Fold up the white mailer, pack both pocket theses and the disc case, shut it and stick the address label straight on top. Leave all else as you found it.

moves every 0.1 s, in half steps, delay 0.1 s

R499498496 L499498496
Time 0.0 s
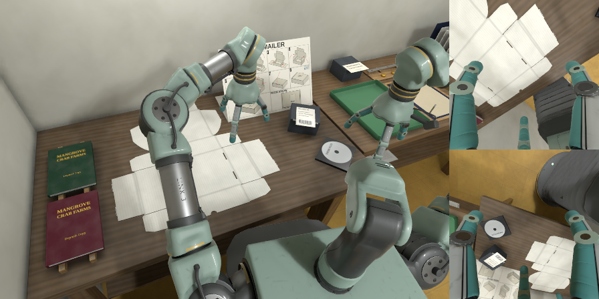C548 R607637385500600500402500480142t500418647i571541647m429541647e666603357 L517645411500600500598500521142t500582647i571459647m429459647e472598358

E508502
E530506
E562513
R498496499 E595520
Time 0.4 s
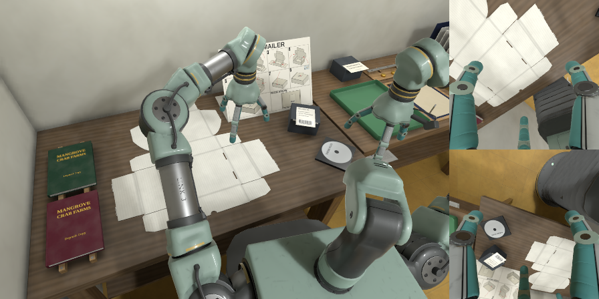C548 R607637385500600500402500480142t500418647i571541647m429541647e667604357 L517645411500600500598500521142t500582647i571459647m429459647e472598358

E624525
E643529
E651531
E646530
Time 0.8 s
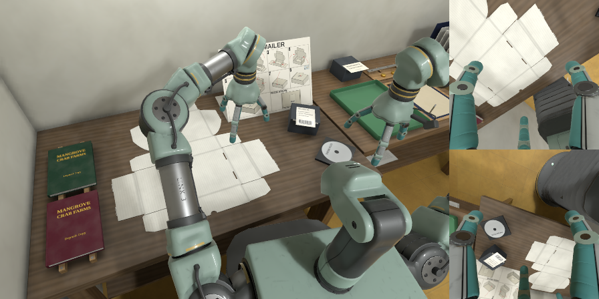C548 R607637385500600500402500480142t500418647i571541647m429541647e666603357 L517645411500600500598500521142t500582647i571459647m429459647e472598358

E630527
E604521
E569514
hold
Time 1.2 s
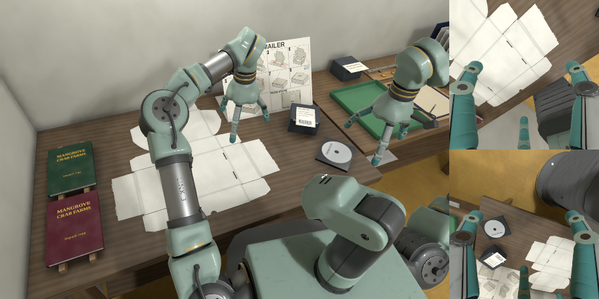C548 R607637385500600500402500480142t500418647i571541647m429541647e666603357 L517645411500600500598500521142t500582647i571459647m429459647e472598358

hold
hold
hold
hold
hold
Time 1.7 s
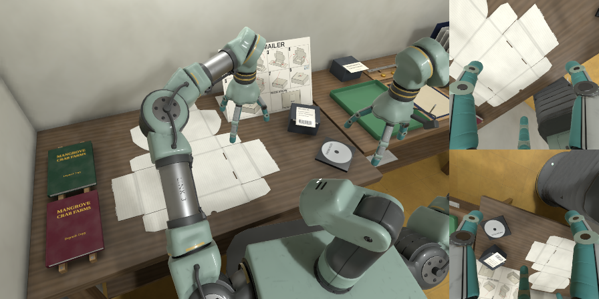C548 R607637385500600500402500480142t500418647i571541647m429541647e666603357 L517645411500600500598500521142t500582647i571459647m429459647e472598358

hold
R497494497 L497494497
R497486497e497488503 L497486497e503492503
R497472497e498476504 L497472497e503478503
R499458496e500460503 L499458498e503464503
R499448496e497452503 L497448497e504454502
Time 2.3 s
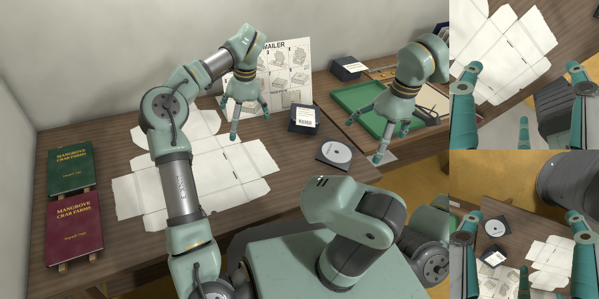C548 R607634385500600500402500480142t500418647i571541647m429541647e666601357 L517642411500600500598500521142t500582647i571459647m429459647e472596358

R499438496e496446501 L499440496e508448501
R499442498e494448502 L499442496e507450502
R499444498e497448503 L499444498e507452502
R499448498e497450503 L499448498e504454505
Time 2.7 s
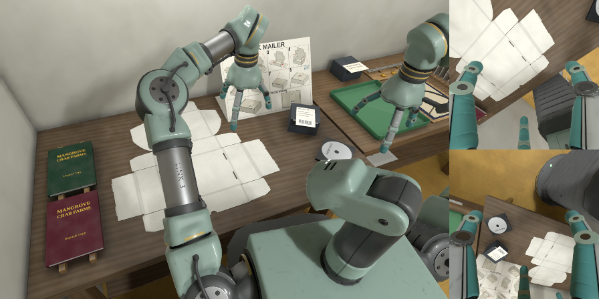C548 R608623385500600500402500480142t500418647i571541647m429541647e666590357 L517631411500600500598500521142t500582647i571459647m429459647e473584357

R497448497e498450504 L497450497e503454503
R497448497e498450504 L497450497e503454503
R497448497e498452504 L497450497e503454503
R497448497e498450504 L497448497e503454503
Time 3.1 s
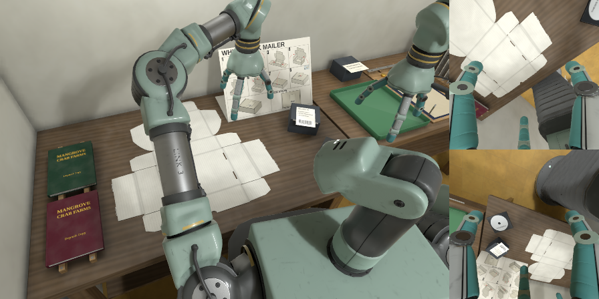C548 R607615385500600500402500480142t500418647i571541647m429541647e666583357 L517623411500600500598500521142t500582647i571459647m429459647e473577357

R497450497e498452504 L499450496e503454503
R497448497e497450503 L499448496e504452502
R497450497e498452504 L499450496e504454502
R497450497e498452504 L497450497e503454503
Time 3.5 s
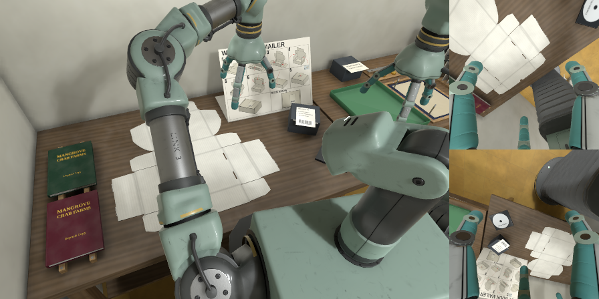C548 R607605385500600500402500480142t500418647i571541647m429541647e666573357 L517613411500600500598500521142t500582647i571459647m429459647e473568357

R499448496e498452504 L497448497e504454505
R499446496e498450504 L497448497e504454505
R497452497e498452504 L499452496e501456504
R497464497e501460507 L499464496e498462507
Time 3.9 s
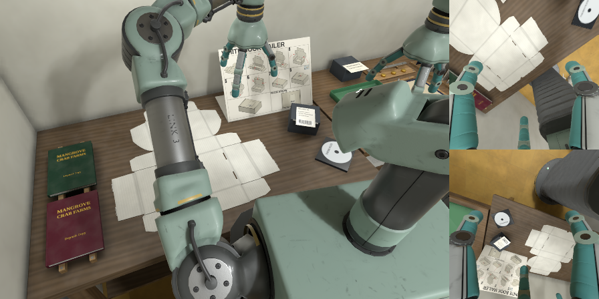C548 R607595385500600500402500480142t500418647i571541647m429541647e666562357 L517603411500600500598500521142t500582647i571459647m429459647e473556357

R497478497 L497478497
hold
hold
hold
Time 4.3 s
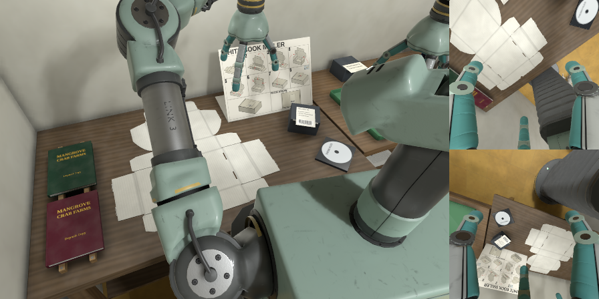C548 R607593385500600500402500480142t500418647i571541647m429541647e667559357 L517601411500600500598500521142t500582647i571459647m429459647e472553358

hold
hold
hold
B498501505
B491504519
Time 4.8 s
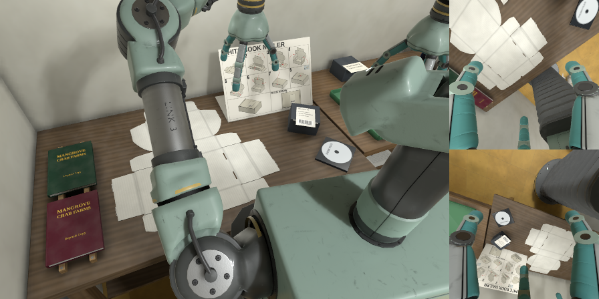C548 R607593385500600500402500480142t500418647i571541647m429541647e667559357 L517601411500600500598500521142t500582647i571459647m429459647e472553358

B482508537
B476510549
B475510550
B480509540
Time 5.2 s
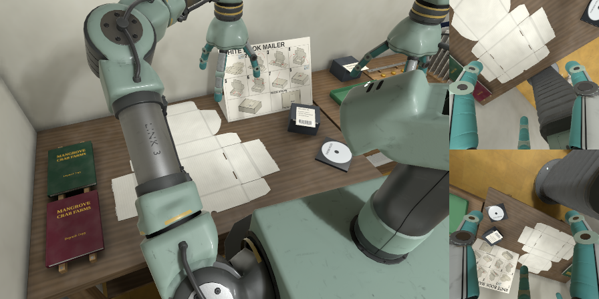C548 R594593383500600499405500469142t500418647i571541647m429541647e658559361 L501601399500600500595500531142t500582647i571459647m429459647e464553343

B489505522
hold
hold
hold
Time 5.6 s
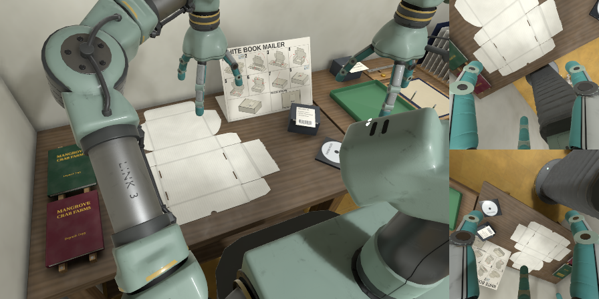C548 R587592379500600500407500463142t500418647i571541647m429541647e651559363 L494600389500600500593500537142t500582647i571459647m429459647e459553330

hold
hold
hold
hold
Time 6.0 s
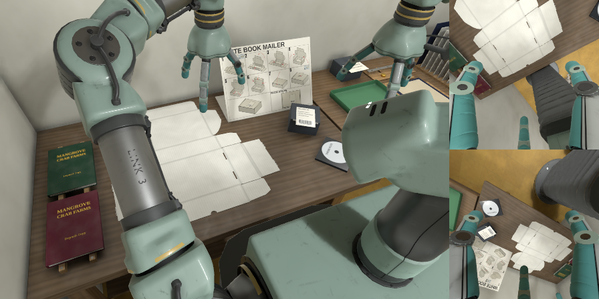C548 R588593381500600499407500464142t500418647i571541647m429541647e651559363 L495601391500600500593500537142t500582647i571459647m429459647e459553331

hold
hold
hold
hold
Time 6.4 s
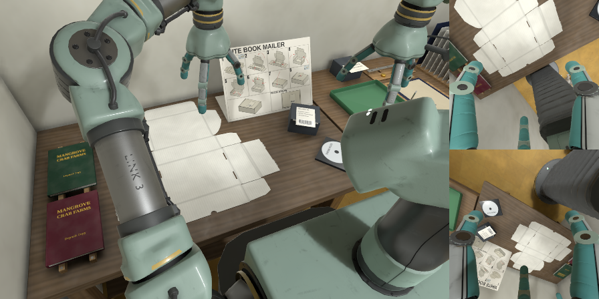C548 R588593381500600499407500464142t500418647i571541647m429541647e651559363 L495601391500600500593500537142t500582647i571459647m429459647e459553331

E496502
E476510
E445522
E411535
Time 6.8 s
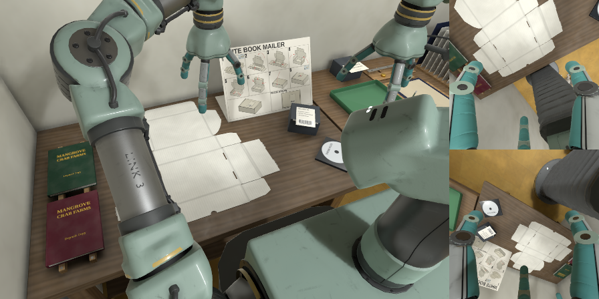C548 R588593380500600500407500464142t500418647i571541647m429541647e651559363 L494601391500600500593500537142t500582647i571459647m429459647e459553330

E389544
E384547
E398541
E430528
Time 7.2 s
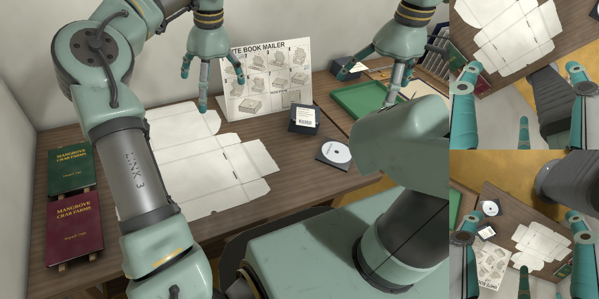C548 R588593380500600499407500464142t500418647i571541647m429541647e651559363 L495601391500600500593500537142t500582647i571459647m429459647e459553331

hold
hold
hold
R499498497
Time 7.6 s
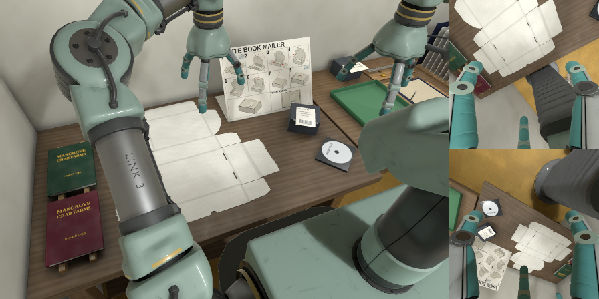C548 R588593380500600500407500464142t500418647i571541647m429541647e651559363 L495601391500600500593500537142t500582647i571459647m429459647e459553330

hold
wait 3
R496498499499496502500
R491502501499492502500
R486504503500486504500
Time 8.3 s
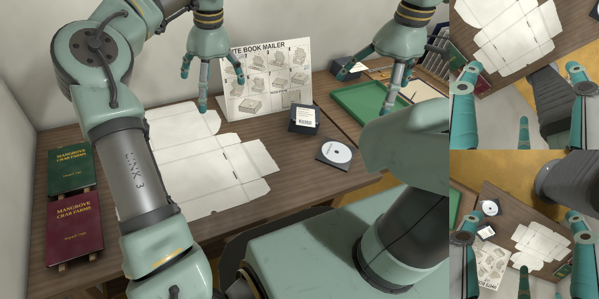C548 R588593380499600499407499462142t500418647i571541647m429541647e651559363 L495601391500600500593500537142t500582647i571459647m429459647e459553331

R481508505500480506500
R476512508498474510500
R470514512497468514500
R464516514498462516500
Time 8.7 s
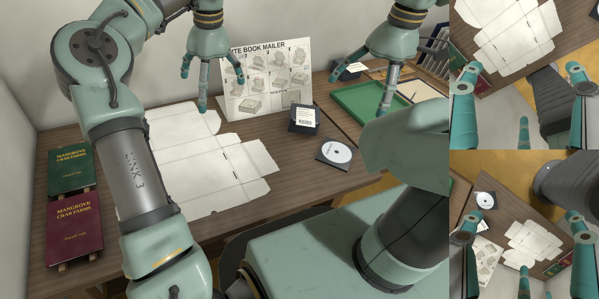C548 R584595382495600498413495450142t500418647i571541647m429541647e650561365 L495601391500600500593500537142t500582647i571459647m429459647e459553331

R460518514499458519500
R454522514501454524500
R448524516500452526500
R442524516503448531500
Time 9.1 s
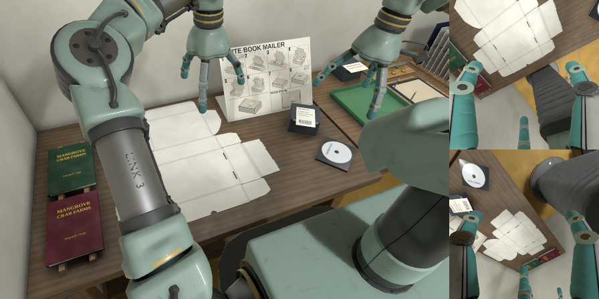C548 R576599385483598494432484429142t500418647i571541647m429541647e649565369 L495601391500600500593500537142t500582647i571459647m429459647e459553331

R438522516503446536500
R431522516505444541500e490542526
R429522517508446544500e490544524
R426520518512446550500e490550524
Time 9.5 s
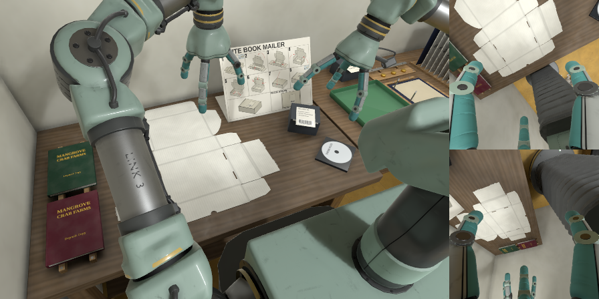C548 R564604389464592487465474410142t500418647i571541647m429541647e647572373 L495601391500600500593500537142t500582647i571459647m429459647e459553330

R424516519515450555500e492558525
R424512524519452559500e493562523
R424508528522458563500
R427504533527464567500
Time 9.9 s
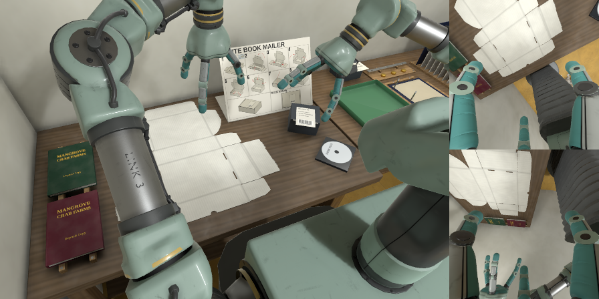C548 R550607393440577480505479402142t500418647i571541647m429541647e646582377 L495601391500600500593500537142t500582647i571459647m429459647e459553330

R432500542531474568500
R439498551535484570500e498572510
R450498562540494567500
R462498575543504566500
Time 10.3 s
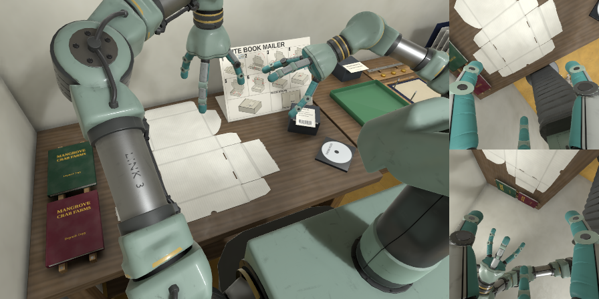C548 R535606404413546482525510404142t500418647i571541647m429541647e646598380 L495601391500600500593500537142t500582647i571459647m429459647e459553330

R476502587547516562500e503582497
R493508600547526555500e506580491
R511518612548538547500e508580486
R530532619549548539500e507580483
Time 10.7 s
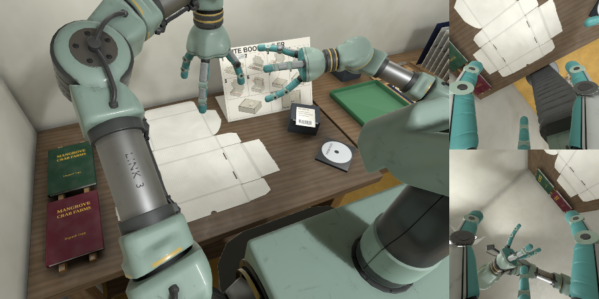C548 R533607422401514504503543410142t500418647i571541647m429541647e647612379 L495601391500600500593500537142t500582647i571459647m429459647e459553330

R548544624547558529500e508578480
R555546621541564521500e501574481
R547532609531564519500e488572487
R521508592519560523500
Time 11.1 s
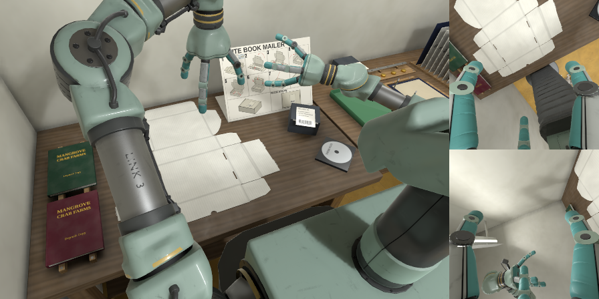C548 R541614444407495536468561428142t500418647i571541647m429541647e649623376 L495601391500600500593500537142t500582647i571459647m429459647e459553330

R488482575503552529500
R460464557488544536500e416558527
R442462544476536540500e400556529
R435476533466530536500e393554526
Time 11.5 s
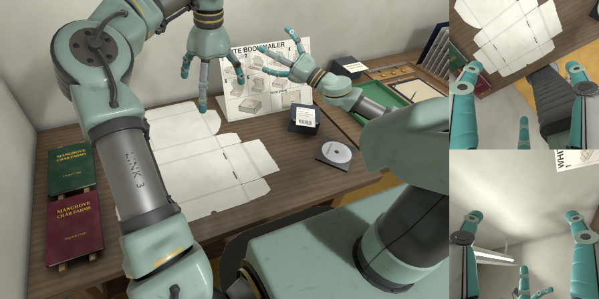C548 R540611459426479564437552443142t500418647i571541647m429541647e640634377 L495601391500600500593500537142t500582647i571459647m429459647e459553330

R434494525460526529500e390546523
R440512521455522521500e396536519
R445530519451520515500e403526516
R455540516450518508500e412514515
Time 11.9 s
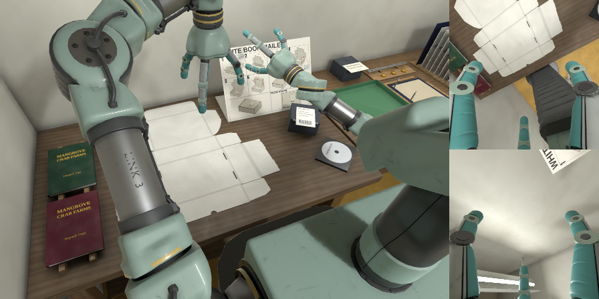C548 R528613466442489581419522445142t500418647i571541647m429541647e618644382 L494601391500600500593500537142t500582647i571459647m429459647e459553330

R461548512450516502500e421504514
R468552511449516497500e430496513
R472552506453514494500e437488514
R477550499454514492500e442486511
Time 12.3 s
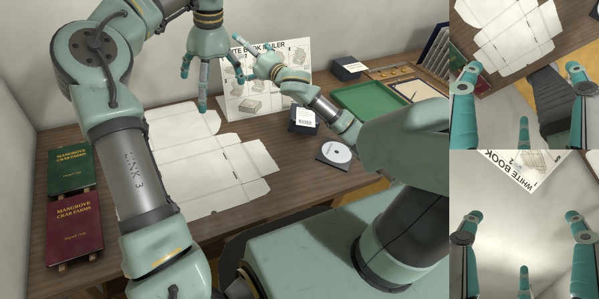C548 R522624469450516585414505449142t500418647i571541647m429541647e605644384 L494601391500600500593500537142t500582647i571459647m429459647e459553330

R483552493458512488500e447486509
R490556487459508484500e452488507
R498564484461504480500e460494503
R507572483462500476500e467498502
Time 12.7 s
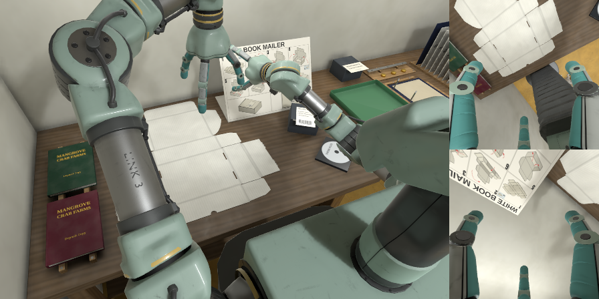C548 R520636467458542580412500453142t500418647i571541647m429541647e597642385 L494601391500600500593500537142t500582647i571459647m429459647e459553330

R518578481464496473500e477502499
R525582480465490473500e484506496
R532582478469486475500e491510494
R535578477473484476500e496512494
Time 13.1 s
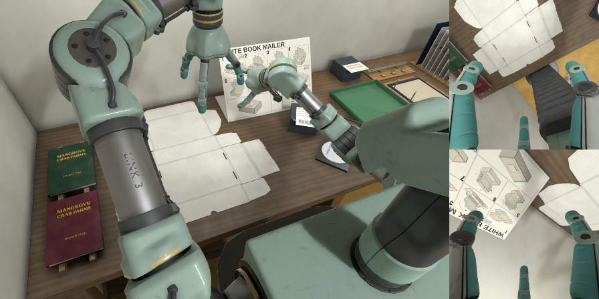C548 R523650464463563568414503450142t500418647i571541647m429541647e595643384 L494601391500600500593500537142t500582647i571459647m429459647e459553330

R535570477476484480500e498514493
R532560478479484483500e500510496
R527550481482484486500e500508496
R522540483485486490500e499506497
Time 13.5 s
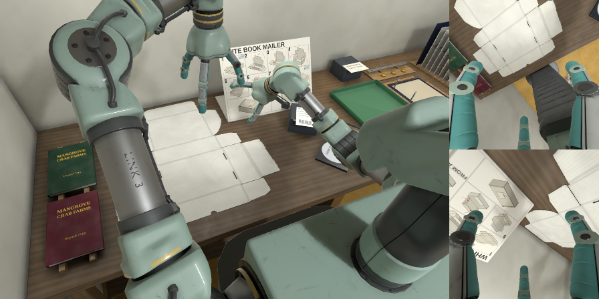C548 R530664460465577554420505440142t500418647i571541647m429541647e596646383 L494601391500600500593500537142t500582647i571459647m429459647e459553330

R517528485488490493500e496504499
R511520487491494494500
R506508491497496497500
hold
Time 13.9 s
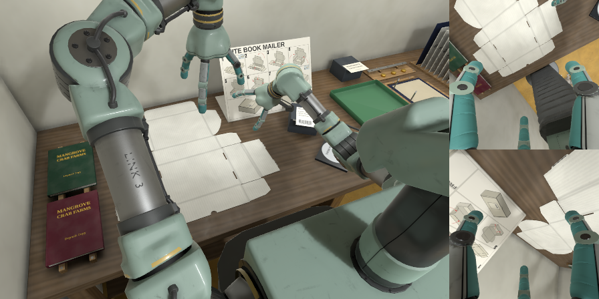C548 R533670458466582546424505435142t500418647i571541647m429541647e597648382 L494601391500600500593500537142t500582647i571459647m429459647e459553330

hold
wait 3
R500494494
R500492494
hold
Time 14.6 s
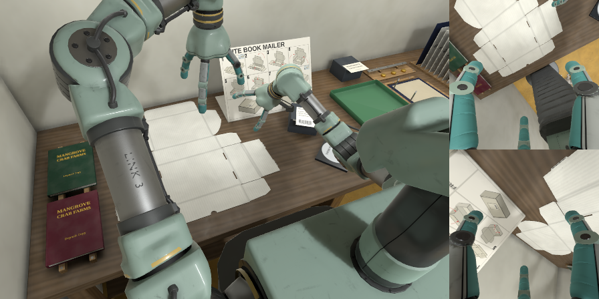C548 R533669457466582546425505435142t500418647i571541647m429541647e597648382 L494601391500600500593500537142t500582647i571459647m429459647e459553330

hold
R500496496
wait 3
L501500496501500498500
L505502498500502496500
L512506498498504493500
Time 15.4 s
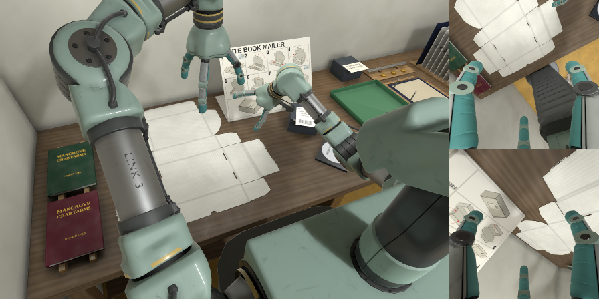C548 R533669457466582546425505435142t500418647i571541647m429541647e597648382 L495601391500600500593500537142t500582647i571459647m429459647e459553330

L518508498500506489500e499512508
L524512499500508485500e497514507
L528514500502510479500e492518510
L534518501501512475500e490526513
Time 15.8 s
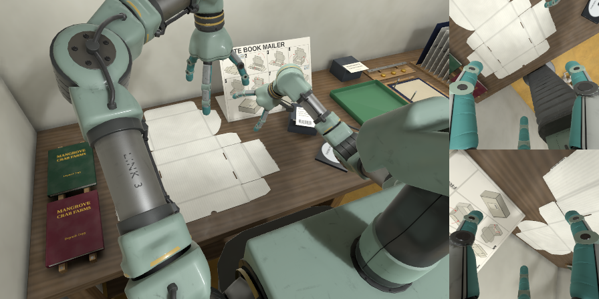C548 R533669457466582546425505435142t500418647i571541647m429541647e597648382 L498602391506600499594494533142t500582647i571459647m429459647e458554331

L540516501501512470500e489528513
L547516501500512468500e490532513
L553512502502512462500e488534515
L557510503502512458500e486540514
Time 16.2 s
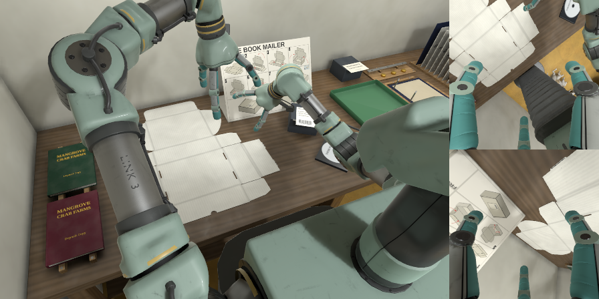C548 R533669457466582546425505435142t500418647i571541647m429541647e597648382 L506606392524597498594478526142t500582647i571459647m429459647e456559333

L561506503503510454500e484542513
L565500504503506449500e483546515
L567490505502504445500e480548512
L565482509504500441500e480552513
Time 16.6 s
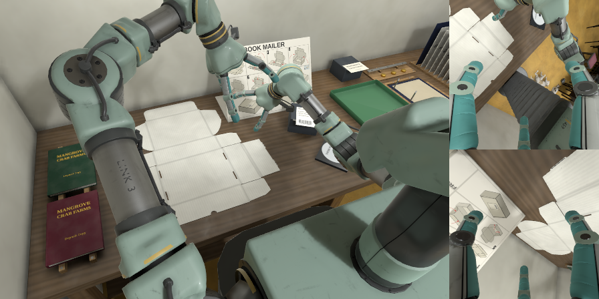C548 R533669457466582546425505435142t500418647i571541647m429541647e597648382 L518607393550587497585452520142t500582647i571459647m429459647e453565334

L562474512503496439500e478556511
L555464518502490436500e477560508
L546456525499486433500e481560510
L535448531497480432500e480562507
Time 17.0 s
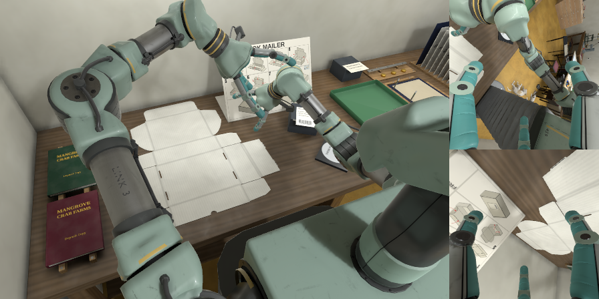C548 R533669457466582546425505435142t500418647i571541647m429541647e597648382 L530602396578562500561423520142t500582647i571459647m429459647e448574336

L522444541495474431500e479568505
L504442549491468432500e478570502
L487448559486462432500e478572500
L467454567481458434500e478572496
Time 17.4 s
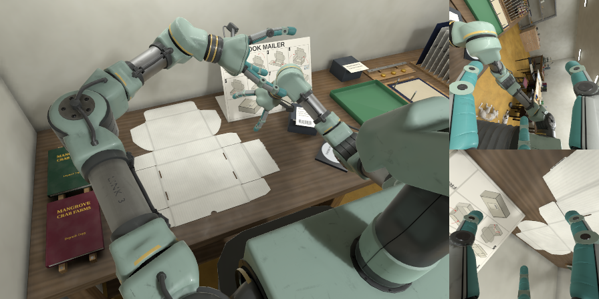C548 R533669457466582546425505435142t500418647i571541647m429541647e597648382 L536592404596524512520406529142t500582647i571459647m429459647e444585336

L449466574478454437500e482574497
L432484580472450440500e480574490
L417504583465448443500e481572488
L405528583457448446500e484574487
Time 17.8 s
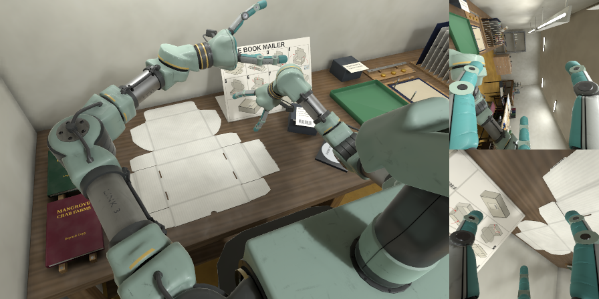C548 R533669457466582546425505435142t500418647i571541647m429541647e597648382 L525585421589486543467415542142t500582647i571459647m429459647e439601334

L396552579451450450500e485574483
L392578571447452455500e488574482
L393602559443454460500e488570480
L399626544437456464500
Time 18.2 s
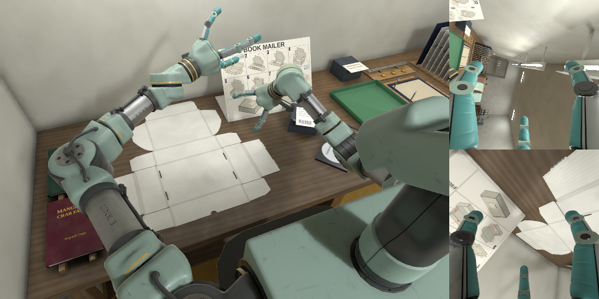C548 R533669457466582546425505435142t500418647i571541647m429541647e597648382 L506595437565481573431446548142t500582647i571459647m429459647e435614330

L405642527433460469500
L406640514435462474500e491556475
L397612511446462485500e495550479
L385580508457462496500e500542485
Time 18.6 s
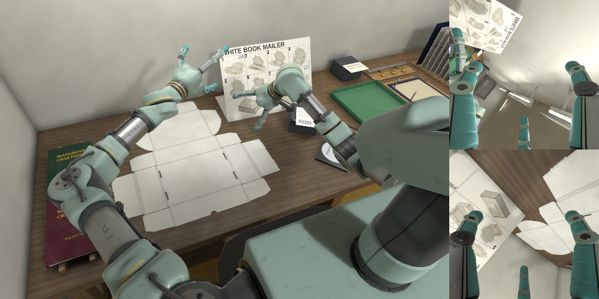C548 R533669457466582546425505435142t500418647i571541647m429541647e597648382 L489618443545501589413477544142t500582647i571459647m429459647e433622326

L375552506464460503500e501532487
L370546498467462506500e500528489
L374548487465464506500e502528490
L378552475465468506500e503528488
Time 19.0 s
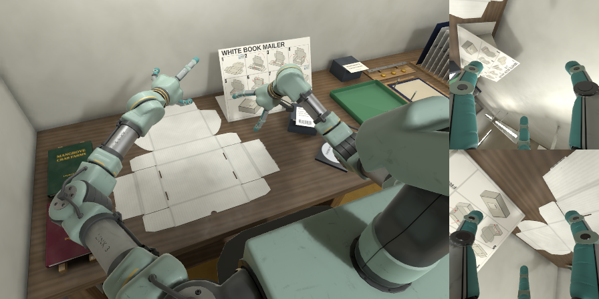C548 R533669457466582546425505435142t500418647i571541647m429541647e597648382 L463633444520527594404488523142t500582647i571459647m429459647e432631321

L387552466464472503500e504526489
L394556458465476501500e503524488
L401558450466478499500e503526488
L410556445468480500500e503524488
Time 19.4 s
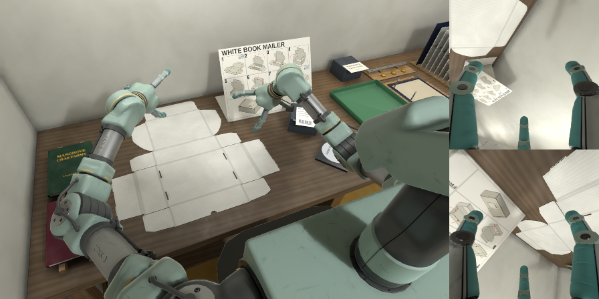C548 R533669457466582546425505435142t500418647i571541647m429541647e597648382 L441645438503547588401490509142t500582647i571459647m429459647e432636318

L418552442468482500500e504522491
L427550441468486498500e503516493
L436548440471488497500e505518493
L444544441474490496500e505516493
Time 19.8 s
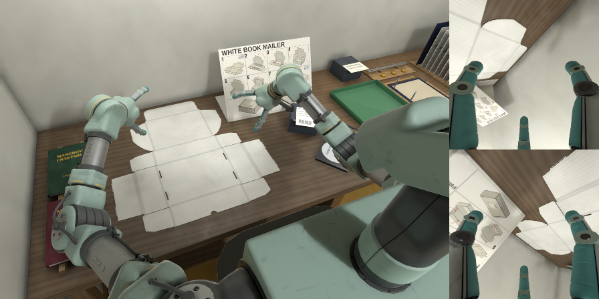C548 R533669457466582546425505435142t500418647i571541647m429541647e597648382 L427654429496562578400492501142t500582647i571459647m429459647e431639316

L451540444475492497500e505516493
L459536447477494497500e504512495
L465532452481496499500e503510497
L470526456484496498500e503508497
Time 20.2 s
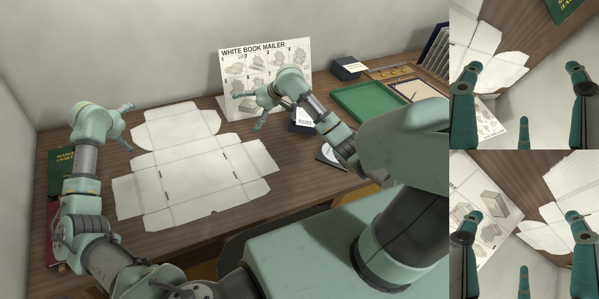C548 R533669457466582546425505435142t500418647i571541647m429541647e597648382 L417663418494574567400494497142t500582647i571459647m429459647e431643313

L477522461486496499500e503506499
L483518467488498497500e504506501
L486512475490498498500e505502504
L492508482e504500506
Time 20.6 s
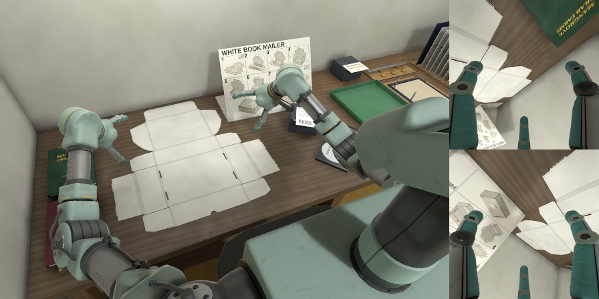C548 R533669457466582546425505435142t500418647i571541647m429541647e597648382 L412669411493581559400495496142t500582647i571459647m429459647e431645311

L496502488e502498507
hold
hold
L503496499500500500500
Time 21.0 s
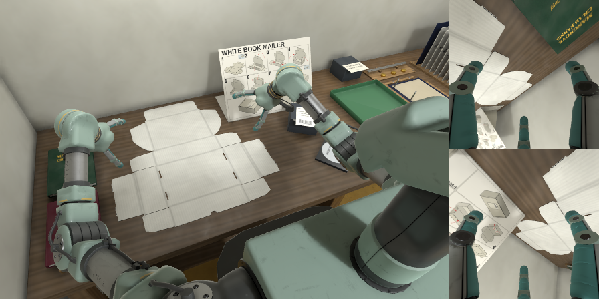C548 R533669457466582546425505435142t500418647i571541647m429541647e597648382 L410670409494582557400495495142t500582647i571459647m429459647e431645310

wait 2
L503496497
Rt500501500i499500500m501500500 Lt500499500i499501500m501500500
R499500502t500509500i492496500m508496500 L500500500t500491500i492505500m508505500
R499506508t500512500i490494500m510494500 L497506507t500488500i490506500m510506500
R495514513t500511500i491494500m509494500 L497512514t500489500i490505500m510506500
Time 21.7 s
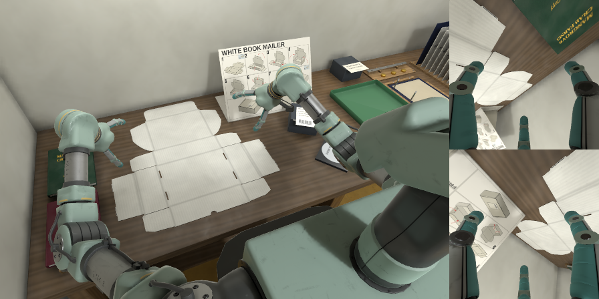C548 R533669457466582546425505435142t500421647i568540647m432540647e597648382 L410670409494582557400495495142t500579647i568461647m432460647e431645311

R495520517t500508499i491495499m509495499 L497516518t500492500i491505500m509505500
R493522517t500506500i491495500m509495500 L498520516t500494500i490505500m510505500
R494524515t500505500i491495500m509495500 L499524514t500495500i490506500m510505500
R495526513500500500500t500506500i490494500m510494500 L499526513t500495500i491506500m509506500
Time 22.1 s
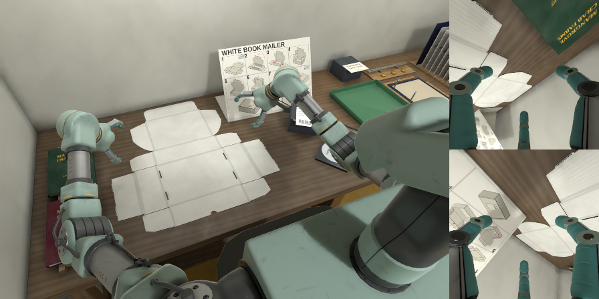C548 R531673461466582546425505435113t500434647i555532647m445532647e595647382 L409673412494582557400495495113t500566647i555468647m445468647e433644313

R497528512t500507500i490494500m510494500 L500528511t500493500i490506500m509506500
R499530508t500508500i490494500m510494500 L502530512t500492500i490506500m510506500
R498534506t500508500i490494500m510494500 L503532510t500492500i490506500m510506500
R498536506t500508500i490494500m510494500 L503534508t500492500i490506500m510506500
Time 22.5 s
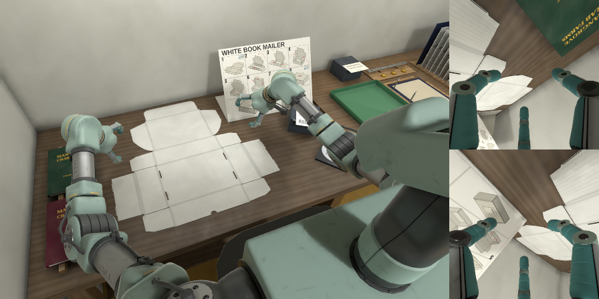C548 R530679463466582545425505435090t500442647i544525647m456525647e592647382 L409679415494582557400496495090t500558647i544475647m456475647e435645315

R499536504t500508500i490494500m510494500 L505534504t500492500i489506500m511506500
R499538502t500508500i491495500m509495500 L505538504t500492500i491505500m510505500
R500540500t500511500i495497500m505497500 L507538503t500489500i495503500m505503500
R502540501t500512500i496498500m504498500 L507538503t500488500i497502500m503502500
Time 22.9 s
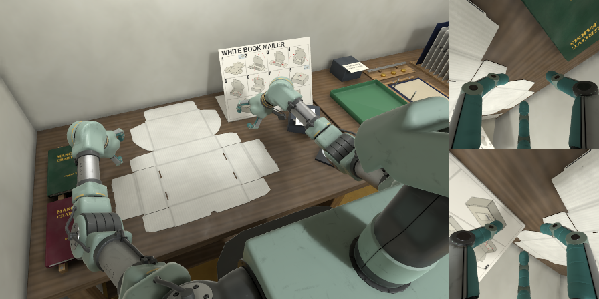C548 R530686465466582545425505434066t500452647i532519647m468519647e591649381 L409686417494582557400495495065t500548647i532482647m468481647e437646317

R502540501t500512500 L506538500t500488500
R501542496t500505498i490494497m510494497 L509542499t500494498i491505497m510505497
R502546494t500503500i499500500m501500500 L512546498t500496500i499500500m501500500
R503546493t500501500 L512546496i501499500
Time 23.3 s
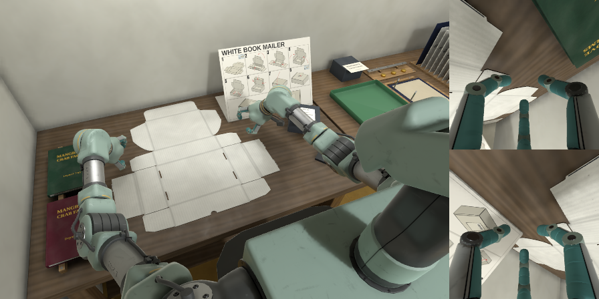C548 R530696465466582545425505434046t500466646i525515646m475515646e590651379 L410695418494582557400495495046t500534646i526485646m475485646e440649318

R504542491i504502501m496502501 L511540494m496498501
R504530489 L514528491
R507512483 L520512488
R510504480 L523504485
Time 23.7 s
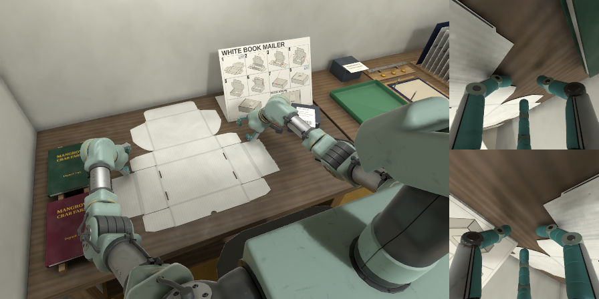C548 R530702464466582545425505434048t500466646i526516646m472516647e589653378 L412702417494582557400495495048t500533647i527485646m472483647e441651317

R511502478i505502501 L523502485i504497502
R508500484i506502502 L520500488i506497502
Ri508503502 Li507496502
L507500494i508495503
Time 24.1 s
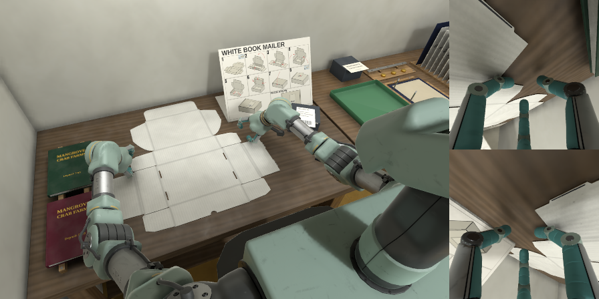C548 R531703461466582546425505434047t500467646i524515645m472516647e592656377 L415703415493582557400495495046t500533647i524486645m472483647e441654314

Ri509503502 Li509495503
Ri510504502 Li510494503
Ri511504502 Li510494502
Li511494502 B494500500
Ri511504502 Li512493502 B481499501
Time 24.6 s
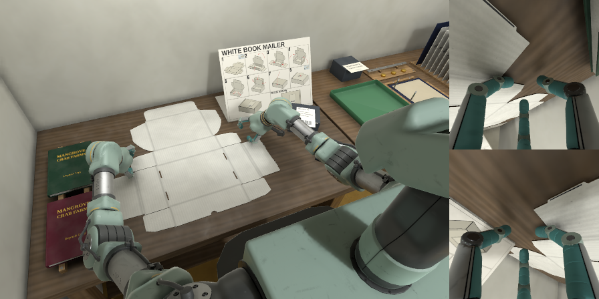C548 R531702461466582546425505435048t500467646i525515646m472516647e592656377 L416702415493582557400495495047t500533647i525486646m472483647e441655314

Ri512505503 Li513493503 B466498501
Ri515506504 Li516492504 B457498501
Ri516506504 Li517492504 B457498501
Ri515506503 Li516493503 B466499501
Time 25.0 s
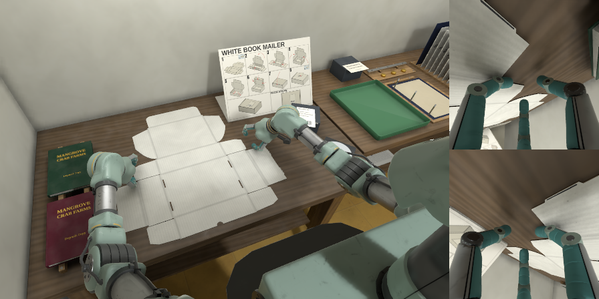C548 R538702445465582546425505434050t500467646i529517647m472516647e600656361 L423701399493582557400495495050t500533647i529482647m471483647e448655298

B482499501
R496514511
Ri507503501 Li508498500
Ri506502501 Li507499501
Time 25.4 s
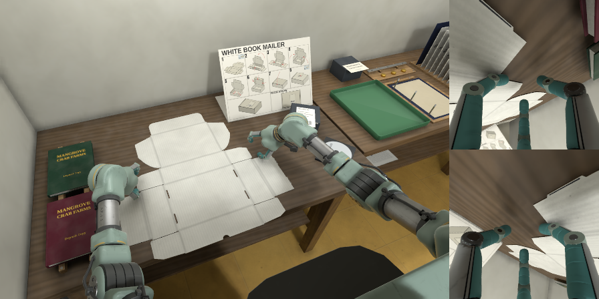C548 R539702441465582545425505434052t500467646i531518647m472516647e600655358 L424701395494582557400496495052t500533647i531481646m471483647e450654295

Ri507502502
L500508494499500502500i509499503
hold
Ri510502503
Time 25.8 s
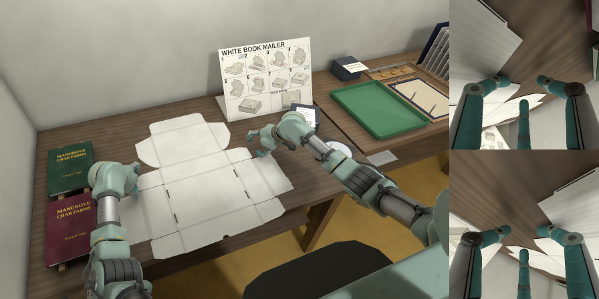C548 R539702442465582545425504434050t500467646i528517646m472516647e600656358 L424702396494582557400496495050t500533647i528482646m471483647e450654295

Li511499503
L500506496
Ri511502502 Li511500503
hold
R504498495500500500500i512502502 L504498495500500500500
R514498486 L514500486
R529500475 L528500474
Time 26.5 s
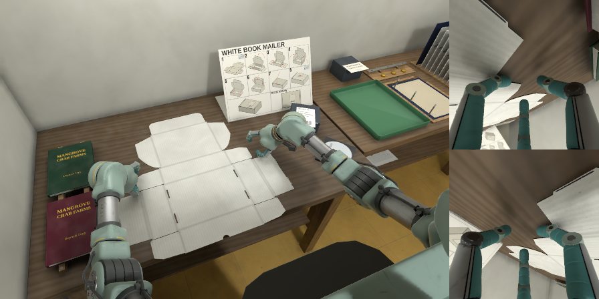C548 R539702442465582545425504434050t500467646i528517647m472516647e601656358 L425702395494582557400496495050t500533647i528483647m471483647e450654295

R544504460 L540504460
R554504453 L549504453
R556504451 L552506450
R557506454 L554506451i510494501
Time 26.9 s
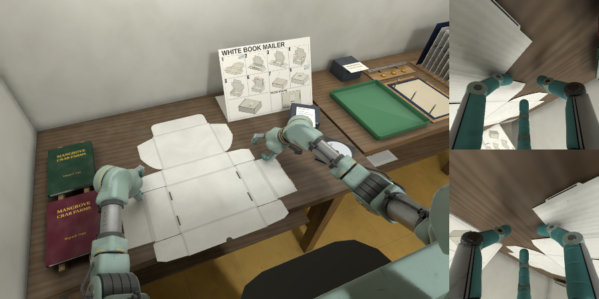C548 R544702436465582546425504434051t500467646i529517647m472516647e609660354 L430701390494582557400496495049t500533647i529487647m471483647e449659288

R555508453 L554508453
R555508453 L554508453i509493501
R554508451 L554508453
R553508454 L550508456i510493502
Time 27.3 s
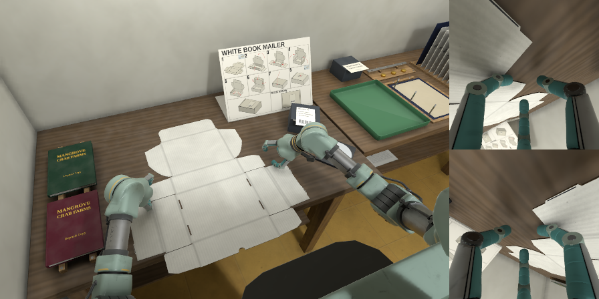C548 R554702428465582546425504434050t500467646i528517647m472516647e621664349 L439702382493582557400496495049t500533647i528486647m471483647e449665279

R546508460 L544508460i511492502
R535504471i511502502 L533504470
R521492485 L516492483i511492502
R508480497 L501480496i512492502
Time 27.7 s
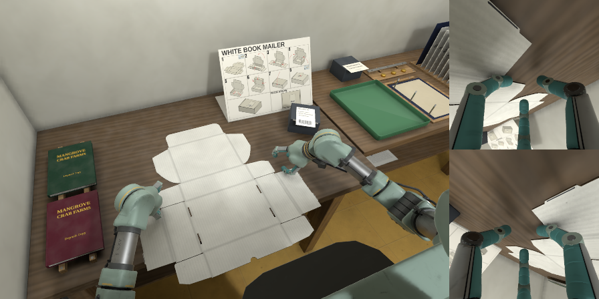C548 R562702421465582545425504434050t500467646i528517647m472516647e632666344 L447702375494582557400496495050t500533647i528484646m471483647e449669273

R500468504501500498500i510502501 L491470501e496492511
R498466506i506501500 L490468503i506497501
Ri495499499 L494474500i497502500
Ri491498498 L498486499i492505499
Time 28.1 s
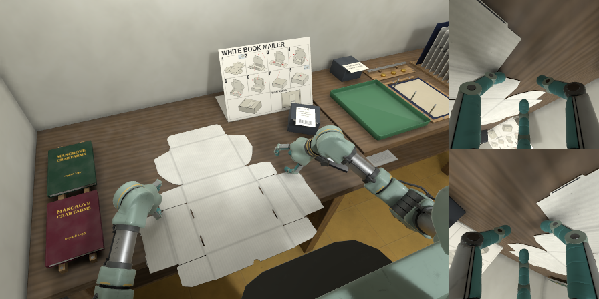C548 R563697422466582545425505434057t500467646i538518648m472516647e632664346 L446698375494582557400496495058t500533647i538478648m471483647e448667274

R501494498 Li491505499
Ri495499499 L501498498i494504499
hold
Li498501499
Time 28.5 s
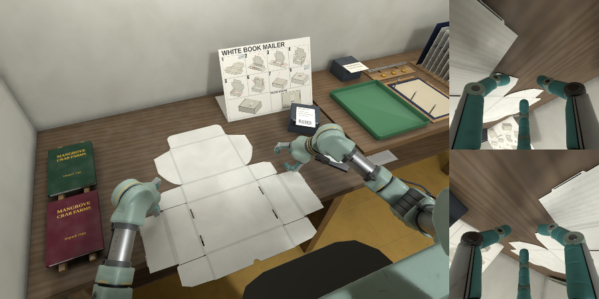C548 R563697422466582546425505434051t500467646i530516647m472516647e632664347 L446697375494582557400496495051t500533647i530482647m471483647e448667274

hold
R501498498 L501496496
hold
L501496496
R501498498
hold
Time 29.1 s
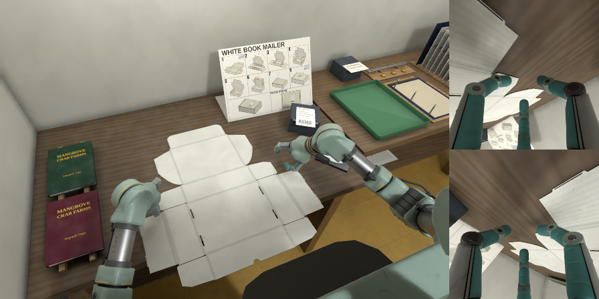C548 R563697422466582545425505434050t500467646i529516646m472516647e632664347 L446697375494582557400496495050t500533647i528484647m471483647e448667274

hold
R494492498495502507500i501501500m499501500 L510488487500496489500
R488484497490506515500t500497500i502502500m497502500e486502503 L521478474497488475500t500498500i499501500m501501500
R477474497482508527500 L539468456495478453500
R469470496477510536500t500496500i503502500m496502500 L556462441493472437500
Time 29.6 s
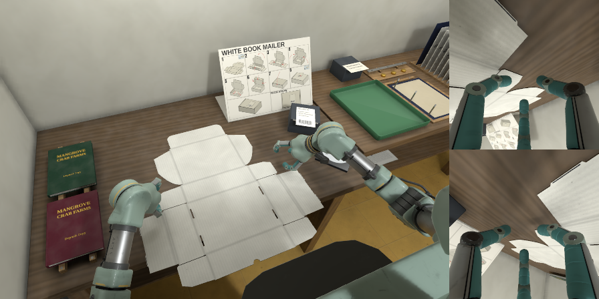C548 R561695422462582543423498436054t500465646i530517647m470517647e631664347 L449695373499583556401505490048t500532647i528484647m472484647e448667273

R466466499473512541500t500497500i503501500 L570462433491468425500t500495499i495503499m505503499
R467466502470512542500t500496500i504502500m496502500 L577464432490466423500t500498500i498501500m503501500
R470472505470512542500 L583472432489466420500t500496499i496502499m504502499e500518446
R473476508472512543500t500496500i504502500m497502500 L587478434491466421500t500499500i501500500m499500500e512528438
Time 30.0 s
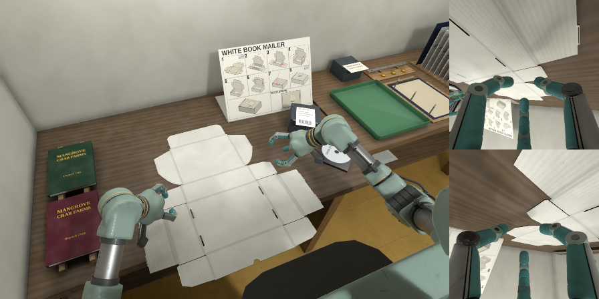C548 R554689422442575531424464446063t500460646i534520647m466520647e628663349 L464688359529579554421552467041t500528647i525486646m475486646e445668262

R477482510471514545500i503502500m497502500 L591486433491468425500i499500500m500501500e526538431
R482484512469512544500t500496500i504502500m496502500 L593492434492470434500i500500501m500500501e537540429
R488490514468510541500 L599498436494482457500t500501500e544540438
R490492520467508540500t500497500i503502500m497502500 L606502439497492480500e548538450
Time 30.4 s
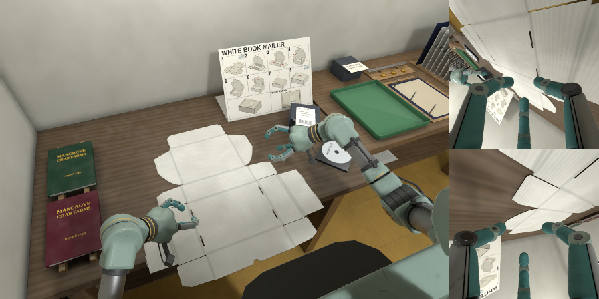C548 R550687424427564524433438460071t500457646i537521647m463521647e626663349 L479686349548566558453575453040t500527647i524486646m475486647e448674252

R489496522465506540500t500498500 L614508442e554538461
R488496525465504540500t500497500i503502500m497502500 L617514444e564542465
R488498525465504538500m498501500 L619520446e575542470
R488498525469504535500t500498500m498501500 L613524450e581542470
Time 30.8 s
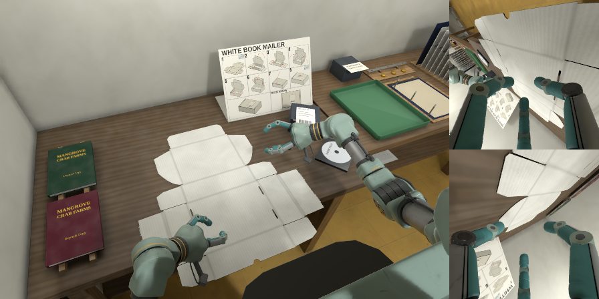C548 R547686429412545513453414481078t500453646i541523647m459523647e618660353 L503688337550564558458576451040t500528646i524486647m476486647e462683241

R490498520476504527500 L591520461
R495498513484502517500 L562514473
R497498503493502508500 L531506487
R500496500
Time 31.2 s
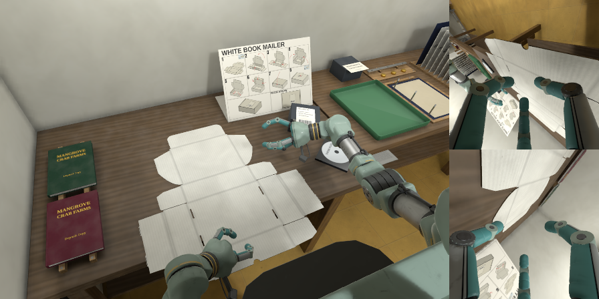C548 R545686432407534510465407493079t500452646i541524646m459524647e612656358 L516692332550564558458576451040t500528646i524486647m476486647e473688238

hold
R501496498500500500500 L499498497
hold
hold
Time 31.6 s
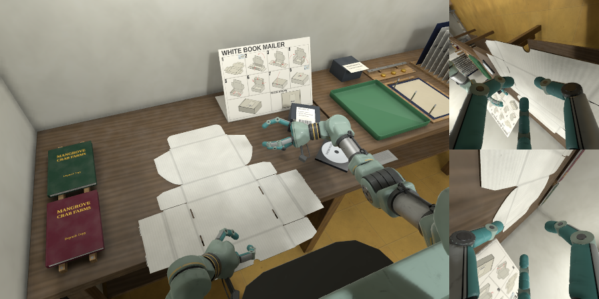C548 R545686432407534510465407493079t500452646i541524646m459524647e612656357 L516692332550564558458576452040t500528647i524486647m476486647e473688238

R494504500 L506512496
R488512502 L511528494
R484516502 L515544491
R487514501 L512550492501500498500e541510469
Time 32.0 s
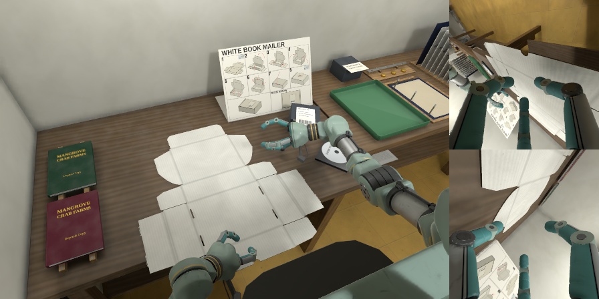C548 R544688433406534510465406493079t500452646i541524646m459524647e609654359 L518696331550564558458576452040t500528646i524486647m476486647e476689235

R492508499 L509550495
L503546497
R500498496 L501538498
R497496497 L498530499
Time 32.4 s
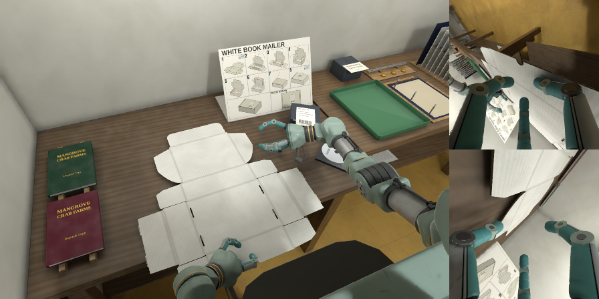C548 R543690434406534510465406493079t500452646i541524646m459524647e607653360 L519705331550564558458577452039t500526646i524486647m476486647e481690230

R484498491500498500500 L499518497t500502501
R465502486
R439500480 Lt500503502
R424498476
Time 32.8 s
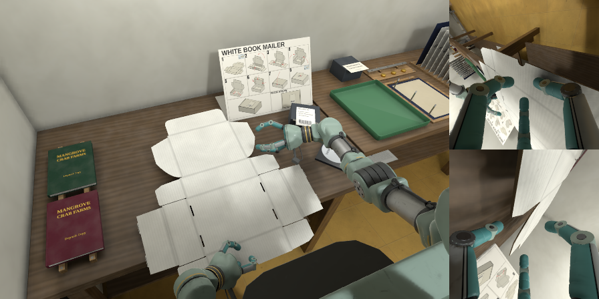C548 R537690432406534509465406493079t500452646i541524646m459524647e604654359 L519708331550564558458577452039t500526646i524486647m476486647e482690229

R427488477
R449480482501500503500 L500498500t500504501
R476468484509498506500 L500492500
R495462481515492510500 L501482498
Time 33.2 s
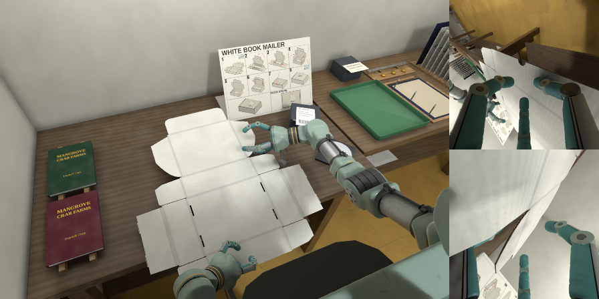C548 R527688429406533509466406493079t500452646i541524646m459524647e601656357 L519708331550564558458577452040t500527647i524486647m476486647e482690229

R505468476529488514500 L501456498t500503500
R509476473535484514500 L499432502e477498536
R506488479529488509500 L489416528t500499500
R503492488515492506500 L476418559500498500500t500498499i499501499m501501499
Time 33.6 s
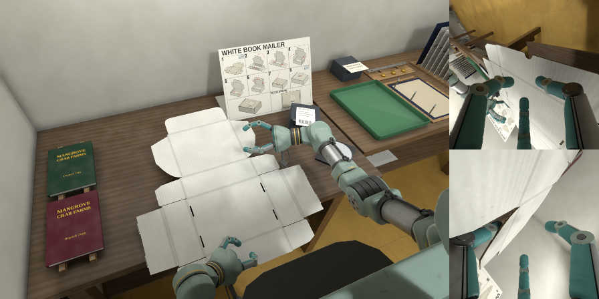C548 R527683425403524506475407472080t500452646i541524646m459524647e603661354 L518697332550564558458577452042t500530647i524486647m476486647e478689235

L463440593498494506500t500494498i494503498m506503498e457486627
L456468616496488509500t500495500i497502500m504502500e477484631
L453488628494482515500t500496500i497502500e499482631
Rt500500501 L454498626493478519500t500497501i497502501m502502501e511480623
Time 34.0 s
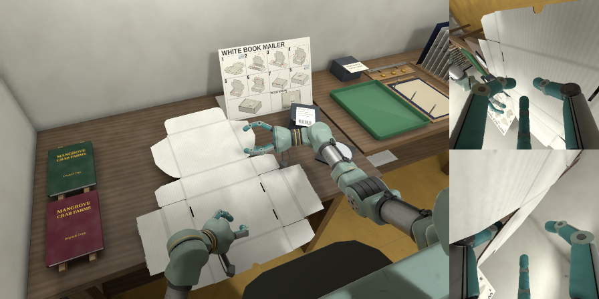C548 R527683425403523505477408470080t500452646i541524646m459524647e602661354 L511690349545567559458574448033t500525646i521488646m479488646e472687252

L463504597493480517500t500497499i497502499m504502499e518482595
L476512564494484515500t500490496i488507495m512507494
Rt500501500 L487524533496490509500t500497499i497502499m504502498
L494534515t500494498i492504497m508504497
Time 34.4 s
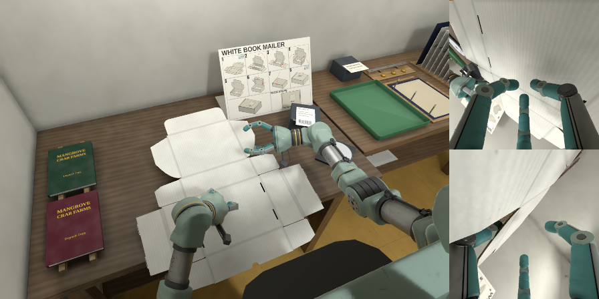C548 R527683425403523505477407470080t500451647i541524646m459524647e602661354 L505692367531573560457567440017t500518644i514492644m487492644e474684270

Rt500502499 L496546505t500503502i502498502m497498502
L497552501t500503502i505497503m494497503
L497548501t500504502
L501542498t500504502
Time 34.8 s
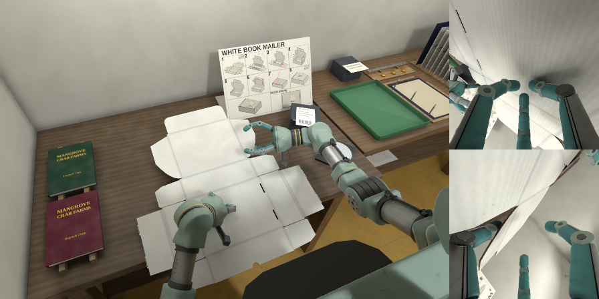C548 R527683425403523505477408470080t500451647i541524646m459524647e603661354 L504700368529574561457567439019t500516644i515491646m484491645e477685269

R499494497502500501500 L501532498t500508503
Rt500504500 Lt500512505
Lt500516507
Rt500506500 Lt500519508
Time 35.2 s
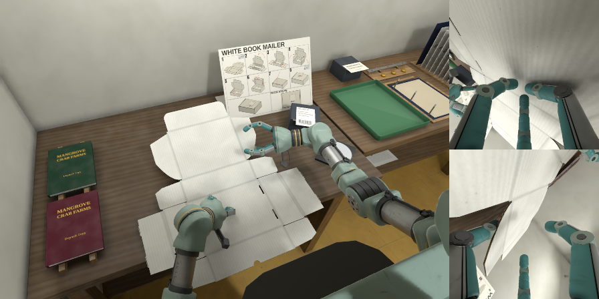C548 R527683424403523505477408470082t500449647i541524646m459524647e602661354 L503704368529574561457567440018t500510641i518490647m482490646e477686268

Lt500521509
Rt500507500 Lt500523509
Lt500524509
Rt500507500 Lt500525508
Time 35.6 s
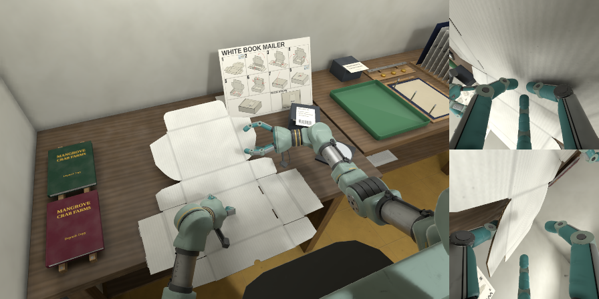C548 R527683425403522505477408470081t500451647i541524646m459524647e602661354 L503704369529574561457567440021t500514644i518490647m482490646e477686268

Lt500525507
R500492494503498499500t500506499 Lt500526507
R502488486511490500500t500506499 L502514494498500499500t500527507
R502482473521482502500 Lt500527507
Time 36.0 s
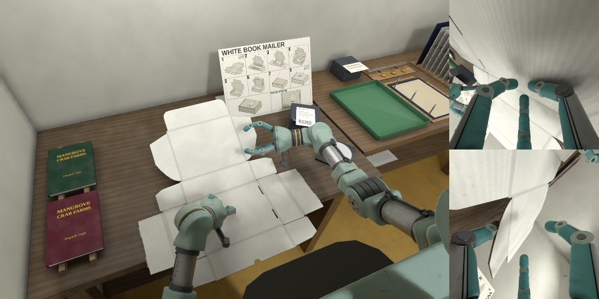C548 R528683424403523504477408467079t500453647i541524646m459524647e603661354 L504703369529573561457567440022t500516645i518490647m482490646e477686268

R506474459530472506500 Lt500528507
R509466445532468506500 Lt500529507
R512456432527466502500
R515454424520466499500t500504500 L501518492t500529506
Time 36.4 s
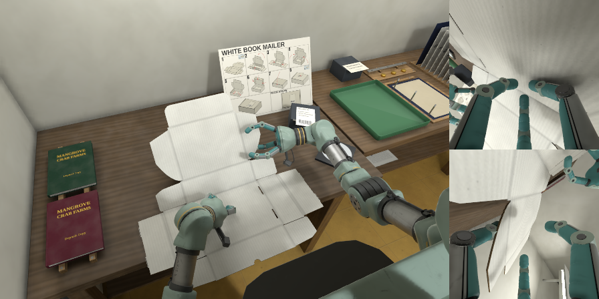C548 R529678417402520492486415450079t500453646i541524646m459524647e604661354 L504703369529573561457567440023t500517645i518490647m482490646e477686268

R518456419517466496500 Lt500529506
R521464416513468494500 Lt500529506
R520474413512470492500t500503500 Lt500529506
R519482415510472491500
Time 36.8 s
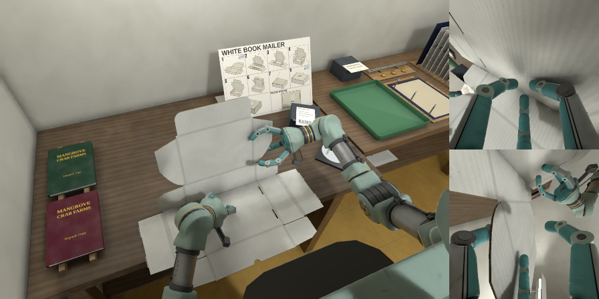C548 R533671402406525475495421439079t500453647i541524646m459524647e611664351 L504703369529573561457568440024t500518645i518490647m482490646e477686268

R516490429506478491500
R508496449500486496500
R495500485496496499500t500505500i498499500m502498500
R483502521494506504500t500508499i493496499m506495499
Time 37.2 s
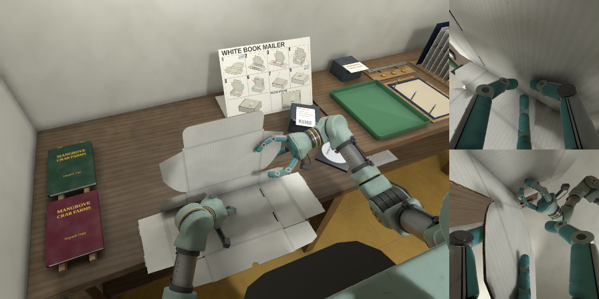C548 R537669391411530467499425434083t500447647i541524646m460525647e618666349 L504702368529574561457567440025t500520645i518490647m482490646e477686268

R473506556491516507500t500513499i487493498m512491498 Lt500527506
R470514581485524509500t500514498i487492497m513491497
R471526594484532509500t500508499i494497499m505496499
R473538595481536505500t500502501i506503502m493503502 Lt500526506
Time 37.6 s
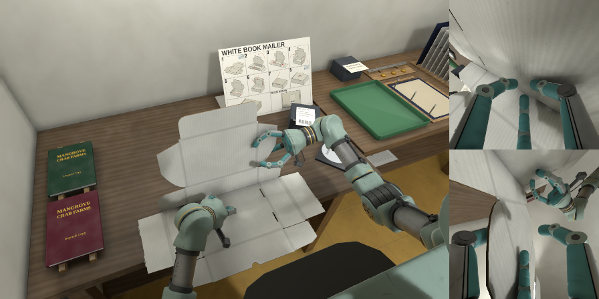C548 R533671402406524474497421439056t500458645i529517644m472517644e613664351 L504702368530574561457567440025t500520645i518490647m482490646e477686268

R476548587478538502500t500493501i513508502m486507502
R477550579473540498500t500492501
R481548570465542490500t500492500
R491542559461540484500 L499520497496504500500
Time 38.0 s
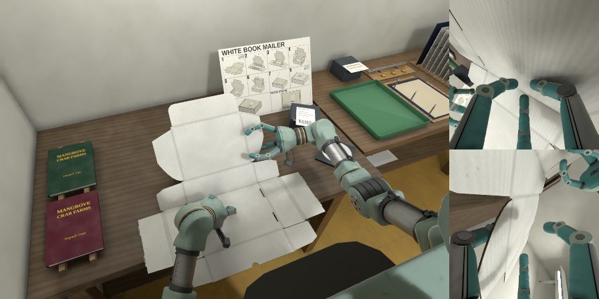C548 R528679418402521493485413453078t500452647i540523646m460523646e604661354 L504702368529574561457567440025t500520645i518490647m482490646e477686268

R518536546466536482500t500499500m499501500 L500520500487516501500t500525506e488490523
R547534532479530483500t500502500 L499522502476528501500
R573534521491524485500t500503500 L500522504468540500500
R584532512498518488500 L503522503463544500500
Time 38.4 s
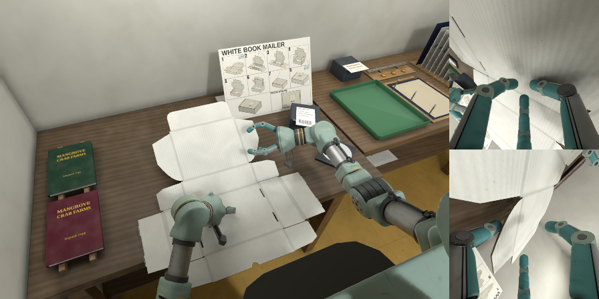C548 R534687427406532511466409476080t500451646i541524646m459524646e608663352 L504703369538580547448560439024t500519645i518490647m482490646e472681276

R572526503503512493500 L504520501467540502500
R551520497504506495500 L503520499476530501500
R526510495
Lt500525507
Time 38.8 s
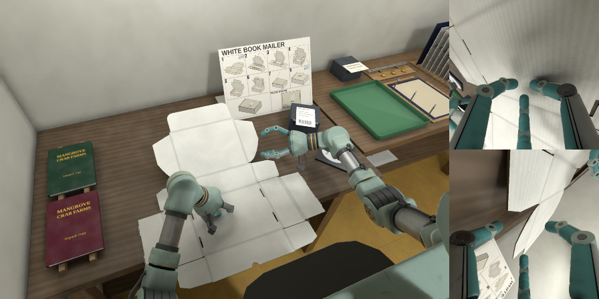C548 R545691427408535516462411476080t500452646i541524646m459524646e614665349 L504703369544586527437551442024t500519645i518490647m482490646e467674287

hold
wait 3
R498498499
R496500499 Lt500524507
hold
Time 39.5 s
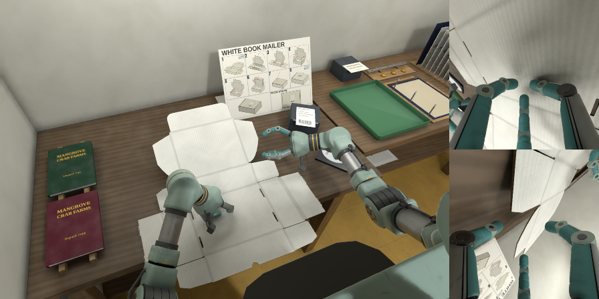C548 R545691427408535516462411476080t500452646i541524646m459524646e615666349 L504703369544586526436550442024t500519645i518490647m482490646e467673288

R498498499
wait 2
R499504487500502500500
R500508472502502501500
R500510452
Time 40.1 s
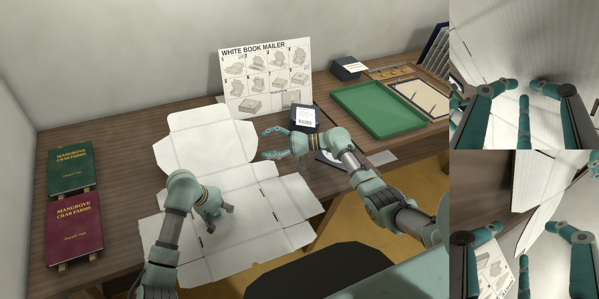C548 R545692427408535517462411476080t500452646i541524646m459524646e615666349 L504703369544586526436550442024t500519645i518490647m482490646e467673288

R497504443
R490490438501492492500 Lt500524508
R486472438503480482500
R484456438502472475500
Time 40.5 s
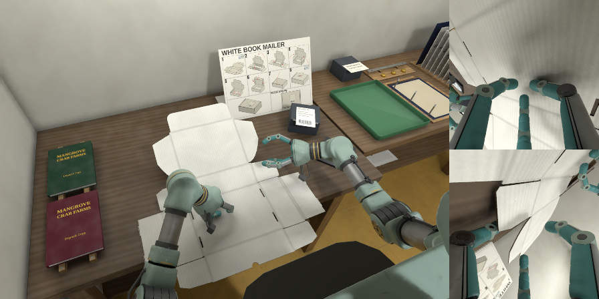C548 R544692416408537515460412474080t500452646i541524646m459524646e622672341 L504703369544586526436550442024t500519645i518490647m482490646e467673288

R483452435499468471500 Lt500524507
R477454433496474468500
R469458433493480469500 L504522495t500524506
R452468442494488472500
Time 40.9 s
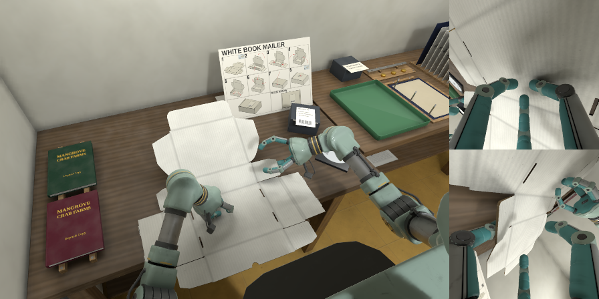C548 R541685404416554499449420467080t500451647i541524646m459524646e627666346 L504703369544586526436550442024t500518646i518490647m482490646e467673288

R436476455496494477500
R422488469500498485500
R418500478502500494500t500502500
R418516489504502500500
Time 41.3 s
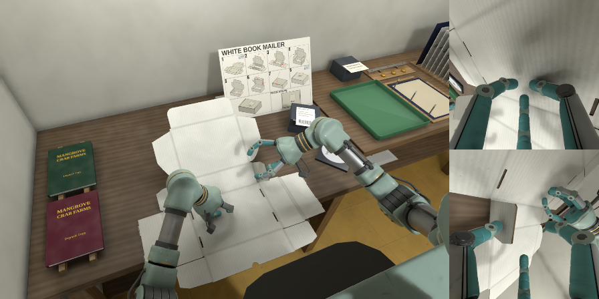C548 R530681396424565496440427466080t500451646i541524646m459524646e620664350 L504703369544586526436550442024t500518645i518490647m482490646e467673288

R424528495507504503500e432524486
R441532502e439522484 Lt500524506
R460530503504502501500
R481520505
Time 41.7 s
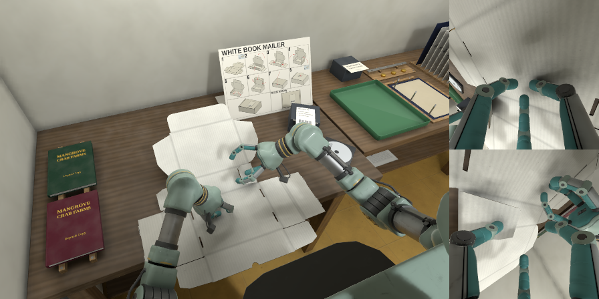C548 R517686395423564499440428465079t500453647i541524646m459524646e609667348 L504703369544586526436550442024t500518645i518490647m482490646e467673288

R493506501
R509488499500500500500
R520476497498500499500
R536468497496498499500t500499500
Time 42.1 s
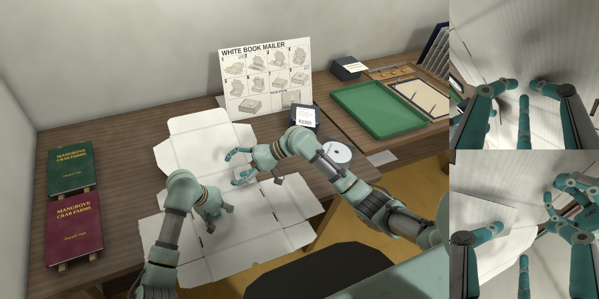C548 R516688395423564499440428465079t500453646i541524646m459524646e609667348 L504703369544586526436550442024t500518645i518490647m482490646e467673288

R549466496
R565470500494500500500
R577476501492504499500
R589482499487508499500
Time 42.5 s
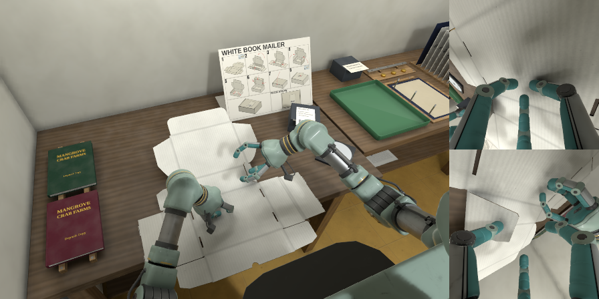C548 R526681395424565497439428467079t500452646i541524646m459524646e620664350 L504703369544586526436550442024t500518645i518490647m482490646e467673288

R592488490486510498500
R587494462484510502500e584502469
R578502428483508504500e587512449
R573506394483508506500e598518427
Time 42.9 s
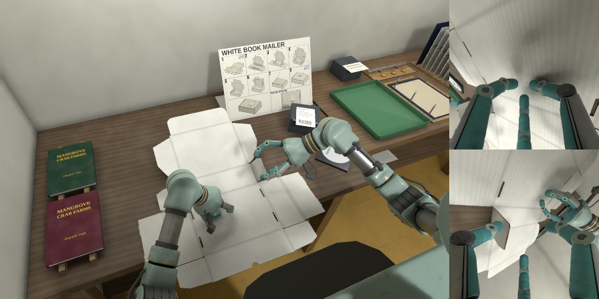C548 R542680391424564497438425477080t500452646i541524646m459524646e636664344 L504703369544586526436550442024t500518645i518490647m482490646e467673288

R573510372481508503500e606514413
R572514359481508503500e606510403
R565518354483506506500e600506391
R550524354487504510500e583512380
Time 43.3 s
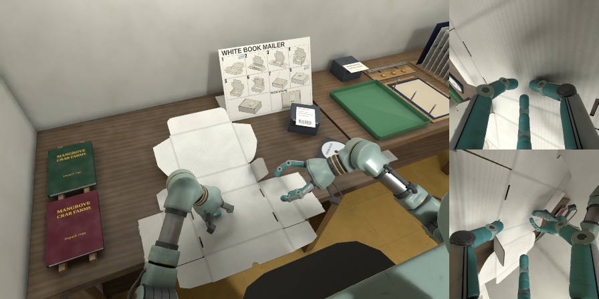C548 R554681371422562494439422488080t500452646i541524646m459524646e651666331 L504703369544586526436550442024t500519645i518490647m482490646e467673288

R532532356493500512500e560520367
R508546363498498514500e528536360
R490558380502498516500e500544360
R479570418502498512500e478546390
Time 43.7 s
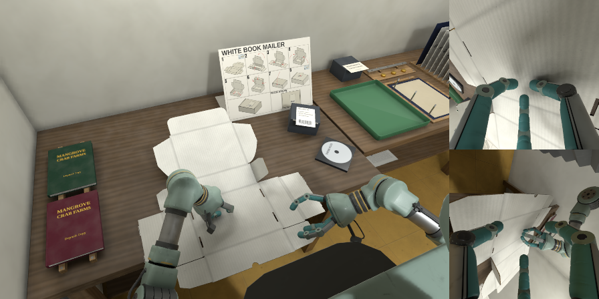C548 R561687344418556492444417493080t500452646i541524646m459524646e664669307 L504703369544586526436550442024t500519645i518490647m482490646e467673288

R476574458501498507500
R471566486
R468550500
R459526516499500497500 Lt500523507
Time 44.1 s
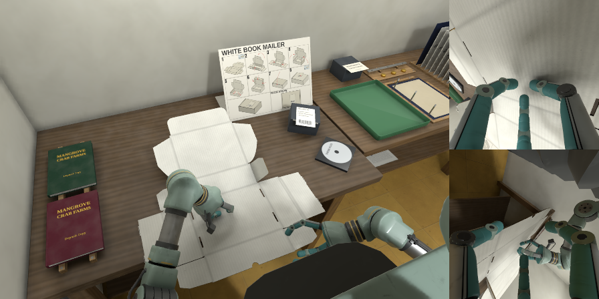C548 R556701333414551492450414491080t500452646i541524646m459524646e657678291 L504703369544586526436550442024t500519645i518490647m482490646e467673288

R455502527500502496500
R460466525499506493500e465514544
R469432518497508490500e478504554
R470416520498510484500e477496579
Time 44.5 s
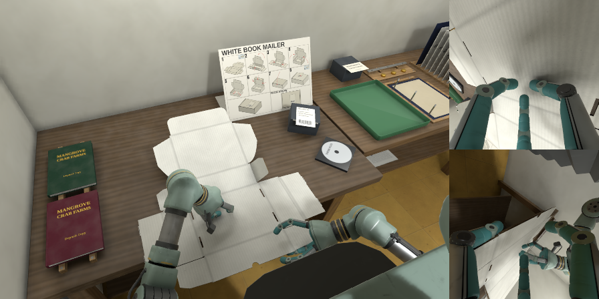C548 R549702337415553493448415492080t500452646i541524646m459524646e651681296 L504703369544586526436550442024t500519645i518490647m482490646e467673288

R466416532499510480500e465488609
R462426547501510477500t500505500e452482625
R460440562501510477500e444476628
R459462574499506480500t500507500e440472616
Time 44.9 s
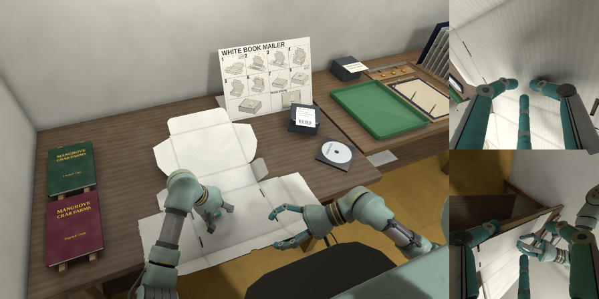C548 R544688342422562497438422497083t500448646i541524646m459524646e646679312 L504703369544586526436550442024t500519645i518490647m482490646e467673288

R462482579500502485500t500508500e442474595 Lt500523507
R465506581499496491500t500509500e449484563
R468524573501494496500t500509500
R476536559t500507500
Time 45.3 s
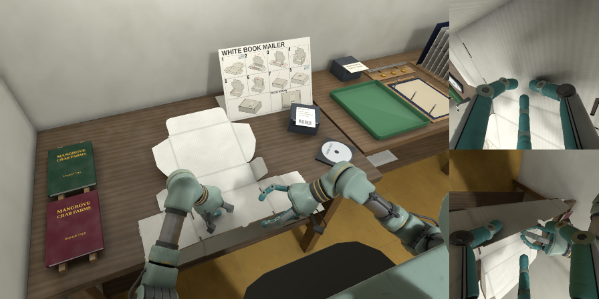C548 R537686358429570498430429499080t500451647i541524646m459524646e634675331 L504703370544586526436550442023t500518645i518490647m482490646e467673288

R484536541t500505500
R493524523502498501500 Lt500524507
R496514509502498501500t500497501
R498498499t500493501
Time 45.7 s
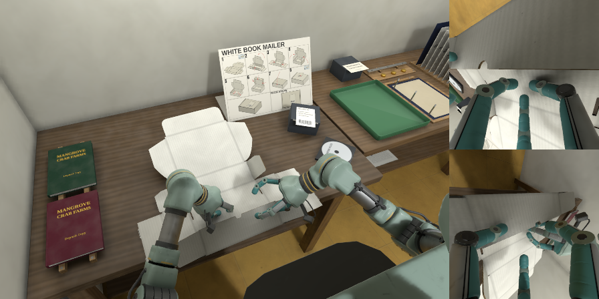C548 R535690364429571496429429498073t500461645i541524646m459524646e632675332 L504703370544586526436550442024t500518645i518490647m482490646e467673288

R502484490t500491501 Lt500524507
R510472474502502501500t500490501
R518466460502506501500t500490501
R529472449501504503500t500492501e535502477
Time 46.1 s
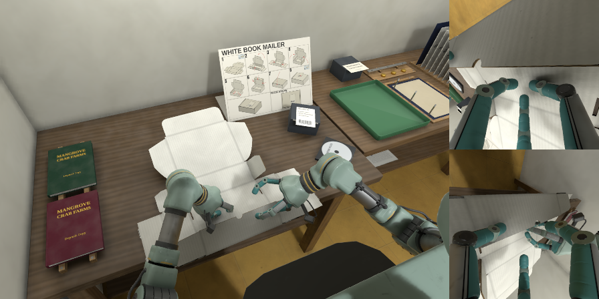C548 R536687361430571498429429498078t500455646i541524646m459524646e634674333 L504703370544586526436551442023t500518645i518490647m482490646e467673288

R537482446500500506500t500494501e543506463 Lt500525507
R546494445499496508500e554506453
R554502446499496508500e565500446
R564512454500496506500t500502500e573494437
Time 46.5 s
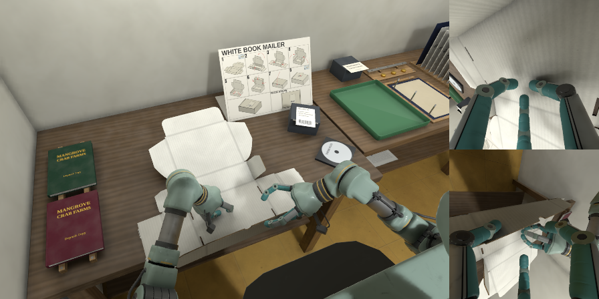C548 R542684353427569498431427499082t500448647i541524646m459524646e641675327 L504703370544586526436550442024t500518645i518490647m482490646e467673288

R570520466498496506500t500504499e574488433
R570526487e570482444
R567528505499498502500e558480457
R555524520
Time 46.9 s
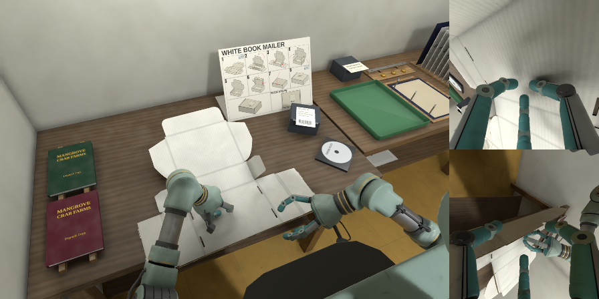C548 R555688347425566496434425498080t500452646i541524646m459524646e657672314 L504703370544586526436550442024t500518645i518490647m482490646e467673288

R541518521
R523510513 Lt500525507
R509504506500500500500
hold
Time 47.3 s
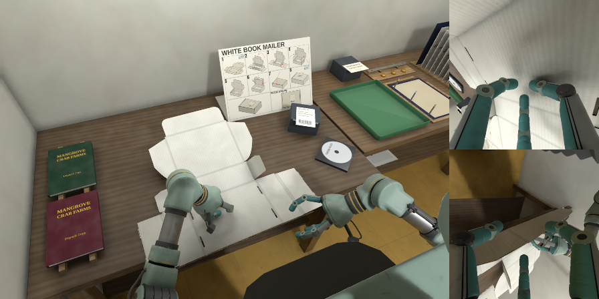C548 R562691350425566496434425497080t500452646i541524646m459524646e661670312 L504703370544586526436550442024t500518645i518490647m482490646e467673288

hold
R495498513 Lt500526507
R493498529501498498500
R485496554501496496500
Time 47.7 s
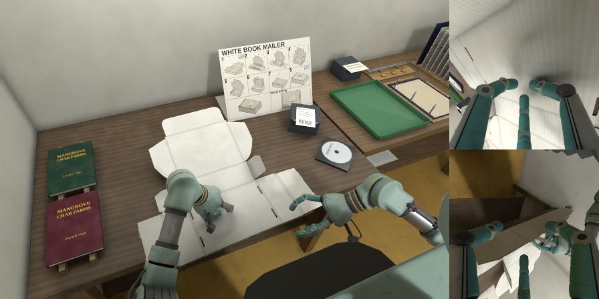C548 R562691352425566496434425497080t500452646i541524646m459524646e660670314 L504703370544586526436550442024t500518645i518490647m482490646e467673288

R477494568502494494500e461498566
R472490575502492494500e450498570
R465488570504492495500
R452486556504490495500
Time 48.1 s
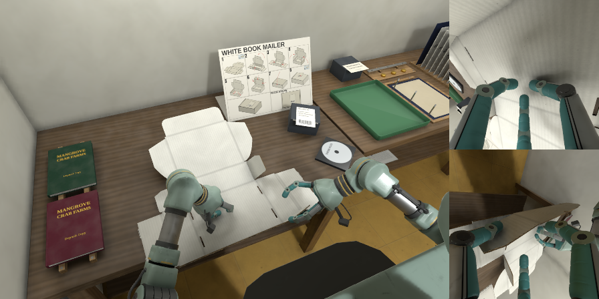C548 R558690363427568493432427494080t500452646i541524646m459524646e654669323 L504703370544586526436550442024t500518645i518490647m482490646e467673288

R435486539506488496500
R422484516503486497500
R418484495498484499500t500501500
R421490477493482501500t500501501e428508534
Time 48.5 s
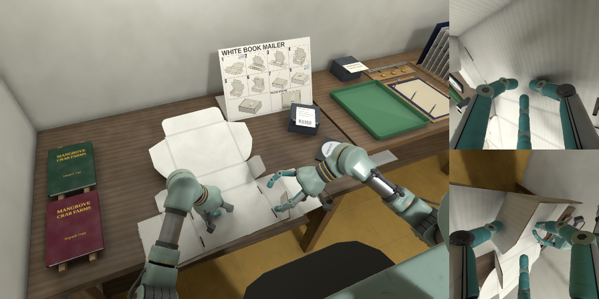C548 R546688370429570489431428487080t500451646i541524646m459524646e643668335 L504703370544586526436550442024t500518645i518490647m482490646e467673288

R428498460490480504500e434514519
R441508444485478505500e447516509 Lt500526506
R455512435483476504500t500502500e460514503
R474518442488482504500
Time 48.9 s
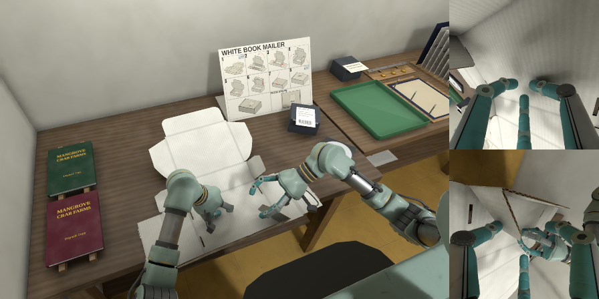C548 R534688362430567475435426484080t500452647i541524646m459524646e631670339 L504703370544586526436550442024t500518645i518490647m482490646e467673288

R486518455 Lt500526507
R495514474
hold
R499500497
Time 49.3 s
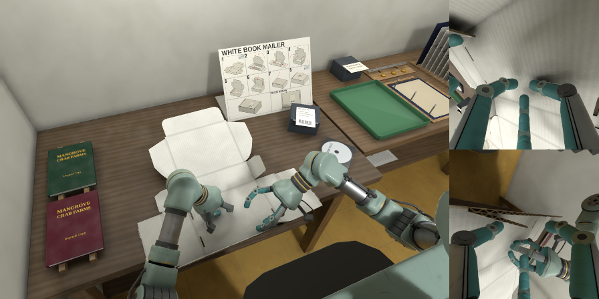C548 R531691354431565468437424483079t500453647i541524646m459524646e629673337 L504703370544586526436550442024t500519645i518490647m482490646e467673288

R499498502
R499492513503502499500
R503486525505506498500t500499499
R512478539509510499500
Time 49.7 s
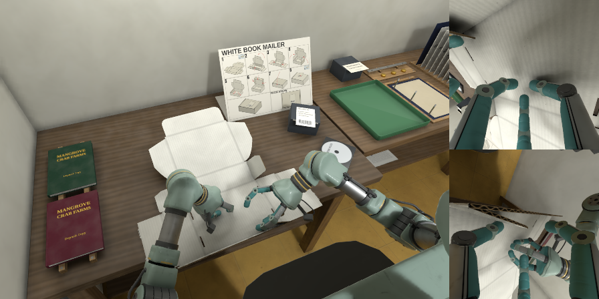C548 R531691357431566470436425482079t500453647i541524646m459524646e628672338 L504703370544586526436551442024t500519644i518490647m482490646e467673288

R524474546511512500500t500499500
R542468547511512500500
R556464544508514501500
R573464544505514504500e560478496
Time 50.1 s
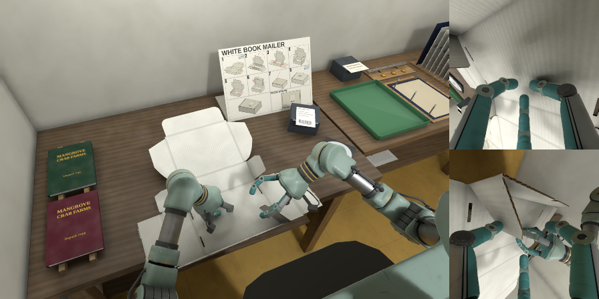C548 R538685365429567479435426483080t500452647i541524646m459524646e635668340 L504703370544586526436551442024t500519644i518490647m482490646e467673288

R590470545502516505500e569480483 Lt500526508
R609484540503518510500e584486458
R622498534502518516500e593492434
R634512526503520520500e594498415
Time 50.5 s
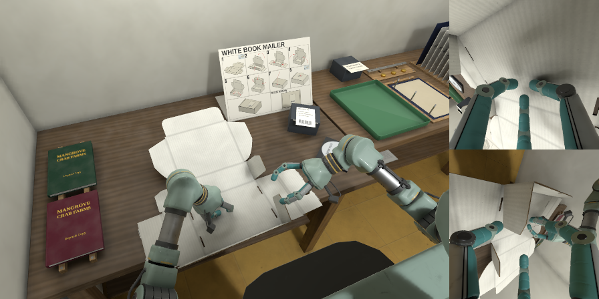C548 R557682373423563489438422488080t500452647i541524646m459524646e650665333 L504703370544586526436551442024t500519646i518490647m482490646e467673288

R637522523503520520500e584500409
R638534526501520520500e566502412
R630548526499518519500
R595570521498516516500 Lt500526506
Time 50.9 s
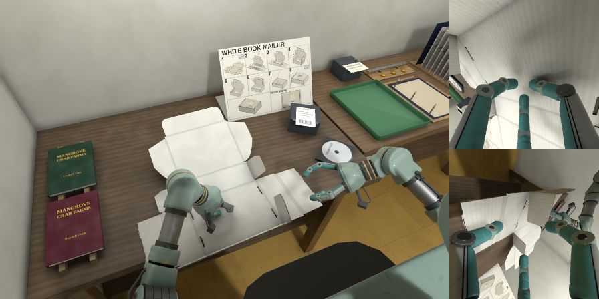C548 R582687379415552499448415495080t500452647i541524646m459524646e663666317 L504703370544586526436550442024t500519646i518490647m482490646e467673288

R552584510497512512500 Lt500525506
R504572495499506508500
R474546485
R454514479
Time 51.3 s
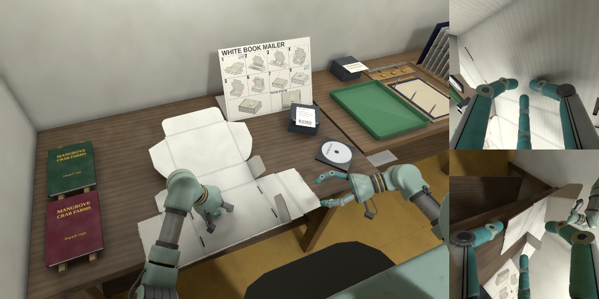C548 R587700379412547503453412499080t500452647i541524646m459524646e660671310 L504703370544586526436550442024t500519645i518490647m482490646e467673288

R451486478
R461442484e503494508
R470404490500496500500e520474525
R465382495502492501500e522462548
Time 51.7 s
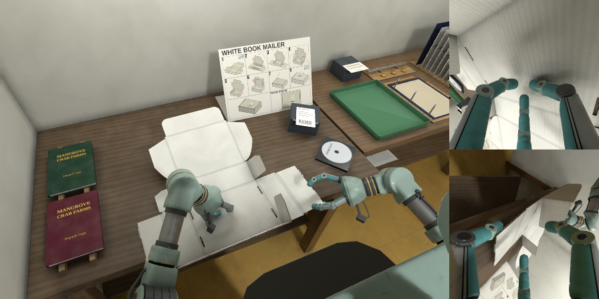C548 R579692376412547503453412498080t500452647i541524646m459524646e660671311 L504703370544586526436550442024t500519645i518490647m482490646e467673288

R453384494502488501500e512460561 Lt500525506
R435392489500486500500e496468569
R422402484498486499500
R408418478499488497500
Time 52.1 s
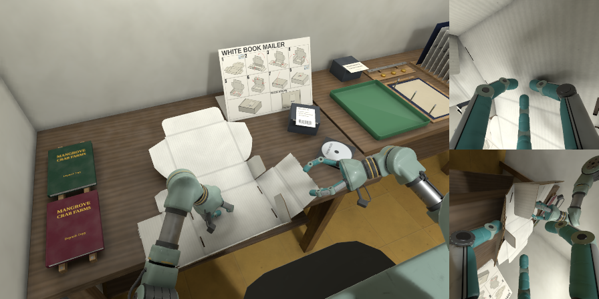C548 R569673374412547496453412495081t500450647i541524646m459524646e661664323 L504703370544586526436550442024t500519645i518490647m482490646e467673288

R398432476502490494500t500503499
R388452472503492488500e430496578
R382470472502494484500t500503500e412498579
R379488473501496481500e399500574
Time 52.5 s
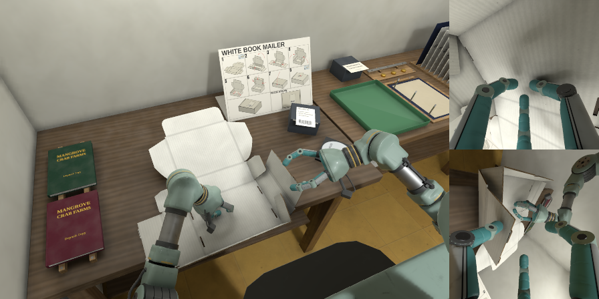C548 R550663370416553491447415491080t500452646i541524646m459524646e649662337 L504703370544586526436550442024t500519645i518490647m482490646e467673288

R386500473502496479500e398498567
R409508479500498483500e414500547
R436510483501500487500e437504528
R467508491t500501500
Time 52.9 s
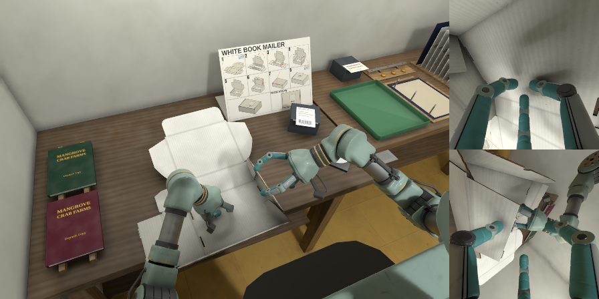C548 R532665366423563491438422490079t500452647i541524646m459524646e634662347 L504703370544586526436550442024t500519645i518490647m482490646e467673288

hold
hold
hold
R511492504499498502500
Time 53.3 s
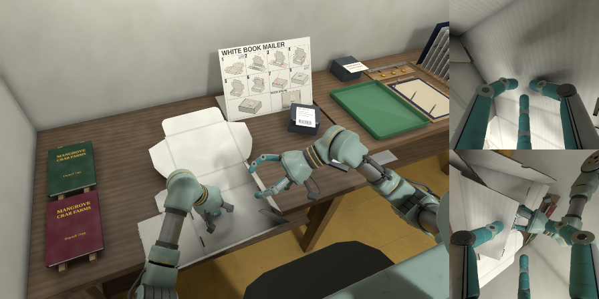C548 R531665366423563491437423490079t500453647i541524646m459524646e632662347 L504703370544586526436550442024t500519645i518490647m482490646e467673288

R529488514500498504500
R555484531502496505500
R576488541503494503500t500499500 Lt500525507
R587494552506492502500e559476492
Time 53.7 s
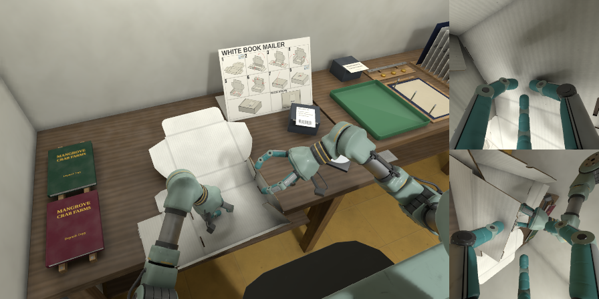C548 R537663369422562490439421488079t500453647i541524646m459524646e637661347 L504703370544586526436551442024t500518645i518490647m482490646e467673288

R587494557505492498500t500504500i497498500m504498500e549472496
R569474558504492489500t500501500i496497500
R545448555501494477500t500499500i493495500m508496500
R509448542497498469500t500498500i490494500m510494500
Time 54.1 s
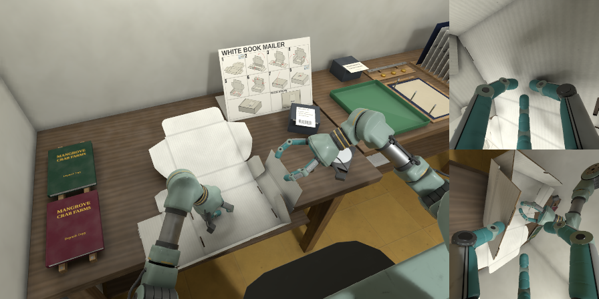C548 R553659381426566487436425483073t500454647i537522646m463522646e647650350 L504703370544586526436550442024t500519645i518490647m482490646e467673288

R476468527494502467500i490494500m510494500
R436506504492506471500i490494500m510494500
R406538486491508475500i490494500m510494500
R395568473493508480500i490495500m510494500
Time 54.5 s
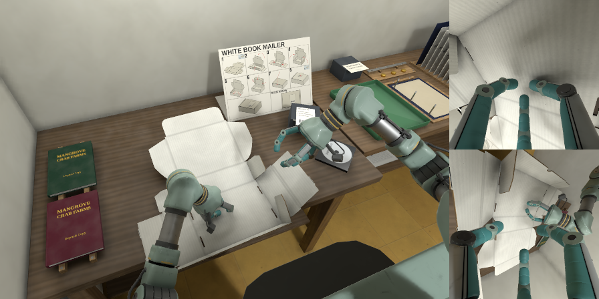C548 R547658384438577485424437487057t500453647i527515646m473515647e640641359 L504703370544586526436550442024t500519645i518490647m482490646e467673288

R399584468496506483500t500505500i497499499m503498499e401544505
R409598468498506484500t500515498i489494495m511494495e409556491
R419606470497506486500t500507500i497498500m502499500e414560483
R435612474498506488500t500510500e427560473
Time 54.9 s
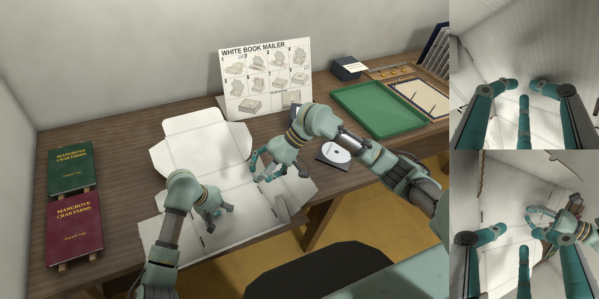C548 R527677378448584485416447492034t500463646i516510644m484509644e619650360 L504703370544586526436550442024t500518645i518490647m482490646e467673288

R446616478499504491500t500510501i502501503e439562465
R464616483t500511500e454560458
R475610488t500511500e468556457
R488584493t500507497i490494495m510494495e480544464
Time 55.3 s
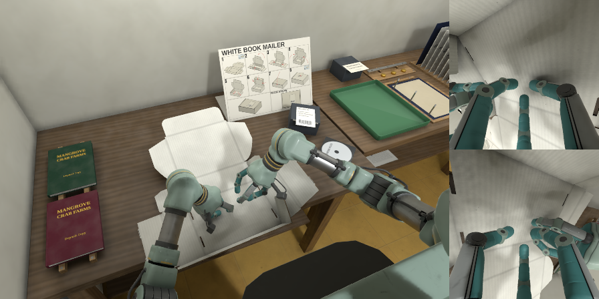C548 R520696375451586485413450494031t500473646i518511647m482511646e611659355 L504703370544586526436551442024t500518645i518490647m482490646e467673288

R497558497t500502500i500500499m500500501
R500528500t500503499i495497498m504498498
Rt500506499i490494495m510494495
Rt500507498i483490490m518490489
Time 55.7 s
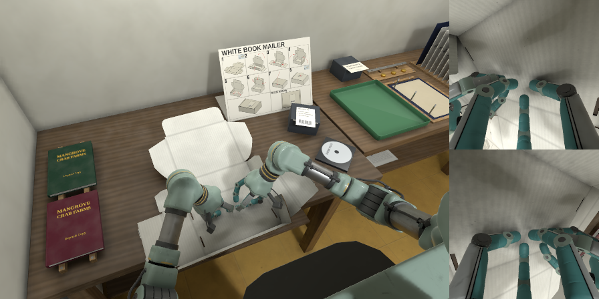C548 R519705375451586486414450494011t500487641i512507644m488507644e609665350 L504703370544586526436550443024t500519645i518490647m482490646e467673288

Rt500503500i489494494m512493494
R499502497t500487507i512507506m488507506
Rt500483509 L504518491
Rt500481509m489507505 L504504491
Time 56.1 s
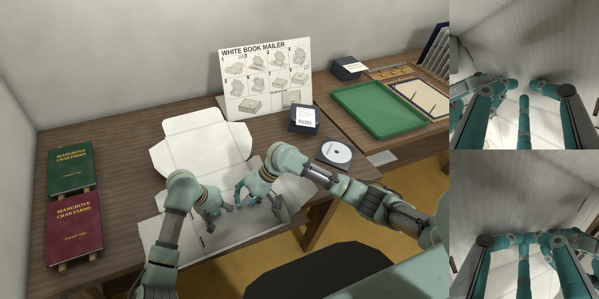C548 R519705375451586486414450494007t500490641i510506643m490506643e609665350 L504703370544586526436551442024t500518645i518490647m482490646e467673288

Rt500480509 L501484487
R503508497499500497500t500479508 L493450484496498499500
Rt500477508 L479422483500496500500t500523504i504498500m497498500e461472506
Rt500476508 L455406493513496494500t500512500i506497500m495497500e455474495
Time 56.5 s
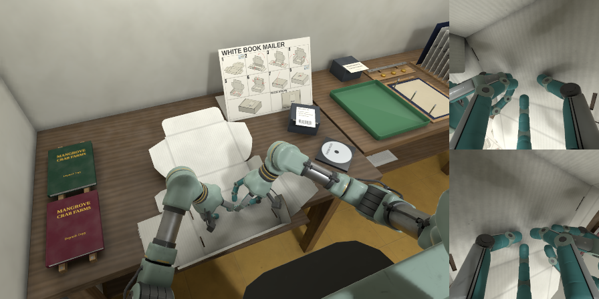C548 R518704375451586486414450494020t500487643i518510647m482510647e608665350 L503696368544586526436550441040t500542652i518489647m481489646e463670288

Rt500474508 L433412505525498491500t500489497i504498500m496498500e458482481
Rt500473508 L405428522530500489500t500489496i508495500m492495500e460488477
Rt500472508 L385440534533500487500t500489496i505497500m495497500e468488483
Rt500472508 L373458542535500488500t500504498i510494500m490494500e477490488
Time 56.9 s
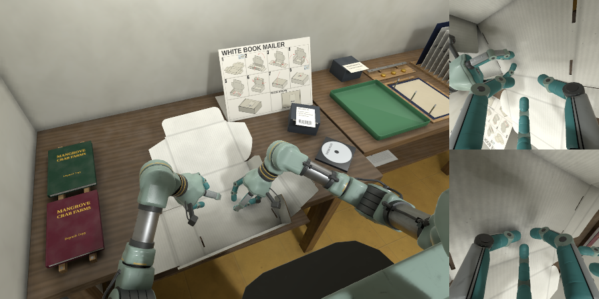C548 R518704375451586486414449494022t500485644i518510647m482510647e608665350 L490683370548579538440561449045t500534648i525486647m475486646e457667285

Rt500471507 L370472545537498489500t500500499i503498500m497498500e488492493
Rt500471507 L366490543538496492500t500508500i508495500m491495500e495498496
Rt500471507 L366504539538492492500t500502500i503498500m497498500e499500502
Rt500471507 L376516536540488492500t500511500i510494500m490494500
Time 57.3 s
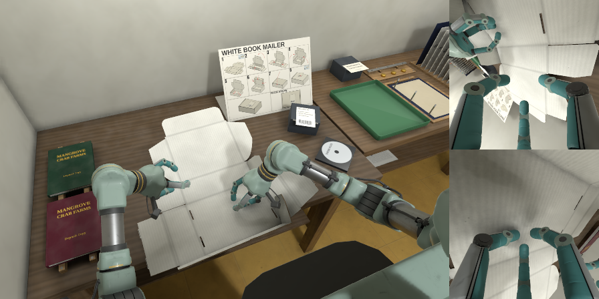C548 R518704375450586486414449494023t500483645i518510647m482510647e608664351 L466678379553564555445576464059t500538647i532481647m468481647e453666284

Rt500470507 L393526537538486492500t500509500
L429548532530488489500
L462570526521490485500m497498500
Rt500470507 L489572517512494486500
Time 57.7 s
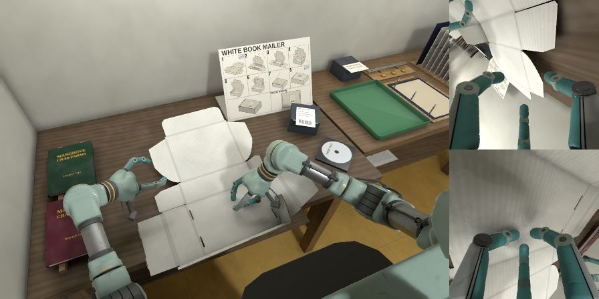C548 R517703375450586486414449494023t500483645i518510647m482510647e608664351 L447686386553545572455587479078t500547647i540477647m460477647e455667286

L499558508506496490500
Rt500469507 L503530503
L504512500i501500500
hold
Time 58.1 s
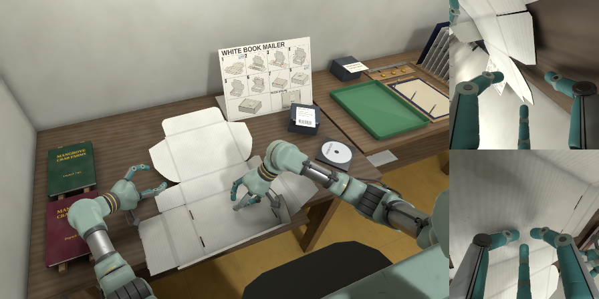C548 R517703375450586486414449494023t500482645i518510647m482510647e608665351 L446694387554540574460590481079t500548647i541476647m459476647e458667287

L503498499
hold
L504498500
Rt500468506 L515498495501500498500
L530500490501502498500
L546502482
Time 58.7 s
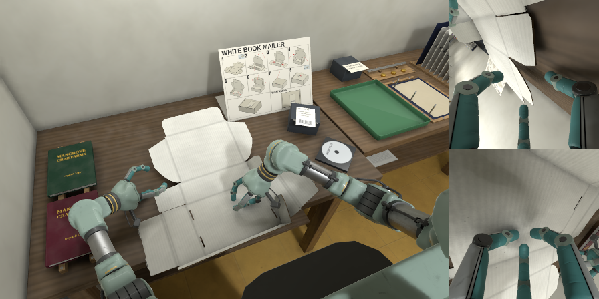C548 R517703375450586486414449494024t500482645i518510647m482510647e608665351 L447694387554540574460590481079t500548647i541476647m459476647e458667287

Rt500469507 L556498477498506499500
L560480474491518505500
L561460473486530514500
L559446472479536520500
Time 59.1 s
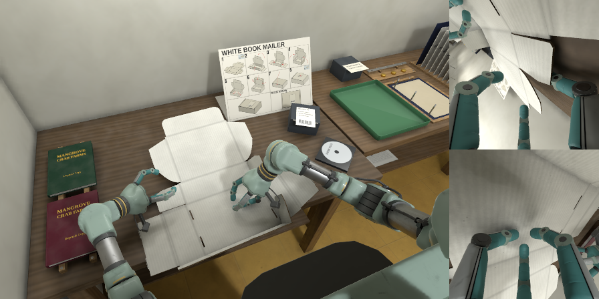C548 R517703375450586486414449494024t500481644i518510647m482510647e608665351 L456694383557541571459589481079t500548647i541476647m459476647e461672282

L561446471477534519500
L565450477475526518500e478470522
L572458488476518516500e491474529
L578470505480512513500e507480537
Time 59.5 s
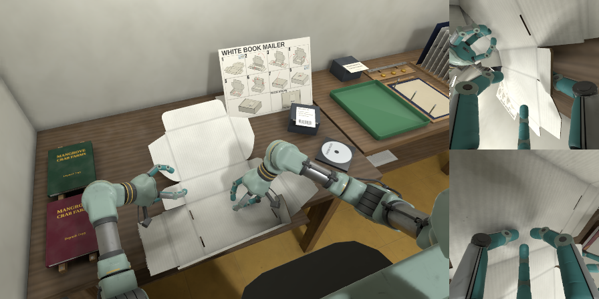C548 R517703375450586486414449494024t500481644i518510647m482510647e608664351 L467685378564557552445581480080t500549647i541476647m459476647e455668283

L581482524485506511500t500499499e521486545
L578496538494502509500
L574508547502498505500
Rt500470508 L562524549505498504500t500498500
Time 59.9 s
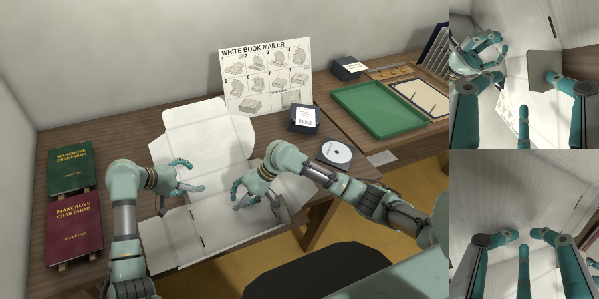C548 R517703375450586486414449494024t500481644i518510647m482510647e608665351 L482682381561567543437573475080t500549646i541476647m459476647e460666292

L554538548506496502500
L539542537506498502500
L526536526504498501500
L512520513
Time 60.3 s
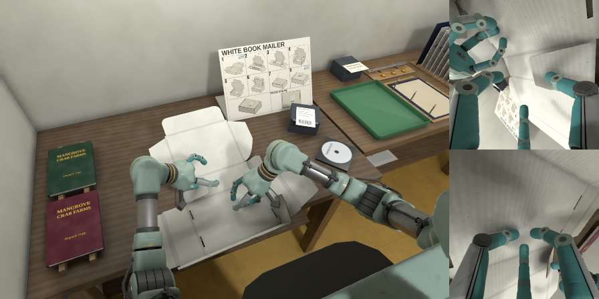C548 R517703375450586486414449494024t500482645i518510647m482510647e608664351 L491689390559566546436573476078t500547646i541476647m459476647e469668296

hold
hold
hold
Rt500469506 Lt500501501
hold
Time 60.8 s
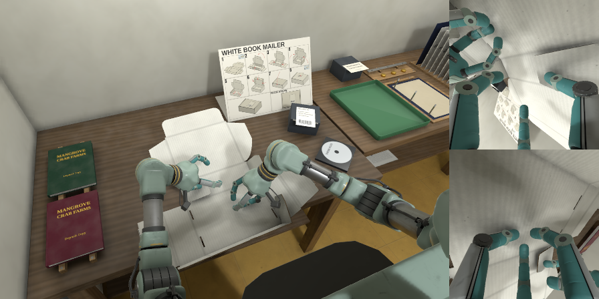C548 R517703375450586486414449494024t500482645i518510647m482510647e608664351 L492690391559566547436573476078t500547646i541476647m459476647e469668296

hold
Lt500501500
L496486494498500499500
L490472487
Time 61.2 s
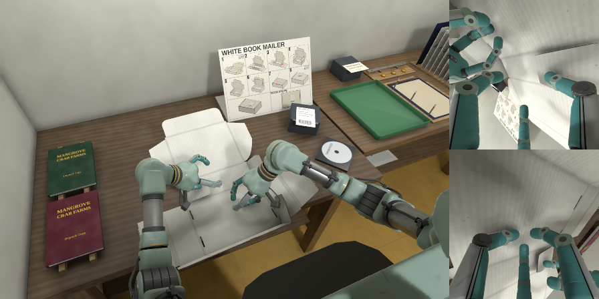C548 R517703375450586486414449494024t500482645i518510647m482510647e608665351 L492690391559566547436573476078t500547647i541476647m459476647e469668296

L480460479496502499500t500502500
L473458470e471488491
L462462461496502499500e464490483
L454468453495500496500e459492473
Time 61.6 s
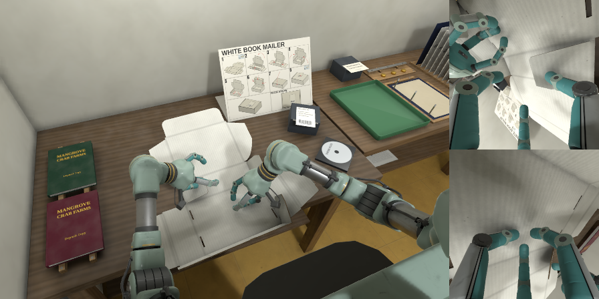C548 R517703375450586486414449494024t500482645i518510647m482510647e608664351 L488685387559567545437573475079t500548647i541476647m459476647e465666295

L441476444491496494500t500499500
L433478432491492494500
L442482414493488495500
L465484395499488497500e456522400
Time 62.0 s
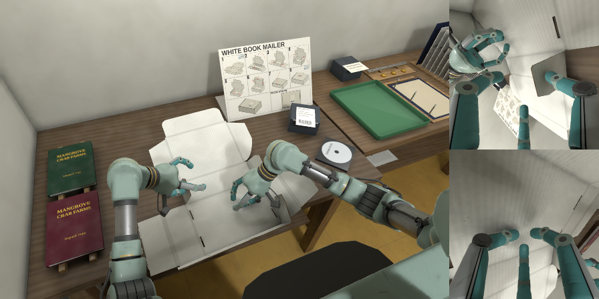C548 R517703375450586486414449494024t500482645i518510647m482510647e608664351 L476679376560567544440574470079t500548647i541476647m459476647e453666283

L497486380503488497500e472536381
L520486370507490499500e486540369
L538486367509492499500e496538365
L547484366510494502500e507532365
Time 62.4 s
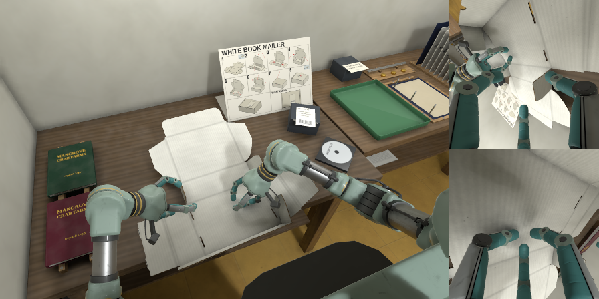C548 R517703375450586486414449494024t500482645i518510647m482510647e608664351 L475677353557565550443575467079t500548647i541476647m459476647e449673259

L552486370513494501500e521530366
L554490375513492501500e534526367
L556508382509494499500e551528372
L555530395503494499500e569528381
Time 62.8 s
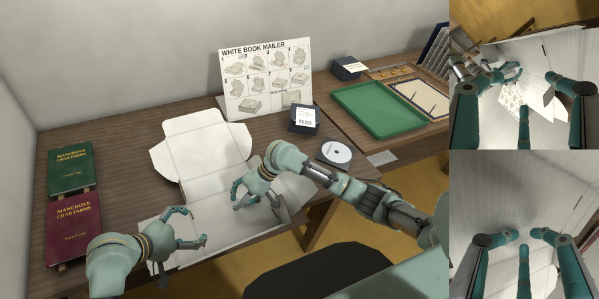C548 R517703375450586486414449494024t500482645i518510647m482510647e608664351 L484675330553561558444577470079t500548647i541476647m459476647e455678234

L545564430499496497500e590536409
L531586471e596538448
L509576515496498499500e561530499
L492544542492498499500e510514540
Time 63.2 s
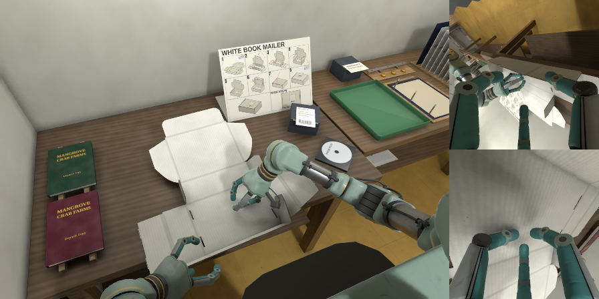C548 R517703375450586486414449494024t500482645i518510647m482510647e608664351 L491687318553560560446578469079t500548647i541476647m459476647e471684222

L475510568488498502500e462500578
L472492581486500503500e443488600
L482482588489502506500e447484610
L500478586493506508500e460484609
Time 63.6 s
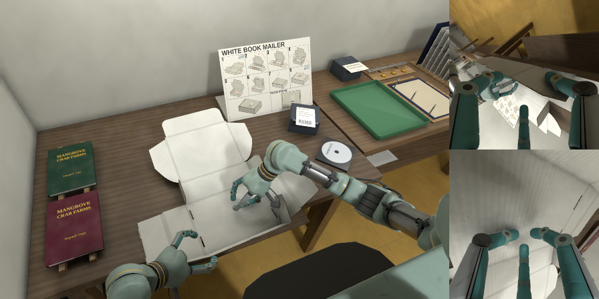C548 R517703375450586486414449494024t500482645i518510647m482510647e608664351 L487690328552564557446576464079t500548647i541476647m459476647e465684233

Rt500470506 L527476578498512506500e480488604
L551476566497516503500e494490595
L572484551497518497500e511496580
L583494534496520494500e524502564
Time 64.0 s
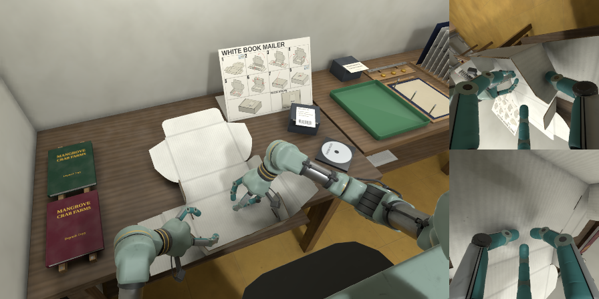C548 R517703375450586486414449494024t500482645i518510647m482510647e608664351 L492686344554568550441573465080t500549647i541476647m459476647e461681256

L588508512494526489500t500499499e524506546
L584514495491530485500t500498499e521504532
Rt500470507 L567522484492522488500
L548522483
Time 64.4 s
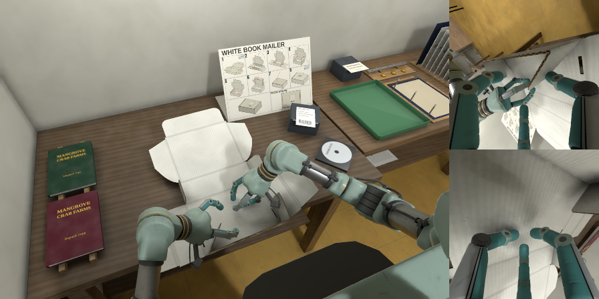C548 R517703375450586486414449494024t500482644i518510647m482510647e608664351 L507688346566565537441576471079t500548646i541476647m459476647e465682262

L527516487
L513508494
hold
Lt500501501
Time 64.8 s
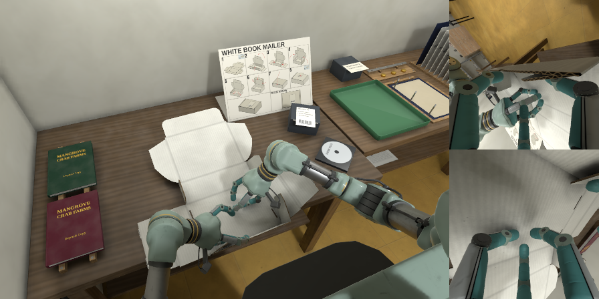C548 R517703375450586486414449494024t500482644i518510647m482510647e608664351 L512691344568565535441576472078t500547646i541476647m459476647e467684261

L503498499
hold
hold
hold
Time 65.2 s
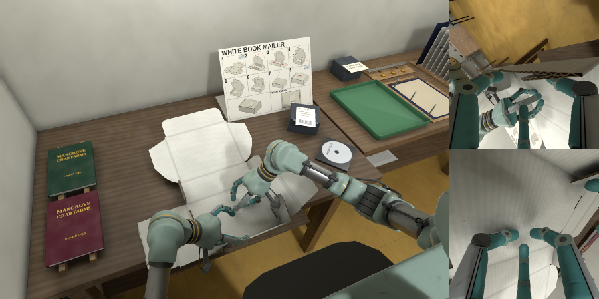C548 R517703375450586486414449494024t500482644i518510647m482510647e608664351 L512691344568565535442576472079t500547647i541476647m459476647e467684261

Lt500501500
hold
hold
hold
Rt500470508
L504498501
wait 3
L494492509501498503500
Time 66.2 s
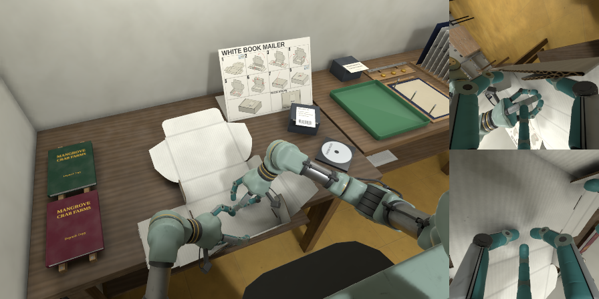C548 R517703375450586486414449494024t500482645i518510647m482510647e608664351 L512691344568565535442576472079t500548647i541476647m459476647e467684261

L483486515503494503500
Rt500470506 L467478517506490507500
L456472513506488507500
L447470503506488507500e473490493
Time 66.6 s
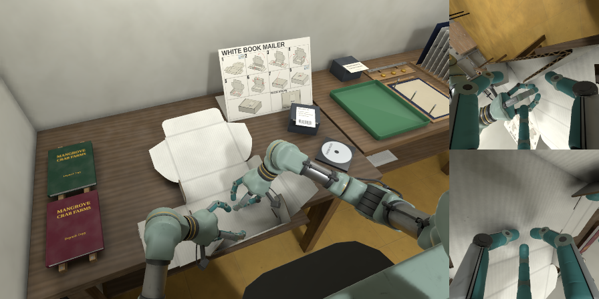C548 R517703375450586486414449494024t500482645i518510647m482510647e608664351 L508688346565566539441575471079t500548647i541476647m459476647e466683262

L440468493507488505500e471490482
L433468479506488502500e466488467
L427468473506488500500e461484458
L437476475505490498500
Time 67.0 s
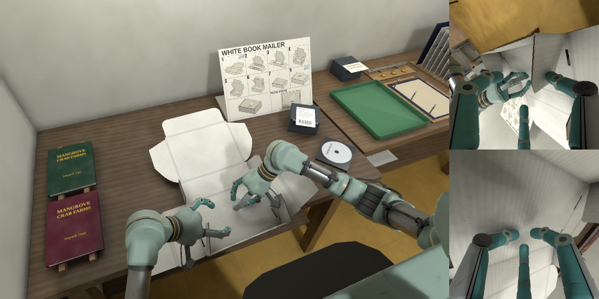C548 R517703375450586486414449494024t500482645i518510647m482510647e608664351 L494682344559565547441575469079t500548647i541476647m459476647e458680256

L455482482503492499500
L478490489
hold
hold
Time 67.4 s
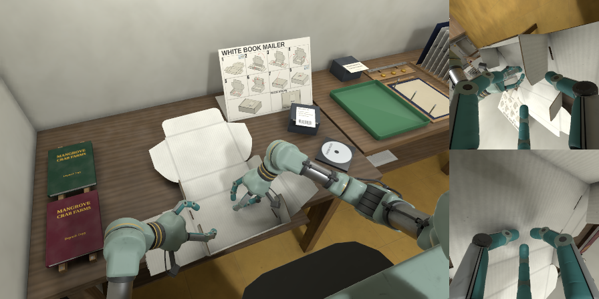C548 R517703375450586486414449494024t500482645i518510647m482510647e608664351 L488680341558564550443576468079t500548647i541476647m459476647e455678252

L502498501
hold
L500498500
L489498491501498498500
L471500480502496494500
L441506463502490490500e495500444
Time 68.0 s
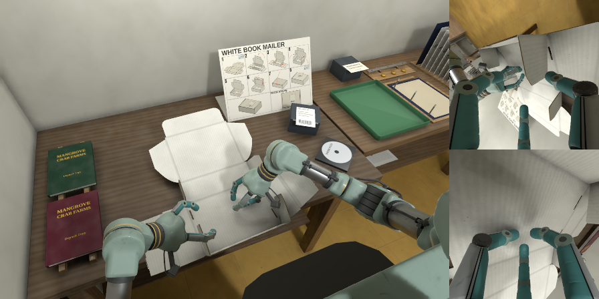C548 R517703375450586486414449494024t500482645i518510647m482510647e608664351 L486680341558564550444576468079t500548647i541476647m459476647e454678249

L415514449503486486500e496500425
L397522439504484484500e502498415
L390530436507482483500e505498418
Rt500469506 L387540437507482483500e515500431
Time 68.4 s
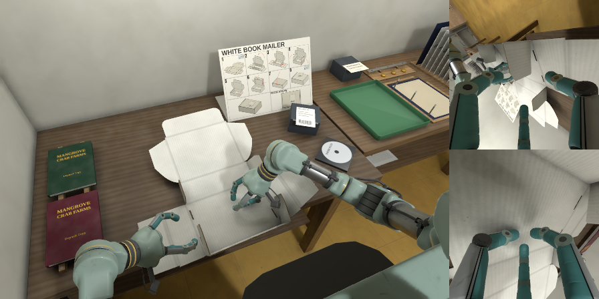C548 R517703375450586486414449494024t500482645i518510647m482510647e608664351 L473682333559558556452581466079t500548647i541476647m459476647e453678238

L392556441509482484500
L426574459507486488500
L469586481506490491500
Rt500470507 L516568504
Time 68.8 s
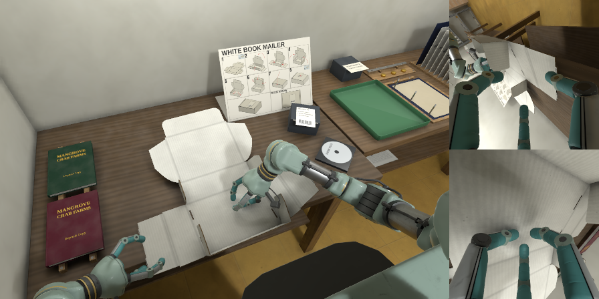C548 R517703375450586486414449494025t500481645i518510647m482510647e608664351 L452694322558548566466588466079t500548647i541476647m459476647e459680227

L540534518e545528516
Rt500471507 L549498522
L544470520
L535434514502502501500
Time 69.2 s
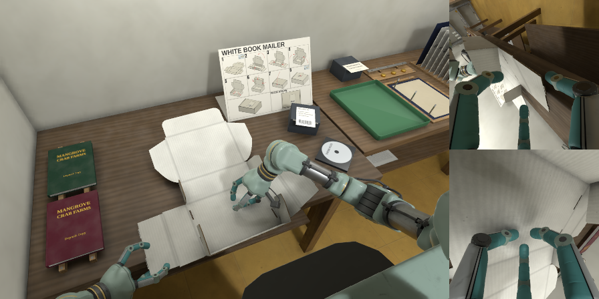C548 R517703375450586486414449494024t500481645i518510647m482510647e608664351 L458700325558547567467588466079t500548647i541476647m459476647e465683229

L528402511502504501500e461480501
L533386513502508501500t500499500e446472511
L544386520500512500500e443470524
L559396530500514500500
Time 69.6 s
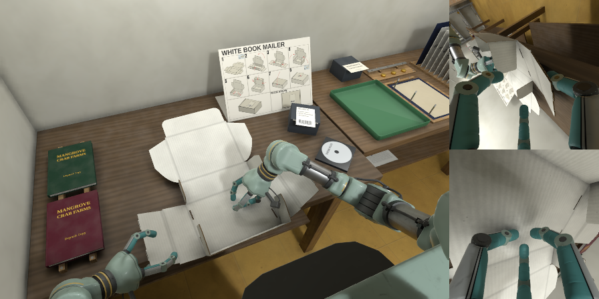C548 R517703375450586486414449494024t500481645i518510647m482510647e608664351 L463686327559547566466588467080t500549647i541476647m459476647e460681229

L568406540500514500500t500497500
L581420552497512501500e464480578
L588434561496510505500e475486594
L594454566492508510500t500497499e488488605
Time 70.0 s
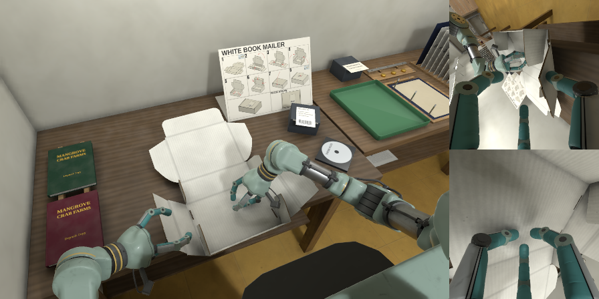C548 R517703375450586486414449494024t500481645i518510647m482510647e608664351 L475669334564548560463588470080t500549647i541476647m459476647e451675239

L597474569490506513500e498488611
L600490568488504514500e510490614
Rt500472508 L595500564486502514500e522492610
L577506550488502513500
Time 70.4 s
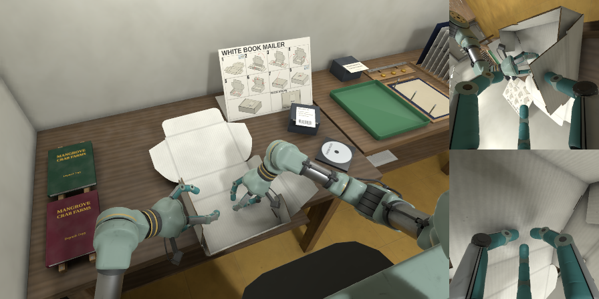C548 R517703375450586486414449494024t500481645i518510647m482510647e608664351 L494663347562557554454582465078t500547646i541476647m459476647e450673264

L555510535493500508500
L529508518496500505500t500499500
Rt500470507
L491494496501500498500t500500501
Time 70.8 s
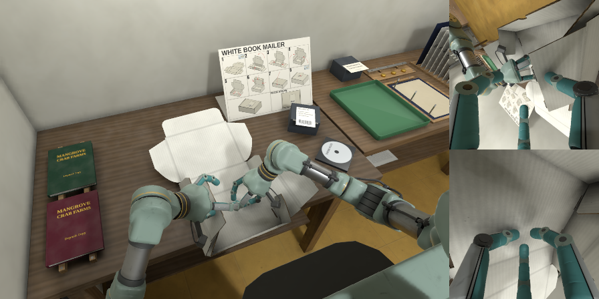C548 R518703375450586486414449494024t500482645i518510647m482510647e608664351 L503665353559563550450578461078t500547646i541476647m459476647e453672271

L474488490503502497500
Rt500470506 L447486481505504498500
L425486476504506500500e463484459
L410492472506506502500e460480454
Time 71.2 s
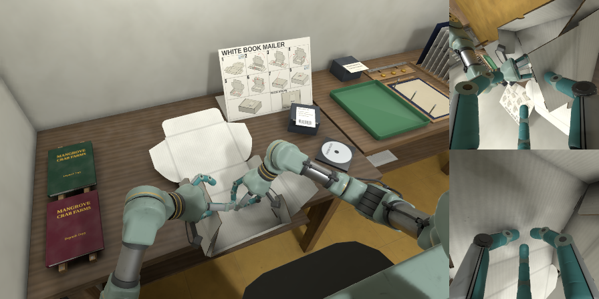C548 R518703375450586486414449494024t500482645i518510647m482510647e608664351 L498664352560562550450578463078t500547647i541476647m459476647e450671269

L405496475504508506500t500496500i496502500m503502500e458476459
L412484484501514513500t500494499i493504499m507504499e446452485
L423466497496518522500t500494499i492504499m508505499e437428518
L443452518488520534500t500492498i491505498m509506498e438404557
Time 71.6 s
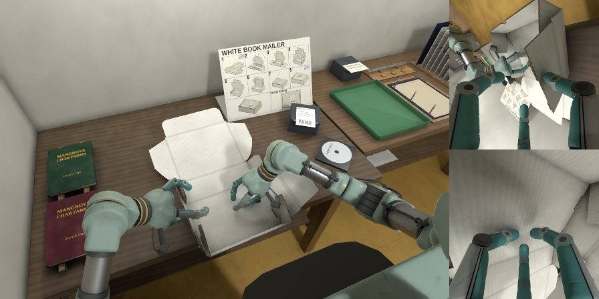C548 R517703375450586486414449494024t500482645i518510647m482510647e608664351 L481662347561563549446578467072t500544647i538478647m462478647e441666261

L461458538483518543500t500491499i491505498m509505498
L488482566474514554500t500491499i491505498m509505498
L512512589468508565500t500491499i491505498m509505498
L527538606463504571500t500497501i498501502m501501502e552416665
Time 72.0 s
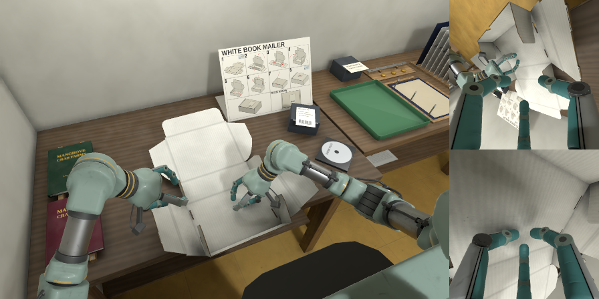C548 R517703375450586486414449494024t500482645i518510647m482510647e608664351 L472657353548581535425558468049t500534645i528484645m472484644e432647275

L527554610465502570500t500493502i497502503m502501503e580434659
L512564598473500556500t500499502i500500503m500500503e591470627
L498566581483500536500t500496501i497502501m503501501
L488558556493500519500t500498499i498501499m502501499
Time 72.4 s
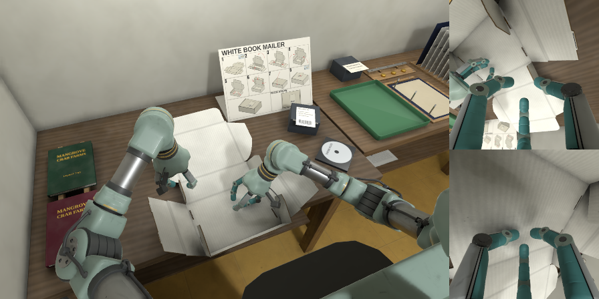C548 R517703375450586486414449494024t500482645i518510647m482510647e608664351 L475666371510599514409515462039t500527647i524486647m475486647e444634303

L490544535t500492498i491505497m508505497
Rt500469507 L496526516t500498500i498501500m502502500
Lt500497499i495503498m504503499
Lt500502501i502499501m499499501
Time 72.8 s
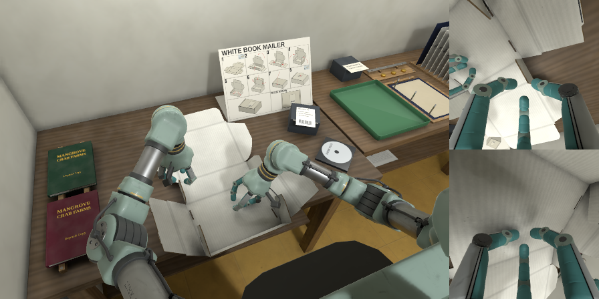C548 R517703375450586486414449494024t500482645i518510647m482510647e608664351 L472675379502599510408506462028t500522646i518489645m481489645e452637309

Li502499501m499499501
hold
L503500499
L502514501
L504532501
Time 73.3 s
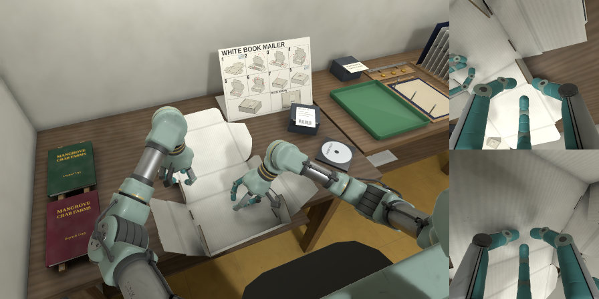C548 R517703375450586486414449494024t500482645i518510647m482510647e608664351 L472676380502599510408506462031t500524647i520488647m480488646e453638309

L505556504
L504566506t500496500i496502500m503502500
L503554503t500495500m504502500
L502528501t500495500i495503500m504502500
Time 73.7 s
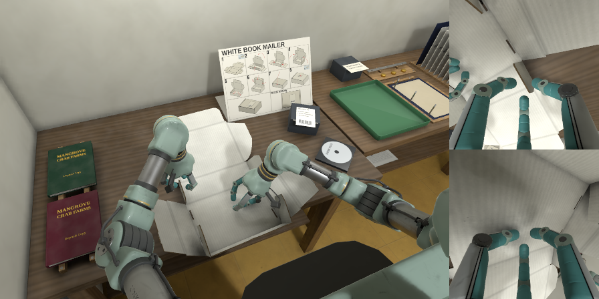C548 R517703375450586486414449494024t500482645i518510647m482510647e608664351 L473686380502599510408506462028t500522647i519489647m481489647e456645308

L500508500t500495500i495503500m504502500
Lt500495500i495503500m504502500
L499498497t500495500i495503500m504503500
Rt500468506 Lt500495500i495503500m504503500
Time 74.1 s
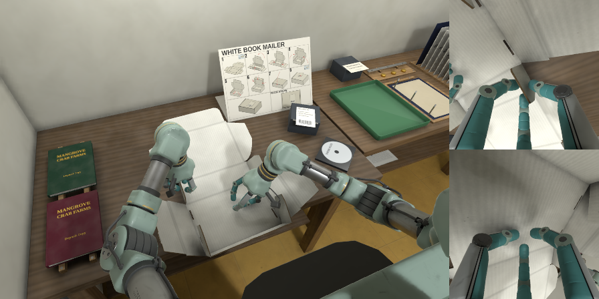C548 R517703375450586486414449494024t500482645i518510647m482510647e608664351 L472688381502599510408506462016t500515647i513492647m485491647e456646308

L499498497t500495500i495503500m504503500
L499498497t500495500i495503500m505502500
Rt500469507 Lt500499500i495503500m505502500
L502496494i495504499m505503499
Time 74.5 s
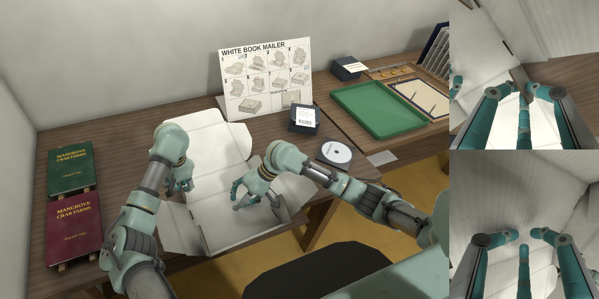C548 R517703375450586486414449494024t500481644i518510647m482510647e608664351 L472688380502599510408506462006t500511647i509494648m490494647e456646307

L512496481501500503500t500493497i493505495m506504496
L519496464502502505500t500486493i487508490m511507492
L526496452504502506500t500482490i483511486m515510488e484522470
L528500447502502505500
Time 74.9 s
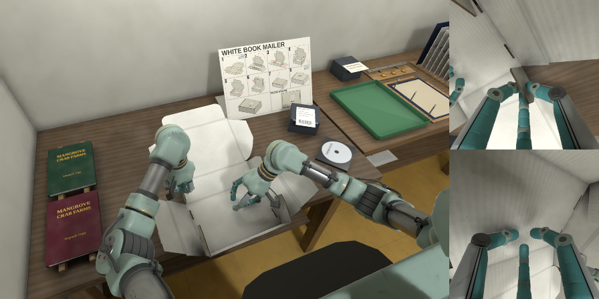C548 R517703375450586486414449494024t500481644i518510647m482510647e608664351 L473688376500599512407505462000t500510647i505495646m493495645e453648304

L528508447502500505500i484512488m514510490
Rt500470507 L527514448502500505500i483511487m515510489
L526524452502500505500
L522528455502500505500
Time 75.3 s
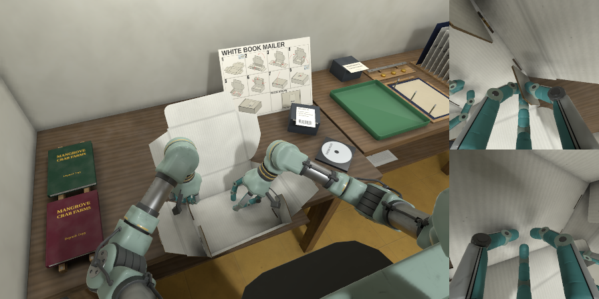C548 R517703374450586486414449494024t500481644i518510647m482510647e608664351 L478690367497599514407502463000t500509646i505496646m494496645e450652297

L519532463503500503500
Rt500470508 L516530472501500503500
L511520483
hold
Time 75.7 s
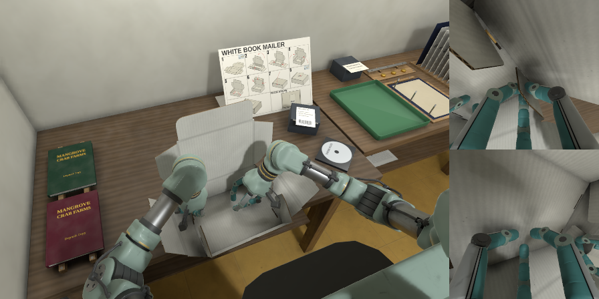C548 R517703374450586486414449494024t500481645i518510647m482510647e608664351 L481695361494598516407501463000t500509646i505496646m494496644e450655293

L503504497500500500500
hold
Rt500471507
hold
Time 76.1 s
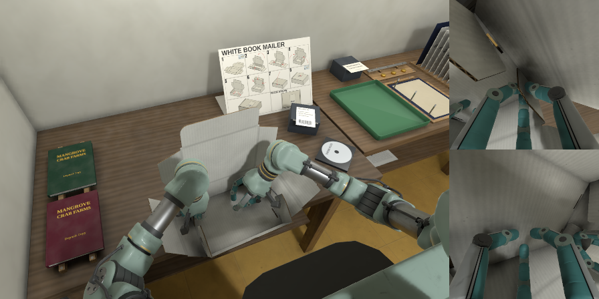C548 R518703375450586486414449494024t500481645i518510647m482510647e608664351 L481696360493598517407500463000t500509646i505496646m494496644e450656292

R509518499
R512504498t500471506
R513482499
R519444501
R525408503i501501500
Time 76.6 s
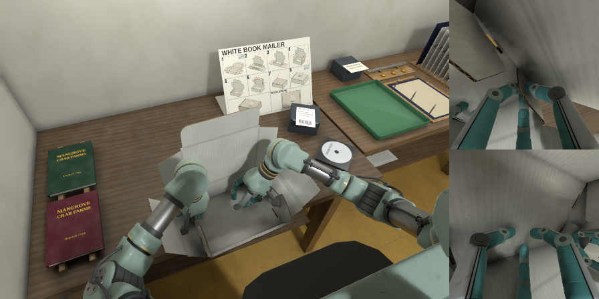C548 R518701374451586486414450494032t500470649i518510647m482510647e609663352 L481696360494598517407500463000t500509646i505496646m494496644e450656292

R536380508502496505500t500494501 Lt500485492
R549370511503494510500t500517497i501501500m499501500e549440539
R568372519503492514500t500522496e566442529
R583378525504492517500t500517496i501501500m498501500e578444521
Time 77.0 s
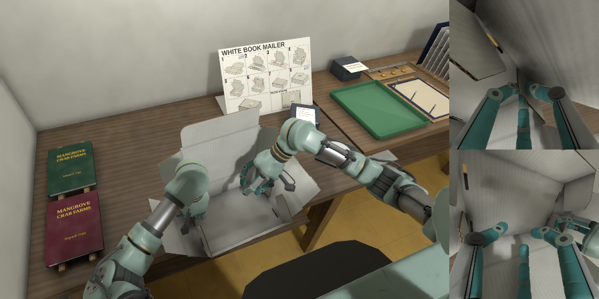C548 R525680377449585486415447492037t500465650i519511647m481511647e616654358 L481696360494598517407500463000t500509646i505496646m494496644e450656292

R598402531506490517500e588454505
R610432533508488518500t500501499i502501500m498501500e593472488
R621464536511480526500e600498465
R631488538517474533500t500498500i502501500m498501500e601516446
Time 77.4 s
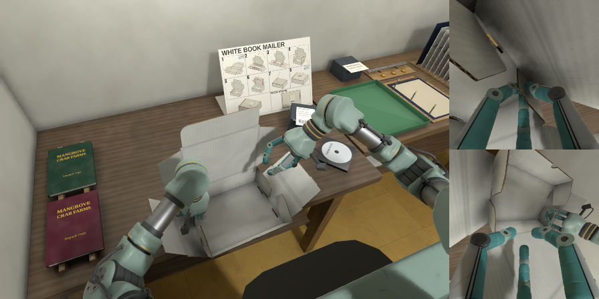C548 R546663383439578485425437482032t500476647i521512647m479512647e637645358 L481696360494598517407500463000t500509646i505496646m494496644e450656292

R637502540519470538500i502501500e592524438
R632510542521470539500t500497500i503502500m497502500e571522442
R614532544515478532500m498501500e541524456
R591562543505486526500t500500499i501500500m499500500
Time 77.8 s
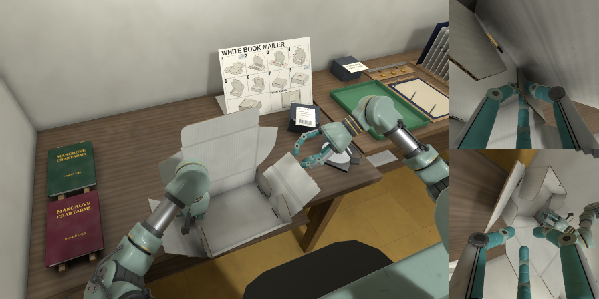C548 R570665392425563481446425462038t500473647i523514647m477513647e652650347 L481696360493598517407500463000t500509646i505496646m494496644e450656292

R564592534497492523500i499499500
R544604524494494521500i499500500
R525592512493496517500t500504499i495497498m505497498
R513564505495496513500t500501500i499499500m502499500
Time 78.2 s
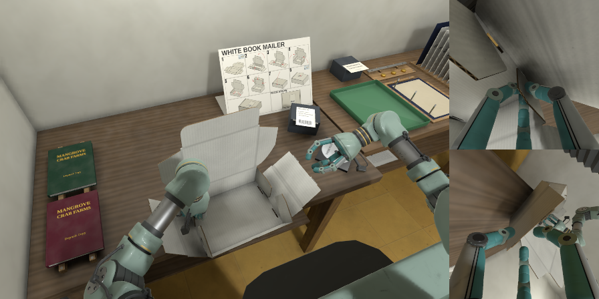C548 R580682397418551476459417463035t500474646i522513646m478513646e649656344 L481696360494598517407500463000t500509646i505496646m494496644e450656292

R504532500t500503499i495497498m505498498
R501510498t500498501i501501501m499501501
R499500497t500499501
hold
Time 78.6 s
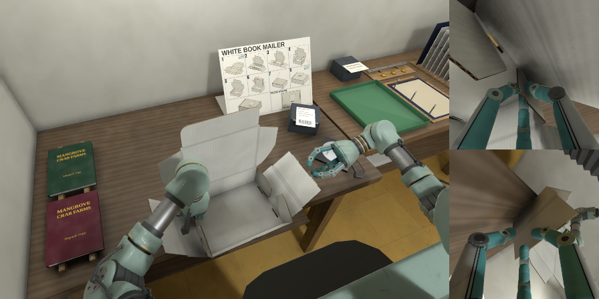C548 R581687397416548475462415463033t500475647i521512646m479512646e647658344 L481696360494598517407500463000t500509646i505496646m494496644e450656292

hold
R487504488501500498500t500501500
R473510481502500494500t500496500i504502500m496502500
R447508470507502483500
R428494465512504470500
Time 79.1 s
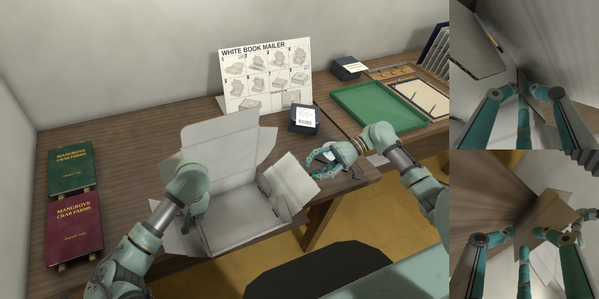C548 R578688396417551475460416463037t500473647i523513647m477513647e647660342 L481696360493598517407500463000t500509646i505496646m494496644e450656292

R411464460521508452500t500491500i509505500m491505500e488494513
R404436459527514438500t500497500i504502500m496502500e478466543
R397424456533516429500t500490500i509505500m490506500e455444575
R396434452533518429500t500491500i508505500m489507500e423430594
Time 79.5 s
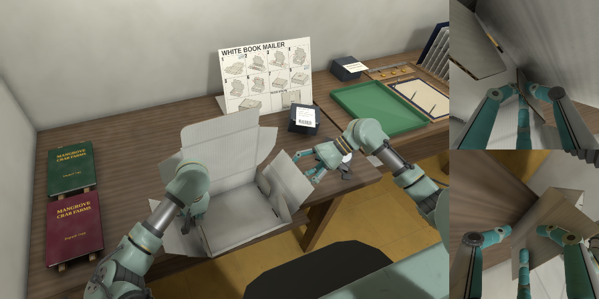C548 R565684390433572485439434457051t500466647i529517647m471516647e645658344 L481696360493598517407500463000t500509646i505496646m494496644e450656292

R405462453523514449500m488507500e410448578
R417488460507508473500m491506500e413476549
R430520465491502490500m496503500
R442538472483500500500t500502500i498501500m503498500
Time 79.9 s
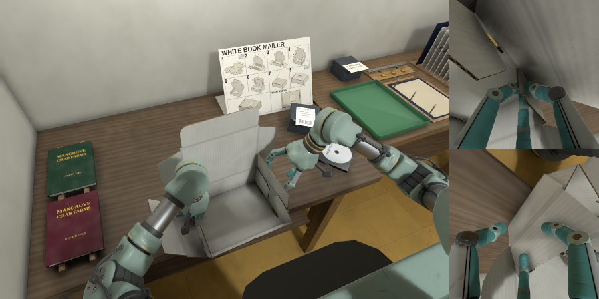C548 R548677383461592502417466455071t500458647i537520647m460523647e632648358 L481696360494598517407500463000t500509646i505496646m494496644e450656292

R461546480476498501500i498501500m504498500
R477544488473500502500m504498500
R490530494480500501500m501500500
R495516496t500505499i495500500m505497499
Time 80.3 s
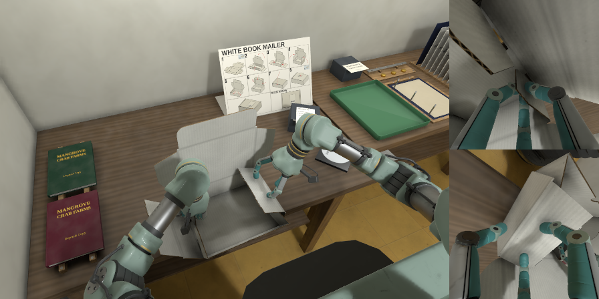C548 R540684379462592488417460460066t500459647i535517645m462522647e623652359 L481696360493598517407500463000t500509646i504495646m494496644e450656292

Rt500508498i491497499m509495498
Rt500499500i500503502m502499500
Rt500497501i501504502
Ri503505503
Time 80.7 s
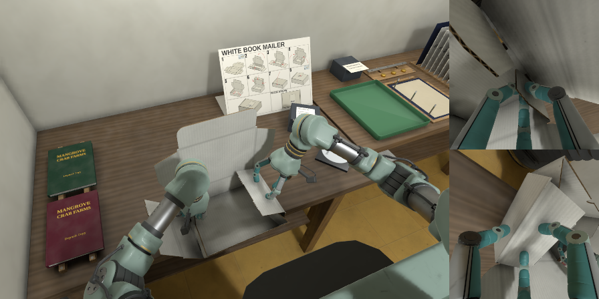C548 R539685378462591485418459461057t500464646i533516645m468519646e622652359 L481696360493598517407500463000t500509646i504495646m494496644e450656292

Ri503506502 Lt500486492i485511489m514508491
Rt500499500i503506503 L501498498498500499500t500494497i493505496m507504497
Ri503507502 L496498499498498499500t500501500i501500500m499500500
L494496498498496499500t500502500i502499500m499499500
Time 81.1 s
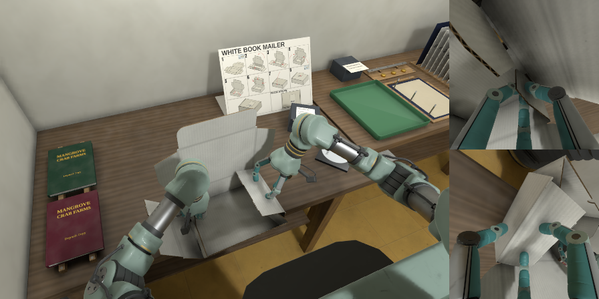C548 R539685379462591485417459461063t500460647i534518646m465520646e622651359 L481696360493598516407500462001t500510647i505495646m493496645e450656293

Ri503506502 L494496498500496500500t500503500i503499500m498499500
L494492498500496500500t500503499i503499499m497498499e504504501
L496492499500496500500t500509499i510495500m491495500e504502501
L502490490500496500500t500509500i511495501m491495501
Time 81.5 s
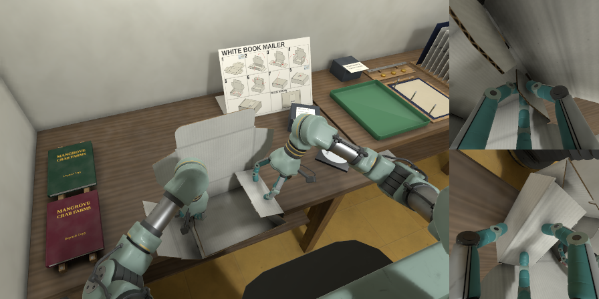C548 R539685379462591486417459461065t500460647i535523647m465520646e622652359 L480696360493599516408500460008t500514646i508493646m490494645e450656293

Ri502500501 L508486480
L515484463m496498501
Ri502499501 L519484452i503500500
Ri502498500 L523486442500502500500
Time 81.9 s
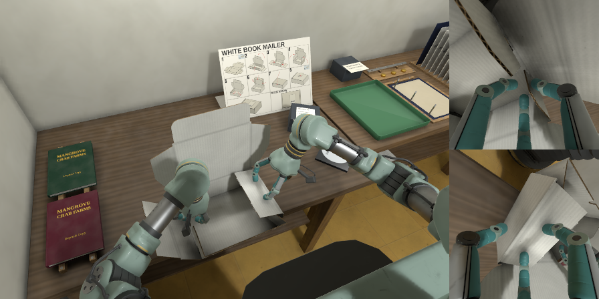C548 R539685379462591486417459461066t500460647i535523647m465520646e622652359 L482694356493599516409500459026t500522647i518489647m482490646e447654291

Ri502497500 L526486440
L524486441e484494485
Ri503497500 L523486447t500498500i498501500m500500501
Ri503496500 L518490462t500495500i496502500m503502501
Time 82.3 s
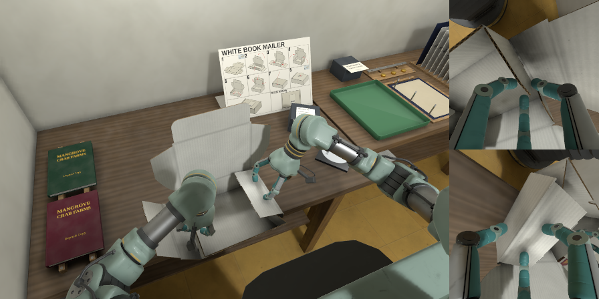C548 R539685379462591486417459461065t500460647i534522647m465520646e622652359 L486691346493598516409500459027t500522647i519489647m482490646e443652288

L508494480500502500500t500495500i496502500m504502500
Lt500495500i495503500m505503500
Ri502496501 Lt500495500i495503500m505503500
Ri502495501 Lt500495500i495503500m505503500
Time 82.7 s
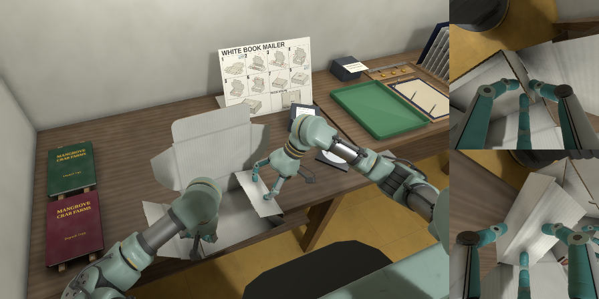C548 R539685379462591486417459461065t500460647i535522646m465520646e622652359 L488691342493598516408500460019t500517647i515491647m485491647e442652287

L499496497t500495500i495503500m505503500
Lt500495500i495503500m505503500
Ri502495501 L499498497500498500500i495503500m505503500
L497502501t500500499i495503499m506504499
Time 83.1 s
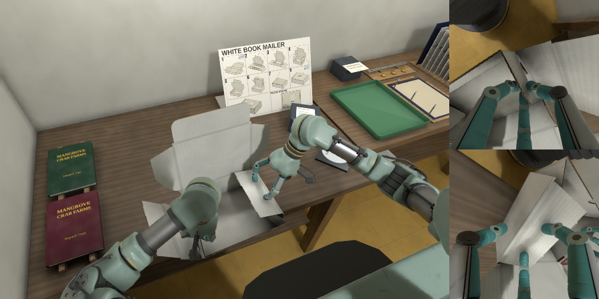C548 R539685378462591486417459461065t500460647i535521647m465520646e622652359 L488691342493598516408500460006t500512647i509495647m490494648e442652287

Ri503494500 L493510506500496500500t500497498i497502498m504503497
L491516511500496500500t500490495i491505494m509506493
L490520515500496500500t500484492i486509489m515509489
L491522518500496500500t500483491i483510488m518511487
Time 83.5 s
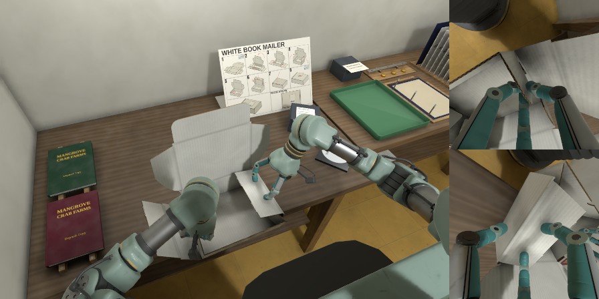C548 R539685378462591486417459461064t500460647i535520647m465520646e622652359 L486693343493598516409500458001t500510646i506496646m493495646e443654286

L491520518500496500500m517512488
L495514513t500485492i485511489m518512487
hold
hold
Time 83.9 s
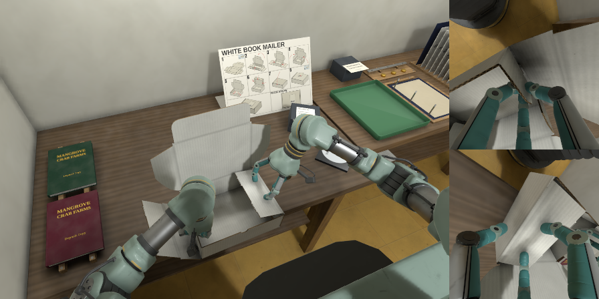C548 R539685378462591486417459461064t500460647i535520646m465520646e622652359 L485696346493599515410500456000t500509646i505496645m494495646e445656286

L500500500
Li483510488
hold
L501498498
Ri503497501
R500504496505500493500
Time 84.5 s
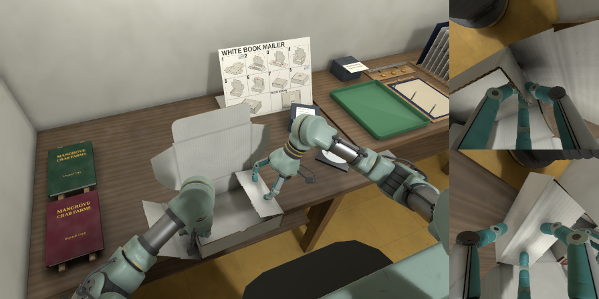C548 R539685378462591486417459461064t500460647i535520646m465520646e622652359 L485697347493599515410500456000t500509646i505496645m494495646e445656286

R495502491509502484500t500499500i504497501m499501500
R484502485516502465500t500498500i505498500m498501500
R478502480522504451500t500499500
R478506480521504448500t500498500i507501501m498501500e410448537
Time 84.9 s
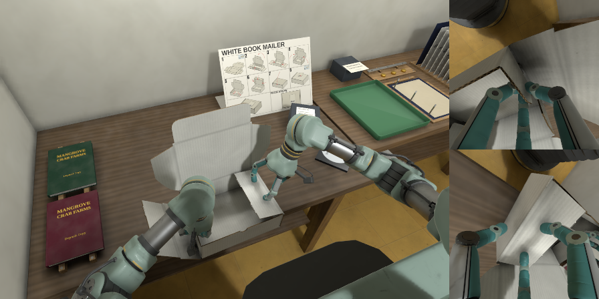C548 R538685378470595490414469461065t500459647i534518646m465521646e619649361 L485697347492599515410500456000t500509646i505496645m494495646e445656286

R484514487516504455500i508504502
R492524493507502471500i509505502
R500530496i509506502
R504528495498500495500i509507502
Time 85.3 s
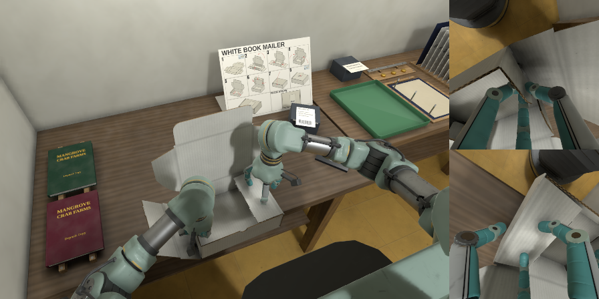C548 R535686376498600501408499460067t500457647i536514645m463521646e605640367 L484697347493599515410500456000t500509646i505496645m494495646e445656286

Ri508507502
R503508497i505506501
Ri502505501
Ri500504501
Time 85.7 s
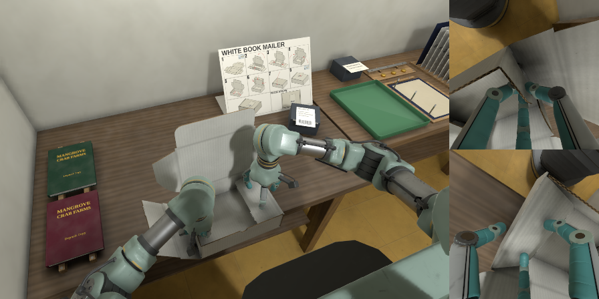C548 R535690376501600500408501460073t500457647i543522647m463521646e603641366 L485697347492599515410500456000t500509646i505496645m494495646e445656286

Ri498502500 Lt500487493i485509490m516511489
R505512498i497500500 L503498499t500494497i493504496m507505496
R505522498i496499500 L504498500t500501500i501500500m499500500
R507532499i495498499 L507498503t500502500i502499500m499499500
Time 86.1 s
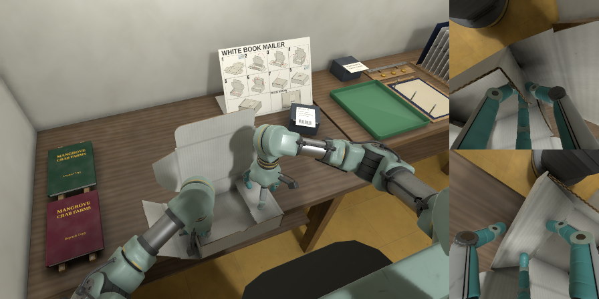C548 R535690376500600501408501460074t500457647i542525648m463521646e604642366 L485697347492599515410500456001t500510646i505496646m494495647e445656286

R509536499i496497499m499500501 L507498503t500503500i502499500m498499500
R513540501i497497499 L508498501t500503500i503498500m497498500
R518542503t500502500m500499501 L506498500t500509500i509495500m491496500e510508502
R517536505t500510500i492494500m509494500 L506496500t500511500i511494501m489495500
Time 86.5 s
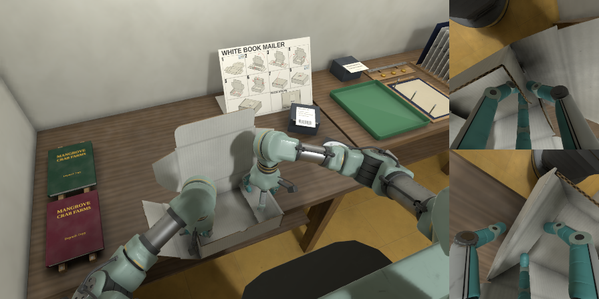C548 R536696376500600500408500460072t500457647i538523647m462523647e604646364 L485697347492599515410500456006t500513647i508495646m492493647e445656287

R516530502t500512500i490493500m510493500 Lt500507500
R510520502t500513500i490493500m510493500 L504486495t500503500i506497501m494498500
R507516499t500499500i490493500m511493500 L505474493i503499500
R503510499i490493500m511493499 L504460489
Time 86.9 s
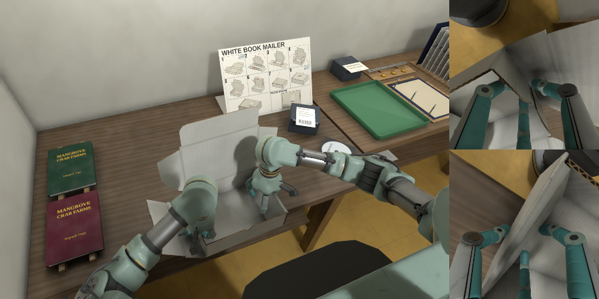C548 R538702377501600500408501460051t500467648i529517647m471518647e606650362 L486696347492599515410500456028t500523647i519489647m481489647e445655288

R501508496t500496499i489493500m512492499 L504450489
R501506498i489493499m511492499e497514492 L504440489
R503504499t500509498i494496497m506495497 L504436491t500502500i502499500m498499500
R504502500t500519495i486491491m514491491 L491432494505504487500e474470494
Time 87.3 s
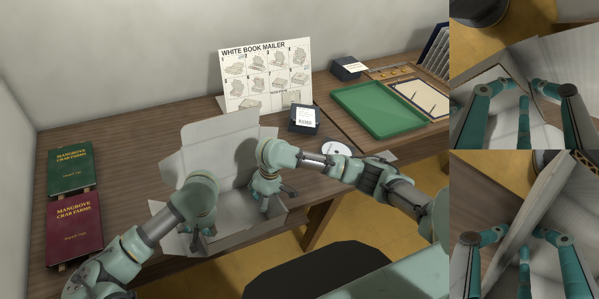C548 R538703377501600500408500460039t500462647i519512647m481512647e606651361 L487688346492598516410500456030t500523647i520488647m480489647e442649290

R504498500t500526491i478487484m522486484 L468426500514508471500e466502450
R503496499t500524491i479486485m521486485 L430422502522514457500t500503500i502499500m498499500
R501494498t500525490i484486488m517486488 L394422501528516451500t500502500
R501494498 L372438492531516445500t500503500i503499500m497499500e467536373
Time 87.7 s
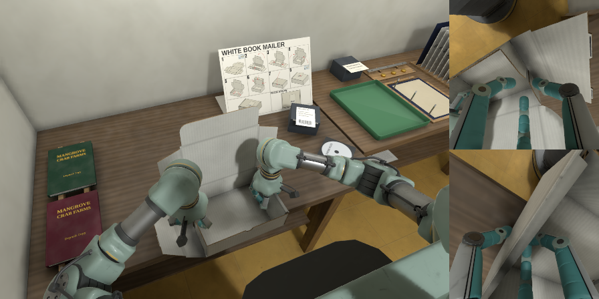C548 R539704378500600500408500460017t500471646i506508640m494508640e607652361 L480673346512596524410521463035t500526647i522487647m478487647e433647278

R503494499t500523490i486488490 L366464479532516442500i502499500m498499500e484546373
Rt500522491m515488490 L372500466532518437500e506558384
Ri485489490m515489489 L375532456532516435500e520558407
L394560457531514439500t500497499i497502499m503502499e530554441
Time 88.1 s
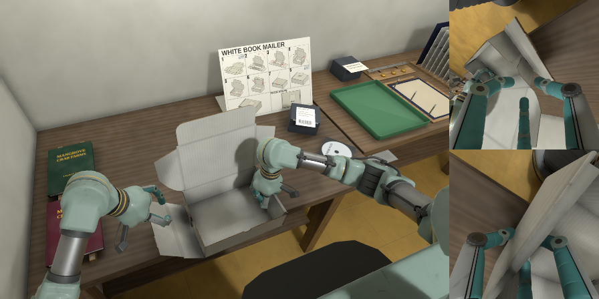C548 R539704377500600500408500460011t500475645i506506640m495506641e607651361 L457668342550578538422559479040t500528647i524486647m476486647e432656256

Rt500521490i485489489m515488488 L421582466525512448500t500494498i492504497m508504497e535548477
L452584479519508463500t500498499i498501499m502501499
L480572490512506477500t500494498i493504497m507504497
L495546496506504490500t500500501i500500501m500500501
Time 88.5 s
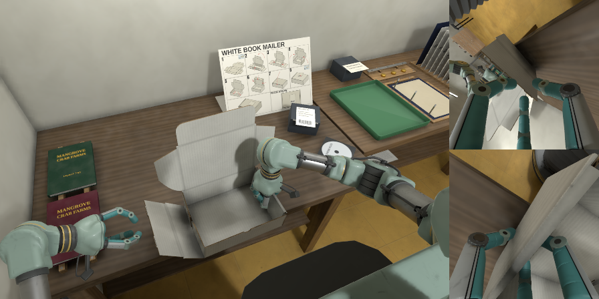C548 R539704377500600500408500460010t500476645i505505641m494505641e607652361 L443682337574552544445583495030t500524645i519489645m480489645e438664253

Lt500496499i494503498m506503498
L503504499500500500500t500503502i504498503m496498503
Rt500521490i484489488m517488488
Li505497502m495497502
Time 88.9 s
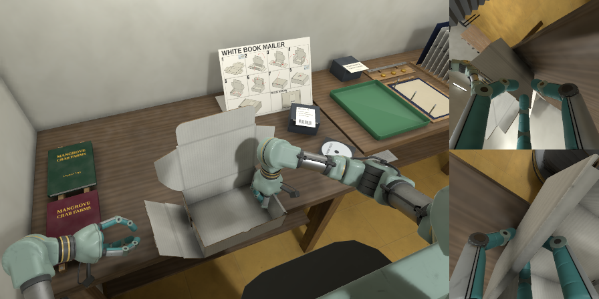C548 R539703378500600500408500460010t500477645i505505641m494505641e607651361 L443686337576548544447585497027t500523646i518490645m482490645e439665253

hold
hold
hold
R505496498 L503494499
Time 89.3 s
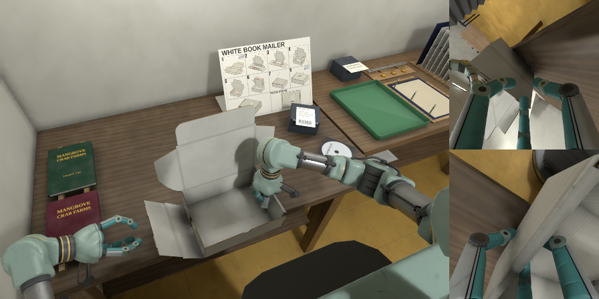C548 R539703378500600500408500460009t500477645i506505641m495505641e607651361 L443687337576549544447585496033t500525647i521488646m479488646e439665253

hold
hold
Rt500521490i483489488m517489487
hold
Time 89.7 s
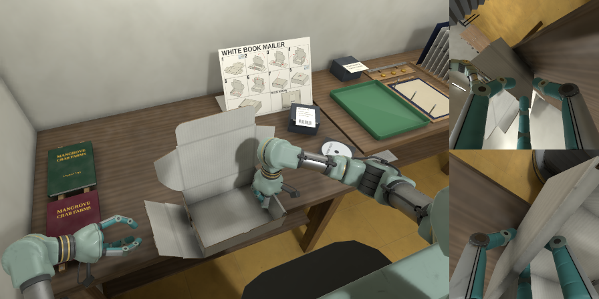C548 R539703377500600500408500460008t500478645i505504641m495504641e607651361 L443686337576549544447585496034t500525647i521488646m478488646e439665253

hold
hold
R503498499m517489487
Rt500515492i489492492m511492491
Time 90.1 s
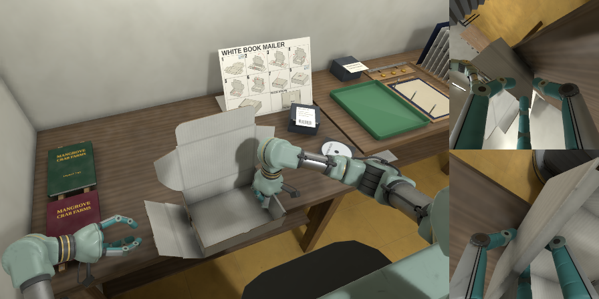C548 R539703378500600500408500460008t500478645i505504641m495504641e607651361 L443686337576549544447585496034t500525647i521487646m478488646e439665253

Rt500500498i507503501m494502501
Rt500486501i524513505m476513505
Rt500483502i527514506m473514506
Rt500484502i523513504m476513504
Rt500493500i512506501m488506501
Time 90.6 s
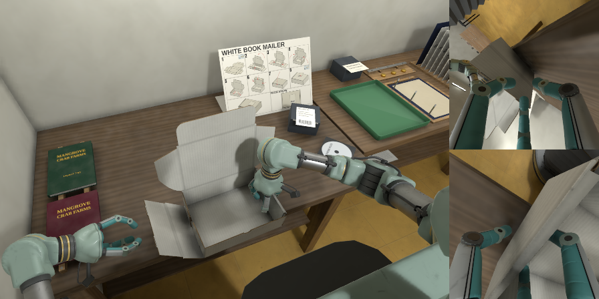C548 R539703378501600500408500460054t500462647i529517646m471517647e607651361 L443686337576549544447585496034t500525647i521488646m478488646e439665253

Rt500498500
Ri501501500m499501500
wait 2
R495498496501500498500
R488498493504500495500
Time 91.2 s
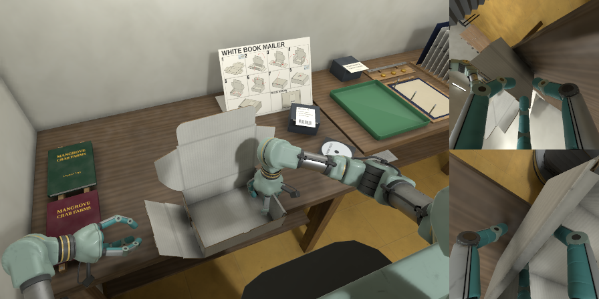C548 R539703378501600500408501460063t500460647i534520646m466520647e607651361 L443686337576549544447585496034t500525647i521488646m478488646e439665253

R483506489506500491500
R487516490504498489500
R491518494504498489500 L522502500499498504500
R499514497 L550510505499498508500t500502500i501499500m499499500
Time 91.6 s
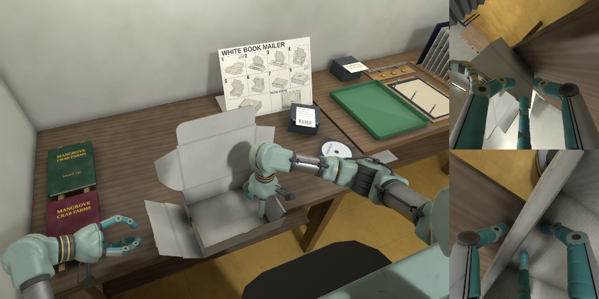C548 R536705376507600503409507460062t500460647i534518646m467518646e601651361 L443686337575549544447585496034t500525647i521488646m478487646e439665253

L577506518493494519500t500508500i507496500m494496500
L588490533487492532500t500502500i501499500m499499500e526524510
Ri499503502m499504501 L594462544479488548500t500508500i507496500m493496500e505500530
L596440545474486560500t500513500i512493500m487493500e479468558
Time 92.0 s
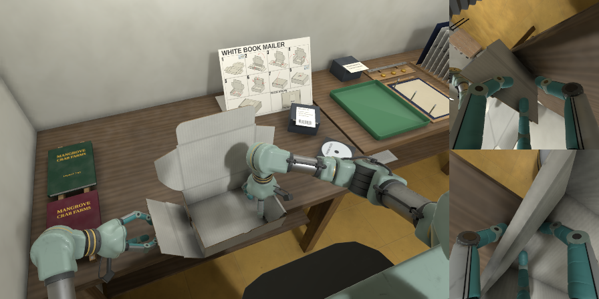C548 R536705376507600503409508460061t500460647i535518645m467517646e601651361 L458686341563565542433573487043t500530647i525485647m475485647e444669254

Rm498505502 L597434543471484568500m486492500e464440589
Ri498504502 L598444540468484569500m488493500e475432626
Rm498506502 L595462538470486563500m492495500e492424643
L587482535470488553500e506422645
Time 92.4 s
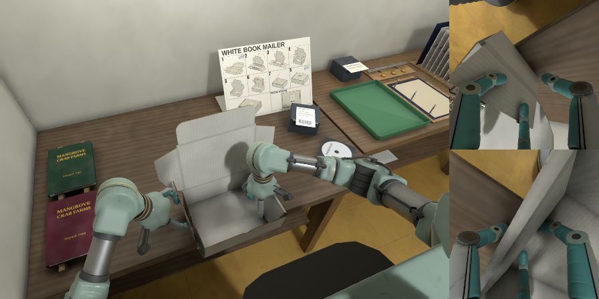C548 R536705376507600503409508460061t500460647i535518646m467517646e600650361 L474677349525592531411534469070t500542647i537479647m461478647e439658274

Ri498505502m498507502 L573508532468490541500e519428629
Rm497507502 L560532526466492532500m502501500e536450609
L546548521468494521500m504502500
Rm497507501 L531556515469496513500i500494501
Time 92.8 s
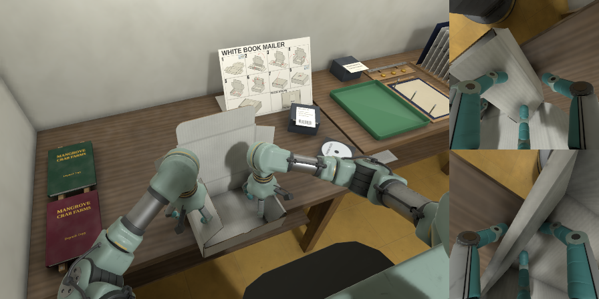C548 R536704376507600503409508460062t500460647i534518647m467519647e600650361 L485681354501599513408506461070t500543647i537483646m460477647e444646295

Ri497505502 L519556507474498505500
Rm497506501 L510550502483498500500i501493501m501501500
Ri497506501m497505501 L503538499i502493502
L500536496496498499500i502491503
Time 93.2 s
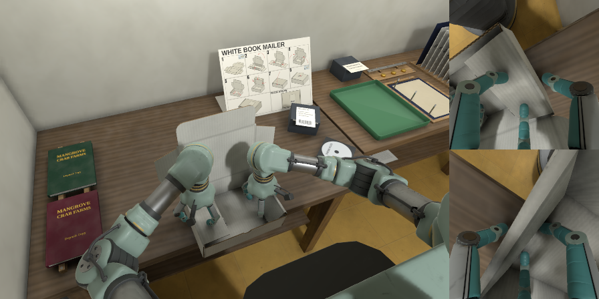C548 R536704376507600503409508459063t500460647i533519647m465522647e600650361 L487686355500600501408500460068t500543647i536484644m462479646e448646300

Rm498503501 Li503490504
Ri499505501m499502501 Li503489504
Rm499501501 Li503488504m501499501
Ri499506501 Li503487505
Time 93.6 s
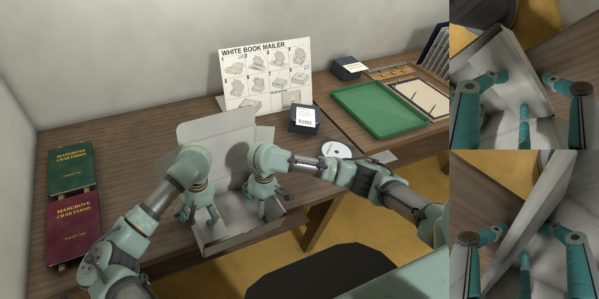C548 R536704376507600503409508459064t500460647i533519647m465522647e600651361 L487686355501600501408501460068t500543647i537484644m462479646e448646299

Rm499500501 Li503486505m502499502
Ri499506501 L500528494501500496500i503485505
Ri500505501m499500501 L500524494507500488500t500499500i501486504
Rm499500501 L499518493516500472500t500497500i497495502m503501500e502564442
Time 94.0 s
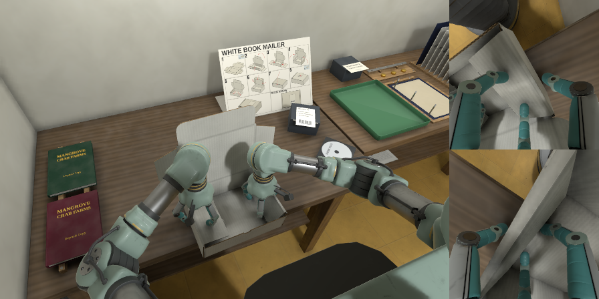C548 R536704376507600503409508459063t500460647i533521646m466521647e600651361 L487686355503600501408503461068t500543647i537483646m463479647e448646299

Rm499500501 L499508493524498456500t500493499i492501500m507504499e502580421
Ri501502501 L495498491528498453500t500490498i488508497m512507497e501576416
R506514496m498500501 L492492493525498460500t500501500i501502500m501500500e502556432
Rt500501500 L494490493516500476500e504534458
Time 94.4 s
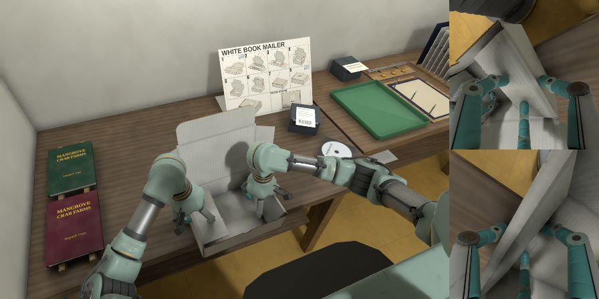C548 R536705376507600503409507459063t500460647i533522646m467520646e600651361 L487686355528595514413532463053t500535646i529482646m471483645e447657288

Ri502500502 L497494497509500489500t500505501i508498501e504518480
Rm497500501 Lt500502500i507499501
Ri503500502 L503500499i506499501
Ri503499502 L504500500498500506500i505499501m498499500
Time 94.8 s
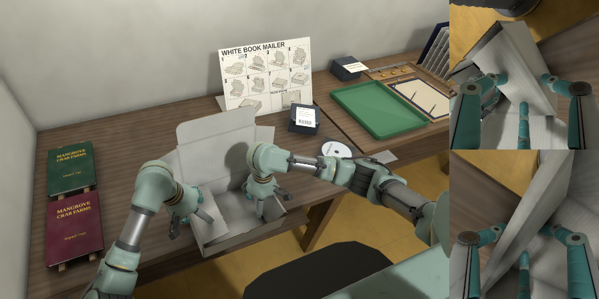C548 R536705376507600503409507459062t500460647i532522646m466520646e601651361 L486685354536591520416540465063t500540647i534480646m466480647e447661282

Ri504499502 L504500500494500515500i505499501
L508498501485500531500t500502500i505498500m497499500
Ri505498501 L510498502479498547500t500501500m499500500
Rt500502499 L510502502475498552500t500502500i505498500m498499500
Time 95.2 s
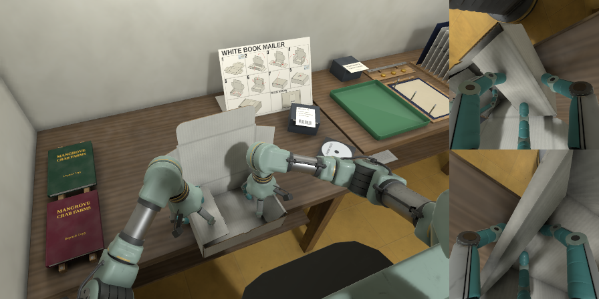C548 R535704376507600503409507459062t500460647i532521646m466519646e600651361 L487686354524596514412528463068t500541646i537479647m464479646e446658286

L506508502478498543500
Ri506498502 L504518501485498526500e520478542
Rt500502500i506497502 L503526499491500511500i503500501e522508515
L501526498495500502500
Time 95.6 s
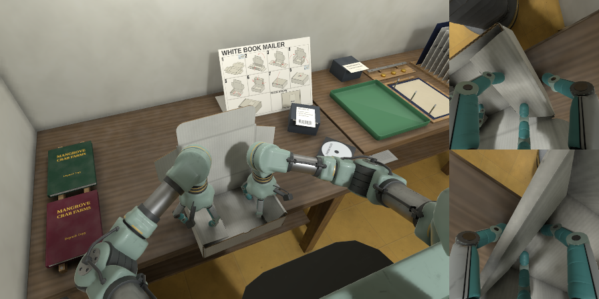C548 R535705376506600503409507460062t500460646i532521646m467519646e600651361 L487688354500600501409500460071t500543646i539478646m463479646e448647299

Ri506496502 Li501500501
Rt500503500i507496502 Li500501500
Rm497501502 Li499501500
Ri508496502 Li498501500
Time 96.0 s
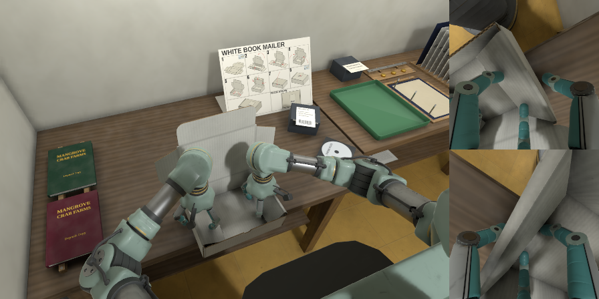C548 R535704376507600503409507460062t500460647i532521647m467519647e600650361 L487690354500600500409500460072t500543646i541478647m463478646e449649298

Rt500503499i508495502m496501501 Li497501500
Rm496501501 L501512498i497502500m500500501
L497528497i496502500
Ri509495501 L490548494
Ri506494501m497500501 L482562491t500499500m501501500
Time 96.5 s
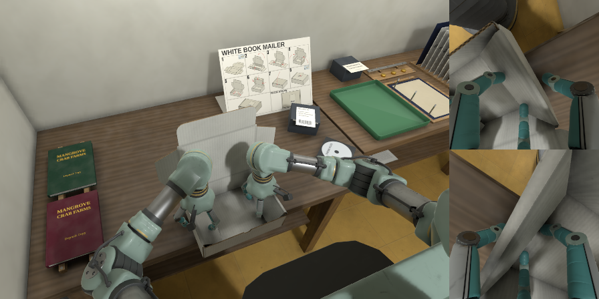C548 R535704376506600503409507460062t500460647i532521647m467519647e600650361 L487693354500600500409500460071t500543646i538478647m463478647e449650298

R509514499501500498500t500501500i494493501m499500500 L482558491t500491500i492505500m508505500e518550471
R511512500500500500500i490494500m500499500 L490540494t500488500i489507500m510507500e516536481
R516508502499500502500i489495500 L495522496t500488500i489507500m511507500e514522491
R521506506499500502500t500501500i488494500m501500500 L499512497t500488500i489507499m511507499
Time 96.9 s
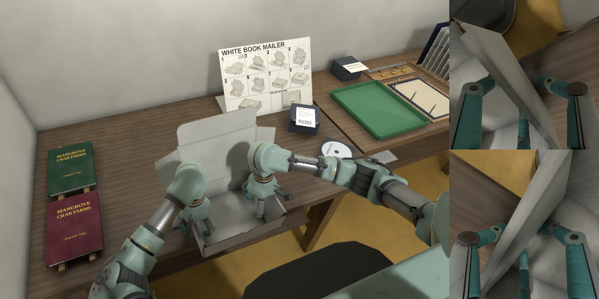C548 R536705376505600502409505460061t500461647i530518647m466520647e602651361 L484702353500600500408501460053t500532647i530481647m470480647e452659293

R524502510499500504500i489493500 L498508499t500488500i489509499m511508499
R524498510500500504500 L496506499t500491500i492508499m508508499
R520496508500500504500t500499500i495493499 L495506496499500502500i495506499m505506499
R514494503500500504500i494493499 Lt500500499i494507499m505506499
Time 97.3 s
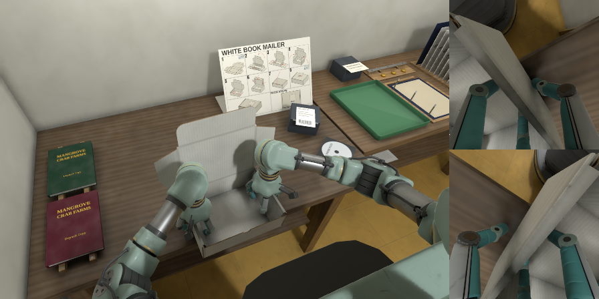C548 R539704377502600500409502460054t500461647i522516648m467520647e605651361 L485703354500600500408501460039t500522647i525483648m476483648e453659292

R510492502i494494499 L494502493
Lm505507499
R506494500500500500500i494492499 L491500494i494508499m506507499
Rt500503499i495491497m504497499 Lt500500501
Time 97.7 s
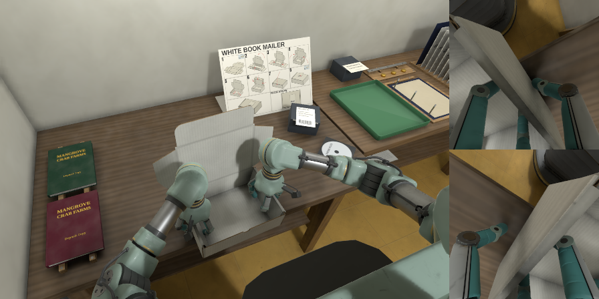C548 R540704378500600500408500460053t500460647i518517648m467520647e608651361 L484703353500600500408500460038t500524646i523482648m477483648e453659292

R506494502t500512497i486485491m514492496 Li493508498m506507498
Rt500520494i477480483m524486490 L493500495i492509498m507508498
Rt500522493i473477479m528484487 Lt500500499
Rt500514495i480481483m520487490 Li493510498m503505498
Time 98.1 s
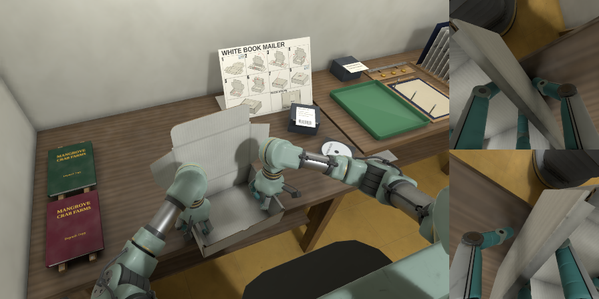C548 R540704377500600499408499460016t500479641i502509641m486511640e608651361 L484703353501600500408501460036t500524647i520481649m478484649e452659292

Rt500512496i482483486m515489492 Li493511498
Rt500510497i484486489m513492494 Li493511498
Ri483488489 Li493511498
Rt500510496i482486486m515492492 Li493511498m502504499
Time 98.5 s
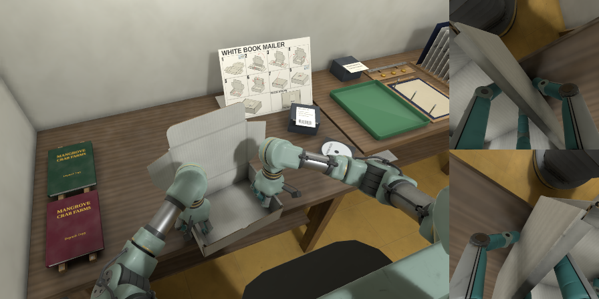C548 R540704378500600500408500460006t500484641i500504640m489506640e608651361 L484703353501600500408501460035t500524647i518483649m478485648e452659292

Rt500512495i480485485m517491491 Li492511498
Rt500514494i479485484m518490490 Li492512497
Ri478484483m519490489 Li491512497m502503499
Rt500515492i477484480m520489487
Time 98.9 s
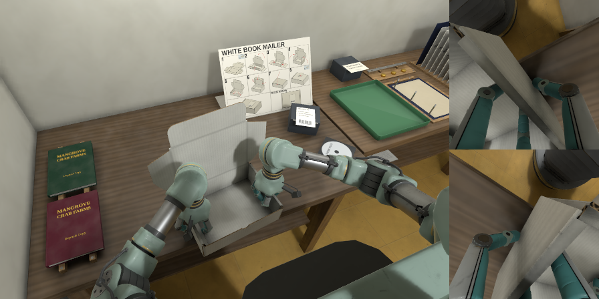C548 R540704378500600500409500460006t500485643i499505643m488506642e608651361 L484703353501600500408501460033t500525647i515484650m477485648e452659292

Rt500516491i476483479m521489486 Li492512497
L493498497i492512497
Li492512497
Ri476483478 Li492513497
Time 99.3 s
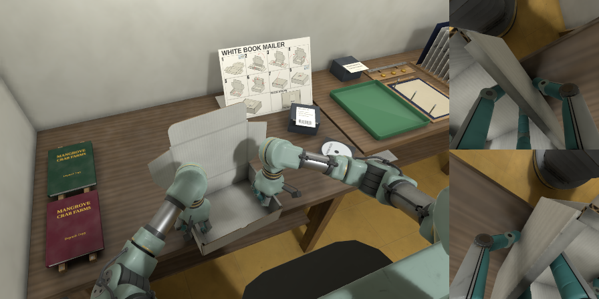C548 R540704378500600500409500459006t500485643i498505644m488506643e608651361 L484703353501600500408500460031t500525647i512485650m478485648e452659292

Li492513497
Lt500499500i495512496m504504499
Lt500489496i484518488m515510493
Lt500480491i475524479m525516485
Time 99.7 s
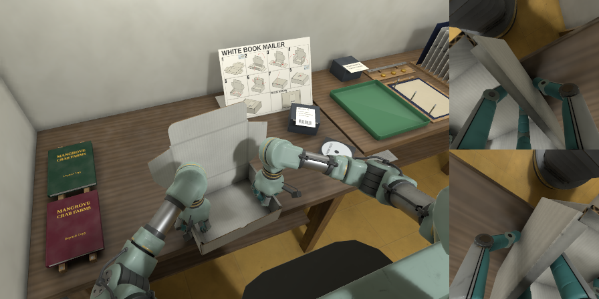C548 R540704378500600500409500459006t500486643i498505644m488506643e608651361 L484703353500600500408500460027t500524646i509486649m480487647e452659292

Lt500476488i470526473m528519481
L497496497i475523477m518516487
R504496500i477481479 Li478518480m517511488
Rm522489486 Lt500485493
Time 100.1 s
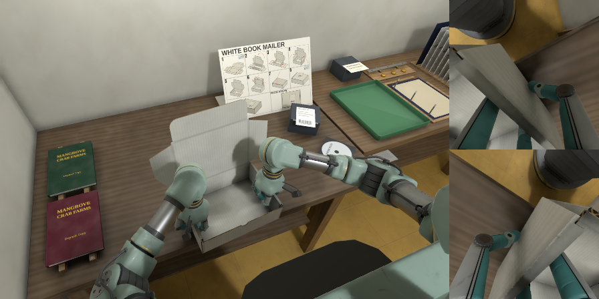C548 R541704378500600500409500460006t500485644i498504644m488506643e608651361 L483703353500600500408500460004t500515643i501496644m491495641e452659292

Ri478482479
Lt500485492
Rt500518490 Lt500484492i478517480m518510489
Lm518510488
L499494497
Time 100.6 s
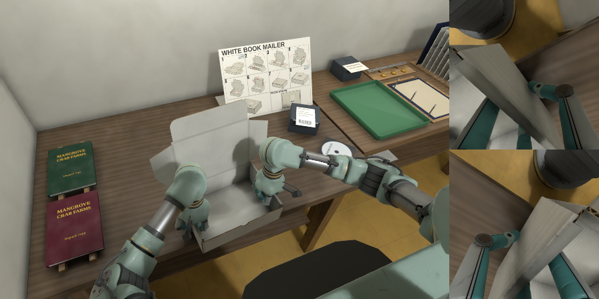C548 R541704378500600500409500460006t500484644i498503644m488505643e609651361 L484703353500600500408500460004t500515644i501496644m491495642e452659292

Li477517479m519510487
Lt500483491
hold
Ri478483480
Li476518478
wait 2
R499496508500502500500 L493496512500502500500
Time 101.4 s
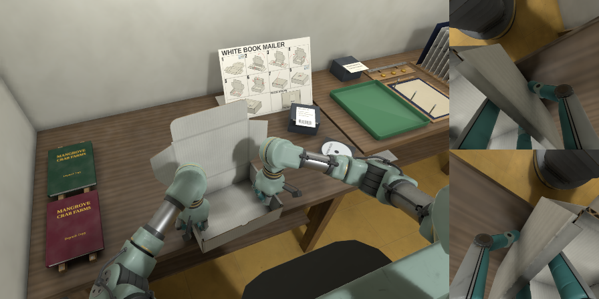C548 R541704378500600500409500460006t500484644i498503644m488505644e609651361 L484703353500600500408500460004t500515644i501495645m491495642e452659292

R494496519500506500500 L486496529500504500500
R487496533500510500500 L478494549502508501500
R484496539501512498500t500519489m522489484 L474494559502510501500
R485496537501510498500 L475496557502510501500
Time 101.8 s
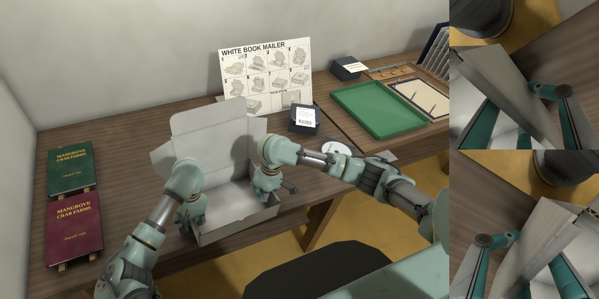C548 R539704382500600500407500463006t500484644i498503644m488505644e607650361 L481703359500600500407500463004t500515644i501495645m491495642e454658294

R488496530500508500500t500515492i483487486m517492489 L479496546500508500500t500487494i482514485m515508491e530494533
R493496517t500505498i494495496m506497497 L488494525t500496498i493505495m505503497
Rt500499500i501500500m499500500 L494494509t500501500i501500500m499500500
Rt500498500i502501500m498501500 Lt500502500i502499500m498499500
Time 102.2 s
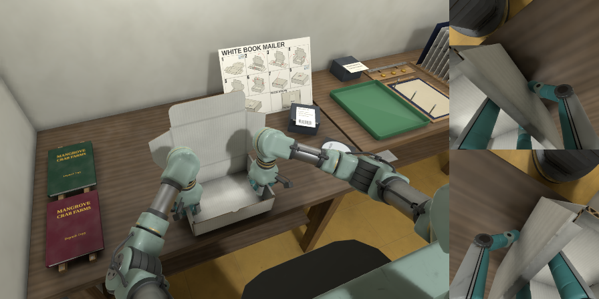C548 R537704387500600499406500467008t500483645i499504645m487506644e602649362 L478703367500600499405500468006t500516644i502494646m490494643e458657300

R503496499t500497500i503501500m498501500 Lt500503500i502499500m497499500
Rt500496500i503501500m497501500 Lt500504500i503499500m497499500
Rt500487501i521509500m488508501 Lt500514501i521491500m486492502
Rt500485501i528511499m482512501 Lt500515501i529488499m479488503
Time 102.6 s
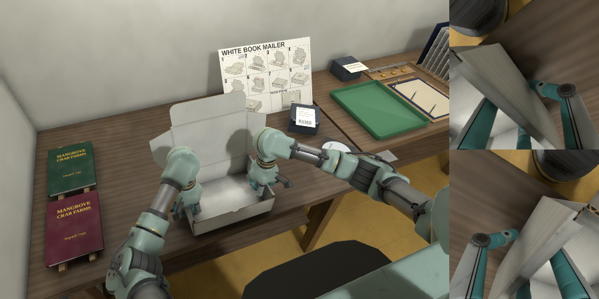C548 R537703387500600500406500467015t500479645i502507645m484508644e602649362 L477703367500600500405500467013t500520645i504492646m487493643e458657300

Rt500490501i530512499m483511501 Lt500510501i528489499m481489503
Rt500497501i515506501m494504501 Lt500503501i512495501m493496502
Ri504502502m501500501 Lt500501501i502500501m500500501
Ri498499502
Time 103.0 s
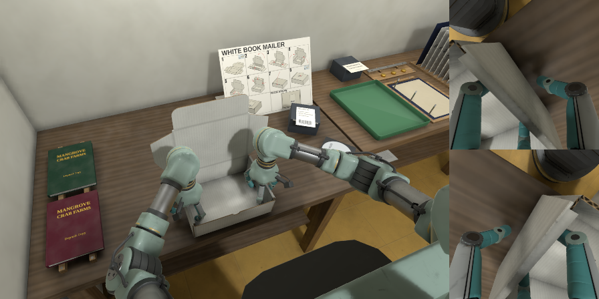C548 R537703387500600500406500467054t500467646i531518645m469518646e602649362 L477703367500600500405500467054t500532646i531482646m469482646e458657300

R501494498 L501494498
R501474498 L501474498
R501450498e497478512 L501450498
R501418498 L501416498
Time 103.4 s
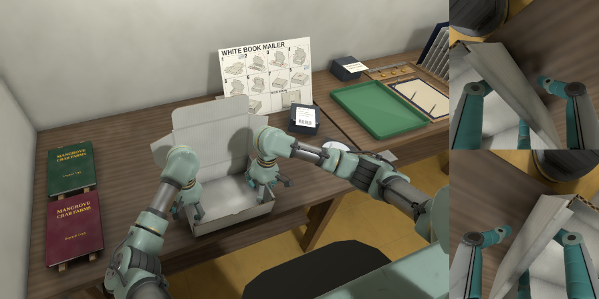C548 R537701387500600500406500467050t500467647i529517647m471517646e602648363 L477701367500600500405500467051t500533647i529483646m471483646e458656300

R500398496 L501398498
R501406498 L501406498
R501432496 L501432498
R501464498 L501464498
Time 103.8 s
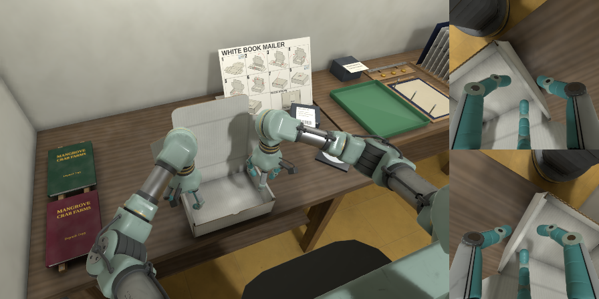C548 R537685387500600500406500467050t500467647i528517647m471517646e603638368 L477684367500600500405500467051t500533647i529483646m471483646e451645304

R501484498
hold
L501496498
hold
L501496496
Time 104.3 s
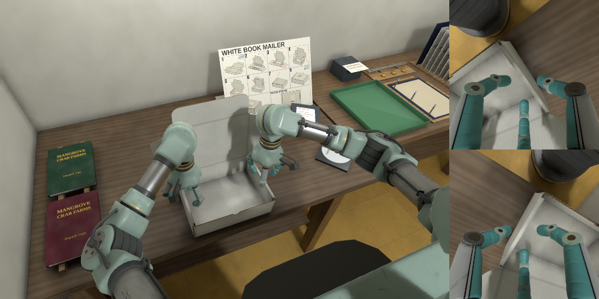C548 R537682387500600500406500467050t500467647i528517647m471517646e604635369 L477682367500600500405500467051t500533647i529483646m471483646e450641305

hold
R500496496
hold
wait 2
R506498511502498501500 L489500500500498500500
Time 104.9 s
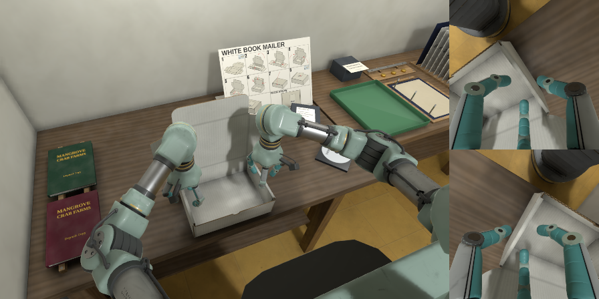C548 R537682387500600499406500467050t500467647i528517647m471517646e604635369 L478682367500600500405500467051t500533647i529483646m471483646e450641305

R512500524 L480504503500496500500e508514497
R517504533502496501500 L471506503502494501500
R518506531500496500500 L473508502
R513510520 L482510501500496500500
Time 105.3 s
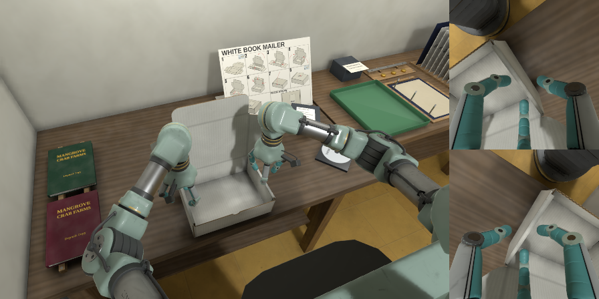C548 R538683392500600500406500465050t500467647i528517647m471517646e604635369 L474683367500600500406500465051t500533647i529483646m471483646e450643304

R506514507 L492516499500498500500
R503520499e491524490 L501520498
R501522498 L501522498
R501528498 L501528496i499500501
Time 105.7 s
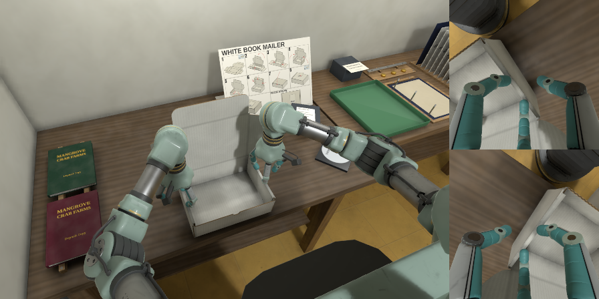C548 R540685394499600500406499465050t500467647i528516646m471517646e604637368 L472685368500600501407500464050t500533647i529484646m471484646e450645303

R501532498 L499532497
R502518501i501501501 L499518497m501499501
R504500501m501501501 L498502499i500499503
R504484501 L498486499m502498502
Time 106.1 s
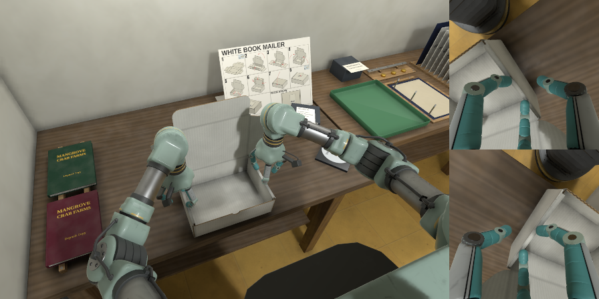C548 R539686393498600500407499464049t500467647i528515645m471516646e604639367 L472686368501600501407501464050t500533647i528484645m470484646e451646303

R503472499501500496500i501502502 L499474497
R501472496i500501501 L502474494
Ri499500500 L503478493i500500499m500501499
R503490493 Lm500501499
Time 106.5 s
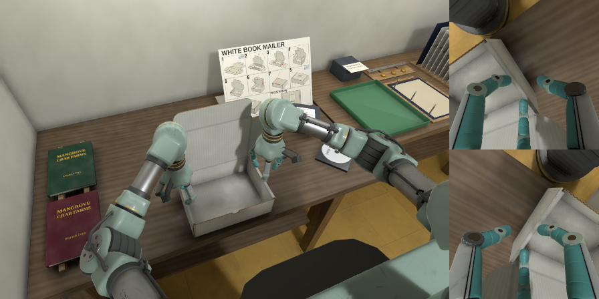C548 R539682394500600500407500464051t500467647i529517647m471517647e604635369 L472682368500600500407500464050t500533647i528483648m472483647e449642304

hold
hold
hold
hold
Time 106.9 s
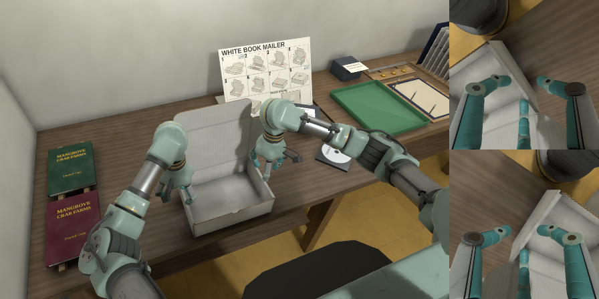C548 R540682394500600500407501464050t500467647i529517647m471517647e604635369 L472682368500600500407500464050t500533647i529483647m472483647e449642304

L501498498
hold
L500498496
hold
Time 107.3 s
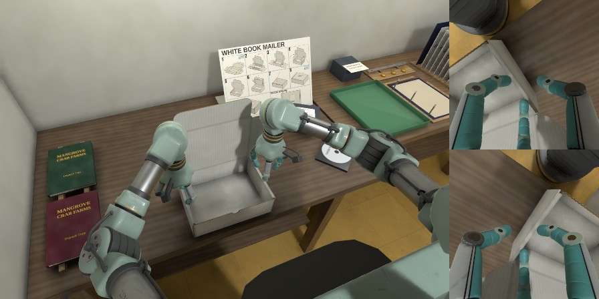C548 R540682394500600500407501464050t500467647i529517647m471517647e604635369 L472682368500600500407500464050t500533647i529483647m472483647e449642304

hold
hold
R515492500500506500500t500499500i501500500m499500500 L492492493500496500500
R535484503500516500500 L482486486500492500500e490498492
R570470513500530500500 L463472474500484500500e473488481
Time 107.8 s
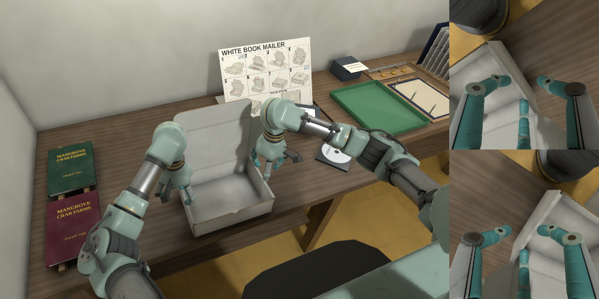C548 R541682394501600500406501466051t500467647i529517647m471517647e605635369 L471682367500600500407500463050t500533647i529483647m472483647e448642303

R598460518500544500500 L448464462500478500500
R620462524500560500500e602468498 L431460453500472500500
R627472523500570500500e603474490 L424466448500468500500
R624484524500576500500 L422478447500458500500
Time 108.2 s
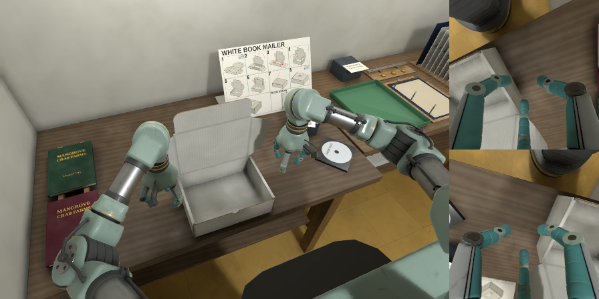C548 R559676398500600500400500496052t500466647i529517647m471517647e620629370 L461676361500600500414500450050t500533647i529483647m472483647e440638297

R620492522500580500500 L422490447500450500500
R614498522500582500500 L424498448500446500500
R612500521500584500500 L424500448500444500500
R610502522500584500500 L424500448500444500500e470492447
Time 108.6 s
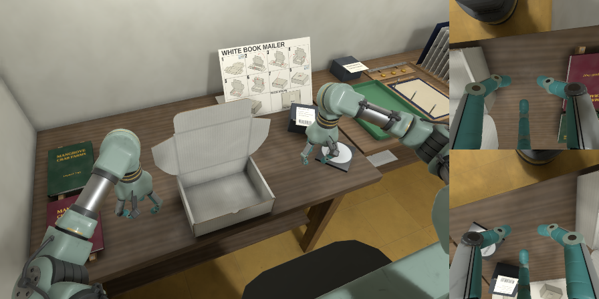C548 R581675402500600500411500546052t500466647i529517647m471517647e638625366 L446675351500600500433500426050t500533647i529483647m472483647e431633286

R608504522500584500500 L425500450500444500500e473494448
R604506520500584500500 L427502451500444500500e477494450
R598508518500582500500 L427504451500444500500e478492452
R595510517500582500500 L429506452500442500500e480492453
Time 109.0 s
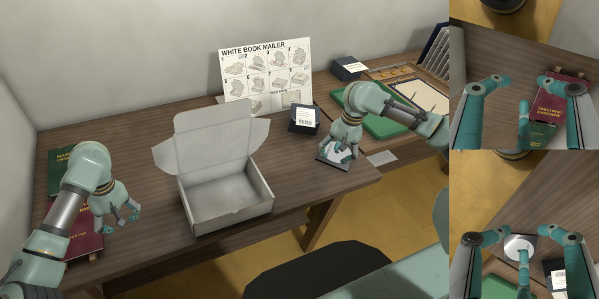C548 R603676407500600500453500588052t500466647i529517647m471517647e654621359 L431675341500600500468500405050t500533647i529483647m472483647e423631272

R588514516500582500500 L429508452500442500500e483492457
R585516515500584500500 L431510453500444500500e487496458
R578520514500584500500 L431512453500444500500
R573526512500582500500 L432518453500444500500
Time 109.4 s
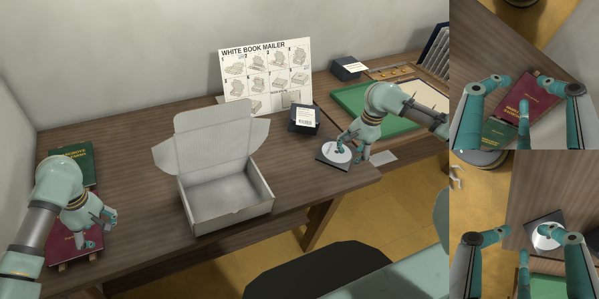C548 R619680410500600499505500600052t500466647i529517647m471517647e661619354 L418678333500600500505500400050t500533647i529483647m472483647e420630263

R565528511501580498500 L435520457500446500500
R548524509503566499500 L450518465500456500500
R533518505502548501500 L463512474500468500500
R516510502502526501500 L482506486500482500500
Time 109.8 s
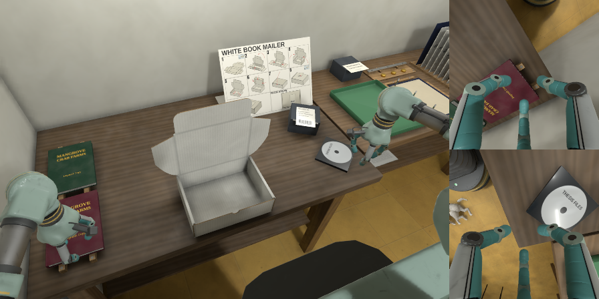C548 R628684412500600500544500590052t500466647i529517647m471517647e664619352 L408681327500600500532500405050t500533647i529483647m472483647e419629258

L492500493
hold
hold
hold
hold
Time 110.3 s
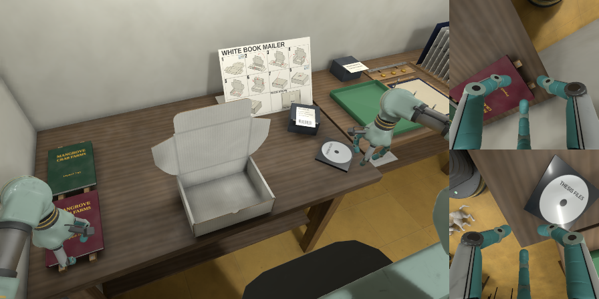C548 R629685413500600500551500586052t500466647i529517647m471517647e665620352 L406682326500600500537500407050t500533647i529483647m472483647e419629256

L501498498m499500500
Lt500512502i510494502m489494502
Lt500537501i533481501m467481501
Lt500557493i549472493m451471493
Lt500558482i555469480m445468480
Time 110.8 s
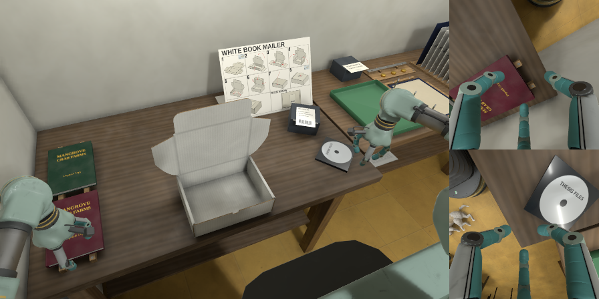C548 R629685413500600500551500586052t500466647i529517647m471517647e665620352 L406682326500600500537500407118t500568648i557467649m443467649e419629256

Lt500539481i538478480m462478480
Lt500520486
Lt500508493
hold
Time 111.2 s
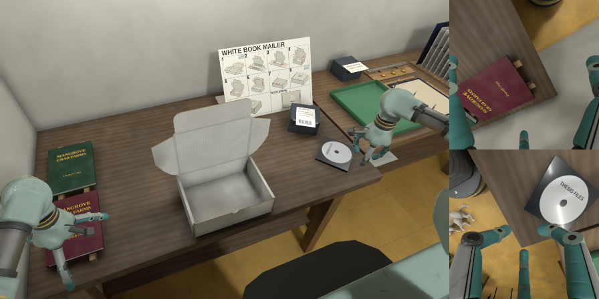C548 R629685413500600500551500586052t500466647i529517647m471517647e665620352 L406682326500600500537500407142t500608629i594445630m406445630e419629256

hold
Li501500499 B501500500
B507501500
B518502500
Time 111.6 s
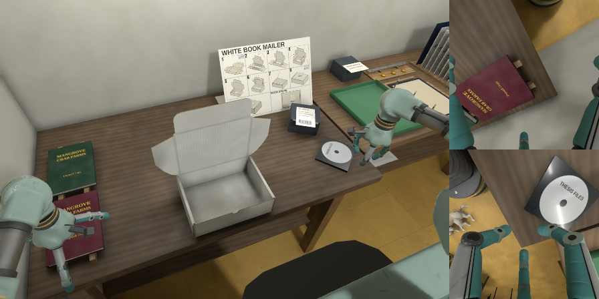C548 R629685413500600500551500586052t500466647i529517647m471517647e665620352 L406682326500600500537500407142t500609627i595445629m405445629e419629256

B530503501
R495502507 B539504501
B543504501
B540504500
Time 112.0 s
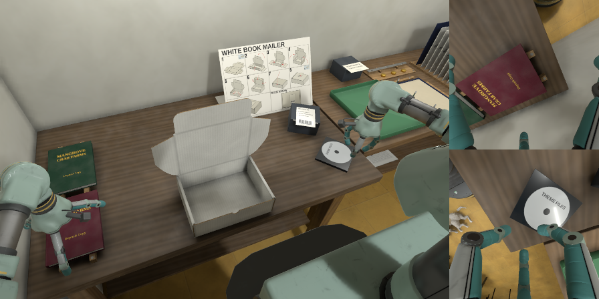C548 R622685425500600500551500586052t500466647i529517647m471517647e659620362 L400682338500600500537500407142t500609627i595445629m405445629e414629267

B532503501
B521502501
hold
hold
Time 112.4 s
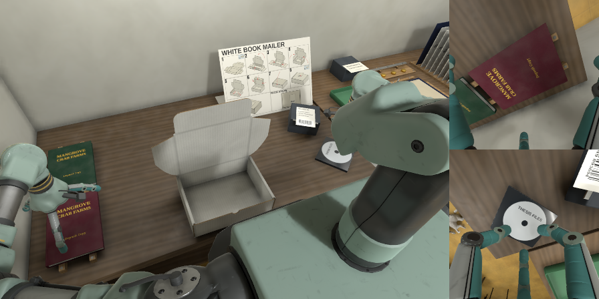C548 R616686437501600500551500586052t500466647i529517647m471517647e653619374 L394682349500600500537499407142t500609627i595445629m405445629e406629278

hold
hold
hold
hold
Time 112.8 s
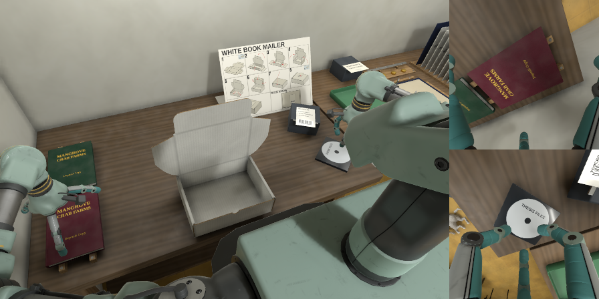C548 R617685435500600500551500586052t500466647i529517647m471517647e652620375 L395682347500600500537500407142t500609627i595445629m405445629e407629278

hold
hold
hold
hold
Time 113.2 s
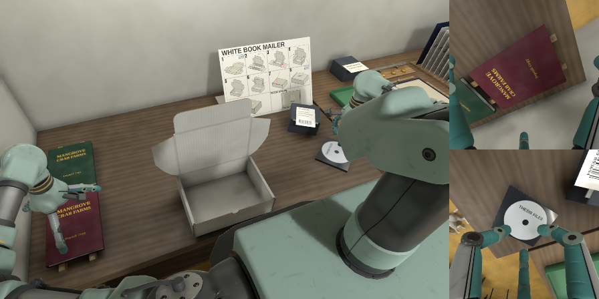C548 R617685436500600500551500586052t500466647i529517647m471517647e653620375 L394682348500600500537500407142t500609627i595445629m405445629e407629278

hold
hold
E510498
E533493
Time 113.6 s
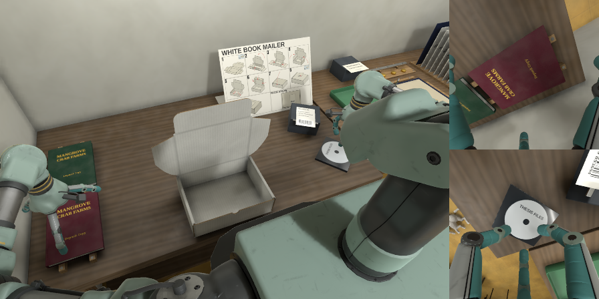C548 R617685436500600500551500586052t500466647i529517647m471517647e652620375 L394682348500600500537500407142t500609627i595445629m405445629e407629278

E561487
E577484
E571485
hold
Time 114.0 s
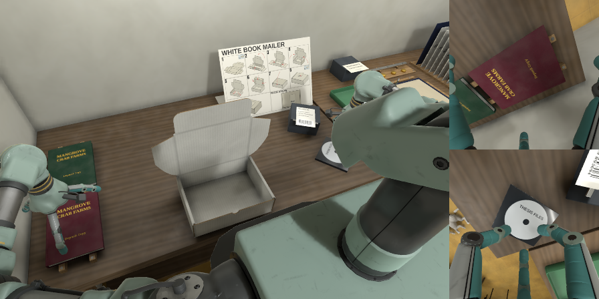C548 R617685435500600500551500586052t500466647i529517647m471517647e653620375 L394682348500600500537500407142t500609627i595445629m405445629e407629278

hold
hold
hold
hold
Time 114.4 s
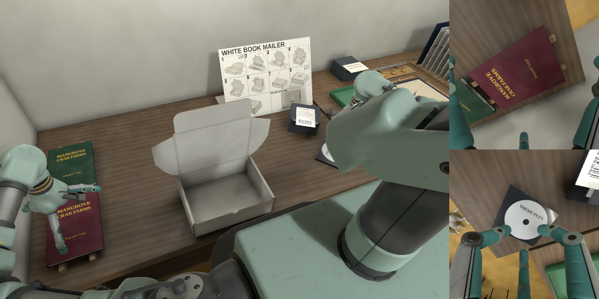C548 R617685436500600500551500586052t500466647i529517647m471517647e653620375 L394682348500600500537500407142t500609627i595445629m405445629e407629278

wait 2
L500510497t500499500i499500500
L499526499t500497502i497501502m502502502
L499552499t500497502i496502504m504503504
L497570500t500497503i499501501m503502502
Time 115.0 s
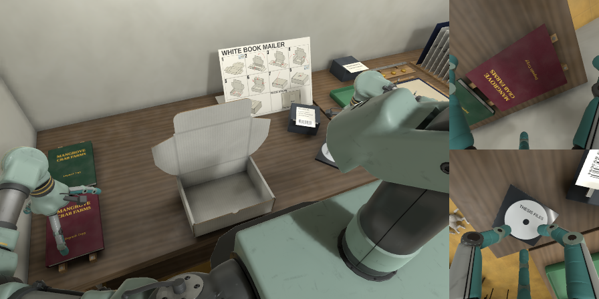C548 R617685436500600500551500586052t500466647i529517647m471517647e653620375 L394686348500600500537500407142t500607629i592447631m407446631e408631279

L497576497t500497503i496503504m503502503
L499570499t500499501i500500499m501500500
L500556497
L501542499
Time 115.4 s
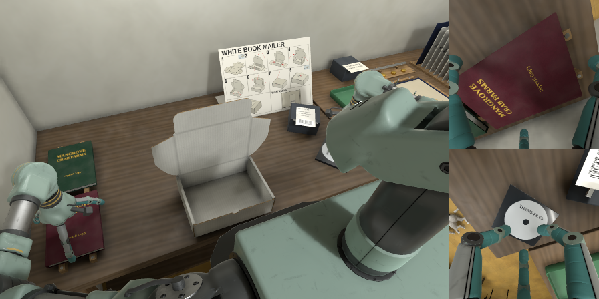C548 R617685436500600500551500586052t500466647i529517647m471517647e653620375 L393699348500600500537499407142t500605631i590448633m409448632e410636279

L501524499
hold
Li501499499
Lt500496504i496502503m504503503
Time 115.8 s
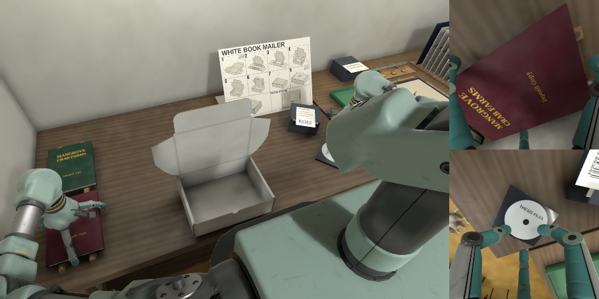C548 R617685436500600500551500586052t500466647i529517647m471517647e653620375 L394703348500600500537500407142t500605630i590448632m409448632e411639280

Lt500488510i489506509m511506509
Lt500487509m511506508
Lt500487509i492505506m509505506
Lt500496502i491505505m508505505
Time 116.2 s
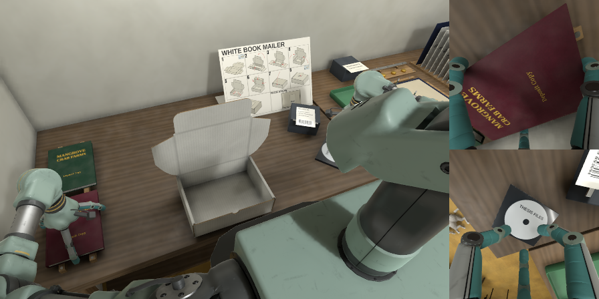C548 R617685435500600500551500586052t500466647i529517647m471517647e653620375 L394703348500600500537500407142t500596638i585451638m415451637e411639279

Lt500488505i479512510m520511510
Lt500479508i467519512m533518512
Lt500476509i464520512m537520513
Lt500476509i465518512
Li465517511m536518512
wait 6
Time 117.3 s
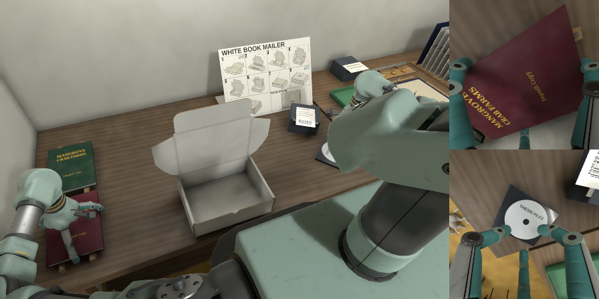C548 R617685436500600500551500586052t500466647i529517647m471517647e652620375 L394703348500600500537500407142t500594639i582454639m417454638e411639279

Le509514508
Le516530509
Le522542512
Le528548514
Li465516511m537517512e530550517
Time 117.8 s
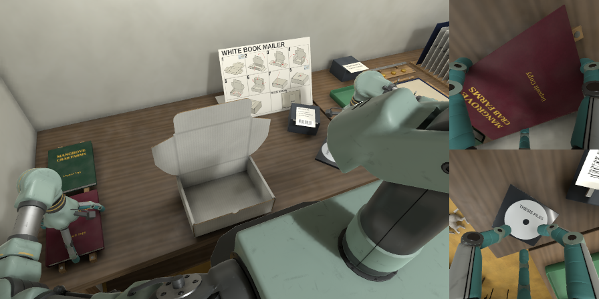C548 R617685436500600500551500586052t500466647i529517647m471517647e652620375 L394703348500600500537500407142t500594639i582454639m417454638e413643280

Le533548520
Le536548522
Le538548527
Le541546529
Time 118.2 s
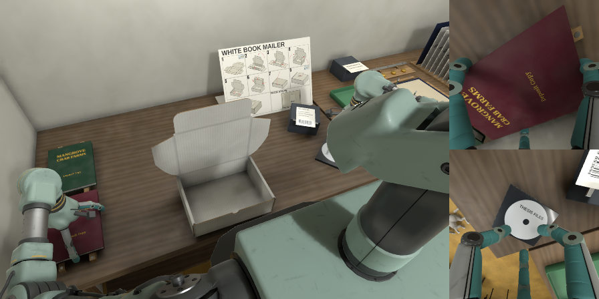C548 R617685436500600500551500586052t500466647i529517647m471517647e653620375 L394703348500600500537500407142t500593639i582454639m417453638e420654283

Le543544534
Le545540536
Le541534535
hold
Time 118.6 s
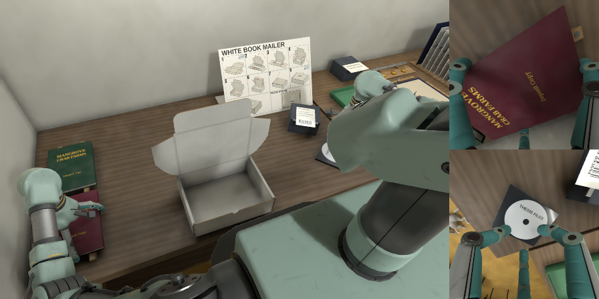C548 R617685436500600500551500586052t500466647i529517647m471517647e653620375 L394703348500600500537500407142t500593639i582454639m417453638e425659287

Li464516511m537517512
hold
hold
L500484497
L500466497e474474490
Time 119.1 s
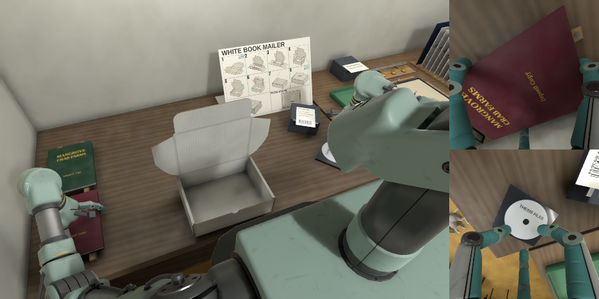C548 R617685436500600500551500586052t500466647i529517647m471517647e652620375 L394703348500600500537500407142t500593639i582453639m417453638e428662289

L504440498501502501500t500479508i463515512m538517512e452452478
L517420496501506501500e436430469
L555406496501514501500e432414459
L593408493501524499500e440416462
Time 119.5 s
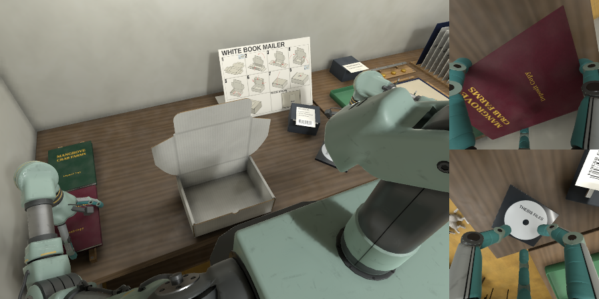C548 R617685436500600500551500586052t500466647i529517647m471517647e653620375 L395693348499600500535500406142t500592639i582453639m417453638e418651283

L610428487500542497500e456434471
L605452480500558497500e474458481
L591468475499572499500
L582476472501580499500
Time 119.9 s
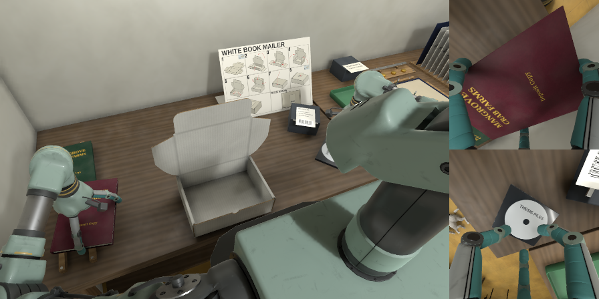C548 R617685435500600500551500586052t500466647i529517647m471517647e653620375 L412682346499600500513500401142t500592639i582453639m417453638e412642278

R500496497 L577480470501584499500t500481507e494488489
L574482470501586499500
L573484477499586499500
L573488485499584499500e501496517
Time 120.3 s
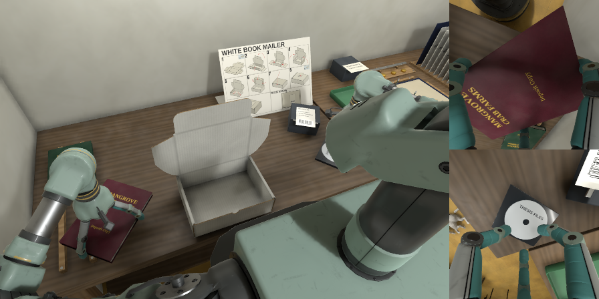C548 R617685435500600500551500586052t500466647i529517647m471517647e653620375 L428679341499600500455500410142t500592639i582453639m417453638e411640275

L578490501500578500500e504498537
L581492515501568499500i462515512m539516512e508498551
L593496531501550499500e516504574
L604498546501534499500e528508596
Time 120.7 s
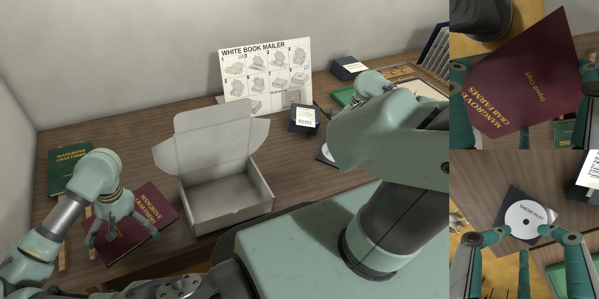C548 R617685435500600500551500586052t500466647i529517647m471517647e653620375 L442678342500600500419500442142t500592639i582453639m417453638e412639284

L619498560501522499500e538500619
L628500568500520500500
L631500574500518500500
L632502575500518497500t500482507m540516512
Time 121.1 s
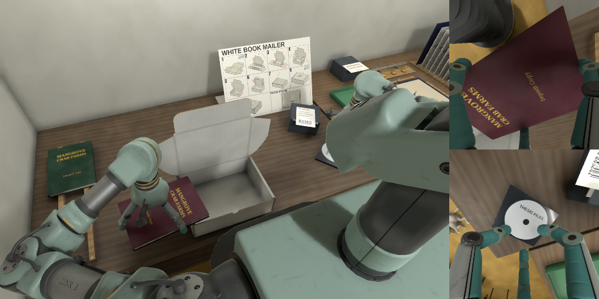C548 R617685436500600500551500586052t500466647i529517647m471517647e653620375 L461679351499600500411500454142t500592639i582453639m417453638e417639300

L628504574501514499500e591514616
L625506571501512499500e602520605
L618508567e599510593
L608508563e591504578
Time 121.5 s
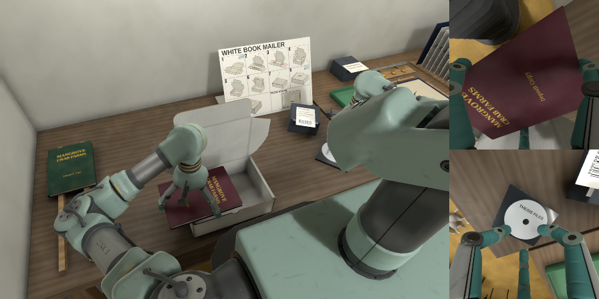C548 R617685436500600500551500586052t500466647i529517647m471517647e653620375 L485680366499600499407499463142t500592639i582453639m417453638e433641323

L581508547e573502556
L555504532e552506535
L525500514t500483507i461515512e526504516
hold
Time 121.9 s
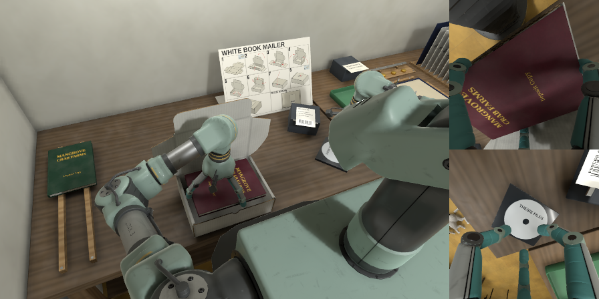C548 R617686436500600500551500586052t500466647i529517647m471517647e653619374 L502682376499600499407499464142t500592639i582453639m417453638e447641335

hold
hold
hold
Lt499484506m541516512
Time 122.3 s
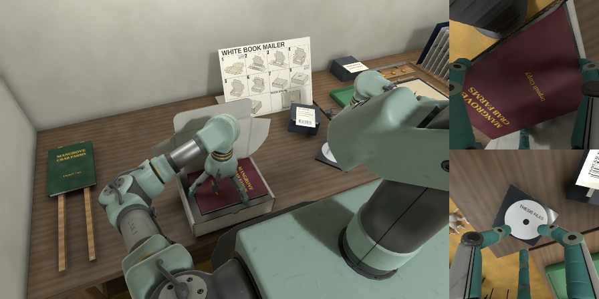C548 R617685436500600500551500586052t500466647i529517647m471517647e653620374 L503683376500600500407500464142t500592639i582453639m417453638e448641335

hold
hold
L498494496
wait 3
L493502505
L489510512501502499500
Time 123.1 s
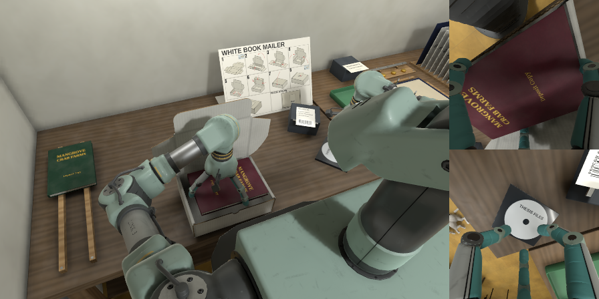C548 R617685436500600500551500586052t500466647i529517647m471517647e653620374 L503683376500600500407500464142t500592639i582453639m418453638e448641335

L488524513t499485506i460515512m542515512
L493534507
L496548502
L499556499e526558475
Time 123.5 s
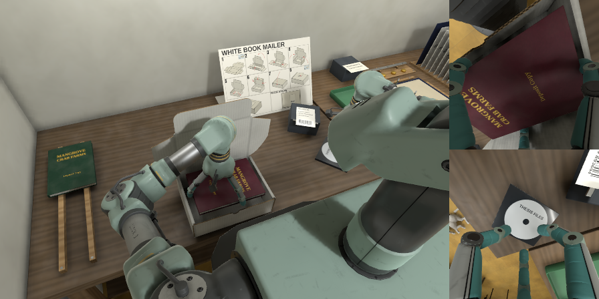C548 R617685436500600500551500586052t500466647i529517647m471517647e653620374 L501687379500600500406500465142t500593639i582453639m418453638e450645334

L498562496
L498560496
L498552496
L500542497
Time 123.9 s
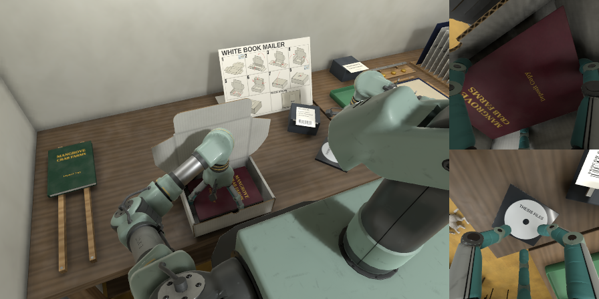C548 R617685436500600500551500586052t500466647i529517647m471517647e653619374 L501699379500600500406500465142t500593639i582453639m418453638e454655329

L500530497
L500524497t500489505i471513511m530514512
Lt500497502i490504505m510504505
Lt500501500i501500500m499500500
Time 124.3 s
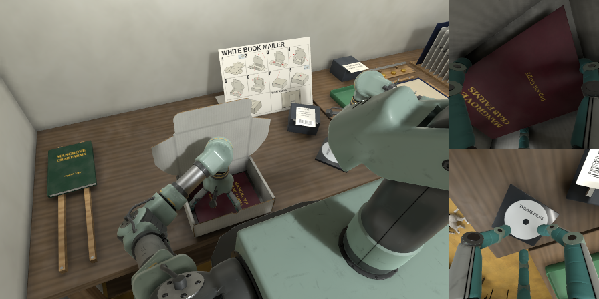C548 R617685436500600500551500586052t500466647i529517647m471517647e653620375 L501707379500600500406500465142t500593639i582453639m417453638e457661325

Lt500501498i502498498m499498498
L498498496500500500500t500501498m499498498
hold
L500494497i501499499m498499499
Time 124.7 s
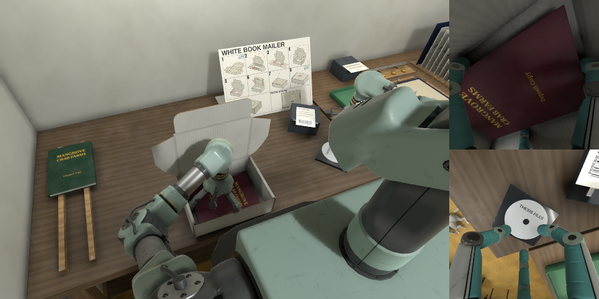C548 R617685436500600500551500586052t500466647i529517647m471517647e653620375 L501707379500600500406500465142t500595637i584452637m416452637e457661325

L500482497e502496507
L499466499m498499499e496484513
L499440499e486464525
L499418499t500501501m499499499e475442534
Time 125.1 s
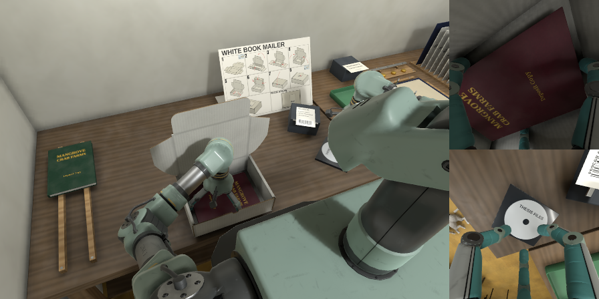C548 R617686436500600500551500586052t500466647i529517647m471517647e653620375 L501705379500600500406500465142t500596637i583452637m416452637e456660326

L500408497t500500502e472430539
L500410497t500499502e473428538
L500426497t500495504e480438531
L498446496t500496502i496503503m505502503e488456522
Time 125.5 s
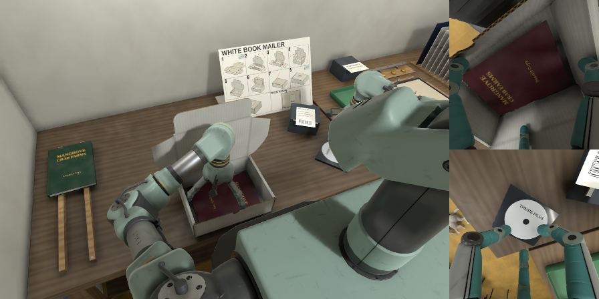C548 R617685436500600500551500586052t500466647i529517647m471517647e653620375 L501688379500600501406500465142t500595639i584451637m415451636e450646333

L498470496t500487505i483510509m517510509
Lt500498501i496502503m503502503
L500496497i499500501m500500501
Lt500507497i503498500
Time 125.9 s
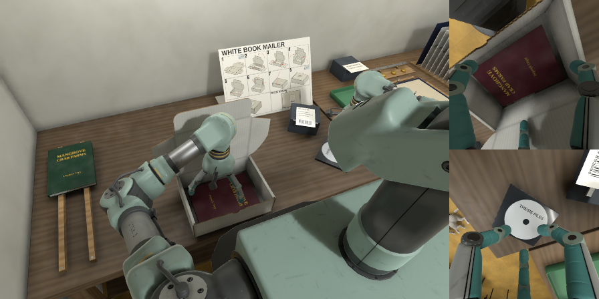C548 R617685436500600500551500586052t500466647i529517647m471517647e653620375 L501683379500600500406500465142t500588642i576456642m423456641e449643335

Lt500495502i488507506m509505504
Lt500500501i500500501m501500501
Le513516498
Lt500503499e521528495
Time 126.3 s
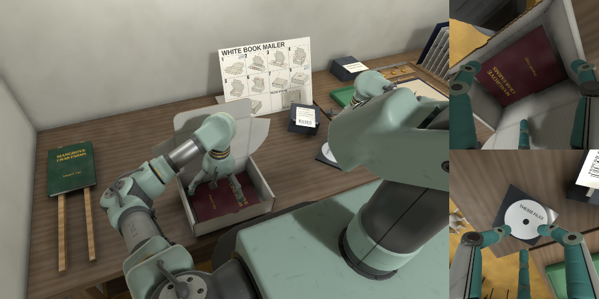C548 R617685436500600500551500586052t500466647i529517647m471517647e653620375 L501683379500600500406500465142t500589643i574457644m424456642e449643335

Li503498498e527538492
Le528536493
hold
hold
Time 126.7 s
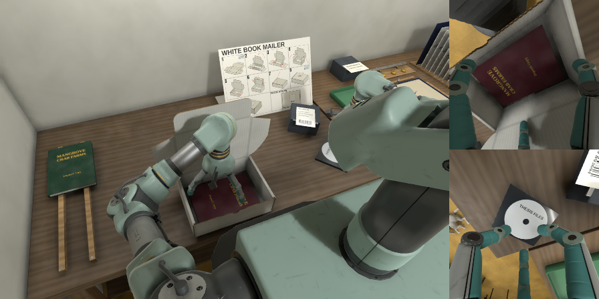C548 R617685436500600500551500586052t500466647i529517647m471517647e653620375 L501683379500600500406500465142t500591642i578455642m422455642e452648333

hold
hold
L488492484
L473488467t500501499i501500499m499500499
L445482444504496501500e421466468
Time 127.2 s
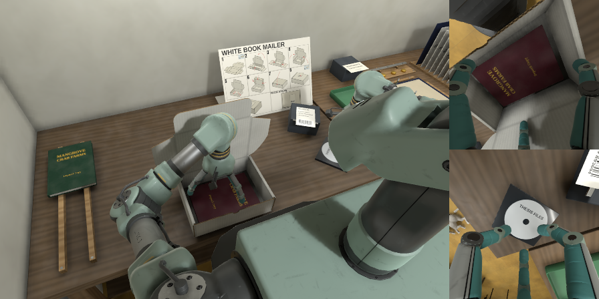C548 R617685436500600500551500586052t500466647i529517647m471517647e653620375 L501683378500600500406500465142t500591642i578454642m422455642e452649333

L419480429507494501500t500503498i503499498m497499498e391456444
L387478419516490501500t500504497i504498497m496498497
L366482415521488500500t500504497m496498497
L352486416524486503500t500506495i505497495m494497495e396512347
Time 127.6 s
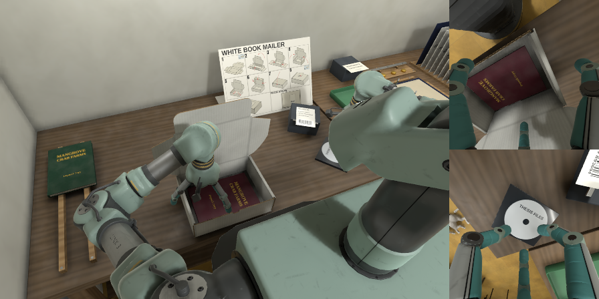C548 R617685436500600500551500586052t500466647i529517647m471517647e653620375 L484680366499600507408502461142t500594639i581453639m419453639e429642316

L346486419524486503500t500503498i503498498m497498498e415520330
L347488425526484505500t500507495i507496495m493496495e434522320
L351492429527484503500t500504497i504497497m496498497e454516317
L363496437527484503500t500507494i507496495m493496495e473512326
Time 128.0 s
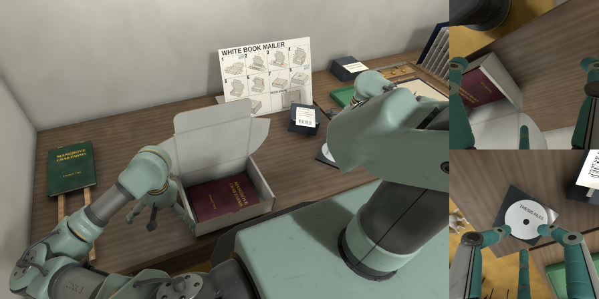C548 R617685435500600500551500586052t500466647i529517647m471517647e653620374 L460678353497598521411507454142t500599635i586451636m414451636e417645292

L373496449527484503500e489506341
L378496470530482506500
L378498494533482506500m499499499
L374500523533482506500e523530437
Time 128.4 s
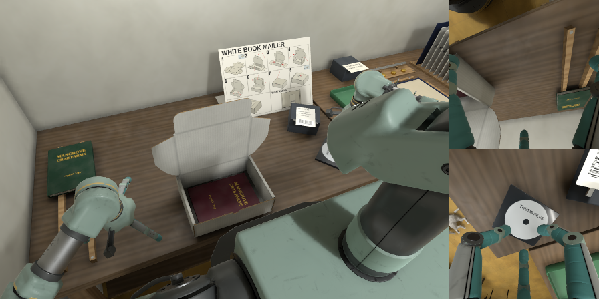C548 R617685435500600500551500586052t500466647i529517647m471517647e652620375 L432677344491591540417516446142t500606630i592447631m407447631e414646256

L369500548533480506500e529546480
L367502574533480506500e534558525
L368502596533480506500e534558561
L373502612531482504500e532554592
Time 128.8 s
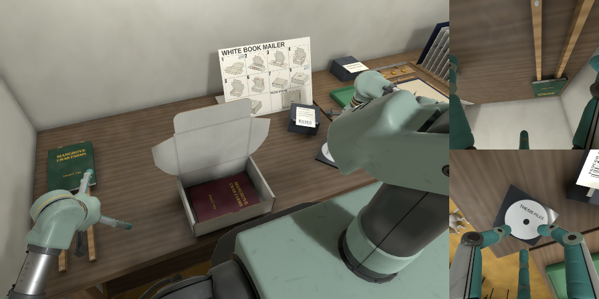C548 R617685435500600500551500586052t500466647i529517647m471517647e652620375 L411677352484582554423524441142t500606629i593447631m407447631e418652254

L382500620530484503500e530544612
L398500621527484503500
L416498613524486503500
L440498589519490503500
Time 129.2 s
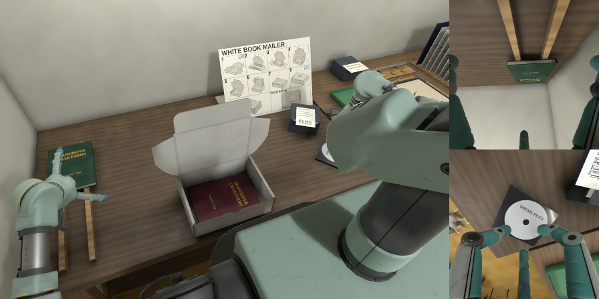C548 R617685436500600500551500586052t500466647i529517647m471517647e652620375 L388678373476571566429534438142t500606629i593447631m407447631e423660271

L463496561514494502500
L484496532
hold
L503496503
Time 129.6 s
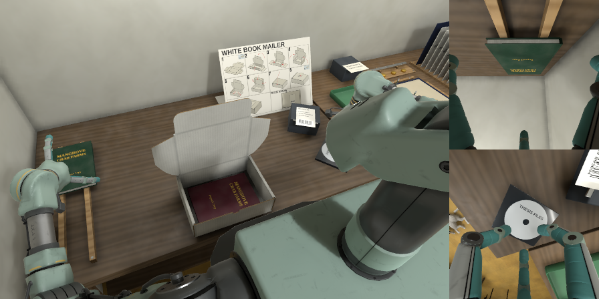C548 R617685436500600500551500586052t500466647i529517647m471517647e653620375 L378678386472564571431538438142t500606629i593447631m407447631e425660283

hold
hold
hold
hold
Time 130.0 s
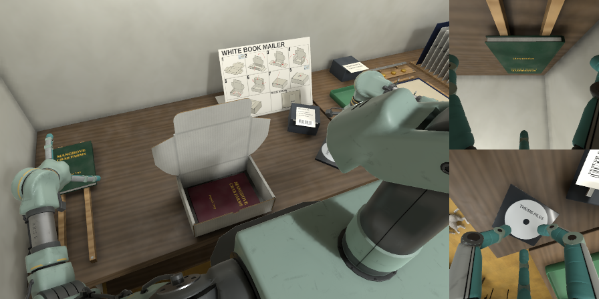C548 R617685435500600500551500586052t500466647i529517647m471517647e653620375 L379678387472564571431539438142t500606629i593447631m407447631e425660284

L501496499
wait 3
L499510504
L493524513500498500500
L490544526
L485556535
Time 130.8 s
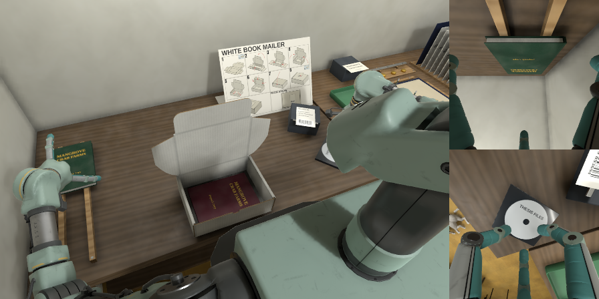C548 R617685435500600500551500586052t500466647i529517647m471517647e653620375 L378680388472564571431539438142t500606629i593447631m407447631e426660285

L485562537
L485554535t500495505i497502502m504502503
L490540526t500487510i490506507m511506508
L494522516t500487510i490506507m511506508
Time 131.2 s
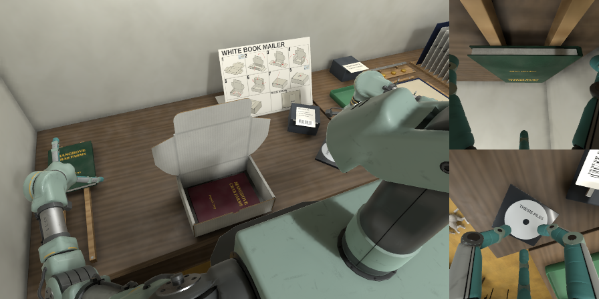C548 R617685436500600500551500586052t500466647i529517647m471517647e653620375 L375691395472564571432539438142t500605630i592447632m408447631e428661293

Lt500487509i491505507m509505507
L500502500t500502498i503498497m510506507
Lt500497501i494505504m505503503
Lt500488505i482513510m515509506
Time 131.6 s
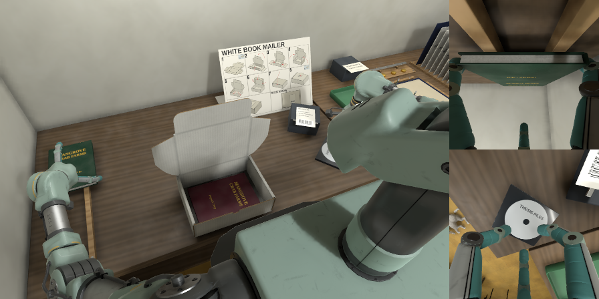C548 R617685435500600500551500586052t500466647i529517647m471517647e653620375 L374694397471564571432538438142t500596638i585449636m420454641e429660296

Lt500477510i470520514m526515508
Lt500475510i468522513m529517507
Lt500471511i467526513m526515505
Li470530512m517510502
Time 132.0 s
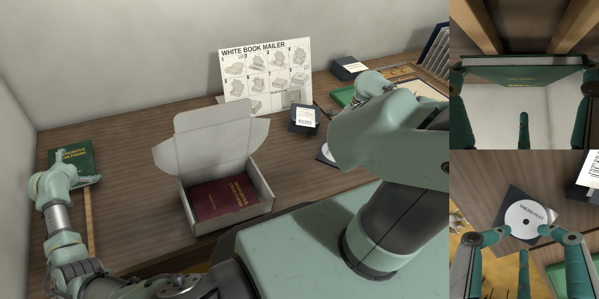C548 R617685436500600500551500586052t500466647i529517647m471517647e653620375 L374694397471564571432538438142t500592640i577446639m448470650e429660296

Li473532512
Li475534512
Lt499476508i478534511m498499500
L501498499501500499500t499482507i486529510m488493500
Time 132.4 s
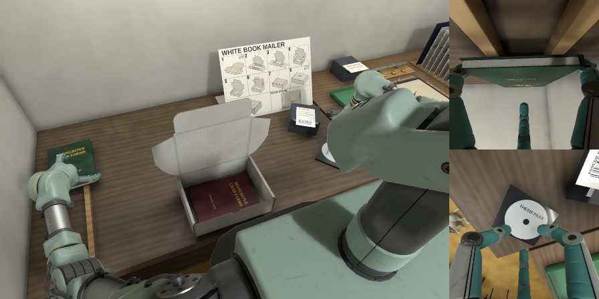C548 R617685435500600500551500586052t500466647i529517647m471517647e653620375 L374694397471564571432538437138t500592641i576445638m461477651e429660296

Lt499487505i493525508m480489498
Lt498489505i496520507m478488497
Lt498492504i497514505m480489495e506502508
Lt499493504i496511505m485491495e516508515
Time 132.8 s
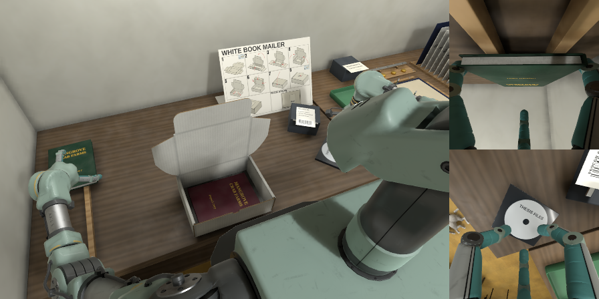C548 R617685436500600500551500586052t500466647i529517647m471517647e653620375 L374694397470564571432538437142t500595639i581448638m440466649e429660296

Lt499494504i496509505m489493496e525514523
Lt499493504m494496497e531516528
Lt499489505i491513507m503501500e533516533
Lt499481508i480520512m516509505e531512531
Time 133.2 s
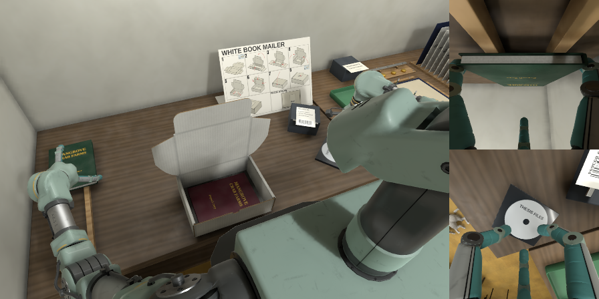C548 R617685435500600500551500586052t500466647i529517647m471517647e653620375 L374694397471564571432538438142t500595639i583448637m428458645e434663300

Lt499473509i468527513m529517506
Lt499472510i466529513m527516505
Lt499473509i468531512m519511502
Lt499474509i471533512
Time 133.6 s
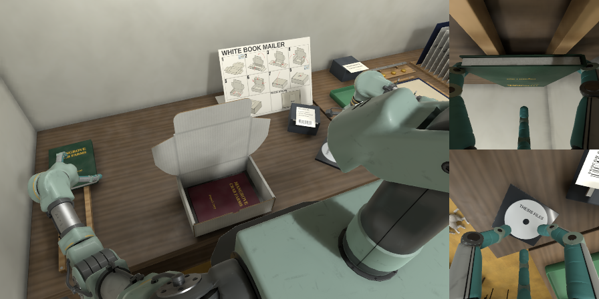C548 R617685436500600500551500586052t500466647i529517647m471517647e653620375 L374694397471565571432538438141t500591641i578446638m457475651e437664302

Lt499474508i472534512
Lt499476508i475534512m499500500
Lt498481507i482530511m491495500
L505500486499500499500t498487506i490525509m482490499
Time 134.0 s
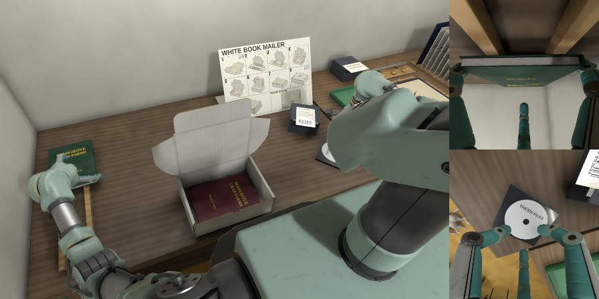C548 R617685436500600500551500586052t500466647i529517647m471517647e653620375 L374694397471564571432538437141t500592640i578446638m458476651e437664302

L510500471497500497500t498490504i494520507m478487496
L520502445493500496500t498492504i496516506m480488495
L529504424490500493500t498493503i497513505m485491495
L534504409487500493500t499494503i497511505m489493496e510534442
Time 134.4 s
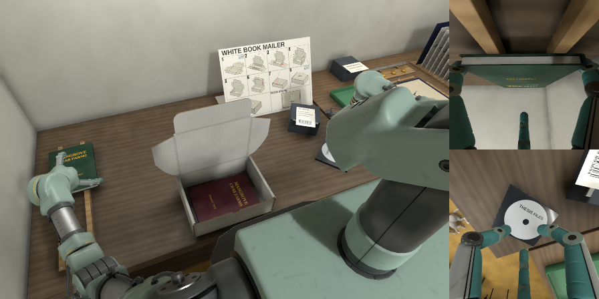C548 R617686436500600500551500586052t500466647i529517647m471517647e653620374 L377694392471567569432537436142t500594639i581447638m436463648e437667298

L535504405484500494500t499494503i497510504m492495496e512532440
L535504405484500494500t499493504i496510505m496498498e509526440
L534506406484500494500t499488506i489516509m507504503e504522436
L536504408484502494500t499479509i477523512m521512507e504518436
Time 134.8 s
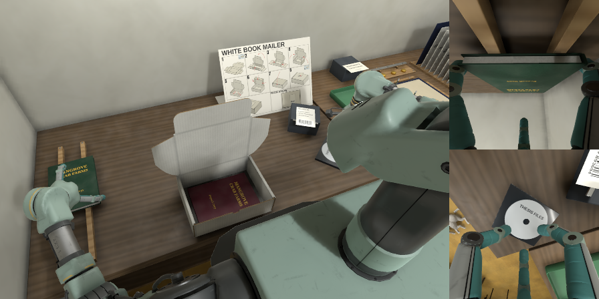C548 R617685435500600500551500586052t500466647i529517647m471517647e653620375 L384695373474575562434533432142t500594640i582448638m428458645e439674283

L536504408484502494500t499472510i467530513m531518507
L535504405484502494500t499473509i469532512m526515504
L534504406484500494500t499474509i472534512m516510501
L536504408484500494500t499474508e503504435
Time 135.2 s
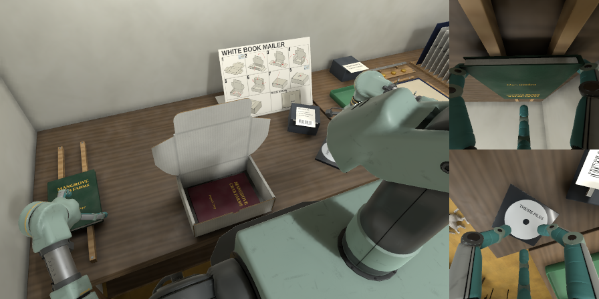C548 R617685436500600500551500586052t500466647i529517647m471517647e653620375 L391696356478581554435529430139t500590641i577445639m459476652e440676270

L536502411486500492500t499475508i475536511m502501500e504502439
L529502424488500495500t498478507i480534511m495497500
L521502441490500496500t498487506i484522510m489494500
L514500467t499494503i494507505m496498500
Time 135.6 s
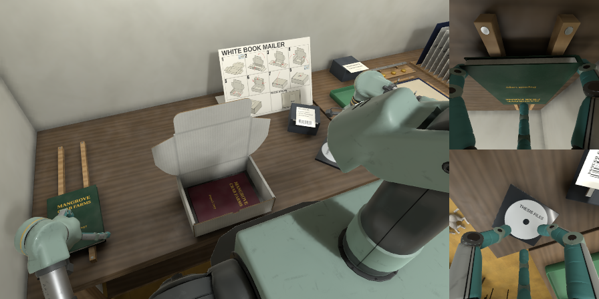C548 R617685435500600500551500586052t500466647i529517647m471517647e652620375 L397697342480586548436525428142t500592640i577445639m456475652e441676259

L506500484497500497500t500499501i501500500m504502500
Lt500500501i502500498m505503499
Lt500501499i503500498m502501499
Lt500502498i504500497m498499499
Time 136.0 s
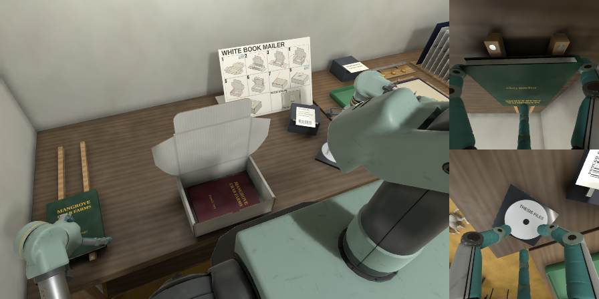C548 R617685436500600500551500586052t500466647i529517647m471517647e652620375 L397697340481587546436525427142t500595640i578443637m458476651e440676257

Lt500504496i511498493m492495497
Lt500510491i516496489m483490495
Lt500514488i514501493m473484495
Li508503496m465480488
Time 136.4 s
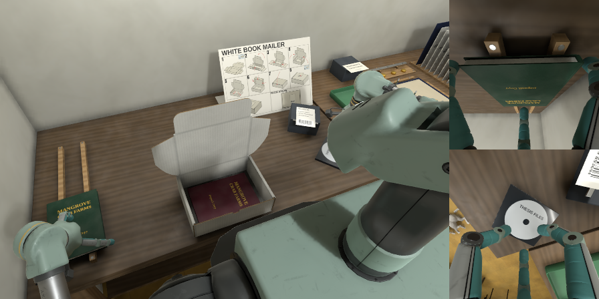C548 R617685435500600500551500586052t500466647i529517647m471517647e652620375 L397697340481587546436525427142t500602633i590441630m447469648e440676258

Lt500505496i504503499m466481484
Lm475486485
Li501500499
Lt500499500m495497495
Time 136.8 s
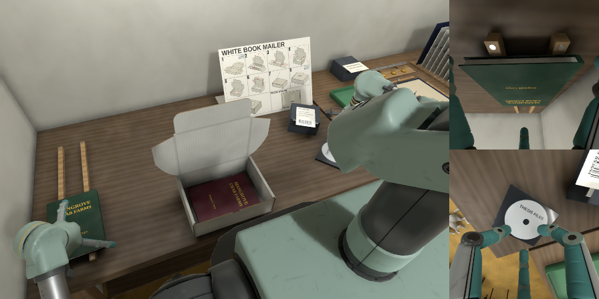C548 R617685435500600500551500586052t500466647i529517647m471517647e652620375 L397697340481587546436525427142t500609627i596444628m407447632e440676258

Lt500498501
L500494497m500500499
L499488499497500500500t500498502i499502501m501500500
L497464506493500496500
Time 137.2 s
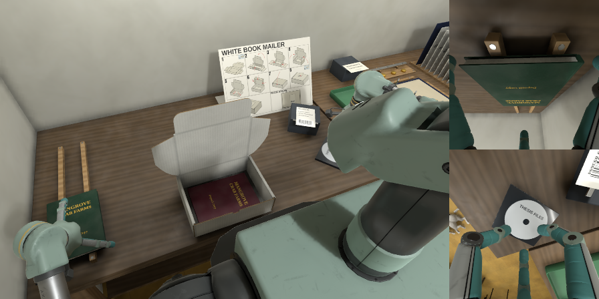C548 R617685435500600500551500586052t500466647i529517647m471517647e652620375 L397697340481587546436525427142t500608628i594445630m408447631e440676258

L495436514488498495500i499501501e441456535
L492436517485482489500e436448547
L492462517482458481500t500499500m499499499e446452556
L492488517479438475500e455456561
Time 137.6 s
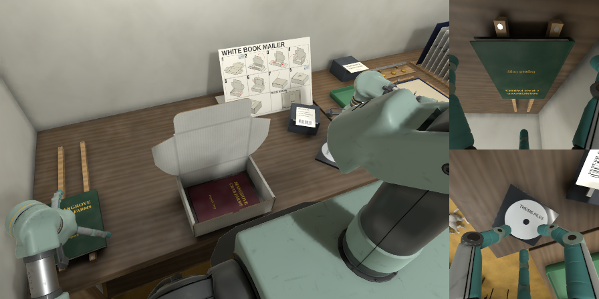C548 R617685435500600500551500586052t500466647i529517647m471517647e652620375 L396688343482591538442522421142t500606629i593447631m409447632e432670262

L492496517479430473500e460454564
L492498517479426473500e463452564
L494498516480424474500t500500501i499500501m499500500e466448564
L492502514480424474500
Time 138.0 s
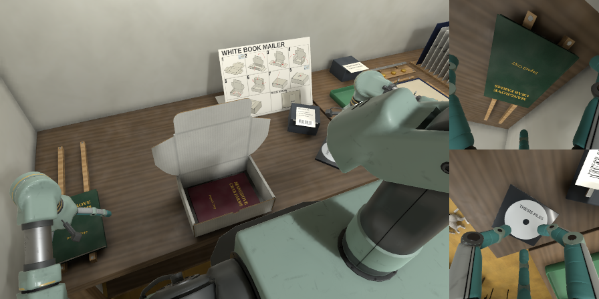C548 R617685436500600500551500586052t500466647i529517647m471517647e653620375 L395688346487598516492515401142t500605629i593447631m408447631e422659275

L493502513480426474500e465438552
L495502509483438477500e471444541
L496502504488454484500
L500502500493474490500
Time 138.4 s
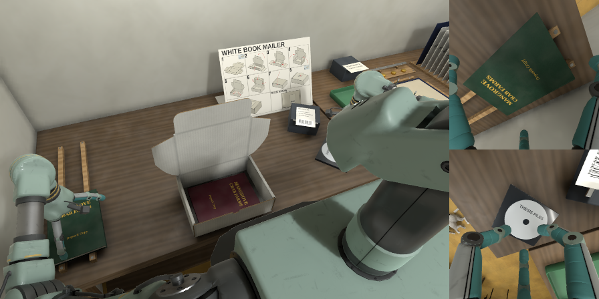C548 R617685436500600500551500586052t500466647i529517647m471517647e653620375 L394689348498600501533502406142t500605630i592447632m408447632e417649283

L501500499
hold
hold
L504510498501496499500
L506526500501492499500
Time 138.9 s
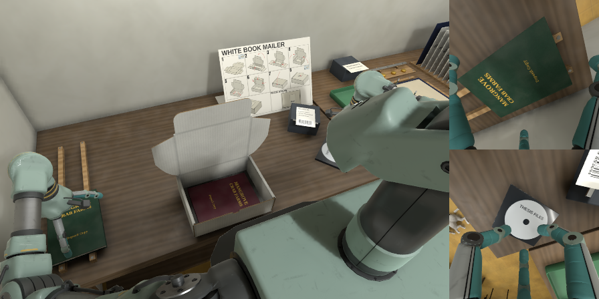C548 R617685435500600500551500586052t500466647i529517647m471517647e653620375 L394689348500600499537500407142t500605630i592447632m408447632e416648284

L507548498501490499500
L504558498503492500500
L503556497501494501500
L501544499e523530510
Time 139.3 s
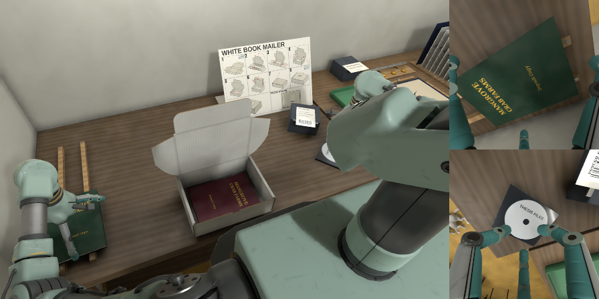C548 R617685436500600500551500586052t500466647i529517647m471517647e653620375 L395698348501600500542500409142t500605630i592447632m408447632e420654283

L500524497
hold
hold
Lt500495504i498502501m503501501
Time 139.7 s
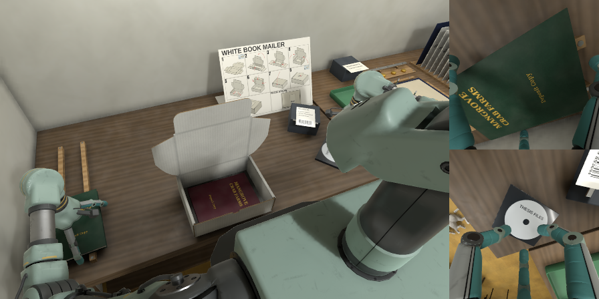C548 R617685436500600500551500586052t500466647i529517647m471517647e653620375 L395703348500600500543500410142t500605630i592447632m408447632e422656284

Lt500487510i491506507m510506507
Lt500487510i490506507m510506507
Lt500488509i491505507m509506508
Lt500499501i497502502m502501501
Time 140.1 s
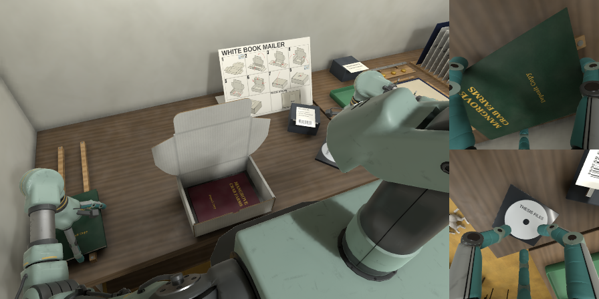C548 R617685435500600500551500586052t500466647i529517647m471517647e653620375 L395703348500600500543500410142t500595639i585451637m415451637e422656284

L501500499t500493502i487507507m512507506
Lt500484506i474514511m525514511
Lt500476508i465520512m535519512
hold
Li467518511
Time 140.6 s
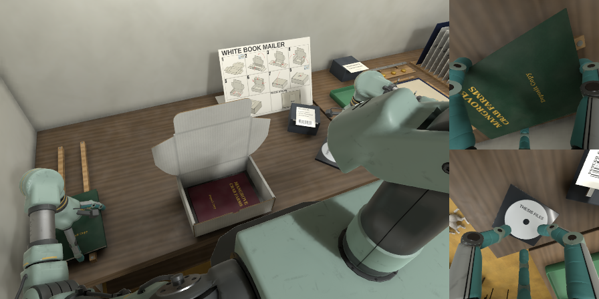C548 R617685435500600500551500586052t500466647i529517647m471517647e653620375 L395703348500600501543501410142t500592640i582454639m417454638e422656284

Li466517511
Lt500478508
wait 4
L501484499
L501466499
L507440498500504500500
L518420498500508500500i466513510m535516511
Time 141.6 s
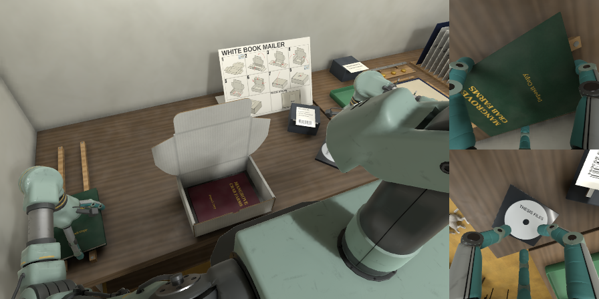C548 R617685436500600500551500586052t500466647i529517647m471517647e652620375 L395700348500600500543500410142t500587642i581456640m418455639e421655283

L558408496500516500500
L593408493500524500500
L608430485501544499500m536515511e469452480
L600452480501562499500e481468485
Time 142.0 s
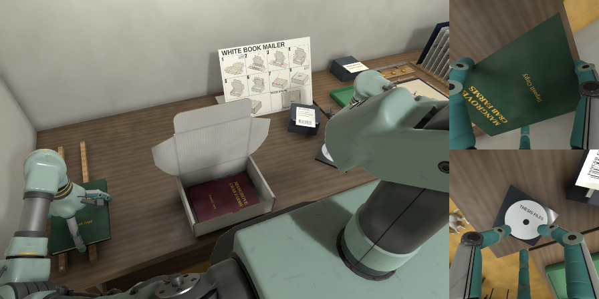C548 R617685435500600500551500586052t500466647i529517647m471517647e653620374 L406685348499600500532500405142t500587642i581456640m418455639e415646281

L585470475500576497500t499484505i466512510m537515511e485476486
L575476474499582499500e491484492
L570482471499584499500e494490492
L568484473501586499500t499484505i465512510m538515511e496490496
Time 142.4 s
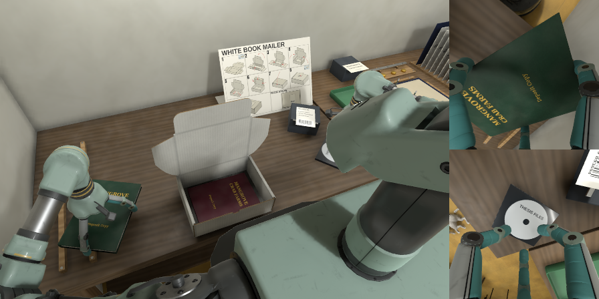C548 R617685436500600500551500586052t500466647i529517647m471517647e653620375 L424679343500600500478500402142t500587642i581456640m418455639e411640277

L566486479501586499500
L567488486501584499500t499485505i464511510
L571490500500580500500e504500531
L576492512500572500500t499486504m537514511e505496548
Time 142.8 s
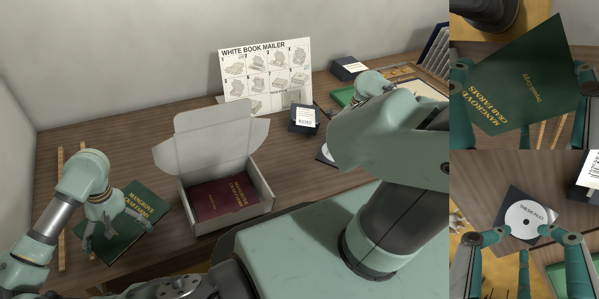C548 R617685435500600500551500586052t500466647i529517647m471517647e653620375 L436678340500600500431500428142t500587642i580456640m418455639e411640278

L588496529500554500500e512494570
L601498544500536497500
L617498559500524497500t499486504m538514511
L628500568501520499500
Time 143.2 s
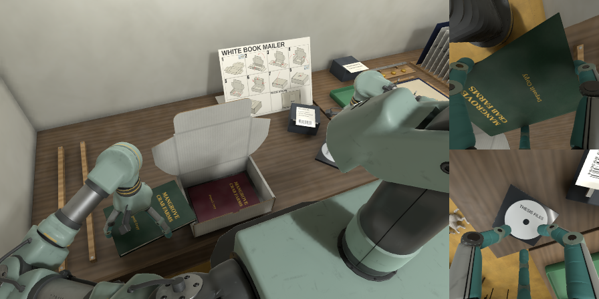C548 R617685436500600500551500586052t500466647i529517647m471517647e653620375 L454678348500600499413500450142t500587642i580456640m418455639e415639293

L635502575501520499500t499487504i463511510m539513511
L635502575501520499500
L632504575501516499500t499487504i464510510
L626506572501512499500t499488504
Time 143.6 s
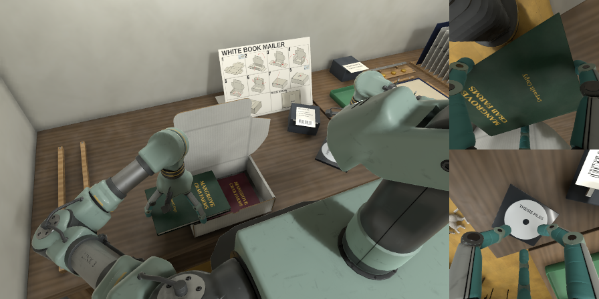C548 R617686436500600500551500586052t500466647i529517647m471517647e653620375 L479680362500600499408500461142t500587642i581456640m418455639e428640317

L619508568e603518595
L608508563e602522578
L583508549t499488504i462510510m540513511
L555504532t499489504i462509510
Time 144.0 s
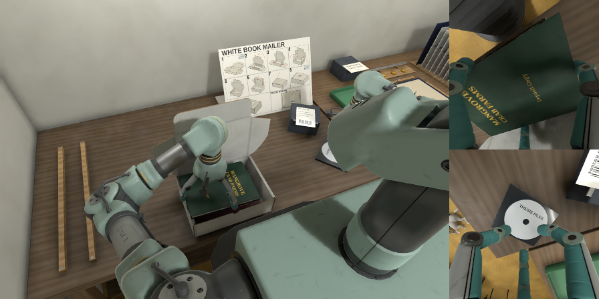C548 R617686436500600500551500586052t500466647i529517647m471517647e653620374 L499682375500600499407500464142t500587642i581455640m418455639e446642333

L528500514t499489504i463509510
Lt499489504m541513511
Lt499489504
Lt499489504i463508510
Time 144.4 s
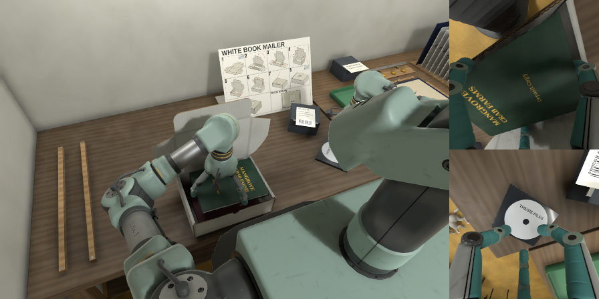C548 R617685436500600500551500586052t500466647i529517647m471517647e653620374 L503683377500600499407500464142t500587642i581455640m418455639e449643335

Lt499490504
Lt499490504
Lt498490503m542513511
L497496497t498490503
Lt498491503
Lt498491503i462508510
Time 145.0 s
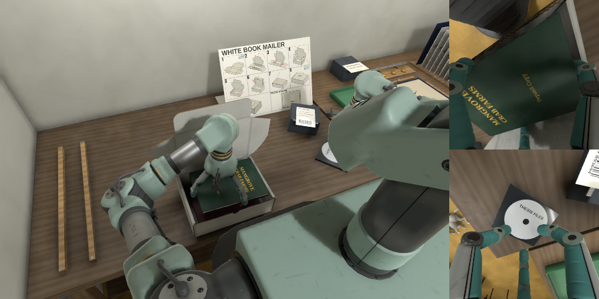C548 R617685436500600500551500586052t500466647i529517647m471517647e653620374 L502683377501600499407500464142t500587642i581455640m418454639e449643335

L498494496t498491503
Lt498492503i462507510m543513511
Lt498492503
Lt498492503
L494498500t498492503
L487506505501500501500t498492503
L483520506t498493503
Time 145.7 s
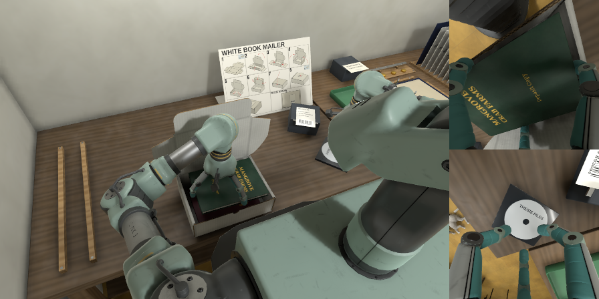C548 R617685436500600500551500586052t500466647i529517647m471517647e653620374 L502683377501600499407500464142t500587642i581455640m418454639e449643335

L487534505t498493503m544512511e507526487
L494548500t498493503e509534484
L497560497t498493503i461506510
L500560497t498493503
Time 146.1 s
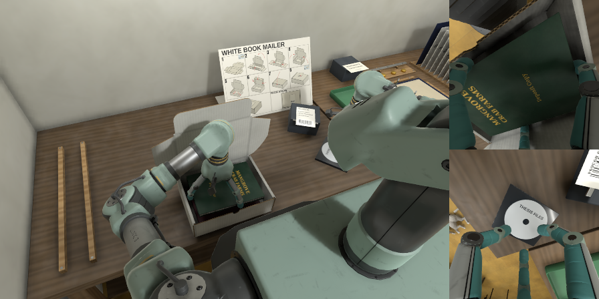C548 R617686436500600500551500586052t500466647i529517647m471517647e653620374 L500693378500600500407500464142t500587642i581455640m418454639e450649331

L500552497t498493502
L500540497503498500500t498494502m544512511
L498530496t498494502m545512511
L500520497t499497501i483506507m521508508
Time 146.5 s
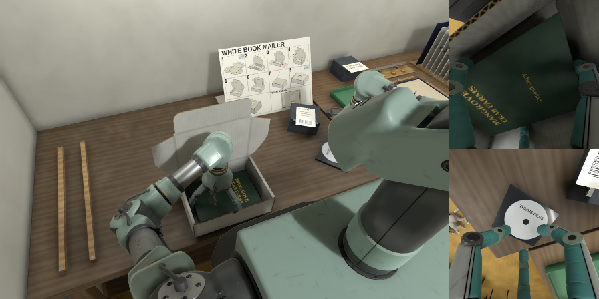C548 R617685436500600500551500586052t500466647i529517647m471517647e653620374 L500702378500600500407500463142t500587642i581455639m419455639e453657327

L497508497500500500500t500500501i499500500m499500500
L498508496t500502499i500499499m498499498
L498506496t500503499i501499499m497498498
Lt500504497i502499498m497498497
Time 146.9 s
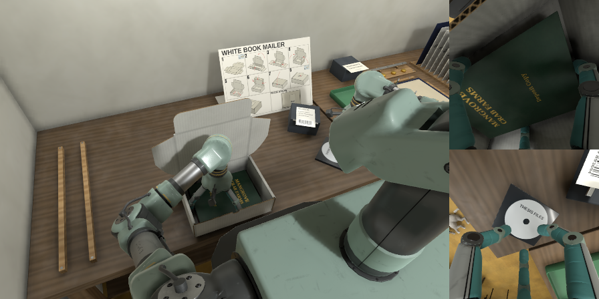C548 R617685436500600500551500586052t500466647i529517647m471517647e653620375 L500703378500600500407500463142t500589641i584454637m416453637e453657327

Li501499499
Lm498498498
Li502498499m497498498
L500490497
L500472497t500502499m497498498
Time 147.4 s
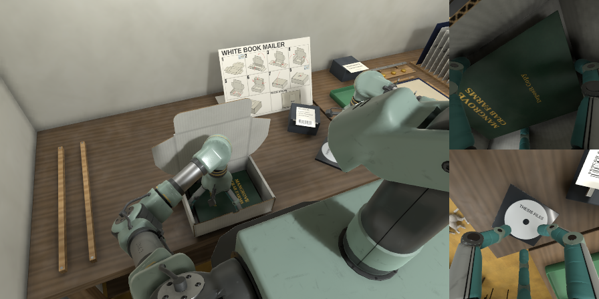C548 R617685436500600500551500586052t500466647i529517647m471517647e653620375 L500703378500600500407500463142t500591640i584453637m416453636e453657327

L500444497t500501501i503497498m502500502e487462523
L500412497m503501503e477438534
L498406496e478428536
L498418496t500498501m504502503e482434532
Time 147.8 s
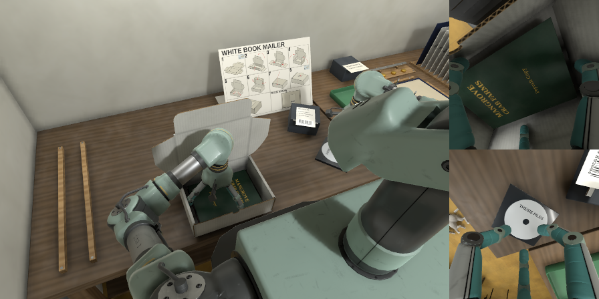C548 R617685436500600500551500586052t500466647i529517647m471517647e653620375 L500692379500600500407500463142t500592640i585451636m417452638e449648332

L498446496i495503503m505502503
L500472497t500488505i482510510m517509508
Lt500479507i471517512m528516509
L500496497t500502500i499500502m498499500
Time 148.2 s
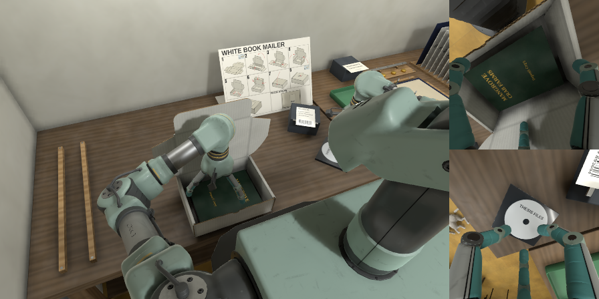C548 R617685436500600500551500586052t500466647i529517647m471517647e653620375 L500683378500600500407500463142t500588642i580454639m424456642e448642334

Lt500507498i506497499m491495497
Lt500513495i512493495m485491494
hold
E496500
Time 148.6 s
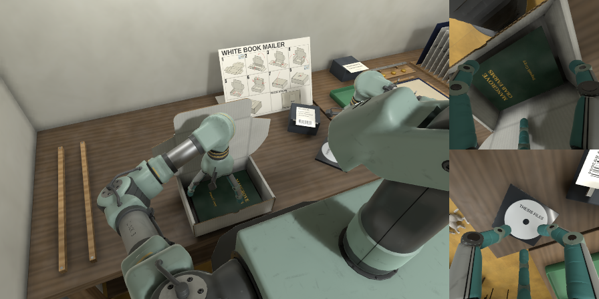C548 R617685436500600500551500586052t500466647i529517647m471517647e653620375 L500683378500600500407500463142t500589643i576456643m424456643e448641335

E476499
Lm499500500 E446498
E418497
E406497
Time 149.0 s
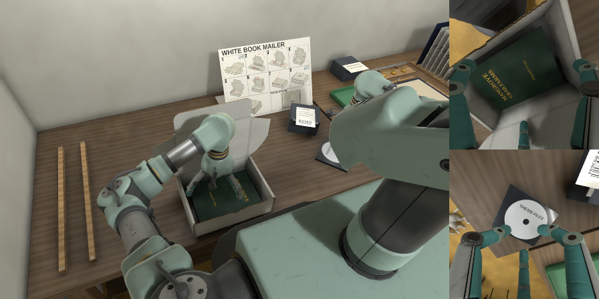C548 R617685436500600500551500586052t500466647i529517647m471517647e653620375 L500683378500600500407500463142t500591641i578455641m422455641e448641335

E418498
E447499
hold
hold
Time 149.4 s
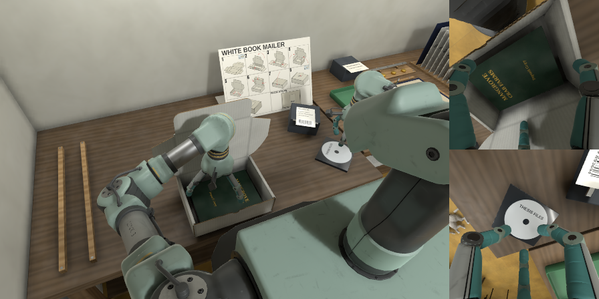C548 R617685436500600500551500586052t500466647i529517647m471517647e653620375 L500683378500600500407500463142t500591641i578455641m421455642e448641335

hold
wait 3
Rt500499500i501500500m499501500
Rt500486502i512507502m488507502
Rt500461501i535520500m465520500
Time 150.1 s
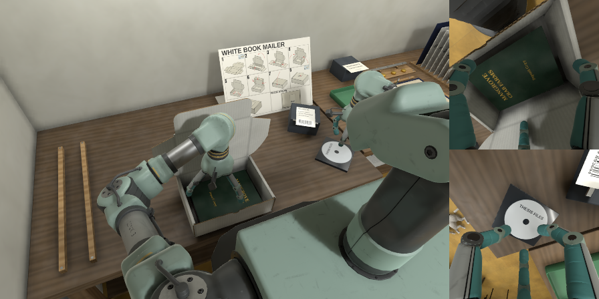C548 R617685436500600500551500586052t500466647i530517647m470517647e653620375 L500683378500600500407500463142t500591641i578455641m421455642e448641335

Rt500440489i552530490m448530490
Rt500443481i550529482m450529482
Rt500463481i535520480m465521480
Rt500483488m482511487
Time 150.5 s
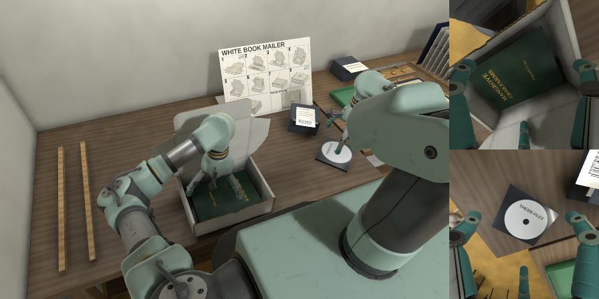C548 R617685436500600500551500586142t500408639i577545642m423544642e653620375 L500683378500600500407500463142t500591641i578455641m421455642e448641335

Rt500493494
Rt500495495
Rt500499498
Rt500505503i495497503m505497503 Lt500495503i498501502m505503503
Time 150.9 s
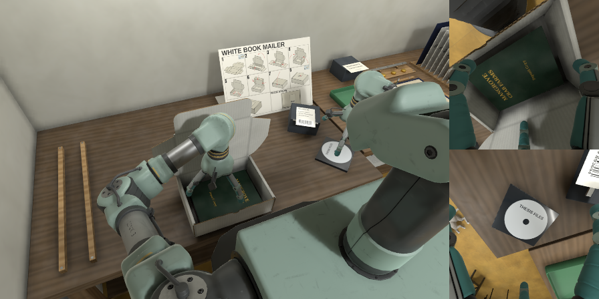C548 R617685436500600500551500586142t500391628i593553631m404555629e653620375 L500683378500600500407500463142t500591641i578455641m421455642e448641335

R498496499t500512509i489494508m512493508 L498496491t500488505i492504505m511506505
R498498499t500511509i489494508m511493508 L496494484i492505505
R498500501t500512510i494497505m510494508 L490490476t500492503i492505504m508505503
R498502501t500504502i495497503m505497504 L483488472i492505502m510506501
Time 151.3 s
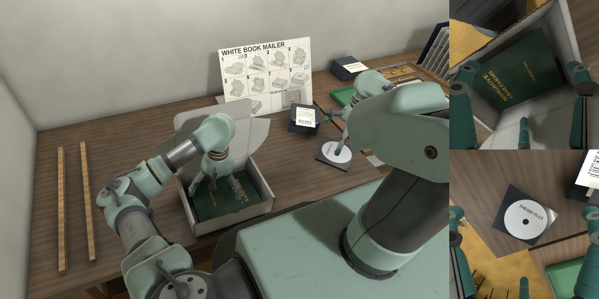C548 R617686436500600500551500586142t500402636i583548638m415549636e652620375 L500683377500600500407500463142t500580646i571459645m431460646e446641334

R498502499t500502502i497498502m502499502 L473484470500502500500t500497500i488507500m511506500
R498504499500502500500t500503502i495497503m504498502 L468482466t500495500i490506500m510506500
R501506498t500510505i488493506m512493506 L462480464503504497500t500491500i490505500m510505500
R501510498t500503501i499499501m503498502 L451476459509506490500t500490500i490506500m510506500e447512445
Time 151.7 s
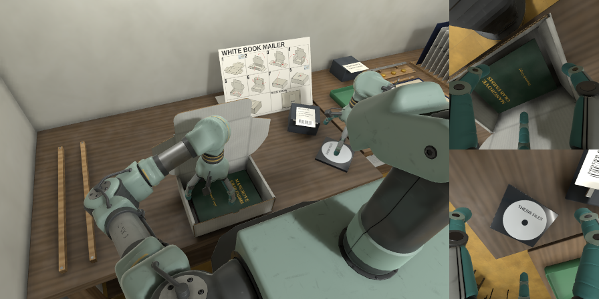C548 R617687436500600500551500586142t500406639i579546640m419547639e652620375 L496681372500600500407500464125t500575647i560466647m442467647e441639331

R501518498t500506502i493496503m508495504 L424470447524512476500t500491500i490506500m510506500
R499526498t500496498i506504497m495503497 L392466434536518462500t500492500i490506500m510506500e396556325
R497534497m495503498 L369460425544522456500t500492500i490506500m510506500e389540283
R497536495 L365456426546524457500t500492500i490506500m510506500
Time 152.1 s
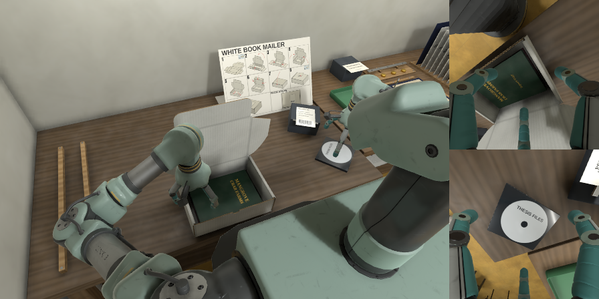C548 R617691437500600500551500586142t500412642i573542643m426542643e651622375 L484676364514598512406517471099t500563647i549472647m454473647e427644313

R499540496 L378450438546524457500t500491500i490506500m510506500
R501542498 L394446455548526455500t500490500i490506500m510506500
R500544500 L403438497551526452500t500490500i490506500m505503500e504528389
R502540501 L407436540553526451500t500490500i495502500m505503500e522538467
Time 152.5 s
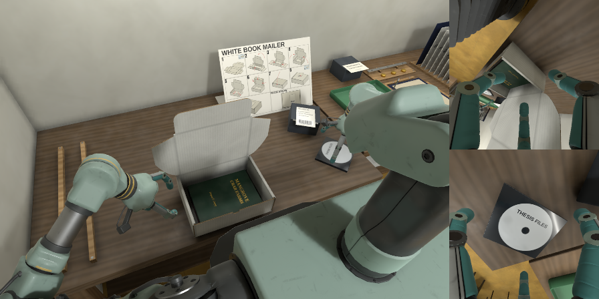C548 R617699436500600500551500586142t500408640i579546641m420546641e649627375 L460666352548580536414552498070t500551647i535480647m467481647e415649268

R500534500 L417440574550524454500t500488500i496502500e528540541
R500526500 L431446589544522461500t500488500
R499518498 L453458578533516472500t500497499i493504499m506503499
R501508496t500503502i499499501m503498502 L472470556522510481500t500498500i499501500m501500500
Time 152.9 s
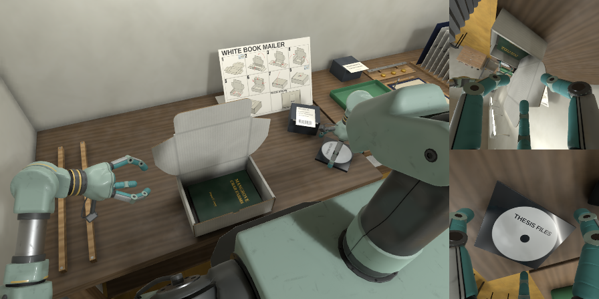C548 R616706437500600500551500586142t500408640i579546641m420546641e648629375 L446655366573550547434570528055t500537647i530482647m470483647e419654278

R503502497t500511507i492495506m511494506 L486484527t500497500
Rt500512506i491494506m511494506 Lm498499500
Rt500510504i490494505m510494504 Lt500498500
Rt500508502i489494502m508495502 L501498498
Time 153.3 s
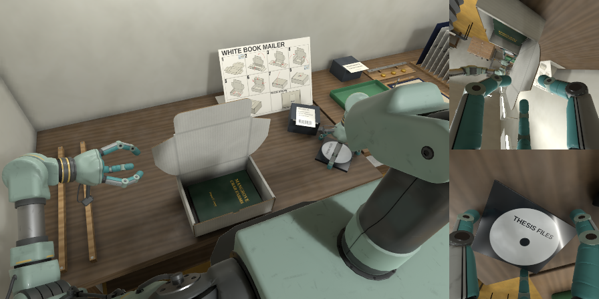C548 R617706437500600500551500586142t500417645i573542645m428542645e648629375 L443652372577542548439571535051t500534647i529483647m471483647e420654282

Ri490494501m512493501 L500498500500500500500
Rt500497499i497498502m504498502
Rt500503501i489494505m513494505
Rt500511503i478489506m522489506
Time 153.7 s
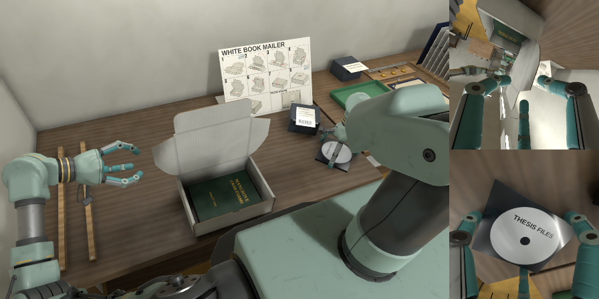C548 R617706437500600500552500586142t500418645i569539646m431538646e648629375 L443652372577542548439571535052t500534647i529483647m471483647e420654282

Rt500515504i475487505m526487505
hold
Ri476488505
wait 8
L502498499
hold
hold
L502498499
hold
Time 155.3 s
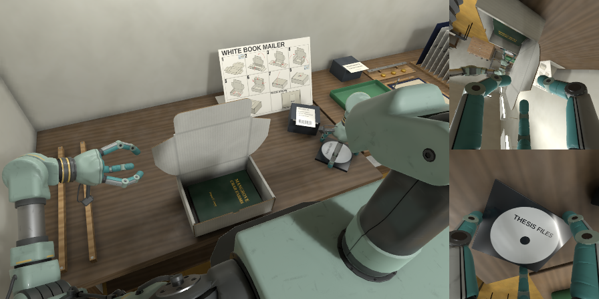C548 R617706437500600500552499586141t500420646i568538647m432537647e648629375 L443652372577542548439571535052t500534647i529483647m471483647e420654282

hold
R499484498
R499466498
R501442498
R499426496500498500500
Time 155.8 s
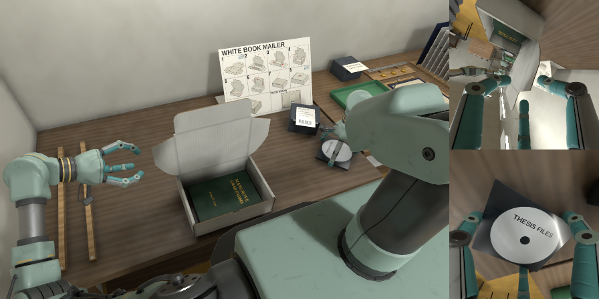C548 R617702437500600500551500586141t500420646i568537647m432537647e649627375 L443652372577542548439571535052t500534647i529483647m471483647e420654282

R491418487500492500500
R478420475500484500500
R448428450500474500500
R425438427500464500500
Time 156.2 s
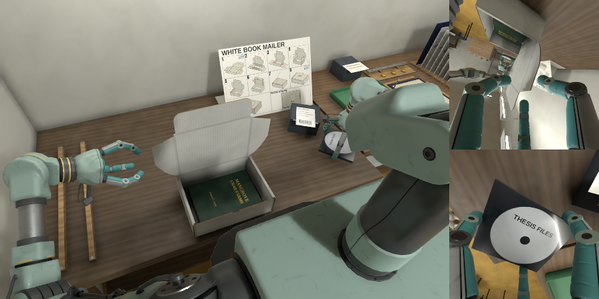C548 R613688433500600501544499590141t500420646i568537647m432537647e653621374 L443652372577542548439571535052t500534647i529483647m471483647e420654282

R423454418498444499500
R438470424498428499500
R453482432498416499500
R462486437498414501500
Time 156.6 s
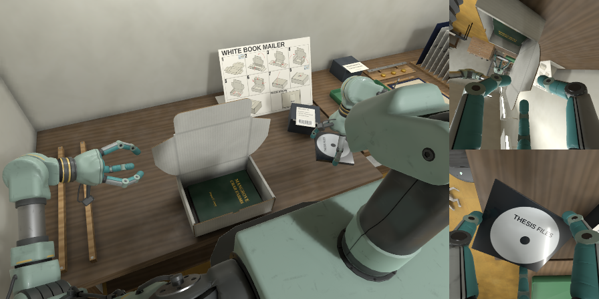C548 R601682420501600501510499599141t500420646i568537647m432537647e654619374 L443652372577542548439571535052t500534647i529483647m471483647e420654282

R469486441498414501500t500514504i477489505
R472486444500414500500
R475488449500414500500
R474488451500414500500
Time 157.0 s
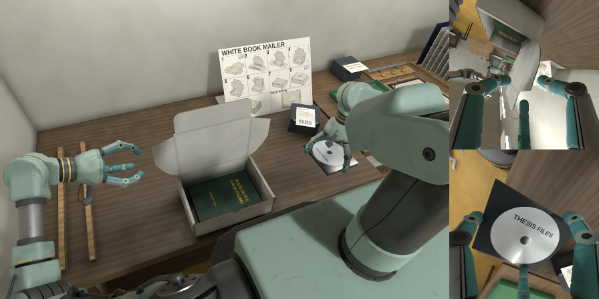C548 R595679409500600500450500587141t500420646i568538647m432537647e655619372 L443652372577542548439571535052t500534647i529483647m471483647e420654282

R474490453500414500500
R471492454500414500500
R466494457498414499500
R459494461498414499500
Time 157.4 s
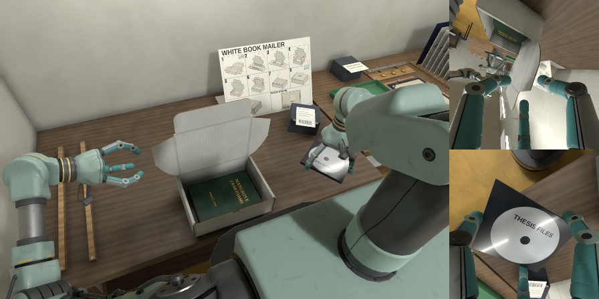C548 R590678401500600500412500547141t500420646i568538647m433537647e654621373 L443652372577542548439571535052t500534647i529483647m471483647e420654282

R448496464498416499500
R437496465500422500500
R419498464500438500500
R398498465499454502500e411532550
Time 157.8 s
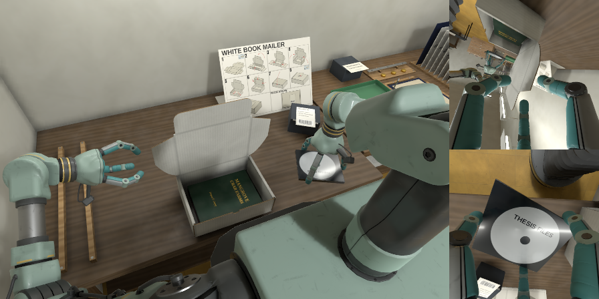C548 R580678395500600500400500504141t500420646i568538647m433537647e649623376 L443652372577542548439571535052t500534647i529483647m471483647e420654282

R375500464500464500500
R358502464500468500500
R350504464500468500500
R346504465499470502500e343524541
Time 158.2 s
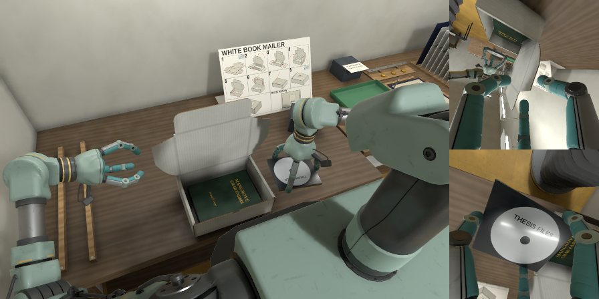C548 R553679388501600500403500477141t500420646i568538647m433537647e623629389 L443652372577542548439571535052t500534647i529483647m471483647e420654282

R350506466501476502500e343524526
R354508467499482502500e344520514
R363510469502488501500e354518502
R374510475e367518491
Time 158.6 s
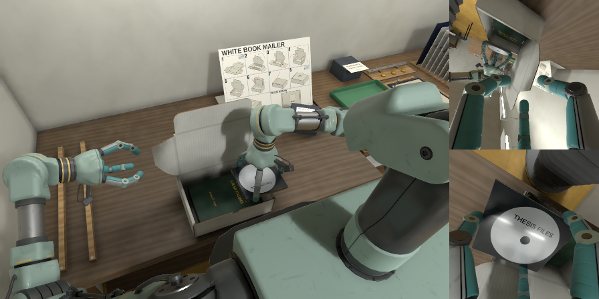C548 R529681383500600499406500465141t500420646i568538647m433537647e601632393 L443652372577542548439571535052t500534647i529483647m471483647e420654282

R404510481
R435508486
R469504493499502502500
hold
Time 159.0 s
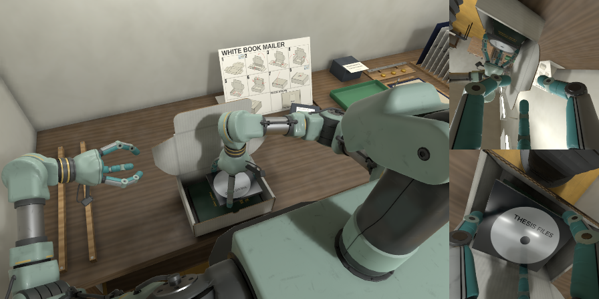C548 R511683380501600500407501464141t500420646i568538647m433537647e579634391 L443652372577542548439571535052t500534647i529483647m471483647e420654282

hold
hold
R502496499
R501496498t499518505i472486505m529485505
R492498500500498500500t499523505i466483505m535481504
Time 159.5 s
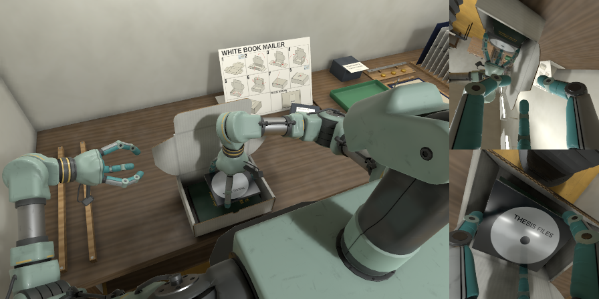C548 R511683380500600500407500464141t500420646i568538647m433537647e579634391 L443652372577542548439571535052t500534647i529483647m471483647e420654282

R482502503t499524504i465482504m536481503
R478510504502496501500t499524504
R480520505i465482504m536481503
R487534502
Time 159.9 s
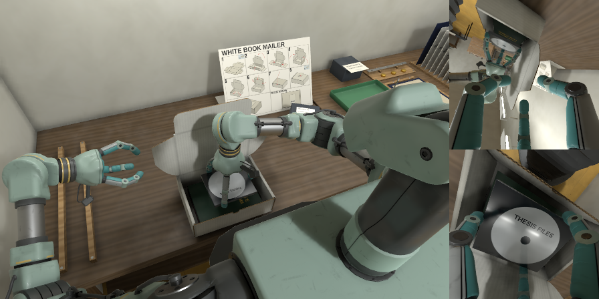C548 R507685381500600500407500463140t500421647i568537647m433537647e576636389 L443652372577542548439571535052t500534647i529483647m471483647e420654282

R496546501e496548478
R502548499
R505542497
R502530499
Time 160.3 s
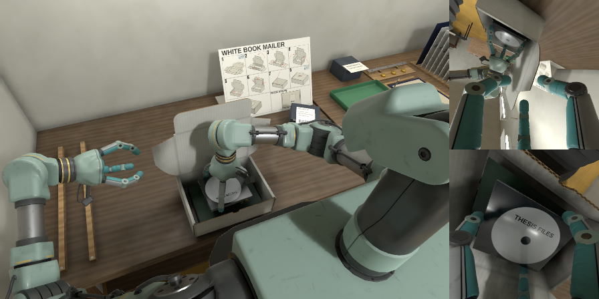C548 R506693381500600500407500462139t500422647i568537647m433537647e575643386 L443652372577542548439571535052t500534647i529483647m471483647e420654282

R502522499t500515504i473487505m527485504
R502512499t500505502i491496503m509495503
R502504499t500499500i501500500m499500500
Rt500499500i502501500m498502500
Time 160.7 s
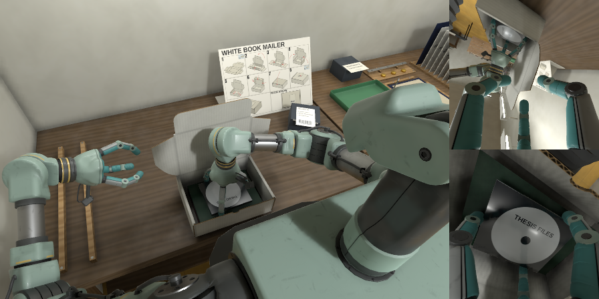C548 R506697381500600500407500462141t500420647i568537647m432537647e576646385 L443652372577542548439571535052t500534647i529483647m471483647e420654282

Rt500498500i502502500m498502500
Rt500497499i503502499m497502499
Rt500493497i507505496m494505497
Ri507506495
hold
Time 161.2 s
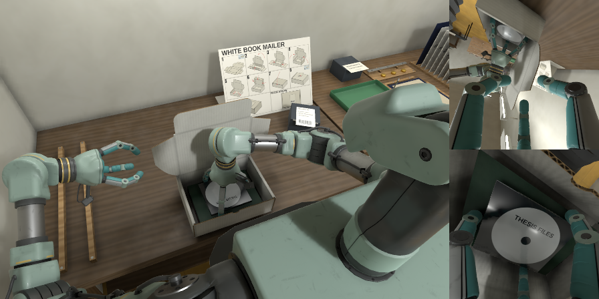C548 R506697381500600500407500462142t500416645i573540646m428540646e576646385 L443652372577542548439571535052t500534647i529483647m471483647e420654282

Rt500499499i501501499
hold
Ri499499501
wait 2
R502494499
R502482499
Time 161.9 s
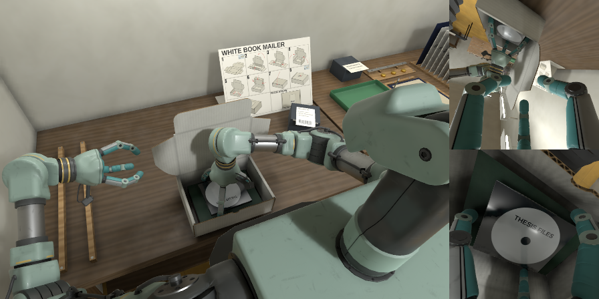C548 R506697381500600501407500462142t500412643i577544643m424543644e576646385 L443652372577542548439571535052t500534647i529483647m471483647e420654282

R502468499
R502446499
R502432499t500498499i502501499m498502498
R502434499e493456519
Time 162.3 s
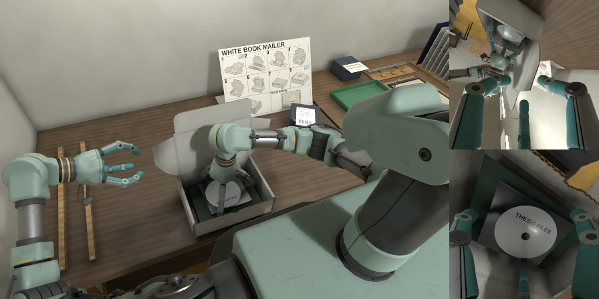C548 R506693381500600501407500462142t500412643i577544643m424543644e575642387 L443652372577542548439571535052t500534647i529483647m471483647e420654282

R502452499
R502472499t500499499i501501499
hold
hold
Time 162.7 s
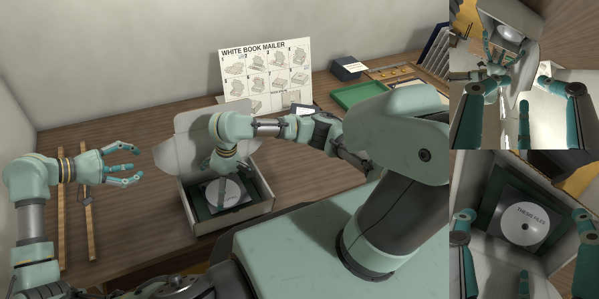C548 R506683381500600501407500462142t500410642i578545642m422545642e575635390 L443652372577542548439571535052t500534647i529483647m471483647e420654282

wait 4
R504498499
hold
hold
R520494495t500502501i496498502m503498501
R541490495t500507503i490494505m509495504
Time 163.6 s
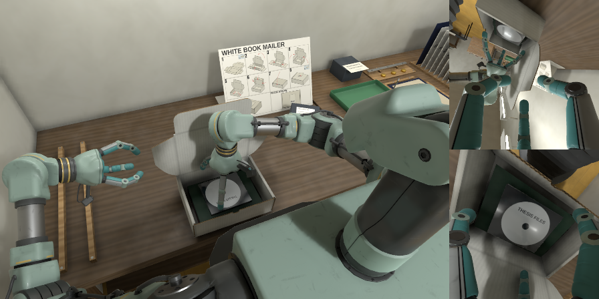C548 R507683381500600500407500462142t500410642i578545642m423545642e576635390 L443652372577542548439571535052t500534647i529483647m471483647e420654282

R576478495t500505503i495497503m504498502
R602468500497504503500t500507504i494497503m507496504
R618454517490512514500t500508502i489494501m510494502e636486512 L501496498
R623442537480522528500t500508502i487493501m514492502e666502493 L497494497
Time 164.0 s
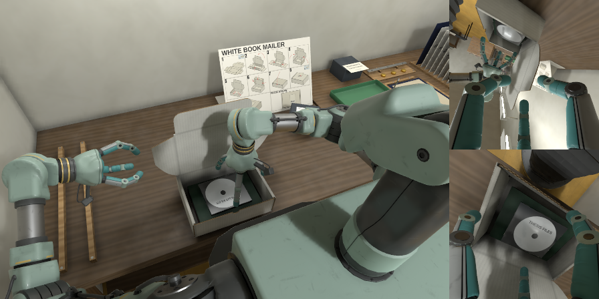C548 R520679381499600500407499464142t500417646i571541646m429541646e586632393 L443652372577542548439571535052t500534647i529483647m471483647e420654282

R626428561470530539500t500507500i489494500m511493500e688506474 L496494499
R628414578464536548500t500508500i490494500m510494500e691500457 L498496501
R622404591462538552500t500509500i490494500m510494500e671488449 L498498506
R613398599464538552500t500509500i490494500m510494500e638480448 L497498512
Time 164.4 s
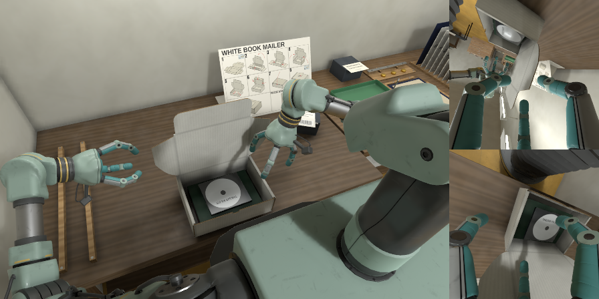C548 R544663394467593482407465489114t500430647i554531647m446531647e628631387 L442652372577542548439571535052t500534647i529483647m471483647e419653283

R598396603464538554500t500508500i490494500m510494500e602478454 L496498515
R581398602462540554500t500508500i490494500m510494500e566484467 L495498519
R550412595457540550500t500509500i490494500m510494500e527490487 L493498525
R519428587449540540500t500510500i490494500m510494500 L492498529
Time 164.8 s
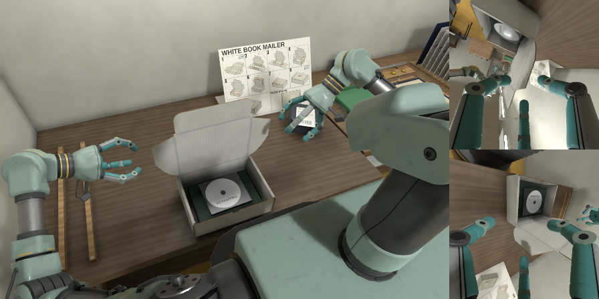C548 R559645413434570474425438523088t500441647i542524647m458524647e643627379 L441652376577542548439571535052t500534647i529483647m471483647e420652287

R487442584437536524500t500510500i490494500m510494500 L488498534
R464450583429532509500t500509500i490494500m509495500 L488498536
R444460582427526500500t500510500i496497500m505498500e381466566 L487498538
R434468577430524497500t500512500i496498500m504498500e353482562 L488498536
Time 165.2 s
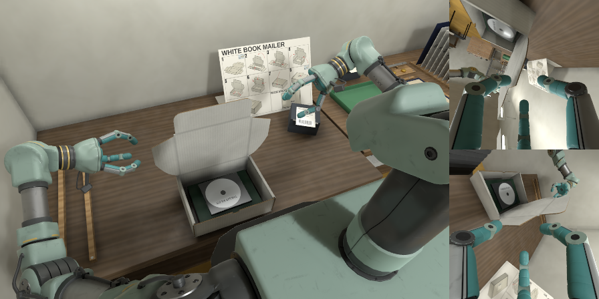C548 R555635427421551466439446559066t500451647i532518647m468518647e636624385 L439652382577542548439571535052t500534647i529483647m471483647e420650292

R439480560442520498500t500512500e362492548 L491498531
R452490538459514499500t500503499i493496498m506496498e385494532 L494496521
R472496517478508498500t500509497i486492495m514492495 L497496510
R487496502t500502500i499499500m501499500
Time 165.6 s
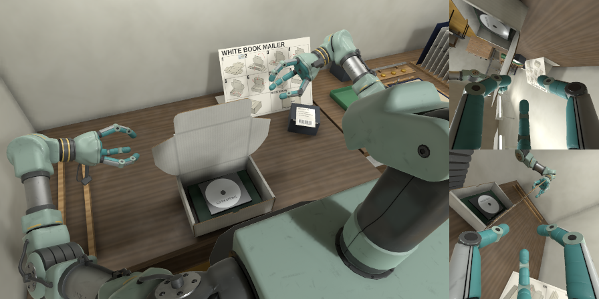C548 R545632438418539459447471579051t500462646i527516646m473516646e613622394 L437652388577542547439571535052t500534647i529483647m471483647e422648299

R499496498498502499500t500508499i496498499m504497499 L502496499
Rt500500502i508505503m492504503
Rt500499501
hold
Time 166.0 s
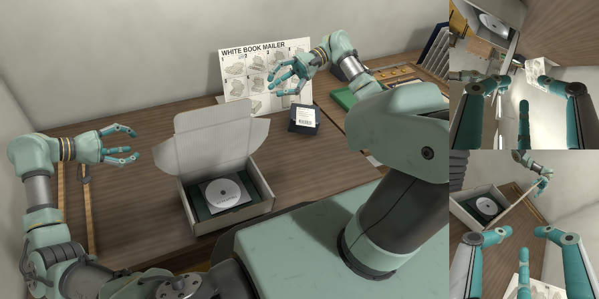C548 R544632438417538459447473581048t500467647i527516646m473515646e610621395 L437652388577542548439571535052t500534647i529483647m471483647e422648299

hold
Ri501500500m499501500
R500496492
hold
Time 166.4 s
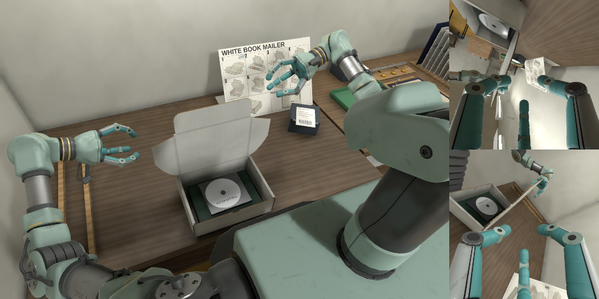C548 R544632438417538459447473581052t500466647i529517647m471517647e609621395 L437652388577542548439571535052t500534647i529483647m471483647e422648300

R500498494
hold
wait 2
B497500500
B487501499
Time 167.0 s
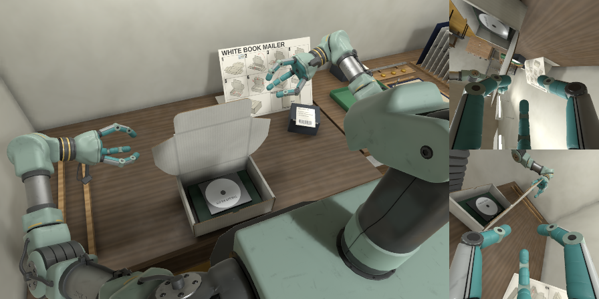C548 R543632438417538459447473581052t500466647i529517647m470517647e610622394 L437652388577542548439571535052t500534647i529483647m471483647e422648299

B473503498
B465503498
B469503498
B483501499
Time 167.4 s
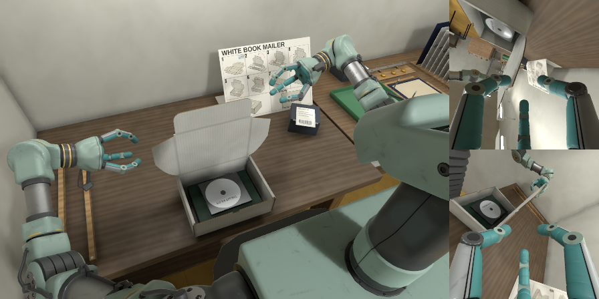C548 R547632430417538459448473581052t500466647i529517647m470517647e614622385 L440652381577542547439571535052t500534647i529483647m471483647e424648290

hold
hold
hold
hold
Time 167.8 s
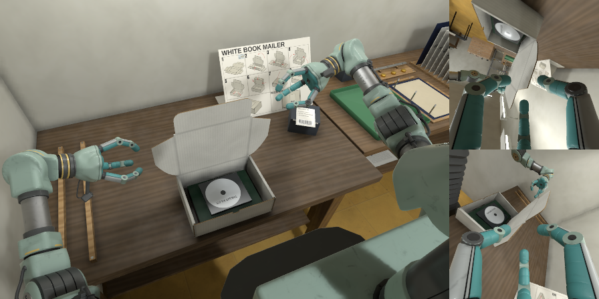C548 R548632424417538460448473581052t500466647i529517647m470517647e613621381 L442652376577542547439571535052t500534647i529483647m471483647e426648288

hold
hold
hold
hold
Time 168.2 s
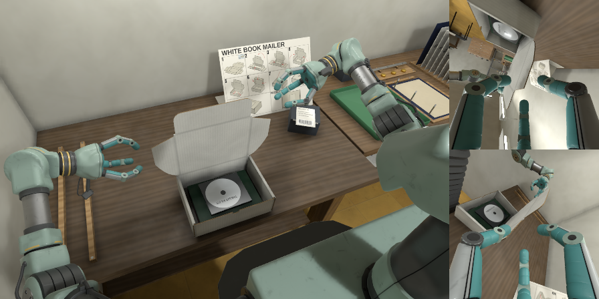C548 R549631425417538459448472581052t500466647i529517647m470517647e615622381 L442651376577542547439571536052t500534647i529483647m471483647e426648287

hold
hold
hold
R489502489500500500500
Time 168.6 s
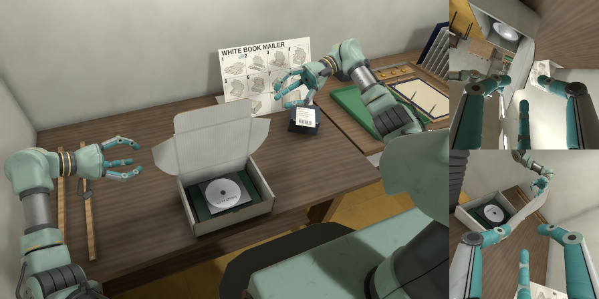C548 R548632425417538459448473581052t500466647i529517647m470517647e614622381 L442652377577542547440571535052t500534647i529483647m471483647e426648287

R469510483496500499500e466518501
R444522478494500498500
R426530475492500500500
R416534473493500502500
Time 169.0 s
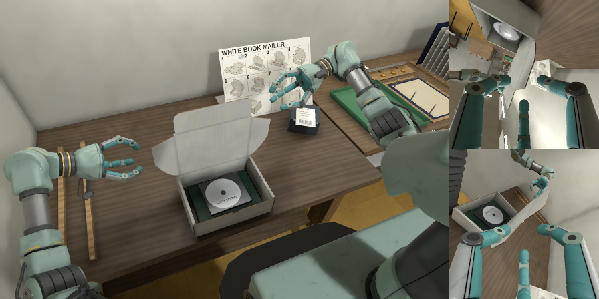C548 R543634423417538459448475581052t500466647i529517647m470517647e611625381 L442652376577542547439571536052t500534647i529483647m471483647e426648287

R413534470495498505500
R415534468499498510500
R419530469506496516500
R440518475517492521500
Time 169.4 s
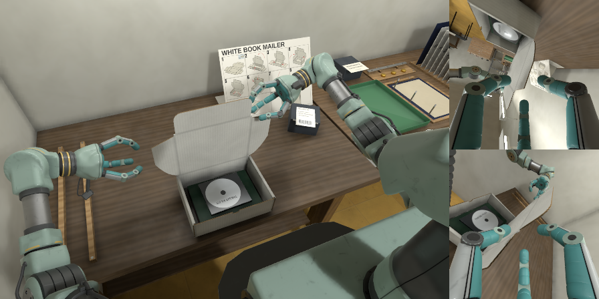C548 R525641418416533456448475581052t500466647i529517647m470517647e601635379 L442652376577542547439571536052t500534647i529483647m471483647e426648287

R466502482530486527500
R487490486538482533500
R498486485546480536500
R502488484552484531500
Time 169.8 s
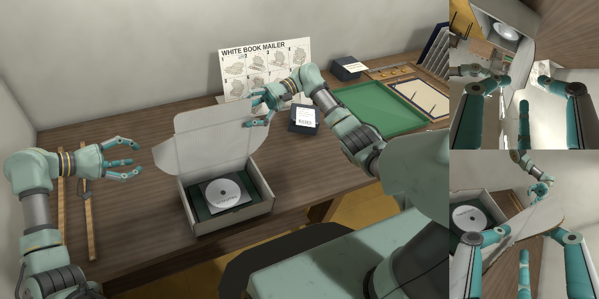C548 R519642415415528455447455572052t500466647i529517647m470517647e597637378 L442652376577542547439571535052t500534647i529483647m471483647e426648287

R507490483555492526500
R509494482556502522500
R512498480559508518500
R514500481559514518500
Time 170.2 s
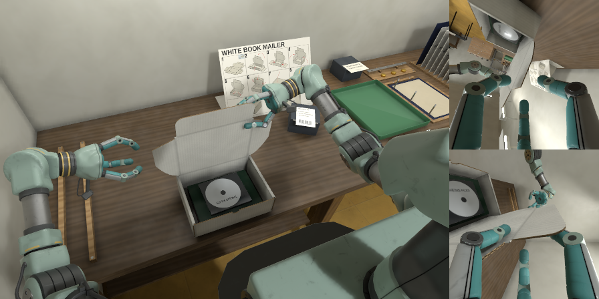C548 R519641413413527458453426548053t500465647i528518647m470517647e599643375 L442652376577542547439571536052t500534647i529483647m471483647e426648287

R514502481561518519500t500501500i502497500
R513504483561520521500
R513506483560520523500t500502499i504496500
R513508483557520526500
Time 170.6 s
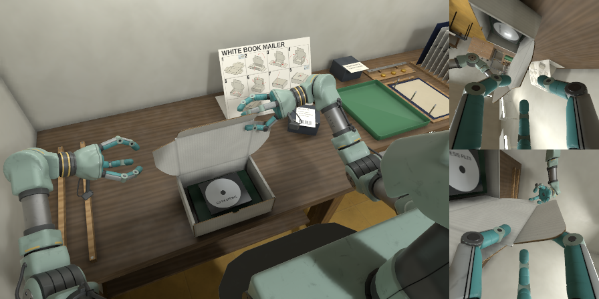C548 R521641410407528478467408521052t500466647i526520646m470517647e604656367 L442652376577542547439571536052t500534647i529483647m471483647e426648287

R516510481554520530500i506496500
R515516483552522535500i507495501
R514524487548518538500e448578409
R507540496522502533500t500498501i508495501e453546443
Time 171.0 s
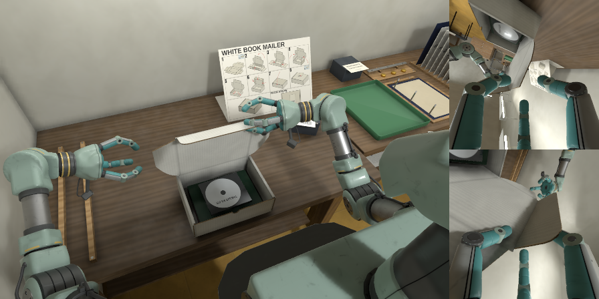C548 R523642406401511499489401488049t500469646i526518646m470517647e600675349 L442652376577542547439571536052t500534647i529483647m471483647e426648288

R500550506497486524500t500496501i508495500
R497554510492480512500t500494502i507494500
R500550506503484503500t500490502i509494499m497502500
R514532502509492496500t500488502i509493499
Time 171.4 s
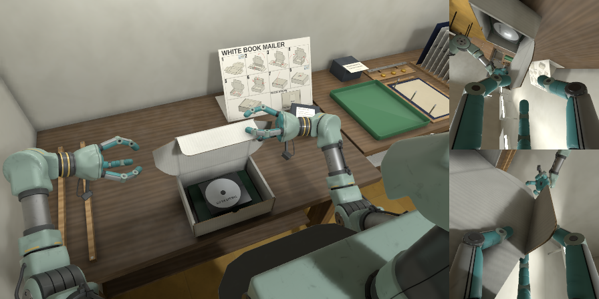C548 R523648407400497494503401485052t500470645i531521647m470517647e597676347 L442652376577542547439571536052t500534647i529483647m471483647e426648288

R531512502507496491500t500489501i507491499
R556498509504498487500t500492501
R579494516503496482500t500499500i501496499m502499500
R593498526510492478500t500509498i491497498m508496498
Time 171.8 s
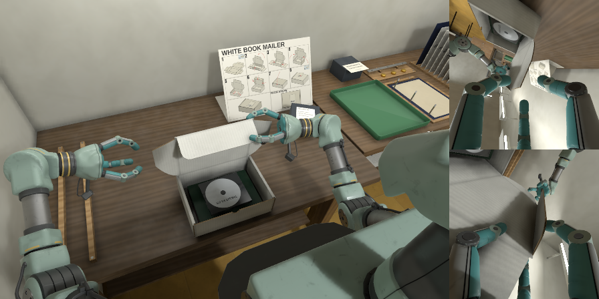C548 R529652408400503490499402481068t500457647i541519647m468519647e605674350 L441652376577542547439571536052t500534647i529483647m471483647e426648288

R597506533522486475500t500516496i482494496m515491495e566440554
R588508535532480474500i484496497e550432558 L504498499
R576506532541478472500t500508498m509494497e538432556 L504498499
R558500529553478473500t500494502i503503502m490505503 L510502503502502501500
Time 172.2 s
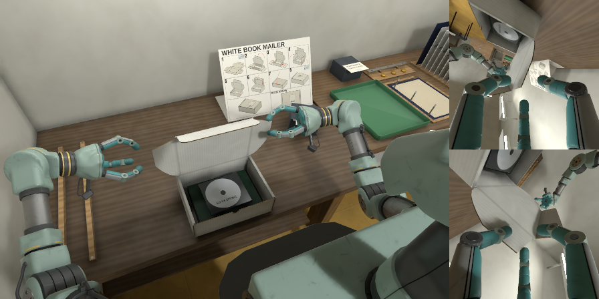C548 R546653414404520483486407466038t500472644i526514644m479512643e616663359 L442652376577542547439571535052t500534647i529483647m471483647e426648287

R542494528558478477500t500494503i505503503 L516504509504502501500
R524490525552482483500m491505503 L520504510505502504500
R512492518539488488500 L516504509503502503500
R504494507521494493500 L512502503
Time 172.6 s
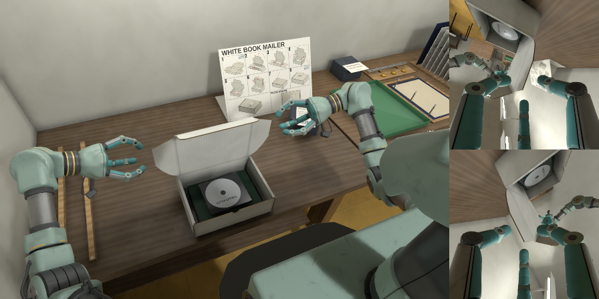C548 R553654419409538481481424438052t500466646i529517646m470517646e618656365 L444653378577542547439570537052t500534647i529483647m471483647e427649289

hold
R501496498
R501498498500500500500
hold
hold
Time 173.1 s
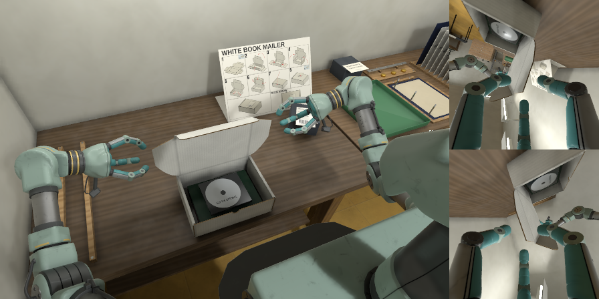C548 R553654420411542482481430431052t500466647i529517647m470517647e617655366 L445653378577542547439569538052t500534647i529483647m471483647e428649289

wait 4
R487502496498502499500t500505500i496498500m504498500 L510504507497498497500t500494500i495502500m504502500
R468508495494504498500t500509500i492496500m508495500 L520510516493496496500t500490500i492505500m508505500
R446518493492504498500t500502499i497498499m503498499 L538520527493496494500t500497499i496502499m503502499
R434524490492504498500t500506498i491495497m509495497 L547524534493496496500t500493498i491505497m509505497
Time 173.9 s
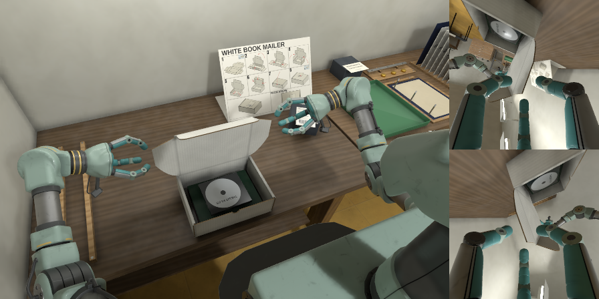C548 R551654420411542483480429432044t500471647i526515647m473515647e616655366 L447654380578542547440571536043t500529647i526485647m474485647e429650290

R443522488t500505500i496498500m504498500e450518494 L544522527t500495500i496502500m504502500
R463514490t500503501i498499501 L531514517t500497501m502501501
R483504493t500502501i499499501m501499501 Lt500497501i498501502m501501502
Rt500504501i497498501m503498501 Lt500495500i497502500m503502500
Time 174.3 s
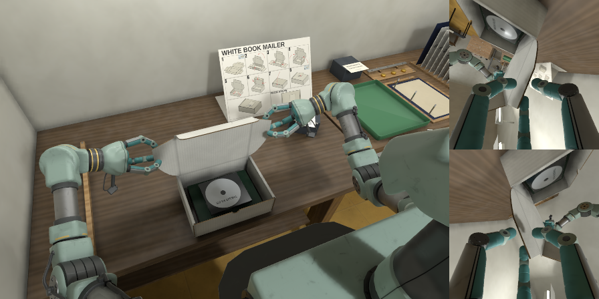C548 R541659419411543483478427435032t500476646i521512646m479512646e608659365 L454659385578542547440573533031t500523646i520488646m479488646e433653294

Rt500505500m504498500 Li496503500m504502500
Rt500505500i496498500m504498500 Lt500495500i495503500m504502500
Rt500506500i495497500m505497500 L502498499t500495500m504502500
Rt500505500i495497500 Lt500495500i495503500m504502500
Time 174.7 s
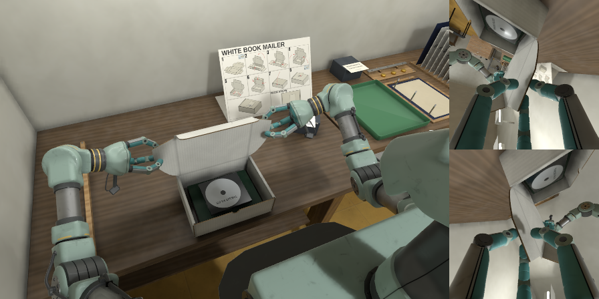C548 R540659418411543483478427435023t500482647i517510647m483510646e607659364 L455659385578542547440573533021t500517647i516491647m483490647e433653294

Rt500505500i495497500m504498500 Lt500495500i495503500m504503500
R502498494498502501500t500505500i495497500m505497500 L504496495500496500500t500499500i495503500m504503500
R504498485496516501500t500505500i495497500m505497500 L508498486499484498500t500501500i495503500m504503500
R507500473494530500500t500505500i495497500m505497500 L513498475495470496500i495503500m505502500
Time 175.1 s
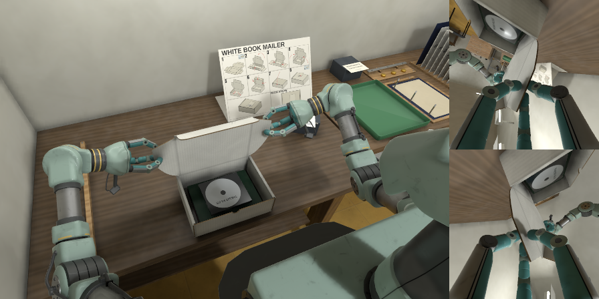C548 R540659418411542483478427435012t500487647i512507647m487507647e608659364 L455659386577542547440573532011t500513647i511494647m487493647e433653294

R509500459492542500500t500500499i495497500m505497500 L520500464493458494500i499501500m505502500
R508500450489548501500t500499499i499500499m505497499e509572424 L526498459494452492500m505502500
R502500449488550505500t500502499i497498498 L533500462495450488500t500494497i491504495m506503496e530564423
R492500452487550509500t500510496i489495494m507496495 L536500468496450484500t500488494i483508490m512507491
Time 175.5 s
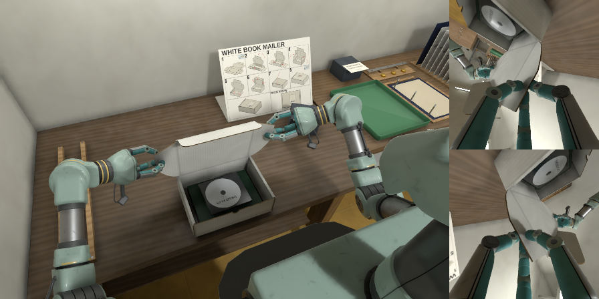C548 R541659413409542502464424446006t500487647i510505648m492504647e612670353 L457659381566542562437576515008t500515647i510496648m491495647e434662281

R485500456487550511500t500516493i482491490m513493491 L542500476498450483500t500483491i478511485m516509487
R479500457486548513500t500518490i478489486m517491487 L545498481499452481500m515508489
R475500456486548515500t500517491e436552418 L550498485499452481500t500486493i479509487e572560474
R469500456484548514500e418546415 L551500489498452479500m514505491e588562489
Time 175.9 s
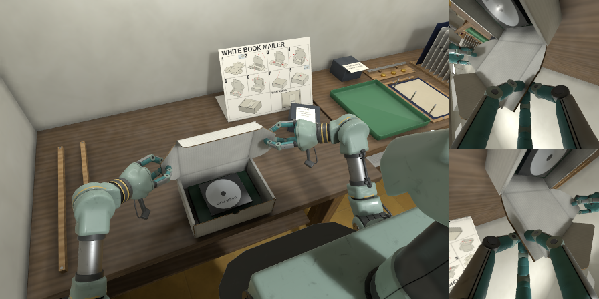C548 R539660405413538531453418468000t500491646i509503647m495501645e605684334 L464660376544538581444582492001t500511645i509498646m494500643e444675267

R462502456483546516500e400540410 L557502495499452475500e609566503
R460506458483544518500e409530408 L559504498501456473500e622562509
R471512457486534519500e445524412 L553510490504466478500e617554497
R486520455492522514500m517494489e489520418 L541520480504476485500
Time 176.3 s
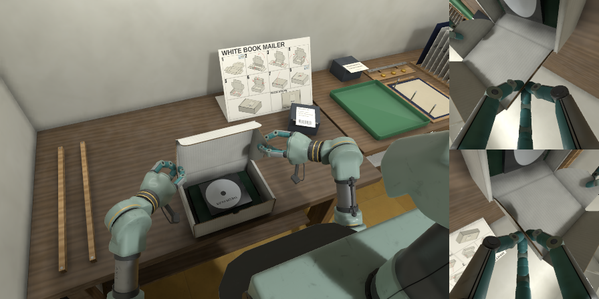C548 R535660400420534550455412488002t500491646i511505648m494500645e593689322 L471660375526534591459589478002t500511645i510497648m494501643e459684267

R499532452499512512500e522518419 L532530467507486491500
R506542450504506509500e542516416 L528540460507494496500
R508550450508502508500e553514413 L524548459511498499500
R507552454512498510500e549508412 L521552462516500500500
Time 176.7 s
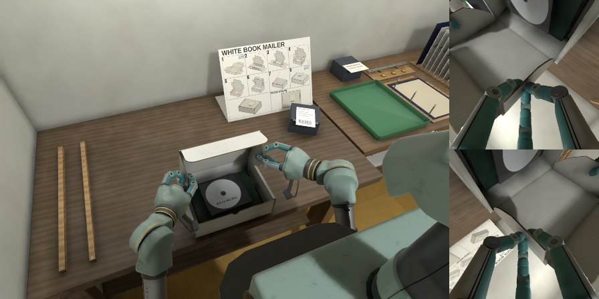C548 R535666391425528560462408495002t500492646i512505649m495501644e597693301 L477666368516528595468592478002t500510645i512497649m495500643e478692255

R504556462514498508500e541502414 L519556468518500503500
R505558466516496509500e536498423 L516558471517502505500i476510484
R503556474515496506500e535496441 L513554477515502506500
R501548482512496503500 L509546484511502505500
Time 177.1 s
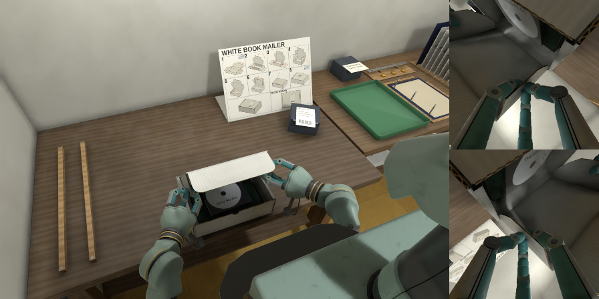C548 R537675385424517563467407485002t500493646i512505649m494501644e604693286 L479675362514517597466593489002t500509645i511497649m495500642e484692240

R499532489 L507530491505502504500i476511484
hold
hold
R492506498498496499500
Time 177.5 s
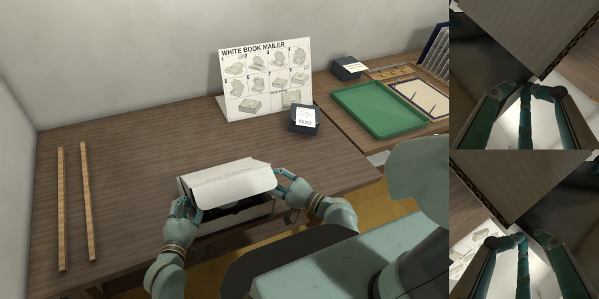C548 R538679383424513564468407481001t500493646i512506649m494501644e606693283 L480679361514513598463593492001t500509645i511496649m495500642e484691237

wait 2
R495504496t500513492m516493490 Lt500487493i473513481m516506490
R496504493t500507495i483491488m510496494 Lt500483489i468515475m521509485
R500504484t500497499i495498495m499503500 Lt500482489i468516474m522510484
R506504471498498499500t500489501i504503497m491508502
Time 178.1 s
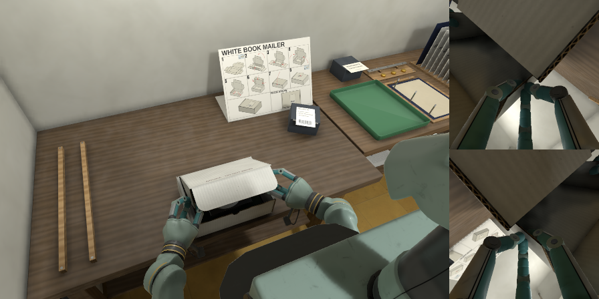C548 R538680383424513563468407481003t500492645i511506648m493501644e607693283 L480680361514514598463593492001t500509644i511497648m495500642e484691236

R521502454t500489501i505504498m489509503
R538496444t500493502i503502499m493508503
R561482461497494497500t500493500i505503500m492507501e573484483
R574466487492486492500t500495500i505502500e601482534
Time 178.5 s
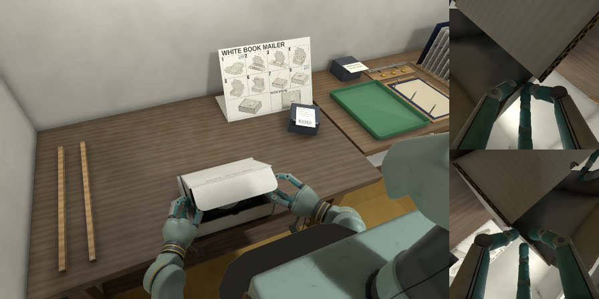C548 R543680375424514563468407481021t500481647i515509646m484510647e611691276 L480680361514514598463593492001t500509644i511496648m495500642e484691237

R573446514483470481500t500489500i511506501m490505500e631476617
R565434526473458470500t500491500m492504500e645456688
R551424533469450462500t500496500i505503500m497501500e638428729
R524426527469454460500t500492500i508505500m493504500e611398736
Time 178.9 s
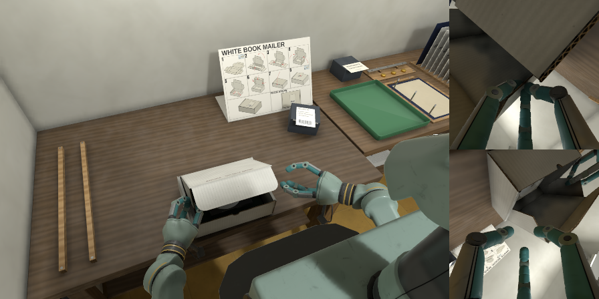C548 R555671376416532544458410485043t500471647i525514647m475515647e633687293 L480680361514514598463593492001t500509644i511496648m495500642e484691237

R497428524471458461500t500487500i512507500m489506500e579376725
R482434520473460461500t500491500i507504500m493504500e540368706
R461444512473462461500i504502500m496502500e485388683
R432462498475460462500t500494500i506504500m493503500e434408664
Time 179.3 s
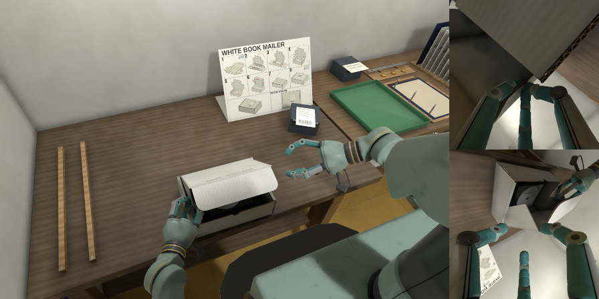C548 R555659380420558513441420487063t500460647i534519647m466520647e649667334 L480679361514514598463593492001t500509644i511496648m495500642e484691236

R413482484478464467500e407434634 Lt500485491i471514478m519508487
R413498476485472473500e407458597 Lt500496497i485506489m507501496
R435520472490482483500 L504504499500504500500t500507501i501497497m493493503
R460542470 L507504496t500510502i506494498m489491504
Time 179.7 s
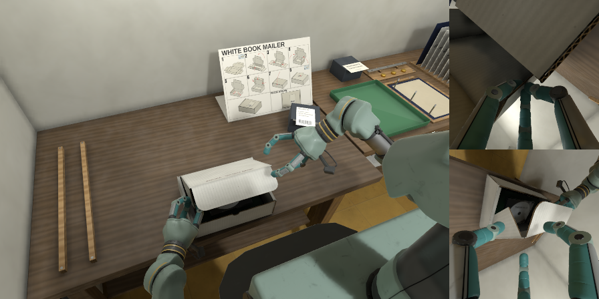C548 R541657377433573489429432483075t500455647i539523647m460522647e636653359 L480680361514514598464593492002t500509644i511496648m495500642e484691236

R484546475 L512502480t500509503i506495499m488489505
R498530483 L518498459t500507502i506496500m490491504
L510494441i502499500m493493502
Ri500499500 L491488433t500501500i501500500
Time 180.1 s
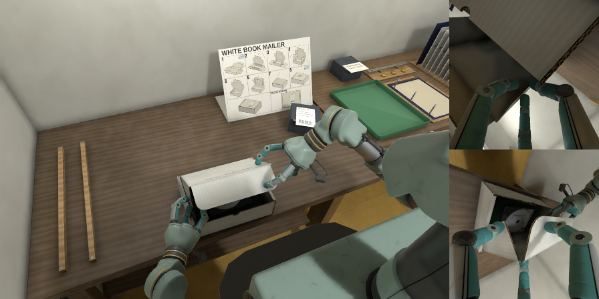C548 R538664374434574487428433483077t500454647i540524647m459523647e632657359 L482680355515514598463593493027t500520647i517490646m479489648e484690230

Rm501500499 L463474438489510501500t500505499i505497500m496495499
Ri500499499m502499499 L435452451474526503500t500502500i502499500m501501499e337444482
L429432470459542505500t500508500i508496500m496499499e282424531
L441420490450550507500t500513500i512493500m491496499e268400579
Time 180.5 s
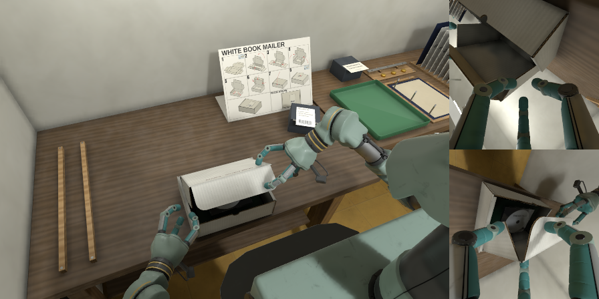C548 R538664374434574487428433483077t500454647i540523647m459524646e632657358 L475675346524523594461591487032t500524647i520489646m478486647e471684223

Ri500499500m502498500 L458416501446552508500t500503500i503498500m499500500e283378610
R501498498m502499500 L480422513447548510500t500506500i506496500m494497500e327378631
L497434524451542511500t500512500i511494500m489494500e381398645
L514444533456540511500t500515500i513492500m487493500e430422657
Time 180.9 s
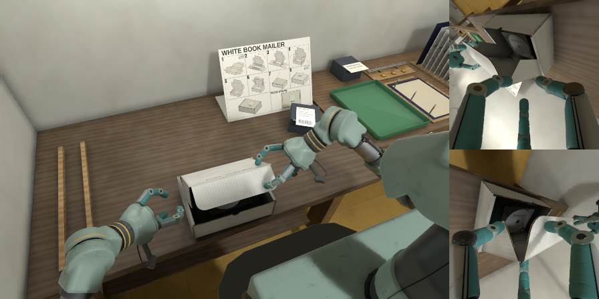C548 R537664374434574487428433483077t500454647i541523646m460523646e632657359 L469662346548553570450582472049t500533647i528484647m472484647e432664240

L539458540459538512500e463438664
L578476549464536511500i505497500e492452672
Ri499499501m502499501 L593500545473528509500e516474645
L577522528482518505500m499499500e526500592
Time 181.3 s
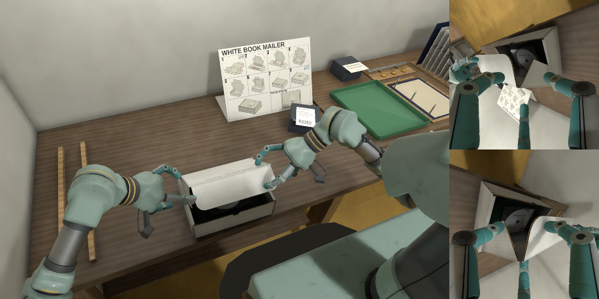C548 R537665374434574487428433483076t500454647i541523646m460523646e632657359 L480657354557572539437569465075t500546647i539477647m461478647e423651276

L548534505
Ri498499500 L524538490
L512532487
L504518493500500500500
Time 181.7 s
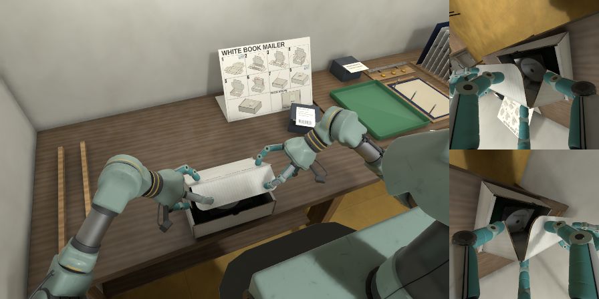C548 R537664374434574487428433482076t500454647i540523647m460523647e632657358 L487664354558574534435567465076t500546647i540477647m460477647e427654279

hold
hold
Ri500500499m501500499 L501498498m500502500
hold
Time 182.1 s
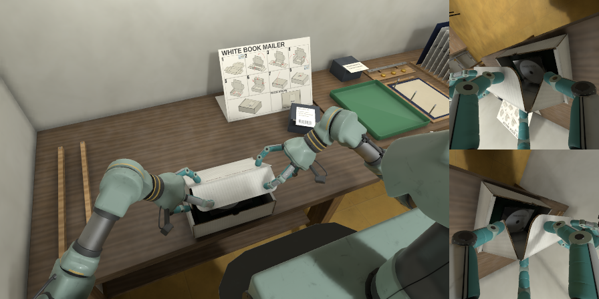C548 R537665374434574487428433483075t500454647i540523647m461522647e632657358 L487665354558574534435567465076t500546647i540477647m460476647e427655278

hold
R504508493500502500500m499500500 L504510495500502500500m501502500
R506520487502504501500 L504520495501504502500
R507526490514504502500 L504526495512504510500m501503500
R504524495528500504500m499500500 L502524499522502517500
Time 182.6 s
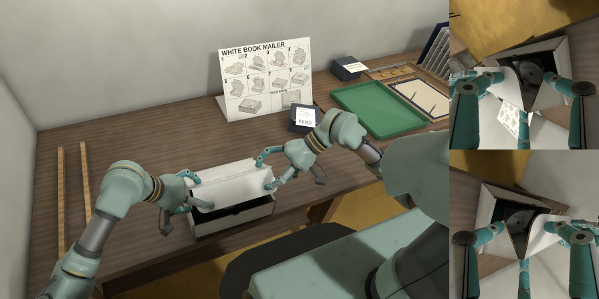C548 R538667373434574488428433483076t500454647i540523646m461523646e633660356 L487667354558574534434567466076t500546647i540477647m460476647e428657277

R500520500539498502500i500500501e492542462 L502520501531502521500e530544475
R499518504541498503500e488546459 L499518504533502522500m501502500e534548474
R498520508536500506500e488548453 L496522507530500519500
R497528510529502506500i499499500e490550447 L495528509527500514500i499501500m501500500
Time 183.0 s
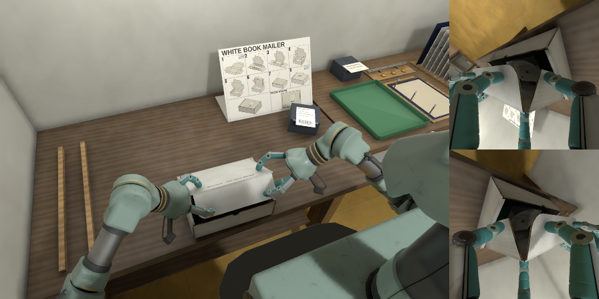C548 R538671373432573505429437467077t500454647i540524647m460523646e632667348 L487671355549573547425563480076t500546647i540476647m460478647e433665272

R497532512526502503500e485546448 L495532511523498515500m500499500
R495534511523504498500 L497534512517496515500
R496532507520508487500 L498532508508492523500i499502500m500499500
R497530503517514478500i498498500 L499530504499488527500
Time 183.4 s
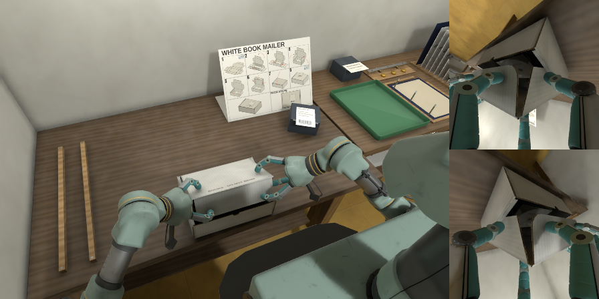C548 R537677376432571517430442459077t500454647i541524647m460523646e629674340 L486677357542571557420558487076t500546647i540476647m460478647e440672268

R500526500504516476500i498497500 L500524500488486522500i499503500
R503522497491514481500 L499520496480486511500i498503500
R504516493478506481500 L500514492470492502500
R505506491471500477500e484458564 L503508490463500498500
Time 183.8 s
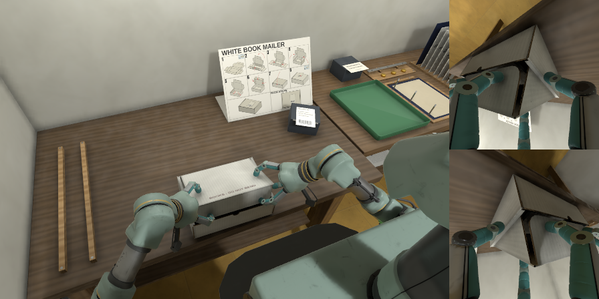C548 R537682376442578524420452463077t500454647i541524647m460523646e626674342 L485682357529578555415548478077t500546647i541477647m460477647e441672271

R506500487467492470500i496498500e479440581 L504502487456508500500
R507498481466488466500 L507500481453512506500i497500500
R509504475471486463500i499501500 L509506475454514510500i499499500m501502500
R514514473477490464500i501502500m502499500 L510514470459512512500i501499500m503502500
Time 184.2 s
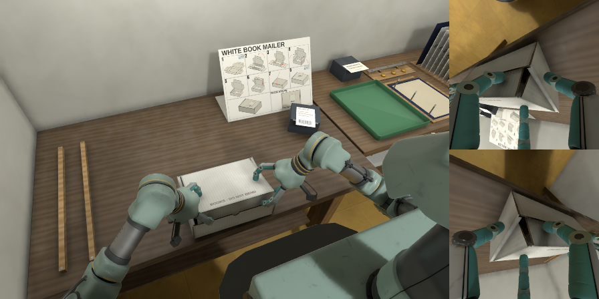C548 R538683374456590506414460469076t500454647i539521647m459523646e623665355 L486683355530590533414540469076t500546647i539479647m458476647e434662282

R511522476485494471500m503499500 L507522473470506512500i501499500m504502500e499474539
R507524481493498481500 L505524481482502512500
R503516490499498489500 L505516491m504502500
Lm504502500
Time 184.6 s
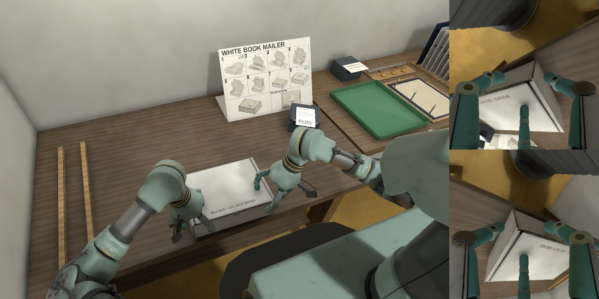C548 R541687369474596495409474469076t500454647i539523647m460523646e620657363 L487687350524596513410527466076t500546647i539478647m459477647e433655290

hold
L501502498m505502500
Rm502499501
R501498496 L501500496
R502484494 L502486494
R504466493t500504500i496498500m504497500 L500468494498502499500
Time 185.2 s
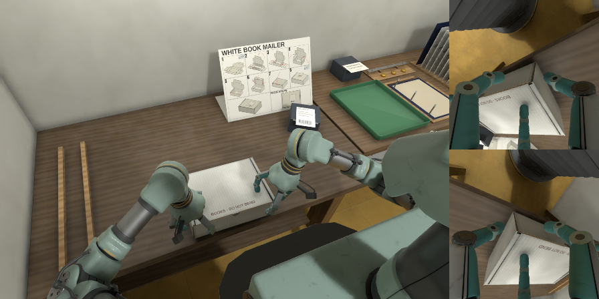C548 R541688369476597495408475468076t500454647i539523647m460523647e620656364 L487688349522597513409525466075t500546647i539478647m460477647e433655290

R509446496504500499500t500512500i490494500m511494500e503462526 L496444493500504500500m501501500
R516440500513500499500t500512500i490494500m511494500e509456527 L490432491502508501500t500499500i499500500m501501500
R524456511533500495500t500512500i489494500m511494500e507466521 L486434490507524504500t500496499i495503499m505503499
R529480523553500490500t500511500i489494500e506482510 L481446493511538505500t500496500i497502500m502501500
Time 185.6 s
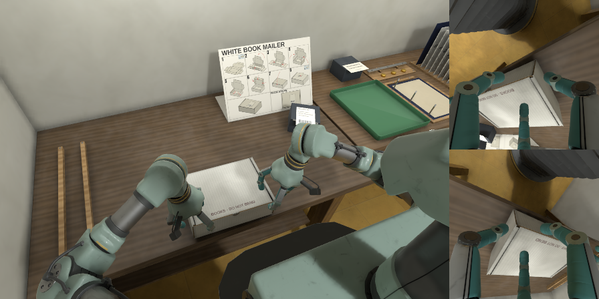C548 R542680369476597498408477467057t500464647i532519647m469518647e621651367 L486680348523597512409525468073t500546647i539477647m463479647e429649293

R533496545566500487500t500507498i492495497m508495497e507502498 L478456498515548506500t500495499i494503499m506503499
R539500569572500487500t500503500i498498500m503498500e516522481 L474462503517550507500t500489498i487508497m514508497
R550502589570500488500t500505499i494496498m506496498 L471468507517550507500t500499500i498501500m501501500
R558504597568500488500t500500501i501501501m499500501 L471470508515548506500t500492499i491505498m508505498
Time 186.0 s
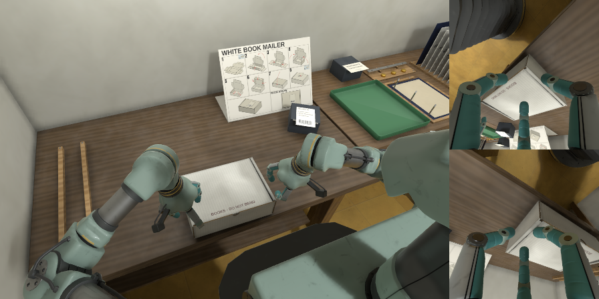C548 R549678380483591539407499462037t500474646i523513646m478513646e625652366 L481671348522596515403523500052t500536645i529483645m473484645e426644292

R567508602563502489500t500504499i494497498m506497498 L470476512515544506500t500502501i502499501m496498501e501504496
R572510607561502488500t500499501i501501501m499501501 L470480512513542506500t500496500i495503500m504502500e504508499
R573512618559500489500 L467484516513540506500t500500501i502499502m497498502
R575514633559500489500 L464484517513540506500t500497500i497501500m503502500
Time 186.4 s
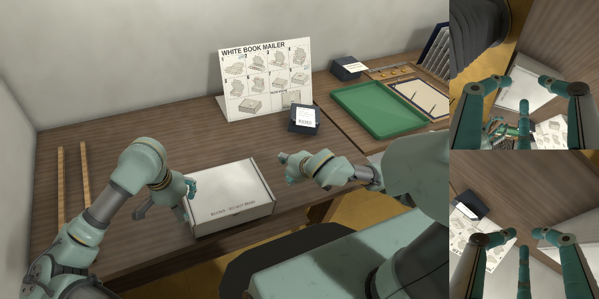C548 R560679397489573568408518466030t500477646i519511645m481511645e633656358 L476667350523596517405519526050t500535646i528484645m473484645e426644291

R576514646559498489500e565456491 L463488521513538506500t500499501i500500501m499499501
R577516650555498490500e546460498 L463490523513538506500t500497499i496502499m504502499
R573518647550498491500e526470503 L465492521511534505500t500492498i490506497m510506497
R569518633543498493500 L467494520511530505500t500499500i499500500m501501500
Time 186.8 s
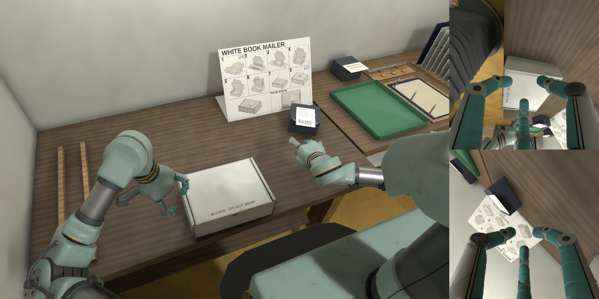C548 R574682424493544589410535476034t500475647i521513646m479513647e646650355 L469665354525595518415512550046t500533646i526485646m474485646e426645291

R557516609535498493500 L473496515509522505500t500495500i495503499m505503499
R541510578524500494500 L480498511505516504500t500502501i505497502m494497502e499496502
R524504548515500498500 L488496505503510503500e495492503
R511500522 Lt500503501e498494501
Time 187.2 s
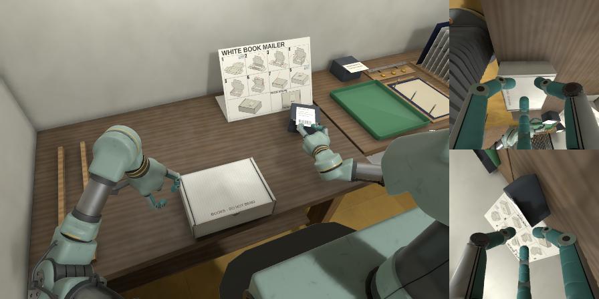C548 R585684447495522597412544485034t500475647i521513646m478513647e646648356 L464665358525595519424507565038t500528646i523487646m477487646e427645292

L499498498
hold
L501498498
hold
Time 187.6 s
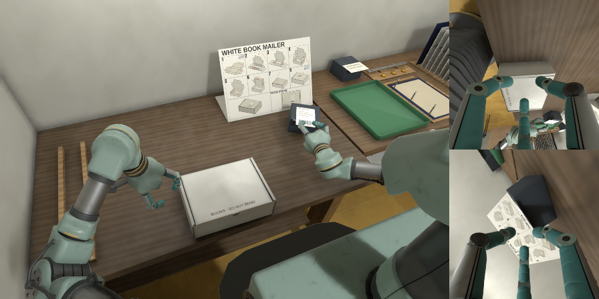C548 R586684448494520598412544486034t500475647i521513646m478513647e646648356 L463665359525595519425506566044t500531647i526485646m474485647e427645291

B497502500
B488506501
B479511502
B478512503
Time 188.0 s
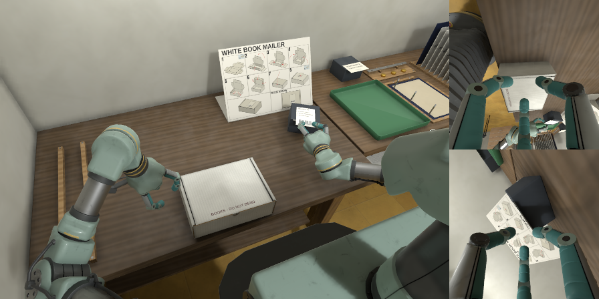C548 R585686446494521598412544485034t500475647i521513646m478513647e645648351 L463665357525595519425507566045t500531647i526485646m474485647e426645286

B487507502
hold
hold
L505504518498500499500
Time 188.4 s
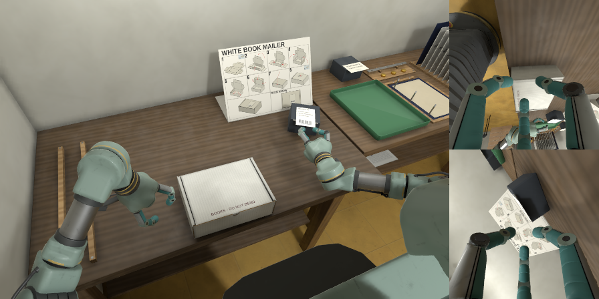C548 R583683437494519598412545486034t500475647i521513646m478513647e644648348 L461664346525595521424506565045t500531647i526485646m474485647e426645282

L503498503
hold
hold
hold
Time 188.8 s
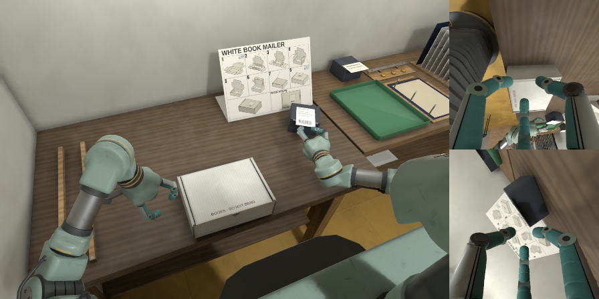C548 R584685441494520598412544485034t500475647i521513646m478513647e644648348 L462665351525595519424507565045t500531647i526485646m474485647e426646282

hold
hold
hold
hold
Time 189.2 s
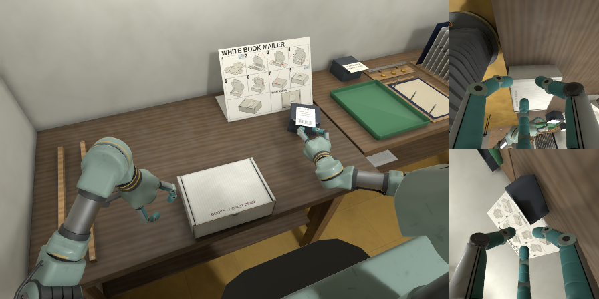C548 R584685440494520598412544485034t500475647i521513646m478513647e644648348 L462665350525595520424507565045t500531647i526485646m474485647e426646282

E493497
E473491
E448483
E434478
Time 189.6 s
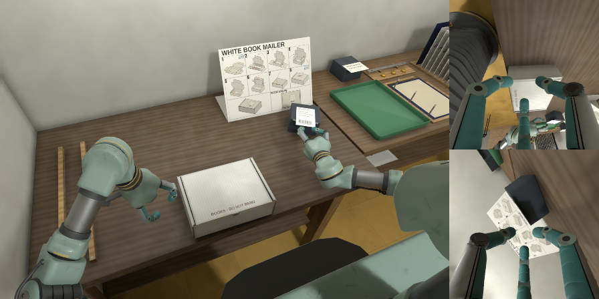C548 R584684440494520598412544485034t500475647i521513646m478513647e644648348 L462664349525595520424506565045t500531647i526485646m474485647e426646282

E440480
hold
hold
hold
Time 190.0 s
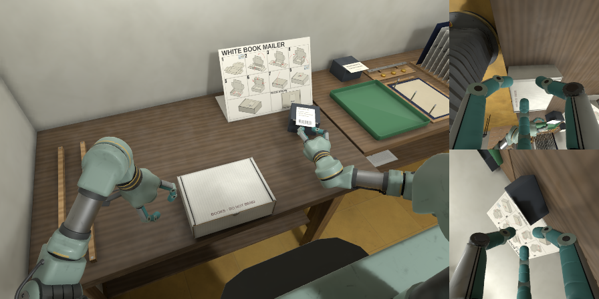C548 R584685440494520598412544485034t500475647i521513646m478513647e644648348 L462665350525595520424506565045t500531647i526485646m474485647e426646282

hold
hold
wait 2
R502504510
R505512526
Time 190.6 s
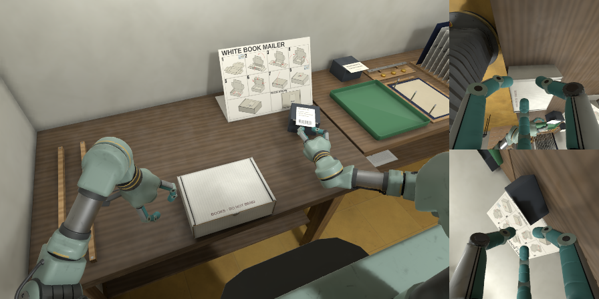C548 R584685441494520598412544485034t500475647i521513646m478513647e644648348 L462665349525595520424506565045t500531647i526485646m474485647e426646282

R509522548
R511526560500498500500
R511518564
R511506558
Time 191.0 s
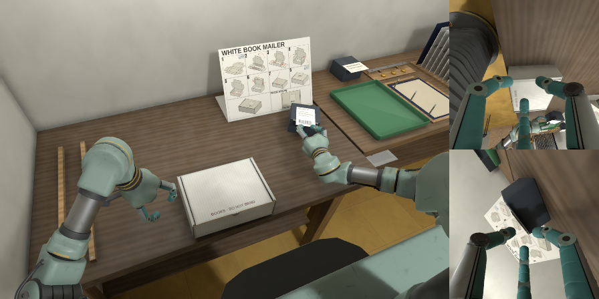C548 R586690451493520598412544485034t500475647i521513646m478513647e639649351 L462665350525595520424506565045t500531647i526485646m474485647e426646282

R509500548
R509496536
R504496520
hold
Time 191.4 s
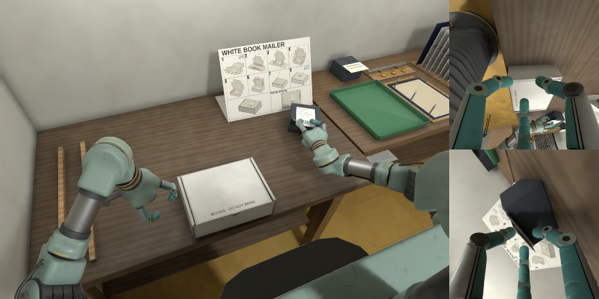C548 R587690459493520598412544485034t500475647i521513646m478513647e635648354 L462665350525595520424506565045t500531647i526485646m474485647e426646282

hold
Rt500505500i497498500m503498500
Rt500506500i496498500m504497500
Rt500506500i496498500m504497500
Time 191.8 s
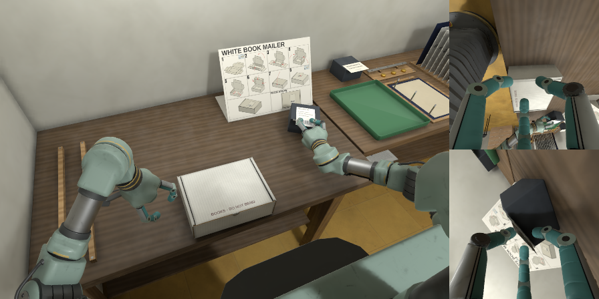C548 R587690459493520598412544484029t500479647i520511647m480511647e635648354 L462665349525595520424506565045t500531647i526485646m474485647e426646282

Rt500506500i496498500m504497500
Rt500506500i496497500m504498500
Rt500506500i496497500m505498500
Rt500506500i496497500m505498500
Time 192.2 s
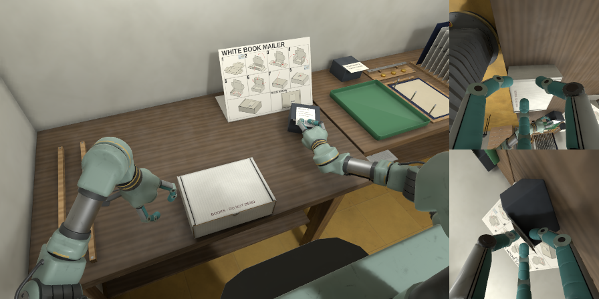C548 R587690459493520598412544484017t500486647i515509647m485509647e635648354 L462665350525595520424506565045t500531647i526485646m474485647e426646282

Rt500506500i496498500m505497500
Rt500507499i496498500m505497500
Rt500507499i495498500m505497500
Rt500506499i495497500m505497500
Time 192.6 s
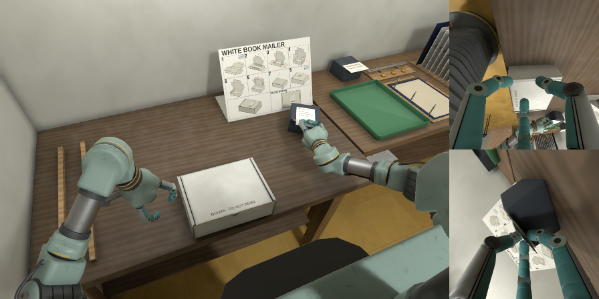C548 R587690459493520598412544485005t500491648i511506647m491506647e635648354 L462664349525595520424506565045t500531647i526485646m474485647e426646282

Ri495497500m505497500
Ri495497500m505497500
Rt500507496i494496496m506496496
Rt500516491i483490488m517491488
Rt500524484i474485478m526486478
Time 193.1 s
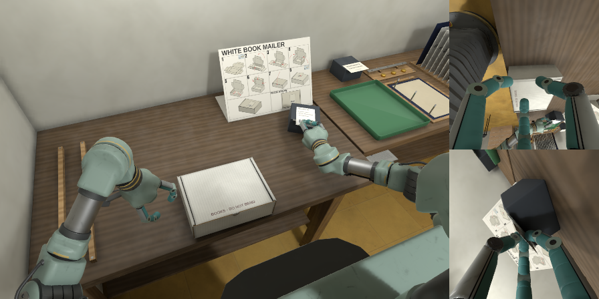C548 R587690459493520598412545485000t500492648i508505648m494503647e635648354 L462665349525595520424506565045t500531647i526485646m474485647e426646282

Rt500526483i471483476m528484476
R500500496
E503501
R500502496498500500500i473485477 E519507
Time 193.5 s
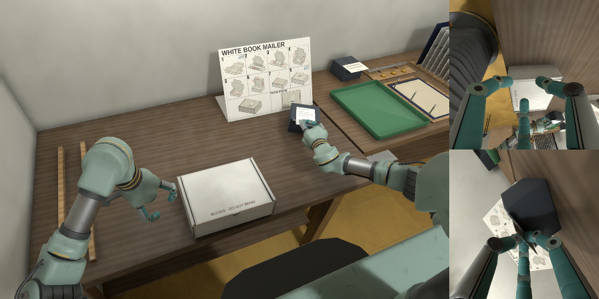C548 R587689459493519598412544485000t500494647i507504646m495503646e635648354 L462665349525595520424506565045t500531647i526485646m474485647e426646282

E545518
E569528
E577531
E562524
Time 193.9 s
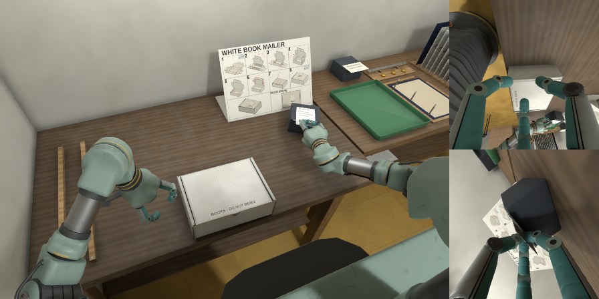C548 R587689459493520598412544485000t500494647i507504646m495503646e635648354 L462665349525595520424506565045t500531647i526485646m474485647e426646282

hold
Rt500523484m527486476
Rm526486476
Rt500522484
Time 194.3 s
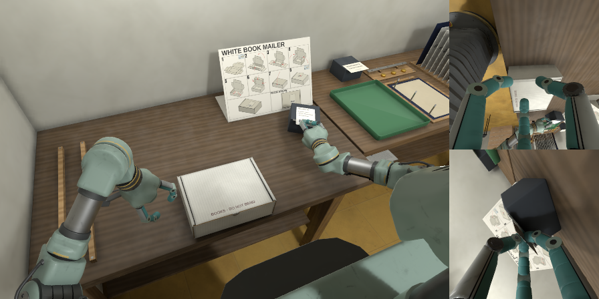C548 R587689459493520598412544485000t500494647i507504646m495503646e635648354 L462665349525595520424506565045t500531647i526485646m474485647e426646282

Rm526487477
Rt500521484i474486477m525488477
hold
R499492496m525487478
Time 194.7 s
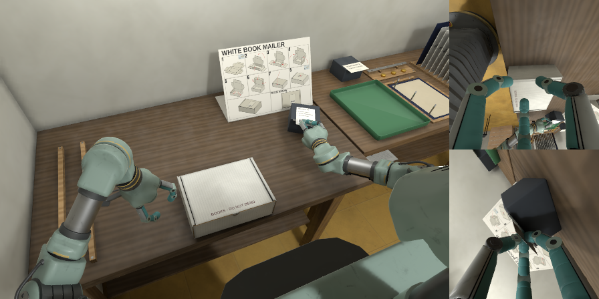C548 R587689459493520598412544485000t500494646i507504646m494503645e635648354 L462665350525595520424506565045t500531647i526485646m474485647e426646282

R501478498t500522485i474485478
R501460498
R500442500m526486479
R498418493t500521486i472484477e522462510
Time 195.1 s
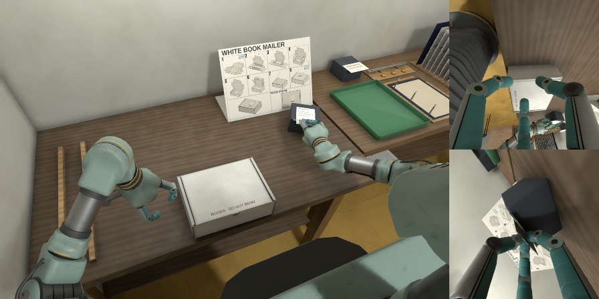C548 R588686460493522597412544484000t500497644i509505647m496505645e637646355 L462665350525595519424507565045t500531647i526485646m474485647e425646282

R496406475i470483475m525483479e530460506
R489408452502498501500t500520487i471484476e539462497 L498496493501502503500
R483446433498492499500t500518489i473486479m522484482e538476488 L501498496501506504500
R472470424498486499500t500515492i478489485m518486487e535484485 L506498508499512508500
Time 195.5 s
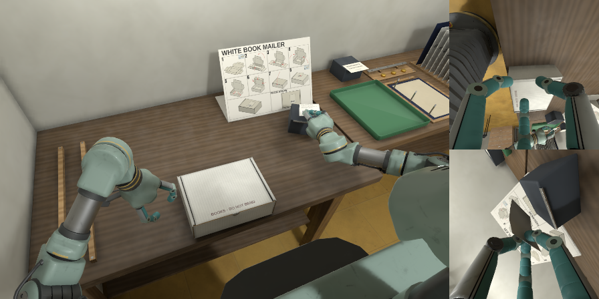C548 R586671453491521597412544483000t500497645i509504647m496506645e645639354 L462664349524595520425505566045t500531647i526485646m474485647e426645282

R461488418496482499500t500517490i476487482m520484484 L509500518500518513500
R448496412496478501500t500519488i473486479m523483481 L516500527500520517500e511478540
R438498406496476501500t500521486i471484476m525482478 L522498535500522519500e517476548
R423496399496476501500t500515491i477488484m519485486 L526498545500522517500e527478561
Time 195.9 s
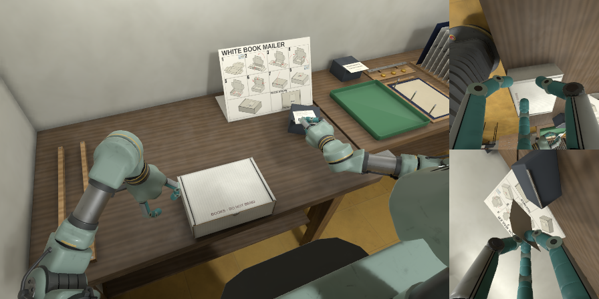C548 R577670437479523595415544470000t500497645i509504647m496506645e650637351 L464665354517597517434499575045t500531647i526485646m474485647e427642289

R410496394496476501500i478489484m518486486 L531500556500522517500e535478568
R395496389496476499500 L536502566500522517500e546480574
R385494387496476499500 L541500576502522518500e556478577
R376496384496476501500 L545500584502522518500e567478581
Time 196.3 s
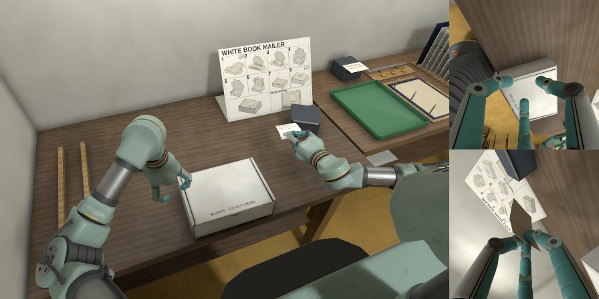C548 R561670420467526591420543458000t500497645i509504647m496506645e649640350 L469665364510598515444493583045t500531647i526485646m474485647e432638298

R370498382496476501500 L548500587501520515500e576480580
R365498382496478501500 L549500589501520515500e590486581
R365496384496480499500 L550500592501518515500e602490576
R370496393498482499500 L550502588502518513500e609492570
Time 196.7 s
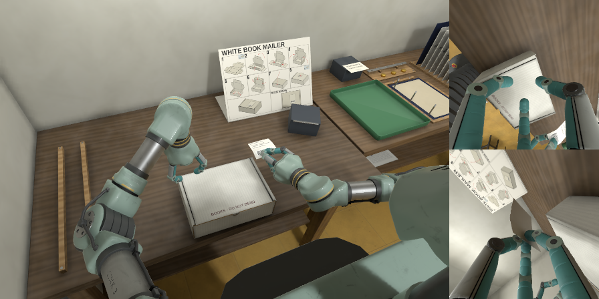C548 R533670396453529583428541445000t500497645i509504647m496506645e631653353 L479666383501599513458488590045t500531647i526485646m474485647e450634316

R380496402498484499500 L545500582502514511500
R403496421497486501500 L535500563503512510500
R431496444497490501500 L525498543504508508500
R461496467 L514498522
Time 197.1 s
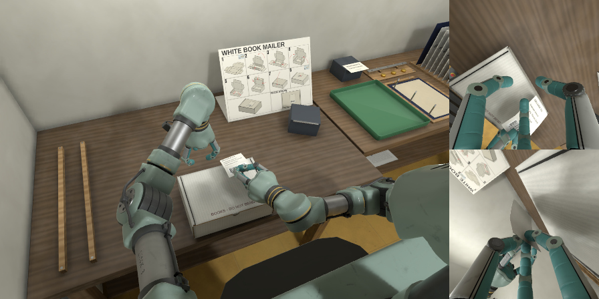C548 R515670381446530578433540438000t500497645i509504647m496506645e613662352 L486667396495599514466485593045t500531647i526485646m474485647e466631325

hold
R496498494
L499496496500500500500
hold
hold
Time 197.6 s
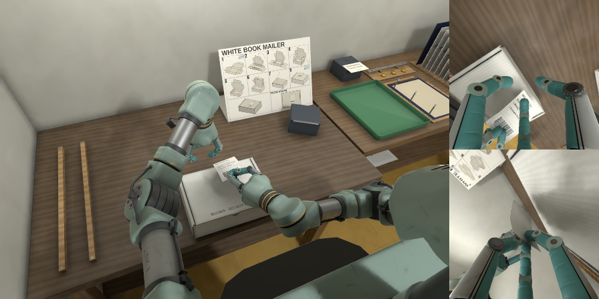C548 R512670379445530578433540437000t500497645i509504647m496506645e611663351 L487667398495599515467484593045t500531647i526485646m474485647e467631326

hold
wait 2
L498498495
hold
hold
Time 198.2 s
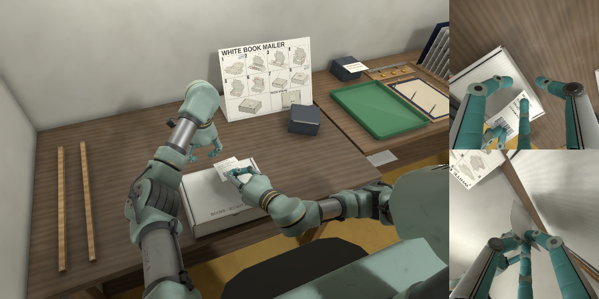C548 R512670379445530578433540437000t500497645i509504647m496506645e611663351 L487667398495599515467485593045t500531647i526485646m474485647e467631326

L499496496
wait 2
R501502496499500504500 L517500500
R501510496495502509500 L537508504
R504524495488504517500 L568522511
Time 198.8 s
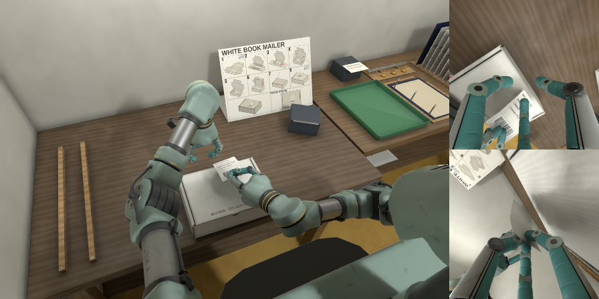C548 R512670379445530578433539437000t500497645i509504647m496506645e611663351 L488667398495599515467485593045t500531647i526485646m474485647e468631326

R503532497481504523500 L585534513
R503536499472504513500e510502497 L580544509
R500532500466502501500e499490510 L557550501502500501500
R498520499475500493500 L529550495
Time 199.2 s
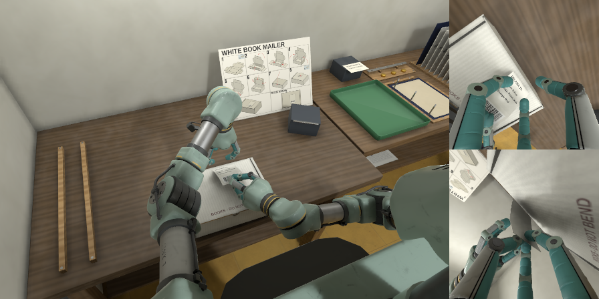C548 R513678379444537574428521434000t500497645i509504647m496506645e614665349 L503675401495599514467485593045t500531647i526485646m474485647e480633329

R497508497487500495500 L510542491
L501524492
L501510492
hold
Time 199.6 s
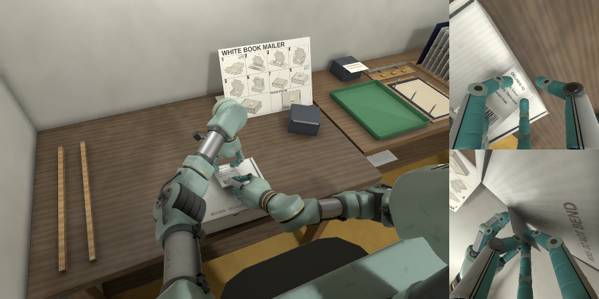C548 R513679379445543571428519433000t500497645i509504647m496506645e613664350 L504682400495599515467484593045t500531647i526485646m474485647e481637327

hold
hold
hold
hold
L497496497
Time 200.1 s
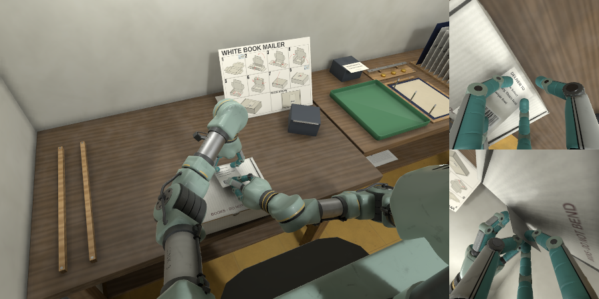C548 R513679379445543571428519433000t500497645i509504647m496506645e613664350 L505682400495599515467484593045t500531647i526485646m474485647e481637327

R496498499
hold
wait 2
L498502495
L497508497
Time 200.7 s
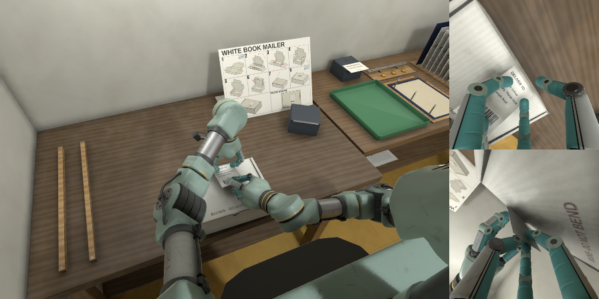C548 R513679379444543571428519433000t500497645i509504647m496506645e613664350 L504682400495599515467484593045t500531647i526485646m474485647e481637327

L497514497
L497516497
L499516497
L499514497
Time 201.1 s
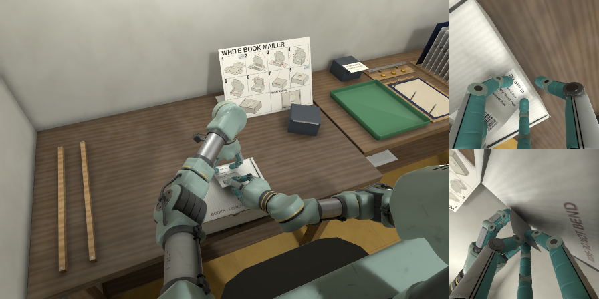C548 R513679379444543571428519433000t500497645i509504647m496506645e613664350 L504684400495599515467484593045t500531647i526485646m474485647e481638327

hold
Rt500517489i475487481m521484483
Rt500519487i473486478m523483480 Lm500499501
Rt500521486i471484476m525482478
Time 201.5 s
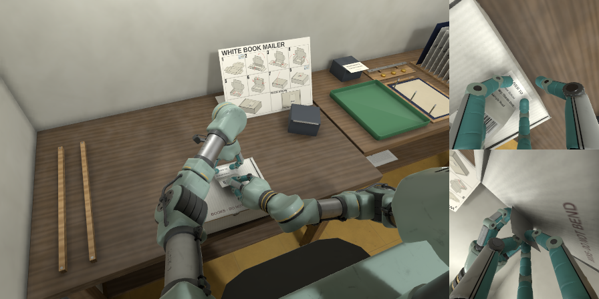C548 R513679379445543572428519433000t500497646i509504647m496506645e613664350 L504685400495599515467484593045t500531647i526485646m474485646e481638327

Li500500501
hold
Li500500502
Ri471485476
Rt500513490i478489483m517486485 Lm499499502
Rt500499498i493497494m502495496
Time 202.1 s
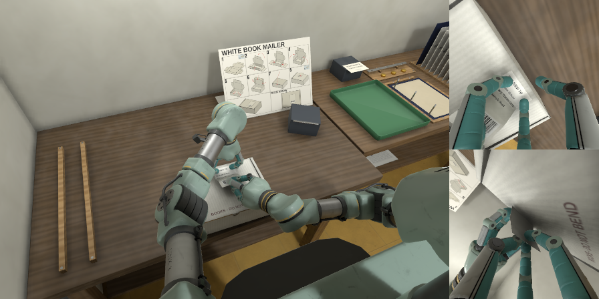C548 R512679379445543572428519433000t500497645i509504647m496506645e613664350 L504685401495599515467484593045t500531647i526484646m474485646e481637327

Rt500488501i503504499m491501501 Li501500501
R501496498t500488502i505505500m490503502
Ri505505500m492503502
Ri503505500 L498512495i501501501
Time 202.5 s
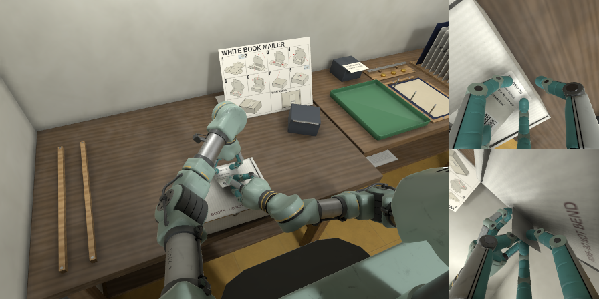C548 R513679379444542572428519433012t500486646i513506647m489507646e613664350 L504685401495599515467484593045t500531647i526485647m474485647e481637327

hold
hold
hold
R502498488i498502500
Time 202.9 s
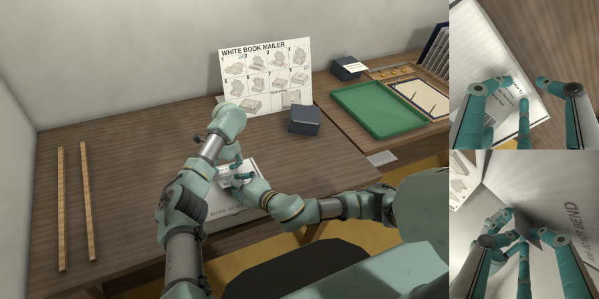C548 R513679379445542572428519433018t500484647i516508647m486508647e613664350 L504685400495599515467484593044t500531647i526485647m474485647e481638327

R505498480
R509498469i497501500 Lm498498501
R510496459i494500498
R514496450i492500497
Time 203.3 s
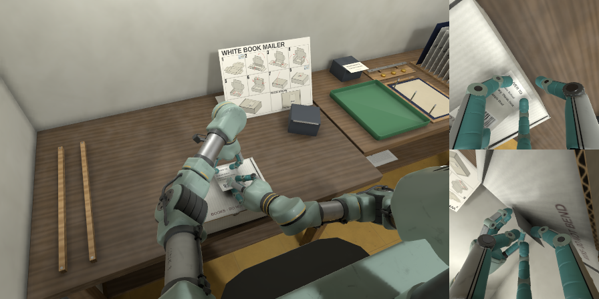C548 R514679376445542572428520433020t500484647i520510650m486508647e614666348 L504685401495599515467485593046t500531647i526484647m474483647e481637327

R516496442i490500496
R520496433i489500495 Li502502501m497503501
R522498431i492500496e506526470 Lm496502501
R519502441e506522472 Li503500501
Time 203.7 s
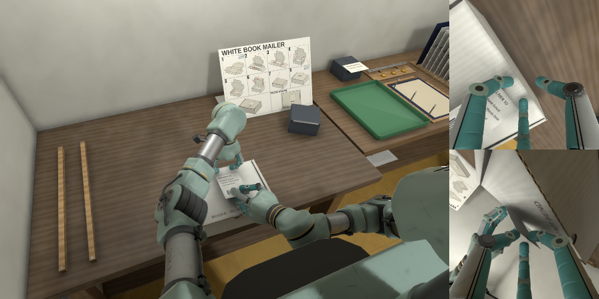C548 R518679365444542571428519433015t500484647i510509645m486508647e615671342 L504685400495599515467484593043t500531647i525486646m475484646e481638327

R514502454i499499499 Li503499501
R507502473i501499500 Li504498501
R502500488i502499500
Ri503499501 Li504498502m496501502
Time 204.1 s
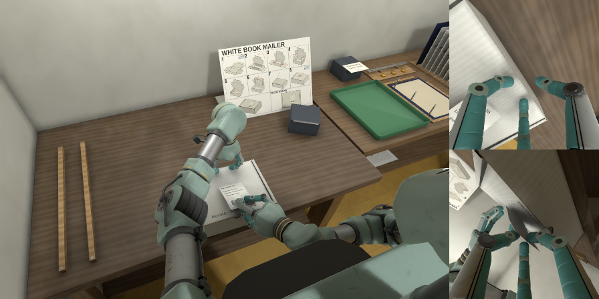C548 R520680359445543571428519433014t500484647i509508644m486508647e616673339 L504685400495599515467484593043t500531647i525486646m474484646e481638327

Ri503499501 Li504497502
hold
Ri502500501 Li505497502m495501502
Ri502500501
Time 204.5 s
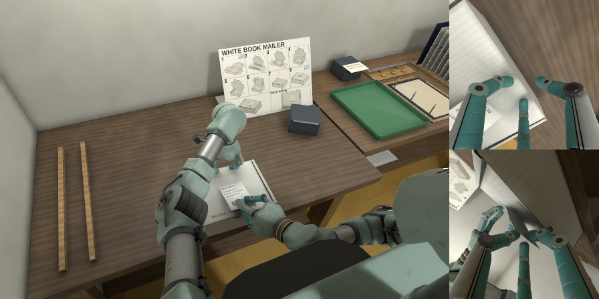C548 R520680359444543571428519433015t500484647i512507645m486508647e616673339 L504685400495599515467484593044t500531647i525486646m475484646e481638327

Li505496502
Ri502501501 Lm494502502
Ri501501501
R499498504 Li506496502
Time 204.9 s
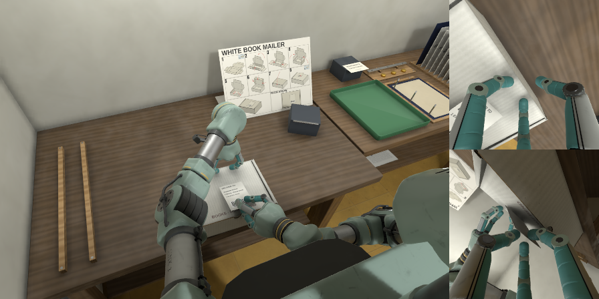C548 R520680359444542571428519433016t500484647i514508646m486508647e616673339 L504685400495599515467484593044t500531647i525486646m475484646e481638327

R497498509
R495498513 Li506496502
R493498514 Li506495502
R494498511 Lm495500502
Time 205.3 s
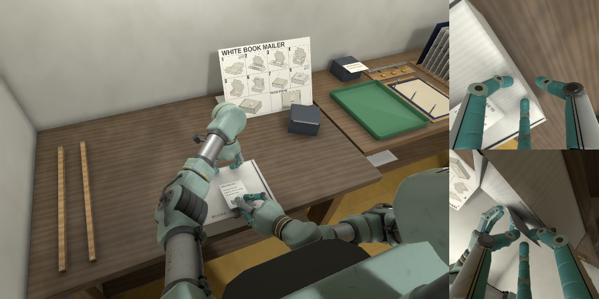C548 R519680361444542571428519433017t500484647i515508647m486508647e616673340 L504685401495599515467484593044t500531647i526486646m473486647e481638327

Ri499500500 Li506495502m496499502
hold
Lm497498502
Lm497497501
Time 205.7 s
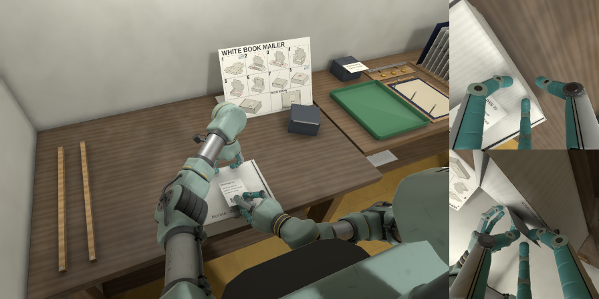C548 R519680362445542572428519433017t500484647i514508647m486508647e615672341 L504685401495599515467484593045t500531647i526485646m472487647e481638327

Lm498496501
R497498501 L498502495i506495502
R495496507 L498486493m499495501
R495496515i499500499 L502474488
R493494519 L505466480500502500500i503498501m501498500
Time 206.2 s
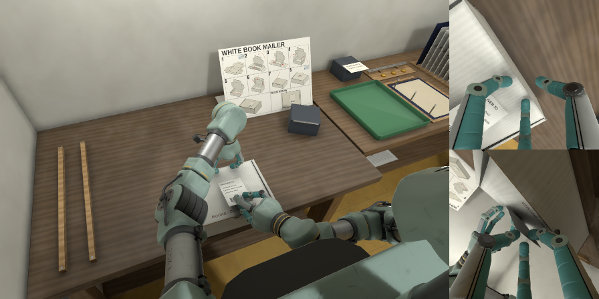C548 R518680363444543571428519433016t500484647i514508647m486508647e615672341 L504684401495599515467484593048t500531647i528483647m471485647e481637327

R495496521 L510468465i497503499m502501499
R493496519 L515478450i495504498
R495496515 L518488443m502502499
R496496511i501500500 L517494447
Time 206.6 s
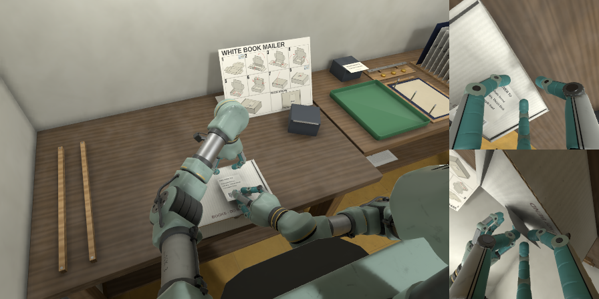C548 R517679367444543571428519433016t500484647i513508646m486508647e615670344 L507679394495599515468484593047t500531647i528484647m473484647e477640325

L509496463i499501500
L505498479
R498498499
Ri500500501
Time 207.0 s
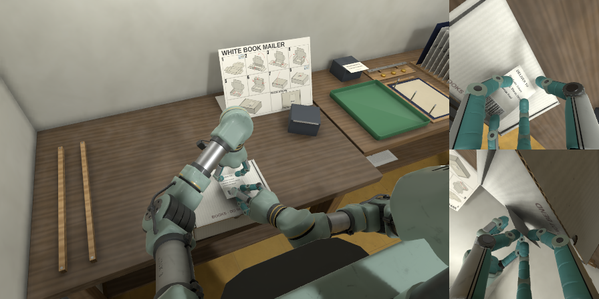C548 R517679369444543571428519433016t500484647i514508646m486508647e615669344 L508679389495599515468484593045t500531647i526485647m473485646e475642323

hold
hold
hold
hold
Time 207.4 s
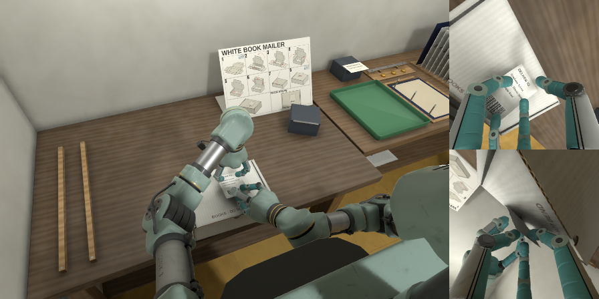C548 R517679369444543571428519433016t500484647i514508647m486508647e615669344 L508679389495599515468484593045t500531647i526485647m473485646e475642324

L501496498e510504501
hold
hold
hold
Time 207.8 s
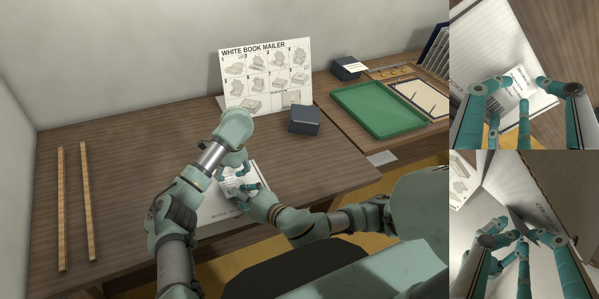C548 R517679369444543571428519433016t500484647i514508647m486508647e615669344 L509679389495599515468485593045t500531647i526485647m473485646e476643324

Ri500500499 L499508496
L499518496
L502526494
L501524496
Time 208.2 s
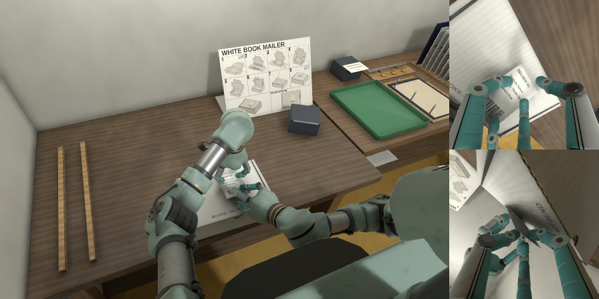C548 R517679369444543571428519433016t500484647i514508646m486508647e615669344 L509681389495599515468484593045t500531647i526485647m473485646e476644323

L499522496
L499518496
L499514496
L499516496
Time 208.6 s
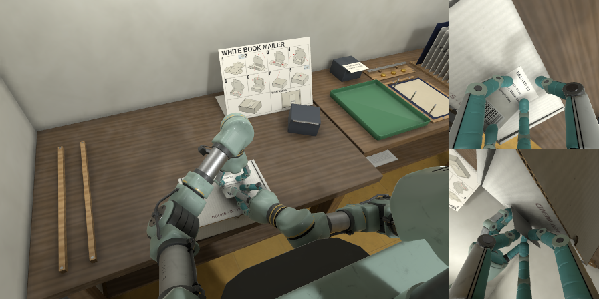C548 R517679369445542572428519433017t500484647i515508647m486508647e615669344 L509685388495599515468484593045t500531647i526485646m474485646e477646322

Ri499500500
L499514497m500499501
hold
Li499498502m500498502
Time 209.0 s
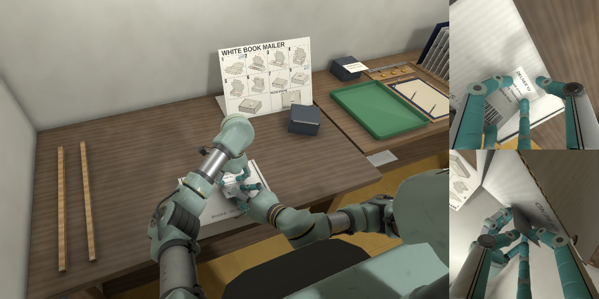C548 R517679369444542572428519433017t500484647i515508647m486508647e615669344 L509685388495599515468485594045t500531647i527486646m474486646e477646322

L497514497
Ri499500500
R501498498
R503498492i499500500
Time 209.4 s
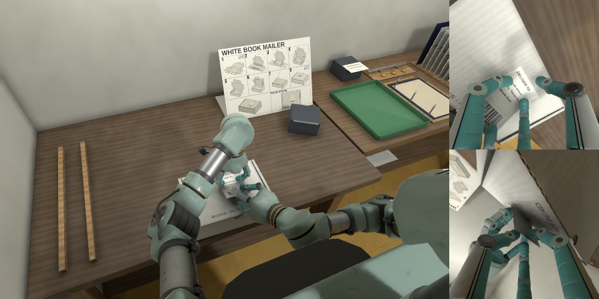C548 R517679369444542572428519433016t500484647i514508647m486508647e615669344 L509685389495599515468485594045t500531647i527485646m474485646e477646322

R504498489 Lm499498502
R503498484i498500499
R504498482
R503496484
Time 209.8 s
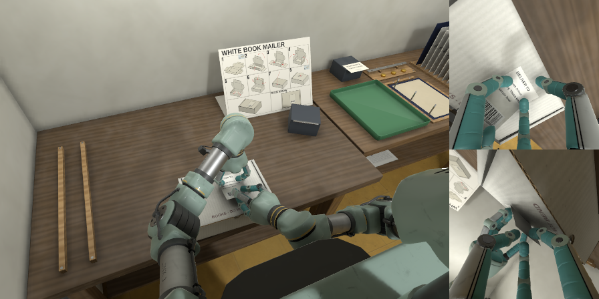C548 R517679367444543571428519433016t500484647i514508647m486508647e615670343 L509685389495599514468485594045t500531647i527485646m474485647e477646322

Ri500500499
R499498497 Li499498501
Ri501500500 Lm498497501
hold
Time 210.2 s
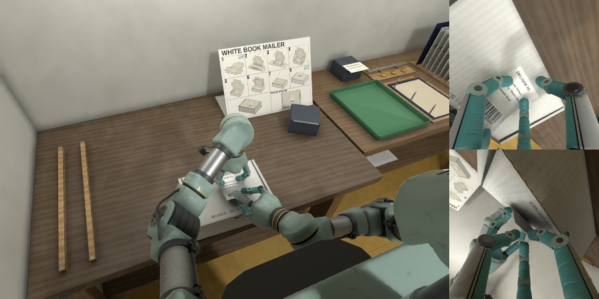C548 R518679366444542571428519433016t500484647i514508646m486508647e616670343 L509685389495599515468485594045t500531647i527485646m474485647e477646322

hold
hold
R503498491e499498502
R507498481
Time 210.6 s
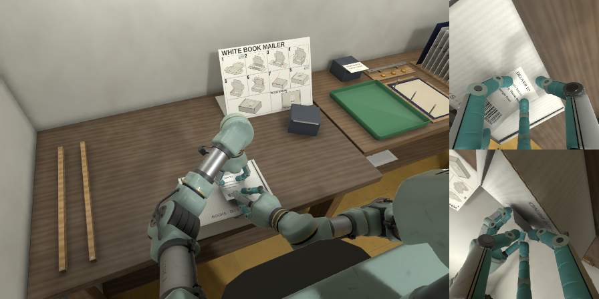C548 R518679366445542572428519433016t500484647i514508646m486508647e615671343 L509685389495599515468485594045t500531647i526485646m474485646e477646322

R509498475 Li499498502
R507500475
R504498482
hold
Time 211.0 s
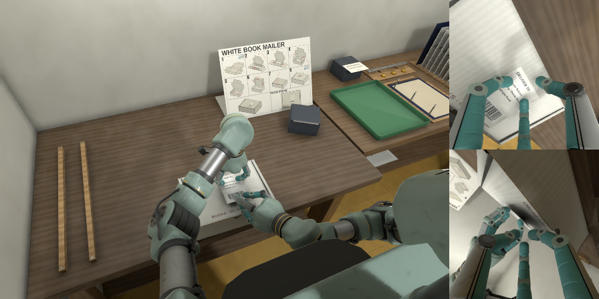C548 R519679362444542571428519433016t500484647i514508646m486508647e616672341 L509685389495599514468485594045t500531647i526485647m473485646e477646322

hold
hold
hold
Li500498502
R500500500
Li501498501m500497502
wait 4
R503498484505498493500
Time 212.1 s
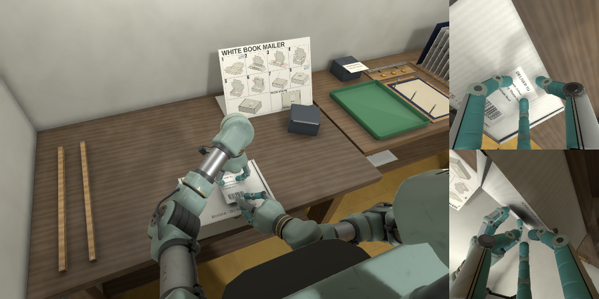C548 R520679361444542572428519433016t500484647i514508646m486508647e616672340 L509685389495599515468485594045t500531647i527485647m474485647e477646322

R511500470509496486500 Lm498497501
R515500452512494479500 L498514495
R517504447514494479500
R515520450510494484500
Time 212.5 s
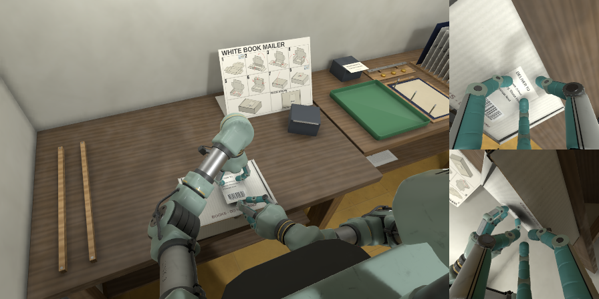C548 R521680357446543572431527433016t500484647i514508646m486508647e615674338 L509685389495599515468485594045t500531647i527485646m474485647e477646322

R513540464e512508483 L498512495
R507556481e517498495
R501562496e514494503 L499512496
R497552509e510490508
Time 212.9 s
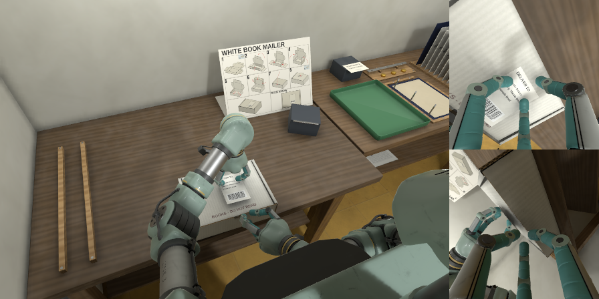C548 R524687350447544573435535432016t500484647i514508646m486508647e618677334 L509685389495599515468485593045t500531647i526485646m474485647e477646322

R493538514 L500512494
R494520511 L503512486
L504512478
R499500502 L506510472
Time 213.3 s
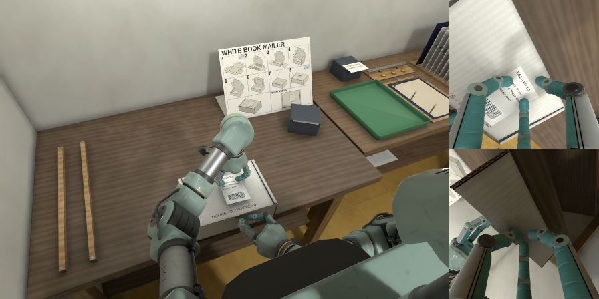C548 R523694352447544573435534432015t500485646i514508646m486508647e618676335 L509685388495599515468484593044t500531647i526486646m474486646e477646322

L506510470m498495502
L505510479i502494502
Rt500497501 Li502493502m497493502
Li503492502m497492502
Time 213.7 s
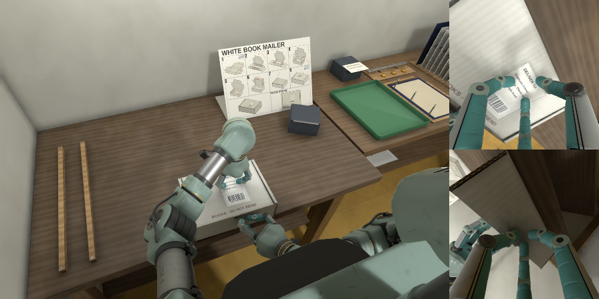C548 R523694352447544573435534432015t500486646i514508646m486508647e618676335 L510685385495599515468484593041t500531647i524488646m475488646e475648321

L501510492m496491502
Rt500496501 Li504491502
Rt500496502 L501510490i504491502m496491502
L505510480i505491502
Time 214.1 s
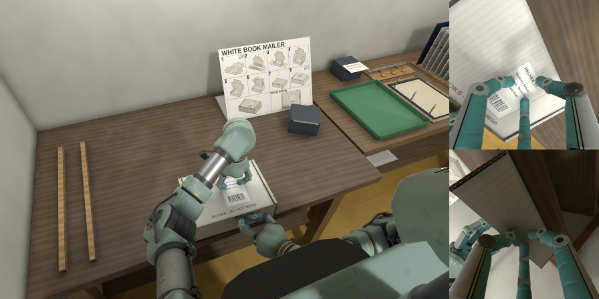C548 R523694352447544573435534432015t500486646i514508646m486508647e618676335 L510685385495599515468484593042t500531647i524487646m475487646e475648321

Rt500495502 L509510469m496491502
Rt500495502 L512512460i505492502e493522483
L514512454e491524482
Rt500495502 L515512450i505493502m495493502
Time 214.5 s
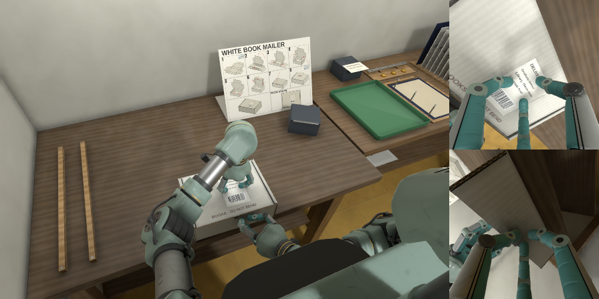C548 R523694352447544573435534432015t500485646i514508646m486508647e618675335 L512685380495599515468484593045t500531647i525485646m474484646e473650319

Rt500494502 L516512448m495494502
L515512452e478504490
Rt500494503 L513512458m495494503e475496493
L509512469e482496496
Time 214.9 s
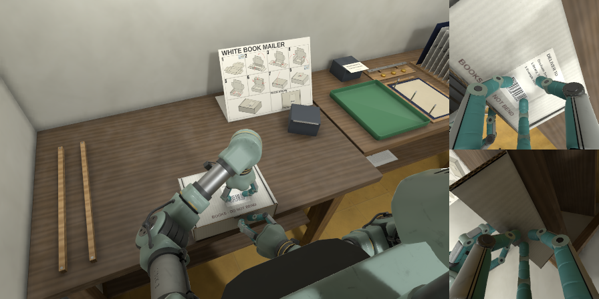C548 R523694352447544573435534432016t500485646i514508646m486508647e618676335 L514685374495599515468484593045t500531647i526485646m474484646e470650318

Li505493503
hold
Rt500494502
Lm496493502
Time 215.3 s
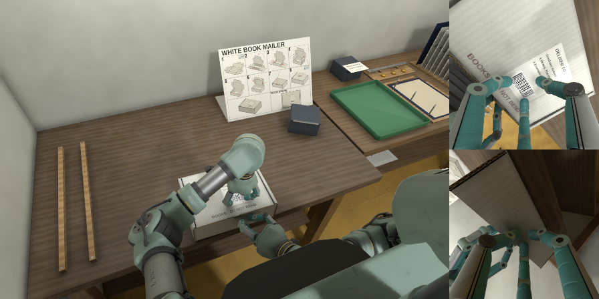C548 R523694351447544573435534432016t500485647i514508646m486508647e618676335 L515685371495599515468484593046t500531647i526484647m473485647e468648318

L502510494i505494502
Rt500493502 L502498494i504495502m496494501
L501480496
L498460495501494496500i504496501
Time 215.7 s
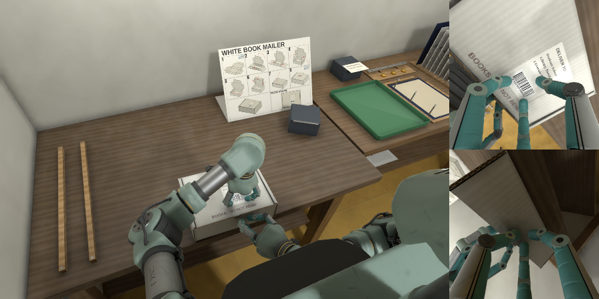C548 R523694352447544573435534432017t500483647i514508646m486508647e618676335 L515685370495599514468485593051t500531647i529480649m471480648e467647318

L489444496501486490500i500501499m501502499
Rt500496502 L466442488500476481500i497505498m503505499
R497496501 L436444482500468475500i496505498m504505499
R496496505t500497502 L401448474500464470500e400492448
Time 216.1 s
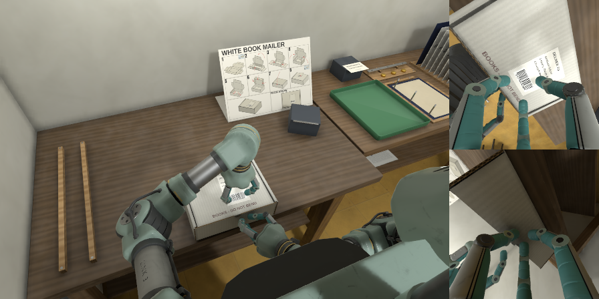C548 R523694352447544573435534432018t500482647i514508646m486508647e618676335 L510675369503599515455488588048t500531647i528483647m472483647e458640318

R497496508 L374452466500462470500e388498427
R497496509t500498501 L355460459497464471500e386502409
R497496509t500499500 L348466457499468474500m500501499e391500400
R497496509 L353474459499472478500e408502402
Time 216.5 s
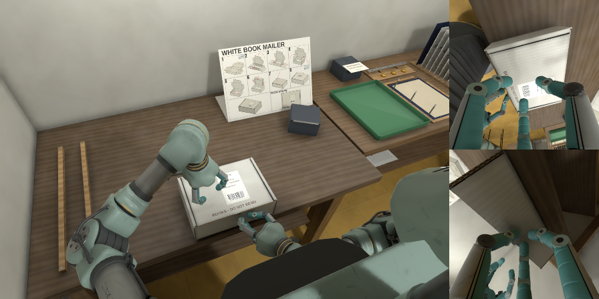C548 R523694353447544573435534432017t500482648i514508646m486508647e618675336 L486667362517597517434499575045t500531647i527484647m474484647e437640302

R497498508t500499500 L369480462500478483500e428502411
R498498506 L402486472500484487500
R498498506 L435492481499490491500
Rt500499501 L469496491499494496500
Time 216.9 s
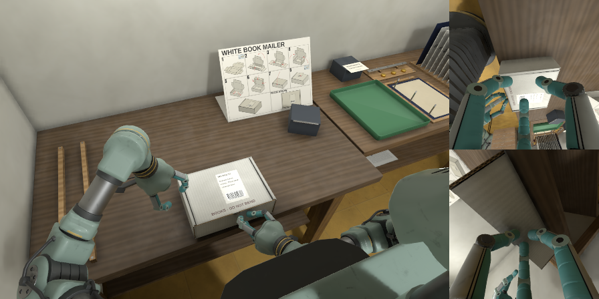C548 R522694354447544573435535432017t500483647i514508646m486508647e618674337 L466665357525595519426506567045t500531647i527484647m474485646e426640288

L489498496
hold
hold
hold
hold
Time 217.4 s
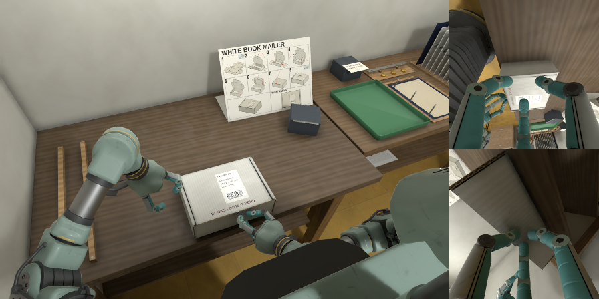C548 R522694355447544573435535432016t500484647i514508646m486508647e618674337 L464665357525595519425506566045t500531647i527484647m474485646e425640287

hold
L504498501
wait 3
R508496488
R523496478t500496501i501500501m499501500
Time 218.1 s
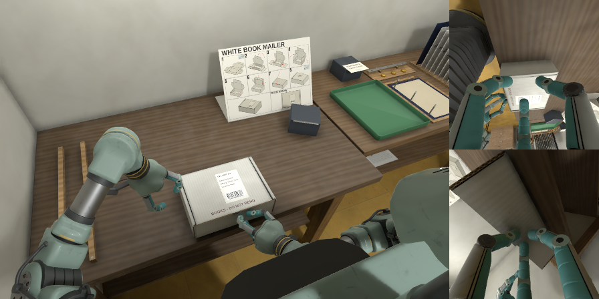C548 R522694355447544573435535432016t500484647i514508646m486508647e618674337 L465665357525595519425506566045t500531647i527484647m474485646e425640288

R549494481499494502500t500498500i501500500
R575492499498488506500t500498499i503501500m497502500
R608490523497482509500e640396541
R634490541496478511500t500498499i503502500m497502500e669352537
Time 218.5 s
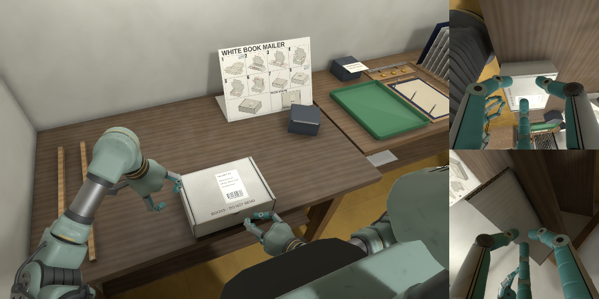C548 R532694353443543570438533429021t500481647i516509646m485509647e634666339 L464665357525595519425506566045t500531647i527484647m474485646e425640287

R646486554496476511500t500498500e675328515
R643480557496476511500t500497500i503502500m497501500e658328486
R631474557497478509500e629344465
R615470553497480509500e598366458 L499498496
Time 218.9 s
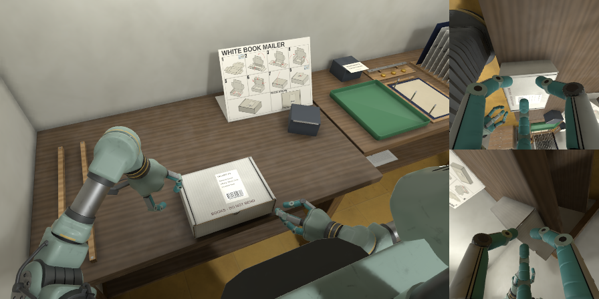C548 R554691361432540561445527421026t500479647i518510646m482511647e658643340 L465665357525595519425506566045t500531647i527484647m474485646e425640288

R587472543498486506500e565404461
R560480530499490504500
R529488514
hold
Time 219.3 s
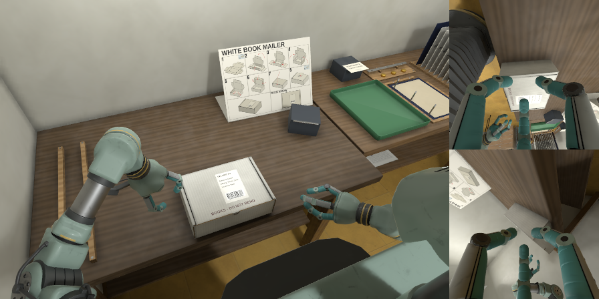C548 R572687370425538554452524416029t500477647i520511646m481511647e672623332 L465665357525595519425506566045t500531647i527484647m474485646e425640287

hold
R499498497500500500500
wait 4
R499496497
R499496496
hold
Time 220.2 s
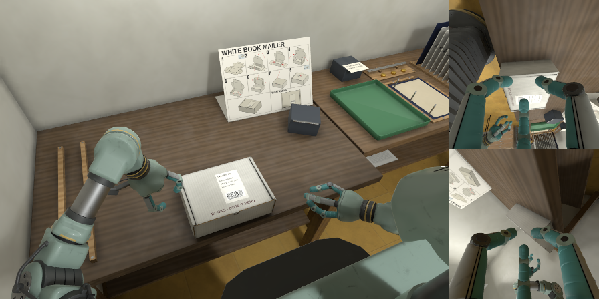C548 R573686371424538553452523415029t500477647i520511647m481511647e673622332 L465665357525595519425506566045t500531647i527484647m474485646e425640287

hold
hold
L508498513501504504500
L520500533500512511500
L543506564500522519500
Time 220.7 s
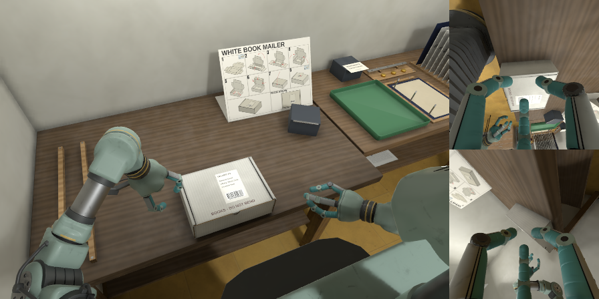C548 R573686370424538553452524415029t500477647i520511647m481511647e673622332 L465665358525595519426506567045t500531647i527484647m474485646e426640288

L562512588499532527500
L583518601499538532500e610496620
L594524601500542536500
L602530589502544537500
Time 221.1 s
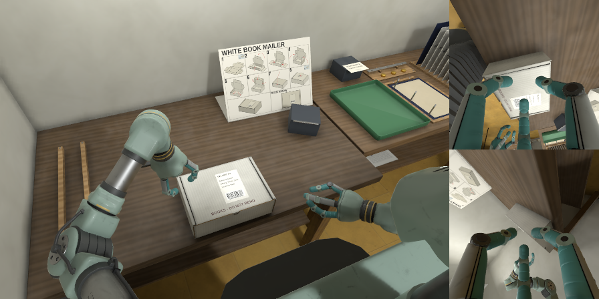C548 R573686371424538553452523415029t500477647i520511647m481511647e673622332 L475667372513598515439496579045t500531647i527484647m474485646e439638305

L606532578502542537500
L616536567503530527500
L618542557
L590548540
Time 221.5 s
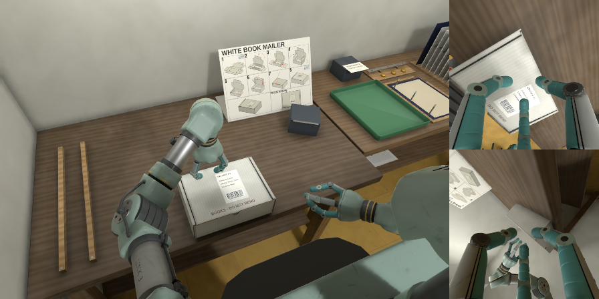C548 R573686371424538553452523415029t500477647i520511647m481511647e673622331 L497675390495599514464485592045t500531647i526484647m474485646e469638324

L553550525e573522511
L519542511
L506534502
R497496497 L499524497
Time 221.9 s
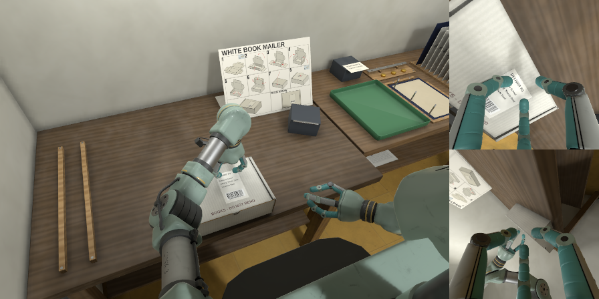C548 R573686371424538553452523415029t500477647i520511647m481511647e673622332 L507683395494599514465485592045t500531647i526484647m474485646e479642325

L499518497
L497514501500500500500
L496514505m500500501
L492514510
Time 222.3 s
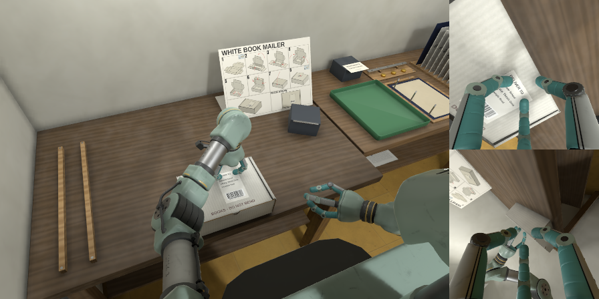C548 R573686370424538553452524415029t500477647i520511647m481511647e673622332 L507685395494599515465484592045t500531647i527484646m474485646e480641325

L492514512
Li499501502
Li500502502m498501502
Li500503502m497502502
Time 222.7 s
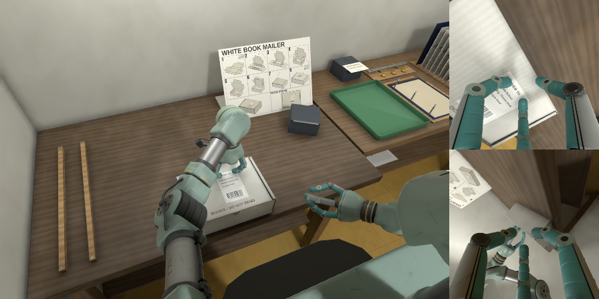C548 R573686370424538553452524415029t500477647i520511647m481511647e673622332 L506685397494599514465485592045t500531647i526483646m476483646e481640326

hold
Li501502502m496502502
L494512498i502501502
L494498498m496501502
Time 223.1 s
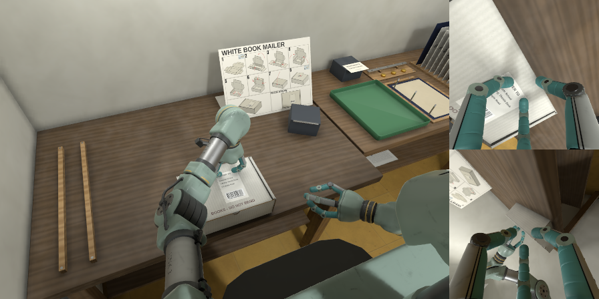C548 R573686370424538553452524415029t500477647i520511647m481511647e673622332 L506685397494599514465485592043t500531647i525486646m475485646e481640326

L493480495i503500502m496500502
L489460494501494496500i504499502m496500502
L484442486501486490500i502499500m499499500
L467436467502476482500i500499499m501499499
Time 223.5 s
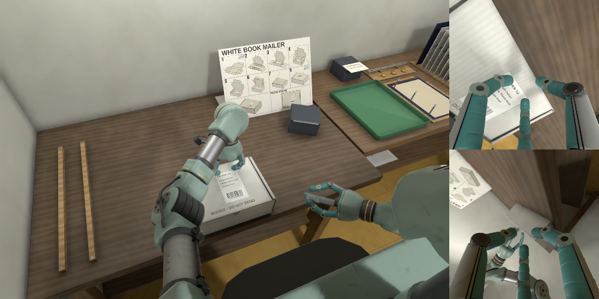C548 R573686371424538553452523415029t500477647i520511647m481511647e673622332 L505681397495599514463485592046t500531647i527486648m471486648e479639326

L447442447500468475500m502499499
L418448425500464470500i499499499
L397456406501464468500
L382462390500466470500
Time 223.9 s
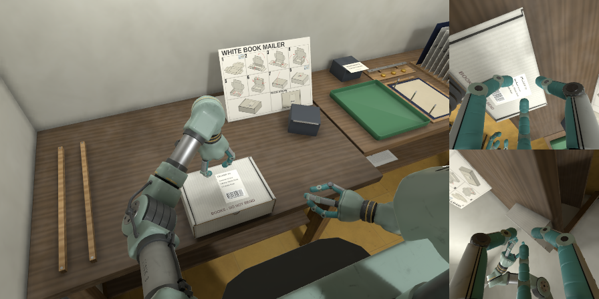C548 R573686370424538553452523415029t500477647i520511647m481511647e673622331 L495671387508598516444492582045t500531647i526485647m473485647e464639321

L377468385499468474500e360508393
L381476386497472478500e379508387
L392482396498476480500e401506391
L418488420499482485500e428504411
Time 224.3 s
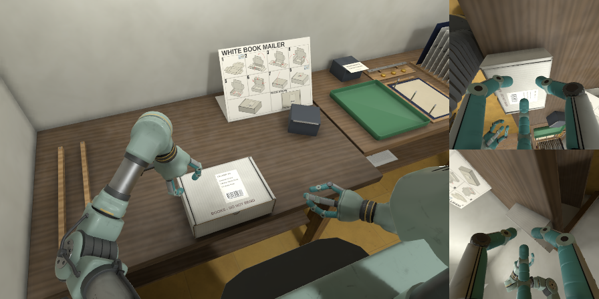C548 R573686370424538553453523415029t500477647i520511647m481511647e673622331 L471666365521596519427502568045t500531647i526485647m473485647e433641297

L443492444500488489500e456500440
L472496471
L488498487
hold
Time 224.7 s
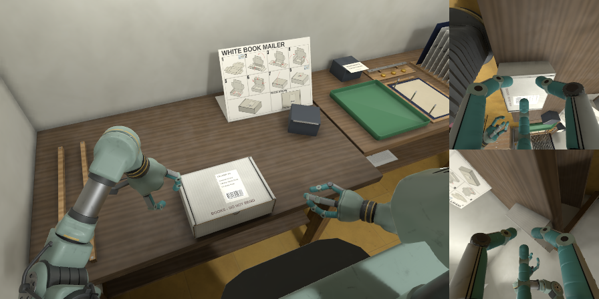C548 R573686370424538553452524415029t500477647i520511647m481511647e673622331 L464665358524595520423506564045t500531647i526485647m473485647e427642289

hold
hold
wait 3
L497498497
hold
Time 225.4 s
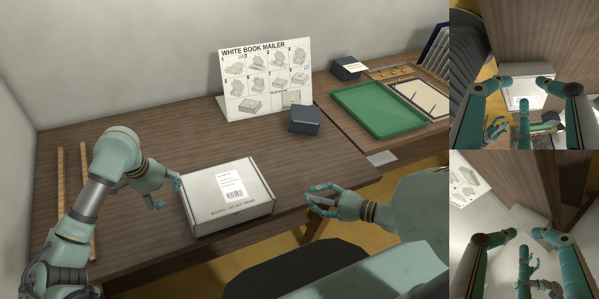C548 R573686370424538553452523415029t500477647i520511647m481511647e673622331 L464665358524595520424506564045t500531647i526485647m473485647e427642288

hold
hold
hold
hold
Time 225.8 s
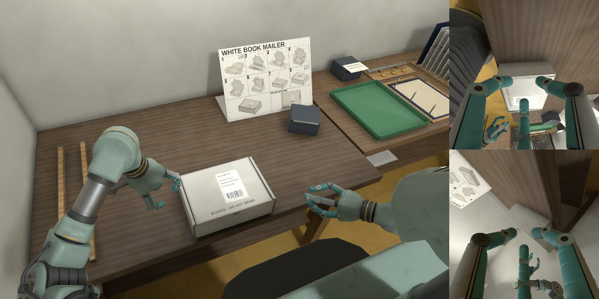C548 R573686370424538553452523415029t500477647i520511647m481511647e673622331 L463665358524595520424506564045t500531647i526485647m473485647e427642288

hold
hold
hold
hold
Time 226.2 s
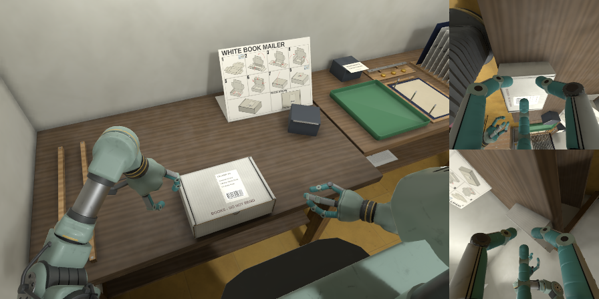C548 R573686370424538553452523415029t500477647i520511647m481511647e673622331 L463665358524595520424506564045t500531647i526485647m473485647e427642288

done
